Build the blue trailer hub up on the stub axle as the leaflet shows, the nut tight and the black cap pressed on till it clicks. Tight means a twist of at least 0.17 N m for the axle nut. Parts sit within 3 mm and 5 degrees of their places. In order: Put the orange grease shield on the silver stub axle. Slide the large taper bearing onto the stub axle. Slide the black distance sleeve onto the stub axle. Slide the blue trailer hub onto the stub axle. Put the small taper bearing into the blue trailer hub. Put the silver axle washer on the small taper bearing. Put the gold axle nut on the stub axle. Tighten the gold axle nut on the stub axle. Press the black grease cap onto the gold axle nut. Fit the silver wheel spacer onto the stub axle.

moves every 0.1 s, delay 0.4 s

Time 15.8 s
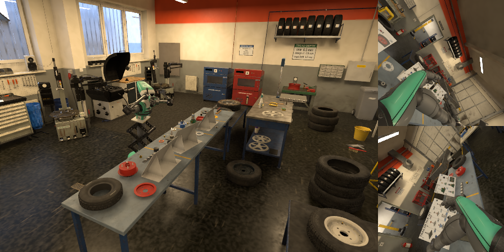C521 R400667893594509468467524409096t515488623i521606624m504606625r487607622l472604602e309701885 L405654962466483407406498534096t515512623i521394624m504394625r487393622l472396602e427721999

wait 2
L499500500500502502500
L498501501499504504500e499501503
L497501501499506507500
L496501502498508510500e499503506
L494501503498511514500e499503509
L493501505497513517500e498504511
L494499508496515520500e498506512
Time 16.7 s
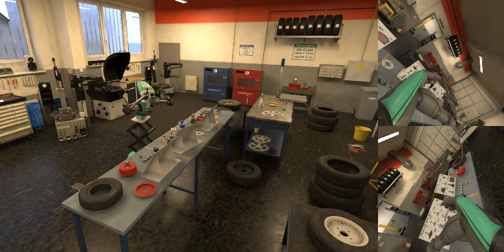C521 R400667893594509468467524409096t515488623i521606624m504606625r487607622l472604602e309701885 L404654962464481408407495537096t515512623i521394624m504394625r487393622l472396602e427721999

L494496510496517523500e498507513
L496494512495518527500e497506515
L498491515494519530500e496506517
L501488519493521534500e495508518
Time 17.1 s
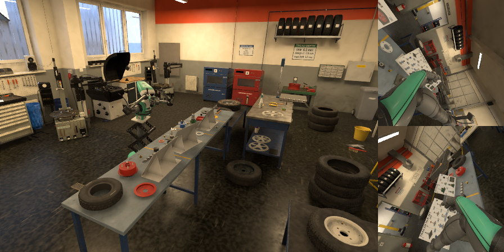C521 R400667893594509468467524409096t515488623i521606624m504606625r487607622l472604602e309701885 L401655963456470415417479551096t515512623i521394624m504394625r487393622l472396602e427723999

L506484523491522537500e494508518
L513482526490521540500e493508520
L521481529490522543500e492508520
L529481531488522546500e491508520
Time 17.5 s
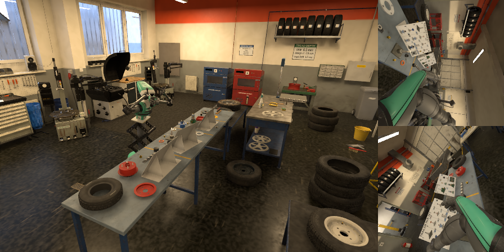C521 R400667893594509468467524409096t515488623i521606624m504606625r487607622l472604602e309701885 L399651969452445431447455572096t515512623i521394624m504394625r487393622l472396602e426726999

L537482533487521548500e490507520
L545486534485521550500e490507520
L553491536483520551500e489507519
L560499537482518552500e488506519
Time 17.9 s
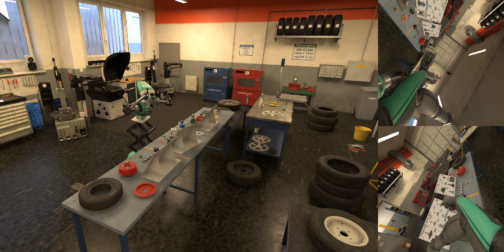C521 R400667893594509468467524409096t515488623i521606624m504606625r487607622l472604602e309701885 L406643981478414453504451587096t515512623i521394624m504394625r487393622l472396602e422729999

L564507537480517553500e487504520
L567518537479514554500e487503520
L566528538477512553500e486502520
L563538538475509553500e486501519
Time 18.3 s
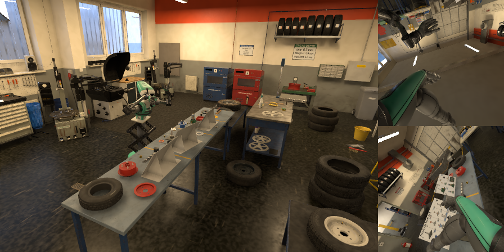C521 R400668893594509468467524409096t515488623i521606624m504606625r487607622l472604602e309701885 L427636996536411471554495584096t515512623i521394624m504394625r487393622l472396602e418731999

L557545538473507552500e485500518
L548553538472504551500e485499518
L539558538472500550500e485498517
L529561536472497548500e486497515
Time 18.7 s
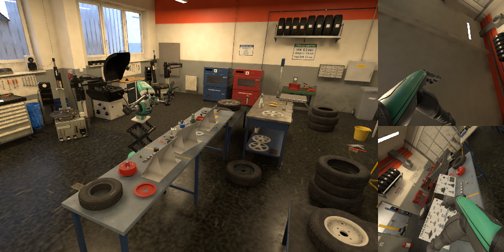C521 R400668893594509468467524409096t515488623i521606624m504606625r487607622l472604602e309701885 L458645999587456478547563561096t515512623i521394624m504394625r487393622l472396602e412733999

L518560535472494545500e486496514
L508559533474491543500e487496513
L500555530476489539500e488495512
L493551527479487536500e489494511
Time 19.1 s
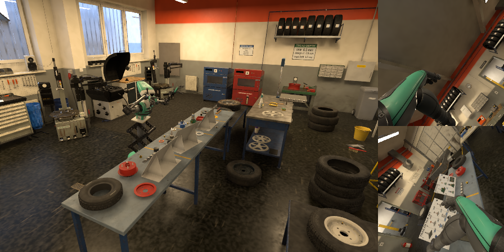C521 R400668893594509468467524409096t515488623i521606624m504606625r487607622l472604602e309701885 L480670999595521476485596524096t515512623i521394624m504394625r487393622l472396602e405732999

L488546525482487533500e491495508
L485538522485487529500e492495507
L483533519489487525500e493495506
L482527516492488521500e494495505
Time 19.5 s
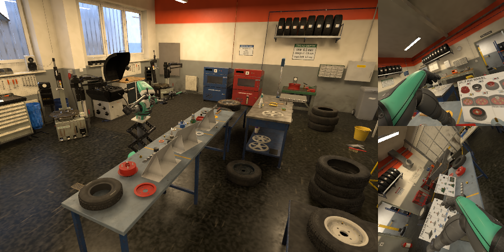C521 R400667893594509468467524409096t515488623i521606624m504606625r487607622l472604602e309701885 L484697999570564468429569484096t515512623i521394624m504394625r487393622l472396602e399731999

L483521512493490518500e496497504
L486516510495492514500
R500499500 L490511508497494510500
L493507505499496507500
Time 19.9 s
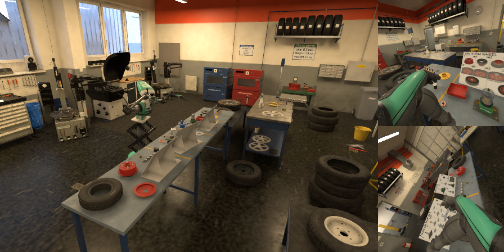C521 R400667893594509468467524409096t515488623i521606624m504606625r487607622l472604602e309701885 L477716999544581461414526456096t515512623i521394624m504394625r487393622l472396602e394728999

L496503503
L499501501500500501500
L500500500
hold
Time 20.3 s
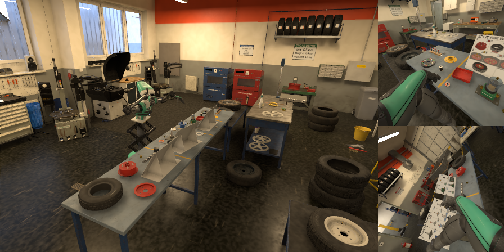C521 R400667893594509468467524409096t515488623i521606624m504606625r487607622l472604602e309701885 L470724999531586459417503444096t515512623i521394624m504394625r487393622l472396602e392727999

hold
hold
R502501501501499500500
R505503503503496499500
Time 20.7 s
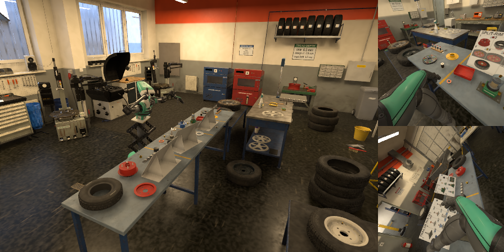C521 R400667893594509468467524409096t515488623i521606624m504606625r487607622l472604602e309701885 L469725999529587459418500442096t515512623i521394624m504394625r487393622l472396602e392727999

R509505506506493498500
R513507509509491498500
R517509512513489497500
R519510517516486496500
R520511521520484495500
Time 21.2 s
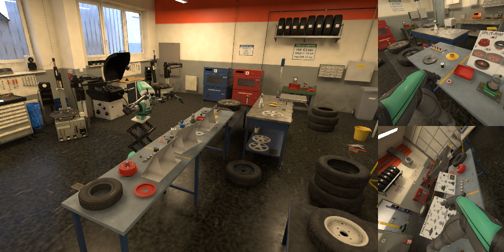C521 R402668894596509472471527408096t515488623i521606624m504606625r487607622l472604602e310701885 L469725999529587459418500442096t515512623i521394624m504394625r487393622l472396602e392727999

R521510526524482494500
R520508531529481493500
R518505536533480492500
R515499540538479492500
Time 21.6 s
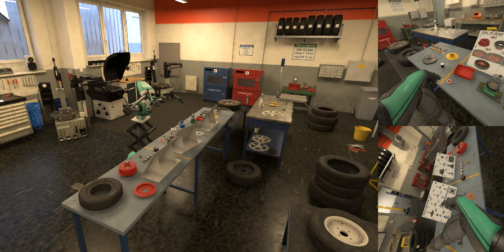C521 R410672901599507492489547412096t515488623i521606624m504606625r487607622l472604602e310702885 L469725999529587459418500442096t515512623i521394624m504394625r487393622l472396602e392727999

R512492541543479492500
R507483540549479492500
R502474537553479493500
R498464530557480494500e506516497
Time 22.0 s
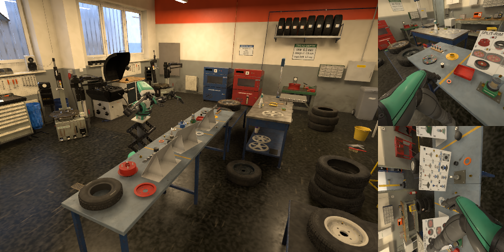C521 R418675916598492520518580443096t515488623i521606624m504606625r487607622l472604602e311706884 L469725999529587459418500442096t515512623i521394624m504394625r487393622l472396602e392727999

R495455520561480495500
R492449507564480497500
R492448491567480499500
R494452481566481500500
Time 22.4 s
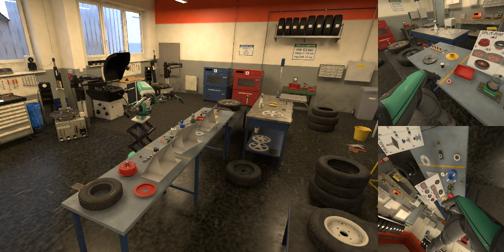C521 R421665933587461530535592520096t515488623i521606624m504606625r488607622l472604602e312710883 L469725999529587459418500442096t515512623i521394624m504394625r487393622l472396602e392727999

R497462474564482502500
R501473466562484503500
R506483457562485505500e505510500
R512496451562487507500e507510500
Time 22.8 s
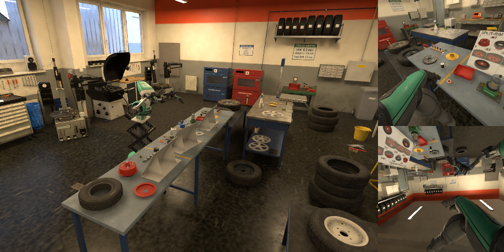C521 R417642933580440502520529594096t515488623i521606624m504606625r487607622l472604602e315715883 L469725999529587459418500442096t515512623i521394624m504394625r487393622l472396602e392727999

R518511449561490509500
R522527454558492512500
R524541461554495514500
R523552468551498516500
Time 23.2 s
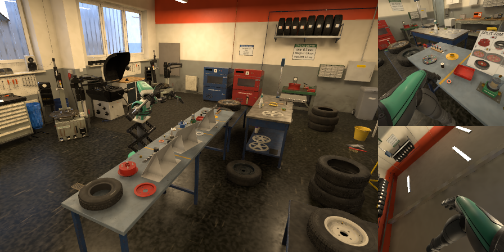C521 R419633915587459472498441581096t515488623i521606624m504606625r487607622l472604602e317719883 L469725999529587459418500442096t515512623i521394624m504394625r487393622l472396602e392727999

R520560476548500517500
R516566483545502519500
R511569490541503520500
R505569497537504521500e505504501
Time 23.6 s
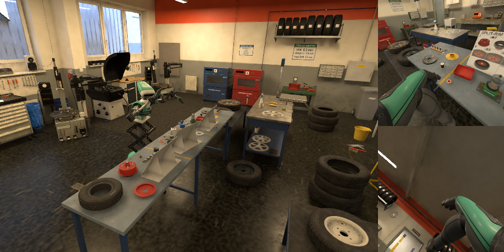C521 R429649896594504465508401509096t515488623i521606624m504606625r488607622l472604602e319722883 L469725999529587459418500442096t515512623i521394624m504394625r487393622l472396602e392727999

R499566502532505521500e503500501
R494560506528506521500e503499500
R490555509524506521500e502500499
R489550510522505519500e503502500
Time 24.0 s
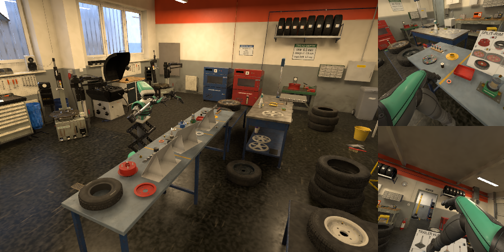C521 R435679890586548481532421447096t515488623i521606624m504606625r488607622l472604602e322725883 L469725999529587459418500442096t515512623i521394624m504394625r487393622l472396602e392727999

R489545511520505517500e505505501
R489538512518504516500e507505501
R489530511514504514500e505503500
R491523509510503511500
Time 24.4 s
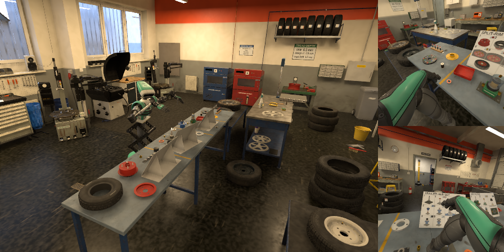C521 R432706894566575501544461419096t515488623i521606624m504606625r488607622l472604602e323726883 L469725999529587459418500442096t515512623i521394624m504394625r487393622l472396602e392727999

R493516506507502508500
R496509503504501504500
R498503501
R499500500500500501500
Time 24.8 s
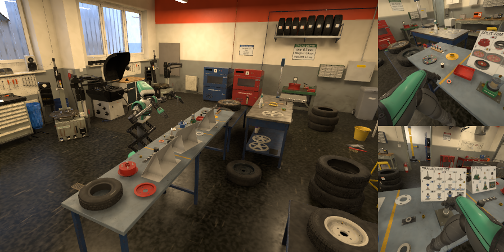C521 R427723900550585517544493410096t515488623i521606624m504606625r487607622l472604602e325728883 L469725999529587459418500442096t515512623i521394624m504394625r487393622l472396602e392727999

hold
hold
R500499500 L495500508
L490500514e477485515
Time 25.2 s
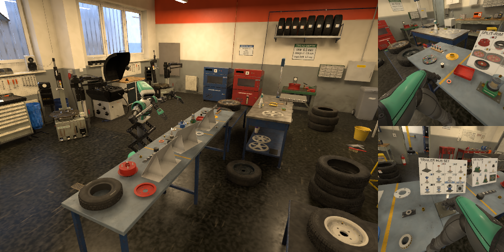C521 R425726901546586521543500410096t515488623i521606624m504606625r488607622l472604602e325728883 L469725999529587459418500442096t515512623i521394624m504394625r487393622l472396602e392727999

R499498501500500499500 L487500516e488517503
L484501520e492538496
L483503526
L482503528
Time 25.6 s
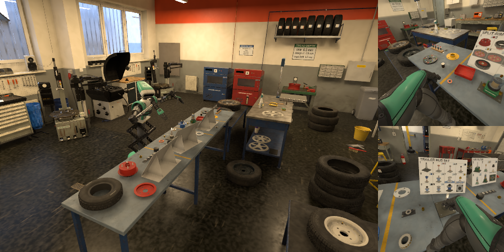C521 R425726901545587521543500410096t515488623i521606624m504606625r488607622l472604602e326728883 L468725999529587459418500442096t515512623i521394624m504394625r487393622l472396602e390725999

R500499500 L482502526500499501500
L485502521
L491501512
hold
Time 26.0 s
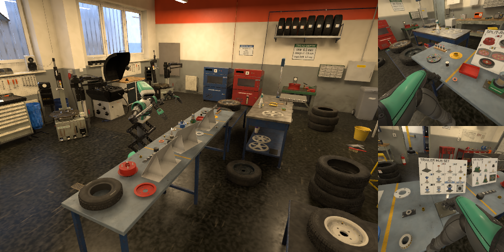C521 R425726901546586521543500410096t515488623i521606624m504606625r488607622l472604602e325729883 L461725999529586459418500443096t515512623i521394624m504394625r487393622l472396602e384736999

hold
hold
hold
B504494503
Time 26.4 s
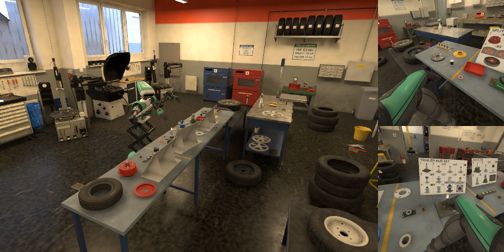C521 R425726901546586521543500410096t515488623i521606624m504606625r488607622l472604602e326729883 L456726999529586459419500442096t515512623i521394624m504394625r487393622l472396602e380747999

L500500500 B512483509
B521471516
B527463521
B532457524
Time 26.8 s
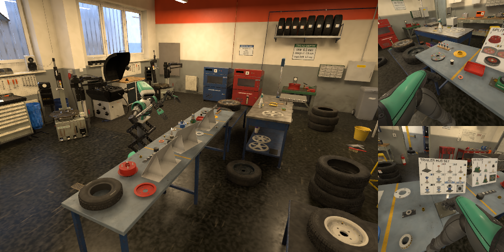C521 R425726901546586521543500410096t515488623i521606624m504606625r487607622l472604602e326729883 L456726999529587459419500442096t515512623i521394624m504394625r487393622l472396602e380747999

B534453526
B534453526
B532457524
B527463521
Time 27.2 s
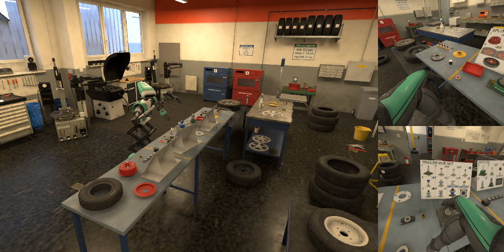C521 R437726891544586523547500412096t515488623i521606624m504606625r488607622l472604602e336729871 L458726999531587461422500438096t515512623i521394624m504394625r487393622l472396602e380747999

B520472516
B512483509
hold
hold
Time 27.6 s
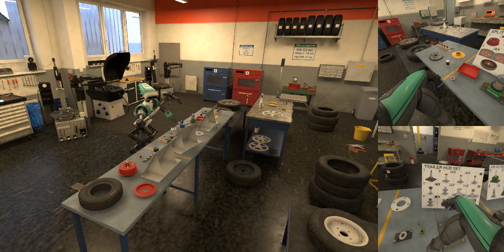C521 R455726877542586527554500416096t515488623i521606624m504606625r488607622l472604602e356729849 L463726999534587463427500432096t515512623i521394624m504394625r487393622l472396602e381747999

R498498503500500500500
hold
hold
hold
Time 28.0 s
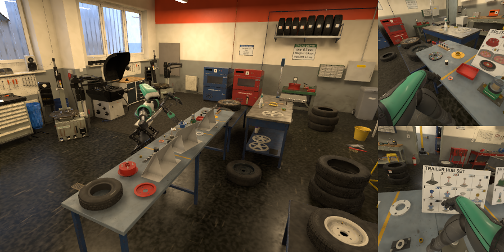C521 R461726873542586528556500417096t515488623i521606624m504606625r488607622l472604602e365729841 L465726999535587464428500430096t515512623i521394624m504394625r487393622l472396602e382747999

hold
hold
hold
hold
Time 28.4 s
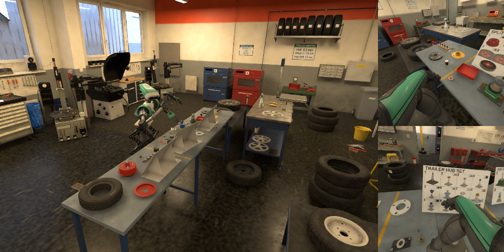C521 R461726873542586528556500417096t515488623i521606624m504606625r488607622l472604602e365729841 L465726999535587464428500430096t515512623i521394624m504394625r487393622l472396602e382747999

hold
R500500500 L500500500
Re498497500 Le498499499
R500500500 L500501500
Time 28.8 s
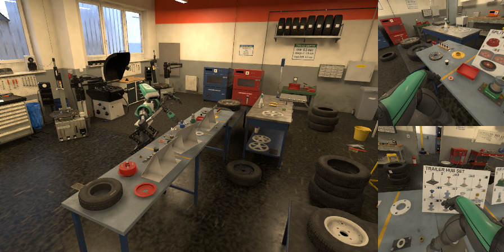C521 R461726873542586528556500417096t515488623i521606624m504606625r488607622l472604602e365729841 L464726999535587464428500430096t515512623i521394624m504394625r487393622l472396602e382747999

Re494493500 Le495498497
Re493492501 Le493497497
Re492489501 Le492495497
R499502501e493490501 Le492496496
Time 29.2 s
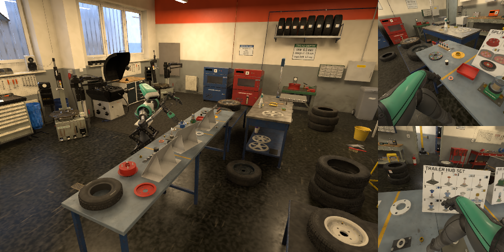C521 R461726873542586528556500417096t515488623i521606624m504606625r488607622l472604602e365728841 L465726999535587464428500430096t515512623i521394624m504394625r487393622l472396602e382747999

Re492489501 Le491495496
Re492487501 Le489494495
Re492486501 L500501500e488493495
Re491485501 Le488492495
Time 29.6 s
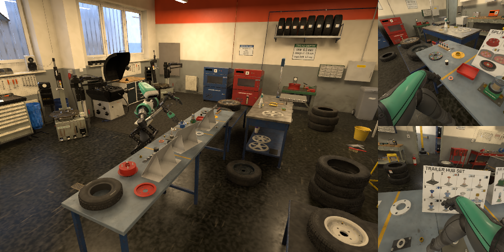C521 R461726873542586528556500417096t515488623i521606624m504606625r488607622l472604602e362725841 L464726999535587464428500430096t515512623i521394624m504394625r487393622l472396602e379745999

Re492485501 Le487491495
Re492485502 Le487490495
Re493485502 L500501500e487489494
Re493485502 Le487489494
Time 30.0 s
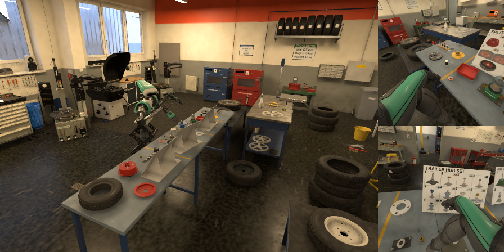C521 R461726873542586528556500417096t515488623i521606624m504606625r488607622l472604602e359719841 L465726999535587464428500430096t515512623i521394624m504394625r487393622l472396602e375743999

R500500501e493485502 Le487488494
Re494485502 Le487487495
R500500500501500500500e494486502 Le488487495
Re494487502 Le489487495
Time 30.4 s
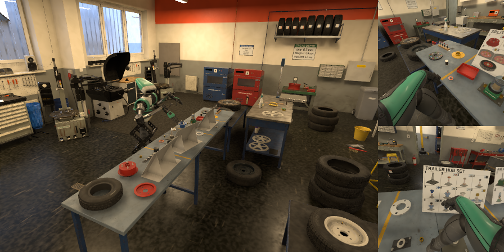C521 R461726873542587528556500417096t515488623i521606624m504606625r488607622l472604602e355713842 L465726999535586464428500430096t515512623i521394624m504394625r487393622l472396602e369738999

R500500500e495487503 L500500500e489487495
Re495487503 Le489486495
Re495486503 Le489486495
Re496486503 Le490485495
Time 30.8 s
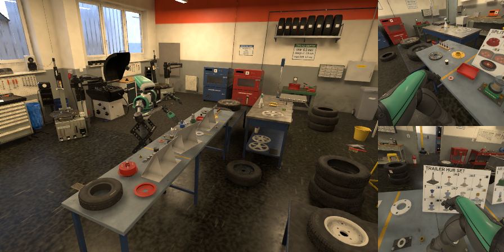C521 R461726873542586529556501417096t515488623i521606624m504606625r488607622l472604602e353706843 L464726999535586464428500430096t515512623i521394624m504394625r487393622l472396602e364733999

Re496487503 Le490485495
R500499501e496487503 Le490485495
Re497487503 Le491484495
Re496488504 Le491484495
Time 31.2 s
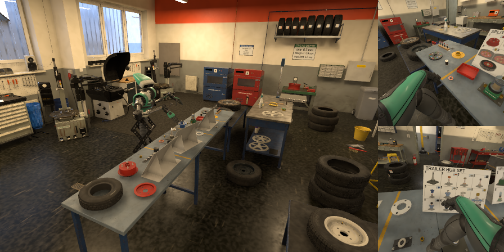C521 R461726873542586529556501417096t515488623i521606624m504606625r488607622l472604602e351701844 L464726999535586464428500430096t515512623i521394624m504394625r487393622l472396602e359727999

Re496487504 Le492484495
R500499500e497487503 Le492484495
Re497488504 L500500500e493484495
Re497488504 Le493483495
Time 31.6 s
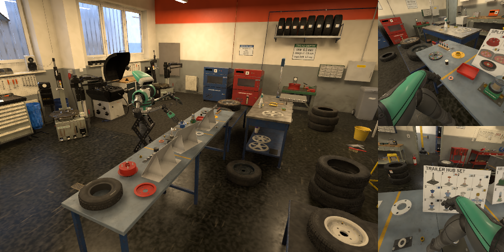C521 R461726873542586528556500417096t515488623i521606624m504606625r488607622l472604602e349695845 L464726999535586464428500430096t515512623i521394624m504394625r487393622l472396602e355720999

Re498488503 Le494485496
Re498491503 Le496489497
R500500500e498494502 L499500500e497492497
Re499495502 Le498493498
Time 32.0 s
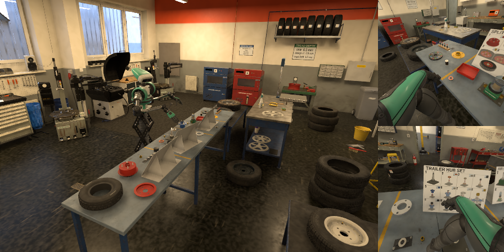C521 R461726873541586528556500417096t515488623i521606624m504606625r488607622l472604602e348690847 L464726999535586464428500430096t515512623i521394624m504394625r487393622l472396602e351713999

L500499500
Re499497501 Le500496499
hold
hold
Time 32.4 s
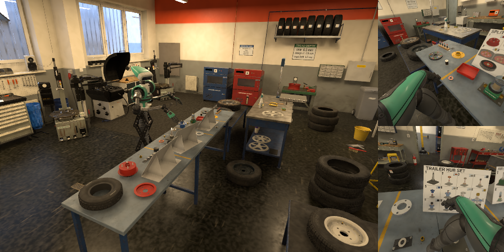C521 R461726873541587528556500417096t515488623i521606624m504606625r488607622l472604602e347685848 L464726999535586464428500430096t515512623i521394624m504394625r487393622l472396602e349708999

hold
hold
hold
hold
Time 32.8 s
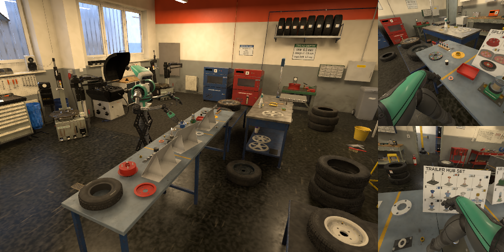C521 R461726873542586528556500417096t515488623i521606624m504606625r488607622l472604602e347684848 L464726999535586464428500430096t515512623i521394624m504394625r487393622l472396602e349706999

Rm500498500
Ri498500500m500481499r500489501l500498501
Ri496500500m500456485r500458494l502476507
Ri495500500m501444462r502436467l506446496
Ri496500500m502457456r503447447l507438469
Rm502480467r502475452l504460454
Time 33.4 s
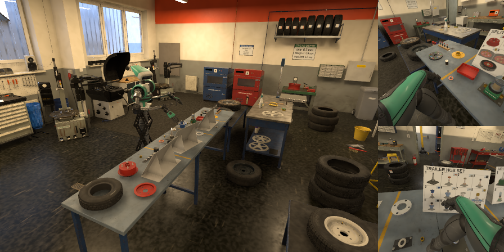C521 R461726873541587528556500417096t515488623i521606624m504605625r488607622l472604602e347684848 L464726999535586464428500430096t515512623i521394624m504394625r487393622l472396602e349706999

Rm501495486l502486464
Rm501498493r500500493
Ri500497501m500500495r500500498l501501493
R495499497500502500500t500506501i500489501
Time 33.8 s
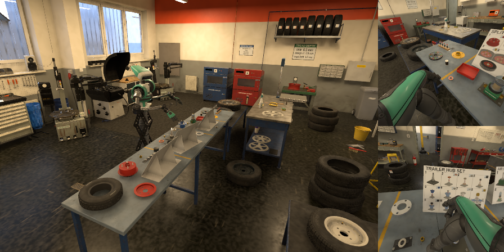C521 R461726873541587528556500417073t515488623i516605624m505546586r490540582l478543589e347684848 L464726999535586464428500430096t515512623i521394624m504394625r487393622l472396602e349706999

R487499492500506500500t500511501i500485501
R477500486500511501500t500512501i500493500l500500499
R469501481500515501500t500506500i500495500
R466500478500516501500t500506500
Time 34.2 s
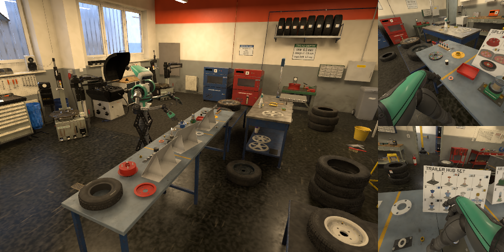C521 R461726873542586528555500417071t515488623i515604624m506543575r490540567l479539561e347684848 L464726999535586464428500430096t515512623i521394624m504394625r487393622l472396602e349706999

R465500477500517502500t500504501i500493501r500500499
R464502477500518502500t500509501i500491501m500500498r500500497l501500498
R466503479500518502500t500501500i500501500m500500501r500500499l501500500e482486498
R468511480499516502500m500500501e477510506
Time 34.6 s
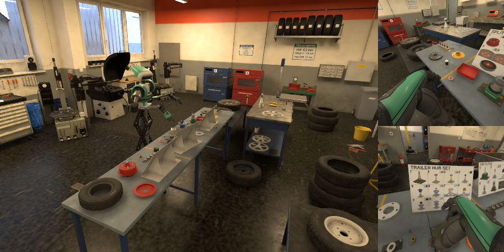C521 R450726866546587520540501408053t515500624i515592625m506544574r490540567l478539560e341678846 L464726999535586464428500430096t515512623i521394624m504394625r487393622l472396602e349706999

R469524479499515502500m500500501r500500501l500500501e478517509
R473536482500514502500e486516508
R479542486500511501500e493515507 L500499500
R483545488500509501500e495520509
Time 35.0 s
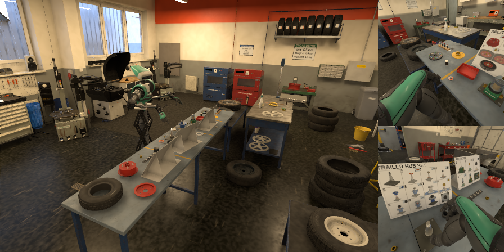C521 R435727856548588508515501401044t515506625i515586626m506544574r490540565l479539559e334668843 L464726999535586464428500430096t515512623i521394624m504394625r487393622l472396602e349706999

R484546489500509501500e494524511
R484544490499509500500e495524513
R484541490499508500500
R486534492500507501500
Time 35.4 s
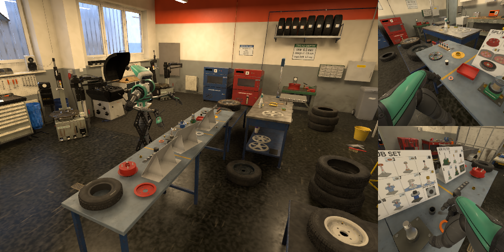C521 R424743849546589499497501400049t515503624i515590625m506544574r490540566l479539559e327675846 L464726999535586464428500430096t515512623i521394624m504394625r487393622l472396602e348706999

R490526494500505501500
R495514496500503500500
R498505499
R499501500
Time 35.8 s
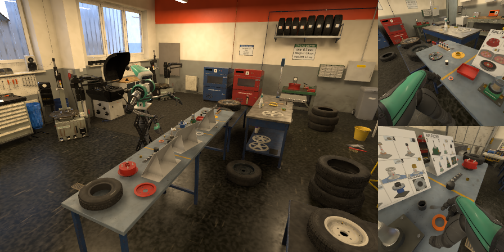C521 R417762844545589493485500401049t515503624i515590625m506544574r490540566l479539559e325685852 L464726999535586464428500430096t515512623i521394624m504394625r487393622l472396602e349705999

hold
hold
R502502495
R504506487
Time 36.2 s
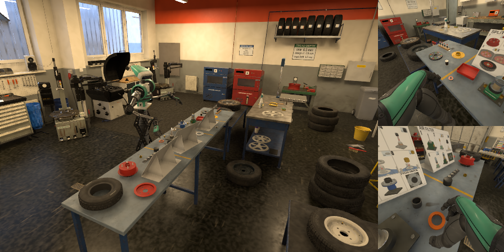C521 R415768843545589491481500402049t515503624i515590625m506544574r490540566l479539559e324689855 L464726999535586464428500430096t515512623i521394624m504394625r487393622l472396602e348706999

R505510485
R505512487
R503514492e506506502
R502514496
R500513498
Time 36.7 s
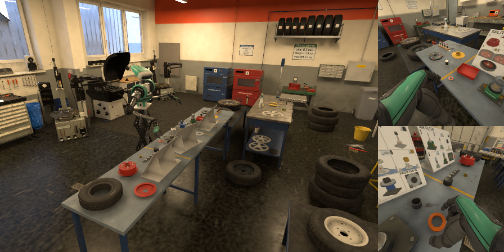C521 R416769840545589491481500402049t515503624i515590625m506544574r490540566l479539559e324690855 L464726999535586464428500430096t515512623i521394624m504394625r487393622l472396602e348706999

R500513500i500499499
R500511501t500503496i500495492
R500507501t500505492
R500504500i500496492
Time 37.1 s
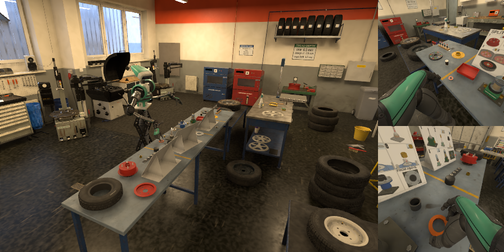C521 R417775836545589491481500402049t515503624i515590625m506544574r490540566l479539559e327693856 L464726999535586464428500430096t515512623i521394624m504394625r487393622l472396602e348706999

R500504500t500503493i500496492
R500504500t500506491i500495493
R500504500t500506491i500496492
Rt500504495i500497497
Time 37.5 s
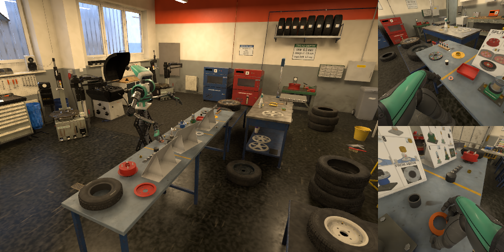C521 R417780836545589491481500402043t516507621i516585619m506544574r490540566l479539559e327696858 L464726999535586464428500430096t515512623i521394624m504394625r487393622l472396602e349706999

Rt499501502i500498501
Rt499503504i500493502m500500497r500501498l500500498
Rt499504503r500500497l501500497
Rt500505500i501495499m500500497
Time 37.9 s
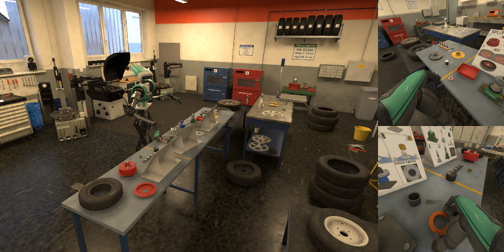C521 R417782836545589491481500402035t516512611i516580610m506544574r490540566l479539559e328697859 L464726999535586464428500430096t515512623i521394624m504394625r487393622l472396602e349706999

Rt500506498i501494497m500500497r500500497l501501498
Rt499507498m500500497r500500497l500500498
R500499500i501493498m500500497l500500498
R499493500t499508499m500500497r500500497l500500498
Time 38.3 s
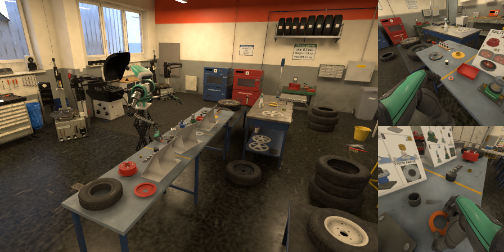C521 R417781836545589491481500402034t516512612i515580611m506544572r490540564l479539558e328697859 L464726999535586464428500430096t515512623i521394624m504394625r487393622l472396602e349706999

R499488500
R500484500m500500497r500501497l501501498
R501478501e498486490
R502471502500499500500m500500497r500501498l500501498e498481487
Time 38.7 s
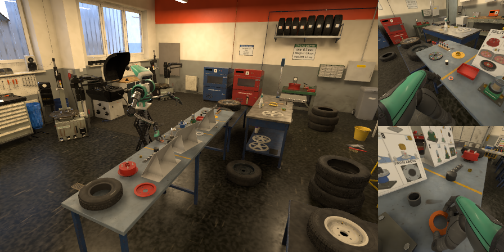C521 R417781836545589492481500402034t516513611i515580610m506544569r490540561l479540555e328697859 L464726999535586464428500430096t515512623i521394624m504394625r487393622l472396602e349706999

R505464504500498500500e499479486
R508457507500497500500e500476485
R510452510500496500500t501508499m500501499r500501499l500501499e502474485
R511450510500496501500e504474486
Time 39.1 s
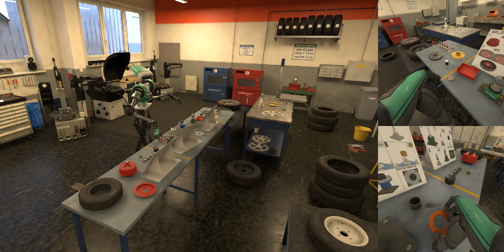C521 R417774836545589491481500402034t515513612i516580610m506544565r490541558l479540553e326692856 L464726999535586464428500430096t515512623i521394624m504394625r487393622l472396602e349706999

R515454513500495501500e507479488
R519459517500493500500r499501499e510485491
R525472522500491500500
R531487527500489500500
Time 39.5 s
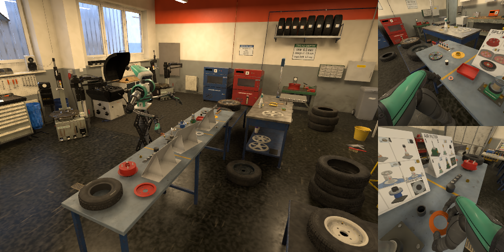C521 R421756839545589493485500401034t515513612i516580610m506544563r490541557l478541551e326682850 L464726999535586464428500430096t515512623i521394624m504394625r487393622l472396602e348706999

R531496526500490499500
R524499521500492499500
R514500512500495499500
R505500505
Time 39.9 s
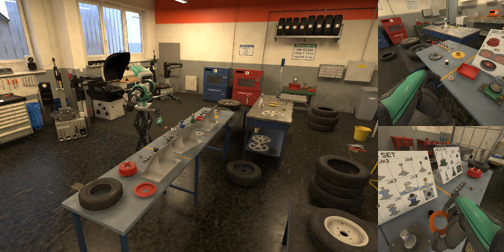C521 R429739847545589498495500400035t516513612i516580610m506545563r490542556l478542551e331676846 L464726999535586464428500430096t515512623i521394624m504394625r487393622l472396602e349706999

hold
R499500500
hold
R506502499501500500500
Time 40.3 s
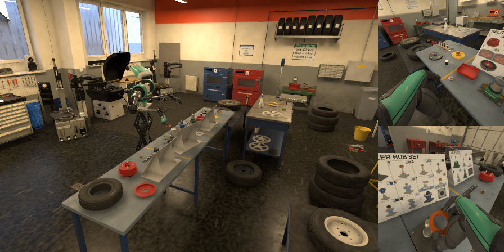C521 R439738856546589503507500400035t516513612i516580610m506545563r490542556l478542551e337684849 L465726999535586464428500430096t515512623i521394624m504394625r487393622l472396602e349706999

R515506499502500500500
R520510500503500500500
R521511500503500500500
R515513500
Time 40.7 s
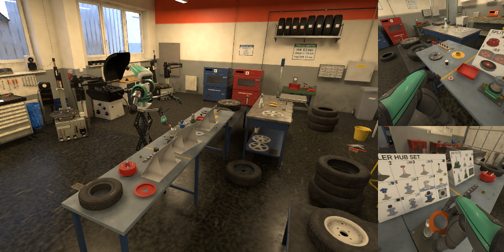C521 R439738856546589503507500400035t516513612i516580610m506545563r490542556l478542551e337685849 L464726999535586464428500430096t515512623i521394624m504394625r487393622l472396602e349706999

R506516500e505507505
R501522500e501506504
R499529500e500509507
R500532500
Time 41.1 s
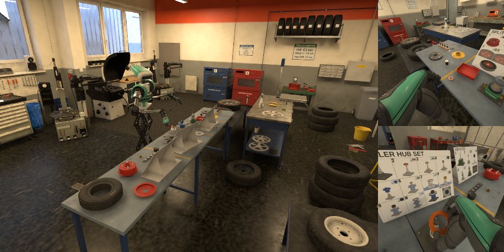C521 R447742856546589507507504400035t516513612i516580610m506545563r490542556l478542551e342691853 L464726999535586464428500430096t515512623i521394624m504394625r487393622l472396602e349706999

R500533500
R500530500
R500524500500500499500
R500515501
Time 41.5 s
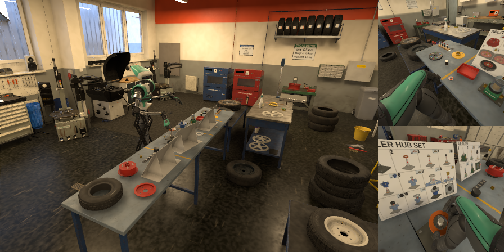C521 R448752856545589507507504400035t516513612i516580610m506545563r490542556l478542551e344695856 L464726999535586464428500430096t515512623i521394624m504394625r487393622l472396602e349706999

hold
hold
hold
hold
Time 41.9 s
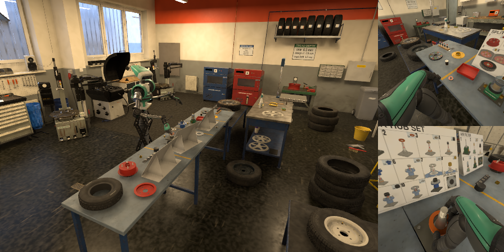C521 R448765856546589507507504400035t516513612i516580610m506545563r490542556l478542551e344700860 L465726999535586464428500430096t515512623i521394624m504394625r487393622l472396602e349706999

hold
R500499499
Rt501508499i500492499r500501500
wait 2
R500500500502500499500
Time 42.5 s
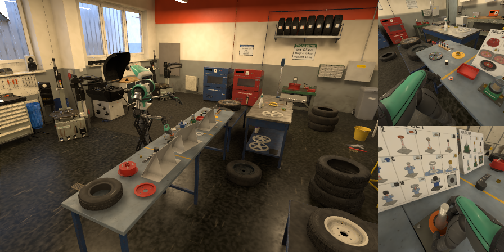C521 R448767856546588507507504400035t516513612i516580610m506545563r490542556l478542551e344701861 L464726999535586464428500430096t515512623i521394624m504394625r487393622l472396602e349706999

R499501500503500499500
R499501500503500498500
R499501501503500498500
R499501501503500498500
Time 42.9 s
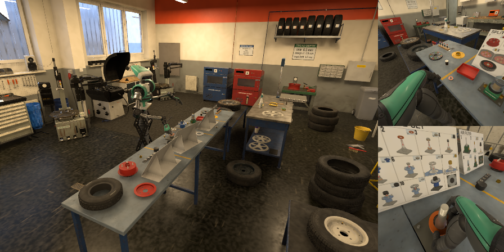C521 R448767856546588507507504400035t516513612i515580611m506545563r490543556l478542551e344701861 L464726999535586464428500430096t515512623i521394624m504394625r487393622l472396602e349706999

R499501500502500498500
R499503500502500498500
R499505500
R500507501
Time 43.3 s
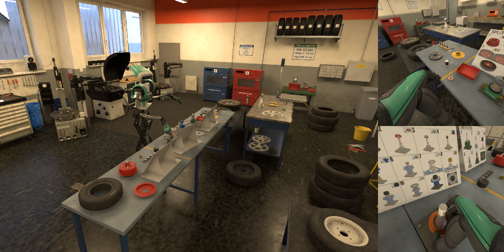C521 R448767856549587511507509401035t517513612i515580611m506545563r490543556l478542551e343700860 L464726999535586464428500430096t515512623i521394624m504394625r487393622l472396602e349706999

R500509501
R500510500e503501501
R500509500
R500507500501500500500
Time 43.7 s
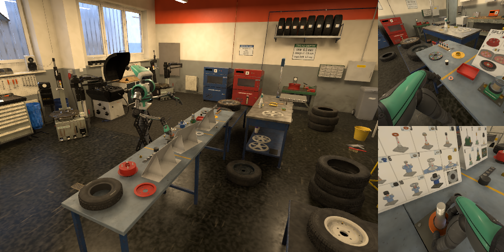C521 R448769856551585513507511401035t517513612i515580611m506545563r490543556l478542551e342700860 L464726999535586464428500430096t515512623i521394624m504394625r487393622l472396602e349706999

hold
hold
hold
R499505501t500507499i500496500
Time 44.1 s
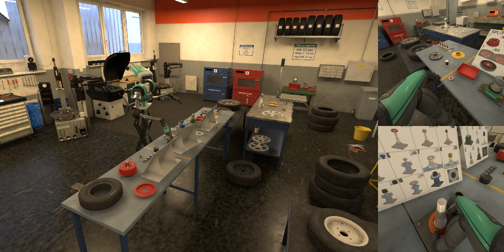C521 R448772856551585513508510401035t517512612i515579610m506545563r490543556l478542551e343701861 L464726999535586464428500430096t515512623i521394624m504394625r487393622l472396602e349706999

R499504501t500502500i500498500
Rt500499501i500500501
Rt500499502i500501503
Rt500497504i500502504
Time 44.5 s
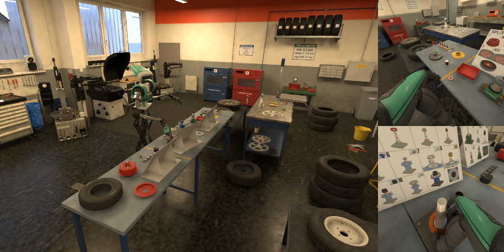C521 R448772856551585513508511401035t516511612i515579610m506545563r490543556l478542551e343701861 L464726999535586464428500430096t515512623i521394624m504394625r487393622l472396602e348706999

Rt500498505i500502505
Rt499495508i500506510m500500502r500499501l500499501
Rt498493509i500507512m500499506r500500503
Rt498495507i500504509r500499504l501498505
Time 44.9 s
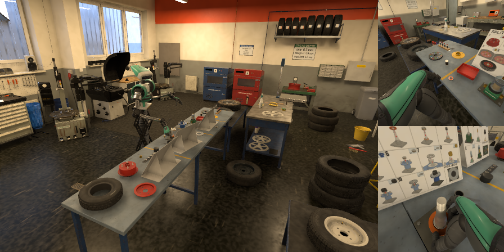C521 R448773856551585514508512401038t517510613i515581612m506545563r490543556l478542551e343701861 L464726999535586464428500430096t515512623i521394624m504394625r487393622l472396602e349706999

Rt500498503i500503503m500500506r500497504l501499503
Rt500500501m500500506r500498506l501499506
Rl500499504
R500498500i500501500r500500504l500499504
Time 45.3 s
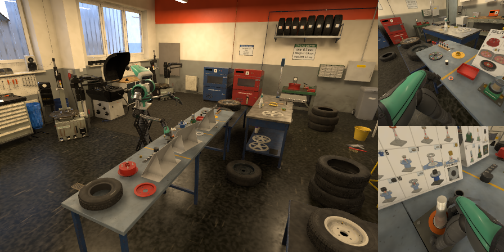C521 R448773857551585514507512401049t516503623i515590624m506544566r490543558l478541552e343701861 L464726999535586464428500430096t515512623i521394624m504394625r487393622l472396602e348706999

R500490500m500500502l500500502
R499481499r500500502
R496473499
R493468500
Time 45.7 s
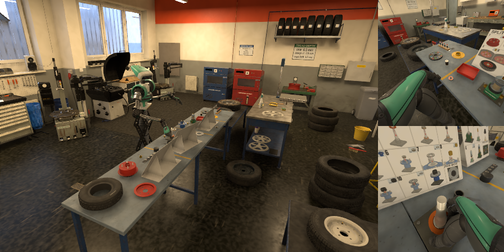C521 R448773857551585514507512401050t515502625i515591625m506544573r490540564l478539558e343701861 L464726999535586464428500430096t515512623i521394624m504394625r487393622l472396602e349706999

R490460499
R488455499e490471479
R488453503500499501500e492468479
R489457510499497501500e494471483
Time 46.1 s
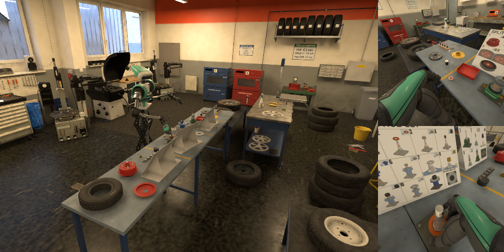C521 R447764856551585514507511401051t515502625i515591625m506544574r490540566l478539559e341698859 L464726999535586464428500430096t515512623i521394624m504394625r487393622l472396602e349706999

R495471526498494501500e500488493
R501486541498490501500e507506503
R505494548497488501500e511517509
R506498549497488501500
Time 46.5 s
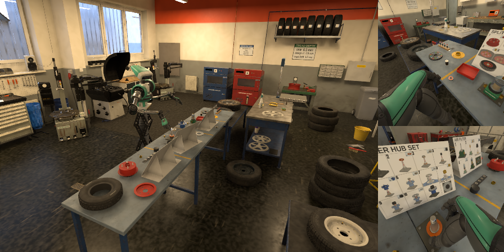C521 R442744857551585514508511401051t515502625i515591625m506544574r490540566l478539559e336687850 L464726999535586464428500430096t515512623i521394624m504394625r487393622l472396602e349706999

R506499547497489501500
R505499543497490501500
R504499535498491500500
R503500524499494500500
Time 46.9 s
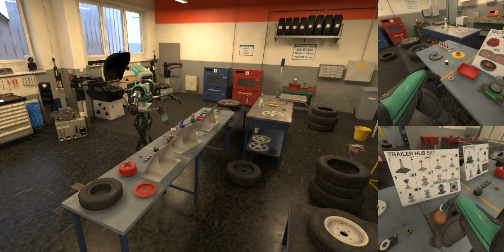C521 R442739875547587517523507403051t515502625i515591625m506544574r490540566l478539559e338687850 L464726999535586464428500430096t515512623i521394624m504394625r487393622l472396602e349706999

R501500512500497500500
hold
hold
hold
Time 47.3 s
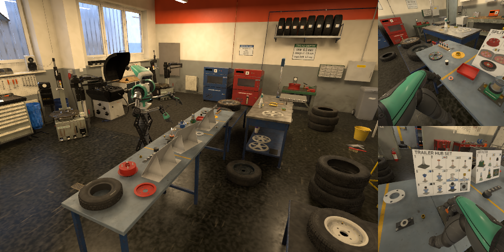C521 R444739892543588520536504407051t515502625i515591625m506544574r490540566l478539559e344696857 L464726999535586464428500430096t515512623i521394624m504394625r487393622l472396602e349706999

hold
hold
Rt500499500i500502500
Rt500494500i500507500
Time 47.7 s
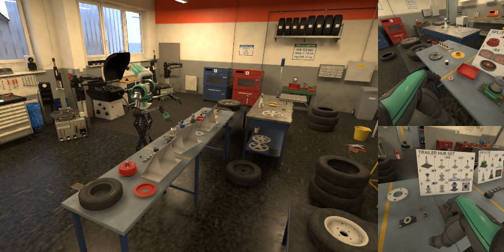C521 R445739894543588521537504407051t515502625i515591625m506544574r490540566l478539559e345698858 L464726999535586464428500430096t515512623i521394624m504394625r487393622l472396602e349706999

R500500500t500489499i500511499
Rt500488498i500512498
Rt500491498
hold
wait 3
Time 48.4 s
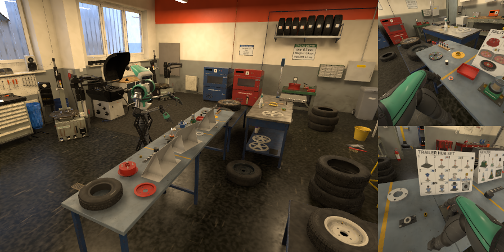C521 R445739894543588521537504407065t515492624i515602624m506544574r490540566l478539559e345698858 L464726999535586464428500430096t515512623i521394624m504394625r487393622l472396602e349706999

hold
R501508509499498501500t500509502i500490502
R502518518499496501500t500515502i500489502e506510509
R504526527499495500500t500515501i500490501e508514515
R504531533498494500500t500505500i500494500e508518520
R504533536498493500500t500503500i500495500e509520524
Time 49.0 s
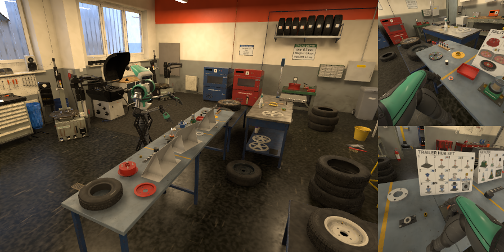C521 R445739894543588521538504407072t515488623i515606623m506544574r490540566l478539559e345698858 L464726999535586464428500430096t515512623i521394624m504394625r487393622l472396602e349706999

R504535536498493501500t500504500i500495500e509519524
R504534536498493501500t500510500i500492501m500500498r500500498l501500498e510517524
R504531533499494500500t500501500i500498500m500500499r500500499l501500500e509514523
R503525526499495500500i500501500m500499500r500500501e507510519
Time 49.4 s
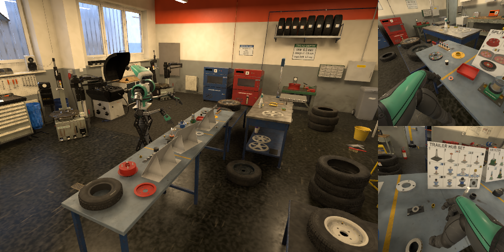C521 R446752907540589522545502411052t515502624i515593625m506544574r490540566l478539559e348704865 L464726999535586464428500430096t515512623i521394624m504394625r487393622l472396602e349706999

R502517518499497500500m500500501r500500501
R501508509500498500500l500500501
hold
hold
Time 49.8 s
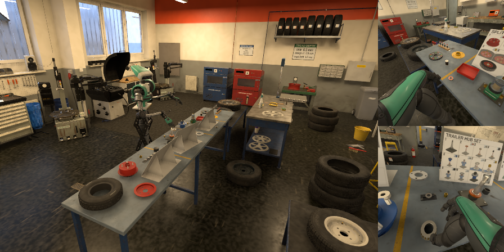C521 R448766922536590524554501416043t515507625i515587626m506544573r490540565l479539559e352712875 L464726999535586464428500430096t515512623i521394624m504394625r487393622l472396602e349706999

hold
R500500500
R502504500
R506511501
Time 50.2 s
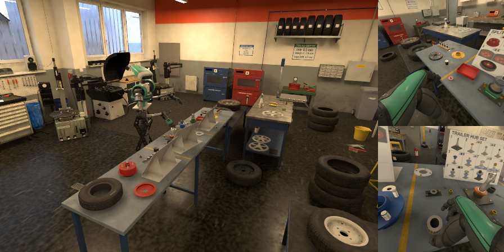C521 R448769925536590524556500417047t515504625i515589625m506544574r490540566l479539560e353713879 L464726999535586464428500430096t515512623i521394624m504394625r487393622l472396602e349706999

R508515501
R507516501
R504515500
R502513500
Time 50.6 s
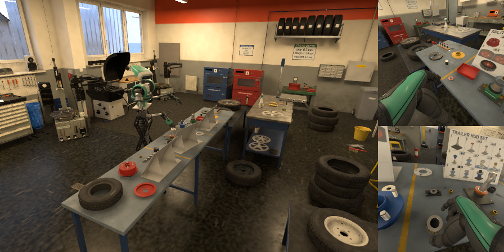C521 R449771925536590524556500417047t515504625i515589625m506544574r490540566l479539560e354713879 L464726999535586464428500430096t515512623i521394624m504394625r487393622l472396602e349706999

R500509500
hold
hold
R500500500t499502500i500497500
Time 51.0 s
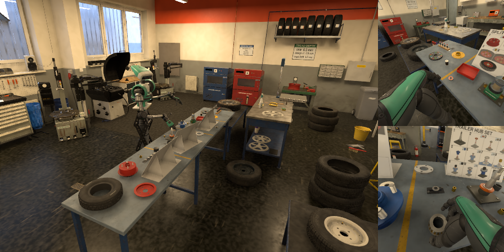C521 R451778926535590524556500417047t515504625i515589625m506544574r490540566l479539560e355715882 L464726999535586464428500430096t515512623i521394624m504394625r487393622l472396602e349706999

Rt499504500i500495500
Rt500504500i500495500
Rt500504500i500495500
Rt500503500i500495500
Rt500503500i500495500
Rt500503500i500495500
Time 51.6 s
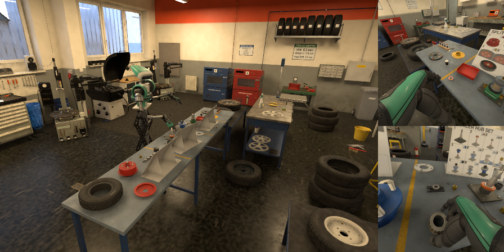C521 R451780926535590524556500417045t515505625i515587625m506544574r490540566l479539560e355715883 L464726999535586464428500430096t515512623i521394624m504394625r487393622l472396602e349706999

Rt500503500i500495500
Rt500503500i500495500
Rt500504500i500501500
Rt500499500i500499500
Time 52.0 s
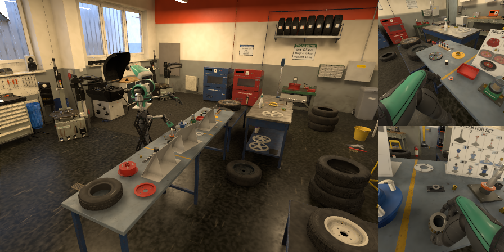C521 R451780926535590524556500417038t515510625i515581625m506544574r490540566l479539560e355715883 L464726999535586464428500430096t515512623i521394624m504394625r487393622l472396602e349706999

Rt501505499i501494499m500500499r500500499l500500499
Rt501510499i501488498m500500497r500500497l500500497
Rt501514498i502485497
Ri501486498m500500497r500500497l501500497
Rt500515498i501485498m500500497r500500497l501501498
Rt501515498m500500497l501501498
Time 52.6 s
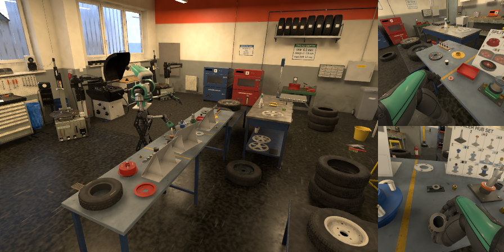C521 R451780926535590524556500417033t515513624i515577625m506544574r490540566l479539559e355715883 L464726999535586464428500430096t515512623i521394624m504394625r487393622l472396602e349706999

Rm500500497r500500497l500500498
Rm500500497r500500497l500500498
R500499500
R500495500m500500497r500501497l500501498
R500489500
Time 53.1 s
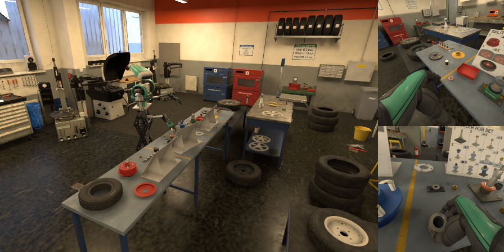C521 R451780926536590524556500417031t515514624i515575625m506544569r490540562l479540555e355715883 L464726999535586464428500430096t515512623i521394624m504394625r487393622l472396602e349706999

R500483500m500500497l500501498e502497494
R499478498e502496492
R499471494500501500500m500501498r500501499l500501499e500494489
R498465488e498492485
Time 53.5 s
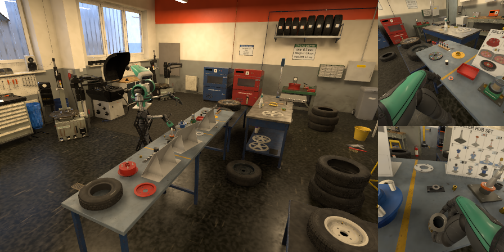C521 R451779926535590524556500417031t515514624i515575625m506544566r490540559l479540553e355715883 L464726999535586464428500430096t515512623i521394624m504394625r487393622l472396602e349706999

R497459480500502500500e496489480
R495455474500503500500r499501499e495486476
R495453471500503500500
R495453471500503500500
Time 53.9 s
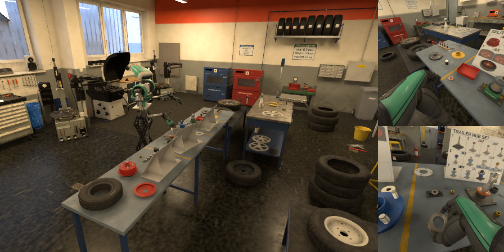C521 R451770925536590524555500417031t515514624i515575625m506544563r490541557l478541551e355713879 L464726999535586464428500430096t515512623i521394624m504394625r487393622l472396602e349706999

R495454470500503500500
R494456468500503501500
R493464462500504501500e492475474
R493473455499505500500e487470471
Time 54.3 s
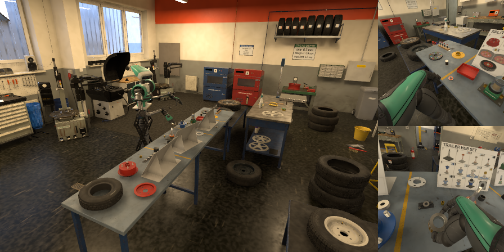C521 R449750914537590523552500415031t515514624i515575625m506545563r490542556l478542551e353707870 L464726999535586464428500430096t515512623i521394624m504394625r487393622l472396602e349706999

R492486450500505500500e480466472
R491498447500506501500e477464475
R491506446500506500500
R491511447500506500500
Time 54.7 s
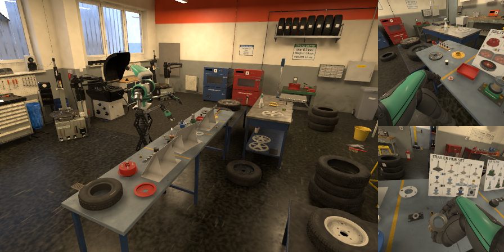C521 R447732900538590521548500412031t515514624i515575625m506545563r490542556l478542551e350698859 L464726999535586464428500430096t515512623i521394624m504394625r487393622l472396602e348706999

R491514450500506501500t500515498r500501500
R492515453499505500500
R494513463499504500500e496475492
R495509474500503500500e499480494
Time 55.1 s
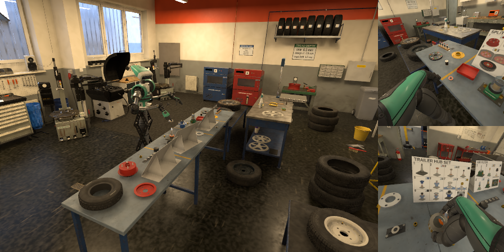C521 R443730877539590518540500408031t515514624i515575625m506545563r490542556l478542551e340683848 L464726999535586464428500430096t515512623i521394624m504394625r487393622l472396602e348705999

R498503486
R499500496
hold
hold
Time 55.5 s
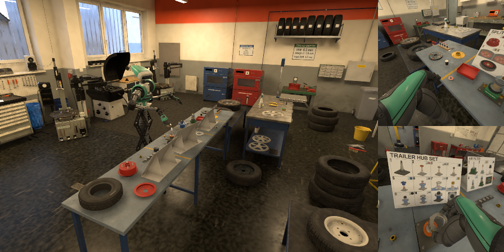C521 R440736857540590515534500406031t514514624i515575625m506545563r490543556l478542551e336670843 L464726999535586464428500430096t515512623i521394624m504394625r487393622l472396602e348706999

hold
hold
R510501502
R520503505500500499500
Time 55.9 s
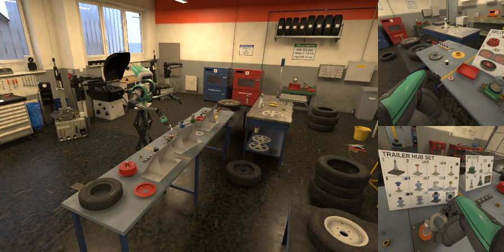C521 R439737854541590514533500405031t514514624i515575625m506545563r490543556l478542551e335667842 L464726999535586464428500430096t515512623i521394624m504394625r487393622l472396602e349706999

R522505507
R516508506500500499500
R509513503
R502518501
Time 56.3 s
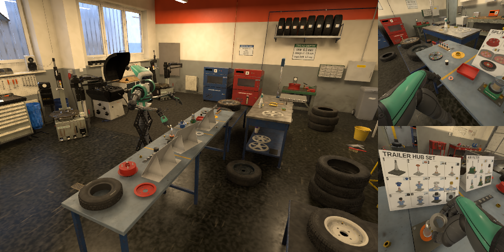C521 R442737854541590514532500405031t514514624i515575625m506545563r490543556l478542551e336670843 L464726999535586464428500430096t515512623i521394624m504394625r487393622l472396602e349706999

R499526500
R499532500
R500534500e502516510
R501532501
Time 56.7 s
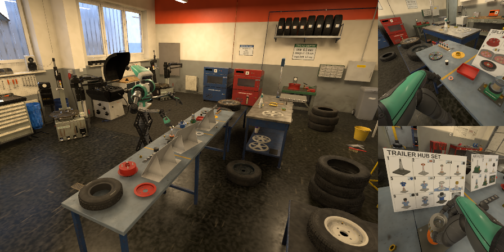C521 R448742856542590514532500405031t514514624i515575625m506545563r490543556l478542551e339683848 L465726999535586464428500430096t515512623i521394624m504394625r487393622l472396602e349706999

R501525501500500499500
R500519500
R499515500
R499512500
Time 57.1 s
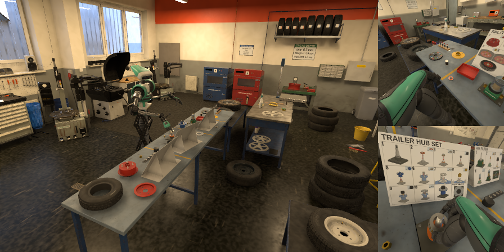C521 R448756856542590514532500405031t514514624i515575625m506545563r490543556l478542551e340690852 L464726999535586464428500430096t515512623i521394624m504394625r487393622l472396602e349706999

R500507500
hold
hold
Rt502511499i502489498
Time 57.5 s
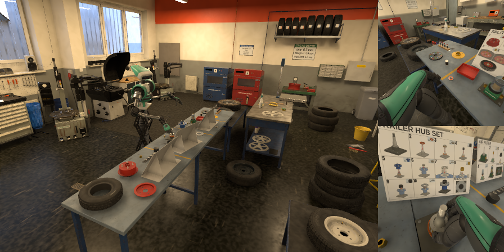C521 R448765856542590515533500405031t513514624i515575625m506545563r490543556l478542551e340695856 L464726999535586464428500430096t515512623i521394624m504394625r487393622l472396602e349706999

Rt501504500i501496500
Rt500499500i500501500
R501500500t500499500
Rt500498500i500502500
Rt500498500i500502500
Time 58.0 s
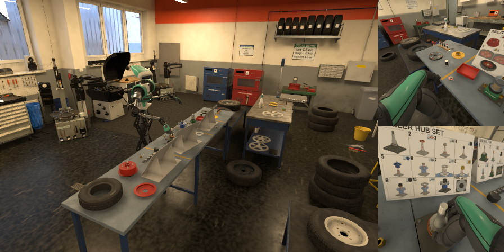C521 R448766856542589514532500405031t514514624i515575625m506545563r490543556l478542551e340696856 L464726999535586464428500430096t515512623i521394624m504394625r487393622l472396602e349706999

Rt501495500i500507500m500500502r500499501l500499501
Rt501495500i500508500m500499506r500500503l500500503
Rt501497500m500498507r500499504l500499504
Rt501500500m500499508r500497505l501498506
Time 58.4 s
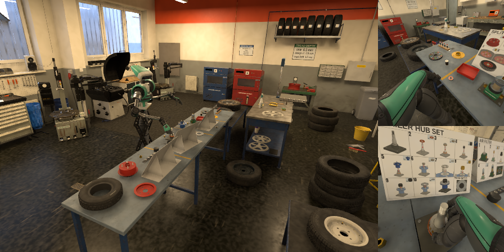C521 R448766856542589514532500405035t513511624i515577625m506545563r490543556l478542551e340696856 L464726999535586464428500430096t515512623i521394624m504394625r487393622l472396602e349706999

R500498500m500500506r500498506
R499489500l501499502
R498479499t500501500m500500502r500501503l500500502
R494470497m500500501r500500502e495478485
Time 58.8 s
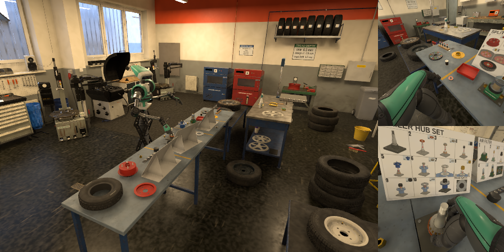C521 R448766856542589514532500405042t514507624i515585626m506543569r490542559l478541554e340696856 L464726999535586464428500430096t515512623i521394624m504394625r487393622l472396602e349706999

R490463496t500503500i500498500
R486456495
R484454493501500501500t501507500i501493500m500500499r500500499l501500499
R487468486t501500500i501500500m500500501r500500501l501499501
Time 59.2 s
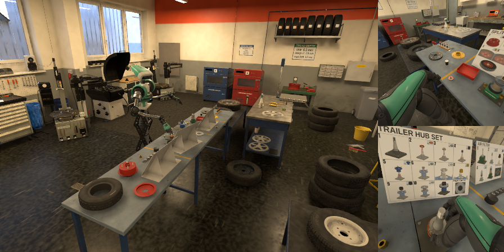C521 R447760856542589514532500405041t515508624i515585625m506543574r490541565l478540558e339693855 L464726999535586464428500430096t515512623i521394624m504394625r487393622l472396602e349706999

R491484478t500506500i500495500m500500499r500500499l501500500e502452485
R496491477t499500500i499501500m500500501r500500501l500500501e495480495
R496496469500500500500e480509505
R491502455t500498500e476513507
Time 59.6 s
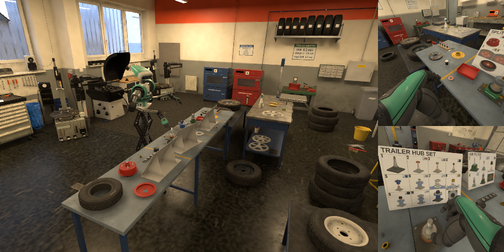C521 R442741853543589515532500405035t515512624i515581626m506543574r490540565l478540559e336677845 L464726999535586464428500430096t515512623i521394624m504394625r487393622l472396602e348706999

R491516454e488505503
R494533465500500499500e502508502
R497543477e506519505
R499548488e505532511
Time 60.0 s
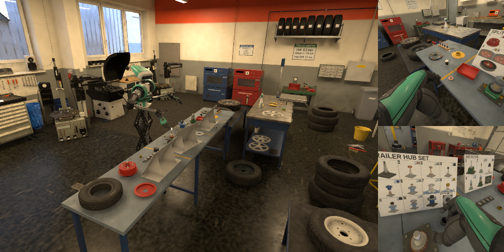C521 R439739840542589515532501405034t515513624i515581626m506543574r490540566l478539560e332668843 L465726999535586464428500430096t515512623i521394624m504394625r487393622l472396602e348706999

R501543495e505536514
R501532499e504528512
R500519500e503516508
R500508501e501507504
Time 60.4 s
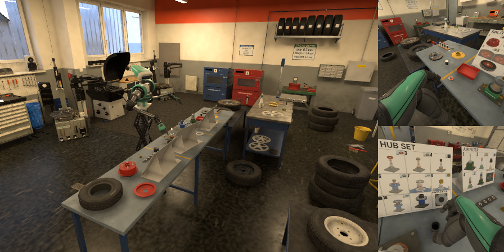C521 R436753826543589515533501405035t515512624i515581626m506543574r490540566l478539560e330672845 L464726999535586464428500430096t515512623i521394624m504394625r487393622l472396602e349706999

Re500502501
hold
R500500500
hold
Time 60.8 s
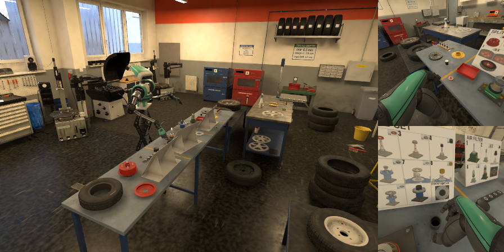C521 R436765825543589515532501405035t515512624i515581626m506543574r490540566l478539560e332684849 L464726999535586464428500430096t515512623i521394624m504394625r487393622l472396602e349706999

R501501499
R505507497
R509513495
R509516495499500499500
R507516497
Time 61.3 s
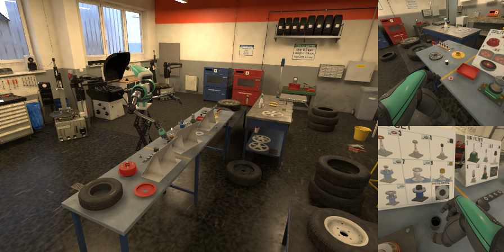C521 R436766825543589515532500405035t515512624i515581626m506543574r490540566l478539560e332684850 L464726999535586464428500430096t515512623i521394624m504394625r487393622l472396602e349706999

R503514499
R501512500
R500507500
hold
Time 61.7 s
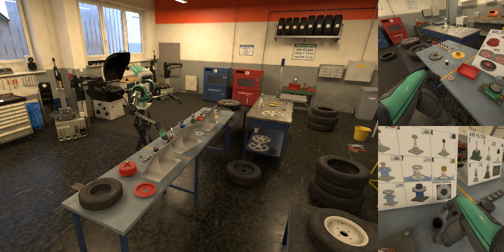C521 R439771823543589515532500405035t515512624i515581626m506543574r490540566l478539560e335690852 L464726999535586464428500430096t515512623i521394624m504394625r487393622l472396602e349706999

hold
Rt500504500i500497500
Rt500505500i500495500
Rt500505500
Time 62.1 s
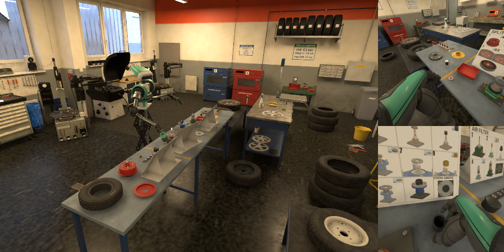C521 R440776823543589515532500405035t515512624i515581626m506543574r490540566l478539560e337694855 L464726999535586464428500430096t515512623i521394624m504394625r487393622l472396602e349706999

Rt500504500i501495500
Rt500504500i500494500
Ri500494500
Rt500504500i500494500
Rt500504500i500494500
Rt500499500i500497500
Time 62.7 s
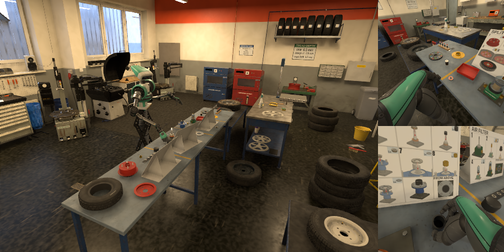C521 R440776823543589514532500405028t515517624i515577626m506543574r490540566l478539560e337694855 L464726999535586464428500430096t515512623i521394624m504394625r487393622l472396602e349706999

Rt500505499i501493498m500500499r500500499l501500499
Rt500511498i501488497m500500497r500500497l501500497
Rt501517497i502485496
Rm500500497r500500497
Rt501517496i502485496m500500497r500500497l501500498
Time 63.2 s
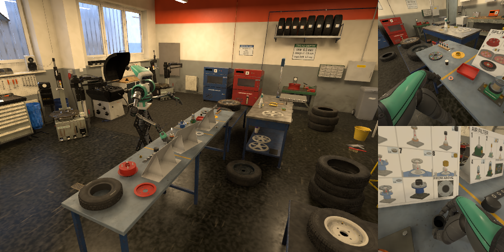C521 R440776823543589514532500405022t515520625i515571626m506543574r490540566l478539560e337694855 L464726999535586464428500430096t515512623i521394624m504394625r487393622l472396602e349706999

Rt501517496i502484496m500500497l501500498
Rm500500497r500500497l500500498
Rm500500497r500500497l500500498
R500498500t501517496i502483495m500500497l500500498
R499494500t502517496m500500497r500501497l500501498
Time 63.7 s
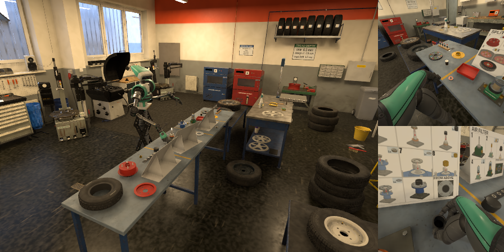C521 R440776823543589514532500405020t515521624i515569625m506543570r490540562l479539556e337694855 L464726999535586464428500430096t515512623i521394624m504394625r487393622l472396602e349706999

R499489500m500500497l500501498
R500485500
R500481501e497484490
R499473502m500501499r500501499l500501499
R498467505
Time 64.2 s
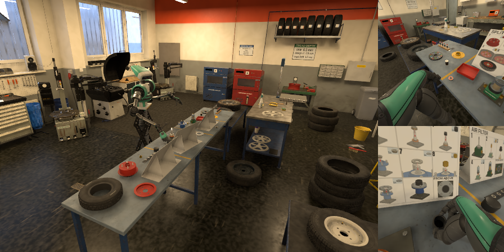C521 R440775823543589514532499405020t515521624i515569625m506544566r490540559l479540553e337693854 L464726999535586464428500430096t515512623i521394624m504394625r487393622l472396602e349706999

R499460510
R499454514m500501499r499502499
R499451516e497457484
R499453519e498461488
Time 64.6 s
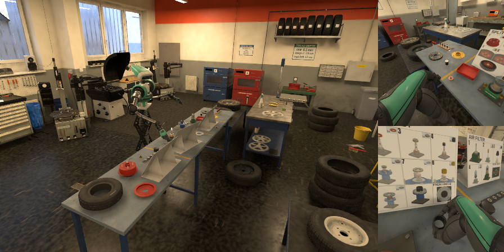C521 R440766823544589514532499405020t515521624i515569625m506544564r490541557l478541552e335687850 L464726999535586464428500430096t515512623i521394624m504394625r487393622l472396602e349706999

R500458526e495479495
R500467533
R500482540
R500493542e513493497
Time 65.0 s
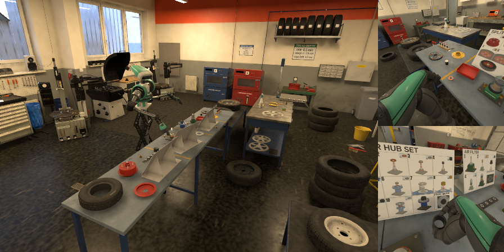C521 R439747828544589514532499405021t515521624i515569625m506545563r490543556l478542551e332672844 L464726999535586464428500430096t515512623i521394624m504394625r487393622l472396602e349706999

R500498535
R500500524
R500501512e507495498
Re504496499
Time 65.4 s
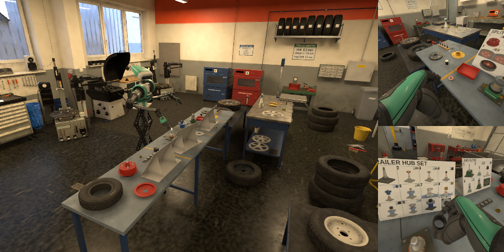C521 R440733843544589514532499405021t516521624i515569625m506545562r490543556l478542551e330667843 L464726999535586464428500430096t515512623i521394624m504394625r487393622l472396602e349706999

hold
hold
R507502501500500501500e505511502
R515503503
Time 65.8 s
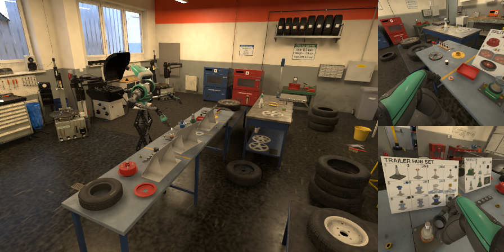C521 R440733854544589514532499405021t516521624i515569625m506545562r490543556l478542551e335664842 L465726999535586464428500430096t515512623i521394624m504394625r487393622l472396602e349706999

R520504505
R519507506501500501500
R514510504
R507513502
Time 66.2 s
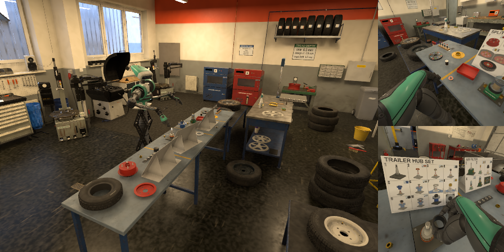C521 R440734854543589514532499405021t515521624i515569625m506545562r490543556l478542551e336665842 L464726999535586464428500430096t515512623i521394624m504394625r487393622l472396602e348706999

R502518501
R500524501
R500528500
R500530499t500518496
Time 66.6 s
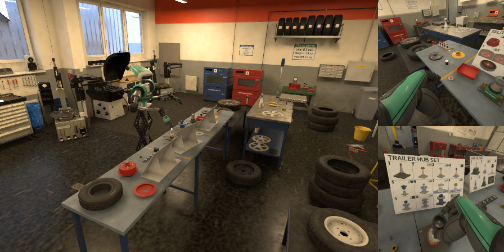C521 R448737856542590515532501405021t516521624i515569625m506545562r490543556l478542551e340679846 L465726999535586464428500430096t515512623i521394624m504394625r487393622l472396602e348706999

R500526500
R499519500
R499514500e501505503
R500513500e502504503
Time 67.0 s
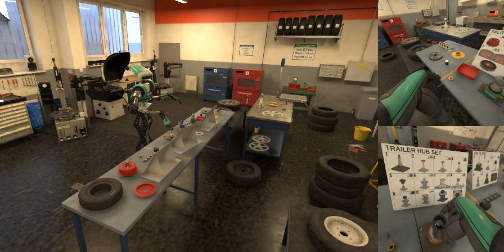C521 R449747856542590515532501405021t516521624i515569625m506545562r490543556l478542551e340686850 L464726999535586464428500430096t515512623i521394624m504394625r487393622l472396602e348706999

R500510500
hold
hold
hold
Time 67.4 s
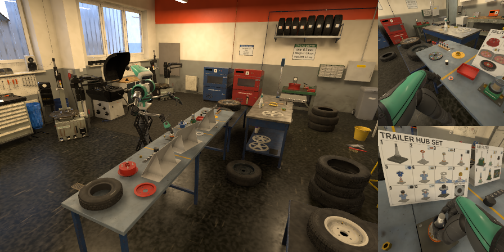C521 R449757856542590515532501405021t514521624i515569625m506545562r490543556l478542551e340691853 L464726999535586464428500430096t515512623i521394624m504394625r487393622l472396602e349706999

Rt502513497i502487497
Rt501505499i501496499
Rt500499500i500501500
Ri500502500
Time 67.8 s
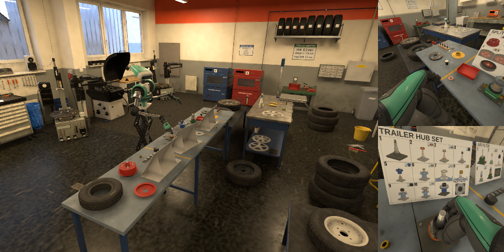C521 R448759856542589515532501405021t514521624i515569625m506545562r490543556l478542551e340692854 L464726999535586464428500430096t515512623i521394624m504394625r487393622l472396602e348705999

Rt500499500i500502500
Rt500499500i500503500
Rt500495500i500506500m500499502r500499501l500499501
Ri500506500m500499506r500499502l500499504
R500500500r500498506l500499503
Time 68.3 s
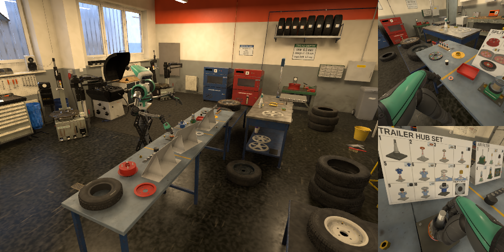C521 R448759856542590515532501405024t514519624i515570625m506545562r490543556l478542551e341692854 L464726999535586464428500430096t515512623i521394624m504394625r487393622l472396602e348706999

Rt501500500m500500506r500499504l501498506
R500498500m500500506r500499507l501500503
R500491500l500501503
R499483500t500501500m500499504l501500502
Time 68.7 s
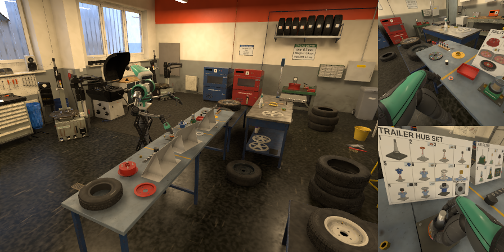C521 R448760856542590515532501405031t514515624i515576625m506544566r490542557l478541553e341692854 L464726999535586464428500430096t515512623i521394624m504394625r487393622l472396602e348706999

R495478499r500500502l500500502
R491474497m500500501
R488470495l500499501
R486469494e492463482
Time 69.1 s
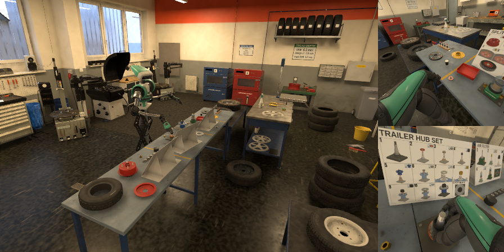C521 R449757856542589515532501405030t515515624i515577625m506544573r490541565l478540557e340691853 L464726999535586464428500430096t515512623i521394624m504394625r487393622l472396602e348706999

R488475496e495463484
R491482498l501500500
R496490499
hold
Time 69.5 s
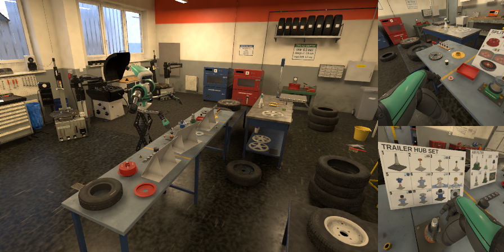C521 R444745854542589515532500405030t515516624i515577625m506544574r490541566l478539559e337683848 L464726999535586464428500430096t515512623i521394624m504394625r487393622l472396602e348706999

hold
hold
Ri500501500
Rt500497500i500505501m500500504r500499501
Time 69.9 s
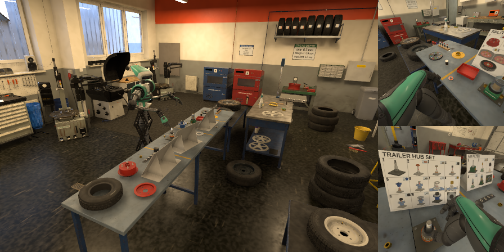C521 R441738854542589515532500405030t515516624i515577625m506544574r490540566l479539559e336670843 L464726999535586464428500430096t515512623i521394624m504394625r487393622l472396602e348706999

Rt500489502i502514502m499503521r500498512l500499504
Rt500479501i504519501m498524543r499509538l501500526
Rt500476499i506522498m498548545r497544554l497524546
Rt500483497i505515497m499558529r498561543l492558540
Rr499553519l492561519
Ri501503499m500521501r500525502l496540500
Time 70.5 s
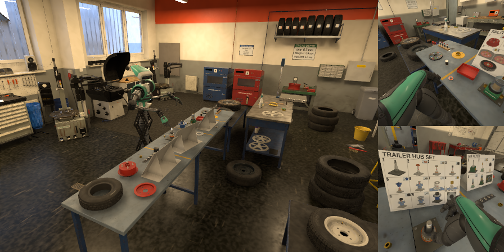C521 R442738854542589515532500405041t515509626i516587627m506544587r490538573l479538562e336670843 L464726999535586464428500430096t515512623i521394624m504394625r487393622l472396602e349706999

Rr500514498l500516495
Rl501506497
R500498500t500502501i500493502m500497500r500501498l501500500 L500500499500500501500t500498501i500502501m500503500r500503500l500502501
R500488500t500508501i500487501m500491499r500491499l500494503 L503503492497499503500t500492501i500508501m500508500r500508500l500506503
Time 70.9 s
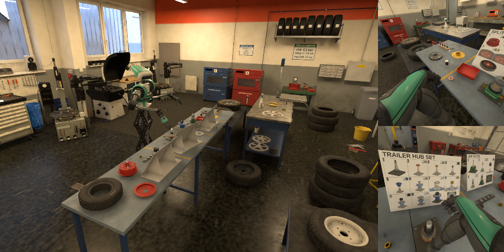C521 R442738854542589515532500405096t515489623i521605624m504602625r488597624l472593607e336670843 L464726999535586464428500430096t515512623i521394624m504394625r487393622l472396602e349706999

R501478502501500501500t500511501i500484501m500489500r500489500l500490505 L506506484493497505500t500489501i500511501m500512500r500512500l500508504
R506479512506502502500t500513501i500489500m500488500r500488500l500490504 L508510477490496508500t500488500i500513500m500512500r500512500
R512486523512503503500i500489500m500487500r500488500l500490503 L510512471488495510500t500488500i500511500m500512500r500512500l500504502
R516493530516504504500i500488500m500488500r500488500l500489501 L511513469487495511500t500487500i500512500m500512500r500512500l501507503
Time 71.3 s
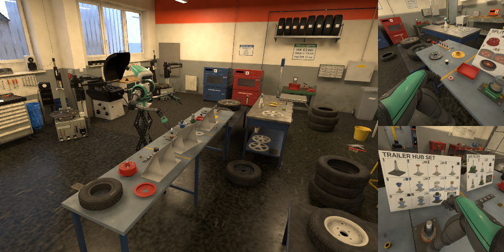C521 R441738854542589515532501405096t515489623i521602625m504604626r488604622l473600604e336670843 L464726999534587463429498430096t515511623i521395625m504395625r488395622l472397603e349706999

R518497533516504505500t500503498i500488500m500488500r500488500l500487500 L511513468486495512500t500486500i500512500m500512500r500512500l501511503
R518499534516503504500t500508499i500488500m500488500r500488500l500489500 L511514468486495512500t500487500i500512500m500512500r500512500l500516502
R517500534517504504500t500510500i500495500m500488500r500488500l500496500 L511514468486494511500t500489500i500512500m500512500r500512500l500513501
R516501533517504504500t500511500i500495500m500495500r500495500l500496500 L510513468486494511500t500491500i500505500m500510500r500506500l500511500
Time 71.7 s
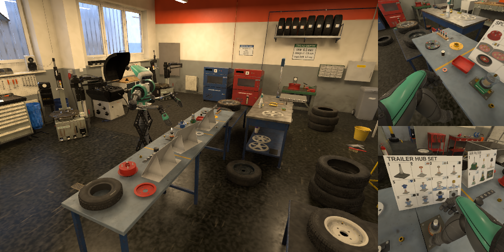C521 R445730861540588524528513405069t515503626i521585626m504589625r488588622l472588609e338670843 L468731999526584452435478427071t515496624i521411625m504410625r488410622l472404607e358709999

R516500533517504504500t500512500i500497500m500495500r500496500l500497500e524520516 L510513468486495511500t500498500i500505500m500505500r500505500l500504500
R517500533517504504500t500511500m500497500r500498500e524517516 L510514468486495511500t500498500i500503500m500503500r500503500l500504500
R517500533516504504500t500503500i500496500 L510514468486494511500i500502500m500501500l500503500
R516501533516504505500t500501500i500499500 L510514468487494511500t500491498i500505499m500503499
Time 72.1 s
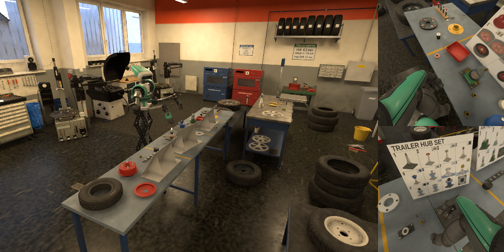C521 R452730877537582544521539410048t515511624i521573626m504574625r488574622l472576609e347686850 L472736999517575436447452430041t515481624i521426625m504425625r488425622l473421609e369713999

R516501533517504505500t500502500i500499500 L510514468487495511500t499500500i500501500m500501500
R516505533517504504500i500502500 L510514468486495511500t500494499i500504499m500502499
R516509534516504504500i500501500 L509514468486495511500t500503501i500498500m500499500e517497480
R516515534516504504500 L509514468487494511500e518494488
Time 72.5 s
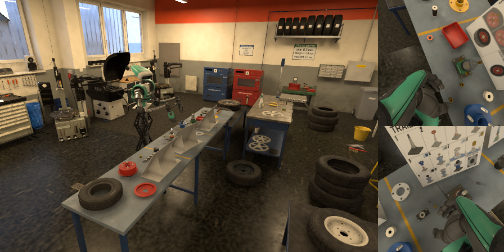C521 R460730892535571561512561422034t515521625i521569626m504571625r488571622l472573609e358694857 L477742999511562423463430439034t515478624i521429625m504429625r488429622l473426609e378715999

R516521534517505504500 L509514469487494511500e518492490
R516528533517505504500 L509514470487495511500e518491491
R515533532516504504500 L509513470487495510500e518490494
R514535531515504504500 L507511477490495508500e515492498
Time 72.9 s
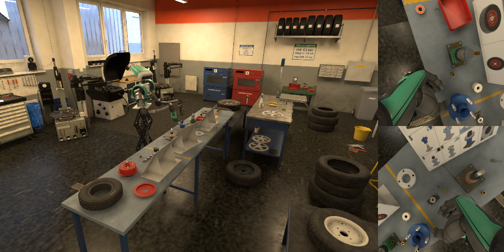C521 R467732908535556575503580439032t515523625i521570626m504570625r488571622l472573609e366701867 L481748996508547412480414453029t515475624i521431625m504431625r488429622l473427610e386714999

R514533529514504503500 L505507485493497506500e511493500
R511526523511503502500 L502503494e506496501
R507518516507503502500 L500500499
R503509507503502501500 L499500500
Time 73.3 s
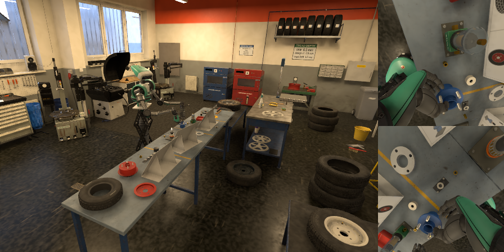C521 R474745923537538585494592461032t515523625i521570626m504570625r488571622l472573609e372707878 L485753982509530405498405470032t515477624i521430625m504430625r488429622l473427610e395710999

R500503502 L499500500500499500500
hold
R499500499500500500500
hold
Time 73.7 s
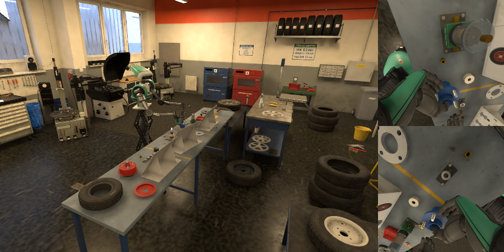C521 R478755932539526588489596476032t515523625i521570626m504570625r488571622l472573609e376710888 L486755979509526404503403474032t515477624i521430625m504430625r488429622l473427610e398708999

R500502500 L500502500
R500511501 L499511500
R499521502 L497520498e501499501
R499527503 L496525497e501498502
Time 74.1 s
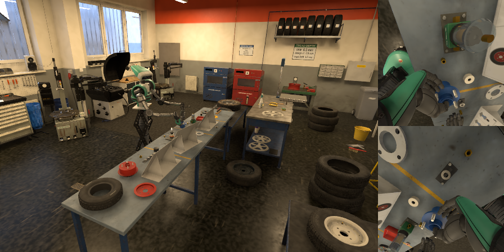C521 R478755932540526588489597476032t515523625i521570626m504570625r488571622l472573609e377710889 L486755979510526404503403474032t515477624i521430625m504430625r488429622l473427610e397709999

R500527504 L496525498e501499499
R501519508 L496518493
R501510514 L496509486
R502503516 L497503484
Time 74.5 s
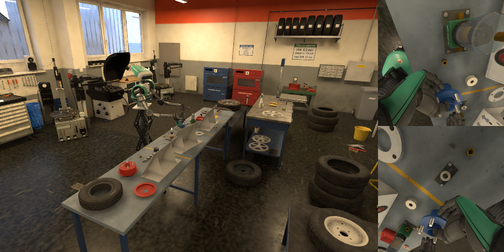C521 R478761933540526588489597476032t515523625i521570626m504570625r488571622l472573609e377710890 L485761979510526404503403474032t515477624i521430625m504430625r488429622l473427610e397709999

R502501515 L497501485
R501500509 L498500491
L499500497
hold
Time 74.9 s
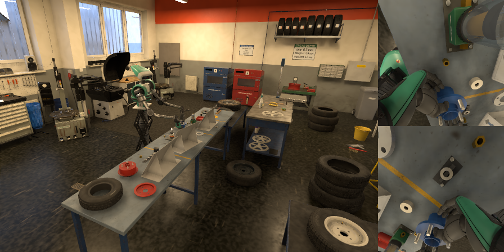C521 R478769937539526588489597477032t515523625i521570626m504570625r488571622l472573609e378710894 L483767975510526404503403474032t515477624i521430625m504430625r488429622l473427610e398708999

R500500500t500503500i500497500m500497500r500497500l500498500 Lt500497500i500501500m500502500r500503500l500502500
Rt500506500i500494500m500495500r500495500l500495500 Lt500495500i500503500m500504500r500505500l500504500
Rm500495500r500495500 Lt500495500r500505500l500504500
Rt500505500i500494500m500495500r500495500l500495500 Lt500495500i500503500m500504500r500505500l500505500
Rt500505500i500494500m500495500r500495500l500495500 Lt500496500i500503500m500504500r500505500l500505500
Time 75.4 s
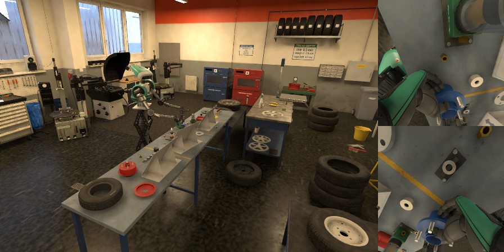C521 R478769940540526588489597476032t515523625i521570626m504570625r488571622l472573609e379711896 L483768971510526404503403474032t515477624i521430625m504430625r488429622l473427610e397709999

Ri500494500m500495500r500495500l500495500 Lt500496500i500503500m500504500r500505500l500505500
Rt500505500i500494500m500495500r500495500l500494500 Lt500496500i500503500m500504500r500505500l500506500
Rt500505500i500494500m500495500r500495500l500494500 Lt500496500i500503500m500504500r500505500l500506500
Rt500505500i500494500m500495500r500495500l500494500 Lt500496500i500503500m500504500r500505500l500506500
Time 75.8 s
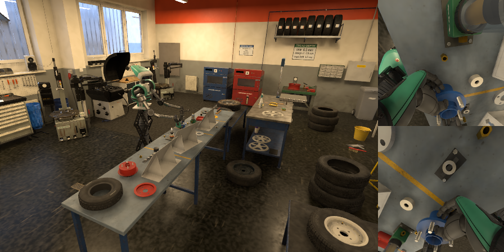C521 R478769940540526588489597476021t515529625i521564626m504565625r488565622l472568609e379711897 L483768971510526404503403474024t515472624i521433625m504434625r488434622l473432610e397709999

Rt500505500i500499499m500495500r500495500l500494500 Lt500496500i500503500m500504500r500501500l500506500
Rt500502500i500498499m500499500r500499500l501494500 Lt500496500i500504500m500504500l500506500
Rt501509497i499493498m500498499r500498499l501494500 Lt500496500m500504500
Rt502516493i499488496m500496497r500496498 Lt500495500i500504500m500499500
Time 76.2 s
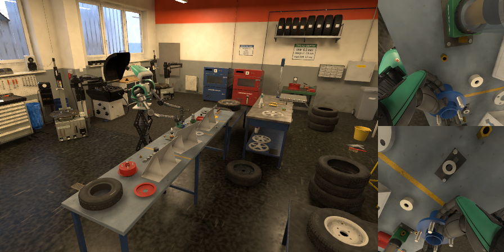C521 R478769940540526588489597476009t515534625i521558626m504559625r488559622l472561609e379711897 L483768971510526404503403474015t515467624i521436625m504439625r488440622l473439610e397709999

Rt502521491i499485495m500494497 Lt499500500i500504501
Li500502500
Rt502520492i498485494m500494497 Lt500492497i500503499m500505499r500502499l500498500
Lt502483494i500506497m500507498r500503499
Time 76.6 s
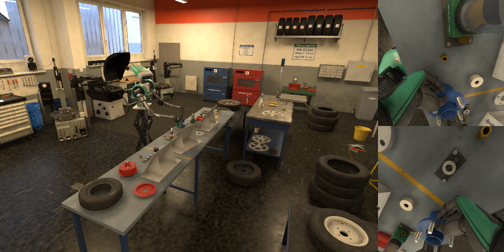C521 R478769940540526588489597476005t515537625i522557626m504557626r487558622l472554610e379711896 L483768971510526404503403474007t516463625i521440625m504442626r487440622l472446610e397709999

Lt503477491i499510496m500508498r500504499
Lm500507497
Li499510496l500501500
Lr501505498
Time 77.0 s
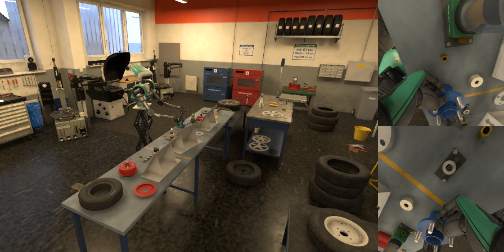C521 R478769940540526588489597476003t515538624i521556626m504557625r487557622l473552610e379711897 L483768971510526404503403474005t515462624i521442626m504442625r487440622l473446610e397709999

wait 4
R499498501 L499499500
hold
hold
R499494501 L499494500
R499488501 L499489500
R499481500 L500482500t503481492m501509496r500504498e500499509
R499476500t501518493i500483493m501493497r501495498 L500475500t502483493i500514495e501497514
R498470500 L499469501e500498513
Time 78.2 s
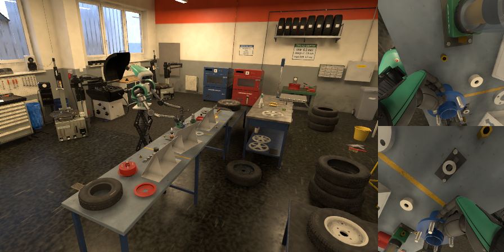C521 R478769940540526588489596476003t515538624i520556626m504557625r487557622l473552610e379711896 L483768971510526404503403474003t515460624i520442625m503442626r488441622l472446610e397709999

R498465500 L499464501e499499510
R497459501 L498459502e500499510
R497454501 L498453503
R497451502 L498450503
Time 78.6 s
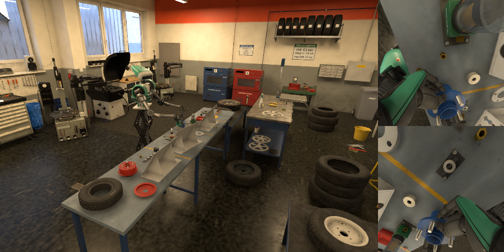C521 R479763941540527588489596476003t515539624i521557626m504557625r487557622l473552610e378711895 L483762971510526404503404474003t515458624i521440626m504441626r487440622l472446610e396709999

R497450502 L498449503
R496450502e507492491 L498449503
R497452502e509491492 L498451503
R497461501 L498459503
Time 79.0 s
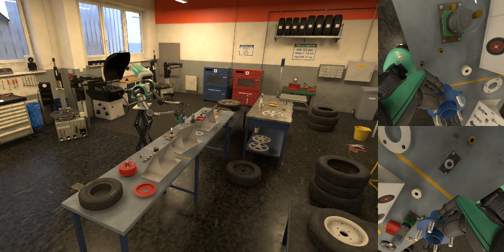C521 R478747941540527588489596476003t516539624i523556626m504557625r487557622l473551610e377710891 L482745972510526404503404474003t515458624i522440626m504441626r487440622l472446610e396709999

R497470501 L498469502
R498483500 L499483502
L499492501
R498498500
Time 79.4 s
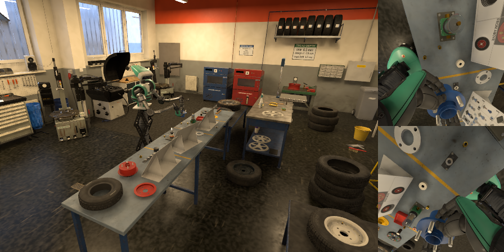C521 R478726942540527588489596476003t516539624i523556626m504557625r487557622l473551610e380707888 L482725973510526404503404474003t515458624i522440626m504441626r487440622l472446610e398706999

Lt502484493m501511495r501504499
hold
B500497500
B499491500
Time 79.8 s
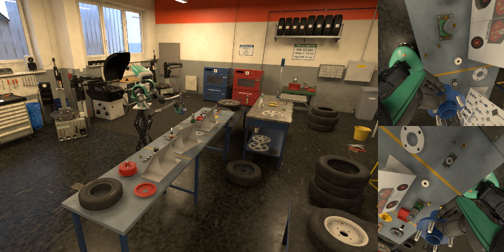C521 R478718942540526588489596476003t516539624i523556626m504557625r487557622l473551609e382706887 L482717973510526404503403474003t515458624i522440626m504441626r487440622l472446610e400705999

B497485500
B496480500
B496474500
B495468500
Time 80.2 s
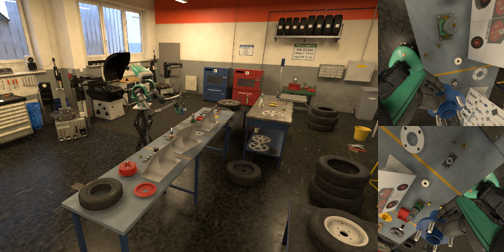C521 R477718942540526588489596476003t516539624i523556626m504557625r487557622l473551609e382706887 L482717973510526404503403474003t516459624i522441626m504441626r488440622l472446610e400705999

B494463500
B493459500
B492456500
B492452500
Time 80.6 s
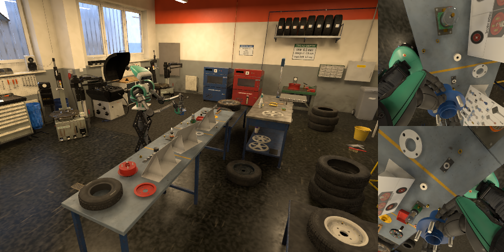C521 R475718934540526588489596476003t516539624i523556626m504557625r487557622l473551609e379706878 L479717965510526404503403474003t516459624i522441626m504441626r488440622l472446610e398705999

B492449500
B491447501
Rt500517494i497482493r501494497 Lt502485494i498514494 B490446501
B491446500
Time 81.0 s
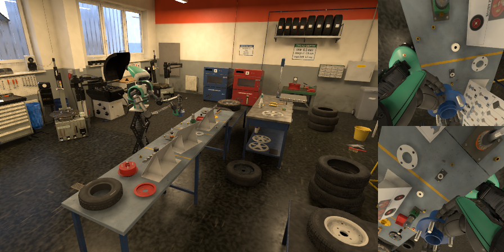C521 R470719917540526588489597476003t516539624i523556626m504557625r487557622l473551609e374706861 L474717947510526404503403474003t516459624i522441626m504441626r488440622l472446610e393705999

L498497501 B491446500
B491447500
B491448500
B492450500
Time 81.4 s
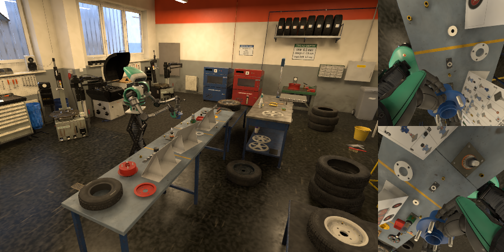C521 R464719894540526588489597476003t516539624i523556626m504557625r487557622l473551609e368706839 L468717925510526404503403474003t516459624i521441625m504441626r488440622l472446610e386705992

B492453500
B492457500
B493461500
B495466500
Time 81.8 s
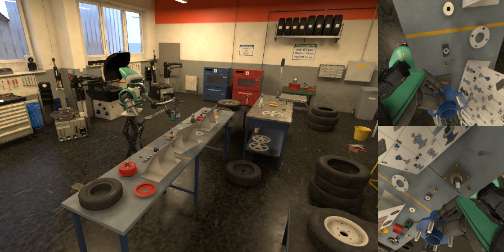C521 R457719872540526588489597476003t516538624i524556627m504557625r487557622l473551609e362706816 L461717902510526404503403474003t515459624i520441625m504441626r488440622l472446610e380705969

B495471500
Rt500518493i496482492r501495498 B496476500
B497482500
B498488500
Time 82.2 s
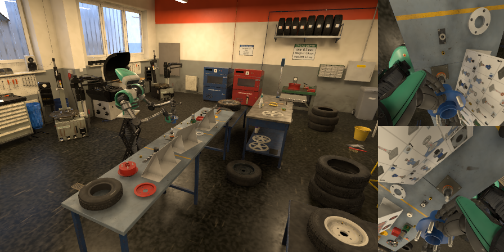C521 R452718853540526588489597477003t516538624i524556627m504557625r487557622l473551609e356706798 L456717883510526404503403474003t515459624i520441625m504441626r488440622l472446610e374705950

Ri494481492
Li500513495m500512494
hold
Rt503518493i503484494
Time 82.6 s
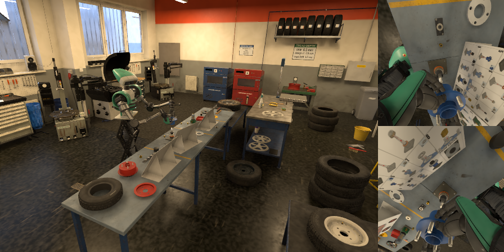C521 R449718842540526588489597477003t516538624i525555626m504557625r488557622l473551609e353706787 L453717873510526404503403474003t515459624i520441625m504441626r488440622l472446610e372705940

hold
hold
Rt501517493i499482492r500496498
hold
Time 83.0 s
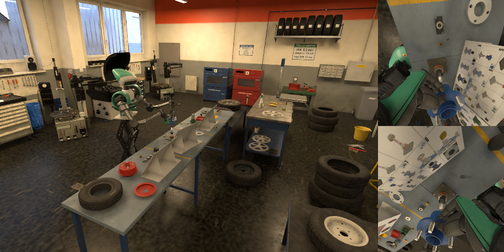C521 R449718842540526588489597476003t514539624i516556626m504557625r488557621l473551609e353706786 L453717872510526404503403474003t515459624i520441625m504442625r488441622l472446610e371705938

hold
R498507501500499498500 L497507502500499498500
R498517501500499496500 L496517502500499496500
R497522501500499496500 L496521502500499496500
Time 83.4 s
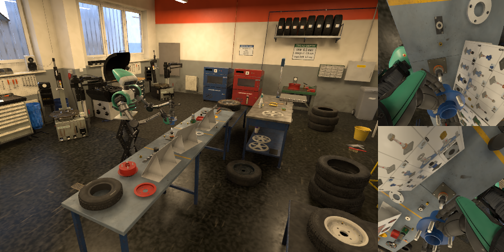C521 R449719841539526588489597476003t516539624i521556627m504557625r488557621l473551609e353706786 L453717872510526404503403474003t515459624i520441625m503442625r488441622l472446610e371705938

R497520501500499496500 L496520502500499496500
R498517501 L497518502
R498515501500500499500 L498515501
R499514500 L499514501
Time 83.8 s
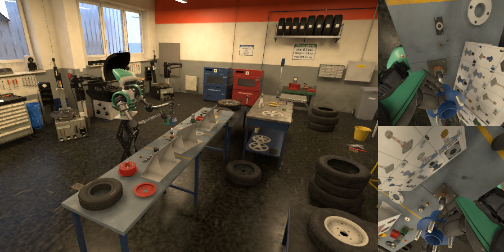C521 R449723842539525588492597476003t515539624i519557626m504557625r488557621l473551609e351707786 L452722872511526404500403474003t515459624i520441625m503442625r488441622l472446610e369706939

R498517499 L498517500
R498521499 L498521500
R498524499 L498524500
R499523500 L498524500
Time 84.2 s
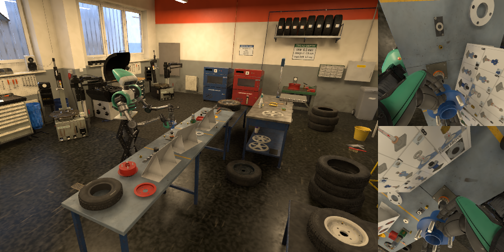C521 R448732842539524589496597476002t515539624i519557626m504557625r488557621l473551609e348709787 L452730873513525404497403474003t515459624i520441625m503442625r488441622l472446610e365709939

R499521500 L498522501
R498516500 L498516501
R498510500t500516494m500492497r501497499 L498510500
R498507500 L498507500
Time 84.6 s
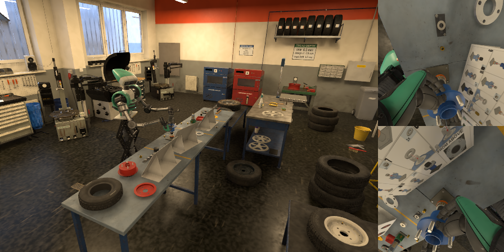C521 R448742842539524589496597476003t515539624i519557626m504557625r488557621l473551609e346711789 L452740873513525404497403474003t515459624i520441625m503442625r488441622l472446610e363710938

R498507500 L498507500
R498507500 L498507500i500514494
R499507500 L498507500
R499507500 L499507501
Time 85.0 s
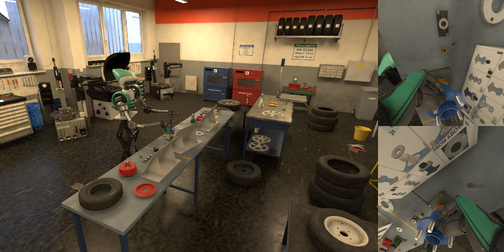C521 R448750842539524589496597476002t515539624i519557626m504557625r488557621l473551609e346712790 L452749873513525404497403475003t515459624i520441625m503442625r488441622l472446610e362711937

R499507500 L499507500
R498507500 L499507500
R498507499 L498506500
L498503500
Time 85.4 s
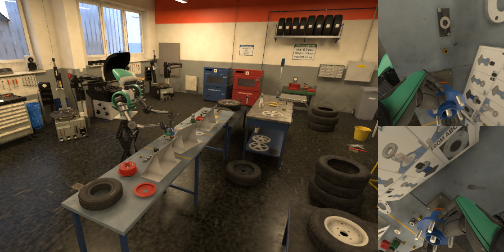C521 R448754842539524589496597476003t515539624i519557626m503557626r488557621l473551609e346712791 L452753873513525404497403474003t516459624i521441625m503442625r488441622l472446610e362712936

R499500500
R499500500
hold
R499502500t500513495i501486495m501495497r500499499 L499502500500500500500t501488496i499510497m501508496r500501500
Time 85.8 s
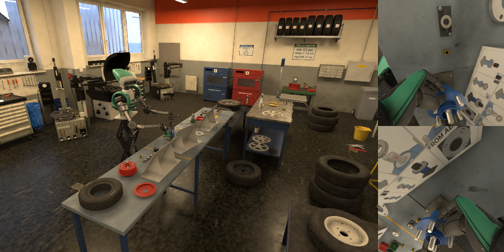C521 R448758842539524589496597476002t515539624i519556626m504556626r488557621l473551609e346713792 L452757873513525404497403475003t516459624i521441625m503442625r488441622l472446610e362712935

Rt500505499i501496499m500498499r500499500 Lt500496499i500503499m500503499
Rt500501500i500501500m500501500r500501500 Lt500499500i500499500m500499500r500499500l500499500
Rt500499500i499502500m500502501r500502500l500502500 Lt500500499i500498500m500498500r500498500l500498500
Ri499503499m500503500r500503500l500503500 Lt500501499i500497500m500497500r500497500l500497500
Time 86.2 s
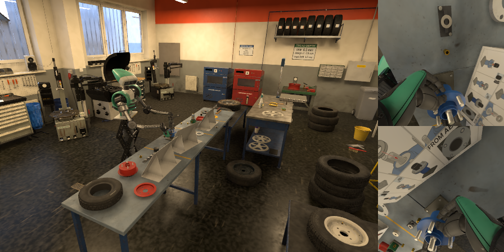C521 R448759842539524589496597476003t515538624i519556626m504556625r488556621l473551609e346713792 L452757873513525404497403475003t516460624i521442624m503443625r488442621l472446610e362712935

Rt500499499i499503500m500503500r500503500l500504500 Lt500501499i500497500m500497500r500496500l500497500
Rt500496499i500507500m500506500r500506500l500506500 Lt500506500i500494500m500494500r500494500l500493500
Rt500489499i501510500m500510500r500510500l500514500 Lt499513500i500489500m500490500r500490500l500486500
Rt500486500i502510500m500510500r499510501 Lt499515500i500491501r500492500l499488500
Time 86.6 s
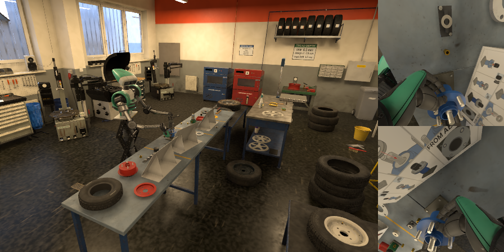C521 R448759842539524589496597476007t515535625i519557626m504557626r488557621l473552609e346713793 L452757873513524404496403475007t516463625i521441625m504442625r488441621l473444610e362712935

R500499500t500492500i502506500l501509500 Lt499508500i500496501l500492500
Rl500507500 Lt500502500l500496499
Rt500502500
R500499498 L500499502l500499500
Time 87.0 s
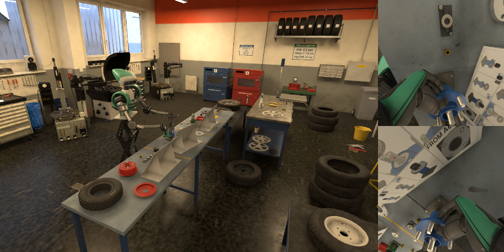C521 R448759842539524589496597476021t515529624i519565626m504565625r488565621l473562610e346713793 L451758873513525404497403475023t516471624i521432625m504434625r488433622l472434610e362712935

R500499489 L503499511
R500498479 L506498520
R500487478 L507487520
R499474483 L506474516
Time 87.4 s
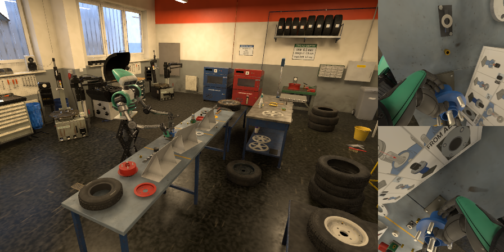C521 R448759842539524589496597476031t515524624i521569626m504570625r487570622l473571610e346713793 L452758873513525404497403475031t515476624i521430626m504430625r488430621l472428609e362712935

R497461484498500500500e496494480 L504460514501500499500
R492456481496500500500e494492476 L503452514503501498500
R483467471491501500500 L504457517508503494500
R474482461485501499500 L505467520512505491500
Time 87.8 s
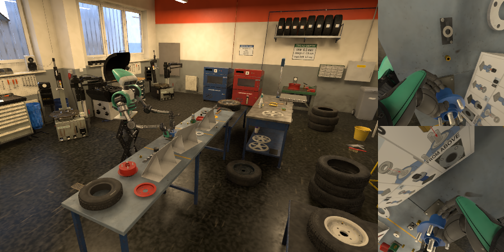C521 R448755834539524589496597476030t515525624i521569626m504570625r487570622l473572610e345712789 L454754880513525404497403475031t515476624i521430626m504430625r488430621l472428609e363711938

R469492456483501500500 L505474521514506490500
R468496455482501500500 L505477521514506489500
R468497455482501500500 L505478521514506489500
R468497455482501500500 L504479520515506489500e503487518
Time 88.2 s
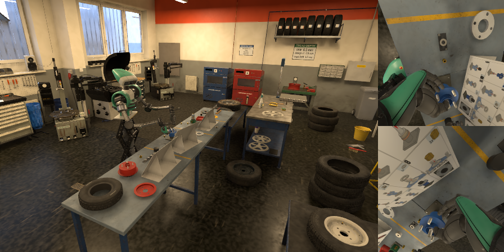C521 R443740823541533585496594465030t515525624i521569626m504570625r487570622l473572610e342709779 L456736887513532406490406466031t515476624i521431626m504430625r488430621l472428609e364708944

R469497455482501500500 L504478521515506489500
R469497456482502500500 L504478521514505489500
R468498456481502500500 L504479520514505489500
R468498455481502500500e469470475 L505479520515506489500
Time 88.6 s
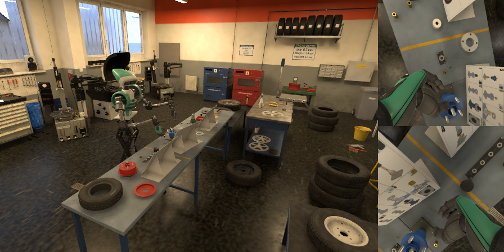C521 R429739803543555572495581442030t515525624i521569626m504570625r487570622l473572610e329705766 L458727897511550414472419449031t515476624i521431626m504430625r488430621l472428609e366703951

R468498455482501500500e470465476 L505479520515506489500
R469498456482501500500 L504479521514505490500
R469498457482502500500 L504479521514505490500
R469498457481502500500 L504479520515506489500
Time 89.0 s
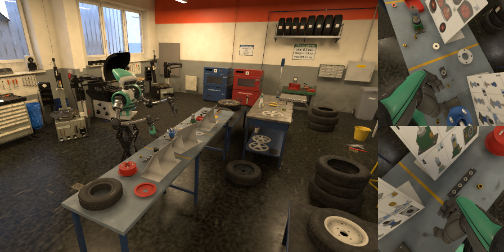C521 R415738783544572553494562421030t515525624i521569626m504570625r487570622l473572610e316695755 L460718906515566426455438436031t515476624i521431626m504430625r488430621l472428609e367698958

R469498457481501500500 L503479520515506489500
R469498456482502500500 L503480520514505489500
R470498456482503499500 L503480520514505489500
R472498459482502499500 L503482518513505490500
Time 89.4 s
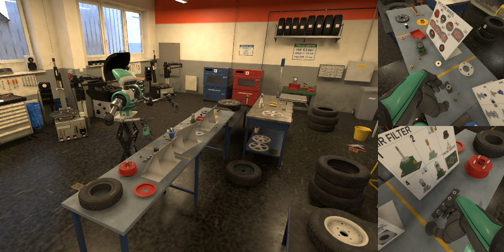C521 R402737762546583531492538408030t515525624i521569626m504570625r487570622l473572610e303681746 L462710916520578441441462429031t515476624i521431626m504430625r488430621l472428609e367693964

R477499467485502500500e473511518 L503485514511504492500
R483500476490502500500e480516519 L502490511508502495500
R491500487495501500500e489510512 L501495505504501497500
Re496504505
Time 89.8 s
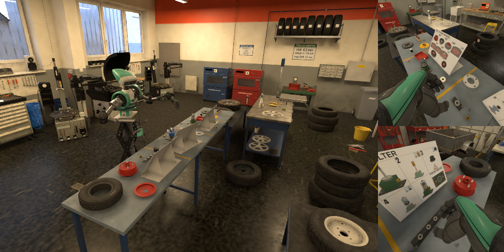C521 R389736743547588507490512401030t515525624i521569626m504570625r487570622l473572610e288677749 L464701925530585457430488429031t515476624i521430626m504430625r488430621l472428609e364688971

R500500499 L501500500
hold
hold
hold
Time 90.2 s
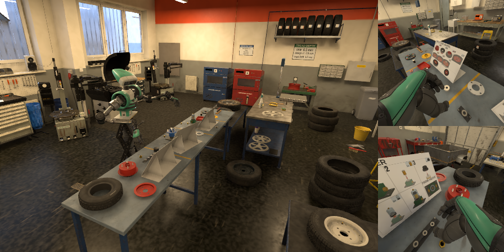C521 R383736734547588495489500401030t515525624i521569626m504570625r487570622l473572610e279681756 L464698929535587464428500431031t515476624i521431626m504430625r488430621l472428609e363686974

R500500500
R500501500
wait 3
B500499500
B499497499
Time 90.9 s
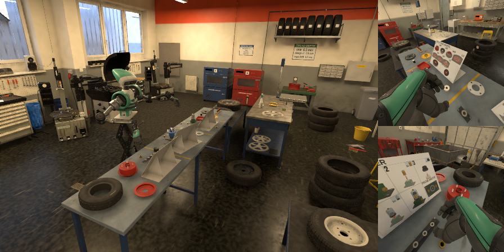C521 R383736734546588495489500401030t515525624i521569626m504570625r487570622l473572610e279682756 L465698929535587464428500431031t515476624i521431626m504430625r488430621l472428609e363686974

B498493499
B496489498
B495486497
R499501498500500500500 B494483497
B493479496
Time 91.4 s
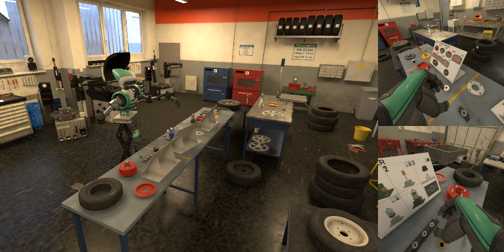C521 R382736733546588495489500401030t515525624i521569626m504570625r487570622l473572610e278682755 L465698928534587464428500431031t515476624i521430626m504430625r488430621l472428609e363686973

R500500499 B492475495
B491473495
B490470495
B489467494
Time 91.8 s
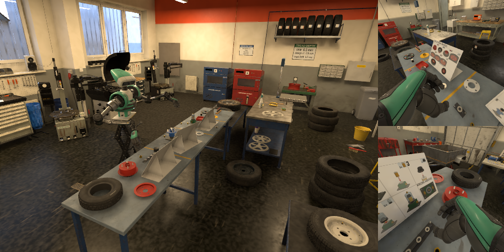C521 R378736726546588494488500401030t515525624i521569626m504570625r487570622l473572610e275682750 L462698921534587464427500432031t515476624i521430626m504430625r488430621l472428609e361686967

B488464493
B487462493
B486460492
B485458492
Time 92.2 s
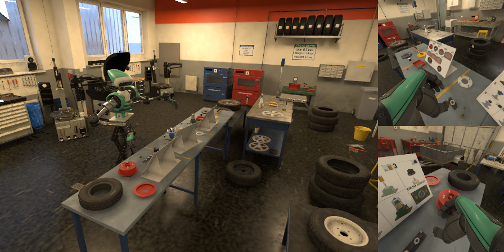C521 R371736713546588493486500401030t515525624i521569626m504570625r487570622l473572610e268682739 L457698907533587463426500433031t515476624i521431626m504430625r488430621l472428609e357686955

B485454494
B485454492
B484454491
B483453491
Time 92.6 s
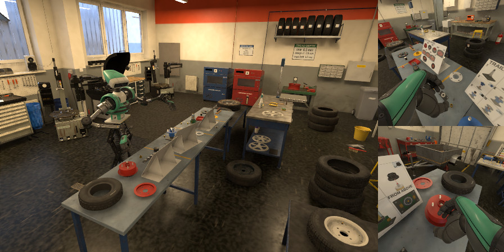C521 R360736696546589492484500401030t515525624i521569626m504570625r487570622l473572610e257682725 L452698886532587462424500435031t515476624i521431626m504430625r488430621l472428609e352686939

B483452490
B484452490
B484452491
B484453491
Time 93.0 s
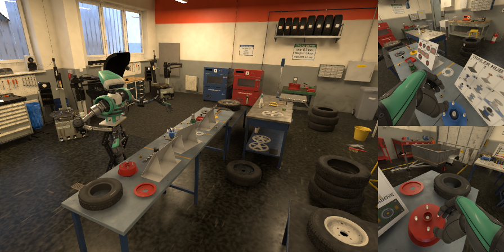C521 R346736675546589491482500402030t515525624i521569626m504570625r487570622l473572610e243681709 L442697864532587462423500436031t515476624i521431626m504430625r488430621l472428609e343685921

B483453490
B484453491
B485454492
B486456492
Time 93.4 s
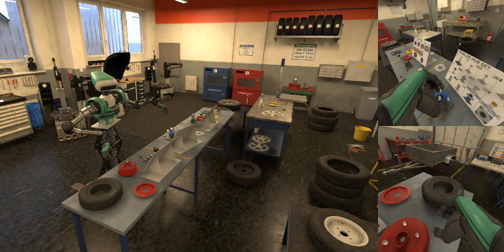C521 R330736655545588490479500402030t515525624i521569626m504570625r487570622l473572610e230681690 L432698841531587461421500439031t515476624i521431626m504430625r488430621l472428609e335685899

B485455491
B485457492
B486461493
B487464493
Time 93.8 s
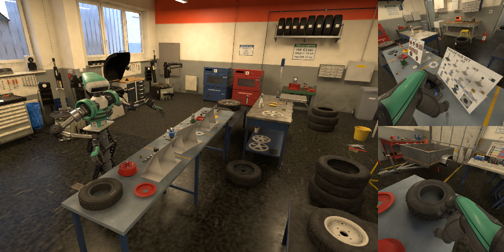C521 R316736634545588489476500403030t515525624i521569626m504570625r487570622l473572610e218682672 L422697818530587460420500441031t515476624i521430626m504430625r488430621l472428609e328686878

B489466494
B490469495
B490471495
B491474495
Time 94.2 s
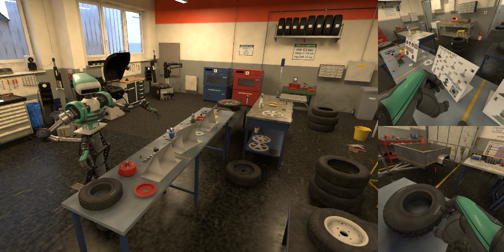C521 R301736617545588488474500403030t515525624i521569626m504570625r487570622l473572610e205682656 L411697798529587460418501443031t515476624i521431626m504430625r488430621l472428609e319685860

B492477495
B494482496
B495486498
B496488498
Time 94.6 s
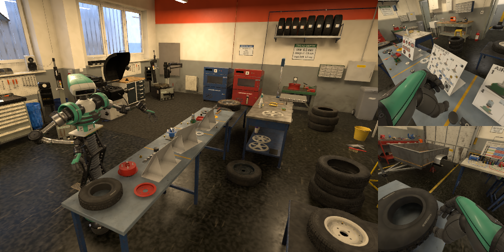C521 R291736605545588487472500404030t515525624i521569626m504570625r487570622l473572610e195682645 L405697784528587459417500444031t515476624i521431626m504430625r488430621l472428609e313685847

B497490498
B498494499
B499497500
B500497499
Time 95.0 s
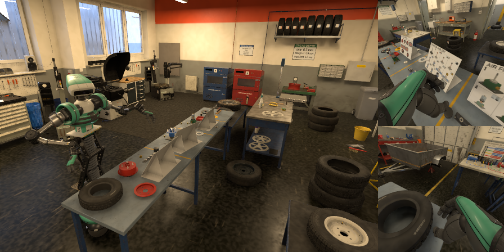C521 R286736599544589486472500404030t515525624i521569626m504570625r487570622l473572610e188682639 L402698777527587458417500445031t515476624i521430626m504430625r488430621l472428609e309686839

B499494498
B498490498
B498485498
B497480497
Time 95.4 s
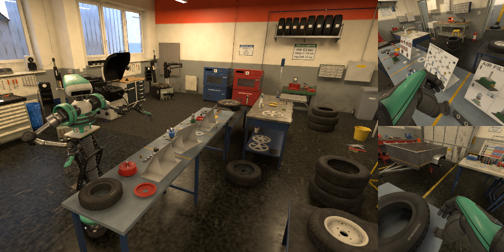C521 R283737596545588487471500404030t515525624i521569626m504570625r487570622l473572610e186682637 L399697773528587459416500445031t515476624i521431626m504430625r488430621l472428609e308686836

B496477496
B496474495
B496470494
B495466494
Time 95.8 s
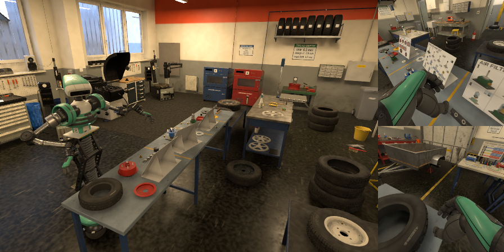C521 R281736592544588486470500404030t515525624i521569626m504570625r487570622l473572610e183682633 L398698768527587458416500446031t515476624i521431626m504430625r488430621l472428609e307686832

B495463493
B494460493
B493457492
B493455492
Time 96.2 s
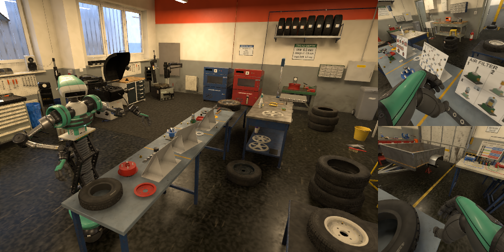C521 R273736580544588485469500405030t515525624i521569626m504570625r487570622l473572610e177682624 L393698754526587458415500447031t515476624i521431626m504430625r488430621l472428609e303686820

B493453491
B493451491
B493449491
B492448491
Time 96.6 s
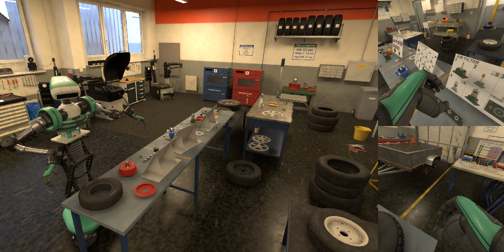C521 R261736562544588484467500406030t515525624i521569626m504570625r487570622l473572610e167682609 L385698734525587457414500449031t515476624i521431626m504430625r488430621l472428609e297686803

B492448490
B492447490
B492447490
B492447491
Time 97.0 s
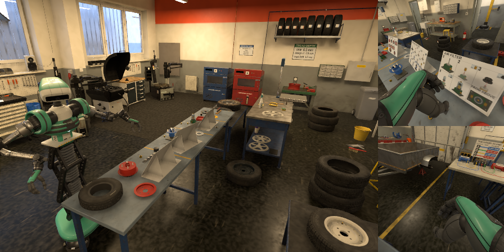C521 R247736542543588483464500407030t515525624i521569626m504570625r487570622l473572610e154682592 L376698711524587456413500451031t515476624i521431626m504430625r488430621l472428609e289686782

B492447491
B492448490
B492450490
B492451491
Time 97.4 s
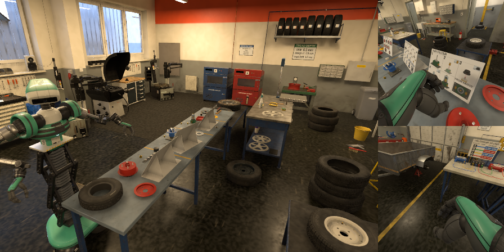C521 R231736521543588482461500408030t515525624i521569626m504570625r487570622l473572610e139682574 L365698685523587456411500454031t515476624i521431626m504430625r488430621l472428609e281686760

B493452492
B493454492
B494457492
B494460493
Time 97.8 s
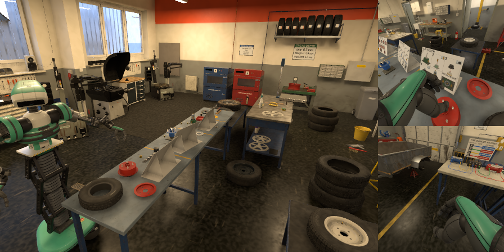C521 R215736501542588481459500409030t515525624i521569626m504570625r487570622l473572610e125682556 L353698661522587455410500457031t515476624i521431626m504430625r488430621l472428609e271686738

B494463493
B495466494
B496469494
B496473495
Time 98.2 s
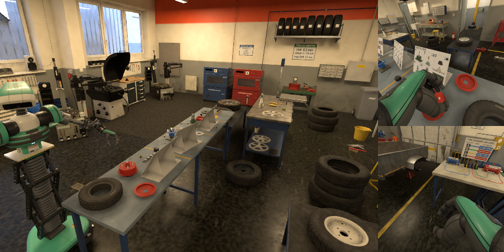C521 R200736484542588480457500410030t515525624i521569626m504570625r487570622l473572610e111682541 L342698641521587455409500459031t515476624i521431626m504430625r488430621l472428609e262686719

B496477496
B497480497
B498484497
B498489498
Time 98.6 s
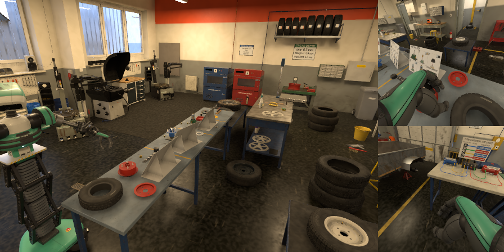C521 R189736471542588479455500411030t515525624i521569626m504570625r487570622l473572610e101682530 L334698626520587454408500461031t515476624i521431626m504430625r488430621l472428609e255686705

B499493498
hold
B500497503
B500494509
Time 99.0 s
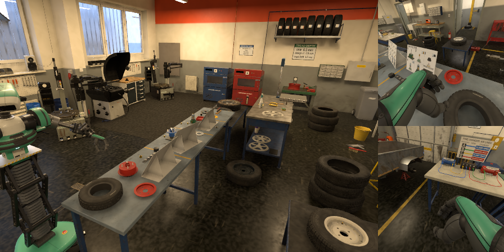C521 R183737465541588479454500411030t515525624i521569626m504570625r487570622l473572610e095682523 L330698617519587454408500461031t515476624i521431626m504430625r488430621l472428609e251686697

B500490516
B500485522
B500480529
B501476536
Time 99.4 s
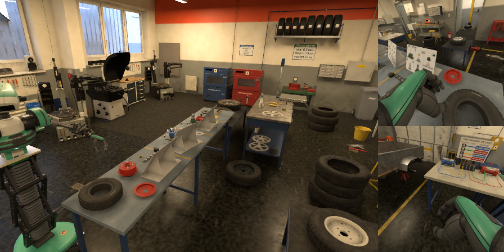C521 R183736464541588479455500411030t515525624i521569626m504570625r487570622l473572610e093682521 L329698617519587454408500461031t515476624i521430626m504430625r488430621l472428609e250686695

B501473542
B502469547
B502465553
B502461558
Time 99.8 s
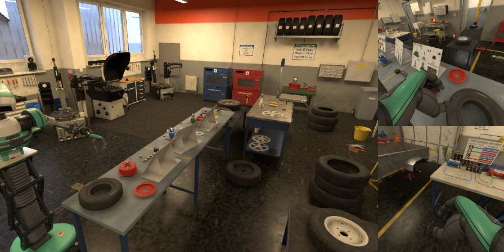C521 R191736458543588482461500408030t515525624i521569626m504570625r487570622l473572610e097682511 L325698623523587456411500454031t515476624i521431626m504430625r488430621l472428609e241686694

B502458563
B503454568
B503452572
B503450575
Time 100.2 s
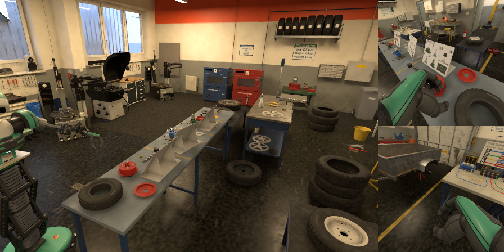C521 R208736451545588488476500403030t515525624i521569626m504570625r487570622l473572610e107682489 L316698633529587460419500441031t515476624i521430626m504430625r488430621l472428609e224686691

B504448578
B504446580
B504446582
B504445583
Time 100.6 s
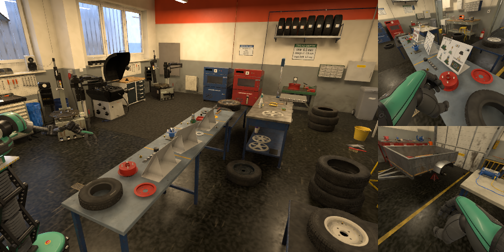C521 R233736443547588498496500400030t515525624i521569626m504570625r487570622l473572610e126682461 L300698644537587467433500426031t515476624i521431626m504430625r488430621l472428609e199686682

B505444584
B504443584
B504444584
B504445583
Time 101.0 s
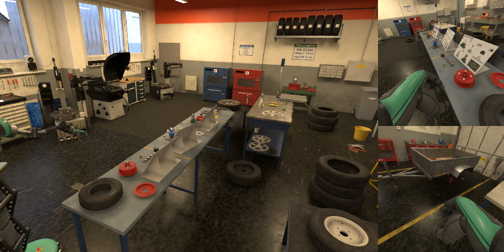C521 R265736442546588510521500402030t515525624i521569626m504570625r487570622l473572610e155682433 L280698653544587477453500412031t515476624i521430626m504430625r488430621l472428609e173686666

B504446581
B504447579
B504449577
B503451573
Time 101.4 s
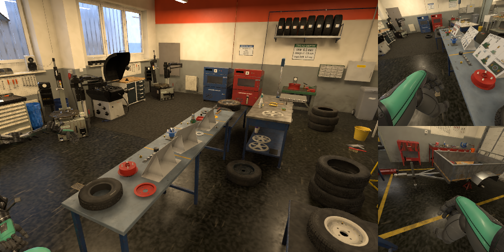C521 R296736448542588521545500411030t515525624i521569626m504570625r487570622l473572610e193682412 L258697656549587489477500403031t515476624i521431626m504430625r488430621l472428609e151686642

B503454569
B503456566
B502459561
B502463556
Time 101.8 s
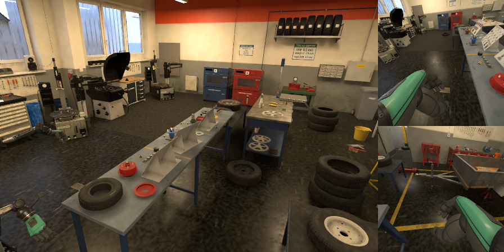C521 R324736462535588530565500424030t515525624i521569626m504570625r487570622l473572610e232682402 L237698655550587501501500400031t515476624i521430626m504430625r488430621l472428609e136686615

B502467551
B501470545
B501474539
B501478532
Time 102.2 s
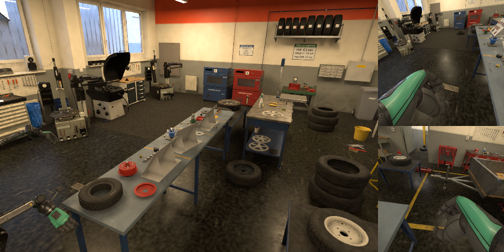C521 R343736477529588537578500438030t515525624i521569626m504570625r487570622l473572610e266682400 L221698650549587510520500402031t515476624i521431626m504430625r488430621l472428609e129686590

B500482526
B500487519
B500492513
hold
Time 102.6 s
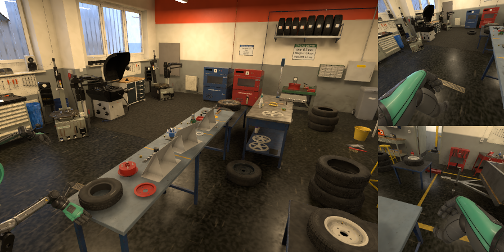C521 R354736490524588540586500449030t515525624i521569626m504570625r487570622l473572610e289682404 L210698645547587517533500406031t515476624i521431626m504430625r488430621l472428609e127686572

B500497501
B500494500
B500490500
B500485499
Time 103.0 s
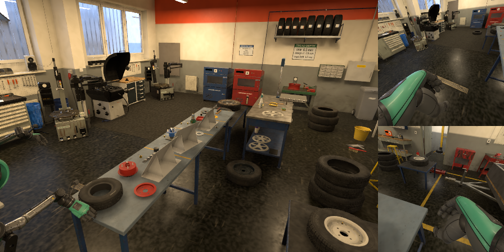C521 R358737495522588541589500454030t515525624i521569626m504570625r487570622l473572610e299682406 L206698642546587519538500408031t515476624i521431626m504430625r488430621l472428609e127686564

B500480499
B500476500
B500471500
B500467500
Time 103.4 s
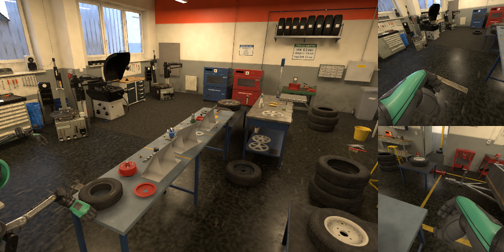C521 R360736494522588541589499453030t515525624i521569626m504570625r487570622l473572610e302682405 L208698641546587519538500407031t515476624i521431626m504430625r488430621l472428609e129686563

B500464500
B500460499
B500456499
B500453500
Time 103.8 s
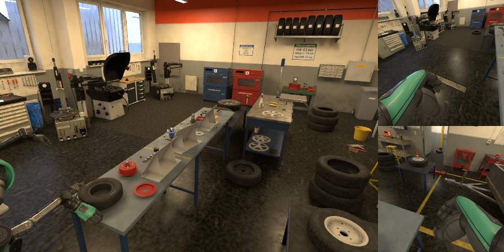C521 R371736488522588541588500453030t515525624i521569626m504570625r487570622l473572610e311682400 L219698636546587519538500407031t515476624i521430626m504430625r488430621l472428609e138686558

B500451500
B500448500
B500446500
B500445499
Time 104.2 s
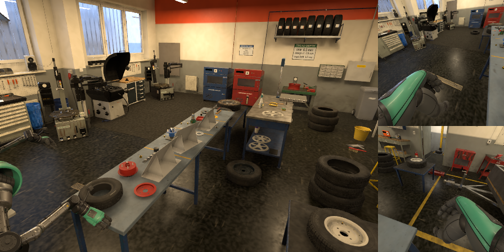C521 R387736479522588541588500453030t515525624i521569626m504570625r487570622l473572610e326682392 L235698627546587519538500407031t515476624i521430626m504430625r488430621l472428609e154686550

B500444499
B500443500
B500442500
B500442499
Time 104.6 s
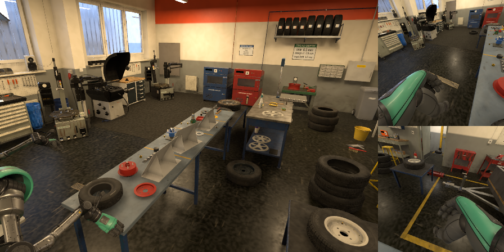C521 R407736469522588541588500453030t515525624i521569626m504570625r487570622l473572610e346682381 L255698617546587519538500407031t515476624i521431626m504430625r488430621l472428609e174686539

B500443499
B500444500
B500445500
B500447500
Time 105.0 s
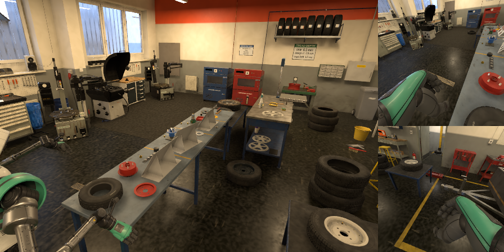C521 R429736457522588541588500453030t515525624i521569626m504570625r487570622l473572610e368682370 L278698605546587519538500407031t515476624i521431626m504430625r488430621l472428609e196686528

B500449500
B500451500
B500454499
B500458499
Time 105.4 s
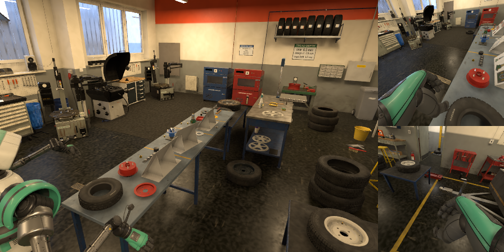C521 R451736445522588541588500453030t515525624i521569626m504570625r487570622l473572610e389682358 L300698593546587519538500407031t515476624i521431626m504430625r488430621l472428609e218686516

B500461500
B500464500
B500468500
B500472500
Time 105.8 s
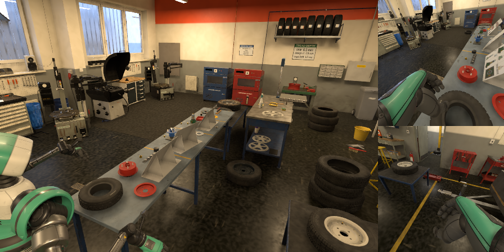C521 R470737435522588541588500453030t515525624i521569626m504570625r487570622l473572610e408682348 L319698583546587519537500407031t515476624i521431626m504430625r488430621l472428609e237686506

B500477500
B500482500
B500486500
B500490500
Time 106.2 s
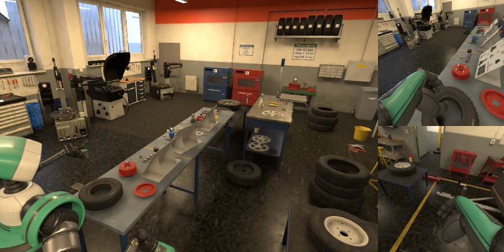C521 R483737428522588541588500453030t515525624i521569626m504570625r487570622l473572610e422682340 L332698576546587519537500407031t515476624i521431626m504430625r488430621l472428609e251686499

hold
B500498502
B500495507
B500490514
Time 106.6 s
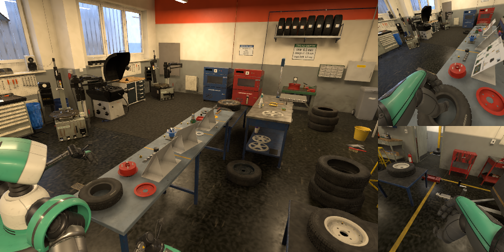C521 R489736424522588541588500453030t515525624i521569626m504570625r487570622l473572610e430682336 L339698573546587519537500407031t515476624i521431626m504430625r488430621l472428609e258686495

B500486521
B500482528
B501477534
B501473540
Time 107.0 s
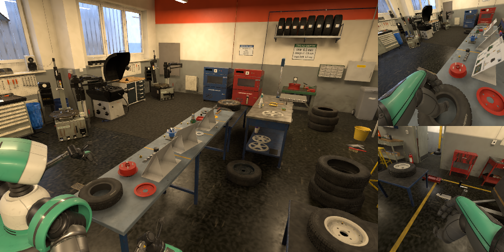C521 R490736426522588541589499454030t515525624i521569626m504570625r487570622l473572610e432682336 L337698572546587519539500408031t515476624i521431626m504430625r488430621l472428609e259686493

B501469547
B502465553
B502461557
B502458562
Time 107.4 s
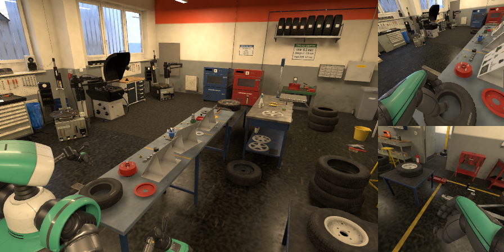C521 R497736435518588543593500462030t515525624i521569626m504570625r487570622l473572610e445682340 L331698567544587524547500412031t515476624i521431626m504430625r488430621l472428609e260686483

B503456567
B504453571
B503450574
B503448577
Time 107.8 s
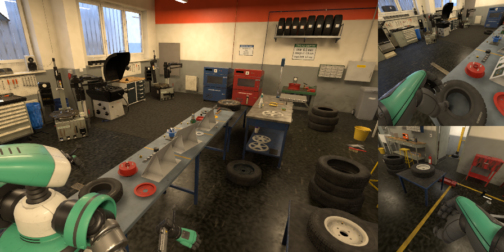C521 R505736454511588545598500478030t515525624i521569626m504570625r487570622l473572610e469682351 L320698557540587530561500421031t515476624i521431626m504430625r488430621l472428609e264686463

B504447580
B505445582
B504444583
B504444584
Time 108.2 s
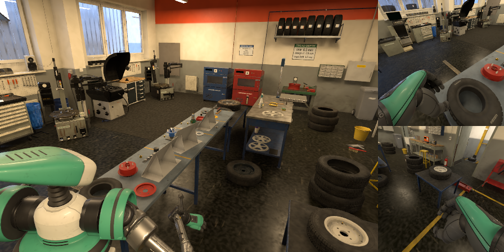C521 R512736481500588547600500500030t515525624i521569626m504570625r487570622l473572610e498682372 L309698541532587538577500436031t515476624i521430626m504430625r488430621l472428609e274686438

B504444584
B505444584
B504445583
B504446581
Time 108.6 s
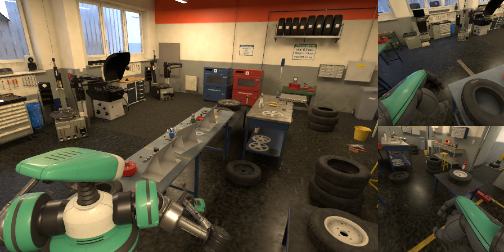C521 R513736513489588545597500525030t515525624i521569626m504570625r487570622l473572610e526682403 L301698520521587545590500457031t515476624i521431626m504430625r488430621l472428609e292686412

B504447579
B504449577
B503451573
B503454569
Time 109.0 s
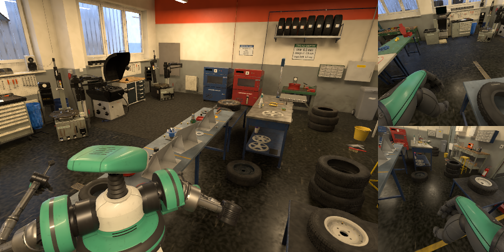C521 R505736544477588541587500549030t515525624i521569626m504570625r487570622l473572610e545682442 L298698497509587549598500481031t515476624i521430626m504430625r488430621l472428609e317686391

B503456566
B502459561
B502463556
B502466551
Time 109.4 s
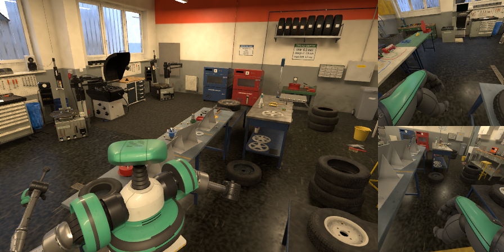C521 R491736570469588535574500567030t515525624i521569626m504570625r487570622l473572610e554682480 L300698477498587550600500504031t515476624i521431626m504430625r488430621l472428609e344686377

B501470545
B500474539
B501478533
B501482526
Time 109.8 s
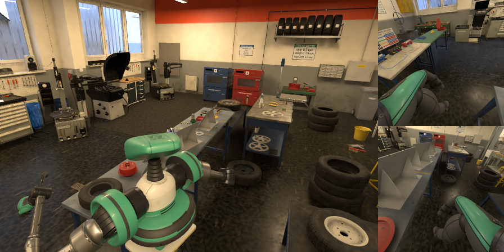C521 R476736587463588528561500580030t515525624i521569626m504570625r487570622l473572610e554682511 L305697462489587549598500522031t515476624i521431626m504430625r488430621l472428609e367686371

B500487519
B500492512
B500496506
hold
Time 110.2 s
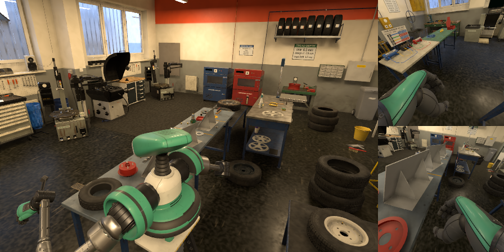C521 R465736597460588524551500586030t515525624i521569626m504570625r487570622l473572610e551682532 L310698453483587547594500533031t515476624i521431626m504430625r488430621l472428609e383686370

hold
hold
hold
hold
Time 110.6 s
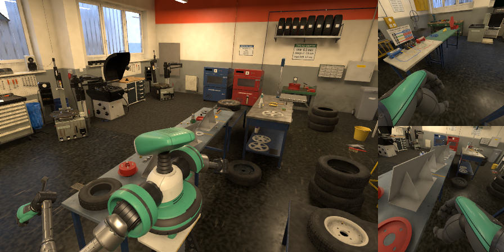C521 R462736599459589523548500587030t515525624i521569626m504570625r487570622l473572610e549682539 L311698451482587546593500536031t515476624i521431626m504430625r488430621l472428609e388686370

hold
B500498500
B500496500
B500494500
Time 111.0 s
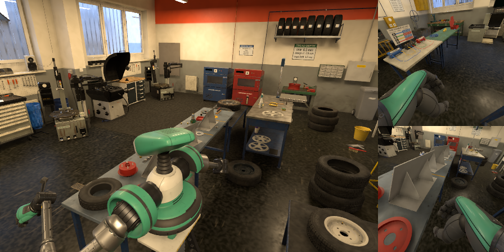C521 R462736599459588523549500587030t515525624i521569626m504570625r487570622l473572610e549682539 L311698450482587546593500536031t515476624i521431626m504430625r488430621l472428609e388686370

B500492500
B500490500
B500488500
B500485501
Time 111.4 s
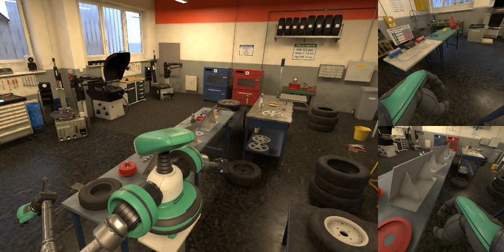C521 R463736600459588523549500587030t515525624i521569626m504570625r487570622l473572610e550682539 L312698451482587547593500536031t515476624i521431626m504430625r488430621l472428609e388686371

B500483501
B500481500
B500479500
B500477500
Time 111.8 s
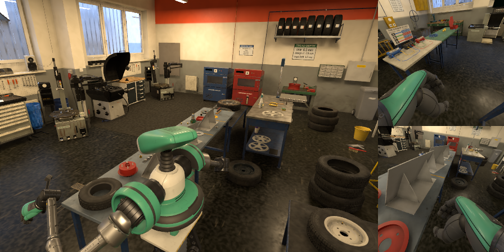C521 R465736604459588523549500587030t515525624i521569626m504570625r487570622l473572610e552682543 L314698456482587546593500536031t515476624i521431626m504430625r488430621l472428609e390686374

B500475500
B500472501
B500470501
B501469500
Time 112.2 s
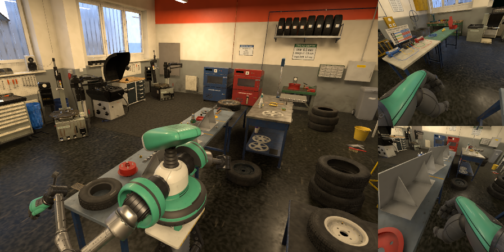C521 R469736612459588523548500588030t515525624i521569626m504570625r487570622l473572610e556682550 L318698463482587546593500536031t515476624i521431626m504430625r488430621l472428609e395686381

B501467500
B500465501
B500464501
B500462500
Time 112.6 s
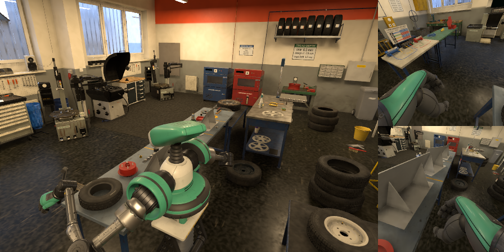C521 R475736622459588523548500588030t515525624i521569626m504570625r487570622l473572610e561682561 L324698473482587546593500536031t515476624i521431626m504430625r488430621l472428609e400686392

B500460500
B500458501
B500456501
B500455501
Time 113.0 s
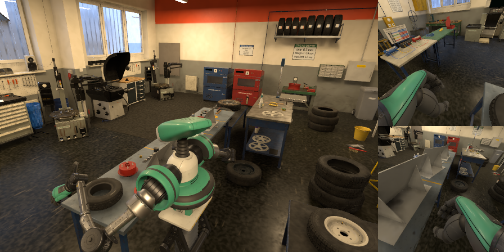C521 R482736636459588523548500588030t515525624i521569626m504570625r487570622l473572610e568682574 L331698487482587546593500536031t515476624i521431626m504430625r488430621l472428609e408686405

B500454501
B500452500
B500451500
B501450501
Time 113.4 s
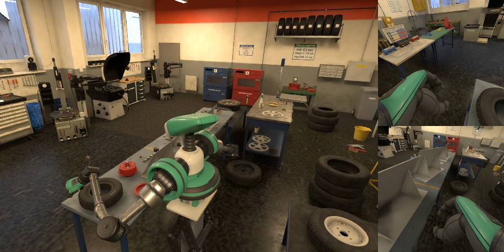C521 R490736652459588523548500588030t515525624i521569626m504570625r487570622l473572610e577682591 L340698503482587546593500536031t515476624i521431626m504430625r488430621l472428609e417686421

B501449501
B500447501
B500446501
B500445501
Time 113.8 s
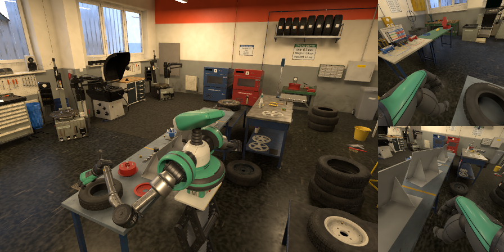C521 R500736671459588522548500588030t515525624i521569626m504570625r487570622l473572610e587682609 L350698521482587546593500537031t515476624i521430626m504430625r488430621l472428609e427686439

B500445501
B500444501
B501443500
B501442500
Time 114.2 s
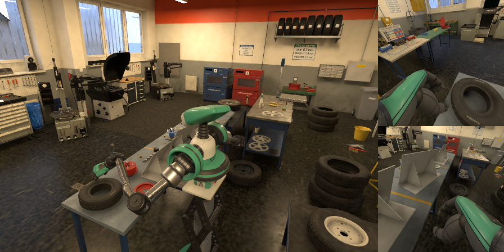C521 R511736692459588522548500588030t515525624i521569626m504570625r487570622l473572610e597682630 L361698541482587546593500537031t515476624i521431626m504430625r488430621l472428609e438686459

B500441501
B500441501
B500441501
B500440501
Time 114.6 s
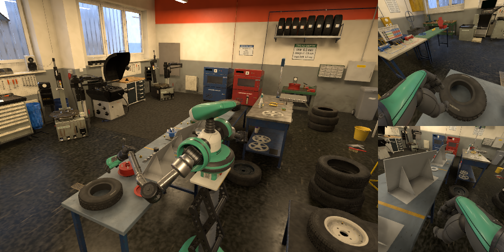C521 R522736713459588522547500588030t515525624i521569626m504570625r487570622l473572610e609682651 L373698563481587546593500537031t515476624i521431626m504430625r488430621l472428609e449686481

B500439501
B501440501
B501440501
B500439501
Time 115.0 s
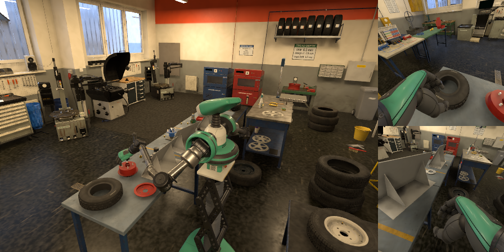C521 R534736736459588522547500588030t515525624i521569626m504570625r487570622l473572610e621682674 L385698585481587546593500537031t515476624i521431626m504430625r488430621l472428609e462686503

B500439501
B500440501
B500440501
B500440501
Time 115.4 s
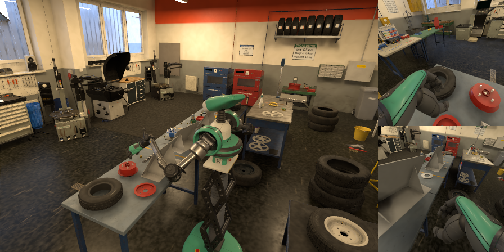C521 R546736760459588522547500588030t515525624i521569626m504570625r487570622l473572610e633682698 L397698609481587546593500538031t515476624i521430626m504430625r488430621l472428609e474686526

B500441500
B500441500
B501442501
B501442501
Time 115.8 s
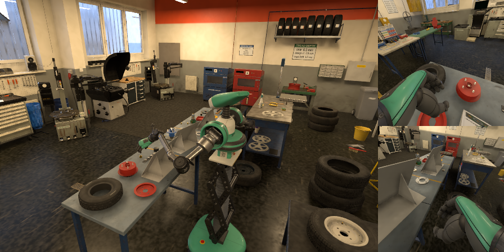C521 R558736783459588522547500588030t515525624i521569626m504570625r487570622l473572610e645682722 L410698631481587546593500538031t515476624i521431626m504430625r488430621l472428609e487686550

B500443501
B500444501
B500445501
B500445501
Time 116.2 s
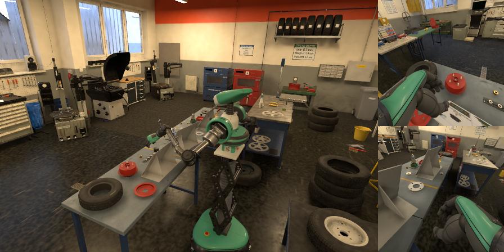C521 R569736806459588522546500589030t515525624i521569626m504570625r487570622l473572610e657682745 L422698654481587546592500538031t515476624i521431626m504430625r488430621l472428609e499686572

B500446501
B501447501
B501449500
B500450500
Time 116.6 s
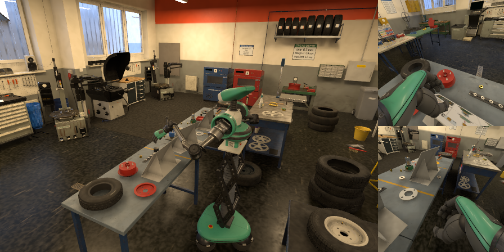C521 R580736828459588522546500589030t515525624i521569626m504570625r487570622l473572610e668682767 L433698675481587546592500538031t515476624i521431626m504430625r488430621l472428609e511686594

B500451501
B500452501
B500454501
B500455501
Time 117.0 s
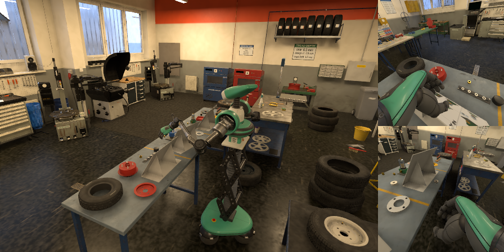C521 R590737849459588522546500589030t515525624i521569626m504570625r487570622l473572610e678682788 L444698696481587546592500538031t515476624i521431626m504430625r488430621l472428609e521686615

B500457500
B500459500
B501460501
B500461501
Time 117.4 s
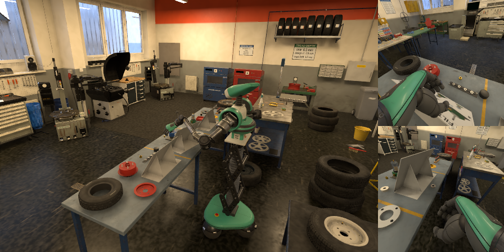C521 R600736867459588521546500589030t515525624i521569626m504570625r487570622l473572610e687682807 L453698714481587546592500539031t515476624i521431626m504430625r488430621l472428609e531686633

B500463500
B500466500
B500467501
B500469501
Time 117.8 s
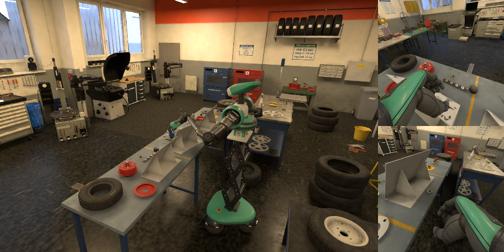C521 R607736883459588521546500589030t515525624i521569626m504570625r487570622l473572610e696682823 L461698729480587546592500539031t515476624i521431626m504430625r488430621l472428609e540686649

B500471500
B500473500
B500475501
B501477501
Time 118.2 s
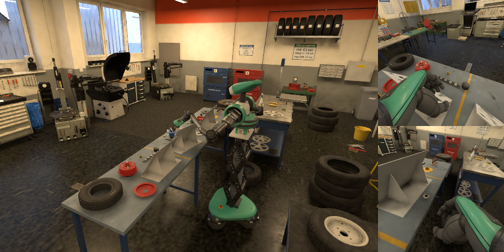C521 R614736896459588521545500589030t515525624i521569626m504570625r487570622l473572610e703682837 L468698743480587546592500539031t515476624i521431626m504430625r488430621l472428609e547686663

B500479500
B500481500
B500483500
B500486500
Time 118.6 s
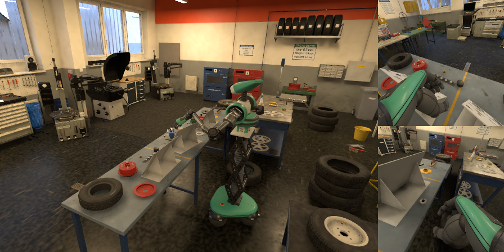C521 R619736907458588521545500589030t515525624i521569626m504570625r487570622l473572610e708682848 L473698753480587546592500539031t515476624i521431626m504430625r488430621l472428609e552686674

B500488500
B500490500
B500492500
B500494500
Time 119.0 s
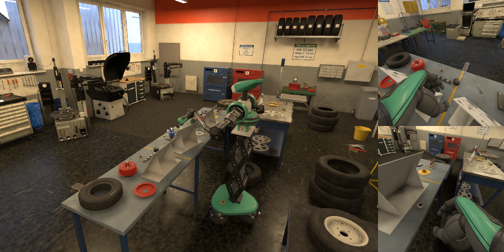C521 R623736914459588521545500589030t515525624i521569626m504570625r487570622l473572610e712682856 L477698760480587546592500539031t515476624i521431626m504430625r488430621l472428609e556686681

B500496500
hold
hold
hold
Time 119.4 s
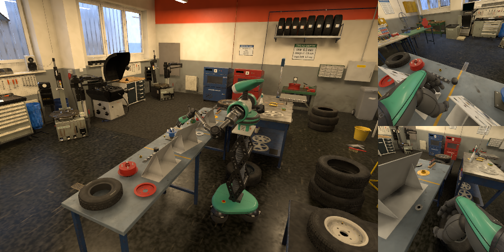C521 R624736917458588521545500589030t515525624i521569626m504570625r487570622l473572610e714682860 L479698763480587546592500539031t515476624i521431626m504430625r488430621l472428609e558686685

Rt500499501i500502500m500499499
Rt500491502i499511502m501491494r500495497l500499499
Rt500478502i497524501m501478478r501479485l503486495
Rt500469499i495528499m502477463r502472467l506471480
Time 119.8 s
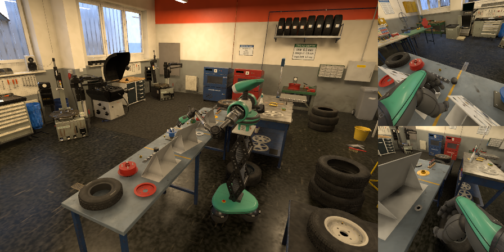C521 R625736918459588521545500589030t515525624i521569626m504570625r487570622l473572610e714682861 L479698764480587546592500539031t515476624i521431626m504430625r488430621l472428609e559686686

Rt500472497i495525496m503484459r503476453l506470463
Rm502496474r502490460l503482458
Ri499507498m500498489r501498480l501494473
Rm500500494
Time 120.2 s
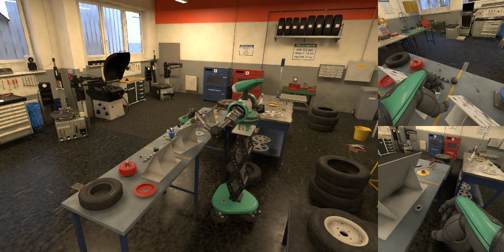C521 R625736918459588521545500589044t515511627i519586628m503554612r488556613l474564607e714682860 L479698764480587546592500539031t515476624i521431626m504430625r488430621l472428609e559686686

Rr500500498l501500498
R498504505t500505501i500495501m500500497r500501497l500501496
R493512512t500511501i500489501
R488521521t500512501i500488501
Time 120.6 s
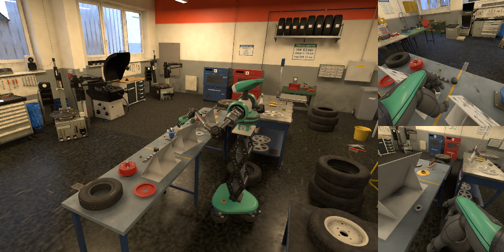C521 R625736918459588521545500589071t515489623i515605624m506544578r490539569l479538564e714682860 L479698764480587546592500539031t515476624i521431626m504430625r488430621l472428609e559686686

R484529529t500511499i500491500e477505521
R481533533500500501500t500510493i500491491e473507521
R480534535t500510489i500491489
R481534535501499501500t501509498i500495501m500500499r500500499
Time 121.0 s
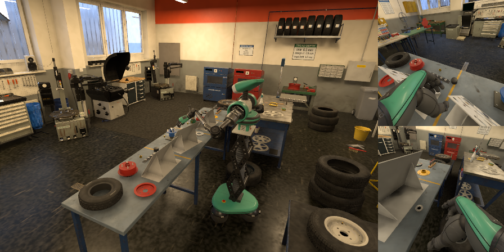C521 R623740921459588521545500589059t515496624i515596626m506544574r490540566l479539560e712682862 L479698764480587546592500539031t515476624i521431626m504430625r488430621l472428609e559686686

R481534535t500499502i500502500m499500500r499500500
R481533534t500500497i500499495m499500500
R481532533501500501500t500502497i501497498m500500499
R483528528t500511496i501491500m501500497r500500497l500500498
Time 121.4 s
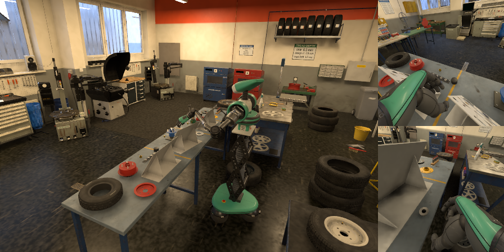C521 R615755936458588521545500589039t515510617i515583617m506543574r490540566l479539560e700686871 L479698764480587546592500539031t515476624i521431626m504430625r488430621l472428609e559686686

R486521521t500500496i500500497m501500500r501500500l501500500
R491512512t500502499i500496496m501500500r500500499l501500499
R497505504t500506499i500493496m500500498r500501498l500500498
Rt500498500i500502500m500500501r500500501l500500501
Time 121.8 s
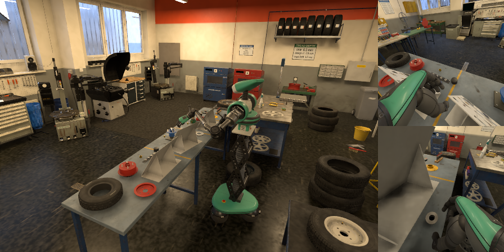C521 R607769951457588521545500589036t515512616i515583618m506544574r490540566l478539560e684697872 L479698764480587546592500539031t515476624i521431626m504430625r488430621l472428609e559686686

R501499500t500502498i500499499m499500500r500501500l500500499
Rt500493497i500507498m500500503r500500502l500500502
Rt500498500i500501499m500500501
R499501501t500496499i500504499m500500501
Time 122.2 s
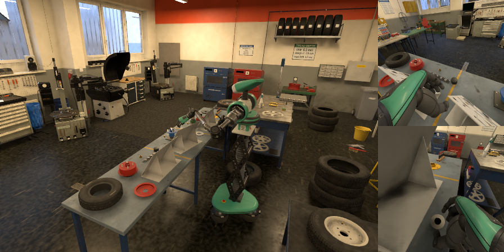C521 R604774955457588522545500589027t515518615i516575615m507544572r490540564l479539558e674701871 L479698764480587546592500539031t515476624i521431626m504430625r488430621l472428609e559686686

R496509506
R493516509
R494518507
R497516503
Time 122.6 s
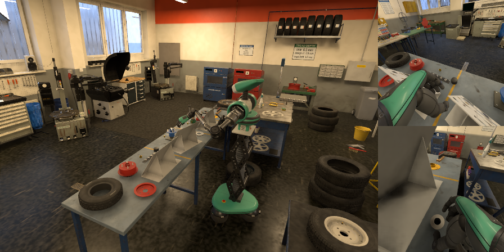C521 R604774955457587522545500589033t515513613i516580614m506543574r490540566l478539559e674701871 L479698764480587546592500539031t515476624i521431626m504430625r488430621l472428609e559686686

R499509501
hold
hold
Rt500503496i500498496
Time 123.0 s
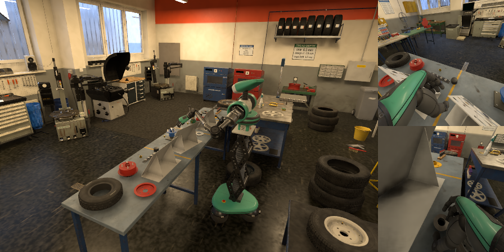C521 R602781958457588521545500589036t515512612i516582613m506543574r490540566l478539560e667702871 L479698764480587546592500539031t515476624i521431626m504430625r488430621l472428609e559686686

R500500500t500505494i500495494
hold
Rt501504498i501496498
Rt501505499i501496499
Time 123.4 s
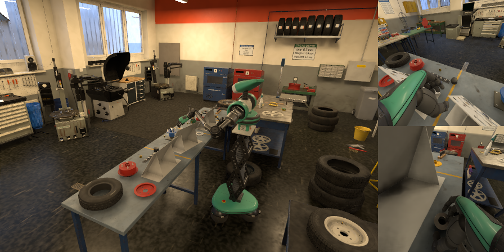C521 R602782958457587522545500589036t515512612i516582613m506543574r490540566l478539560e665703870 L479698764480587546592500539031t515476624i521431626m504430625r488430621l472428609e559686686

Rt501505500i501495500
Ri500495500
Rt500500499i500499500
Rt500502499i500497499m500500498r500500498l501500498
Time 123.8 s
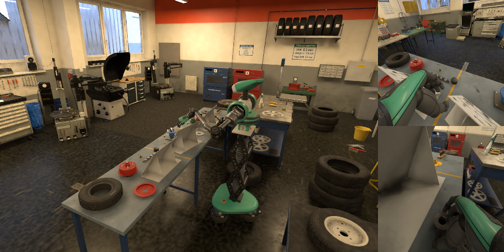C521 R602782958457588522545500589028t516517607i516576608m506543574r490540566l478539560e665703870 L479698764480587546592500539031t515476624i521431626m504430625r488430621l472428609e559686686

Rt500503499m500500497r500500497
Ri501496499m500500497l501500497
Rt500504500m500500497r500500497
Rm500500497r500500497l501500498
Rt500504499m500500497l500500498
Rm500500497r500500497l500500498
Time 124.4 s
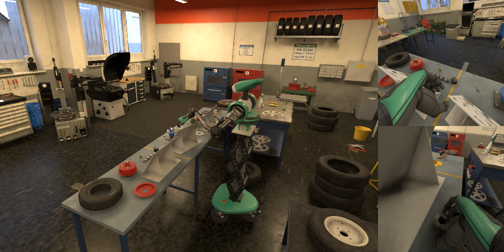C521 R602782958457587522545500589024t516519606i516574607m506543572r490540564l479539558e665703870 L479698764480587546592500539031t515476624i521431626m504430625r488430621l472428609e559686686

hold
R500495500i500496499m500500497r500501498l500501498
R500490500
R501485500e512494505
R500480500t500504500i500496499m500501499r500501499l500501499e514492507
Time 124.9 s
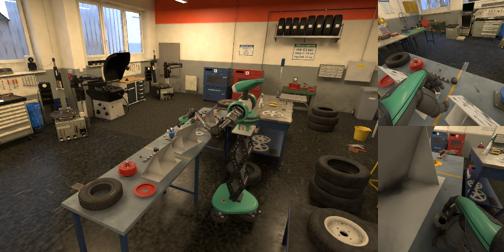C521 R602782958457587522545500589023t516520606i517573608m506544568r490540560l479539555e665703870 L479698764480587546592500539031t515476624i521431626m504430625r488430621l472428609e559686686

R500473499500499501500
R499466498
R498457498500499500500
R497451498500498499500
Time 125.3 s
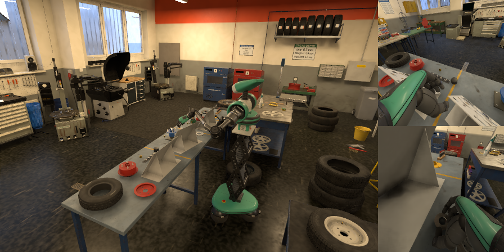C521 R602778958457587522545500589023t516521606i517573608m506544565r490541559l479540553e668702871 L479698764480587546592500539031t515476624i521431626m504430625r488430621l472428609e559686686

R496448498e517477513
R495447498499498500500
R496446498
R496446498500498500500
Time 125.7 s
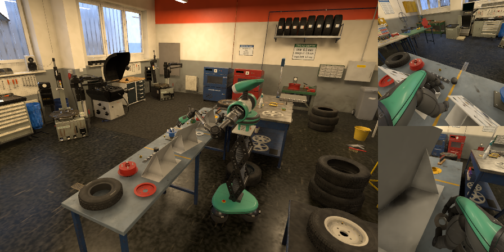C521 R601764958456587522544500590023t516521607i517573608m506544565r490542558l478541552e676697874 L479698764480587546592500539031t515476624i521431626m504430625r488430621l472428609e559686686

R496447498500498500500
R496447498500498500500e506476511
R494446497500497500500e503476511
R490448496499496500500e499480509
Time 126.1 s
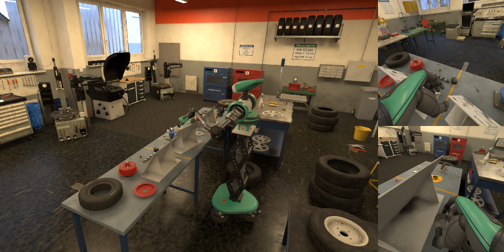C521 R599741957456587521542500591023t516521607i517573608m506545565r490542558l478541552e682688880 L479698764480587546592500539031t515476624i521431626m504430625r488430621l472428609e559686686

R480455491499492500500
R470465485500488500500
R461479481500486500500
R455490479500484500500
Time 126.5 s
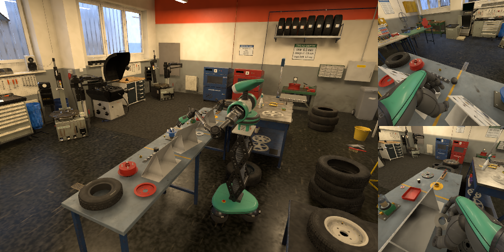C521 R597718956455587520539500592023t516521607i517573608m506545565r490542558l478541552e685678884 L479698764480587546592500539031t515476624i521431626m504430625r488430621l472428609e559686686

R452496477501482500500
R453498477501482500500
R455499478500483500500
R458499479500485501500
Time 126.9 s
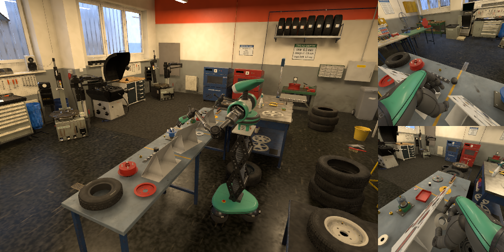C521 R585703949453587512524500597023t516521607i517573608m506545565r490542558l478541552e679676886 L479698764480587546592500539031t515476624i521431626m504430625r488430621l472428609e559686686

R467499483500488501500
R477500489500491501500
R488499494
hold
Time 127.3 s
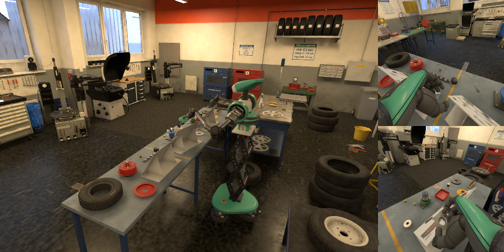C521 R564702939452588499498500600023t516521607i517573608m506545565r490542558l478541552e666681886 L479698764480587546592500539031t515476624i521431626m504430625r488430621l472428609e559686686

hold
hold
hold
B501498506
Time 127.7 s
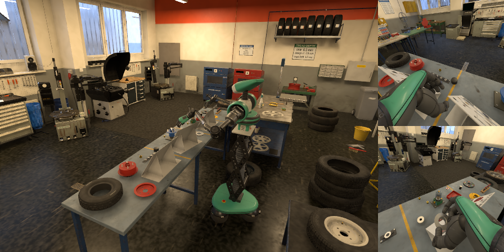C521 R553702934452587492484500599023t516521607i517573608m506545565r490542558l478541552e658683885 L479698764480587546592500539031t515476624i521431626m504430625r488430621l472428609e559686686

R500500500 B503496517
B505493530
B507491541
B509489551
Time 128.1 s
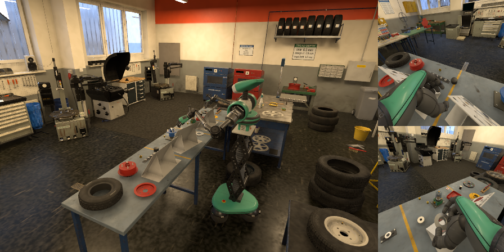C521 R553702934452587492485500599023t516521607i517573608m506545565r490542558l478541552e658683885 L479698764480587546592500539031t515476624i521431626m504430625r488430621l472428609e559686686

B511487560
B512485568
B513484573
B513484575
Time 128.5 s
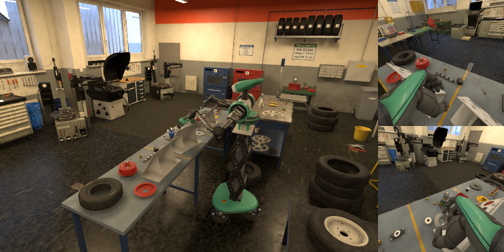C521 R539702929452587488476500597023t516521607i517573608m506545565r490542558l478541552e648683890 L480698754477587544588500547031t515476624i521431626m504430625r488430621l472428609e566686683

B514484576
B514484576
B513484572
B511486566
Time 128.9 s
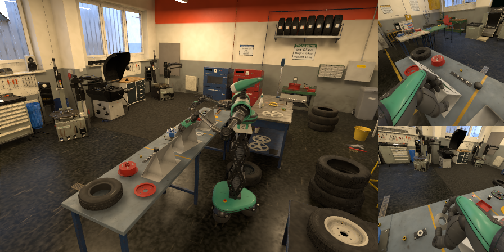C521 R507702914456587479457500590023t516521607i517573608m506545565r490542558l478541552e622683897 L484698730468587538577500563031t515476624i521430626m504430625r488430621l472428609e582686678

B510487559
B509489551
B507491540
B505494528
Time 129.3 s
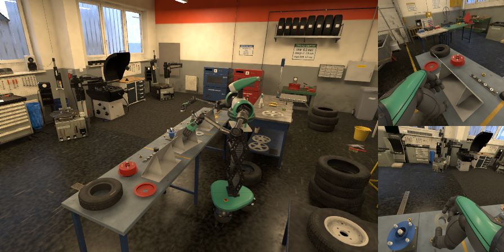C521 R476702889462587470438500579023t516521607i517573608m506545565r490542558l478541552e591683899 L494698705461587530561500579031t515476624i521430626m504430625r488430621l472428609e602686676

B502496516
hold
hold
hold
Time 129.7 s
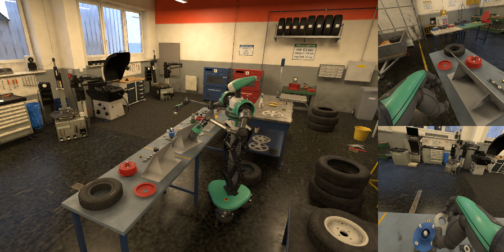C521 R458702869467587464427500568023t516521607i517573608m506545565r490542558l478541552e570683896 L505698690456587524548500588031t515476624i521430626m504430625r488430621l472428609e616686678

hold
hold
R499510500
R500521501501500499500
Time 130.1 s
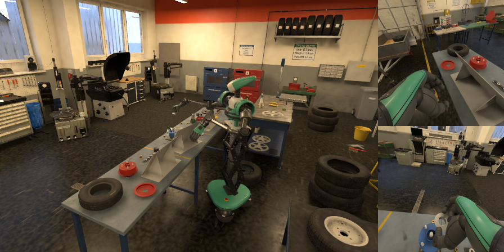C521 R455702865468587463425500566023t516521607i517573608m506545565r490542558l478541552e567683895 L507698687456587523545500589031t515476624i521431626m504430625r488430621l472428609e618686678

R501531502502500499500
R501538502503500499500
R500543502503501499500
R500544502503501499500
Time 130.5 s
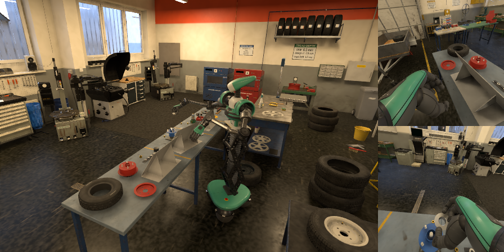C521 R455704865468587463425500566023t516521607i517573608m506545565r490542558l478541552e567684895 L507698687456587523545500589031t515476624i521431626m504430625r488430621l472428609e618686678

R500542501503500498500
R500537501503500499500
R500529501
R501520501501501500500e500503497
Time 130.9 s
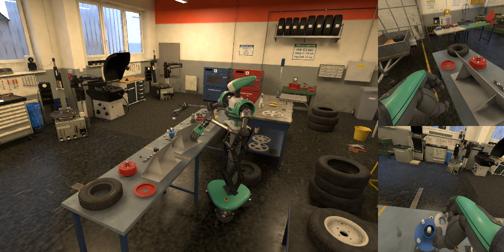C521 R455720866469589467425499566023t516521607i517573608m506545565r490542558l478541552e569688893 L507698687456587523545500589031t515476624i521431626m504430625r488430621l472428609e618686678

R501509501
R500502501501500500500
hold
hold
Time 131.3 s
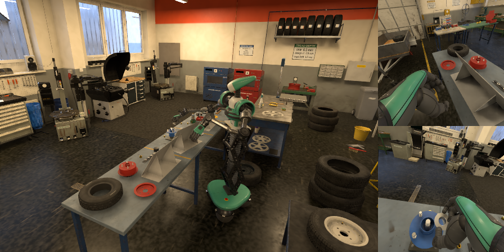C521 R455737866471591470425498566023t516521607i517573608m506545565r490542558l478541552e570693890 L507698687456587523545500589031t515476624i521431626m504430625r488430621l472428609e618686678

hold
hold
R500498500
R500498499
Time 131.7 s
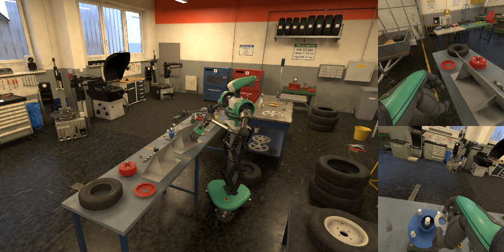C521 R455739867471591471425497566023t516521607i517573608m506545565r490542558l478541552e570693890 L507698687456587523545500589031t515476624i521431626m504430625r488430621l472428609e618685678

hold
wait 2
R492502494500500498500
R484504487500500497500
R481506484501500496500
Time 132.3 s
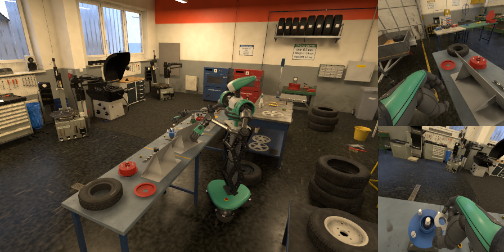C521 R455739866471591471425497566023t516521607i517573608m506545565r490542558l478541552e570693889 L507698687456587523545500589031t515476624i521431626m504430625r488430621l472428609e618685678

R483507486501500497500
R490508491
R497511497
R500513500
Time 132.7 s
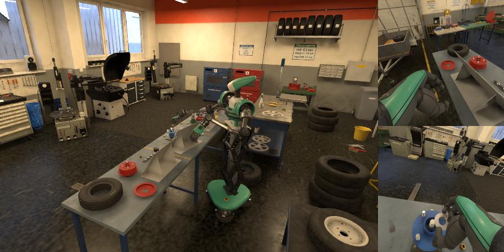C521 R451741863474592471425500566023t516521607i517573608m506545565r490542558l478541552e566693885 L507698687456587522545500589031t515476624i521431626m504430625r488430621l472428609e618685678

R501513501
R500512500
R500511499
R500510499
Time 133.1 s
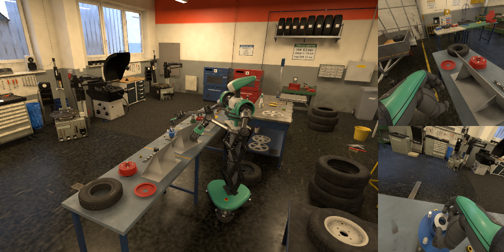C521 R447745860476593472425501566023t516521607i517573608m506545565r490542558l478541552e560693878 L507698687456587523545500589031t515476624i521431626m504430625r488430621l472428609e618685678

R501508500
R500504501
hold
hold
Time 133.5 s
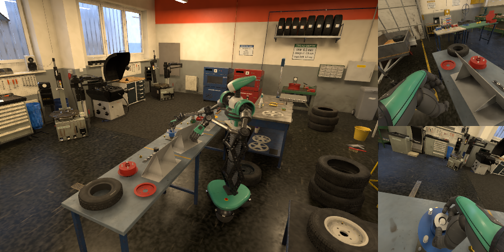C521 R447751860476593472425501566023t516521607i517573608m506545565r490542558l478541552e560694876 L507698687456587523545500589031t515476624i521431626m504430625r488430621l472428609e618685678

hold
R500500500500500499500t500502499i500498499
Rt500501500i500501500
Rt500499500
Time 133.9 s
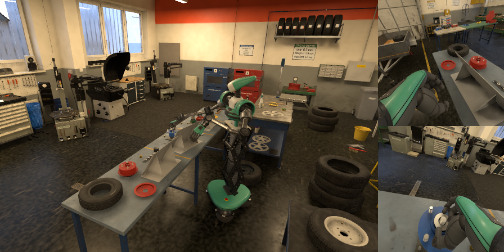C521 R447752860476593472425501566023t517520607i517572608m506545565r490542558l478541552e560695875 L507698687456587523545500589031t515476624i521431626m504430625r488430621l472428609e618685678

Rt500498500i500502500
Rt499497500i500503500
Rt499495501i499506501m500499504r500500502l501498502
Rm500499507l501498503
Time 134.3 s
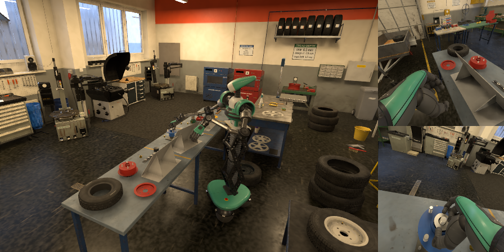C521 R447753860477593472425502566024t517520607i517573608m506545565r490542558l478541552e560695875 L507698687456587523545500589031t515476624i521431626m504430625r488430621l472428609e618685678

Rm500499507r500499506l501498503
Rm500500505l500500505
Rm500500503r500499505
R500495501m500500502
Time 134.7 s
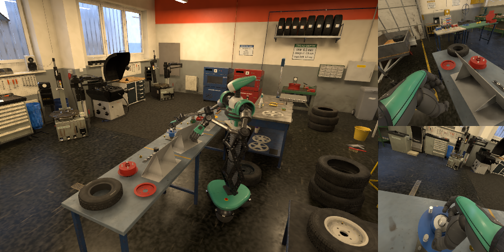C521 R447752860477593472425502566030t516516608i516577608m506544566r490542559l479540553e560694875 L507698687456587523545500589031t515476624i521431626m504430625r488430621l472428609e618685678

R501486501
R504478505t500502500i500499500l500500501
R511475512t500504499i500496499m500500498r500500499l500500499
R518482520501500499500t500501500i500499500m500500501r500500501l500500501
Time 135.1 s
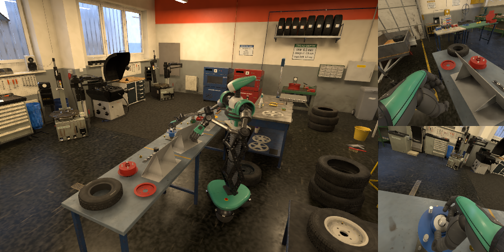C521 R447752860477593472425502566032t516514608i516579609m506543573r490540565l479539558e560694875 L507698687456587523545500589031t515476624i521431626m504430625r488430621l472428609e618685678

R523496529503500497500t500503499i500498499m500500499r500500499l500500499e517495529
R526511534505500496500t500500499i500501499m500500502r500500501l500500501e518495527
R526521535506500495500
R524525534506500494500
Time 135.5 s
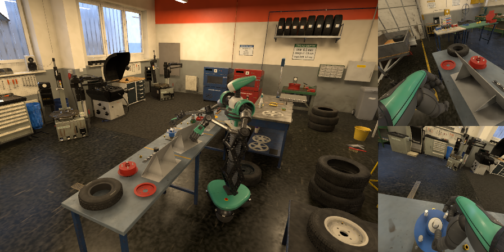C521 R450743863477593472425501567028t516517608i516577608m506543573r491540565l478539559e562694880 L507698687456587523545500589031t515476624i521431626m504430625r488430621l472428609e618685678

R524527533506500494500t500499500
R524527533506500495500
R524526533506499495500
R525526534506500494500
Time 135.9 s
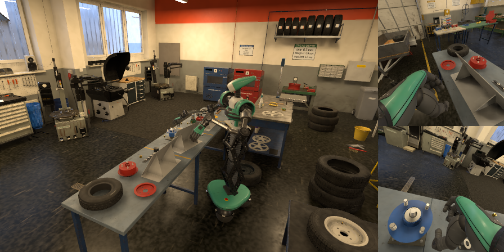C521 R461748878482596479426501567028t516517607i516577607m506543574r491540566l478539559e570692891 L507698687456587523545500589031t515476624i521431626m504430625r488430621l472428609e618686678

R525526534506500494500
R524525533506500495500
R522524530506500495500
R519521527505500496500
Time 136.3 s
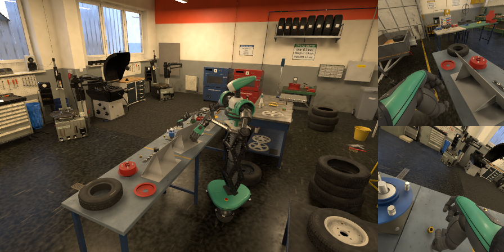C521 R472760893490599488425500566029t516516607i516577607m506543575r491540566l478539560e577691897 L507698687456587523545500589031t515476624i521431626m504430625r488430621l472428609e618686678

R515516520504500497500
R509509512
R504503505
R501500501
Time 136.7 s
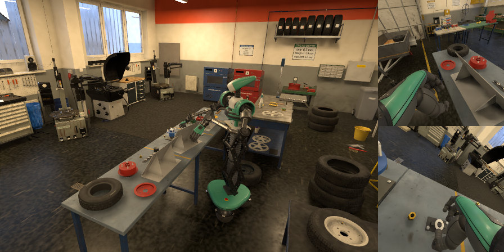C521 R483771907498600497425501567029t516516607i516577607m506543575r491540566l478539560e581691900 L507698687456587523545500589031t515476624i521431626m504430625r488430621l472428609e618686678

hold
hold
hold
R496507498
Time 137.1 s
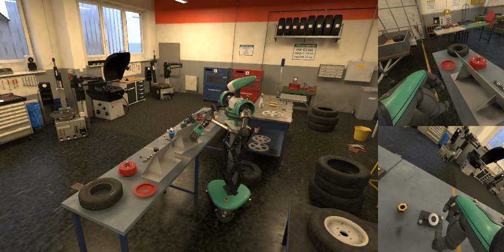C521 R486774912500600500425500567029t516516607i516577607m506543575r491540566l478539560e583691901 L507698687456587523545500589031t515476624i521431626m504430625r488430621l472428609e618686678

R493514496
R494516497
R497513499501500500500
R499507499
hold
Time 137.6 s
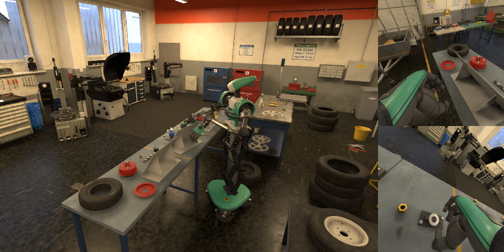C521 R486776912500600500426500567029t516516607i516577607m506543575r491540566l478539560e582692900 L507698687456587523545500589031t515476624i521431626m504430625r488430621l472428609e618686678

hold
Rt500502499i500497500
Rt501505499i501495500
Rt501505500
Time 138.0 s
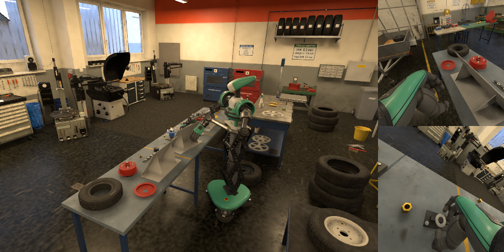C521 R484781911501600500425500567029t516516607i516577607m506543575r491540566l478539560e579695895 L507698687456587523545500589031t515476624i521431626m504430625r488430621l472428609e618686678

Rt501504500i501495500
Ri500495500
Rt500502500i500495500
Ri500495500
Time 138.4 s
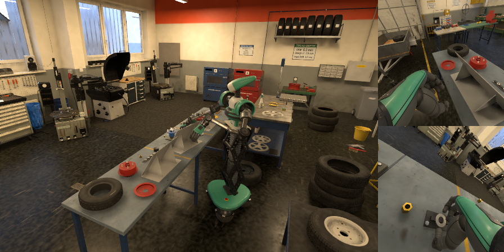C521 R484781911500600500425500567024t516519606i517574607m506543575r491540566l478539560e579695895 L507698687456587523545500589031t515476624i521431626m504430625r488430621l472428609e618686678

Rt500503500i500495500
Rt501503500i501495500
Rt501500500i500499500
Rt500502499i500498499m500500498r500500499l501500499
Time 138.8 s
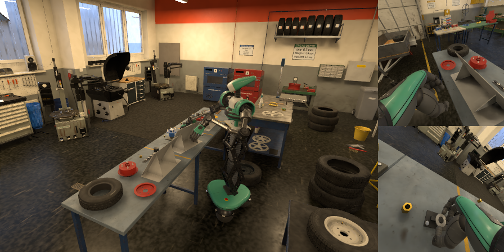C521 R484781911500600500426500567018t517523606i517568607m506543575r491540566l478539560e579695895 L507698687456587523545500589031t515476624i521431626m504430625r488430621l472428609e618686678

Rt500504498i501497498m500500497r500500497l501500497
Rm500500497
Ri501495498m500500497r500500497
Rm500500497r499500497l500500498
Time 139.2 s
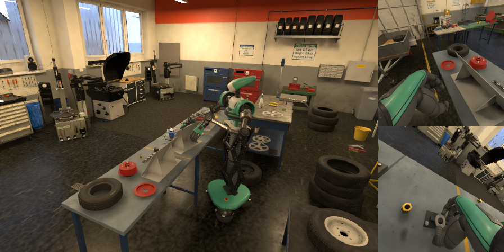C521 R484781911500600500426500567016t517523607i517566608m506543575r491540566l478539560e579695895 L507698687456587523545500589031t515476624i521431626m504430625r488430621l472428609e618686678

Rm500500497l500500498
Rm500500497r500500497l500500498
Rm500500497r500501497l500501498
hold
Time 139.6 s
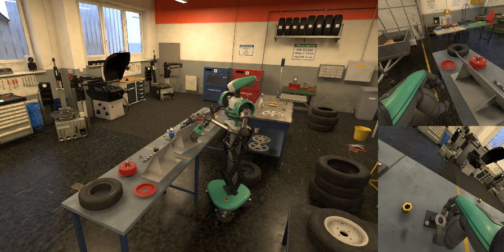C521 R484781911500600500426500567015t517525607i518567608m506543571r491540563l479539557e579695895 L507698687456587523545500589031t515476624i521431626m504430625r488430621l472428609e618686678

R500501501m500500497l500501498
hold
Rm500501498r500501499
hold
hold
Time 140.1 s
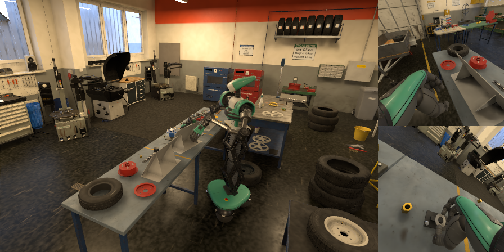C521 R484781911500600500425500567016t517525607i518567608m506543567r490541559l478541554e579695895 L507698687456587523545500589031t515476624i521431626m504430625r488430621l472428609e618686678

R500496500
R500491500
R500485500e502490510
R500480500
R497473496500499500500
R495468491499497500500
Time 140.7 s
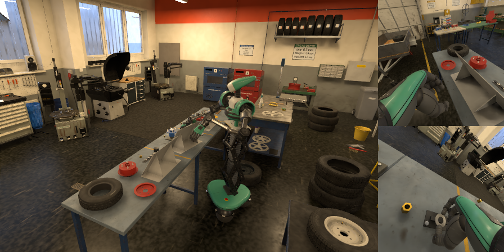C521 R484781911500600500426500567016t517525607i518567608m506544564r490542558l478541552e579695896 L507698687456587523545500589031t515476624i521430626m504430625r488430621l472428609e618686678

R490462485500495500500
R485458480500494499500
R482455477500493499500
R482455476500492500500
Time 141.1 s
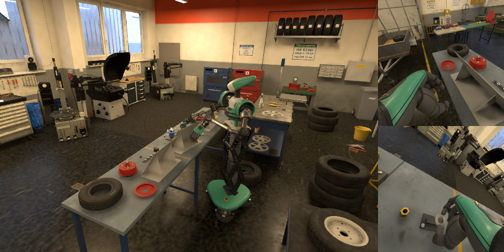C521 R483772910500600500425500566016t517525607i517567608m506544564r490542558l478541552e581690900 L507698687456587523545500589031t515476624i521431626m504430625r488430621l472428609e618685678

R481459473500492500500
R479464470500491500500
R475476464500489500500
R471489460500488500500
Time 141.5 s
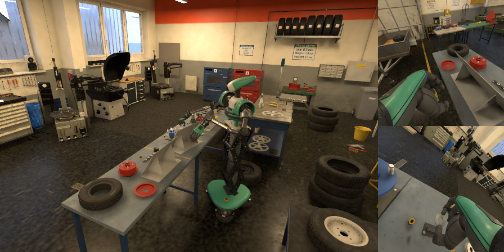C521 R477754902500600500420500560016t517525607i517567608m506544564r490542558l478541552e579685903 L507698687456587522545500589031t515476624i521431626m504430625r488430621l472428609e618685678

R469501458500487500500
R469508458500487500500
R471514460500488501500
R474516464500489501500
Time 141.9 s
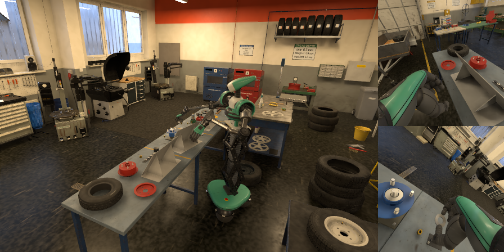C521 R468739889500600500412500548016t517525607i517567608m506544564r490542558l478541552e572684899 L507698687456587522545500589031t515476624i521431626m504430625r488430621l472428609e618685678

R480514472500491501500
R486509480500494501500
R493505490t498503499i501494498
R498502498
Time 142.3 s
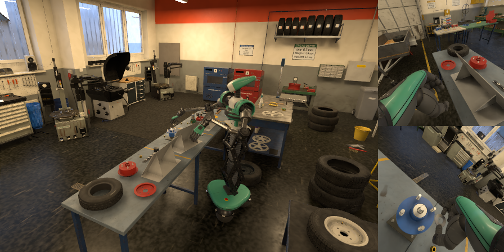C521 R455743870501600500405501530016t517525607i517567608m506544564r490542558l478541552e560688884 L507698687456587522545500589031t515476624i521431626m504430625r488430621l472428609e618685678

R500501501500500501500
hold
hold
R500499500499500500500
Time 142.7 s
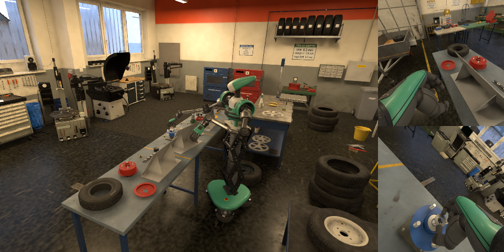C521 R448747861501600500402501520016t517525607i518567608m506544564r490542558l478541552e554688874 L507698687456587523545500589031t515476624i521431626m504430625r488430621l472428609e618685678

R500500500498500501500
R501500501498500501500
R501500501497500500500
R501500500497500500500
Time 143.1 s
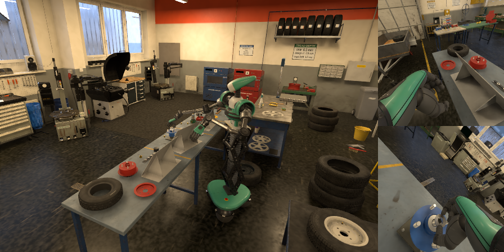C521 R448747861500600500402500520016t516525607i518567608m506544564r490542558l478541552e555688874 L507698687456587523545500589031t515476624i521431626m504430625r488430621l472428609e618685678

R500500500498500501500
R500500500498500501500
R501500500497500500500
R501501500
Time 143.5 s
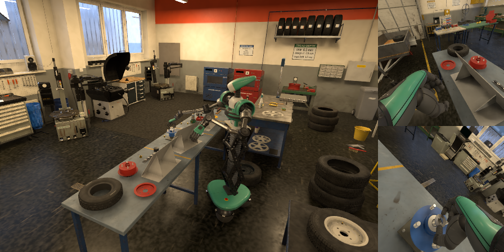C521 R448747861500600497402500520016t516525607i518567608m506544564r490542558l478541552e555688875 L507698687456587523545500589031t515476624i521431626m504430625r488430621l472428609e618685678

R500502500499500501500
R500503500499500501500t501503498
R500504500
R500506500
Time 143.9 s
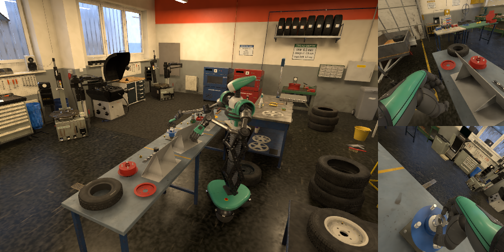C521 R448748861499600493402500520016t516525607i518567608m506544564r490542558l478541552e556688876 L507698687456587523545500589031t515476624i521431626m504430625r488430621l472428609e618685678

R500508500
R500510500
R500510500
R501506500
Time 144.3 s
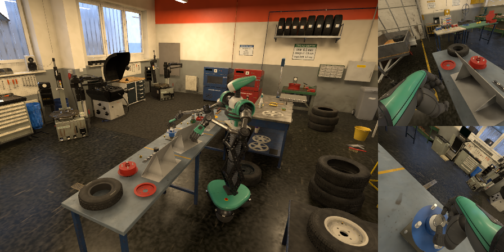C521 R448749861498600492402500520016t517525607i518567608m506544564r490542558l478541552e556689876 L507698687456587523545500589031t515476624i521431626m504430625r488430621l472428609e618685678

hold
hold
hold
Rt500501499i500497499
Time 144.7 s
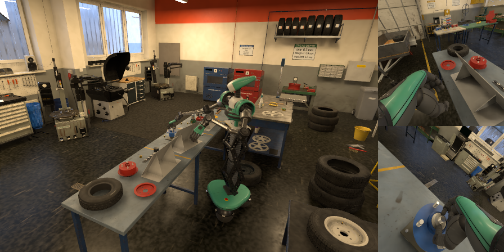C521 R448753861498600492402500520016t517525607i518567608m506544564r490542558l478541552e556690874 L507698687456587523545500589031t515476624i521431626m504430625r488430621l472428609e618685678

Rt499500500i500499500
Rt500499500i500501500
Rt500498500i500502500
Rt500497500i500503500
Rt500496501i500504500
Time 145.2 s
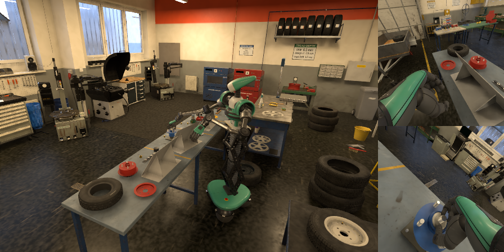C521 R449753861498600492402500520016t517525607i518567608m506544564r490542558l478541552e556690874 L507698687456587523545500589031t515476624i521431626m504430625r488430621l472428609e618685678

Rt499493500i499507499m500499504r500500502l500500502
Rm500500506
Rt499494500i499503500m500499507r500499506l501498505
Rm500500506l501499504
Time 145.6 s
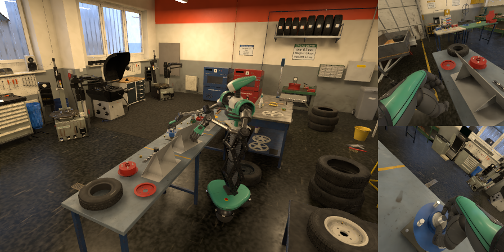C521 R449754861498600492402500520018t517523606i517569608m506544564r490542558l478541552e556690874 L507698687456587523545500589031t515476624i521431626m504430625r488430621l472428609e618685678

R500495500i500499500m500500504r500499505l500499504 L500500506499502499500
R500486500t501499500l500500502 L499500516497506498500
R500473500t501503499m500500501r500500502l500500502e501493513 L497501528495510496500
R502464499499501500500m500500501r500500501e502491516 L496502538493513495500
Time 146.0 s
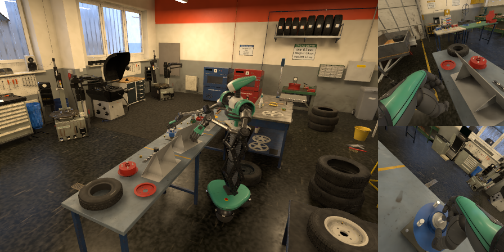C521 R449753861498600492402500520027t516518606i517575607m506544570r490541560l478540555e556690874 L507698687456587523545500589031t515476624i521431626m504430625r488430621l472428609e618685678

R508459495496504501500e507494519 L496502543493515494500
R517457488492508503500 L496501544492515493500
R524457482489511504500 L497502545492516493500
R527457479488512505500 L497502546492516494500
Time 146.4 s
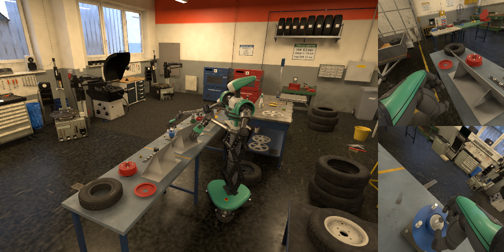C521 R449747861498600492402500520028t517516607i517574608m506544574r490540565l479539559e556688877 L507698693460589522553502585031t515476624i521431626m504430625r488430621l472428609e616686679

R527457479487513505500 L497502545493516494500
R527458479487513504500 L496502545493516493500
R526459479487512504500 L496502545492516493500
R526460479488512504500 L496502546492516494500e474495518
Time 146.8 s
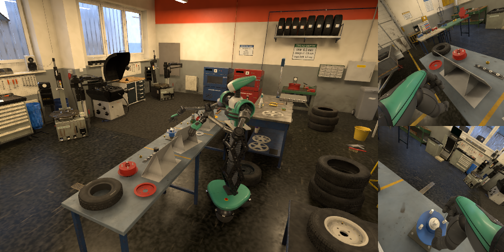C521 R454729856492598483405498531025t517519606i517574608m506544574r490540566l479539560e562688886 L505700713474595519571505570031t515476624i521431626m504430625r488430621l472428609e607687684

R522465483490511504500 L496503545493515494500
R517474487492508503500e502499502 L496503543493515494500
R510484491494504501500 L497501538494513495500
R504493496497502500500 L498501529495510496500
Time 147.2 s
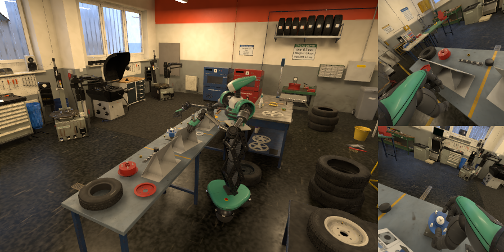C521 R465710846479592468413497549025t517519606i517574608m506544574r490540566l479539560e568688892 L505701732488599512586505550031t515476624i521431626m504430625r488430621l472428609e596687691

L499501517497506497500
L499500507
L500500501
hold
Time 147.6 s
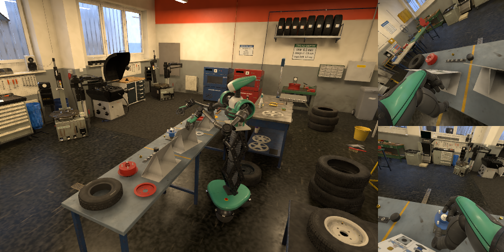C521 R472698840470587460420500560025t517519606i517574608m506544574r490540566l479539560e570688893 L503702750498600503595501530031t515476624i521431626m504430625r488430621l472428609e585685700

hold
hold
hold
B500502500
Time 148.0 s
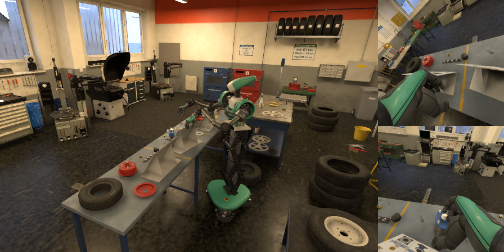C521 R473698839470587460421500561025t517519606i517574608m506544574r490540566l479539560e569689893 L503702755501600500597499525031t515476624i521431626m504430625r488430621l472428609e582684703

B501504499
B503507498
B504511497
B504515496
B505518495
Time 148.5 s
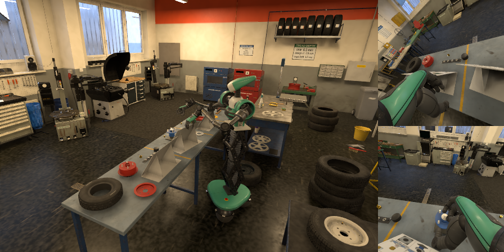C521 R473698839470587460420500561025t517519606i517574608m506544574r490540566l479539560e569689893 L503702755501600500597499525031t515476624i521431626m504430625r488430621l472428609e583684703

B507521495
B508523494
B508526492
B509530491
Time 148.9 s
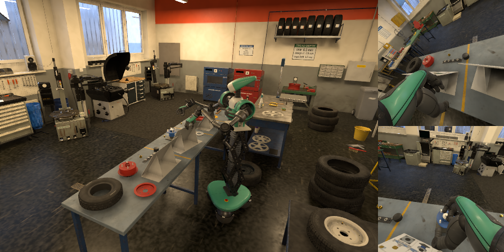C521 R472698836470586460421501561025t517519606i517574608m506544574r490540566l479539560e570689889 L502702751501600500597499524031t515476624i521431626m504430625r488430621l472428609e581684698

B511533491
B512536491
B512539490
B513541488
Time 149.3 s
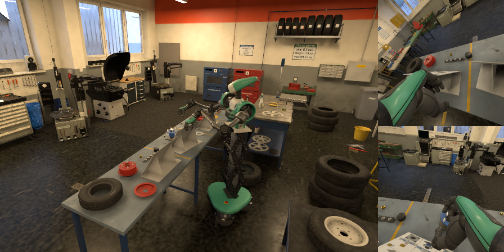C521 R473698828469587461422500563025t517519606i517574608m506544574r490540566l479539560e571689879 L501702743501600500598499522031t515476624i521431626m504430625r488430621l472428609e579684689

B514543487
B515546487
B516549487
B517551486
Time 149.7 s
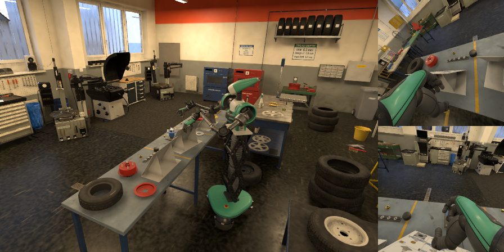C521 R472698816468587462424500565025t517519606i517574608m506544574r490540566l479539560e572689864 L498702730501600500598499519031t515476624i521431626m504430625r488430621l472428609e574684674

B517553485
B518556485
B519558484
B520560483
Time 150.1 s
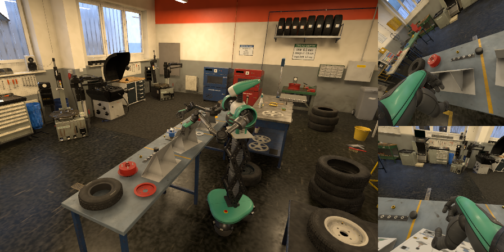C521 R471698802466586463427500568025t517519606i517574608m506544574r490540566l479539560e573689846 L493702715500600500599500515031t515476624i521431626m504430625r488430621l472428609e567684655

B520561483
B520563483
B521564482
B522566482
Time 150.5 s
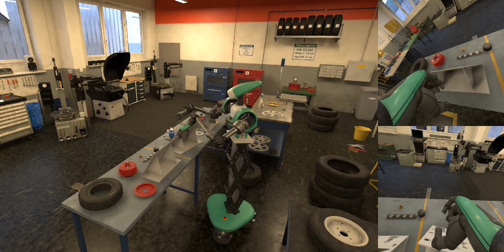C521 R469698783464586465430500571025t517519606i517574608m506544574r490540566l479539560e573689823 L487702695500600500599500511031t515476624i521431626m504430625r488430621l472428609e558684633

B522567482
B522568481
B523569480
B524571480
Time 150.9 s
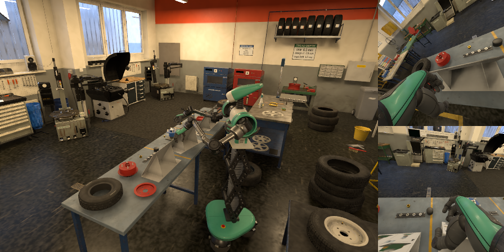C521 R466698763463587467434500575025t517519606i517574608m506544574r490540566l479539560e571689797 L479702674500600500600500505031t515476624i521431626m504430625r488430621l472428609e547684608

B524571480
B523571480
B523572480
B524573480
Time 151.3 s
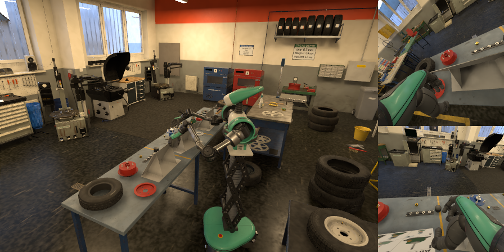C521 R461698741461587469438500579025t517519606i517574608m506544574r490540566l479539560e568689769 L469702651500600500600500500031t515476624i521431626m504430625r488430621l472428609e533684581

B524572480
R499500500 B524572480
B524572480
B524572480
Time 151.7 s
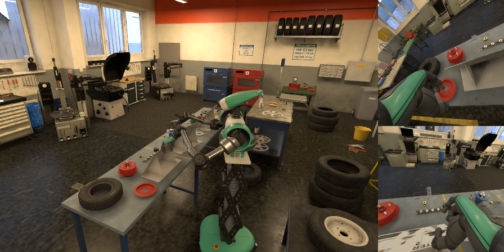C521 R455698718459587471443500582025t517519606i517574608m506544574r490540566l479539560e564689739 L457702628501600500600499493031t515476624i521431626m504430625r488430621l472428609e517684555

B524572481
B523571481
B523570480
B523569480
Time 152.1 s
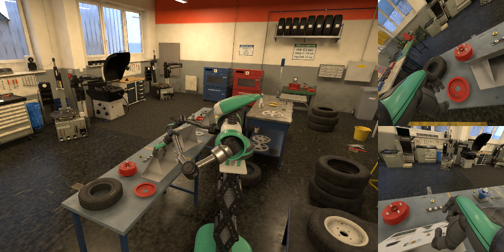C521 R447698696457587474448500586025t517519606i517574608m506544574r490540566l479539560e557689710 L444702606500600500599500487031t515476624i521431626m504430625r488430621l472428609e499684528

B523569481
B522567482
B521566482
B521564482
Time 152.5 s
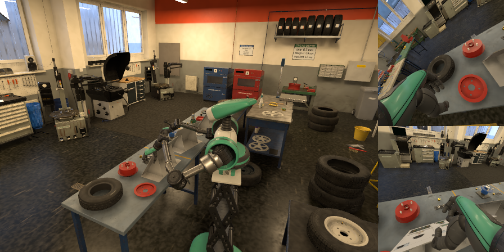C521 R438698674456587477454500589025t517519606i517574608m506544574r490540566l479539560e548689682 L430702584500600500598499481031t515476624i521431626m504430625r488430621l472428609e480684504

B521563482
B520561483
B519560484
B519558484
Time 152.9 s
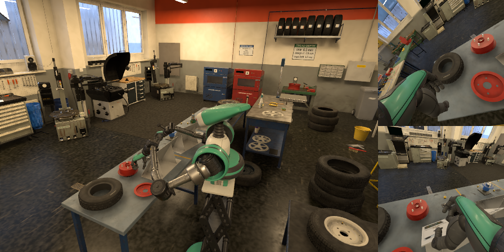C521 R428698654455587479459500591025t517519606i517574608m506544574r490540566l479539560e539689655 L414702565501600500597499476031t515476624i521431626m504430625r488430621l472428609e460684482

B518556484
B517553485
B517551486
B516549487
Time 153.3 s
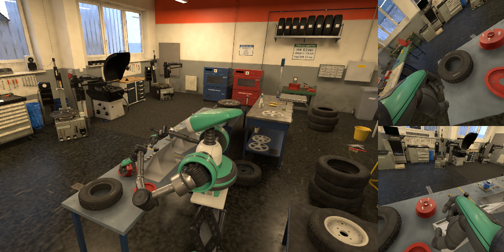C521 R418698636453587482464500593025t517519606i517574608m506544574r490540566l479539560e529689632 L400702548500600500596499471031t515476624i521431626m504430625r488430621l472428609e441684463

B515546487
B514544488
B513541489
B512538489
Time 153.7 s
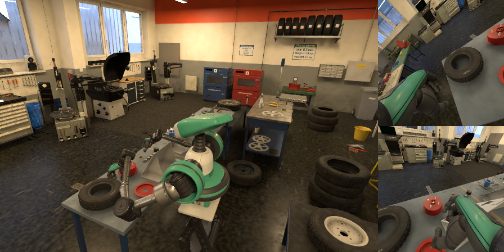C521 R409698621453587484468500595025t517519606i517574608m506544574r490540566l479539560e519689612 L387702533500600500594499466031t515476624i521431626m504430625r488430621l472428609e424684447

B512536490
B511533491
B510530492
B508527493
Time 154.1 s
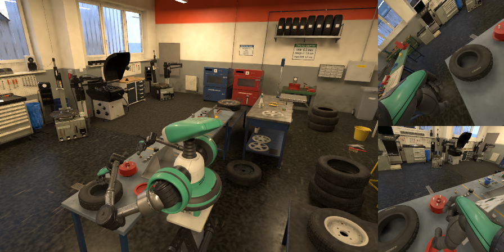C521 R400698609452587485471500596025t517519606i517574608m506544574r490540566l479539560e510689595 L375702522501600500593499463031t515476624i521431626m504430625r488430621l472428609e409684434

B507524493
B507520494
B506517495
B504514496
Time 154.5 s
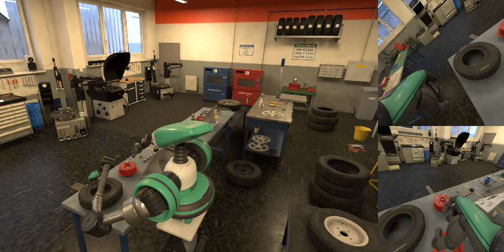C521 R394698600452587487474500597025t517519606i517574608m506544574r490540566l479539560e503689583 L366702514501600500592499460031t515476624i521431626m504430625r488430621l472428609e397684425

B503511497
B503508498
B502505499
B500502499
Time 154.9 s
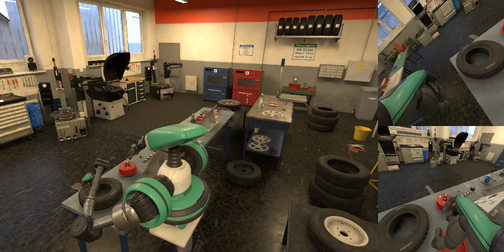C521 R390698595451587488476500597025t517519606i517574608m506544574r490540566l479539560e499689576 L360702509500600500591499459031t515476624i521431626m504430625r488430621l472428609e390684420

B500503495
B500507489
B500512483
B500516476
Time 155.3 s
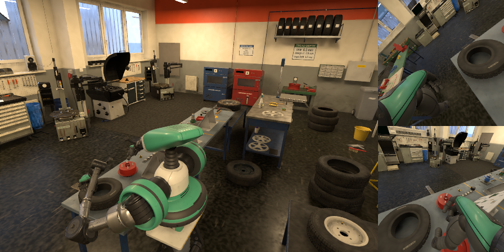C521 R388698592451587488477500597025t517519606i517574608m506544574r490540566l479539560e497689573 L358702507501600500591499458031t515476624i521431626m504430625r488430621l472428609e387684417

B501521469
B501525463
B501529457
B501532451
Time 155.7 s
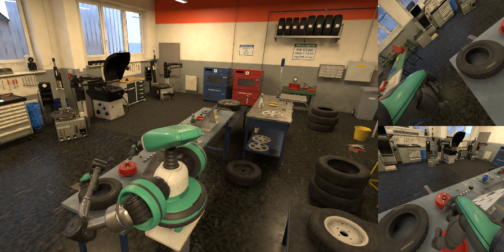C521 R391698594451586489480501598025t517519606i517574608m506544574r490540566l479539560e499689570 L359702509500600499589499455031t515476624i521431626m504430625r488430621l472428609e385684418

B502536446
B502539441
B502543436
B503546432
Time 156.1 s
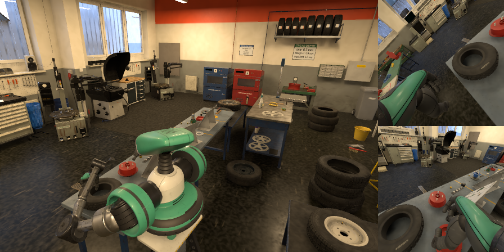C521 R401698592450587495490500600025t517519606i517574608m506544574r490540566l479539560e506689557 L359702512500600500584499446031t515476624i521431626m504430625r488430621l472428609e375684419

B504548428
B504550424
B503552422
B503554420
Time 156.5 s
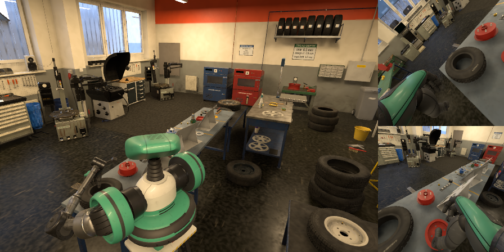C521 R417698590450586504508500600025t517519606i517574608m506544574r490540566l479539560e514689536 L362702518500600499573499432031t515476624i521431626m504430625r488430621l472428609e361684423

B504555418
B505556416
B505556416
B504556416
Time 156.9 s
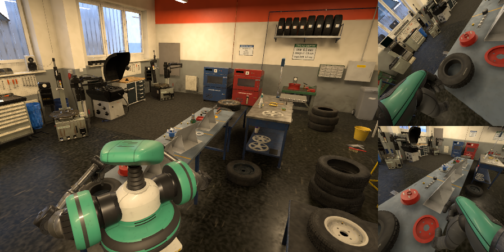C521 R435698582452586515531500595025t517519606i517574608m506544574r490540566l479539560e518689508 L366702525500600499556499417031t515476624i521431626m504430625r488430621l472428609e343684433

B504556416
B504555417
B504554419
B504552422
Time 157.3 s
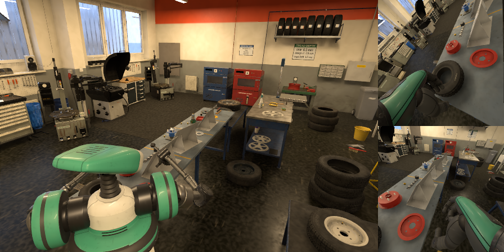C521 R454698568457586527554500584025t517519606i517574608m506544574r490540566l479539560e515689476 L372702530500600500533500406031t515476624i521431626m504430625r488430621l472428609e327684447

B504551424
B503549427
B503546431
B503543435
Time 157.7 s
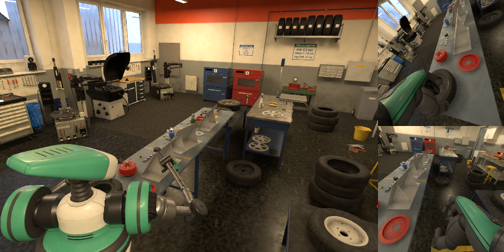C521 R468698550465586537573500568025t517519606i517574608m506544574r490540566l479539560e505689446 L379702534500600500508500400031t515476624i521431626m504430625r488430621l472428609e315684465

B502540439
B501537444
B502534450
B502530456
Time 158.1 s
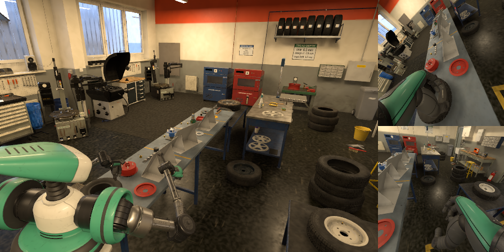C521 R476698533475587543586500550025t517519606i517574608m506544574r490540566l479539560e489689423 L386702537500600499486499401031t515476624i521431626m504430625r488430621l472428609e309684483

B501525462
B500521468
B500517474
B500513480
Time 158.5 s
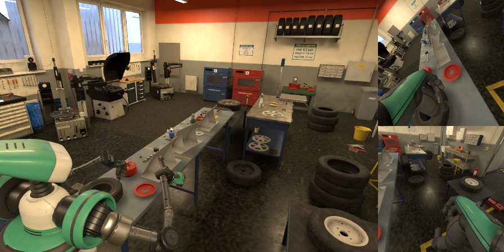C521 R480698518482586547594500535025t517519606i517574608m506544574r490540566l479539560e474689407 L392702537500600500469500405031t515476624i521431626m504430625r488430621l472428609e307684498

B500509487
hold
B500503499
B500507500
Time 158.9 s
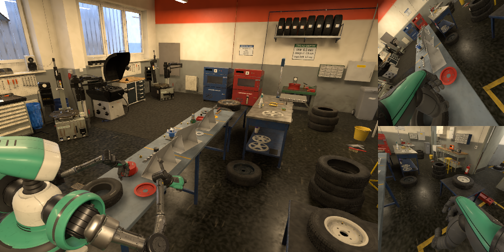C521 R481698509487587548597500525025t517519606i517574608m506544574r490540566l479539560e464689399 L396702537500600499460499409031t515476624i521431626m504430625r488430621l472428609e307684506

B500512500
B500518500
B500524500
B500529500
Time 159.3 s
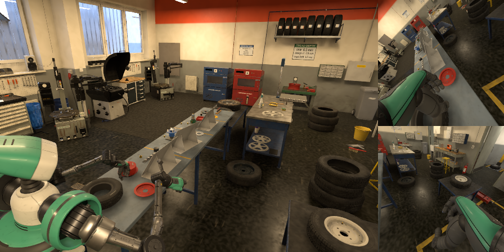C521 R481698507488587549597500523025t517519606i517574608m506544574r490540566l479539560e461689398 L396702537500600500457499409031t515476624i521431626m504430625r488430621l472428609e306684509

B500534500
B500539500
B500544500
B500548499
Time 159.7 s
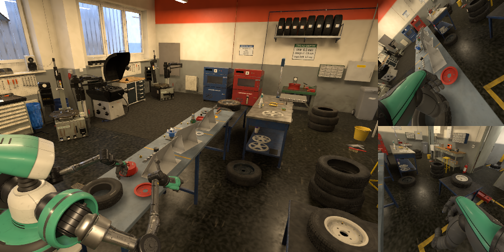C521 R475698510488586549597501523025t517519606i517574608m506544574r490540566l479539560e454689401 L390702540499600500457499410031t515476624i521431626m504430625r488430621l472428609e300684512

B500551499
B500554500
B500557500
B500560499
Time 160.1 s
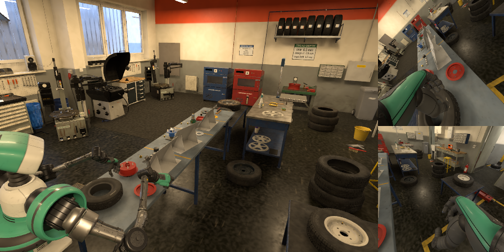C521 R460698517488586549597501523025t517519606i517574608m506544574r490540566l479539560e439689409 L375702548499600500457499410031t515476624i521431626m504430625r488430621l472428609e284684520

B500561499
B500562499
B500563500
B500563500
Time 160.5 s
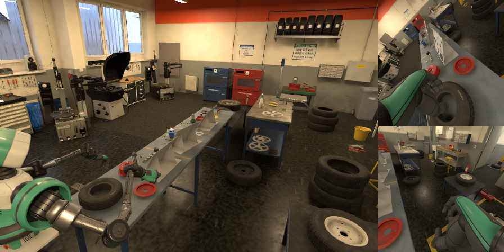C521 R439698528488587549597500523025t517519606i517574608m506544574r490540566l479539560e418689419 L354702558500600500457499410031t515476624i521431626m504430625r488430621l472428609e264684530

B500563499
B500562499
B500560499
B500557500
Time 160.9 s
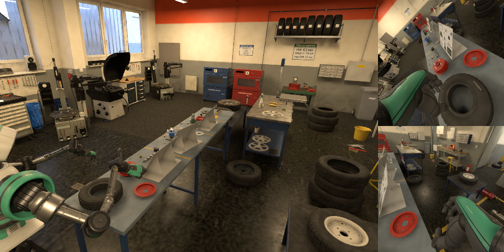C521 R415698540488587549597500522025t517519606i517574608m506544574r490540566l479539560e394689431 L330702571500600500457499410031t515476624i521431626m504430625r488430621l472428609e240684543

B500555500
B500552499
B500549499
B500545500
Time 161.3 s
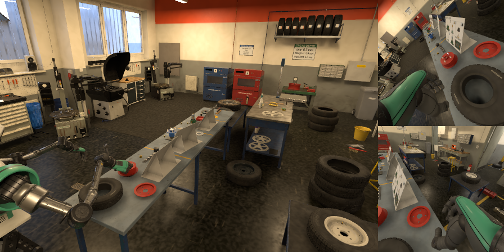C521 R391698552489587549598500522025t517519606i517574608m506544574r490540566l479539560e370689443 L306702583500600500457499410031t515476624i521431626m504430625r488430621l472428609e216684555

B500540500
B500535500
B501531499
B501526499
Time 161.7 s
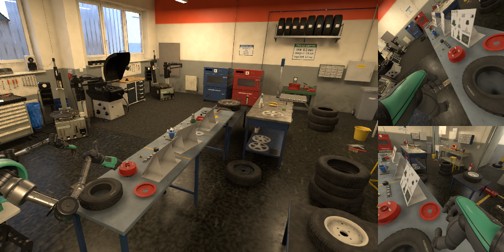C521 R370698562489587549598500522025t517519606i517574608m506544574r490540566l479539560e349689453 L286702593500600500457499410031t515476624i521431626m504430625r488430621l472428609e195684565

B500520500
B499514500
B500508500
B500503499
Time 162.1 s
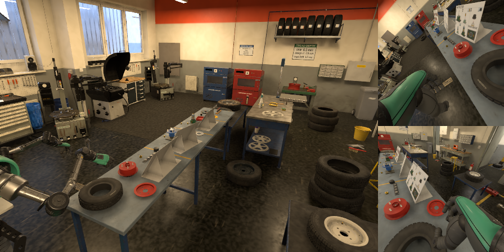C521 R356698569489587549598500522025t517519606i517574608m506544574r490540566l479539560e335689460 L271702601500600500457500410031t515476624i521431626m504430625r488430621l472428609e181684573

B500503496
B500507490
B500512483
B500516476
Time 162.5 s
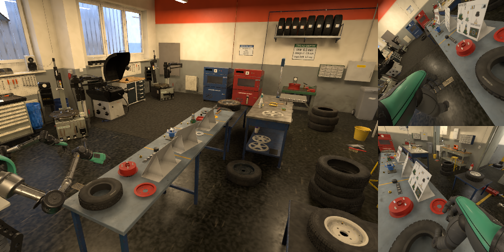C521 R350698572489587549598500522025t517519606i517574608m506544574r490540566l479539560e329689463 L265702604500600499457499410031t515476624i521431626m504430625r488430621l472428609e175684576

B501520469
B501525463
B501529457
B502533451
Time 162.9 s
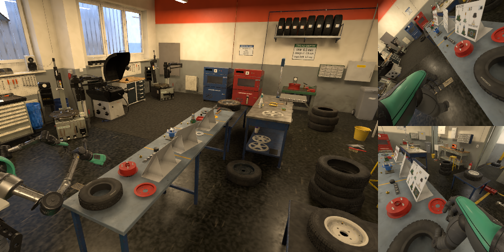C521 R352698569490586549598501519025t517519606i517574608m506544574r490540566l479539560e326689461 L268702603499600500454499411031t515476624i521431626m504430625r488430621l472428609e176684578

B502536445
B502540440
B502543436
B503546432
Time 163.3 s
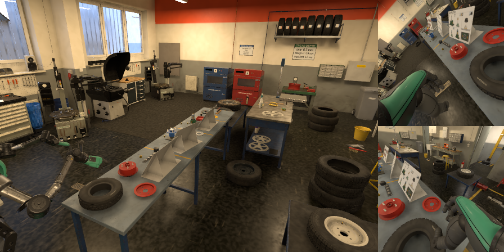C521 R350698559496587550600500508025t517519606i517574608m506544574r490540566l479539560e314689455 L271702602500600500444499417031t515476624i521431626m504430625r488430621l472428609e177684588

B503549428
B504551424
B504553422
B504554420
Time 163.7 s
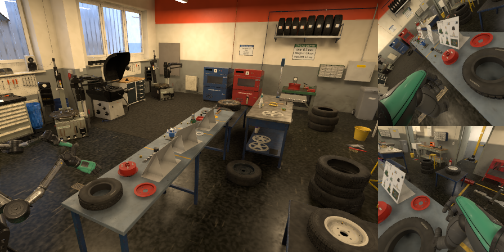C521 R347698544505586550600500490025t517519606i517574608m506544574r490540566l479539560e292689447 L276702600499600500430499428031t515476624i521431626m504430625r488430621l472428609e182684602

B504555417
B504556416
B504557416
B504557416
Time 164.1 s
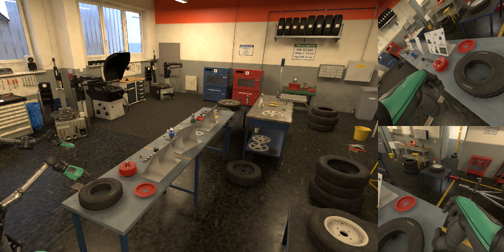C521 R339698525516586548595500468025t517519606i517574608m506544574r490540566l479539560e264689444 L283702596499600500416500446031t515476624i521431626m504430625r488430621l472428609e191684620

B504557416
B504556417
B505555419
B504553421
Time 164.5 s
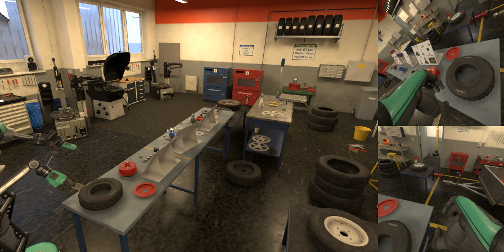C521 R324698507527586542583500445025t517519606i517574608m506544574r490540566l479539560e232689447 L288702590499600500405500469031t515476624i521431626m504430625r488430621l472428609e206684636

B504551423
B503549427
B503547431
B503544434
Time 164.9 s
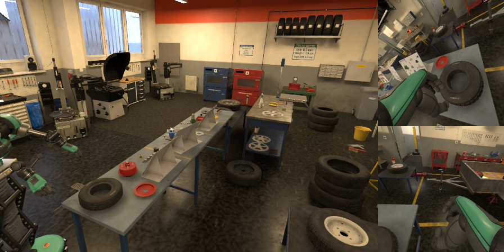C521 R307698494537586534567500426025t517519606i517574608m506544574r490540566l479539560e202689459 L292702583500600500400500494031t515476624i521431626m504430625r488430621l472428609e224684648

B503541438
B502538444
B501534450
B501530455
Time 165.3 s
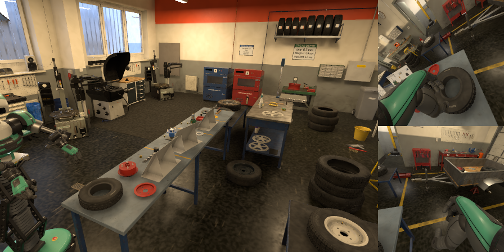C521 R289698485544586525549500413025t517519606i517574608m506544574r490540566l479539560e178689475 L294702575500600500401499516031t515476624i521431626m504430625r488430621l472428609e242684654

B501526461
B501522467
B500518473
B500514480
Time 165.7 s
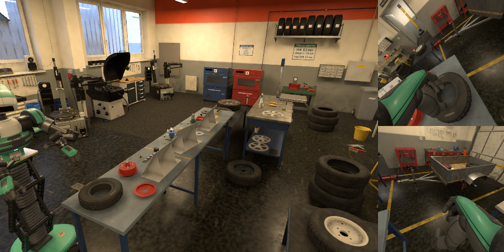C521 R274698482547587517533500406025t517519606i517574608m506544574r490540566l479539560e163689490 L295702570499600500406499533031t515476624i521431626m504430625r488430621l472428609e257684656

B500509487
hold
hold
hold
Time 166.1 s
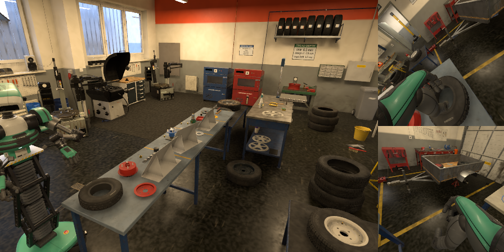C521 R264698481549587512523500403025t517519606i517574608m506544574r490540566l479539560e155689501 L295702566500600500410499543031t515476624i521431626m504430625r488430621l472428609e266684656

hold
hold
hold
hold
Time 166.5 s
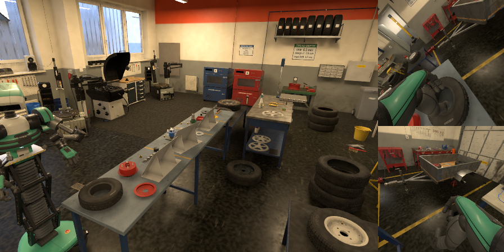C521 R262698481549587510521500402025t517519606i517574608m506544574r490540566l479539560e154689504 L295702565500600500411499545031t515476624i521431626m504430625r488430621l472428609e268684656

B500502499
B499504498
B498506498
B497509497
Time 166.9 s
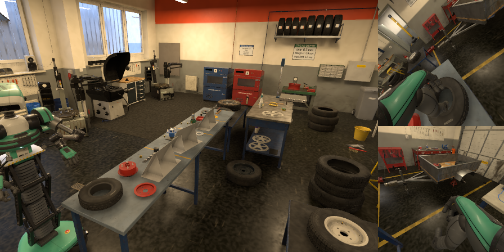C521 R262698481549587511521500402025t517519606i517574608m506544574r490540566l479539560e154689504 L295702565500600500411499545031t515476624i521431626m504430625r488430621l472428609e268684656

B496512496
B496514495
B495516494
B494519493
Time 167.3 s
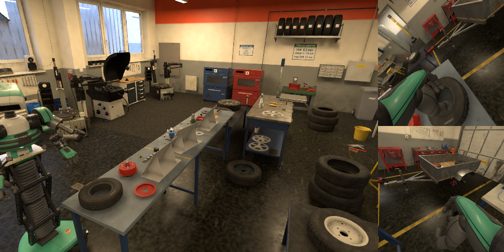C521 R262698482549587511520501402025t517519606i517574608m506544574r490540566l479539560e154689505 L295702566500600501411499545031t515476624i521431626m504430625r488430621l472428609e269684657

B494521493
B494523492
B492526491
B491529490
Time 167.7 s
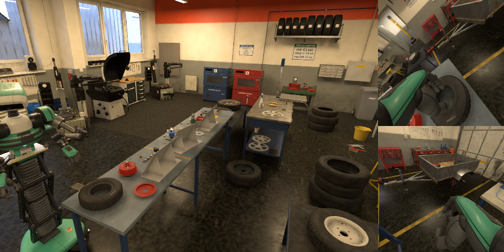C521 R261698487549587510519500402025t517519606i517574608m506544574r490540566l479539560e153689512 L295702570500600500411499546031t515476624i521431626m504430625r488430621l472428609e270684662

B491530489
B491532489
B490535488
B490537487
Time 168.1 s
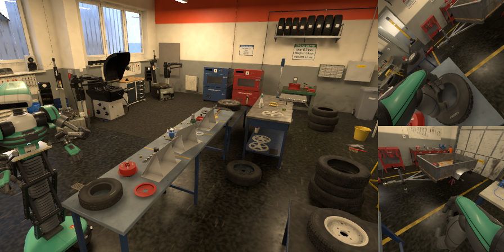C521 R260698495549587509516501401025t517519606i517574608m506544574r490540566l479539560e153689523 L296702577500600501413499548031t515476624i521431626m504430625r488430621l472428609e274684670

B489538487
B488540486
B488542485
B488544485
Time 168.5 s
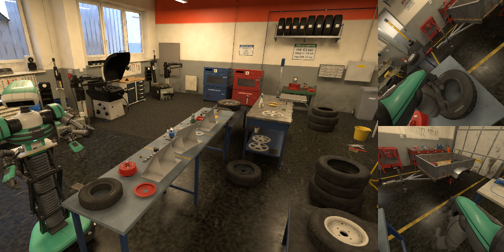C521 R259698507550586507513500401025t517519606i517574608m506544574r490540566l479539560e153689538 L298702588500600501414499551031t515476624i521431626m504430625r488430621l472428609e279684681

B487545484
B486546483
B486548483
B486550483
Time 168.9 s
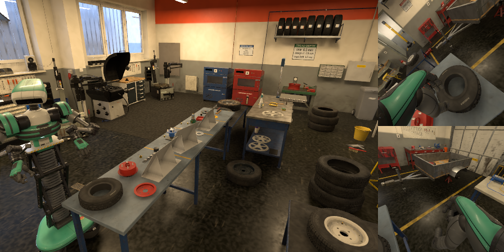C521 R258698521550587505509500400025t517519606i517574608m506544574r490540566l479539560e153689557 L300702601500600500417499555031t515476624i521431626m504430625r488430621l472428609e285684694

B486551482
B486552482
B485553482
B485553481
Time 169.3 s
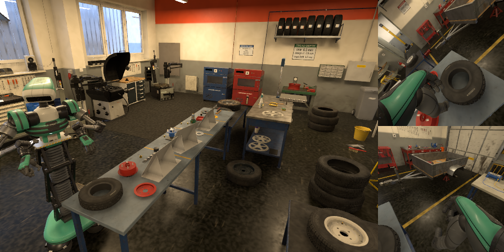C521 R258698538550587502504500400025t517519606i517574608m506544574r490540566l479539560e155689579 L304702615500600501419499559031t515476624i521431626m504430625r488430621l472428609e294684709

B485554481
B484555481
B484555481
B484556480
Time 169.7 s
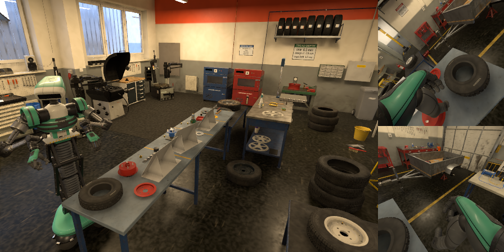C521 R259698556550587499498500400025t517519606i517574608m506544574r490540566l479539560e158689603 L309702631500600501423499564031t515476624i521431626m504430625r488430621l472428609e304684726

B484557480
B484557480
B484556480
B484556480
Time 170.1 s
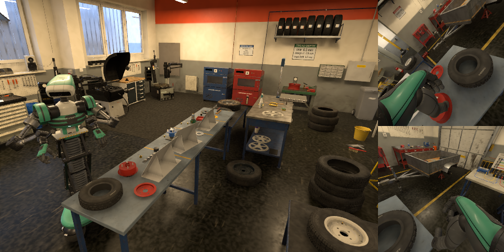C521 R261698576550587496492500400025t517519606i517574608m506544574r490540566l479539560e163689628 L315702647500600501427499568031t515476624i521431626m504430625r488430621l472428609e316684742

B484556481
B484557481
B484556480
B485555480
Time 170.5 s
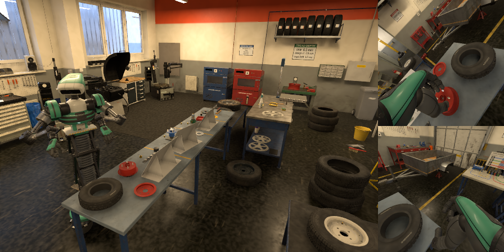C521 R264698596550587493486500401025t517519606i517574608m506544574r490540566l479539560e169689654 L323702664500600500431499572031t515476624i521431626m504430625r488430621l472428609e329684759

B484556483
B484556481
B485554481
B486553482
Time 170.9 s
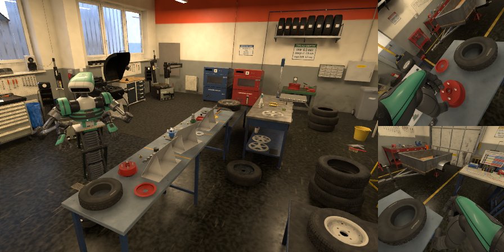C521 R267698616549586490480500402025t517519606i517574608m506544574r490540566l479539560e177689679 L331702680500600500436500577031t515476624i521431626m504430625r488430621l472428609e343684774

B484552482
B483549483
B486547482
B487545483
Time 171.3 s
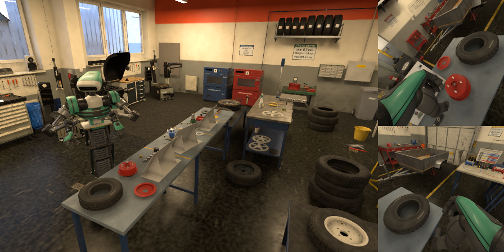C521 R275699632548587488475501403025t517519606i517574608m506544574r490540566l479539560e187689703 L341703693500600501440499580031t515476624i521431626m504430625r488430621l472428609e358684790

B488545484
B488545485
B489544485
B489543485
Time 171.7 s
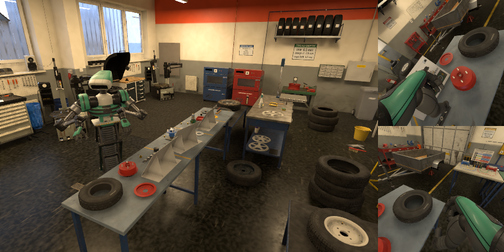C521 R279697653548587485469500405025t517519606i517574608m506544574r490540566l479539560e196688726 L349701710500600500444500583031t515476624i521431626m504430625r488430621l472428609e372684801

B489541486
B488538486
B489535487
B490533488
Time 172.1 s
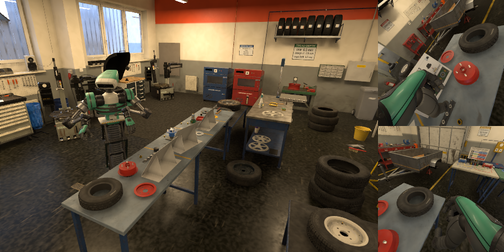C521 R287699666547587483465501406025t517519606i517574608m506544574r490540566l479539560e206689744 L359703719500600501448499586031t515476624i521431626m504430625r488430621l472428609e384684811

B490534489
B491531490
B492527490
B493524491
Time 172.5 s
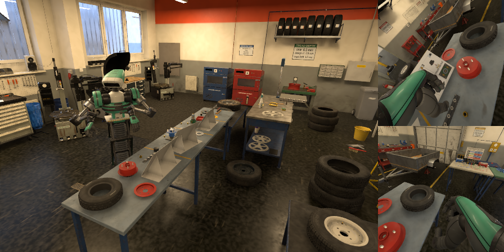C521 R291697680546586480461500408025t517519606i517574608m506544574r490540566l479539560e215689759 L366701731500600500452500588031t515476624i521431626m504430625r488430621l472428609e396684819

B494522492
B494520493
B495518494
B496516495
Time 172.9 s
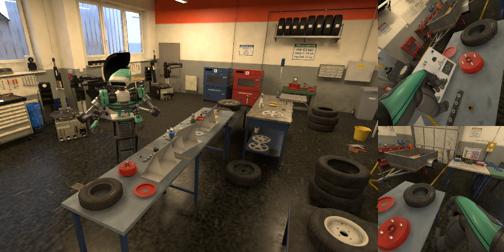C521 R297697690545587479458500409025t517519606i517574608m506544574r490540566l479539560e222689772 L374702738499600500455500589031t515476624i521431626m504430625r488430621l472428609e404684824

B496514495
B497511496
B498508497
B498506498
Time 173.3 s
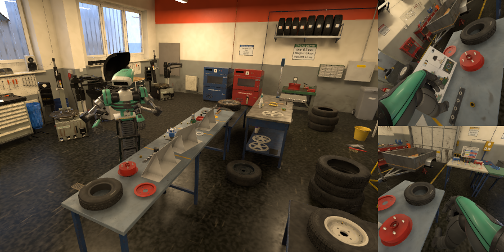C521 R300697696545587478456500410025t517519606i517574608m506544574r490540566l479539560e228688780 L377702743500600500457500590031t515476624i521431626m504430625r488430621l472428609e410684828

hold
hold
hold
hold
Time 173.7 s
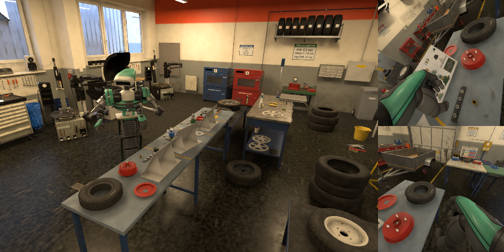C521 R302697699545587477455500411025t517519606i517574608m506544574r490540566l479539560e231689784 L380702745500600500458500591031t515476624i521431626m504430625r488430621l472428609e414684830

Li500499500
Lt500506501i501492501m501496501r500503499
Lt499518502i501482502m501485502r501517489l502510497
Lt500529501i502471500m502473502r502530468l506528483
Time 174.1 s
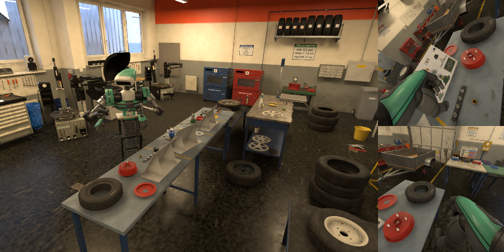C521 R302697700545587477455500411025t517519606i517574608m506544574r490540566l479539560e231689785 L380702746500600500458500591031t515476624i521431626m504430625r488430621l472428609e415684830

Lt500530498i502472498m502469500r502527456l507533464
Lm502477498r501512460l505522458
Li501492498r501501475
Lr500500492l500499484
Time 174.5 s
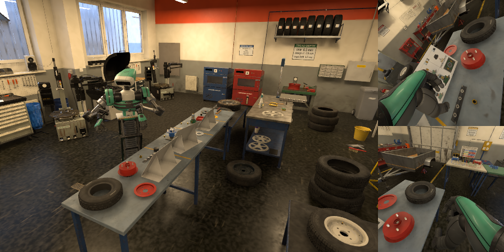C521 R302698700545587477455500411025t517519606i517574608m506544574r490540566l479539560e231688785 L380702745500600500458500591043t515482625i521423627m504426626r488435619l473430609e415684830

Lr500500498l500500496
L499506498t500496501i500507501m500505500r500500498l500499496
L498517497t500490501i500512501m500510500r500499497
L497531497500499500500t500485501i500511500m500512500
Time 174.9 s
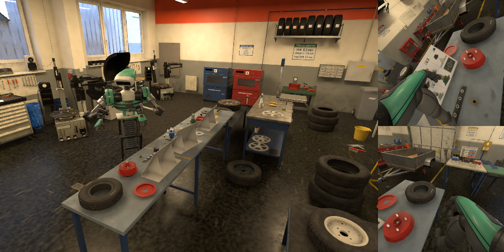C521 R302698700545587477455500411025t517519606i517574608m506544574r490540566l479539560e231688785 L380702745500600500458500591096t515511623i523395625m506395626r490460571l479462566e415684830

L496543496t500487500i500511500m500512500
L496550496500499500500t500489500i500512500m500512500
L495553496500498500500t500488500i500513500m500512500
L495555496t500486500i500512500m500512500e499516515
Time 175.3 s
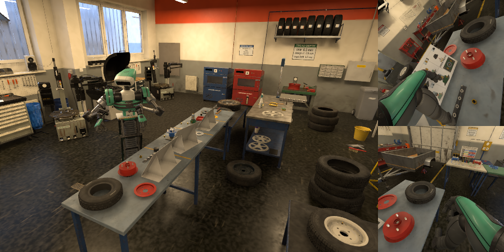C521 R302697700545587477455500411025t517519606i517574608m506544574r490540566l479539560e231688785 L380705745500600500458500591093t515508624i523401626m506398625r490460567l479461560e414685831

L495554496500499499500i500505500m500512500e499514514
L496554496500499499500t500497500i500505500m500505500e496514513
L496554496499498500500t500498500i500504500m500505500e494515512
L495553496499498500500i500502500m500501500e493514510
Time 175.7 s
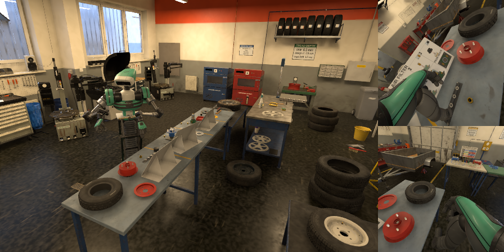C521 R302698700545587477455500411025t517519606i517574608m506544574r490540566l479539560e231689785 L378725745500600501456499590062t515492624i523416625m506413625r490460566l479461560e412692835

L496552496t500501500i500501500e491513508
L496547497500499500500t500498500i500502500m500501500e491511507
L497536497t501491498i500506499m500505499r500500498l500500498e494507506
L498524497499499500500t500498500i500501500m500501500r500500499l501500500
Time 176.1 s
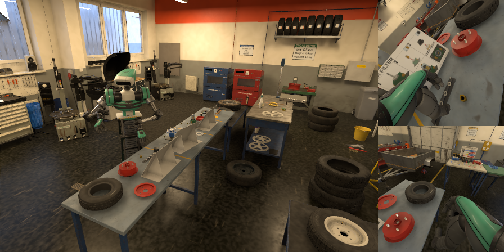C521 R302697700545587477455500411025t517519606i517574608m506544574r490540566l479539560e231688785 L376748744500600501454499589044t515483625i523424625m506423625r490460566l479461560e407698837

L499511497i500499500r500500501l500500501
Lr500500501l500500501
hold
hold
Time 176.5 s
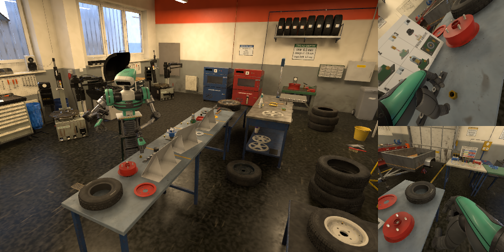C521 R302697700545587477455500411025t517519606i517574608m506544574r490540566l479539560e231688785 L375767743500600501453499588039t515480624i523427625m506426625r490460566l479461559e400702837

hold
hold
L499503497
L499504496
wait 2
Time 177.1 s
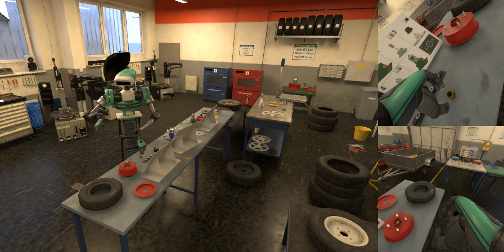C521 R302698700545587477455500411025t517519606i517574608m506544574r490540566l479539560e231688785 L375770743500600500452500588039t515480625i523426625m506426625r490460566l478461560e399703837

L499503497
L498510495
L498518492
L498521493
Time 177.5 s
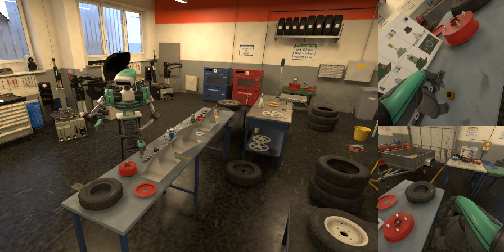C521 R302698700545587477455500411025t517519606i517574608m506544574r490540566l479539560e231688785 L375770742500600500452500588039t515480625i523426625m506426625r490460566l478461560e399703837

L499519496
L500513498
hold
hold
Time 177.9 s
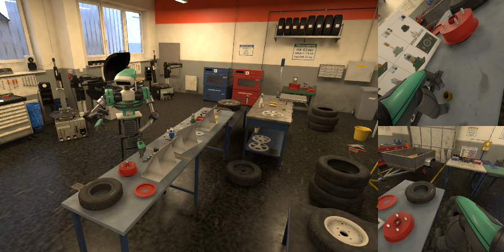C521 R302697700545587477455500411025t517519606i517574608m506544574r490540566l479539560e231688785 L374775741500600500452500588039t515480625i523426625m506426625r490460566l478461560e396703835

Lt500496500i500502500m500503500
Lt500494500i500504500m500505500
L499502498i500504500
Lt500495500i500505500m500505500
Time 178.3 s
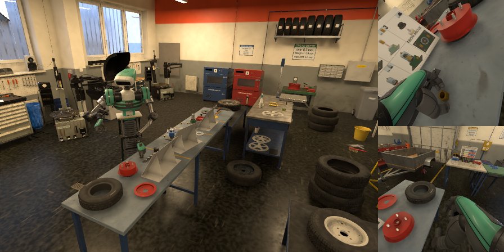C521 R302697700545587477455500411025t517519606i517574608m506544574r490540566l479539560e231688785 L374779740500600500452500588039t515480625i523426625m506426625r490460566l478461560e393704835

Lt500495500i500504500m500505500
Li500504500m500505500
Lt500495500i500505500m500505500
Lt500495500m500505500
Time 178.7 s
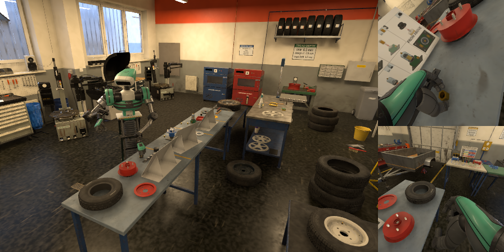C521 R302698700545587477455500411025t517519606i517574608m506544574r490540566l479539560e231688785 L374779740500600500452500588030t515475625i523430625m506430625r490460566l478461560e393704835

Lt500501500i500505500m500500499
Lt500492497i500503499m500504498r500500499
Lt501484495i499506498m500507497r500500497l501500497
Lt502476492i499508497m499510497
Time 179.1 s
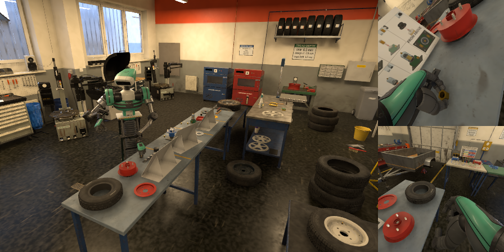C521 R302697700545587477455500411025t517519606i517574608m506544574r490540566l479539560e231688785 L374779740500600500452500588021t515471625i524435625m506435626r490460566l478461560e393704835

Lt502478493m499510496r500500497
Li498510497m499511496r500500497l501499497
hold
Lr500500497
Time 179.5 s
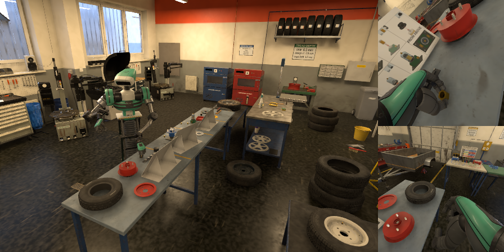C521 R302698700545587477455500411025t517519606i517574608m506544574r490540566l479539560e231688785 L374779740500600500452500588019t515470624i524436625m507436625r490460564l479461558e393704835

Lr500500497l500500498
L500501498
L500496498m500510496r500499497l500500498
L499491498
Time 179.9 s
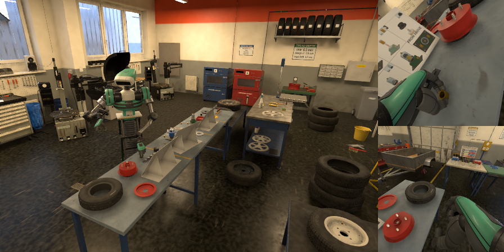C521 R302698700545587477455500411025t517519606i517574608m506544574r490540566l479539560e231688785 L374779740500600500452500588018t515469624i523436625m506436625r490460561l479460555e393704835

L499486498
L500482499r499499499l500499499
L507478505500497500500
L514475512501493500500e528498517
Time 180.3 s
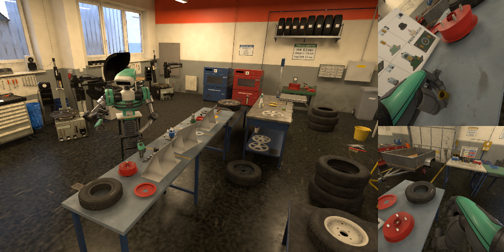C521 R302698700545587477455500411025t517519606i517574608m506544574r490540566l479539560e231688785 L374777740500600500452500588018t515469624i523436625m506436625r490460558l479460553e394704835

L523475522501489500500r500499499l500499499e533498523
L530476529500486500500e534499530
L533476532500485500500
L534475532501485500500
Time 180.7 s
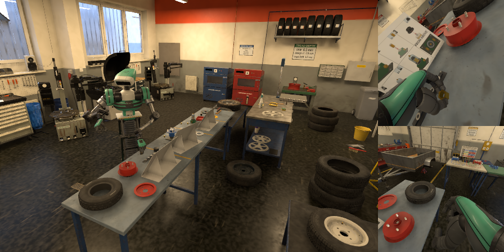C521 R302698700545586478455500411025t517519606i517574608m506544574r490540566l479539560e231688785 L376768742500600500450500586018t515469624i523436625m506436625r490459557l478459552e398703837

L533475532501485500500
L533476532501484500500
L533475532501484500500e526488531
L534475532501485500500e526485531
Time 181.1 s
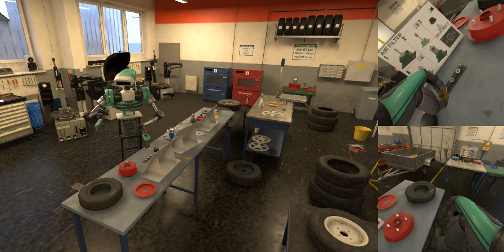C521 R302697700545586478455500411025t517519606i517574608m506544574r490540566l479539560e231689785 L389756755500600499433501574018t515469624i523436625m506436625r490458556l478458551e410702846

L534475532501485500500e524485532
L533476533501484500500e522485532
L532476531501485499500e521483531
L530477529502486499500e519481530
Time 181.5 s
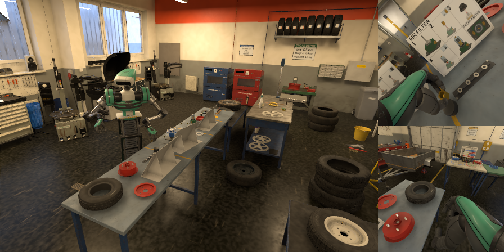C521 R302697700545586478455500411025t517519606i517574608m506544574r490540566l479539560e231688785 L404745770500600499418500557018t515469624i523436625m506436625r490458556l478458551e420700858

L524482522501489500500
L517487515501492500500
L509494507501495500500
hold
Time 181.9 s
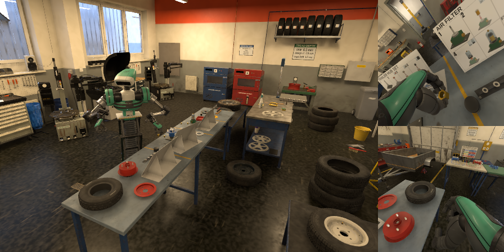C521 R302698700545587478455500411025t517519606i517574608m506544574r490540566l479539560e231689785 L419734785501600500407501538018t515469624i523436625m506436625r490458556l478458551e428694868

hold
hold
B498502504
B494507516
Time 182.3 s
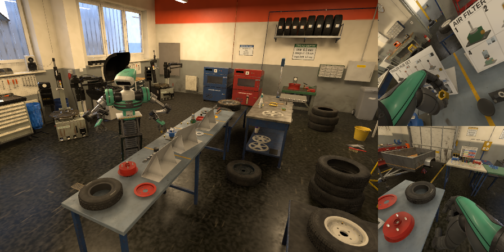C521 R302697700545587477455500411025t517519606i517574608m506544574r490540566l479539560e231688785 L425729791500600500404500528018t515469624i523436625m506436625r490458556l478458551e432690874

L500501500 B489513532
B483518547
B478522558
B476525565
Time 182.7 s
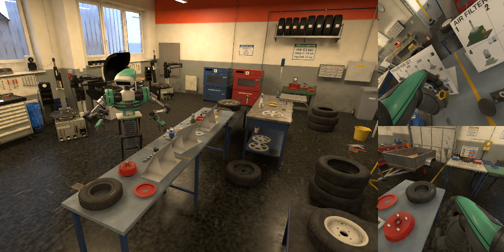C521 R304698700545587478456500410025t517519606i517574608m506544574r490540566l479539560e232688785 L426729792500600501404500527018t515469624i523436625m506436625r490458556l478458551e432690875

B476524567
B477523564
Lt501480493r500499500 B480521555
B485517542
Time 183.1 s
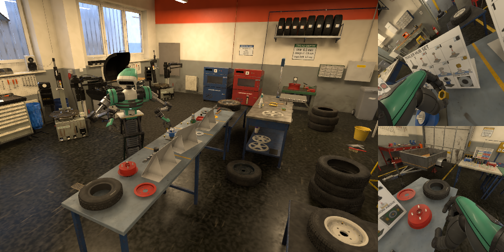C521 R333698710548587485470501405025t517519606i517574608m506544574r490540566l479539560e246688784 L439729820500600501401500512018t515469624i523436625m506436625r490458556l478458551e433690900

B490511526
hold
hold
hold
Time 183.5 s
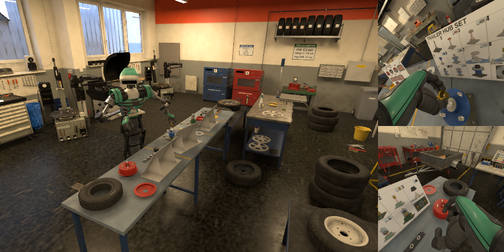C521 R364698729550587494487500401025t517519606i517574608m506544574r490540566l479539560e267689784 L449729855500600501400500494018t515469624i523436625m506436625r490458556l478458551e428688935

hold
hold
hold
hold
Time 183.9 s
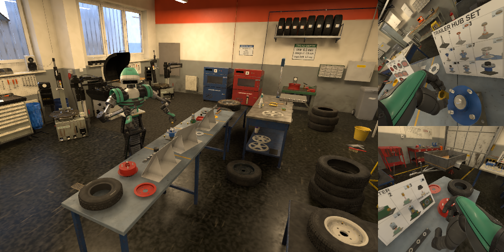C521 R368698731550587495490500400025t517519606i517574608m506544574r490540566l479539560e272689785 L449729861500600501400500491018t515469624i523436625m506436625r490457556l478458551e425688944

hold
hold
hold
L498509498500500499500
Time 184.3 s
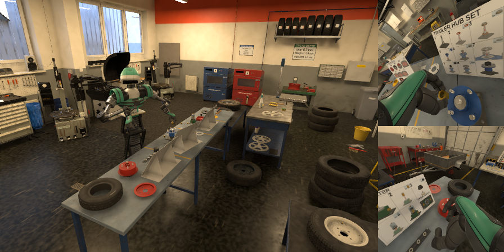C521 R369698732550587495490500400025t517519606i517574608m506544574r490540566l479539560e272689785 L450729861500600501400500491018t515469624i523436625m506436625r490457556l478458551e426689944

L495518496
L494521495500500498500
L494520495
L496517497500500499500
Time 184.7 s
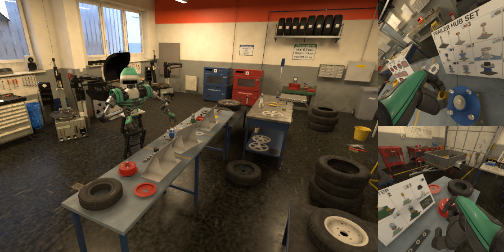C521 R368698731550587496490500400025t517519606i517574608m506544574r490540566l479539560e272689785 L449729860500600501400501491018t515469624i523436625m506436625r490457556l478458551e426689943

L498512499
L500506500
hold
hold
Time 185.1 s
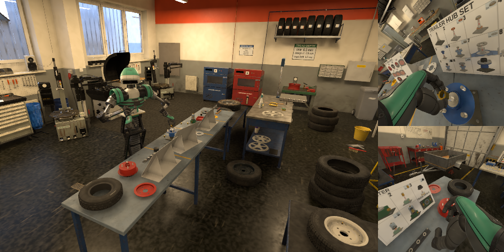C521 R368698731550587495490500400025t517519606i517574608m506544574r490540566l479539560e272689785 L447738858502600501400502491018t515469624i523436625m506436625r490457556l478458551e424692941

hold
hold
hold
L500499501
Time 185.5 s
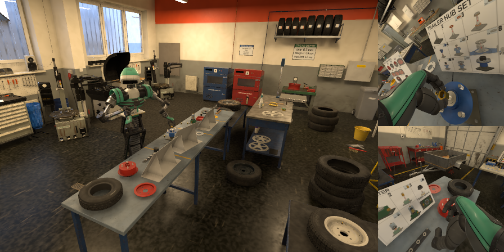C521 R368698731550587495490500400025t517519606i517574608m506544574r490540566l479539560e272689785 L447741858503600501400503491018t515469624i523436625m506436625r490457556l478458551e423693941

L500497502
hold
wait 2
L500502500
L500504500
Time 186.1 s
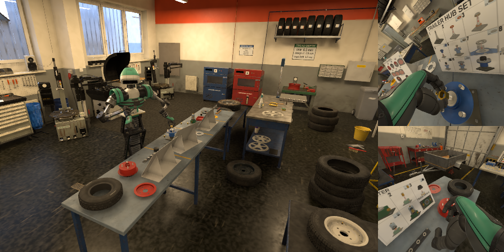C521 R368698731550587495490500400025t517519606i517574608m506544574r490540566l479539560e272689785 L447740859503600501400503491018t515469624i523436625m506436625r490457556l478458551e423693942

L500505500
L500504500
L500504500t500480493i499511496
L500504500
L500505500
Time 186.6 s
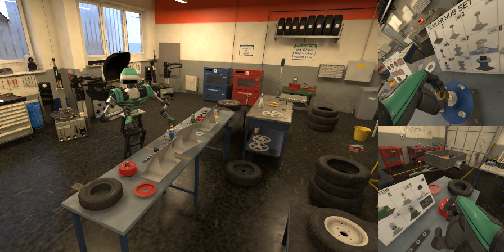C521 R368698731550587495490500400025t517519606i517574608m506544574r490540566l479539560e272689785 L447741859503600501400503491018t515469624i523436625m506436625r490457556l478458551e423693942

L500505500
L500506501
L500506501
hold
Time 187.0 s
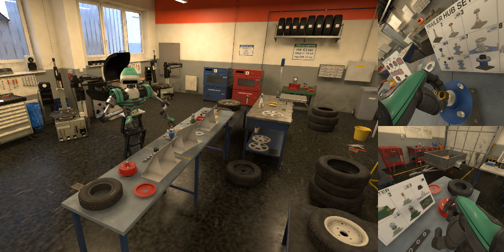C521 R368698731550587495490500400025t517519606i517574608m506544574r490540566l479539560e272689785 L447743859502600501400503491018t514470624i524437625m506436625r490457556l478458551e422694942

L499501501
hold
hold
L500501501500511500500t502481494i498510497
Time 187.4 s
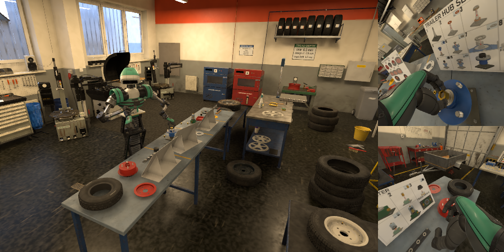C521 R368698731550587495490500400025t517519606i517574608m506544574r490540566l479539560e272689785 L447746858503600501400503491018t514469624i524436625m506436625r490457556l478458551e422695942

L500500501500524500500t502482494m500509496
L500501501501537500500t502483495m500509497e509469531
L501501501501547500500i499509497
L500501501500552500500m500508497
L500501500500551500500
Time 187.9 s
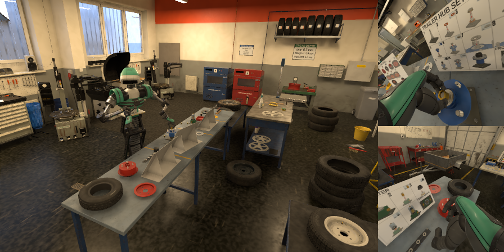C521 R368698731550587495490500400025t517519606i517574608m506544574r490540566l479539560e272689785 L447746858503600501400503503018t515469624i524436625m506436625r490457556l478458551e422693943

L500501500500545501500
L500501500500539501500
L500501500499536501500
L500501500499532501500
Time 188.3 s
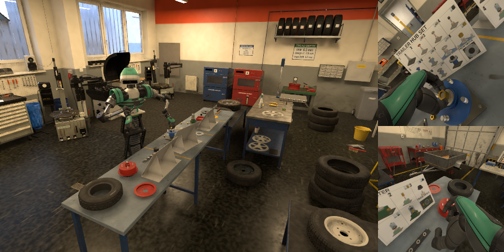C521 R368698731550586495490500400025t517519606i517574608m506544574r490540566l479539560e272689786 L447746859503600500425502566018t515470624i524436625m506436625r490457556l478458551e425678957

L501501500499526500500e505492496
L501500500499516500500
hold
Lt499484495i499506498
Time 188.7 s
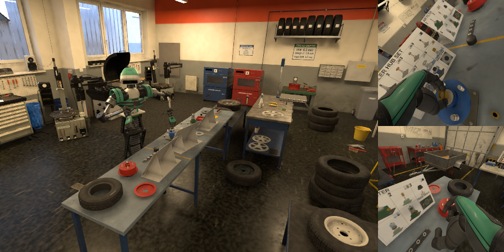C521 R368698731550587495490500400025t517519606i517574608m506544574r490540566l479539560e272689785 L447746859501600499472502596017t516469624i524438624m507436625r490457556l478458551e427669961

hold
L501501499500502500500
L501501500500511500500
L501501500500521500500
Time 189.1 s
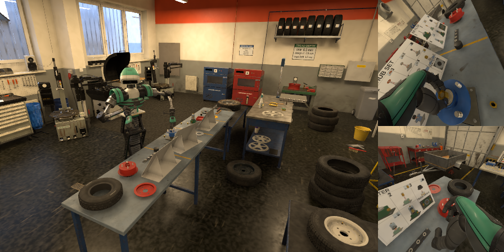C521 R368698731550587495490500400025t517519606i517574608m506544574r490540566l479539560e272689785 L447746859501600498491503600017t516469624i524438624m507437625r490457556l478458551e428666960

L501501500500531500500
L501500500500538500500
L501501499500543501500
L500501499500548501500
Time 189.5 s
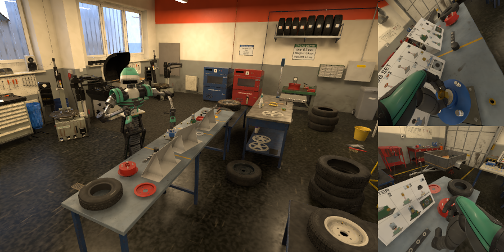C521 R368698731550587495490500400025t517519606i517574608m506544574r490540566l479539560e272689785 L447746859501600498502502600017t516469624i524438624m507436625r490457556l478458551e428667959

L500500499500551501500
L500500498500552501500
L499500498501548500500
L499500498501538500500
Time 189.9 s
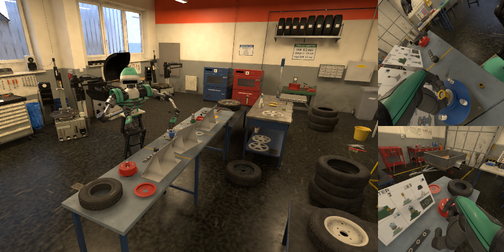C521 R368698731550587495490500400025t517519606i517574608m506544574r490540566l479539560e272689785 L447746859500600498557502582017t516469624i524438624m507436625r490457556l478458551e430672952

L498500499501525500500
L498500499500512500500
hold
hold
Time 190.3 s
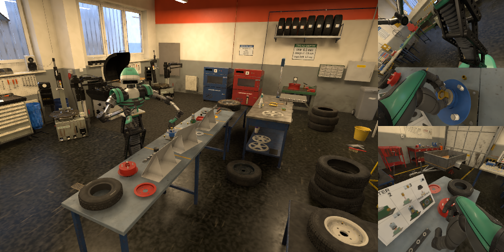C521 R369698731550587495490500400025t517519606i517574608m506544574r490540566l479539560e272689785 L448746859498600498597503525017t516469624i524438624m507436625r490457556l478458551e433679933

Lt498488497i499505499m500507498
Lt499495499i499502500m500503499
L498500499500499500500t500501500i500499500m500499500
L499500499500497500500
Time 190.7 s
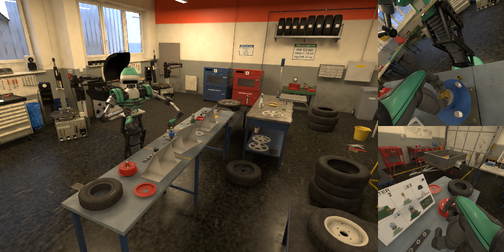C521 R368698731550587495490500400025t517519606i517574608m506544574r490540566l479539560e272689785 L448746859498600498600502509017t516469624i524438624m506436625r490457556l478458551e434680927

L499500498501489499500t500501500i500498500m500498500
L500499499502479498500t500501500i500497500m500497500e500495518
L501499500501465498500t500505500i500494500m500494500r500500501l500500501
L500500501500454499500t499506499i500493500r500501502l500502504
L500500501499449500500t499504500r500502506l500501503
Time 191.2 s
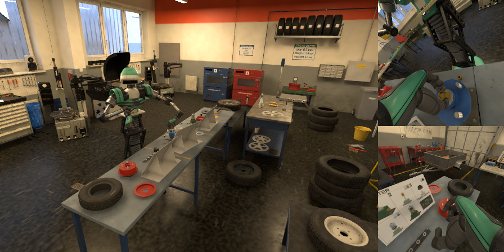C521 R368698731550587495490500400025t517519606i517574608m506544574r490540566l479539560e272689785 L447746859498600499599502513021t517472625i524437624m507435625r490457556l478458551e434680928

L500499501499449500500i500498501r500501504l501502505
L500499501499452499500l501500503e494478536
L500499500499456499500r500500502l500500503
L499500500499459500500l500500502
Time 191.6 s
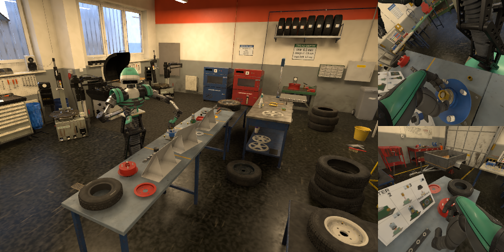C521 R368698731550587496490500400025t517519606i517574608m506544574r490540566l479539560e272688785 L447746859500600501577499564032t516477624i524430625m507430625r490458558l478459553e433678940

L499500500499462500500r500500502
L499500500499465499500r500500502l500500501e494498511
L499499500499465499500r500500502l500500501e492509508
L499499500499462500500r500500502e489520505
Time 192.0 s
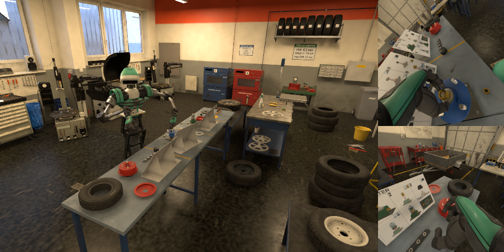C521 R368698731550587495490500400025t517519606i517574608m506544574r490540566l479539560e272689785 L447746859500600501517499599033t516477625i524429626m507429625r490459562l478460557e430670955

L500500500500459499500e488529500
L501500500500454499500r500501501l501500501
L501500499500450499500r500501501
L501499500500448499500l501501501
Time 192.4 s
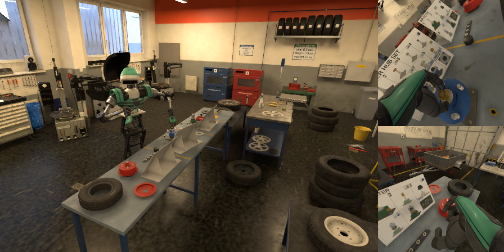C521 R368698731550587495490500400025t517519606i517574608m506544574r490540566l479539560e272689785 L447746859499600500464499593033t516477625i524429626m507429625r490459564l478460558e427669960

L500499500500448499500t499497500i500503500m500502500
L499500500501457499500t499494500i500506500m500508500
L499500500502468500500m500510500
L499501501502482500500t500494500i500506500m500505500
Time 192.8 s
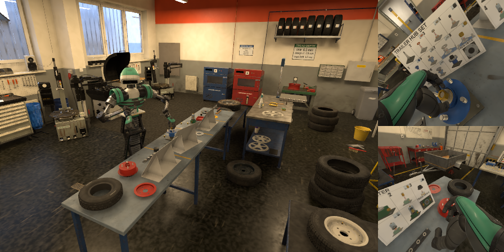C521 R368698731550587495490500400025t517519606i517574608m506544574r490540566l479539560e272689786 L447746858499600499413500549033t516477625i524429626m507429625r490460566l479460559e422683957

L500501501501494500500t500495500i500506500m500501500
Lt500499499i499501499m500502499
L499500501501501500500t501493498i499503499m499505498r500500499l500500499
L499500501501510500500t501488496i499505498m499508497r500500497l500500497
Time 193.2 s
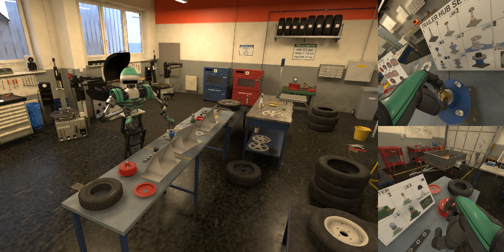C521 R368698731550587495490500400025t517519606i517574608m506544574r490540566l479539560e272689785 L447746858500600499400500493022t515472625i524434626m507436626r490460566l479461560e417698944

L500500501500521500500t501486496i499507498m499509497l501500497
L501500501500535500500t501486496i499507498r500500497
L500500501501546500500t500484495i498507498m500509497r500500497l501499497
L500500501501551501500m500508497e515453533
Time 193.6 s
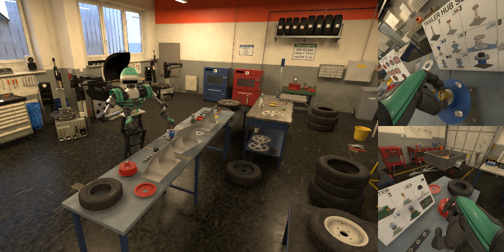C521 R368698731550587495490500400025t517519606i517574608m506544574r490540566l479539560e272689785 L447746858500600500400500494020t515470624i524436625m506436625r490460566l479461559e417700942

L501500501500552501500t499484495r500500497
L500500501500548501500i499507498r500500497l500500498
L500500501500543501500
L501500501500539501500t498485495r500499497l500500498
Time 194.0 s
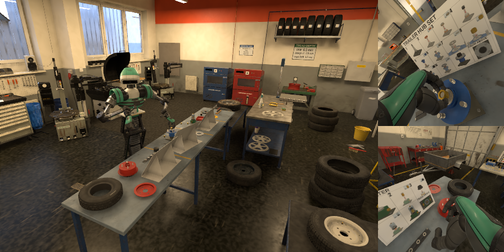C521 R368698731550586495490500400025t517519606i517574608m506544574r490540566l479539560e272689786 L447746859501600501412500548017t517469624i524437625m506437625r490460562l479461556e420689954

L501500501499537501500
L501500501499537500500
L501500500500538500500r499499499l500499499
L501500500500541501500
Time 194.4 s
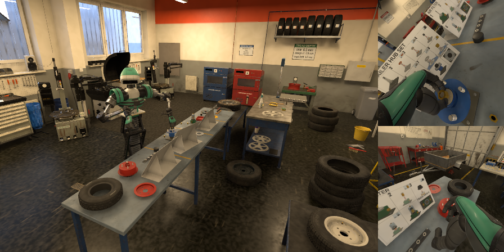C521 R368698731550587495490500400025t517519606i517574608m506544574r490540566l479539560e272689786 L447746859500600501463499593017t516469624i524437625m506437625r491460559l479460553e425674961

L501500500500545501500
L501500499500549501500t498485495r500498499l500499499
L501500499500552501500
L501500499500553501500e509512453
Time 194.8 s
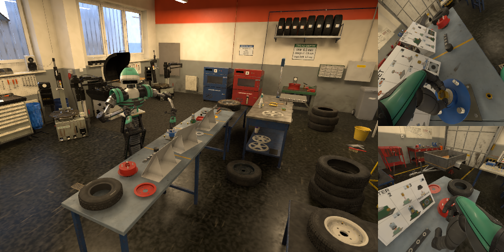C521 R368698731550587495490500400025t517519606i517574608m506544574r490540566l479539560e272689785 L447746859501600501518499598017t516469624i524438625m506437625r490459557l479460552e427673958

L500499499500551500500
L500499499501542500500e508499460
L500499499501530500500
L500499499501517500500
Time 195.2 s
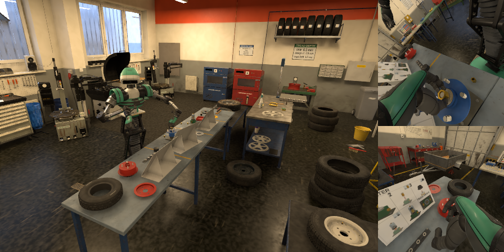C521 R368698731550587495490500400025t517519606i517574608m506544574r490540566l479539560e272689785 L447746859500600500579500561017t515469624i524438625m506437625r490457556l478458551e430681945

hold
hold
Lt497485495i499506498
hold
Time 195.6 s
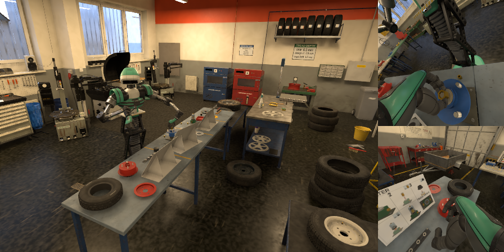C521 R368698731550587495490500400025t517519606i517574608m506544574r490540566l479539560e272689785 L448746859500600500599500511017t515470624i524438625m506437625r490457556l478458551e433682929

hold
Lt499492498i500503499m500504498
Lt501500500i500499500m500501500
L500499499499499500500t501501500m500499500
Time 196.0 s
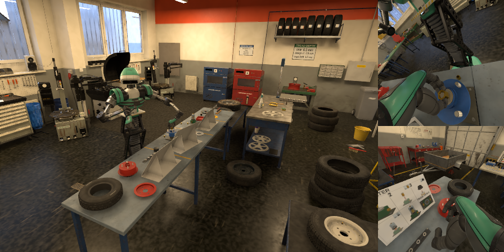C521 R368698731550587495490500400025t517519606i517574608m506544574r490540566l479539560e272689785 L448746859500600500600500509017t515470624i524438625m506437625r490457556l478458551e433682927

L500499499500497500500t500502500i499498500m500498500
L500499499500489500500t499502500i500498500m500498500
L500500500500479500500t499502500i500497500m500497500
L500501501500465500500t500505500i500494500m500494500r500501504l500501503
L500500501499454499500t500504500i500494500
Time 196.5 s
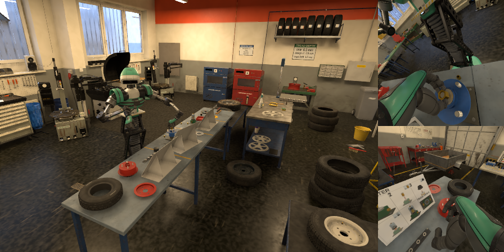C521 R368698731550587495490500400025t517519606i517574608m506544574r490540566l479539560e272689785 L448746859500600500600500509020t516471624i524437625m506436626r490457556l478458551e433682927

L500500501499449499500i500496500r500502507l501502506e493486548
L499499502499448500500i500499500
L499499501499451500500r500500503l500500503
L499500500499455500500r500500502l500500502
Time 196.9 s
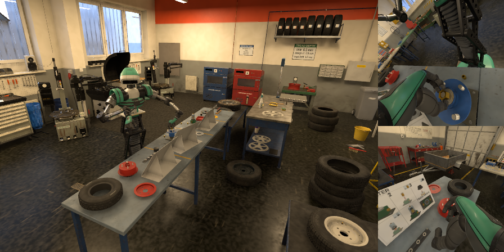C521 R368698731550587496490500400025t517519606i517574608m506544574r490540566l479539560e272689785 L448746858500600501592500540026t515474624i524433625m506432625r490457556l478459551e432682935

L499501500499458500500r500500502l500500502
L499501500499462499500
L499500500499464499500r500500502e494499511
L498500500499463500500r500501501l500500501e489514508
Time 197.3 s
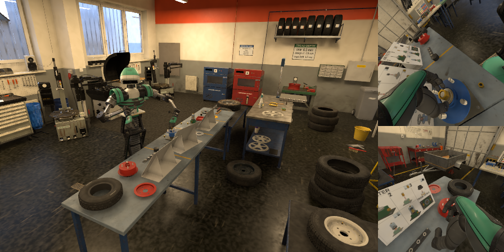C521 R368698731550587495490500400025t517519606i517574608m506544574r490540566l479539560e272689786 L448746859500600501539499592033t515477624i524429625m506429625r490459563l479460557e429675953

L499500500500460500500e486526504
L501499501500457499500
L501500500500452499500
L501500500500448499500
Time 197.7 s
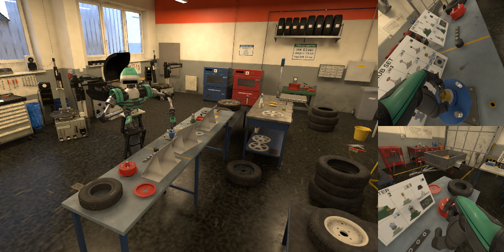C521 R368698731550587495490500400025t517519606i517574608m506544574r490540566l479539560e272689785 L447746859500600501481499598033t515477624i524429625m506429625r490459565l479461559e427671960

L500500500500447499500
L499500500501451499500t500497500i500503500m500504500
L499500500502460499500t500491500i500509500m500510500
L499500500502472500500t500498500i500501500m500501500
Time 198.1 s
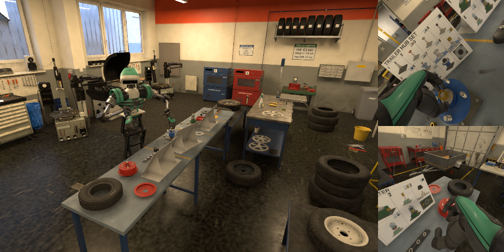C521 R368698731550587495490500400025t517519606i517574608m506544574r490540566l479539560e272689786 L447746859499600500426499567033t515477624i524429625m506429625r490460566l478461560e421683960

L499501500501486500500i500501500m500501500
Lt500501500i500503500m500501500
Lt500501500m500501500
L500500501501504500500i500505500
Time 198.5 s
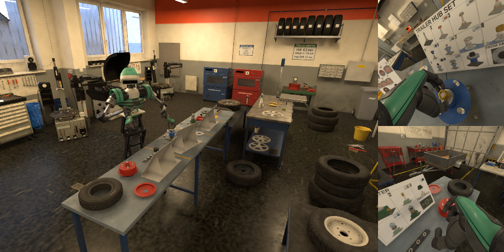C521 R368698731550587495490500400025t517519606i517574608m506544574r490540566l479539560e272689785 L447746858500600499400500503027t515474624i524432625m506432626r490460566l478461560e414701946

L500500501501513500500t501497499i499501499m500502499e507489513
L500500501501525500500t501490498i499504498m500505498r500499498l501500498
L500500501500539501500t502484496i499507498m500508497r500500497
L500499501500548501500t501484496i499508498m500507498l501500497
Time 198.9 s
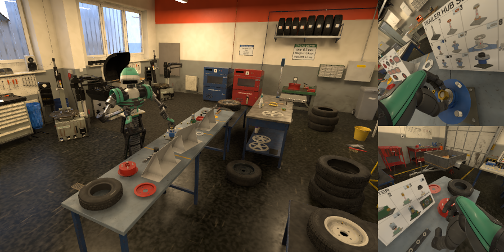C521 R368698731550587495490500400025t517519606i517574608m506544574r490540566l479539560e272689785 L447746858500600499400500491024t515474624i524435626m506435626r490460566l478461560e413703942

L500499501500552500500m500507498r500500497
L500500500500551501500t500485496i498508498r500500497l500500498
L500500500500547501500m500508497r500500497l500500498
L500499500499543501500t499485496r500500497l500500498e513468505
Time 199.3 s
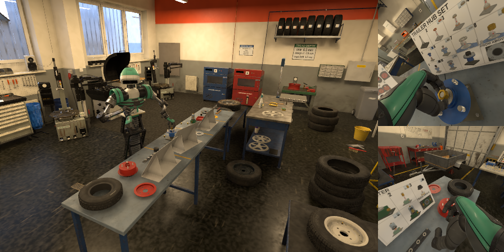C521 R368698731550587496490500400025t517519606i517574608m506544574r490540566l479539560e272689785 L447747859500600501404500527019t516471624i524437625m506437624r490460564l479460558e417695951

L501499500499540501500
L501500501500538500500r500499497l500499498
L501500501500537500500
L501500500500540501500
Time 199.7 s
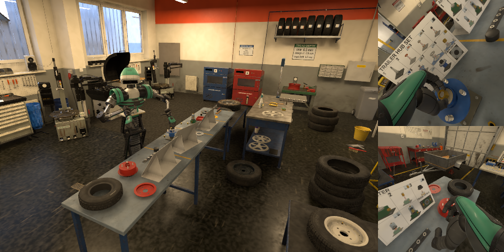C521 R368698731550587495490500400025t517519606i517574608m506544574r490540566l479539560e272689786 L447747859500600501447499585018t516470624i523437625m506437625r490460561l479460556e423678961

L501499500500544501500r499499498l500499498
L501499500499547501500
L501500499500550501500
L501499499500552501500r500498499
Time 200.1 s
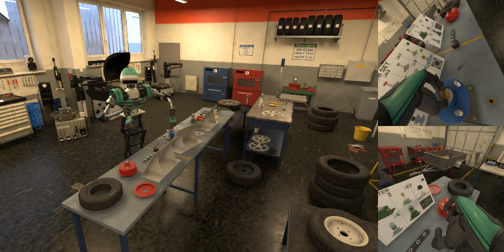C521 R368698731550587495490500400025t517519606i517574608m506544574r490540566l479539560e272689785 L447747859501600501502499600018t516470624i523438625m506437625r491459558l479460553e426673959

L501499499500553501500
L500499498501547500500e509501455
L500499498501537500500
L500499499501523500500
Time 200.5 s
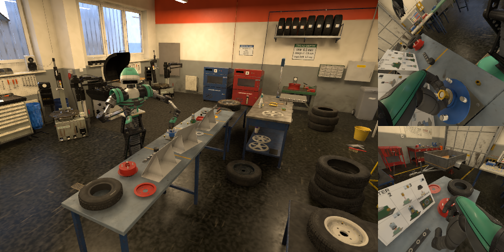C521 R368698731550587495490500400025t517519606i517574608m506544574r490540566l479539560e272689785 L447747859501600500565499576018t516470624i523438625m506437625r490459556l478459551e428681947

L500498499500510500500
L500499499500503500500
hold
hold
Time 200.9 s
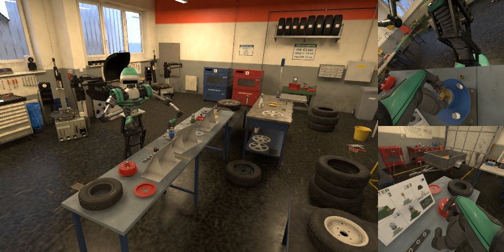C521 R368698731550587495490500400025t517519606i517574608m506544574r490540566l479539560e272689785 L448747859500600500598500518018t516470624i523438625m506437625r490457556l478459551e432683929

Lt499492498i500503499m500504499
L499499499500499500500t500501500i500501500m500501500
Li500499500m500499500
L500499499500498500500t500501500i499498500m500498500
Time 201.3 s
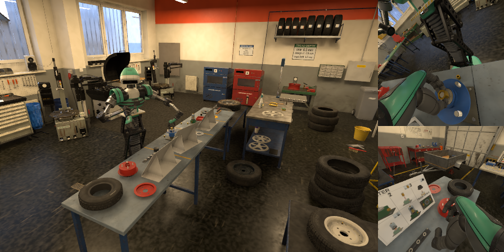C521 R368698731550587495490500400025t517519606i517574608m506544574r490540566l479539560e272689785 L448747859500600500600500509018t516470624i523438625m506437625r490457556l478459551e432683927

L500499499500489500500t500501500i500497500m500497500
L500500500500479500500t500502500i500497500m500497500
L499500501500465500500t499506500i500494500m500495500r500501504l500501501
L500500501499454500500t499505500i500494500l501502505e495492545
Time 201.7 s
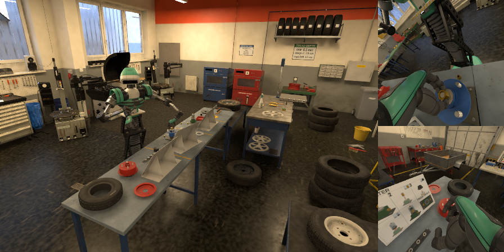C521 R368698731550587495490500400025t517519606i517574608m506544574r490540566l479539560e272689785 L448746859500600500599500510021t516472625i524437626m506436625r490457556l478459551e432683927

L500500502499449500500t499503500i500496500m500497500r500502507l500501504
L499500502499448500500i500499500r500500504l500501503
L499499501499450499500m500499500r500499503l500500502
L500500500499453499500r500500502
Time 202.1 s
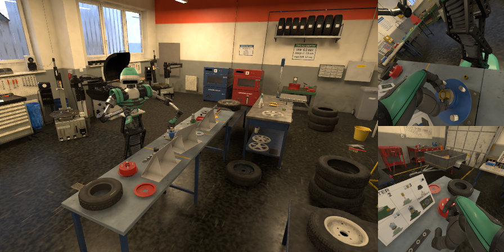C521 R368698731550587496490500400025t517519606i517574608m506544574r490540566l479539560e272689785 L447746858500600501587500548030t516476625i523431626m506432625r490458557l478459552e431684935

L499500500499457500500l501500502
L498500500499460500500e494491516
L498500500499461500500r500500502l500500502e490505512
L498500499499459499500r500500502e483525508
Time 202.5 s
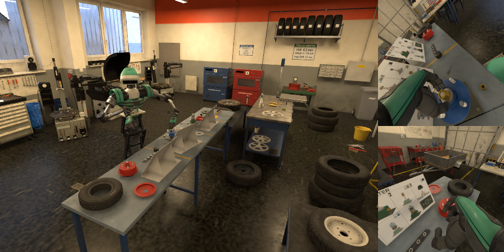C521 R368698731550587495490500400025t517519606i517574608m506544574r490540566l479539560e272689785 L447746859501600501530499595034t515478625i523429626m506430625r490458563l478460556e428677954

L500500500500456499500r500501501l500500502e477540502
L502500501500452499500r500501501
L502500501500449499500
L501500500500447499500
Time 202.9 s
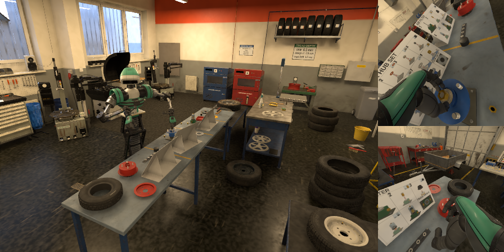C521 R368698731550587495490500400025t517519606i517574608m506544574r490540566l479539560e272689785 L447746859499600500470499596034t515478625i523429626m506429625r490459565l479461558e425673961

L500500500501447499500t500498500i500502500m500501500
L499500500502455499500t500493500i500507500m500507500
L498500500502466500500t500494500i500506500m500505500
L498501500501480500500t500493499i500503499m500503499r500500499l500500499
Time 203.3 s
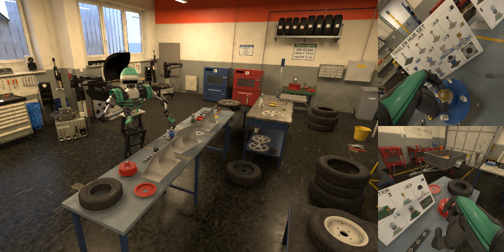C521 R368698731550587495490500400025t517519606i517574608m506544574r490540566l479539560e272689785 L447746859499600499415500552034t515478625i523429626m506429625r490460566l479461560e416691959

L499500500501492500500t500498500i500503500m500502500r499500500l500501500
Li500502500m500501500
Lt501495498i500504499m500503499r500500499l501500499
L500500501501508500500t501492498i499504499m500503499r500500497l501500497
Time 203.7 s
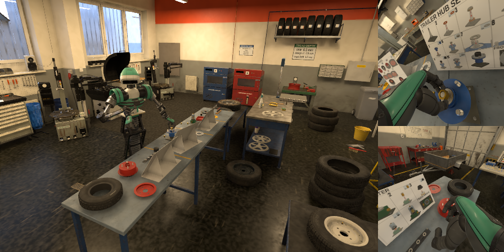C521 R368698731550587495490500400025t517519606i517574608m506544574r490540566l479539560e272689785 L447746858500600499400500495023t515472625i523434626m506434625r490460566l479461560e408707943

L500500500501519500500m500503499e508487520
L501500500500532500500t500491498i499505499m500503499r500500497l501500497
L501500501500544500500t500490497i499506498m500504498r500500497l501499497
L501500501500551500500t500488496m500505498
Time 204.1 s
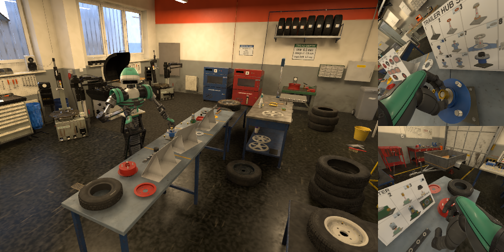C521 R368698731550587495490500400025t517519606i517574608m506544574r490540566l479539560e272689785 L447746858500600500400500493021t515471624i524435625m506435625r490460565l479461559e407708940

L500500500500553501500t500486496i499507498r500500497l500500498e523451533
L500500500500550501500t500485496i499508498m500506498r500499497l500500498
L500500500499545501500l500500498
L500500500499542501500r500499498l500499498
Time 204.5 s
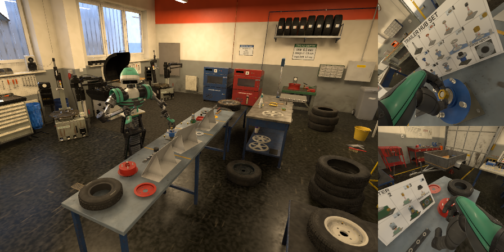C521 R368698731550586495490500400025t517519606i517574608m506544574r490540566l479539560e272688786 L447746859500600501410500545019t516470624i523436625m506436624r490460561l479460555e412699952

L501500500500540501500r500499498
L501500500500539501500
L501500500499541501500
L501500499499545501500r500499499l500499499
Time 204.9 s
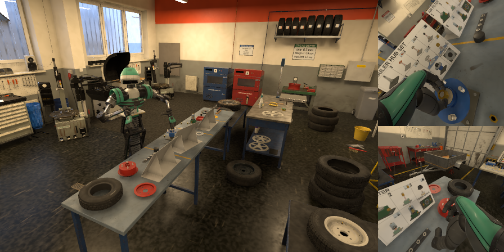C521 R368698731550587495490500400025t517519606i517574608m506544574r490540566l479539560e272689786 L447747859500600501462499592019t515470624i523437625m506436624r490459558l479460553e421681962

L500500499500548501500
L500500499500550501500
L500500499500552501500
L499500499501553501500
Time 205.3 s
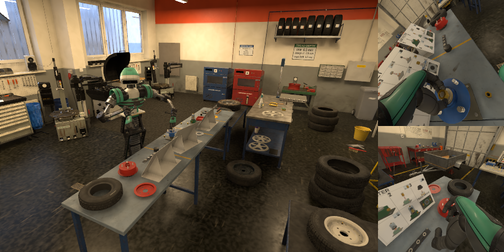C521 R368698731550587495490500400025t517519606i517574608m506544574r490540566l479539560e272689785 L447747859501600501522499598019t515470624i523436625m506436624r490459557l478459552e424678958

L499499498501549500500e511499454
L499499499501538500500
L499499499501526500500
L499499499501513500500
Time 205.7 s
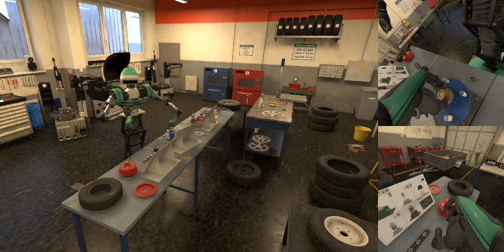C521 R368698731550587495490500400025t517519606i517574608m506544574r490540566l479539560e272689785 L448747859500600499583500556019t516470624i523437625m506436624r490458556l478459551e428686943

hold
Lt499484495m500505498r499499499
Lt499486496i499506498m500504499
Lt499492498i500504499m500503499
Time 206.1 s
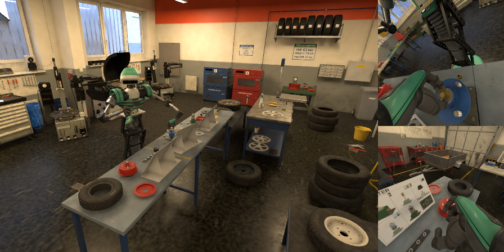C521 R368698731550587495490500400025t517519606i517574608m506544574r490540566l479539560e272689785 L448747859500600500599500510019t516470624i523437625m506437624r490458556l478459551e431685927

Lt500499500i500501500m500501500r501501500
L499499500500499500500t500501500i500499500m500499500
L499499500t500501500i499498500m500498500
L499499500500496500500t500501500i500498500m500497500
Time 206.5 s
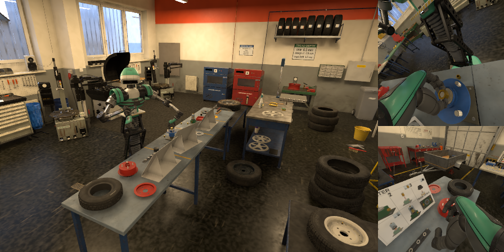C521 R368698731550587495490500400025t517519606i517574608m506544574r490540566l479539560e272689785 L448747859500600500600500509019t516471624i524436625m506436625r490457556l478458551e431685926

L500500500500487500500t500502500i500497500m500497500
L500501500500474500500t500504500i500495500m500496500r499500503l500501502
L500501501500461500500m500496500r499501503l500501503
L500500502499452500500r500501507l501502506e493493547
L500499502499448499500t499501500r500501505l500500504
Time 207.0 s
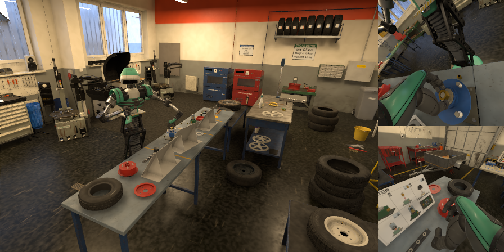C521 R368698731550587495490500400025t517519606i517574608m506544574r490540566l479539560e272689785 L447746858500600500599500515025t516474625i523434625m506434625r491458556l478458551e431685927

L500499501499448500500l500500502
L500499501499450500500r500500502l500500502
L500500501499452499500r500500502
L499500500499456499500r500500502
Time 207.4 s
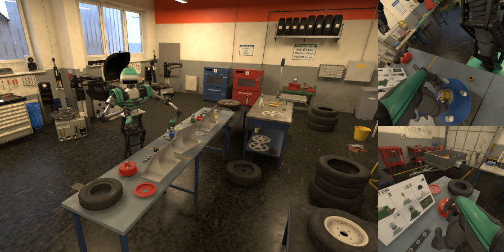C521 R368698731550587496490500400025t517519606i517574608m506544574r490540566l479539560e272689785 L448747859500600501573499569032t516477625i523430625m506430625r490459561l478460555e429685941

L498500499499459500500r500500502l500500502e491499515
L498500499499458500500e481522511
L499500500499454499500e476535505
L501500501500450498500l501501501
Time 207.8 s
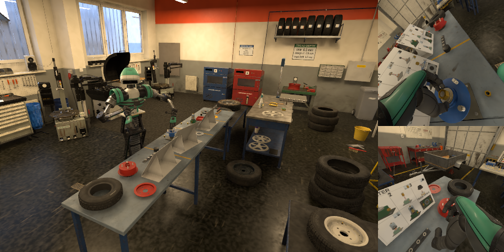C521 R368698731550587495490500400025t517519606i517574608m506544574r490540566l479539560e272689786 L447747859500600501507499600033t515477625i523430625m506430625r490460564l478460558e426677957

L501499501500448498500
L501499500500447499500
L500500500501447499500
L500500499501453499500t500494500i500505500m500504501
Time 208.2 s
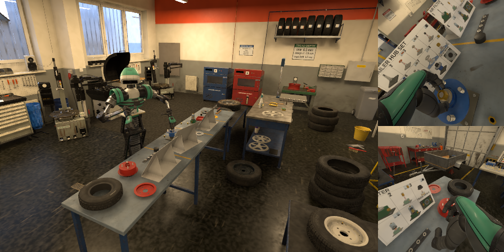C521 R368698731550587495490500400025t517519606i517574608m506544574r490540566l479539560e272689785 L447747859499600500445499584033t515477625i523430625m506430625r490460566l478460559e419683962

L499500499501463499500i500510500m500510501
L499500500501475499500t500494500i500505500m500507500
L499500500501489500500t500495500i500506500m500506500
L499500501t501497499i500502499m500502499
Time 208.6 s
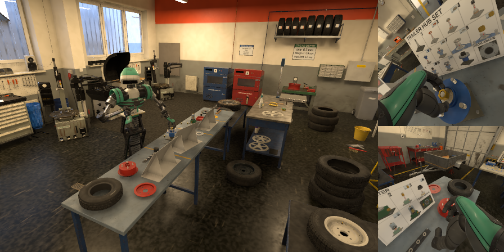C521 R368698731550587495490500400025t517519606i517574608m506544574r490540566l479539560e272689785 L447747859499600499402500521033t515477625i523430625m506430625r490460566l479461560e409703951

L499500501501500500500t501491498i499506499m500506498r500500499l500499498
L499500500501505500500t502485495i499508497m500508496r500500497l500500497
L500500500501515500500t502483495i498510497m499509496l501500497
L500500501500528500500t502483495i499511497m499510496r500500497l501500497
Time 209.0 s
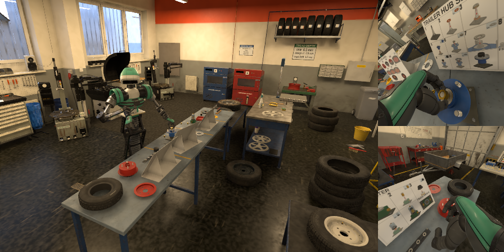C521 R368698731550587495490500400025t517519606i517574608m506544574r490540566l479539560e272689785 L447746858500600499400500492021t514472625i524436626m506436626r490460566l479461560e404710940

L500500500500541500500r500500497e516471539
L500500500500549500500m500508497l500500498
L500499500500552501500r500500497l500500498
L499500499500552501500
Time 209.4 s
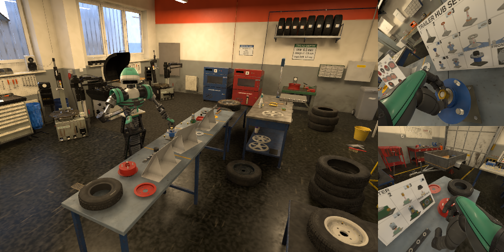C521 R368698731550587495490500400025t517519606i517574608m506544574r490540566l479539560e272689785 L447747859500600500400500507018t515470624i524437625m506438625r490460563l479461557e405709943

L498500499500551501500r500500497l500499498
L498500499500549501500e527456503
L499499500499543501500e523467495
L500499501499539501500t503483495r499499499l500499498
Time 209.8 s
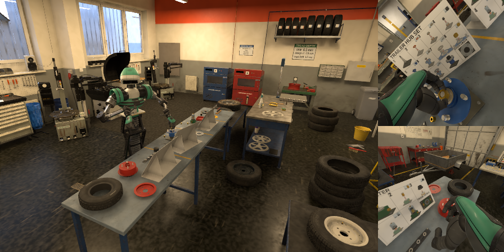C521 R368698731550587495490500400025t517519606i517574608m506544574r490540566l479539560e272689786 L447747859500600501431499572017t515470624i525437626m506439625r491460560l479461554e413694958

L500500500500541501500
L499499500500545501500
L499499500500548501500t501484495i497510496m500506497r500499499l500499499
L499499500500550501500
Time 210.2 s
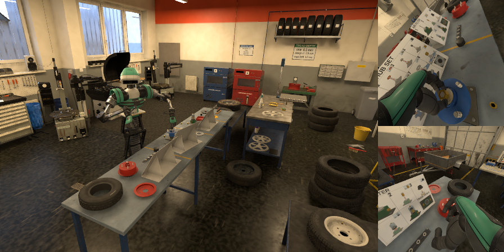C521 R369698731550587495490500400025t517519606i517574608m506544574r490540566l479539560e272689785 L447747859501600501492499600017t515470624i525438626m506439625r491460558l479460553e424677961

L499499500500552500500
L499499500500552500500r500498499
L499499500501547500500
L499498500501537500500
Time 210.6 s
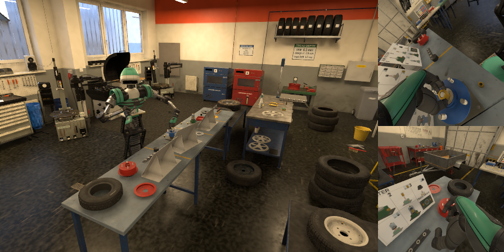C521 R368698731550587495490500400025t517519606i517574608m506544574r490540566l479539560e272689785 L448747859500600500557500582017t515470624i524438626m505439625r490459557l478459551e426682951

L499498500501524500500
L500498500501511500500
L500498501500503499500
Lt501486496i499510497m501505499
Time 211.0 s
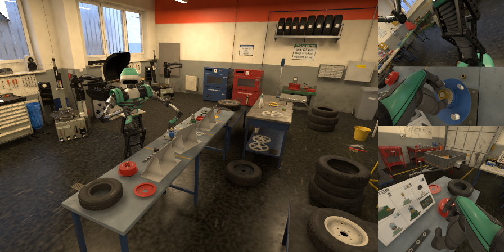C521 R368698731550587495490500400025t517519606i517574608m506544574r490540566l479539560e272689785 L448747858500600500597500524017t515470624i523437625m505439625r490457556l478458551e430687932

Lt501488497i499508498m501503500
Lt500493499i499505499m500502500
Lt500499500i499500500m499501499
L499499501500499500500t500501500i499499500m499500499
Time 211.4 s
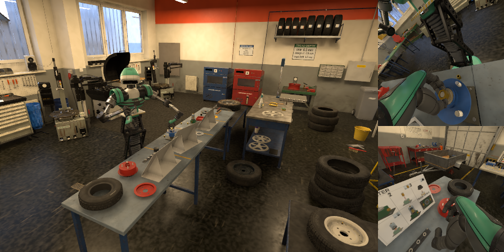C521 R368698731550587495490500400025t517519606i517574608m506544574r490540566l479539560e272689785 L448747858500600500600500509017t515470624i523437625m505439625r490457556l478458551e431687926

Lt500501500i500499500m500499499
L500499500500495500500t501502499i500498499m500498499
L500500500500485500500i500497500m500497500e500498512
L500500501500473500500t501506500i500494500m500492500r500501502l500501501
L500500502500460500500r500502506l501502505
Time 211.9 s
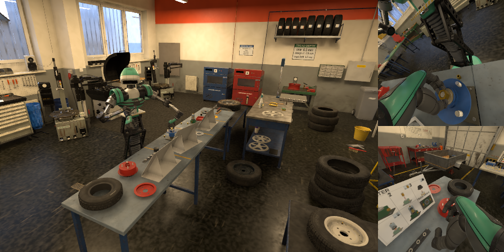C521 R368698731550587495490500400025t517519606i517574608m506544574r490540566l479539560e272689785 L447747858500600500600500509020t515472625i523436626m505438625r490457556l478458551e430686926

L499501501499451500500t500503500m501495500r500502504l500502504
L500500501499448500500r500503504l501501506
L500499501499449500500r500502504l500501504e492482545
L500500500499450499500l501501504
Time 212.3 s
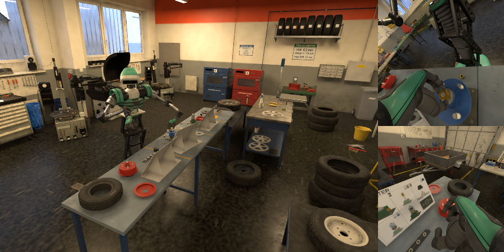C521 R368698731550587495490500400025t517519606i517574608m506544574r490540566l479539560e272689785 L448747858500600500595500531026t515475624i523433626m505435625r490457556l478458551e430686932

L499500500499452499500l500500502
L498499500499456500500r500500502
L498499499499459500500l500500501e489503515
L498500499499458499500r500499501e478527510
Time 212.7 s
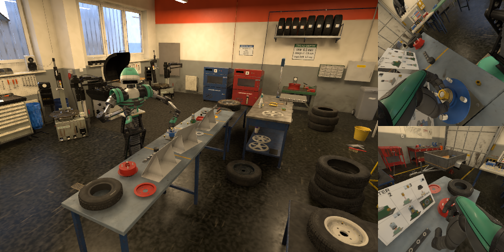C521 R368698731550587495490500400025t517519606i517574608m506544574r490540566l479539560e272689786 L448747859500600501549499587033t515477624i523429626m506430625r490460562l479461557e426682951

L499501500499454499500r500499501e473539503
L501500501499450499500
L501499500500448499500
L501499500501447499500
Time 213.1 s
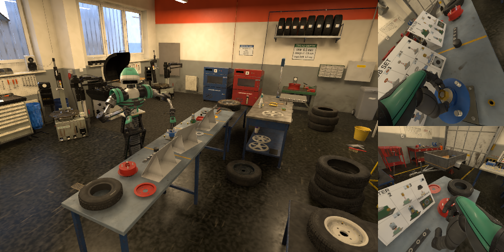C521 R368698731550587495490500400025t517519606i517574608m506544574r490540566l479539560e272689785 L447747859499600501484499599033t515477624i523429626m506430625r490461565l478461559e423677961

L500500500501447499500
L499500499501453499500t500495500i500506499m500505500
L498500499501464499500t500490500m500510500
L498500500501477499500t500490500i500506500m500507500
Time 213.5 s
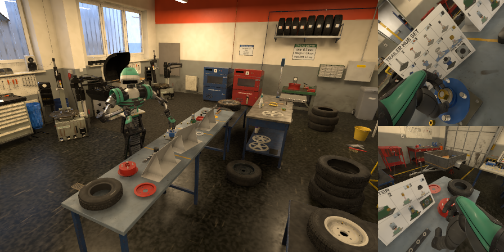C521 R368698731550587495490500400025t517519606i517574608m506544574r490540566l479539560e272689786 L447747859499600499422499563033t515477624i523429626m506430625r490460566l479461560e412695959

L499500500501490500500t500497500i500504500m500505500
Lt500501500i500499500m500501500
L500500500501500500500t501494498i499502499m500504498r500500499l500500499
L499500500501506500500t502487496i499504498m500506497r500500497l501500497
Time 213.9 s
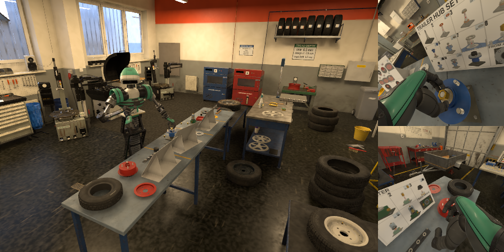C521 R368698731550587495490500400025t517519606i517574608m506544574r490540566l479539560e272689785 L447747859500600499400500500025t515474624i524434625m506434625r490460566l479461560e403710942

L499500500500516500500t502483495i499507498m500508497
L500500500500530500500r500500497e512482531
L501500500500543500500i499508498m500508497r500500497l501499497
L501500500500550500500t501486496
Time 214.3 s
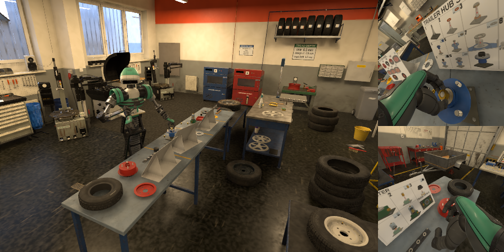C521 R368698731550587495490500400025t517519606i517574608m506544574r490540566l479539560e272689785 L447747859500600500400500491021t515471624i524435625m506437626r490460566l479461560e403711939

L500500499500551501500r500500497
L499500499500551501500r500500497l500500498
L498500499500551501500e529451514
L498500498500549501500r500499497l500500498e530453502
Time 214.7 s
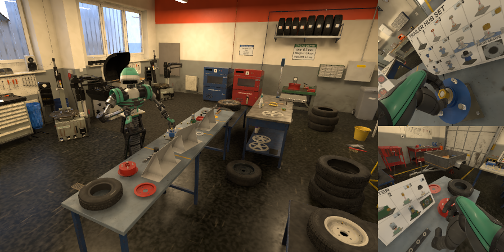C521 R368698731550587495490500400025t517519606i517574608m506544574r490540566l479539560e272689785 L447747859500600500406500533017t516469624i523435625m506438625r490460562l479461556e407704951

L499500499499544501500e524465494
L500500500499540501500t503484495i500505498l500499499
L500500500500541501500
L499499500500544501500t501485495r499499499l500499499
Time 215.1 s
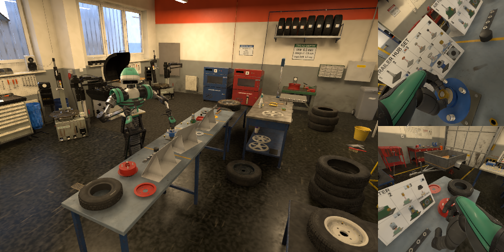C521 R369698731550587495490500400025t517519606i517574608m506544574r490540566l479539560e272689785 L447747859500600501456499590018t515469624i523436625m506437625r491460559l479460553e418684962

L498499499500547501500
L498499499500550501500e509516461
L498499500500552501500
L498499500500552500500i499506499r500498499l500499499
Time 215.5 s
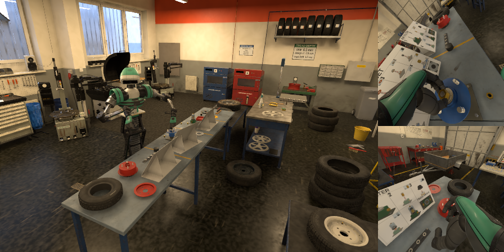C521 R368698731550587495490500400025t517519606i517574608m506544574r490540566l479539560e272689785 L448747859501600501518499598017t516469624i524436624m506438625r491459557l479460552e425678957

L498499500501547500500
L499499500501536500500
L499499501501523500500
L499499501501510499500
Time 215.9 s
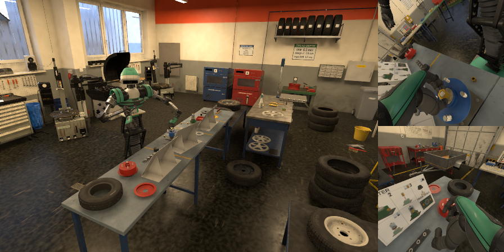C521 R369698731550587495490500400025t517519606i517574608m506544574r490540566l479539560e272689785 L448747858500600500579500561017t515469624i524436624m506438625r490458556l478459551e429685941

hold
hold
Lt501492498i499503499m500503499
Lt500499500i500499500m500501500
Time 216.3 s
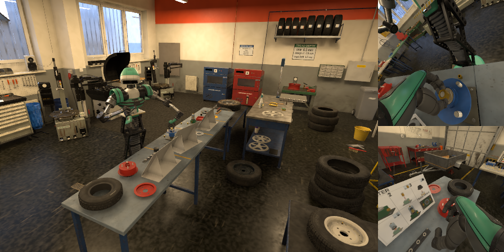C521 R369698731550587495490500400025t517519606i517574608m506544574r490540566l479539560e272689785 L448747858499600500599501511017t515470624i524436625m507439625r490457555l478458550e431686926

L499499501500498499500t500501500m500499500
L500499501500496499500t500501500i500498500m500498500
L500499501500489500500t500501500i500498500m500497500
L500500501500479500500t500502500i500497500m500497500
L500501501500465500500t500505500i500496500m500493500r500502504l500501503e497497533
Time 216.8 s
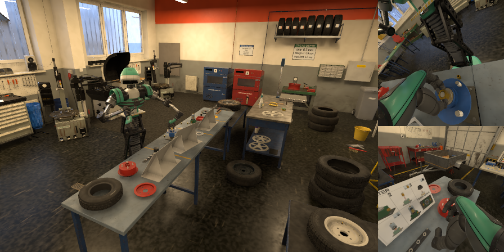C521 R368698731550587495490500400025t517519606i517574608m506544574r490540566l479539560e272689785 L448747858500600500600500509019t515471624i524436625m507438625r490457555l478458550e431686926

L500500501500453500500t500505500
L500500502499448499500i500497501r500502507l501502506
L500499501499448499500t500501500r500500504l500501503
L500499501499451499500r500500503l501502504
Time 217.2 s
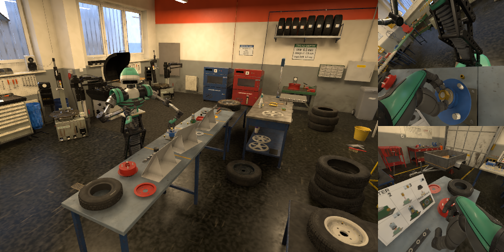C521 R368698731550587495490500400025t517519606i517574608m506544574r490540566l479539560e272689785 L447747858500600500595500532025t515474624i524433625m507435625r490457555l478458550e430686930

L500500500499453499500t500499500r500500502l501501503
L500500500499455499500r500500502
L499499499499458500500r500500502l500500502e493492518
L498499499498459500500r500500502e486511513
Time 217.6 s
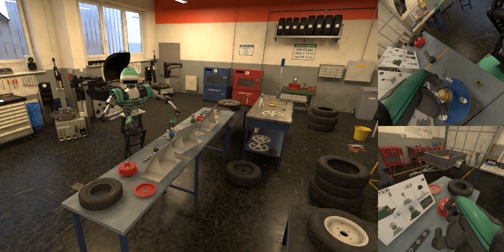C521 R368698731550587495490500400025t517519606i517574608m506544574r490540566l479539560e272689785 L447747859500600501547499588034t515478624i524429626m507429625r490459562l478460556e427682949

L498500499499456499500e478530508
L500500500500452498500r500501501
L502498500499449498500r500501501
L501498500499447498500
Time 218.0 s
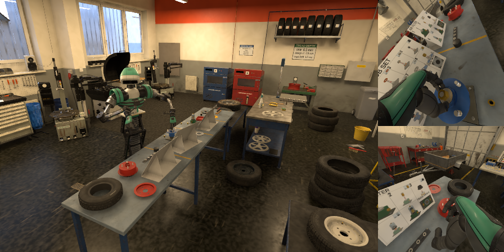C521 R368698731550587495490500400025t517519606i517574608m506544574r490540566l479539560e272689785 L447747859499600501483499599033t515477624i524429626m507429625r490459564l479461559e425676960

L501499500500447499500
L500500499501449499500t500497500i500504500m500503500
L499500499501458499500t500492500i500506500m500508500
L499499499501470499500t500490500i500507499m500510500
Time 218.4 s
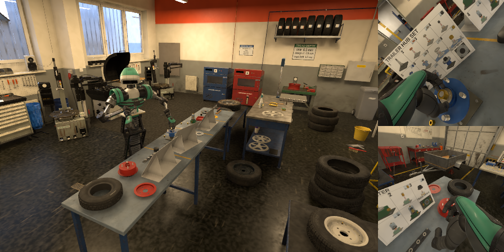C521 R368698731550587495490500400025t517519606i517574608m506544574r490540566l479539560e272689785 L447747859499600500423500563033t515477624i524429626m507429625r490460566l478461559e415690960

L499499500501484499500t500496500i500507499m500505500
L500499500501494499500t500496500i500501500m500499500
Lt501496498i499504499m500503498r500500499
L499500500500502500500t502489496i499506498m499506497r500500497l501499498
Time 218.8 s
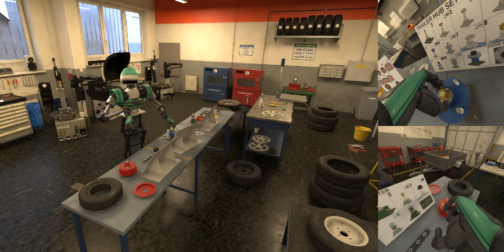C521 R368698731550587495490500400025t517519606i517574608m506544574r490540566l479539560e272689785 L447747859499600499400499501024t515473624i524433626m507434625r490460566l478461559e406708945

L500500500500511500500t502489496m499507497
L500499500500522500500i499507498r500500497l501499497
L501499500500536500500m500505499r500500497
L500499500500547500500r500500497l500500498e520463541
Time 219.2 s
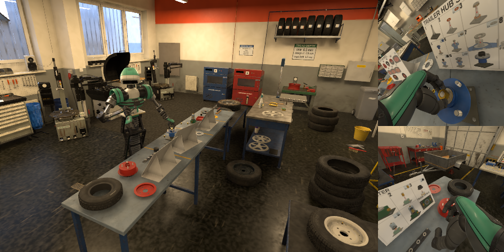C521 R368698731550587495490500400025t517519606i517574608m506544574r490540566l479539560e272689785 L447747859500600500400500491020t515470624i524435626m507436625r490460566l478461559e405710940

L500499500500552500500t501488497r500500497l500500498
L500500499500552501500t501487496i499508498m500505498r500500497l500500498
L499500499500549501500t501485496i499509498m500506498l500499498
L499499499500545501500t501484495r500499497l500499498
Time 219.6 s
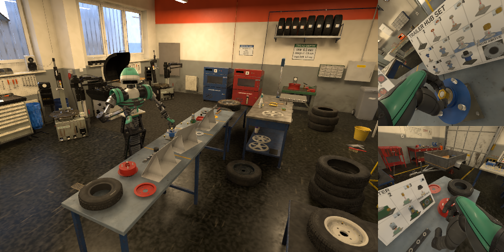C521 R368698731550587495490500400025t517519606i517574608m506544574r490540566l479539560e272689785 L447747859500600500405500532018t515470624i524436625m506438625r490460562l479460556e407705949

L499499500500542501500l500499498
L500500500500541501500m500507497l500499498
L500500500500541501500
L500499500500543501500i498508497r499499499
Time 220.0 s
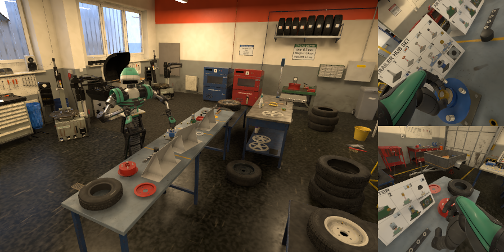C521 R368698731550587495490500400025t517519606i517574608m506544574r490540566l479539560e272689785 L447747859501600501453499588017t514469624i524436625m506438625r490460559l479460554e418686961

L499499500500546501500
L499499500500549501500
L499499499500551501500m500506498r500498499
L499499499500552500500
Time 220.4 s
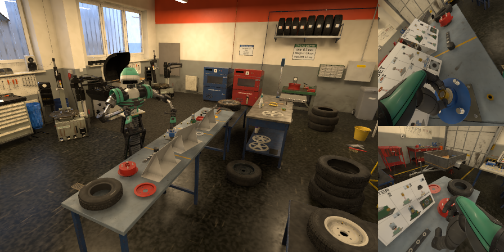C521 R368698731550587495490500400025t517519606i517574608m506544574r490540566l479539560e272689785 L448747859501600501513499599017t514469624i524437626m506438625r490459557l478458551e423679959

L499499500500552500500e512500452
L499499500501544500500
L499498500501532500500
L499498500501519500500
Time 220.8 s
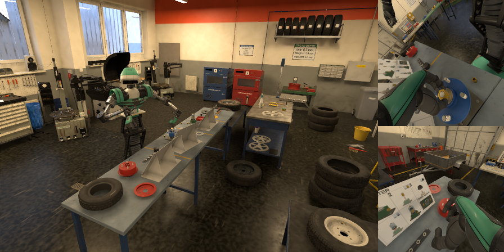C521 R369698731550587495490500400025t517519606i517574608m506544574r490540566l479539560e272689785 L448747858500600500577500564017t515469624i523436625m506438625r490457556l478458551e427687944

hold
L499498500500501499500
hold
Lt501486496i499507498m500504498
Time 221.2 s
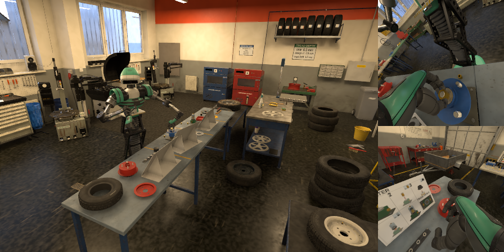C521 R369698731550587495490500400025t517519606i517574608m506544574r490540566l479539560e272688786 L448747858499600500599501512017t515469624i523437625m506438625r490457556l478458551e430686927

Lt500494498i500503499m500502499
L499499500500499499500t500501500i500499500m500499500
Lt500501500
L500499501500498500500t500501500i500498500m500498500
L500499501500491500500t500501500i500497500m500497500
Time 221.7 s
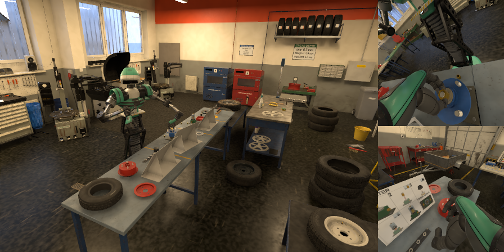C521 R369698731550587495490500400025t517519606i517574608m506544574r490540566l479539560e272689786 L448747858500600500600500508017t515470624i523436625m506438625r490457556l478458551e430686925

L500500501500481500500t500504500i500495500m500495500
L500500501500467500500t500506500m500493500r500501502l500500503
L500500501500455500500i500497500r500502506l501502505e494497543
L500500502499450500500t500502500r500502504l500501503
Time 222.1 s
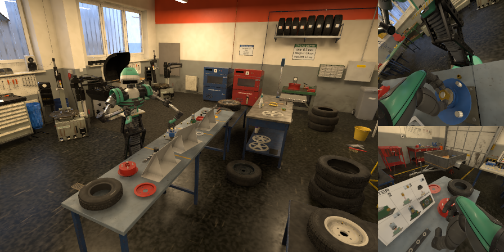C521 R368698731550587495490500400025t517519606i517574608m506544574r490540566l479539560e272688786 L447747858500600500599500512022t515472624i524435625m506437625r490457556l478458551e430686926

L500500501499448500500i500499500r500502506l501502505
L500499501499449499500r500501505
L500500500499451499500
L499500500499454500500l500500502
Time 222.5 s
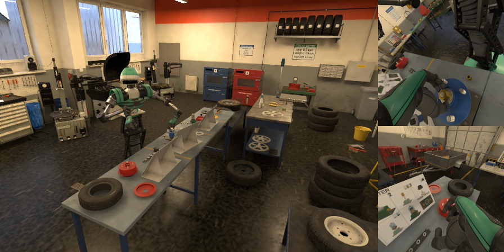C521 R368698731550587496490500400025t517519606i517574608m506544574r490540566l479539560e272689785 L448747858500600501579499561033t515478624i523430625m506430625r490458559l478459555e429686938

L498500499499457500500r500500501e490495519
L497500499499458499500r500500501e480518513
L498500499499455499500e468541506
L500500501500451499500e464550496
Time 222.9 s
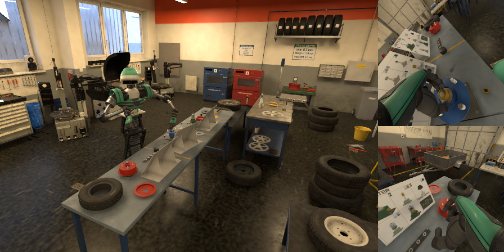C521 R368698731550587495490500400025t517519606i517574608m506544574r490540566l479539560e272689785 L447747859500600501516499599033t515477624i523429625m506429625r490460565l479461558e425680956

L502500502500448499500
L502499500500447498500
L501499499501447498500
L500499499501449499500t500498500i500502500m501502500
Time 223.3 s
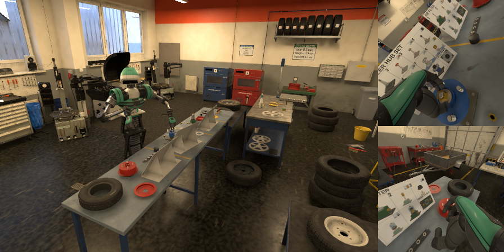C521 R368698731550587495490500400025t517519606i517574608m506544574r490540566l479539560e272688785 L446747858499600500452499588033t515477624i523429625m506429625r490460566l479461560e417686962

L499500499501458499500t500492500i500508500m501508500
L498500499501470499500t500499500i500501500m501500500
L498500500501484500500t501493499i500503499m500502499r500500499l500500499
L499500501501494500500t500498500i500503500m499500500r500500501l501500500
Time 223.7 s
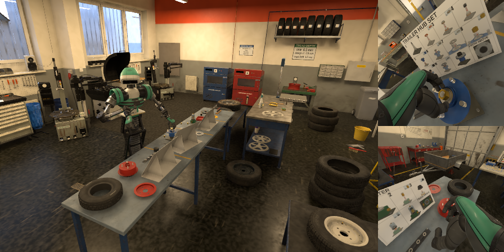C521 R368698731550587495490500400025t517519606i517574608m506544574r490540566l479539560e272689786 L447747859499600499404500529033t515477624i523429625m506429625r490460566l479461560e403706951

Lt500497500m499500500r500500501
L500500500500502500500t500498501i500498501r500500501l500500501
L500500500500511500500t500497500m500498500
L500500500501522500500t500496500e511488524
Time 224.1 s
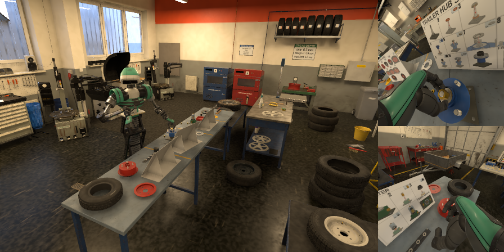C521 R368698731550587495490500400025t517519606i517574608m506544574r490540566l479539560e272689785 L447747858500600499400500492024t515472624i524433625m507432625r490460565l478461559e398714938

L501500501501536500500t501495498i500507498m500503499r500500499l500500499
L501500501500547500500t501489496i499511497m500507498r500500497l501500497
L501499501499552501500t501484494i499512497m500509497
L501499501500553501500i499508498m500506498r500500497
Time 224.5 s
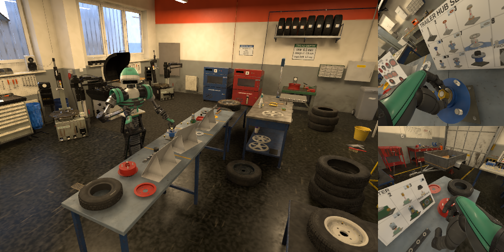C521 R368698731550587495490500400025t517519606i517574608m506544574r490540566l479539560e272689786 L447747858500600500400500503023t515470625i524432626m506431625r490460566l479461560e398713940

L501499500500552500500r500500497l501500497
L501499500499550501500t499486496r500500497
L501499499499547501500r500500497e531458501
L502498500499545501500r500500497l500500498e527469492
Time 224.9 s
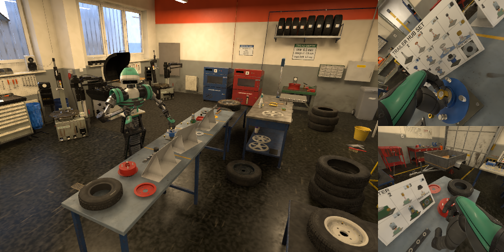C521 R368698731550587495490500400025t517519606i517574608m506544574r490540566l479539560e272689786 L446748859500600501425499566017t517467623i524437625m506435624r490460564l479461557e407701956

L503498500499545501500
L503498499499547501500t500486495i499505499m500506498r500499497l500500498
L502498498499550501500
L502498497499552501500
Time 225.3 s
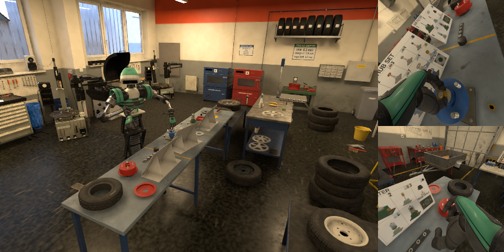C521 R368698731550587495490500400025t517519606i517574608m506544574r490540566l479539560e272689786 L446748859500600502488498599016t516467624i524438625m506435624r490460561l479461555e420683961

L501498497500552501500t499486495r499499499l500499499
L500498497500553500500
L499498497500548500500
L499498497500538500500t498486495r500499499l500499499
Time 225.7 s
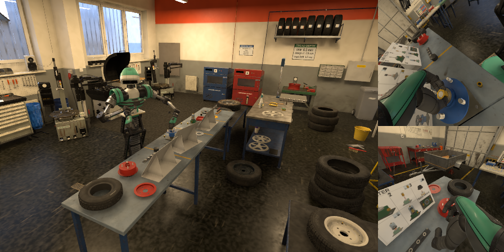C521 R368698732550587495490500400025t517519606i517574608m506544574r490540566l479539560e272689785 L447748859500600501556499583016t517467624i524437625m506435624r491459558l479461553e425685951

L499498497501525500500
L498497497501512500500
hold
hold
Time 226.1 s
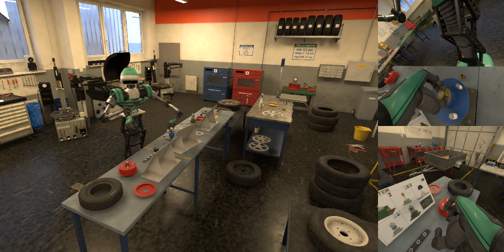C521 R369698731550587495490500400025t517519606i517574608m506544574r490540566l479539560e272689785 L448748859500600500597500525016t517467624i524438625m506435624r490459557l479460552e429688932

hold
Lt498492498i499503499m500503499
L498498497499499500500t500499500i500501500m500501500
Lt500501500i500499500m500499500
L499498498500498500500t500501500i500498500m500498500
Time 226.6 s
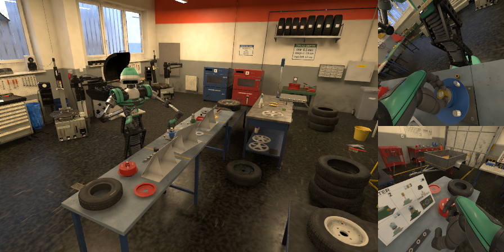C521 R369698731550587495490500400025t517519606i517574608m506544574r490540566l479539560e272689785 L448748859500600501600499509016t517467624i524438625m506435624r490458556l478459551e430688926

L499498498500489500500t499501500i500497500m500497500
L499499499500477500500t499501499i500497500m500496500
L499500501500463500500t498505500i500493500m500495501r500501502l500501502e495499535
L500500501499451500500t498506500i499494500m500497501r500502506l500502505
L500500502499445500500t498506500i499496500m500499501l500501504
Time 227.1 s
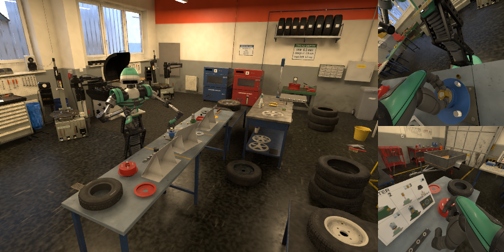C521 R368698731550587495490500400025t517519606i517574608m506544574r490540566l479539560e272689785 L448747859501600500599499511020t518470624i525436625m506434624r490458556l478459551e430688926

L499500502499445500500t499503500
L499500501499448499500i500501500r500500502l501500502
L500500500499451499500t500499500r500500502
L499500499499454500500r500500502l500500502e489493524
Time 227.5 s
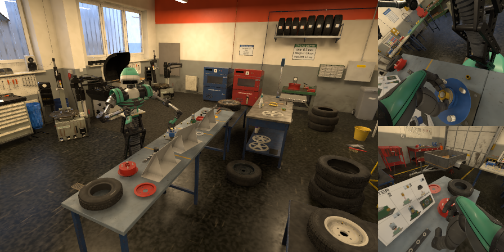C521 R368698731550587496490500400025t517519606i517574608m506544574r490540566l479539560e272689785 L448747858501600501581499559031t516475624i524430625m506429625r490459558l478460553e427688940

L498500499499456500500r500500502l500500502e480515515
L499500499499457499500t500497500i500504500m500504500r500500503l500501503e474529508
L500500501500462499500t500496500i500505500m500505500r500500502
L501499501500471499500t500496500i500505500m500505500
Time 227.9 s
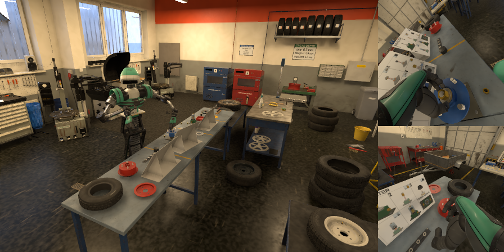C521 R368698731550587495490500400025t517519606i517574608m506544574r490540566l479539560e272689786 L447748859500600501515499599034t515478624i524429625m506429625r490460563l479460557e423681958

L501500500500484499500t500496500i500506500m500505500
Lt500496500i500505500m500505500
Li500506500m500506500
L500500501501502499500t499501500i500502499m500501499
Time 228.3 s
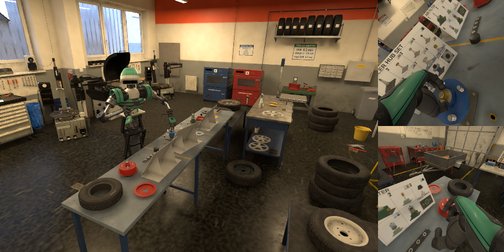C521 R368698731550587495490500400025t517519606i517574608m506544574r490540566l479539560e272689785 L447747859499600500455500589028t515475624i524432626m506432626r490460566l478461559e414690962

L500500501500509499500t501485495i498508497m500507496r500500498l501499498
L500500501500517500500t502471489i497514495m499514493r500500497
L500500501500527500500t504463483i497519493m499519491l501500497
L501499501500535500500i497519492r500500497l501500497e516481498
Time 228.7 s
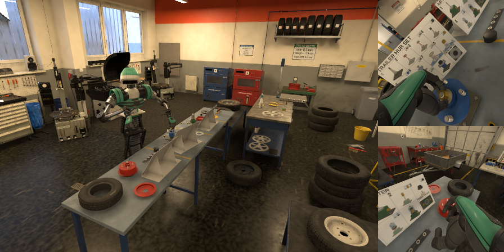C521 R368698731550587495490500400025t517519606i517574608m506544574r490540566l479539560e272689785 L447747858500600500443500582020t516472624i524437626m506436626r490460566l478461560e412693961

L501499500500538501500i497519492m500519491r500500497
L501499500500538501500r500500497l500500498
L502499500500538500500r500500497l500500498
L501499500500539500500l500500498
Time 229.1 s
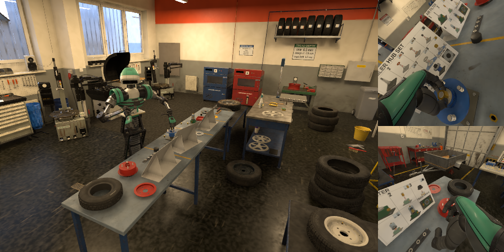C521 R368698731550587495490500400025t517519606i517574608m506544574r490540566l479539560e272689785 L447748859500600500464500593016t516469624i524439625m505437625r490460564l479461558e416687962

L501499499500539500500t502465483r500499497l500499498
L501499499500537501500
L501499499500530501500
L500499499500521500500r500499498l500499498
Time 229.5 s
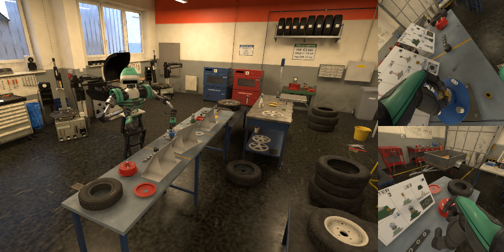C521 R368698731550587495490500400025t517519606i517574608m506544574r490540566l479539560e272689785 L447748859500600500520500598015t517469624i525440625m506438625r490460560l479461555e421685957

L500498499500511500500
hold
Lr499498499l500499499
hold
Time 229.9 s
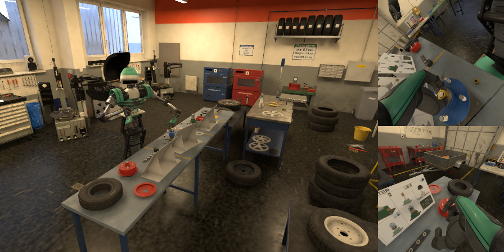C521 R368698731550587495490500400025t517519606i517574608m506544574r490540566l479539560e272689785 L447748859500600500566500575015t517469624i525440625m506438625r490459558l479460553e424689945

Lt501474490i497513495m500513494r500499500
Lt500492498i499504499m500504499r500501500l500501500
Lt500501500i500499500m500499500
L500499499t500501500i500499500m500499500r500501500
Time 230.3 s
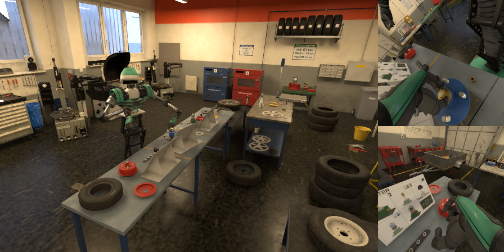C521 R368698731550587495490500400025t517519606i517574608m506544574r490540566l479539560e272689785 L447748859500600500573500568015t517469624i525440625m506438625r490457556l478458551e425690943

Lt500501500i500498500m500498500
Lt499501500i500498500m500498500
Lt499505500i500493500m500494500r500500502l501500501
Lt498508500i499491500m500493500r500501506l501501503
Lt498507500r500501505l501501506
Lt498503500i499496500
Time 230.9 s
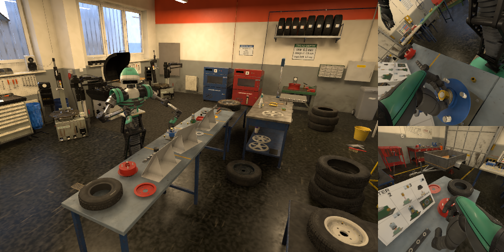C521 R368698731550587495490500400025t517519606i517574608m506544574r490540566l479539560e272689785 L447747859500600500573500568021t518472624i525437625m506436625r490459556l478459551e425690942

Lt499500500i499499500r500500502l500501503
Lr500500502l500500502
L500500500500498500500t500499500l500500502
L501500500500493500500r500500502
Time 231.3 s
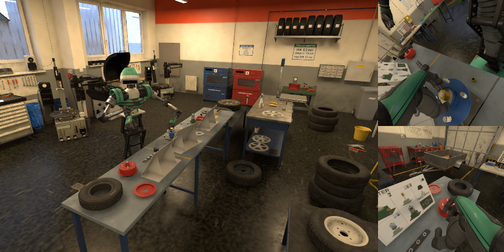C521 R368698731550587495490500400025t517519606i517574608m506544574r490540566l479539560e272689785 L447747858500600500573500568036t516479624i525429625m506429625r490460561l479460555e425690942

L502499499500485500500r500500502l500500502
L501499499500477500500r500500502
L500500501500472500500r500500502
L500500501499476499500
L499499501499483499500
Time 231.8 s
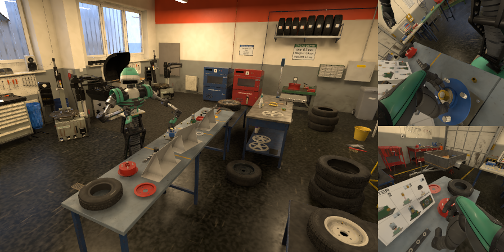C521 R368698731550587495490500400025t517519606i517574608m506544574r490540566l479539560e272689785 L448748858500600500570500572035t515479624i524428625m506428625r490460563l478461558e425690943

L500499500500491500500
hold
hold
hold
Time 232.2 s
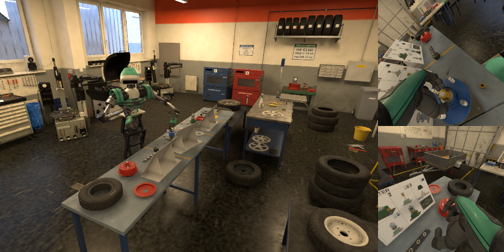C521 R368698731550587495490500400025t517519606i517574608m506544574r490540566l479539560e272689785 L448747858500600500540500592035t515478624i524428625m506428625r490460566l478461559e422688952

hold
Lt500497500i500503500m500503500
Lt500495500i500505500m500505500
L500500500t500495500i500505500m500505500
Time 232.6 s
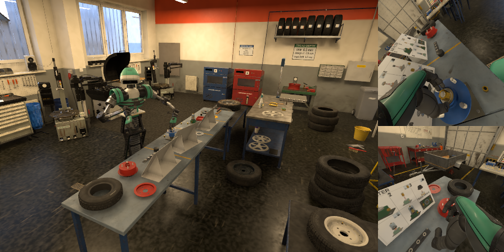C521 R368698731550587495490500400025t517519606i517574608m506544574r490540566l479539560e272689786 L448747858500600500532500595035t515478624i524428625m506428625r490460566l478461559e422687954

Lt500496500i500505500m500505500
Lt500496500i500505500m500505500
Lt500496500i500505500m500505500
Lt500496500i500501500m500505500
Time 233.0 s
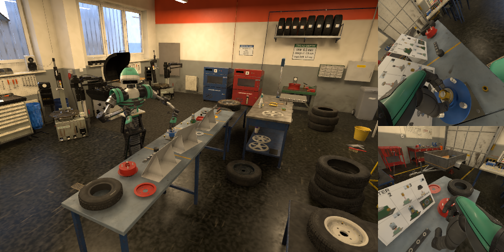C521 R368698731550587495490500400025t517519606i517574608m506544574r490540566l479539560e272689785 L448747858500600500533500595029t515475624i524432625m506432625r490460566l478461559e422687954

Lt500501500m500505500
Lt500493498i499505498m500503498
Lt502479493i498513496m500509495r500500498l501500498
L500500501500501500500t503471489i498516495m500512493r500500497
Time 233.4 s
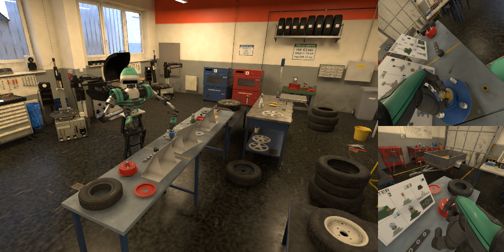C521 R368698731550587495490500400025t517519606i517574608m506544574r490540566l479539560e272689785 L448747858500600500533500594020t515472625i524436626m506437626r490460566l478461559e422687954

L499499501500505500500m500511495l501500497
L499499500500509500500t502474490r500500497
L499499500500514500500t503471488i497518494m499513494r500500497l501500498
L499499500500519500500t503469487l500500498
L499499500500521500500i496518493r500500497l500500498
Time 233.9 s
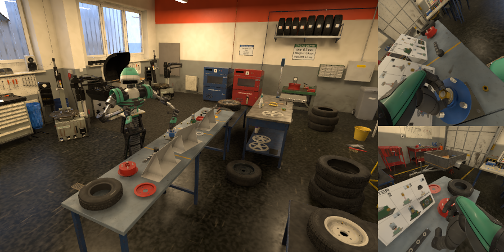C521 R368698731550587495490500400025t517519606i517574608m506544574r490540566l479539560e272689785 L448747858500600500533500594016t515469624i524436625m506440624r490460564l479461558e422687954

L499499500501521500500t504470487i496519493l500500498
L499499500501521500500t504469486r500500497l500499498
L499499500500520500500
L499499500500516500500t504467485i496521492m500512494r499499498l500499498
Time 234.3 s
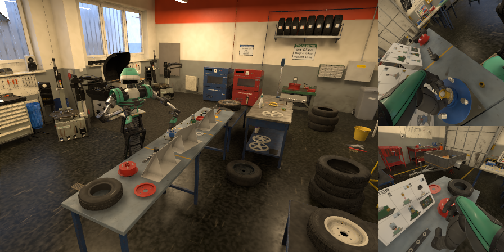C521 R368698731550587495490500400025t517519606i517574608m506544574r490540566l479539560e272689785 L448747858500600500551500586015t515468624i525436626m505441624r491460561l479460556e423689949

L499499500500512500500t504465483i496522491m500513493
hold
L499499501501502500500r500499499l500499499
hold
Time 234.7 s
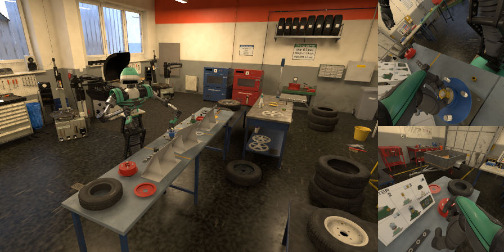C521 R368698731550587495490500400025t517519606i517574608m506544574r490540566l479539560e272689785 L448747858500600500575500566014t516468624i524436626m505442624r491460558l479460553e425690941

hold
Lt501473489i498518494m500509496r500499500
Lt500490497i499506498m500503498r499500500
Lt500501500i500499500m500499500r500501500
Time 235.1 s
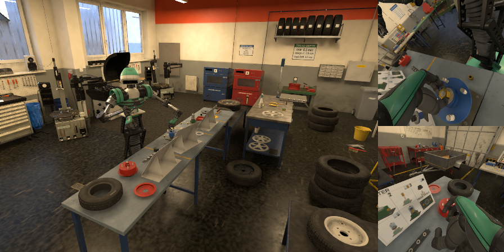C521 R368698731550587495490500400025t517519606i517574608m506544574r490540566l479539560e272689785 L448747858500600500582500557014t517468624i524436626m505442624r490459557l478459552e426690938

Lt500501500i499499500m500498500r500501500
Lt500502500i500498500m500498500
Lt500502500i500498500m500498500
L499500500t500505499i500495499m500493500r500500502l500501501
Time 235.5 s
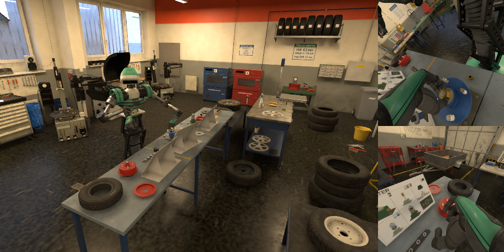C521 R368698731550587495490500400025t517519606i517574608m506544574r490540566l479539560e272689785 L448747858500600500582500557015t517469624i524435626m505442624r490458556l478458551e426690938

Lt499508500i500493500m501487501r500501504l501502503
Lt499506500i500496500m502487501r500501507l501503504
Lm501493501l501501505
L500500500500499500500m501499500
L500499500500492500500r500499503l500500502
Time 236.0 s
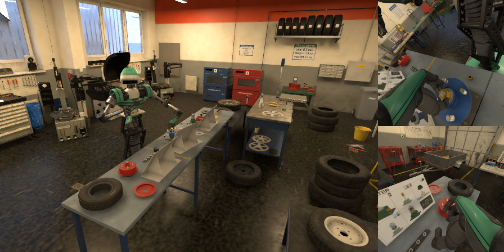C521 R368698731550587495490500400025t517519606i517574608m506544574r490540566l479539560e272689785 L448747858500600500582500557023t516473624i524432626m504438624r490459557l478459551e426690938

L500499501499484500500r500500502l500500502
L501500502499475500500m500501500r500500502
L500500501500468500500r500500501l500500502
L500500501500464499500
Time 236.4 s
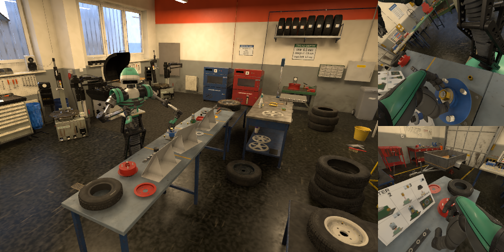C521 R368698731550587495490500400025t517519606i517574608m506544574r490540566l479539560e272689785 L448747858500600500582500557036t516478624i524428626m506427625r490460563l479461557e426690938

L500500501500464499500
L500500501500464500500
L500500501499465500500
L500499501499471499500
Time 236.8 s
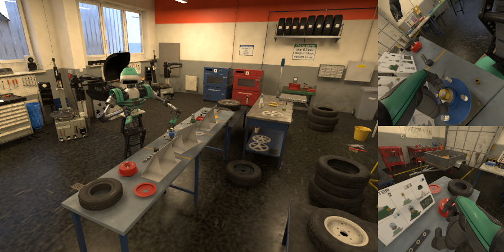C521 R368698731550587495490500400025t517519606i517574608m506544574r490540566l479539560e272689785 L448747858500600500557500582036t516479624i524428626m506428625r490460566l479461559e423690947

L500499500499480499500
L500499500500489500500
hold
hold
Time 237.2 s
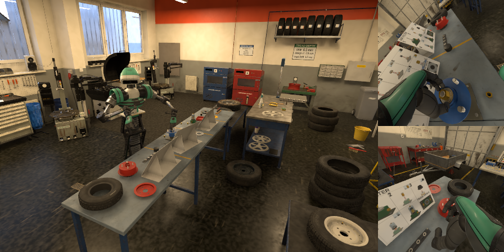C521 R368698731550587495490500400025t517519606i517574608m506544574r490540566l479539560e272689786 L448748859500600501506499600036t516479624i524428626m506428625r490460566l478461559e420685958

hold
hold
hold
L500500500500499500500t499498500i500504500m500502500
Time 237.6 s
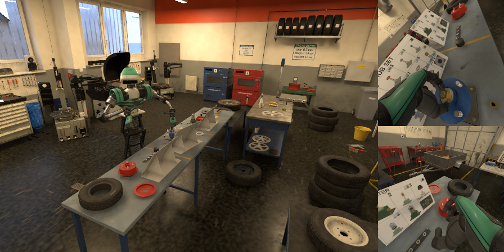C521 R368698731550587495490500400025t517519606i517574608m506544574r490540566l479539560e272689786 L448747859500600500487500599036t516479624i524428626m506428625r490460566l479461559e419684961

Lt499496500i500506500m500505500
Li500506499
Lt500496500i500506499m500505500
Lt500496500i500506500m500505500
Li500499500m500505500
Lt500496500m500505500
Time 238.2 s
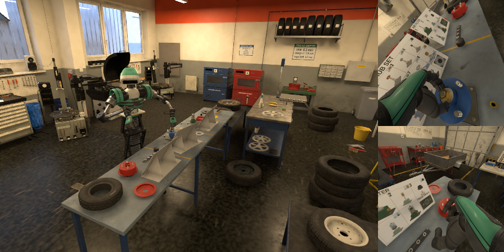C521 R368698731550587495490500400025t517519606i517574608m506544574r490540566l479539560e272689785 L448747859500600500486500599032t515477624i524431626m506430625r490460566l479461559e419684961

Lt500496500m500505500
Lt500496500m501500500
Lt501494498i500503499m500503498
Lt501484495i499509498m500508496r500500498l500500498
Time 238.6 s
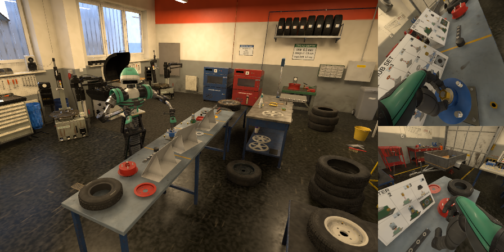C521 R368698731550587495490500400025t517519606i517574608m506544574r490540566l479539560e272689785 L448747859500600500486500599022t515473624i524435626m506436625r490460566l479461559e419684961

Lt502476490i498513496m499514493r500500497l501500497
L499500499499501500500t502476490i498513496m499513494
L499499499499505500500t503474490i498513496r500500497l501499497
L499499499500510500500t503471488i498515496m499513494r500500497
L499499499500515500500t503468485i498517494m499514493l500500498
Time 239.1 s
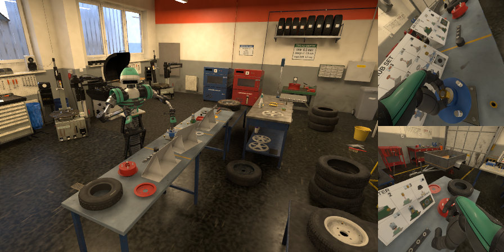C521 R368698731550587495490500400025t517519606i517574608m506544574r490540566l479539560e272689785 L448747859500600500486500599017t515469624i524435625m506439625r490460565l478461558e419684961

L499499499500519500500t503466484i498518494m500514493r500500497l500500498
L498499499501522500500t502466484i498519493l500500498
L498499498501522500500i497519493m501511494r500499497l500499498
L497499499500518501500
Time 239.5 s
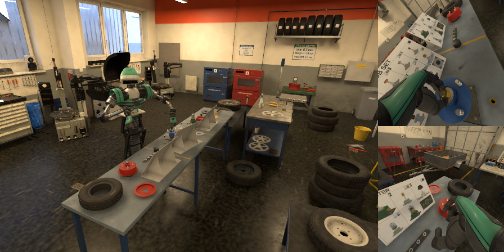C521 R368698731550587495490500400025t517519606i517574608m506544574r490540566l479539560e272689785 L448747859500600500496500600015t517468624i523435625m505442624r490460561l479460555e420684960

L496499500500513501500
L496499500500507500500t497466484m499510495r499499499l500499499
L496499500500503500500
hold
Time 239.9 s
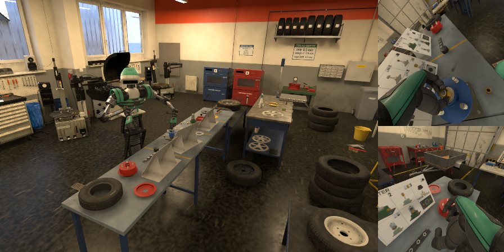C521 R369698731550587495490500400025t517519606i517574608m506544574r490540566l479539560e272689785 L449747858501600500526500597014t520468624i524435625m506444623r490460558l479460553e421686956

Lt495467483m500508495r500499499l500499499
Lt498475490i499515495m500506497l500500499
Lt498491498i500505499m500502499l501500500
Lt500501500i500499500m500499500r500501501l500501501
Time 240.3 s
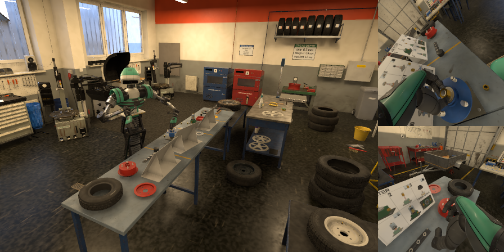C521 R369698731550587495490500400025t517519606i517574608m506544574r490540566l479539560e272689785 L449747858501600499534500594013t520468624i523434625m505445623r490459557l478459552e422687954

Lt500501500l500500501
Lt500501500i500498500m500498500
Lt500501500i500498500m500497500
Lt499505500i500494500m500491501r500500501l501501501
Lt497509500i500493500m501484501r500500503l500500501
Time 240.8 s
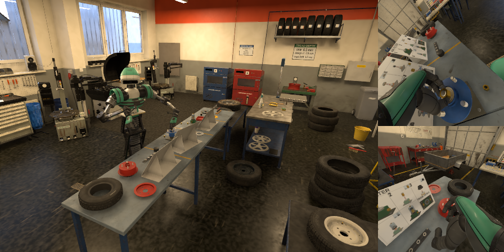C521 R369698731550587495490500400025t517519606i517574608m506544574r490540566l479539560e272689786 L449747858501600499534500594016t520469624i523434625m505444624r490458557l478458551e422687954

Lt496508500i500496500m501483501r500501503l501502503
Lt496504500i501500500m501489501l500501502
L500500500500499500500t497500500i501502500m501498501r500500505l501503504
L500500500500493500500m500503501r500500505
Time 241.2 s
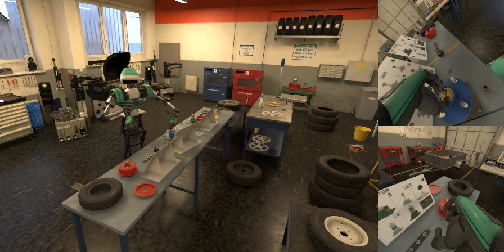C521 R368698731550587495490500400025t517519606i517574608m506544574r490540566l479539560e272689785 L448747858500600500534500594025t520473624i523429625m505438624r490459558l478459552e422687954

L501499500500487500500i500501500l501501503
L500499501500484500500r500500502
L499499501500484500500r500500501l500500501
L500500500500490500500l500500501
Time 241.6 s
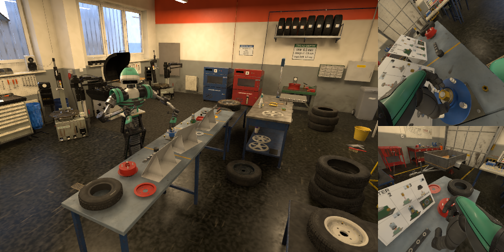C521 R368698731550587495490500400025t517519606i517574608m506544574r490540566l479539560e272689785 L448747858500600500533500595037t515479624i524428625m506426625r490460562l478461556e422687954

hold
L500500500l500499501
hold
hold
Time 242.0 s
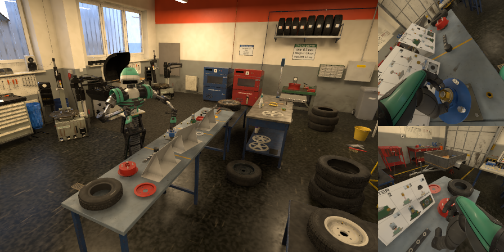C521 R368698731550587495490500400025t517519606i517574608m506544574r490540566l479539560e272689785 L448747859500600500511500599035t515478624i524428625m506428626r490460566l479462558e421685958

hold
Lt500498500i500503500m500503500
Lt500496500i500505500m500505500
Lt500496500i500505500m500506500
L500500500500499500500t500496500i500505500m500506500
Lt500496500i500505500m500506500
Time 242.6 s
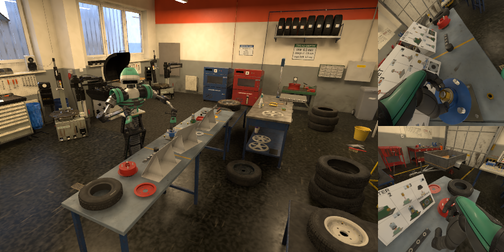C521 R368698731550587495490500400025t517519606i517574608m506544574r490540566l479539560e272689785 L448747858500600500510500600035t515478624i524428625m506428626r490460566l478461559e421685958

Li500505500m500506500
Lt500496500i500503500m500506500
Lt500496500i500500499m500500499
Lt500493498i499505498m500504497
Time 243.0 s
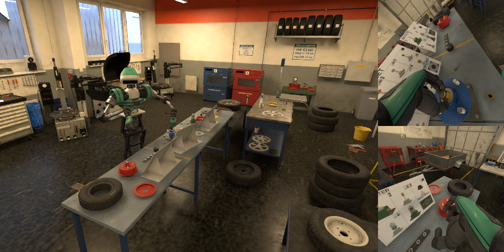C521 R368698731550587495490500400025t517519606i517574608m506544574r490540566l479539560e272689785 L448747858500600500509500600024t515474624i524434625m506435626r490460566l478461559e421685958

L500500501t502479493i498513496m500510495r500499498l501500498
Lt504467485i497520493m499518491r500500497
Lt504465483i497521492m499518491l501499497
L499500500500501500500t504465484i496522492m499517492r500500497
L499499500500505500500m500514493r500500497l501500498
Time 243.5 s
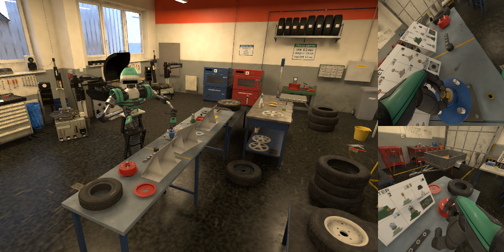C521 R368698731550587495490500400025t517519606i517574608m506544574r490540566l479539560e272689785 L448747858500600500509500600018t515471624i524436625m506439625r490460566l478461559e421685958

L499499500500510500500l500500498
L499500499500515500500i496523491r500500497l500500498
L498500499501520500500
L498500499501522500500t500465483i497524490m501511494r500499497l500499498
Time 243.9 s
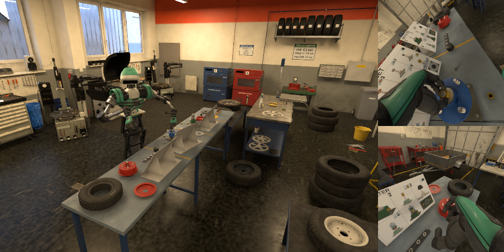C521 R368698731550587495490500400025t517519606i517574608m506544574r490540566l479539560e272689785 L448747859500600500510500599014t516469624i524436626m504443624r490460562l479460556e421685958

L498500499500521500500
L497499500500518500500t497465483m501508495r500499498l500499498
L497499501501513501500
L497500501501508501500t495465483m500508496r499499499
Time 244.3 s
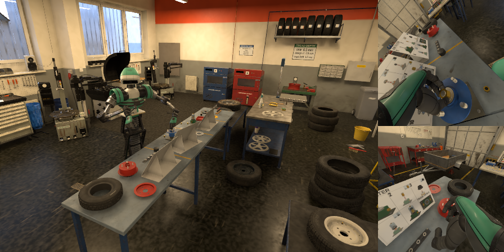C521 R369698731550587495490500400025t517519606i517574608m506544574r490540566l479539560e272689785 L449747858500600500534500594013t520469624i522435626m504446623r490460559l479460554e422686954

hold
hold
Lt495473489i497519493m500506497r500499499l500499499
Lt497490497i499507498m500502499r501500500l500499500
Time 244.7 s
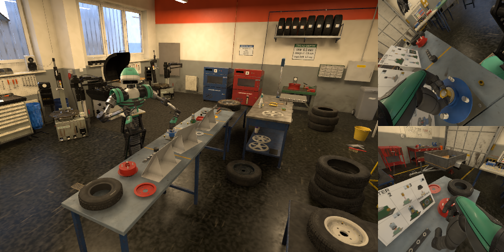C521 R369698731550587495490500400025t517519606i517574608m506544574r490540566l479539560e272689785 L449747858500600500553500584013t522469624i524435626m506446623r490459557l478459552e423689949

Lt500501500i500499500m500499500l500501500
Lt500501500m500498500r500501501l500501501
Lt500501500i500498500m500498500
Lt500502500i500498500m500497500
Lt498505500i500495500m500491501r500500501l501500501
Lt495509500i500492499m501482501r500502503l500500503
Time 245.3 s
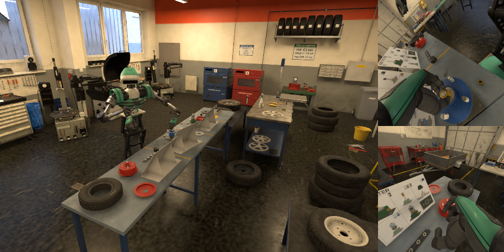C521 R369698731550587495490500400025t517519606i517574608m506544574r490540566l479539560e272689785 L449747858500600500555500584015t522470624i524434626m506446624r490458557l478458551e424689948

Lt494506500i500496499m501480501r500501506l500500503
Li500499499l500501503
L500499500500499499500t497500500m500497501r500500503
L501500500500496500500m500503501r500500502l500500502
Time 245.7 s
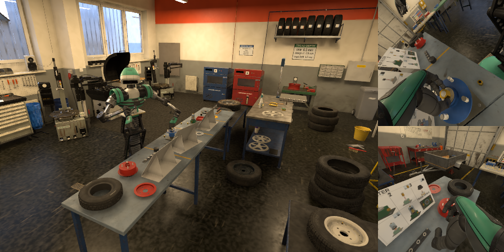C521 R368698731550587495490500400025t517519606i517574608m506544574r490540566l479539560e272689785 L448747858500600500555500583024t521474624i524430626m505440624r490459558l478459552e424689948

L501500501500491500500i500501500r500500502l500500502
L500499501500486500500m500503500
L499499501500483500500r500500502l501501503
L500499500499485500500l501500501
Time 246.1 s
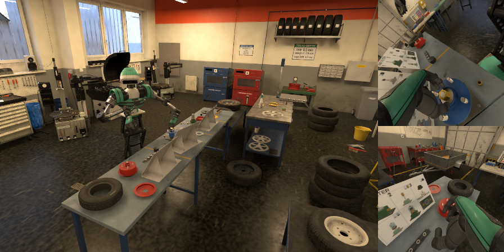C521 R368698731550587495490500400025t517519606i517574608m506544574r490540566l479539560e272689786 L448747858500600500554500584038t516479624i524427625m506424625r490460563l478460556e423689948

L500500500499489500500l501500501
L500500500l500500501
Ll500501501
hold
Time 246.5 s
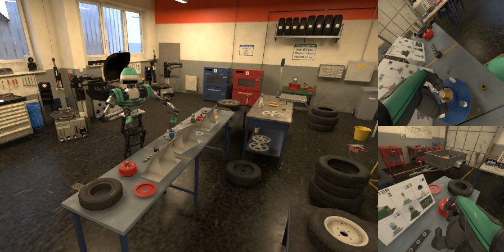C521 R368698731550587495490500400025t517519606i517574608m506544574r490540566l479539560e272689785 L448747858500600500535500594036t515479624i524428625m506428625r490460566l478460559e422687952

hold
L500500500500499500500
Lt500498500i500502500m500503500
L500500500500499500500t500496500i500504500m500505500
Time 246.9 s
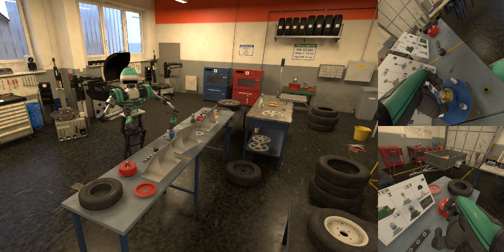C521 R368698731550587495490500400025t517519606i517574608m506544574r490540566l479539560e272689786 L448747858500600500529500596036t515479624i524428625m506428625r490460566l479461560e422687955

Lt500496500
Lt500496500i500504500m500505500
Lt500496500i500504500m500505500
Li500504500m500505500
Lt500496500i500504500m500505500
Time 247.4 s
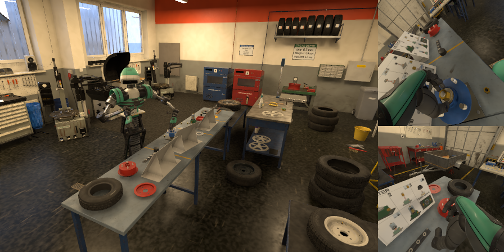C521 R368698731550587495490500400025t517519606i517574608m506544574r490540566l479539560e272689785 L448747858500600500528500596032t515477624i524430625m506431625r490460566l479461560e422687955

Lt500496500i500504500m500505500
Lt500499500i500499500m500505500
Lt501487496i499506498m500506497r500499499l500500499
Lt502473490i498513496m500511494r500500497l501500497
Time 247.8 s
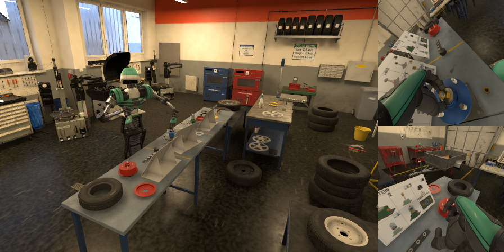C521 R368698731550587495490500400025t517519606i517574608m506544574r490540566l479539560e272689785 L448747858500600500527500596022t515472624i524435625m506437625r490460566l479461560e422687955

Lt503471488i498515495m499512493
L499499500500501500500t502475491i498514496m499510495r500500497
L498499500500505500500t502471488i497517494m499513494r500500497l501499497
L498499500500509500500t503468486i497519493m500513494r500500497
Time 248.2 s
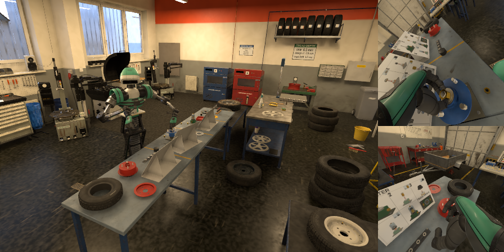C521 R368698731550587495490500400025t517519606i517574608m506544574r490540566l479539560e272689785 L448747858500600500527500596017t516470624i524436625m506441625r490460566l478461559e422687955

L498499500500515500500t503464483i497521492m500514493r500500497
L498499500501520500500r500500497l500500498
L498499500501522500500l500500498
L497499500500522500500m500511494r500499497l500500498
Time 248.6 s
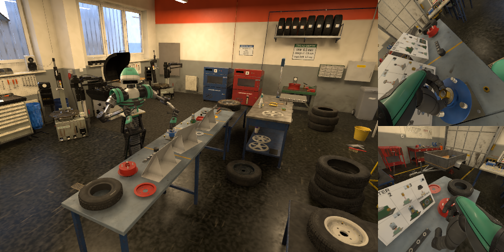C521 R369698731550587495490500400025t517519606i517574608m506544574r490540566l479539560e272689785 L448747858500600500532500595015t516469624i523436625m505443624r490460562l479461556e422687954

L497499500500518500500t497465483i497523491m500508496l500499498
L496499501501514500500
Lt494464483m501504498r499499499
hold
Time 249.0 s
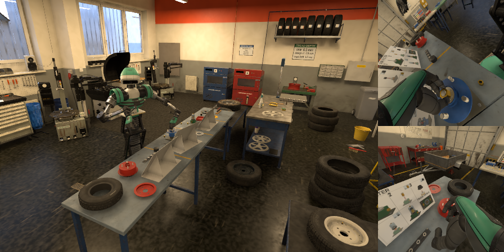C521 R369698731550587495490500400025t517519606i517574608m506544574r490540566l479539560e272689785 L449747858500600500557500582013t521469624i523435626m505447623r491460559l479460553e423689948

Lt493464482r499499499l500499499
L496500502t491465482m500503498r500498499
Lt497474490i499518494m500502499r500499499
Lt497490497i500506498m500501499r500500501l500501500
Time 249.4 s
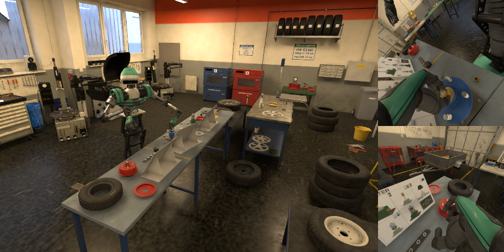C521 R369698731550587495490500400025t517519606i517574608m506544574r490540566l479539560e272689785 L449747858501600500568500573012t523468624i522435626m505449622r490459557l479459552e425690944

Lt500501500i499500500m500499500r500501501l500501501
Lt499501500i500499500
Lt499502500i500498500m500498500
Lt499502500i500498500m500496501
Lt498505500i500495500m501490502r500501501l501500501
L497499502500501501500t495509500i500492500m501480503r500502503l501501504
Lt494506500i501494499m501476502r500501506l501501503
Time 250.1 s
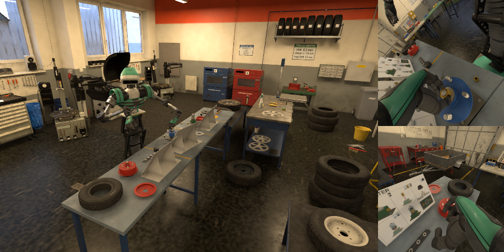C521 R369698731550587495490500400025t517519606i517574608m506544574r490540566l479539560e272689786 L449747858501600500568500573015t524471624i522433626m506448622r490459557l478459551e425690943

Lt494503500i501498500m501478502l501502504
Li501502500m500494501r500500503l500501504
L500500500500495500500t498500500i501503500m500503501r500500502
L501500500500488500500t499500500m500507500r500500502l500500503
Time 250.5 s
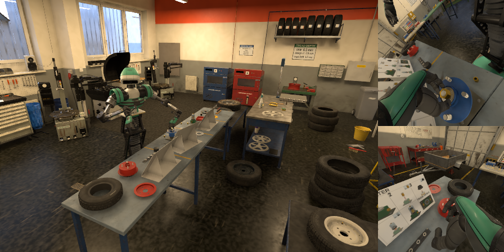C521 R369698731550587495490500400025t517519606i517574608m506544574r490540566l479539560e272689785 L448747858500600500569500572032t521477624i523426626m506435624r490460559l479460554e425690943

L500500500500481500500r500500502e497493518
L500499501500476499500m500502500r500500502
L500499501500479499500
L499500501499485500500
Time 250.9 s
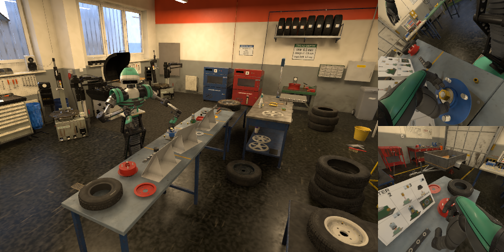C521 R368698731550587495490500400025t517519606i517574608m506544574r490540566l479539560e272689786 L448747858500600500565500576038t516479624i524427625m506425625r490460564l478461558e424690944

L500500500499492500500
hold
hold
hold
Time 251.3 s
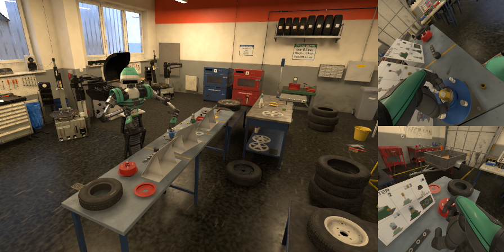C521 R368698731550587495490500400025t517519606i517574608m506544574r490540566l479539560e272688786 L448747858500600500539500592036t516479624i524428625m506428625r490460566l479461559e423687952

L499500500500500500500
L499500500500499500500t499498500i500503500m500503500
Lt499496500i500505500m500505500
Lm500505500
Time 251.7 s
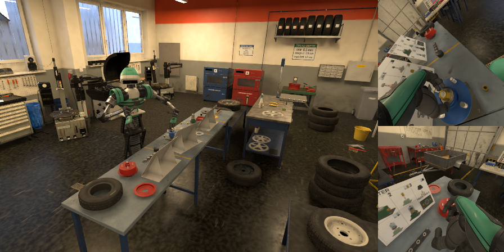C521 R368698731550587495490500400025t517519606i517574608m506544574r490540566l479539560e272688786 L448747858500600500535500594036t516479624i524428625m506428625r490460566l479461559e422686953

Lt500496500i500505500m500505500
Lt500496500i500505500m500505500
Lt500496500i500505500m500505500
Lt500496500i500505500m500505500
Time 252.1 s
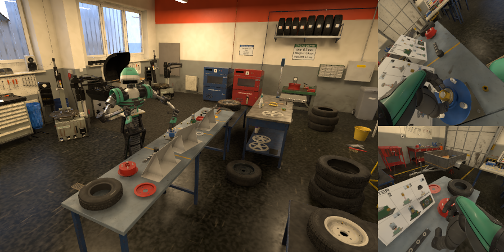C521 R368698731550587495490500400025t517519606i517574608m506544574r490540566l479539560e272688786 L448747858500600500534500594030t515476624i524431625m506431625r490460566l479461559e422686954

Lt500496500i499500500m500505500
Lt501494499i499504499m500503499
L500500501t502479493i498511496m499509495r500499498l500499498
Lt504467486i497518493m499514492r500500497l501500497
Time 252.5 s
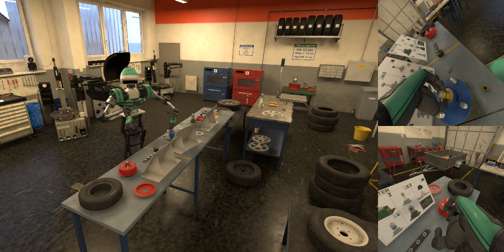C521 R368698731550587495490500400025t517519606i517574608m506544574r490540566l479539560e272688786 L448747858500600500534500594021t515472624i524436626m506437625r490460566l479461559e422686954

Lt503474490i498515495m499511494l501499497
L499499500500501500500t503472488i497517494m500511495r500500497l501499497
L499499500500504500500t503469486i497519493m500512494r500500497
L499499500500509500500t504466483i497521491m500514493l500500498
L499499500501514500500t503466484r500500497l500500498
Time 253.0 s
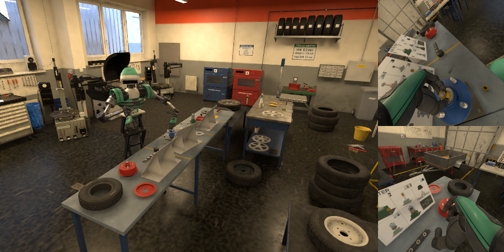C521 R368698731550587495490500400025t517519606i517574608m506544574r490540566l479539560e272688786 L448748858500600500534500594016t515469624i524437625m506441624r490460564l479461557e422686954

L498499500501519500500l500500498
L497499500500521500500t500466484r500499497l500499498
L497499500500521501500m499511494l500499498
L497499501501522501500t496465483i495523491m499508496
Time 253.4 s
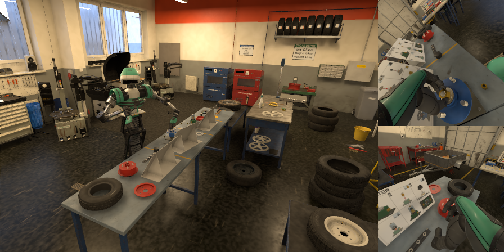C521 R369698731550587495490500400025t517519606i517574608m506544574r490540566l479539560e272688786 L448748858500600500542500591015t517468624i525436626m506441624r490460561l479460555e423687952

L496499502501521500500t494465483m499506497r499499499
L497499501501518500500
L497499501501513500500t492466484i497525490m500504498l500499499
L497499501500508500500t490467484i498526490m501503498r500499499
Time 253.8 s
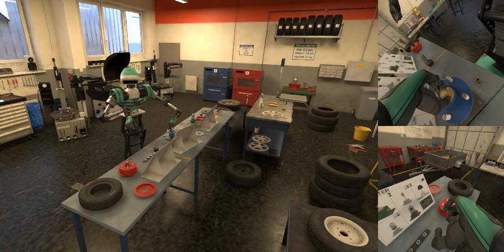C521 R369698731550587495490500400025t517519606i517574608m506544574r490540566l479539560e272688785 L449748858500600499566500575014t523469624i525435626m506446622r490459557l479459552e425689945

hold
Lt488467484r500498499
Li494523491
Lt494475490i494517494m500503499r500499500
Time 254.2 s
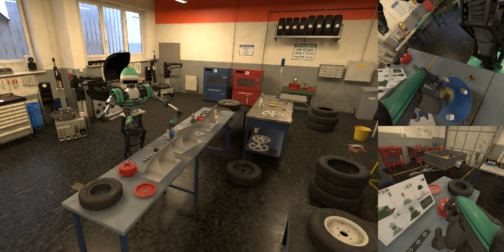C521 R369698731550587495490500400025t517519606i517574608m506544574r490540566l479539560e272688785 L449748858500600500581500559012t524468623i523434626m505447622r490458557l478458551e426690939

Lt496491498i498506499m500501500r500501500
Lt500501500i501500500m500499500
Lt500501500i501499500m500498500
Lt499501500i500498500m500497500
Lt499501499i500497499m500496500
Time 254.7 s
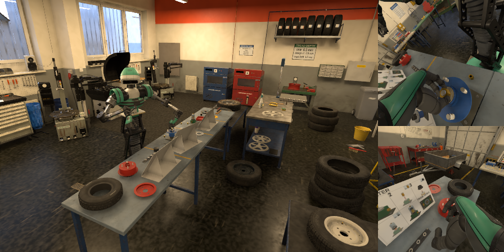C521 R369698731550587495490500400025t517519606i517574608m506544574r490540566l479539560e272688786 L449748858500600500581500558011t524467623i527435626m505447622r490457556l478458551e426690938

Lt497505500i499495500m500489502r500501502l500501501
Lt493508500i498494500m501482503r500503503
Lt490508501i497497500m502479504r500501506l501502505
Lt493504501m502487502r500501504l501501503
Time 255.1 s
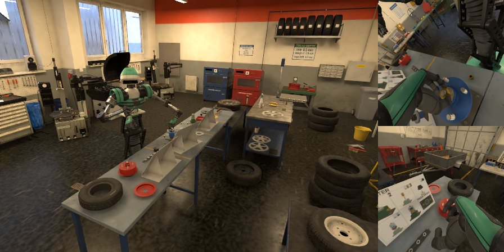C521 R369698731550587495490500400025t517519606i517574608m506544574r490540566l479539560e272688786 L449748858500600500582500558015t525470624i528433626m504447622r490458556l478458551e426690938

L500497500t496502501i498499500m501496501r500500503l501501506
L501489500t499506500i499493500m500496500r500500502l500501504
L501478500t499512500i499488500m500491500r500500502l500501504
L500467500t500516500i500484500m500485500r500500502l500500502
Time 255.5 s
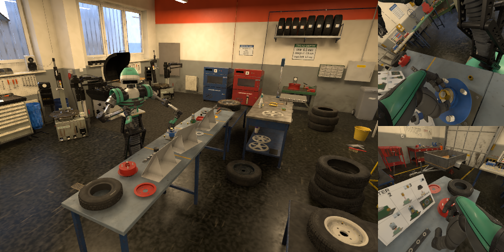C521 R368698731550587495490500400025t517519606i517574608m506544574r490540566l479539560e272688786 L448747858500600500582500557035t517478624i525428626m506428625r490460560l478460554e426690938

L498461498500499500500t500515500i500486500m500486500r500500502
L494469490500492502500r500500502
L490482481500486504500r500500502
L488492476500483505500
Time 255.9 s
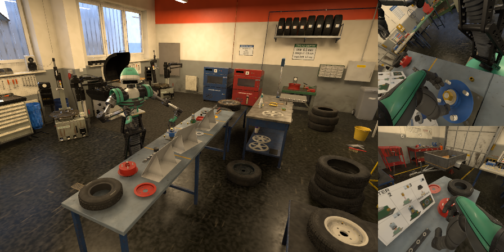C521 R368698731550587495490500400025t517519606i517574608m506544574r490540566l479539560e272688786 L448741858500600500582500557051t515486625i524420626m506420625r490460563l478461559e427688939

L488497475499481504500
L487500475499481504500
L487500475499481505500
L487500475499481505500
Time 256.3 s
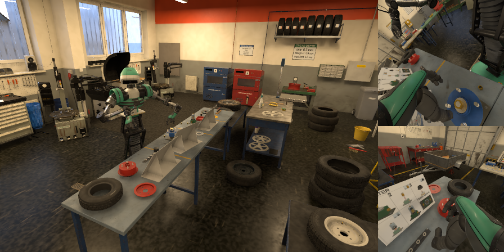C521 R368698731550587495490500400025t517519606i517574608m506544574r490540566l479539560e272688786 L445729852497600500573502568074t515498625i524409626m506409625r490460566l478461559e428686939

L487500475499481504500
L486501475499482504500e498505497
L487500476499482504500
L487500476499481504500
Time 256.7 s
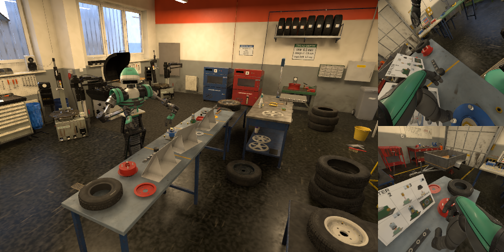C521 R368698731550587495490500400025t517519606i517574608m506544574r490540566l479539560e272688786 L439729841490599498550507586075t515498624i524409626m506409625r490460566l478461559e427689938

L487500475499481504500
L486500475499481504500
L486499475499481504500
L487500476500481504500
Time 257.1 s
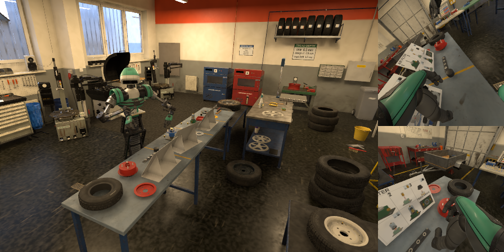C521 R368698731550587495490500400025t517519606i517574608m506544574r490540566l479539560e272689785 L433729830485599493524510597075t515498624i524409626m506408625r490460566l478461559e426692936

L487500476500481504500
L487500475499481504500
L486501475499481504500
L486505476499481504500
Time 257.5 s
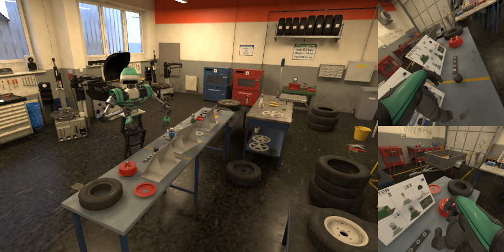C521 R368698731550587495490500400025t517519606i517574608m506544574r490540566l479539560e272689785 L427729819481597488495511599075t515498624i524409626m506408625r490460566l478461559e423696932

L486509476499481504500
L486516475500481504500
L486523475500481504500
L486529476499481504500
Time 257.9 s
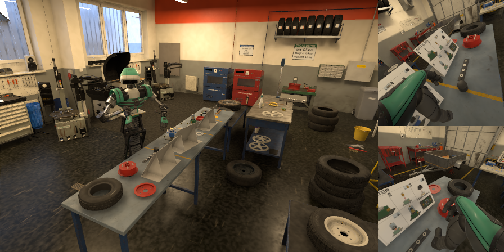C521 R368698731550587495490500400025t517519606i517574608m506544574r490540566l479539560e272689785 L421730808479596482466511593075t515498624i524409626m506408625r490460566l478461559e419701924

L486535476499481504500
L485537476500481504500e473509475
L485538476500482504500e478504474
L487536476500482503500e476503472
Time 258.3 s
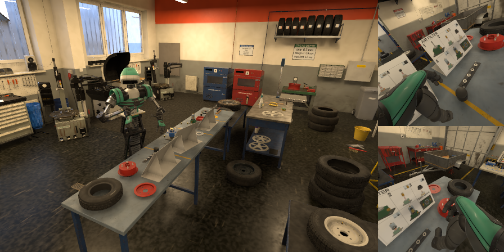C521 R368698731550587495490500400025t517519606i517574608m506544574r490540566l479539560e272689785 L415737797478594475440508580075t515498624i524409626m506408625r490460566l478461559e410708914

L488535478500482503500e472502472
L489528483500486503500
L492519488500490502500
L496510495
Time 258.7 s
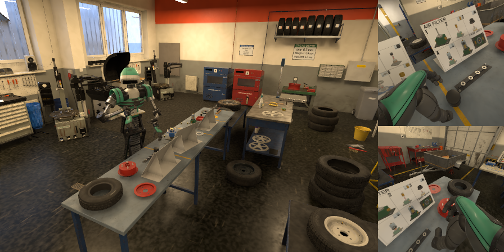C521 R368698731550587495490500400025t517519606i517574608m506544574r490540566l479539560e272689785 L409753785480593469421503561075t515498624i524409626m506408625r490460566l478461559e399712903

L499503499
hold
hold
hold
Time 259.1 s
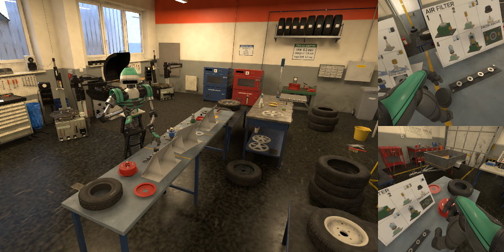C521 R368698731550587495490500400025t517519606i517574608m506544574r490540566l479539560e272689785 L405763778482592465411500545075t515498624i524409626m506408625r490460566l478461559e389712892

hold
L507509499500499500500
L514518499
L512520499499500500500e507495495
L507518499e509494496
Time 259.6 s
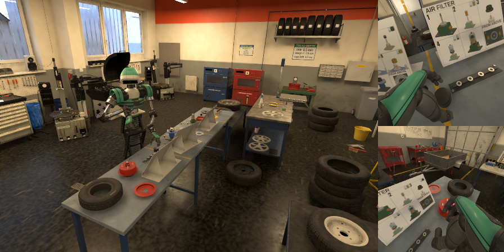C521 R368698731550587495490500400025t517519606i517574608m506544574r490540566l479539560e272689785 L405764778483592465410500545075t515498624i524409626m506408625r490460566l478461559e388712892

L504517500e505496495
L501515501e503497495
L500509501e502498497
Le501499499
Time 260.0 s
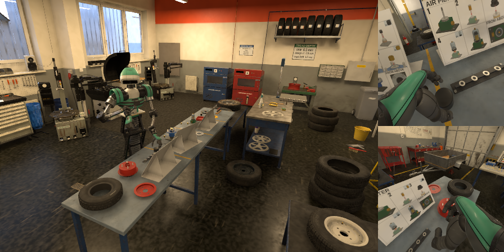C521 R368698731550587495490500400025t517519606i517574608m506544574r490540566l479539560e272689785 L409770778483592465410500544075t515498624i524409626m506408625r490460566l478461559e389711890

L500500500
Lt500497500i500502500m500503500
Lt500495500i500504500m500505500
Lm500505500
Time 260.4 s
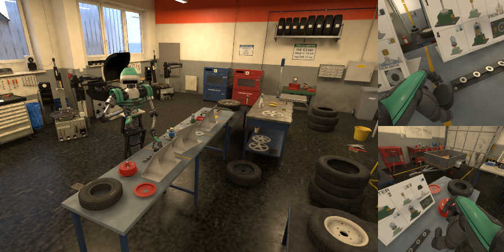C521 R368698731550587495490500400025t517519606i517574608m506544574r490540566l479539560e272689785 L410776778483592465410500544075t515498624i524409626m506408625r490460566l478461559e391709888

Lt500495500i500504500m500505500
Lt500496500i500504500m500505500
Lt500496500i500504500m500505500
Lt500496500i500504500m500505500
Lt500496500i500504500m500505500
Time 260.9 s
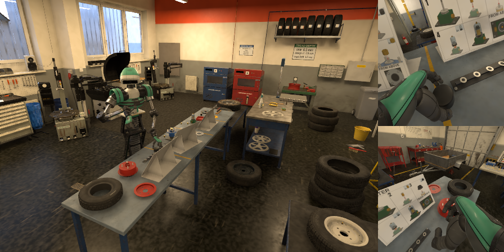C521 R368698731550587495490500400025t517519606i517574608m506544574r490540566l479539560e272689786 L410776778483592465410500544067t515494624i524412626m506413625r490460566l478461559e391709888

Lt500496500i500505500m500505500
Lt500501500i500505500m501500500
Li500505500
Lt500497500i500501500m500502500
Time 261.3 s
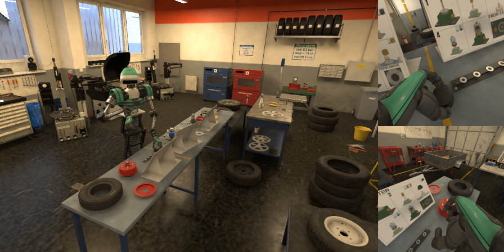C521 R368698731550587495490500400025t517519606i517574608m506544574r490540566l479539560e272689786 L410776778483592465410500544058t515490624i524416626m506418625r490460566l478461559e391709888

Lt500486499i499504499m499506499r500499498l500500499
Lt501478497i499508499m499510498r500500497l501500497
Lt501476496i499510498m500511497
Li499512498m500512497r500500497
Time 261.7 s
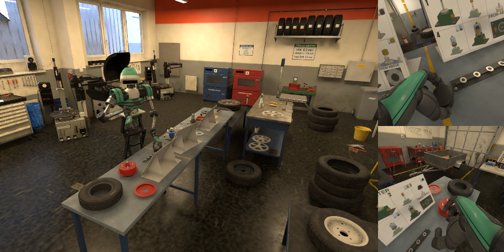C521 R368698731550587495490500400025t517519606i517574608m506544574r490540566l479539560e272689785 L410776778483592465410500544055t515491624i524421626m507420625r490460566l478461559e391709888

Lm500513497r500500497l501500498
Ll500500498
Lt501477496r500500497l500500498
L500499500l500500498
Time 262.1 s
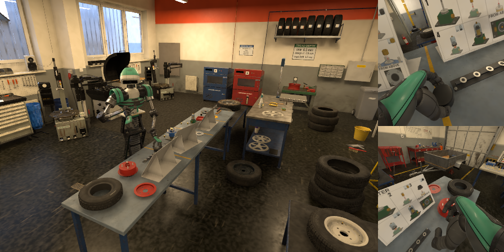C521 R368698731550587495490500400025t517519606i517574608m506544574r490540566l479539560e272689786 L410776778483592465410500544051t515487624i524421625m506421625r490460563l479461557e391709888

L500495500
L500490500r500499497l500499498
L500485501
L501481502
L504476507500499500500r499499499l500499499
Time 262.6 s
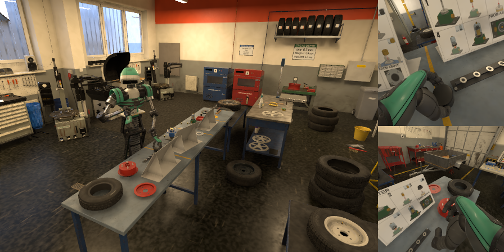C521 R368698731550587495490500400025t517519606i517574608m506544574r490540566l479539560e272689785 L410776778483592465410500544051t515487624i524422625m506421625r490460559l479460554e391709888

L508473514500497500500
L514473525500495500500
L519474535500494500500r500498499l500499499e516506533
L521474540500494500500e517504536
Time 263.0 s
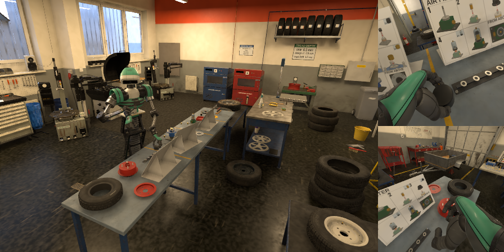C521 R368698731550587495490500400025t517519606i517574608m506544574r490540566l479539560e272689786 L410769778483592464410500544051t515487624i524422625m506422625r490459557l479459552e393710890

L523473540500493500500e515502534
L522473539500493501500
L522474539501493501500
L522474540501493500500
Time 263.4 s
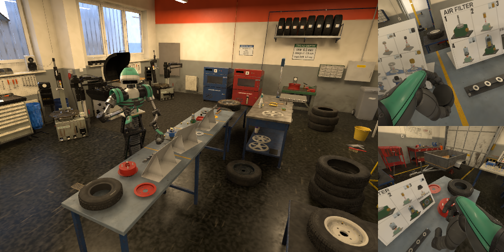C521 R368698731550587496490500400025t517519606i517574608m506544574r490540566l479539560e272689786 L417757790486592463407501537051t515487624i524422625m506422625r490458556l478458551e397712901

L522473540500493500500
L522473540500493500500e512492530
L523473540501493500500e512490529
L522474538500493500500e510490528
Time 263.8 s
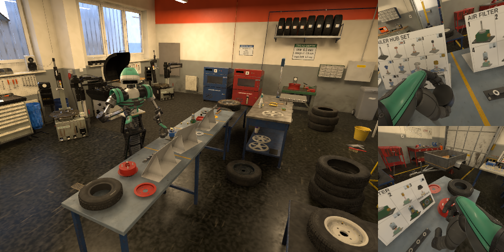C521 R368698731550587496490500400025t517519606i517574608m506544574r490540566l479539560e272689785 L427745807490592462404500527051t515487624i524422625m506422625r490457556l478458551e403713916

L520476535500493500500
L516482528501495500500
L511487520501497500500
L506493511500498500500
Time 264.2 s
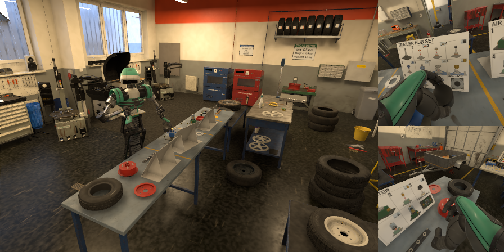C521 R368698731550587495490500400025t517519606i517574608m506544574r490540566l479539560e272689785 L437734825494592461401501516051t515487624i524422625m506422625r490457556l478458551e407710930

hold
hold
hold
B499502499
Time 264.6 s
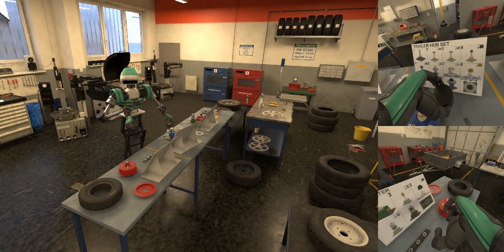C521 R368698731550587495490500400025t517519606i517574608m506544574r490540566l479539560e272689785 L443727836497592461400501510051t515487624i524422625m506422625r490457556l478458551e410707939

B496506495
L500499501 B493512490
B490518484
B486524479
B483529475
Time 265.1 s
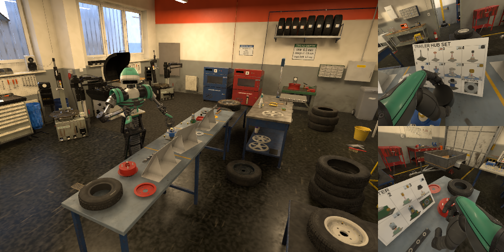C521 R368698731550587495490501401025t517519606i517574608m506544574r490540566l479539560e272689786 L443727836497592461400501510051t515487624i524422625m506422625r490457556l478458551e410706940

B481534471
B479537468
B478540466
B477542464
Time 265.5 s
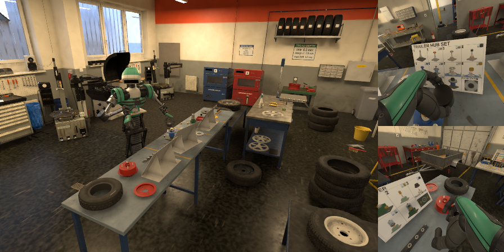C521 R362698739550587493485501401025t517519606i517574608m506544574r490540566l479539560e269689797 L443726839495592461401501515051t515487624i524422625m506422625r490457556l478458551e415706944

B477543463
B477542463
B477541465
B478538467
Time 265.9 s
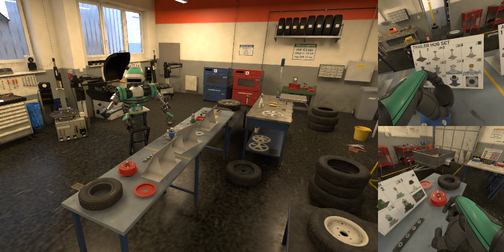C521 R353698755549586488475500403025t517519606i517574608m506544574r490540566l479539560e267689820 L443726846491592462403501525051t515487624i524422625m506422625r490457556l478458551e425706953

B480535470
B483531473
B485526477
B488520482
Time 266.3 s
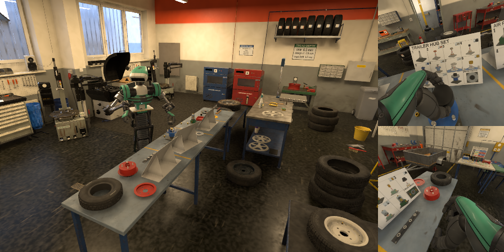C521 R346698773547587482465500406025t517519606i517574608m506544574r490540566l479539560e266689847 L445726854487592463406501535051t515487624i524422625m506422625r490457556l478458551e439706961

L499500498 B492514488
B496508493
hold
hold
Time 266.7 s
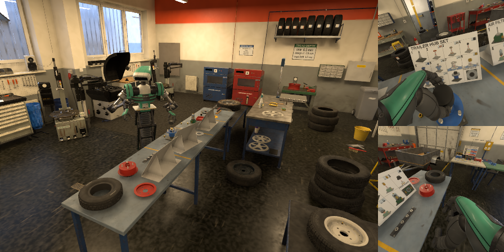C521 R341698786545587479457500410025t517519606i517574608m506544574r490540566l479539560e268689867 L446726859484592464409501542051t515487624i524422625m506422625r490457556l478458551e449706967

hold
hold
hold
L502508501501500500500
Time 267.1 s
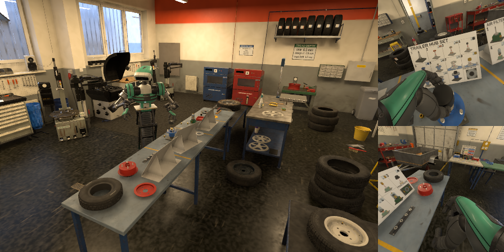C521 R340698788545587478456500410025t517519606i517574608m506544574r490540566l479539560e268689873 L447726860483592464410501544051t515487624i524422625m506422625r490457556l478458551e452706968

L503517500502500500500
L502520499502500500500
L502518499502500500500
L502515500
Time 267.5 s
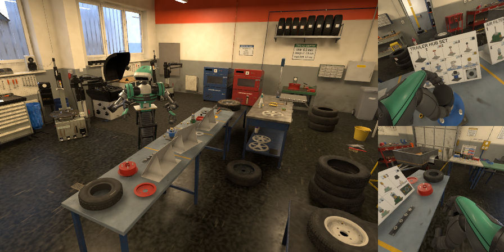C521 R340698788545587478456500410025t517519606i517574608m506544574r490540566l479539560e268689873 L447727860483592464410501544051t515487624i524422625m506422625r490457556l478458551e452706968

L501511501
L500506501
hold
hold
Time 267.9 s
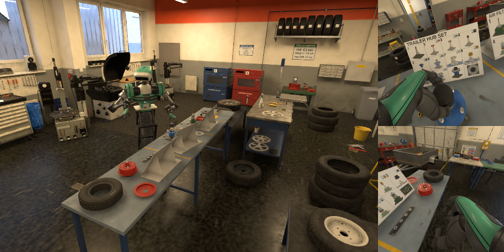C521 R340698788545587478456500410025t517519606i517574608m506544574r490540566l479539560e268689873 L448735859483593467410499544051t515487624i524422625m506422625r490457556l478458551e451707969

hold
L499504499500500499500t503466492i498517497m500517495
L499509498t504460489i497520496m500520494
L499513498t504459488i497521496m500521494
L500515499
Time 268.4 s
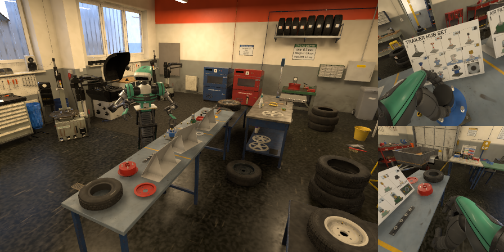C521 R340698788545587478456500410025t517519606i517574608m506544574r490540566l479539560e268689873 L448737860483593467410499544051t515487624i524422625m506422625r490457556l478458551e450708969

L500514500
L500511500
L500508500
L500507500
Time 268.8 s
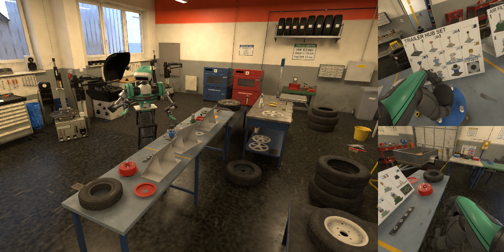C521 R340698788545587478456500410025t517519606i517574608m506544574r490540566l479539560e268689873 L447741859484593467410500544050t515487624i523422625m506422625r490457556l478458551e449709969

L500508500
L500508500
L500511500e501500500
L500513500
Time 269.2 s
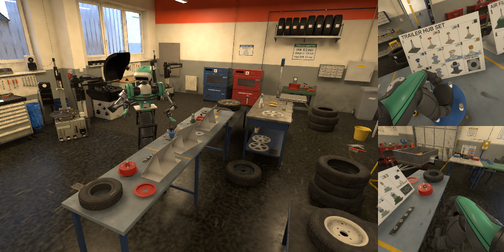C521 R340698788545587478456500410025t517519606i517574608m506544574r490540566l479539560e268689873 L447746859484593467410500544050t516486624i523422625m506422625r490457556l478458551e448709970

L500513499
hold
hold
L500508499
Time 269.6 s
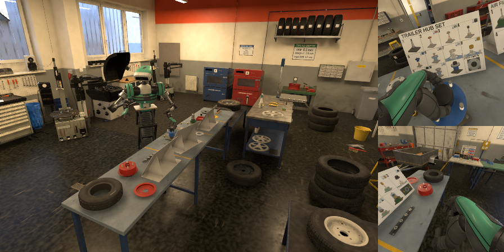C521 R340698789545586478456500410025t517519606i517574608m506544574r490540566l479539560e268689873 L448747859484593466410501544050t516487624i523422625m506422625r490457556l478458551e448709970

L499503499
L499499499
L499496499
hold
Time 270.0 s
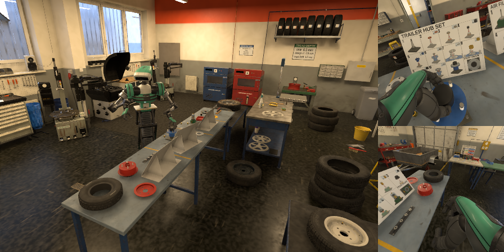C521 R339698789545586478456500410025t517519606i517574608m506544574r490540566l479539560e268689873 L448747859484593466410501544050t516487624i523422625m506422625r490457556l478458551e448709970

hold
hold
Lt502478496i499511498m500511497
Lt500501500i500501500m500501500
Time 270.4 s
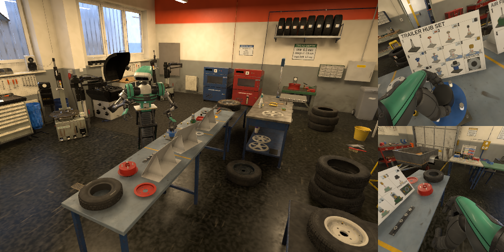C521 R340698788545587478456500410025t517519606i517574608m506544574r490540566l479539560e268689873 L448747859484593467410500544050t515487624i523422625m506422625r490457556l478458551e448709970

Li500499500m500499500
Lt500501500i500498500m500498500
Lt501501500i500498500m500498500
L500499501t501502500i500497500m500498500
Lt500507500i500492500m501492500r500502504l501502502
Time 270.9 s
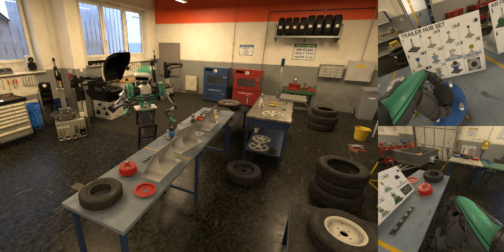C521 R340698788545587478456500410025t517519606i517574608m506544574r490540566l479539560e268689873 L448747859484593467410500544053t515489624i523421625m506421625r490457556l478458551e448709970

Li500491500m501490500r500501504l500501502
Lt500504500i500495500m501493500r500502507l500501504
Lm500499500l500501503
L500494501t500499500r500500504l501503504
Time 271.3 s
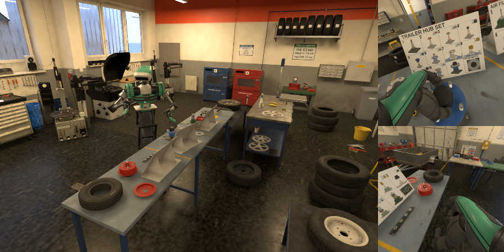C521 R340698788545587478456500410025t517519606i517574608m506544574r490540566l479539560e268689873 L447746859484593467410500544057t516491624i523418625m506418625r490457556l478458551e448709970

L501484502r500500502l501502503
L505477508r500500502l501501503
L513476520501500500500
L525476525502500499500r500500502e520480521
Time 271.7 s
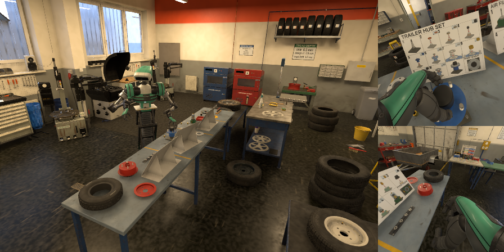C521 R340698788545587478456500410025t517519606i517574608m506544574r490540566l479539560e268689873 L448746859484593467410500544070t515496624i523412625m506410626r490459563l478460555e449709970

L536476523504500498500r500501501l500500501e523476518
L544478520505500497500e522475515
L548483519506500497500e520475515
L549490519506500497500l500499501e517476515
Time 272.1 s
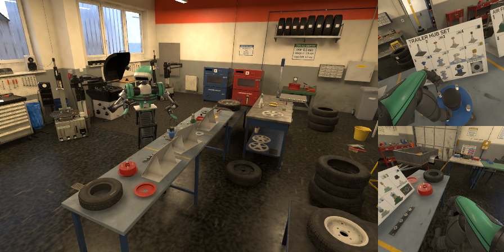C521 R340698788545587478456500410025t517519606i517574608m506544574r490540566l479539560e268689873 L452737865484593468410500544068t515495624i523412625m506411626r490459565l479462558e452707973

L549499519506500497500e514478514
L548508519506500497500
L546515518506500497500
L539517515505500497500
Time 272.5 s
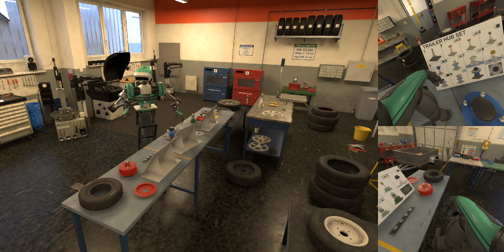C521 R340698788545587478456500410025t517519606i517574608m506544574r490540566l479539560e268689873 L471728874488596475410501544068t515495624i523412625m506411626r490460566l479462559e461696981

L529514511503500498500
L517509507502500498500
L506504504
hold
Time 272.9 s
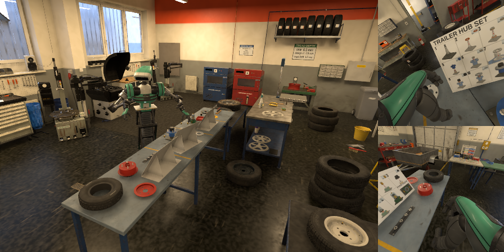C521 R340698788545587478456500410025t517519606i517574608m506544574r490540566l479539560e268689873 L492733882492598484410500544068t515495624i523412625m506411626r490460566l478461560e466688986

hold
hold
hold
L500500499
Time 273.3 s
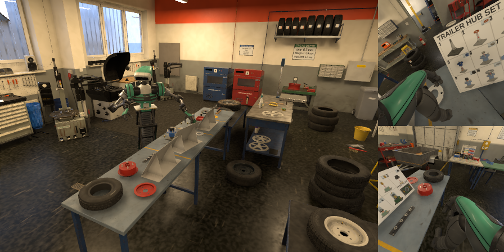C521 R340698788545587478456500410025t517519606i517574608m506544574r490540566l479539560e268689873 L498736885494599486410501544068t515495624i523412625m506411626r490460566l479461560e466686988

hold
L500500499
hold
hold
hold
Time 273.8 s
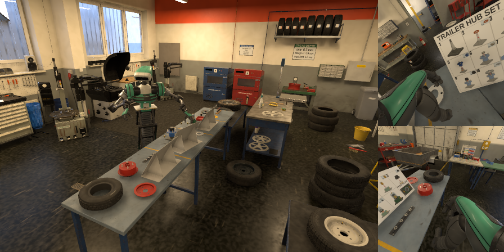C521 R340698788545587478456500410025t517519606i517574608m506544574r490540566l479539560e268689873 L498736885494599486410501544068t515495624i523412625m506411626r490460566l479461560e466687988

Lt500501500i500498500
Lt500511500i500487497m500493499r500500506l500501501
Lt500526494i499476492m499484496r498492527l501500516
Lt501533488i498466486m498466488r495455548l497480540
Lt501531482i498470484m498467485r495419536l492438539
Lt499519486r495423514l489416509
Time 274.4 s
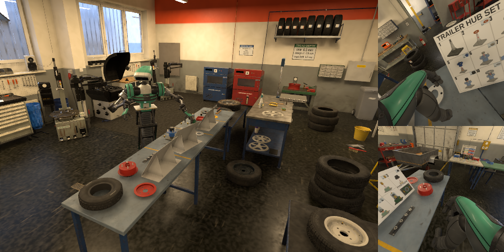C521 R340698788545587478456500410025t517519606i517574608m506544574r490540566l479539560e268689873 L498736884494599486410501544069t515495624i523411625m506411626r490460566l478461560e466687987

Lt499508493m499488492r504449492l491434487
Lt499502497r503481491l498469480
Lr503491495l501492491
L504504502t500496504i500505505m500505505r501501502l503501501
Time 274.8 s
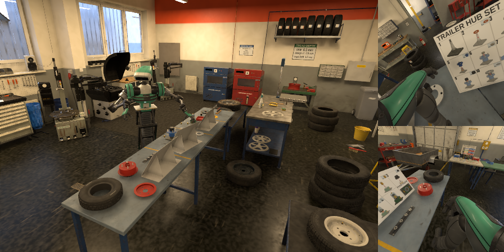C521 R340698788545587478456500410025t517519606i517574608m506544574r490540566l479539560e268689873 L498736884494599486410501544096t516532612i521375611m504377613r483404617l473426606e466687987

L512511505501500500500m500505504
L522520509502500499500t500496504i500505504m500505504
L530527511503500498500t500498501m500501500
L534532513504500498500t500494503i500504502m500502501
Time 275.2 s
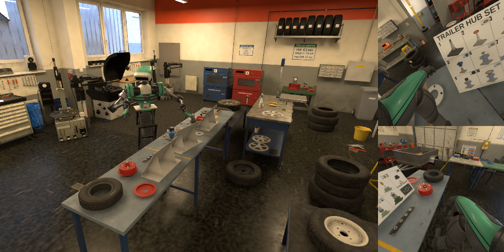C521 R340698788545587478456500410025t517519606i517574608m506544574r490540566l479539560e268689873 L498737884494599486410501544096t515536607i521370607m504370608r487371606l469377586e466687987

L535533514503500498500t500499500i500501500m501500500
L536533514503499498500t500497502i500503502m500502501
L536533514503499497500t500494503i500504502m500503501
L535532514503500497500t500493504i500505503
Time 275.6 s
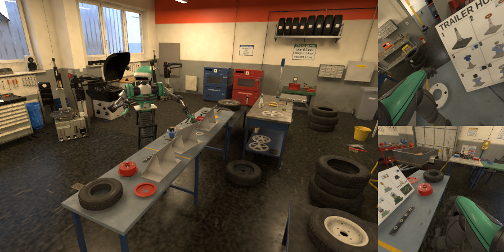C521 R340698788545587478456500410025t517519606i517574608m506544574r490540566l479539560e268689873 L509746889496599490410501545096t515532611i521376612m504375612r487375609l471380589e466688987

L533532514503500498500t500503499i500497499m500499500
L529527511503500498500t500506497
L521520508502500498500
L513511505501500498500
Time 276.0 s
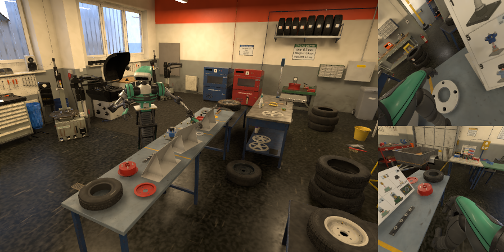C521 R340698788545587478456500410025t517519606i517574608m506544574r490540566l479539560e268689873 L524761895499600495410501544096t515526614i521380614m504377613r487375609l471380589e465691982

hold
hold
L500500500
hold
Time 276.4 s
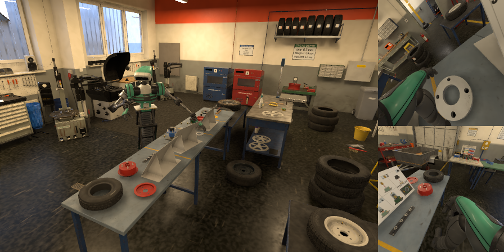C521 R340698788545587478456500410025t517519606i517574608m506544574r490540566l479539560e268689873 L536772900500600499410501545096t515530612i521376613m504376613r487375609l471380589e464694974

hold
L497506494
L495512489
L495515489
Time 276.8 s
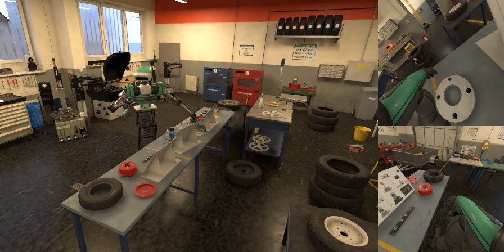C521 R340698788545587478456500410025t517519606i517574608m506544574r490540566l479539560e268689873 L536772900501600499410502544096t515531612i521376613m504376613r487375609l471380589e464694973

L497515492
L498514496
L499512499
L500508501
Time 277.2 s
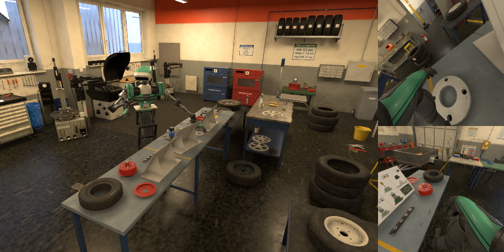C521 R340698788545587478456500410025t517519606i517574608m506544574r490540566l479539560e268689873 L535776897501600499410502545096t515531612i521376613m504376613r487375609l471380589e463696970

L500502500
hold
Lt500498501i500505503m500502502r500503502l501503503
Lt500495503i500507505m500505504r500505504l501505505
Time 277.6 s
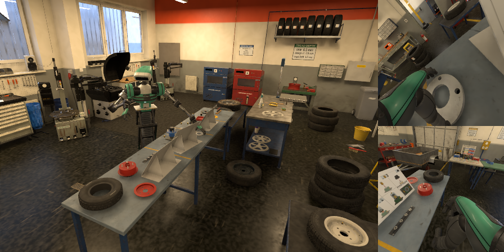C521 R340698788545587478456500410025t517519606i517574608m506544574r490540566l479539560e268689873 L534782895501600499410502545096t515531612i521376613m504376613r487375609l471380589e461698965

Ll501505505
Lt500497502i500505504m500505504r500504504l500505505
Li500506504m500505504r500505504l500505504
Lt500499501i500506504m500505504r500505504l500505504
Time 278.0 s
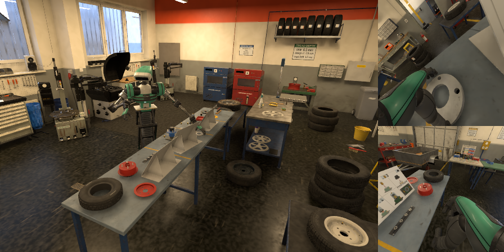C521 R340698788545587478456500410025t517519606i517574608m506544574r490540566l479539560e268689873 L534782895502600499410502544096t515530612i521378614m504377614r487376610l471381591e461698964

Lt500497502i500507504m500506504r500506504l500504503
Lt500496502i500501500m500507503r500506504l500505503
L500501501501500501500t500496503m500508504r500507503l500504503
Lt500501499m500508503r500507503l500504503
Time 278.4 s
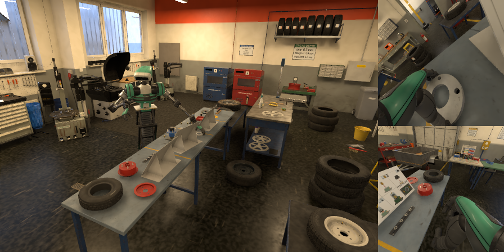C521 R340698788545587478456500410025t517519606i517574608m506544574r490540566l479539560e268689873 L535782895502600499410502544096t515526615i521385619m504382619r487382615l472388597e461698964

L499502501i500501500m500508503r500507502l500504503
Lm500509503r500500501l501504503
Lr500499500l501504502
hold
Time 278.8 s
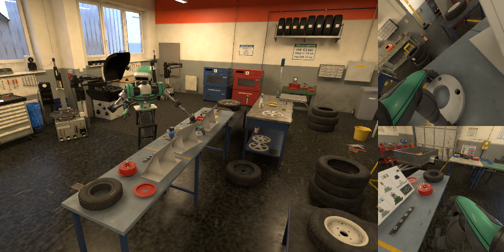C521 R340698788545587478456500410025t517519606i517574608m506544574r490540566l479539560e268689873 L535781895502600499410502545096t515523617i521386620m504385622r487390620l472393601e461698964

Li500499500m500509503l499500500
Ll500499499
hold
Lm500509502l500499500
Ll500498500
Ll500495497
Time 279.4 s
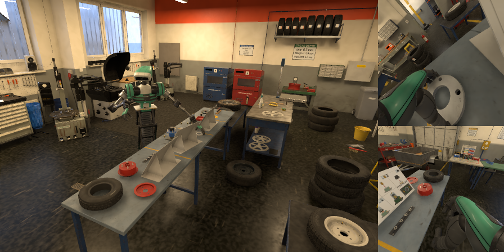C521 R340698788545587478456500410025t517519606i517574608m506544574r490540566l479539560e268689873 L535781895502600499410503544096t515525615i521386620m504387623r487391621l472399604e461698965

hold
hold
hold
Lt500497502i500504502m500504501r500502500l499500500
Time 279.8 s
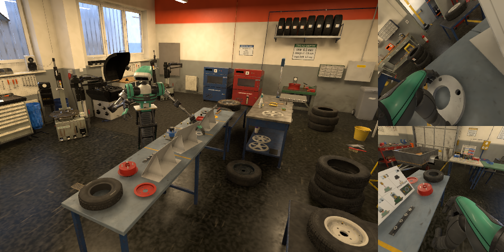C521 R340698788545587478456500410025t517519606i517574608m506544574r490540566l479539560e268689873 L535781895503600498410503544096t515525615i521386620m504388623r487391621l472397603e461698965

Lt500493503i500506502m500506501r500502501
Lt500489505i500508503m500507501r500502501
Lm500508501
Lt500491503i499508503m500510502r500504501l500499499
Lt499493502i499509503
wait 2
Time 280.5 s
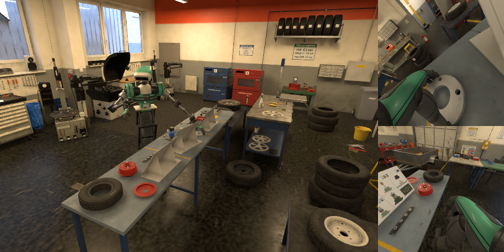C521 R340698788545587478456500410025t517519606i517574608m506544574r490540566l479539560e268689873 L535781895502600499410503544096t515522617i521388621m504387623r487391621l472398604e461698965

L499499501
L499493501
L500486500
L500478499t497494501r501503501e507491511
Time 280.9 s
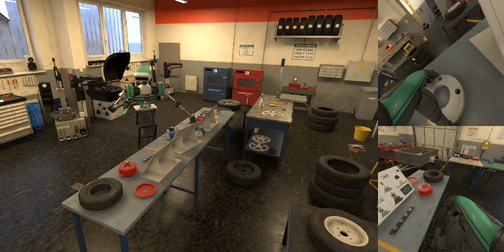C521 R340698788545587478456500410025t517519606i517574608m506544574r490540566l479539560e268689873 L535781895502600499411502545096t516521618i521388620m504387623r487392621l473400605e461698965

L495471498e508489516
L489465495500501500500e508488519
L480462492500503500500
L473458488500505500500t496493502i500508503m501508502
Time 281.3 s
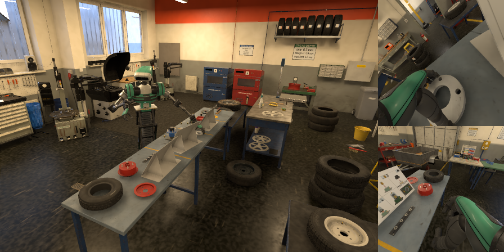C521 R340698788545587478456500410025t517519606i517574608m506544574r490540566l479539560e268689873 L534777895501600499410501544096t517521618i521388621m504388623r487392621l473400605e462698967

L470457487500505500500
L469457486500505501500
L468456486500505501500
L468456486500505500500
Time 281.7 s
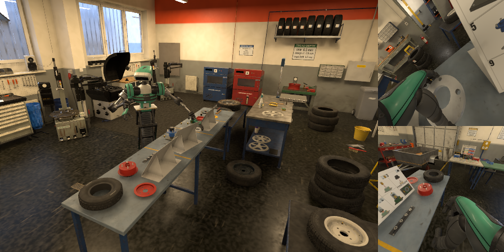C521 R340698788545587478456500410025t517519606i517574608m506544574r490540566l479539560e268689873 L528763893502600499412502547096t516521618i521389621m504389623r487392621l473400605e465693975

L466460485500505500500
L463465484500506501500
L458472482500506501500
L454481480500507500500t499493502r501503501
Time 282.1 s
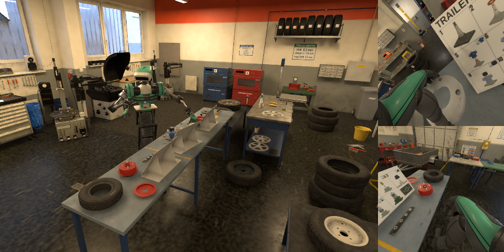C521 R340698788545587478456500410025t517519606i517574608m506544574r490540566l479539560e268689873 L514744887502600499415502553096t515522618i522389621m504389624r487392621l473400605e467687982

L452491478500508500500
L451498478500508501500e495513483
L451502479500507501500e493514482
L451505479500507500500
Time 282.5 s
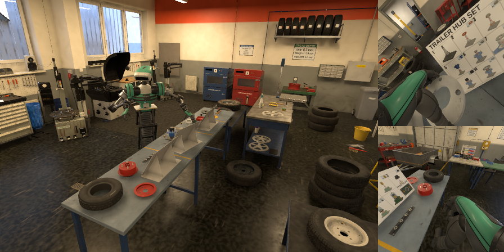C521 R340698788545587478456500410025t517519606i517574608m506544574r490540566l479539560e268689873 L497731880501600499420502560096t514522618i522389621m504389624r487392621l473400605e469685981

L451508479500508500500
L452511479500508500500
L454511480499507500500
L457511482499506501500
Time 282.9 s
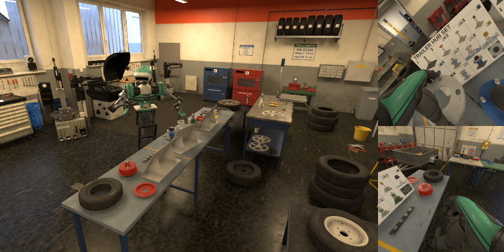C521 R340698788545587478456500410025t517519606i517574608m506544574r490540566l479539560e268689873 L476731870501600499427502569096t515522618i522389621m504389624r488392621l473400604e466691974

L465509486500505501500
L476506490500504500500
L488502495
hold
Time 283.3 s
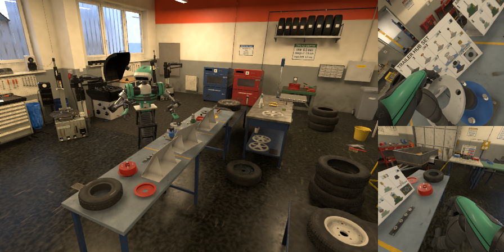C521 R340698788545587478456500410025t517519606i517574608m506544574r490540566l479539560e268689873 L456736861501600498436502576096t515522618i522389621m504389624r488392621l473400604e460699965

hold
hold
hold
hold
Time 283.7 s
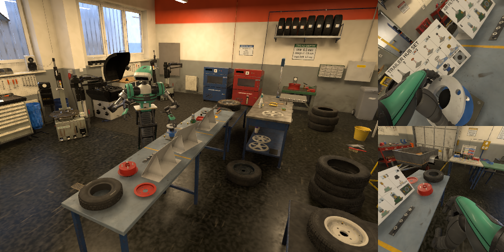C521 R340698788545587478456500410025t517519606i517574608m506544574r490540566l479539560e268689873 L447739858501600498439502579096t515522618i522389621m504389624r488392621l473400604e456703960

L499499501
hold
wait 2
L501499501500501500500t499494502i499508503m500509502r500504501
L501500501499502499500
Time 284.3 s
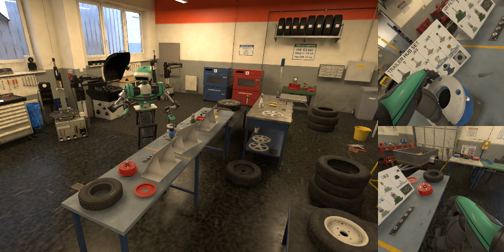C521 R340698788545587478456500410025t517519606i517574608m506544574r490540566l479539560e268689873 L447739858501600498439502579096t515522618i522389621m504389624r488392621l473399604e456703960

L500502500
L500504501499501500500
L500507501499501500500
L500510501
L500512500
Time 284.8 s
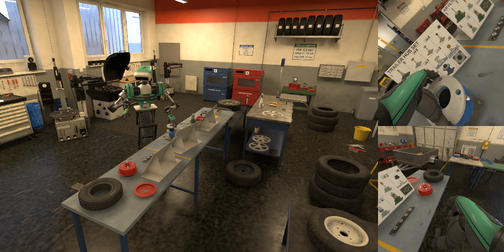C521 R340698788545587478456500410025t517519606i517574608m506544574r490540566l479539560e268689873 L447739858501600497440503580096t516522618i521389621m504389624r487393622l473399604e456703961

L500512500
L500511500e500500501
L500509500t497493502i499507502r501502501e501500501
L500508500
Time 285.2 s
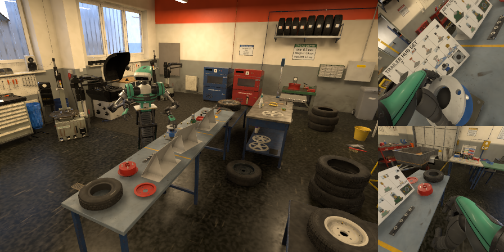C521 R340698788545587478456500410025t517519606i517574608m506544574r490540566l479539560e268689873 L447742858502600496441504581096t516522617i521389622m504390624r487393622l473399604e455703962

L500507501
L500508501
L500510500
L500512500
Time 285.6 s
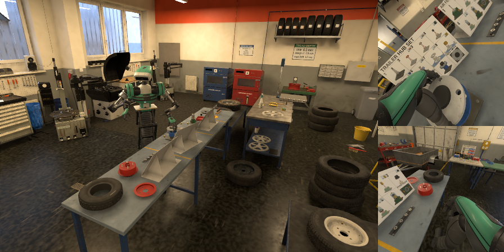C521 R340698788545587478456500410025t517519606i517574608m506544574r490540566l479539560e268689873 L447748858502600496441504581096t516522617i521389622m504390624r487393622l473399604e455704963

L500512501
L500507501
hold
hold
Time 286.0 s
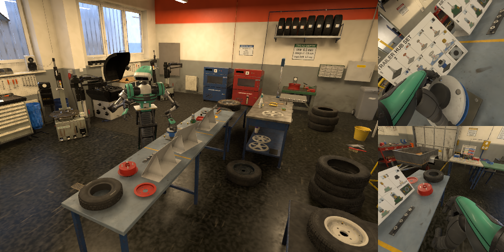C521 R340698788545587478456500410025t517519606i517574608m506544574r490540566l479539560e268689873 L447752858501600496441504581096t516522617i521389621m504389624r488393622l473398604e454705963

hold
L500503501t497497502i500504502m500504501r500502500l500499500
Lt500499500i500499500m500500501r500499500
Lt498500499i500499499m500499499
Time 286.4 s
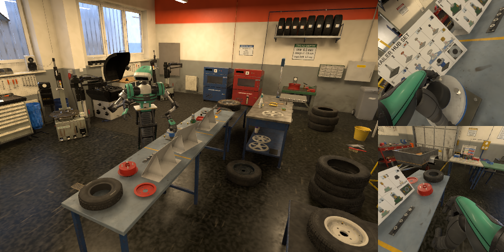C521 R340698788545587478456500410025t517519606i517574608m506544574r490540566l479539560e268689873 L447755858501600496441504581096t516522617i521389621m504389624r488393622l473398604e453705963

Lt500501499i500499499m500498499r500498499l500499499
L500502500t499502499i500498498m500498498r500498499l500498499
Lt498503498i500497498m500498498r500497498
Lt499507495i500492494m500490492r500490493l500491494
Lt498507495i500493495m500491493r500492494l500490492
Lt500504497m500494495r500493495
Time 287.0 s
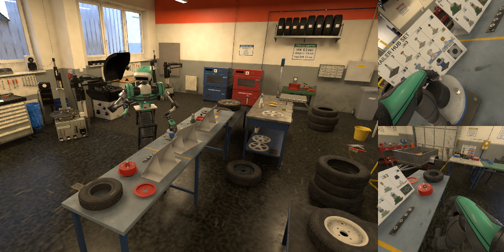C521 R340698788545587478456500410025t517519606i517574608m506544574r490540566l479539560e268689873 L447755858501600496441504581096t516524617i522387620m504387623r487391621l473398603e453705963

Lt500499500r500495496
L500495500t501496502
L500486500l499496497
L500476500
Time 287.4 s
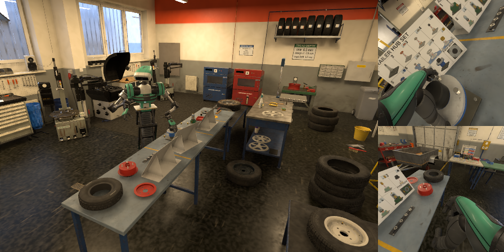C521 R340698788545587478456500410025t517519606i517574608m506544574r490540566l479539560e268689873 L447755858502600496441504581096t514531612i522380615m504378616r487382615l473390598e453705963

L500470500t500499501l499496497
L502465505499500502500l499496496
L504462515497500505500e516485515
L508466527495500508500
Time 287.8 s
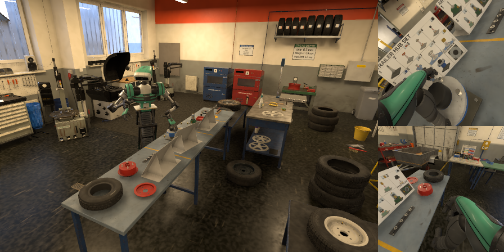C521 R340698788545587478456500410025t517519606i517574608m506544574r490540566l479539560e268689873 L447751858502600496441504581096t515528613i522379614m504378616r487379612l473387596e454705963

L513475539493500511500
L513483542493501513500
L511487537494501512500
L511489533494500510500e516447544
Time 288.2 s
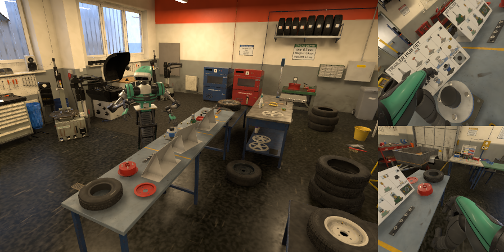C521 R340698788545587478456500410025t517519606i517574608m506544574r490540566l479539560e268689873 L448736862497600493441504581096t515527614i522379614m504378616r487378612l472385594e458701966

L508491528495500509500
L504492521496501508500e500469529
L504493519496501507500e486496529
L506493520497500507500e478511530
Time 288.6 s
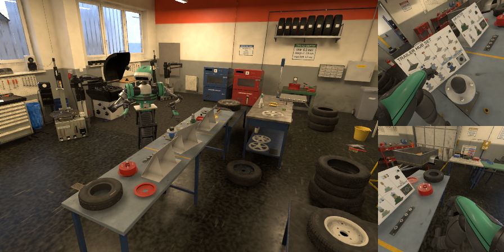C521 R340698789545587478456500410025t517519606i517574608m506544574r490540566l479539560e268689873 L453729879480596483441502580096t515527614i522379614m504378616r487378612l472385594e466686988

L507494521497500506500e476512528
L506494521497500506500
L505495516498500505500
L503497507
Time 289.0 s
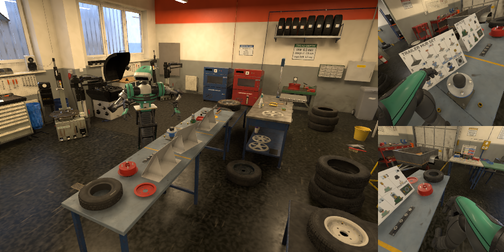C521 R340698788545587478456500410025t517519606i517574608m506544574r490540566l479539560e268689873 L455725888469592476441501581096t515527614i522379614m504378616r487378612l472385594e466673999

L501500501
L500501500500500500500
L500500500
hold
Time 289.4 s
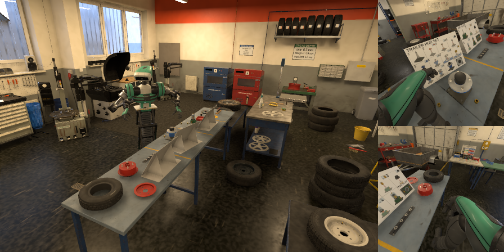C521 R340698788545586478456500410025t517519606i517574608m506544574r490540566l479539560e268689873 L457722895462588472441500581096t515527614i522379614m504378616r487378612l472385594e457677999

hold
hold
hold
hold
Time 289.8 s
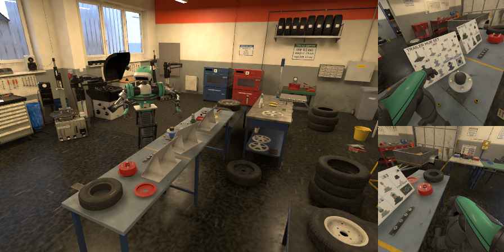C521 R340698788545587478456500410025t517519606i517574608m506544574r490540566l479539560e268689873 L457722895462588472441500581096t515527614i522379614m504378616r487378612l472385594e456677999

hold
hold
hold
hold
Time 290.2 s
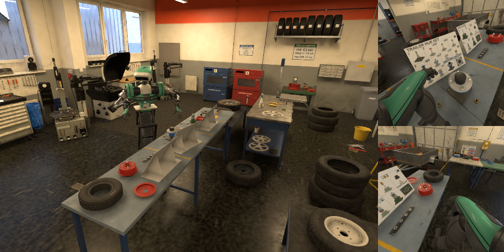C521 R340698788545587478456500410025t517519606i517574608m506544574r490540566l479539560e268689873 L457722895462588472441500581096t515527614i522379614m504378616r487378612l472385594e456677999

hold
hold
hold
hold
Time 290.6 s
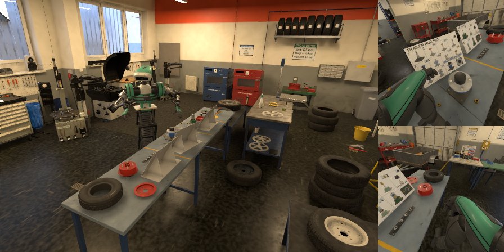C521 R340698788545587478456500410025t517519606i517574608m506544574r490540566l479539560e268689873 L457722895462588472441500581096t515527614i522379614m504378616r487378612l472385594e456677999

done
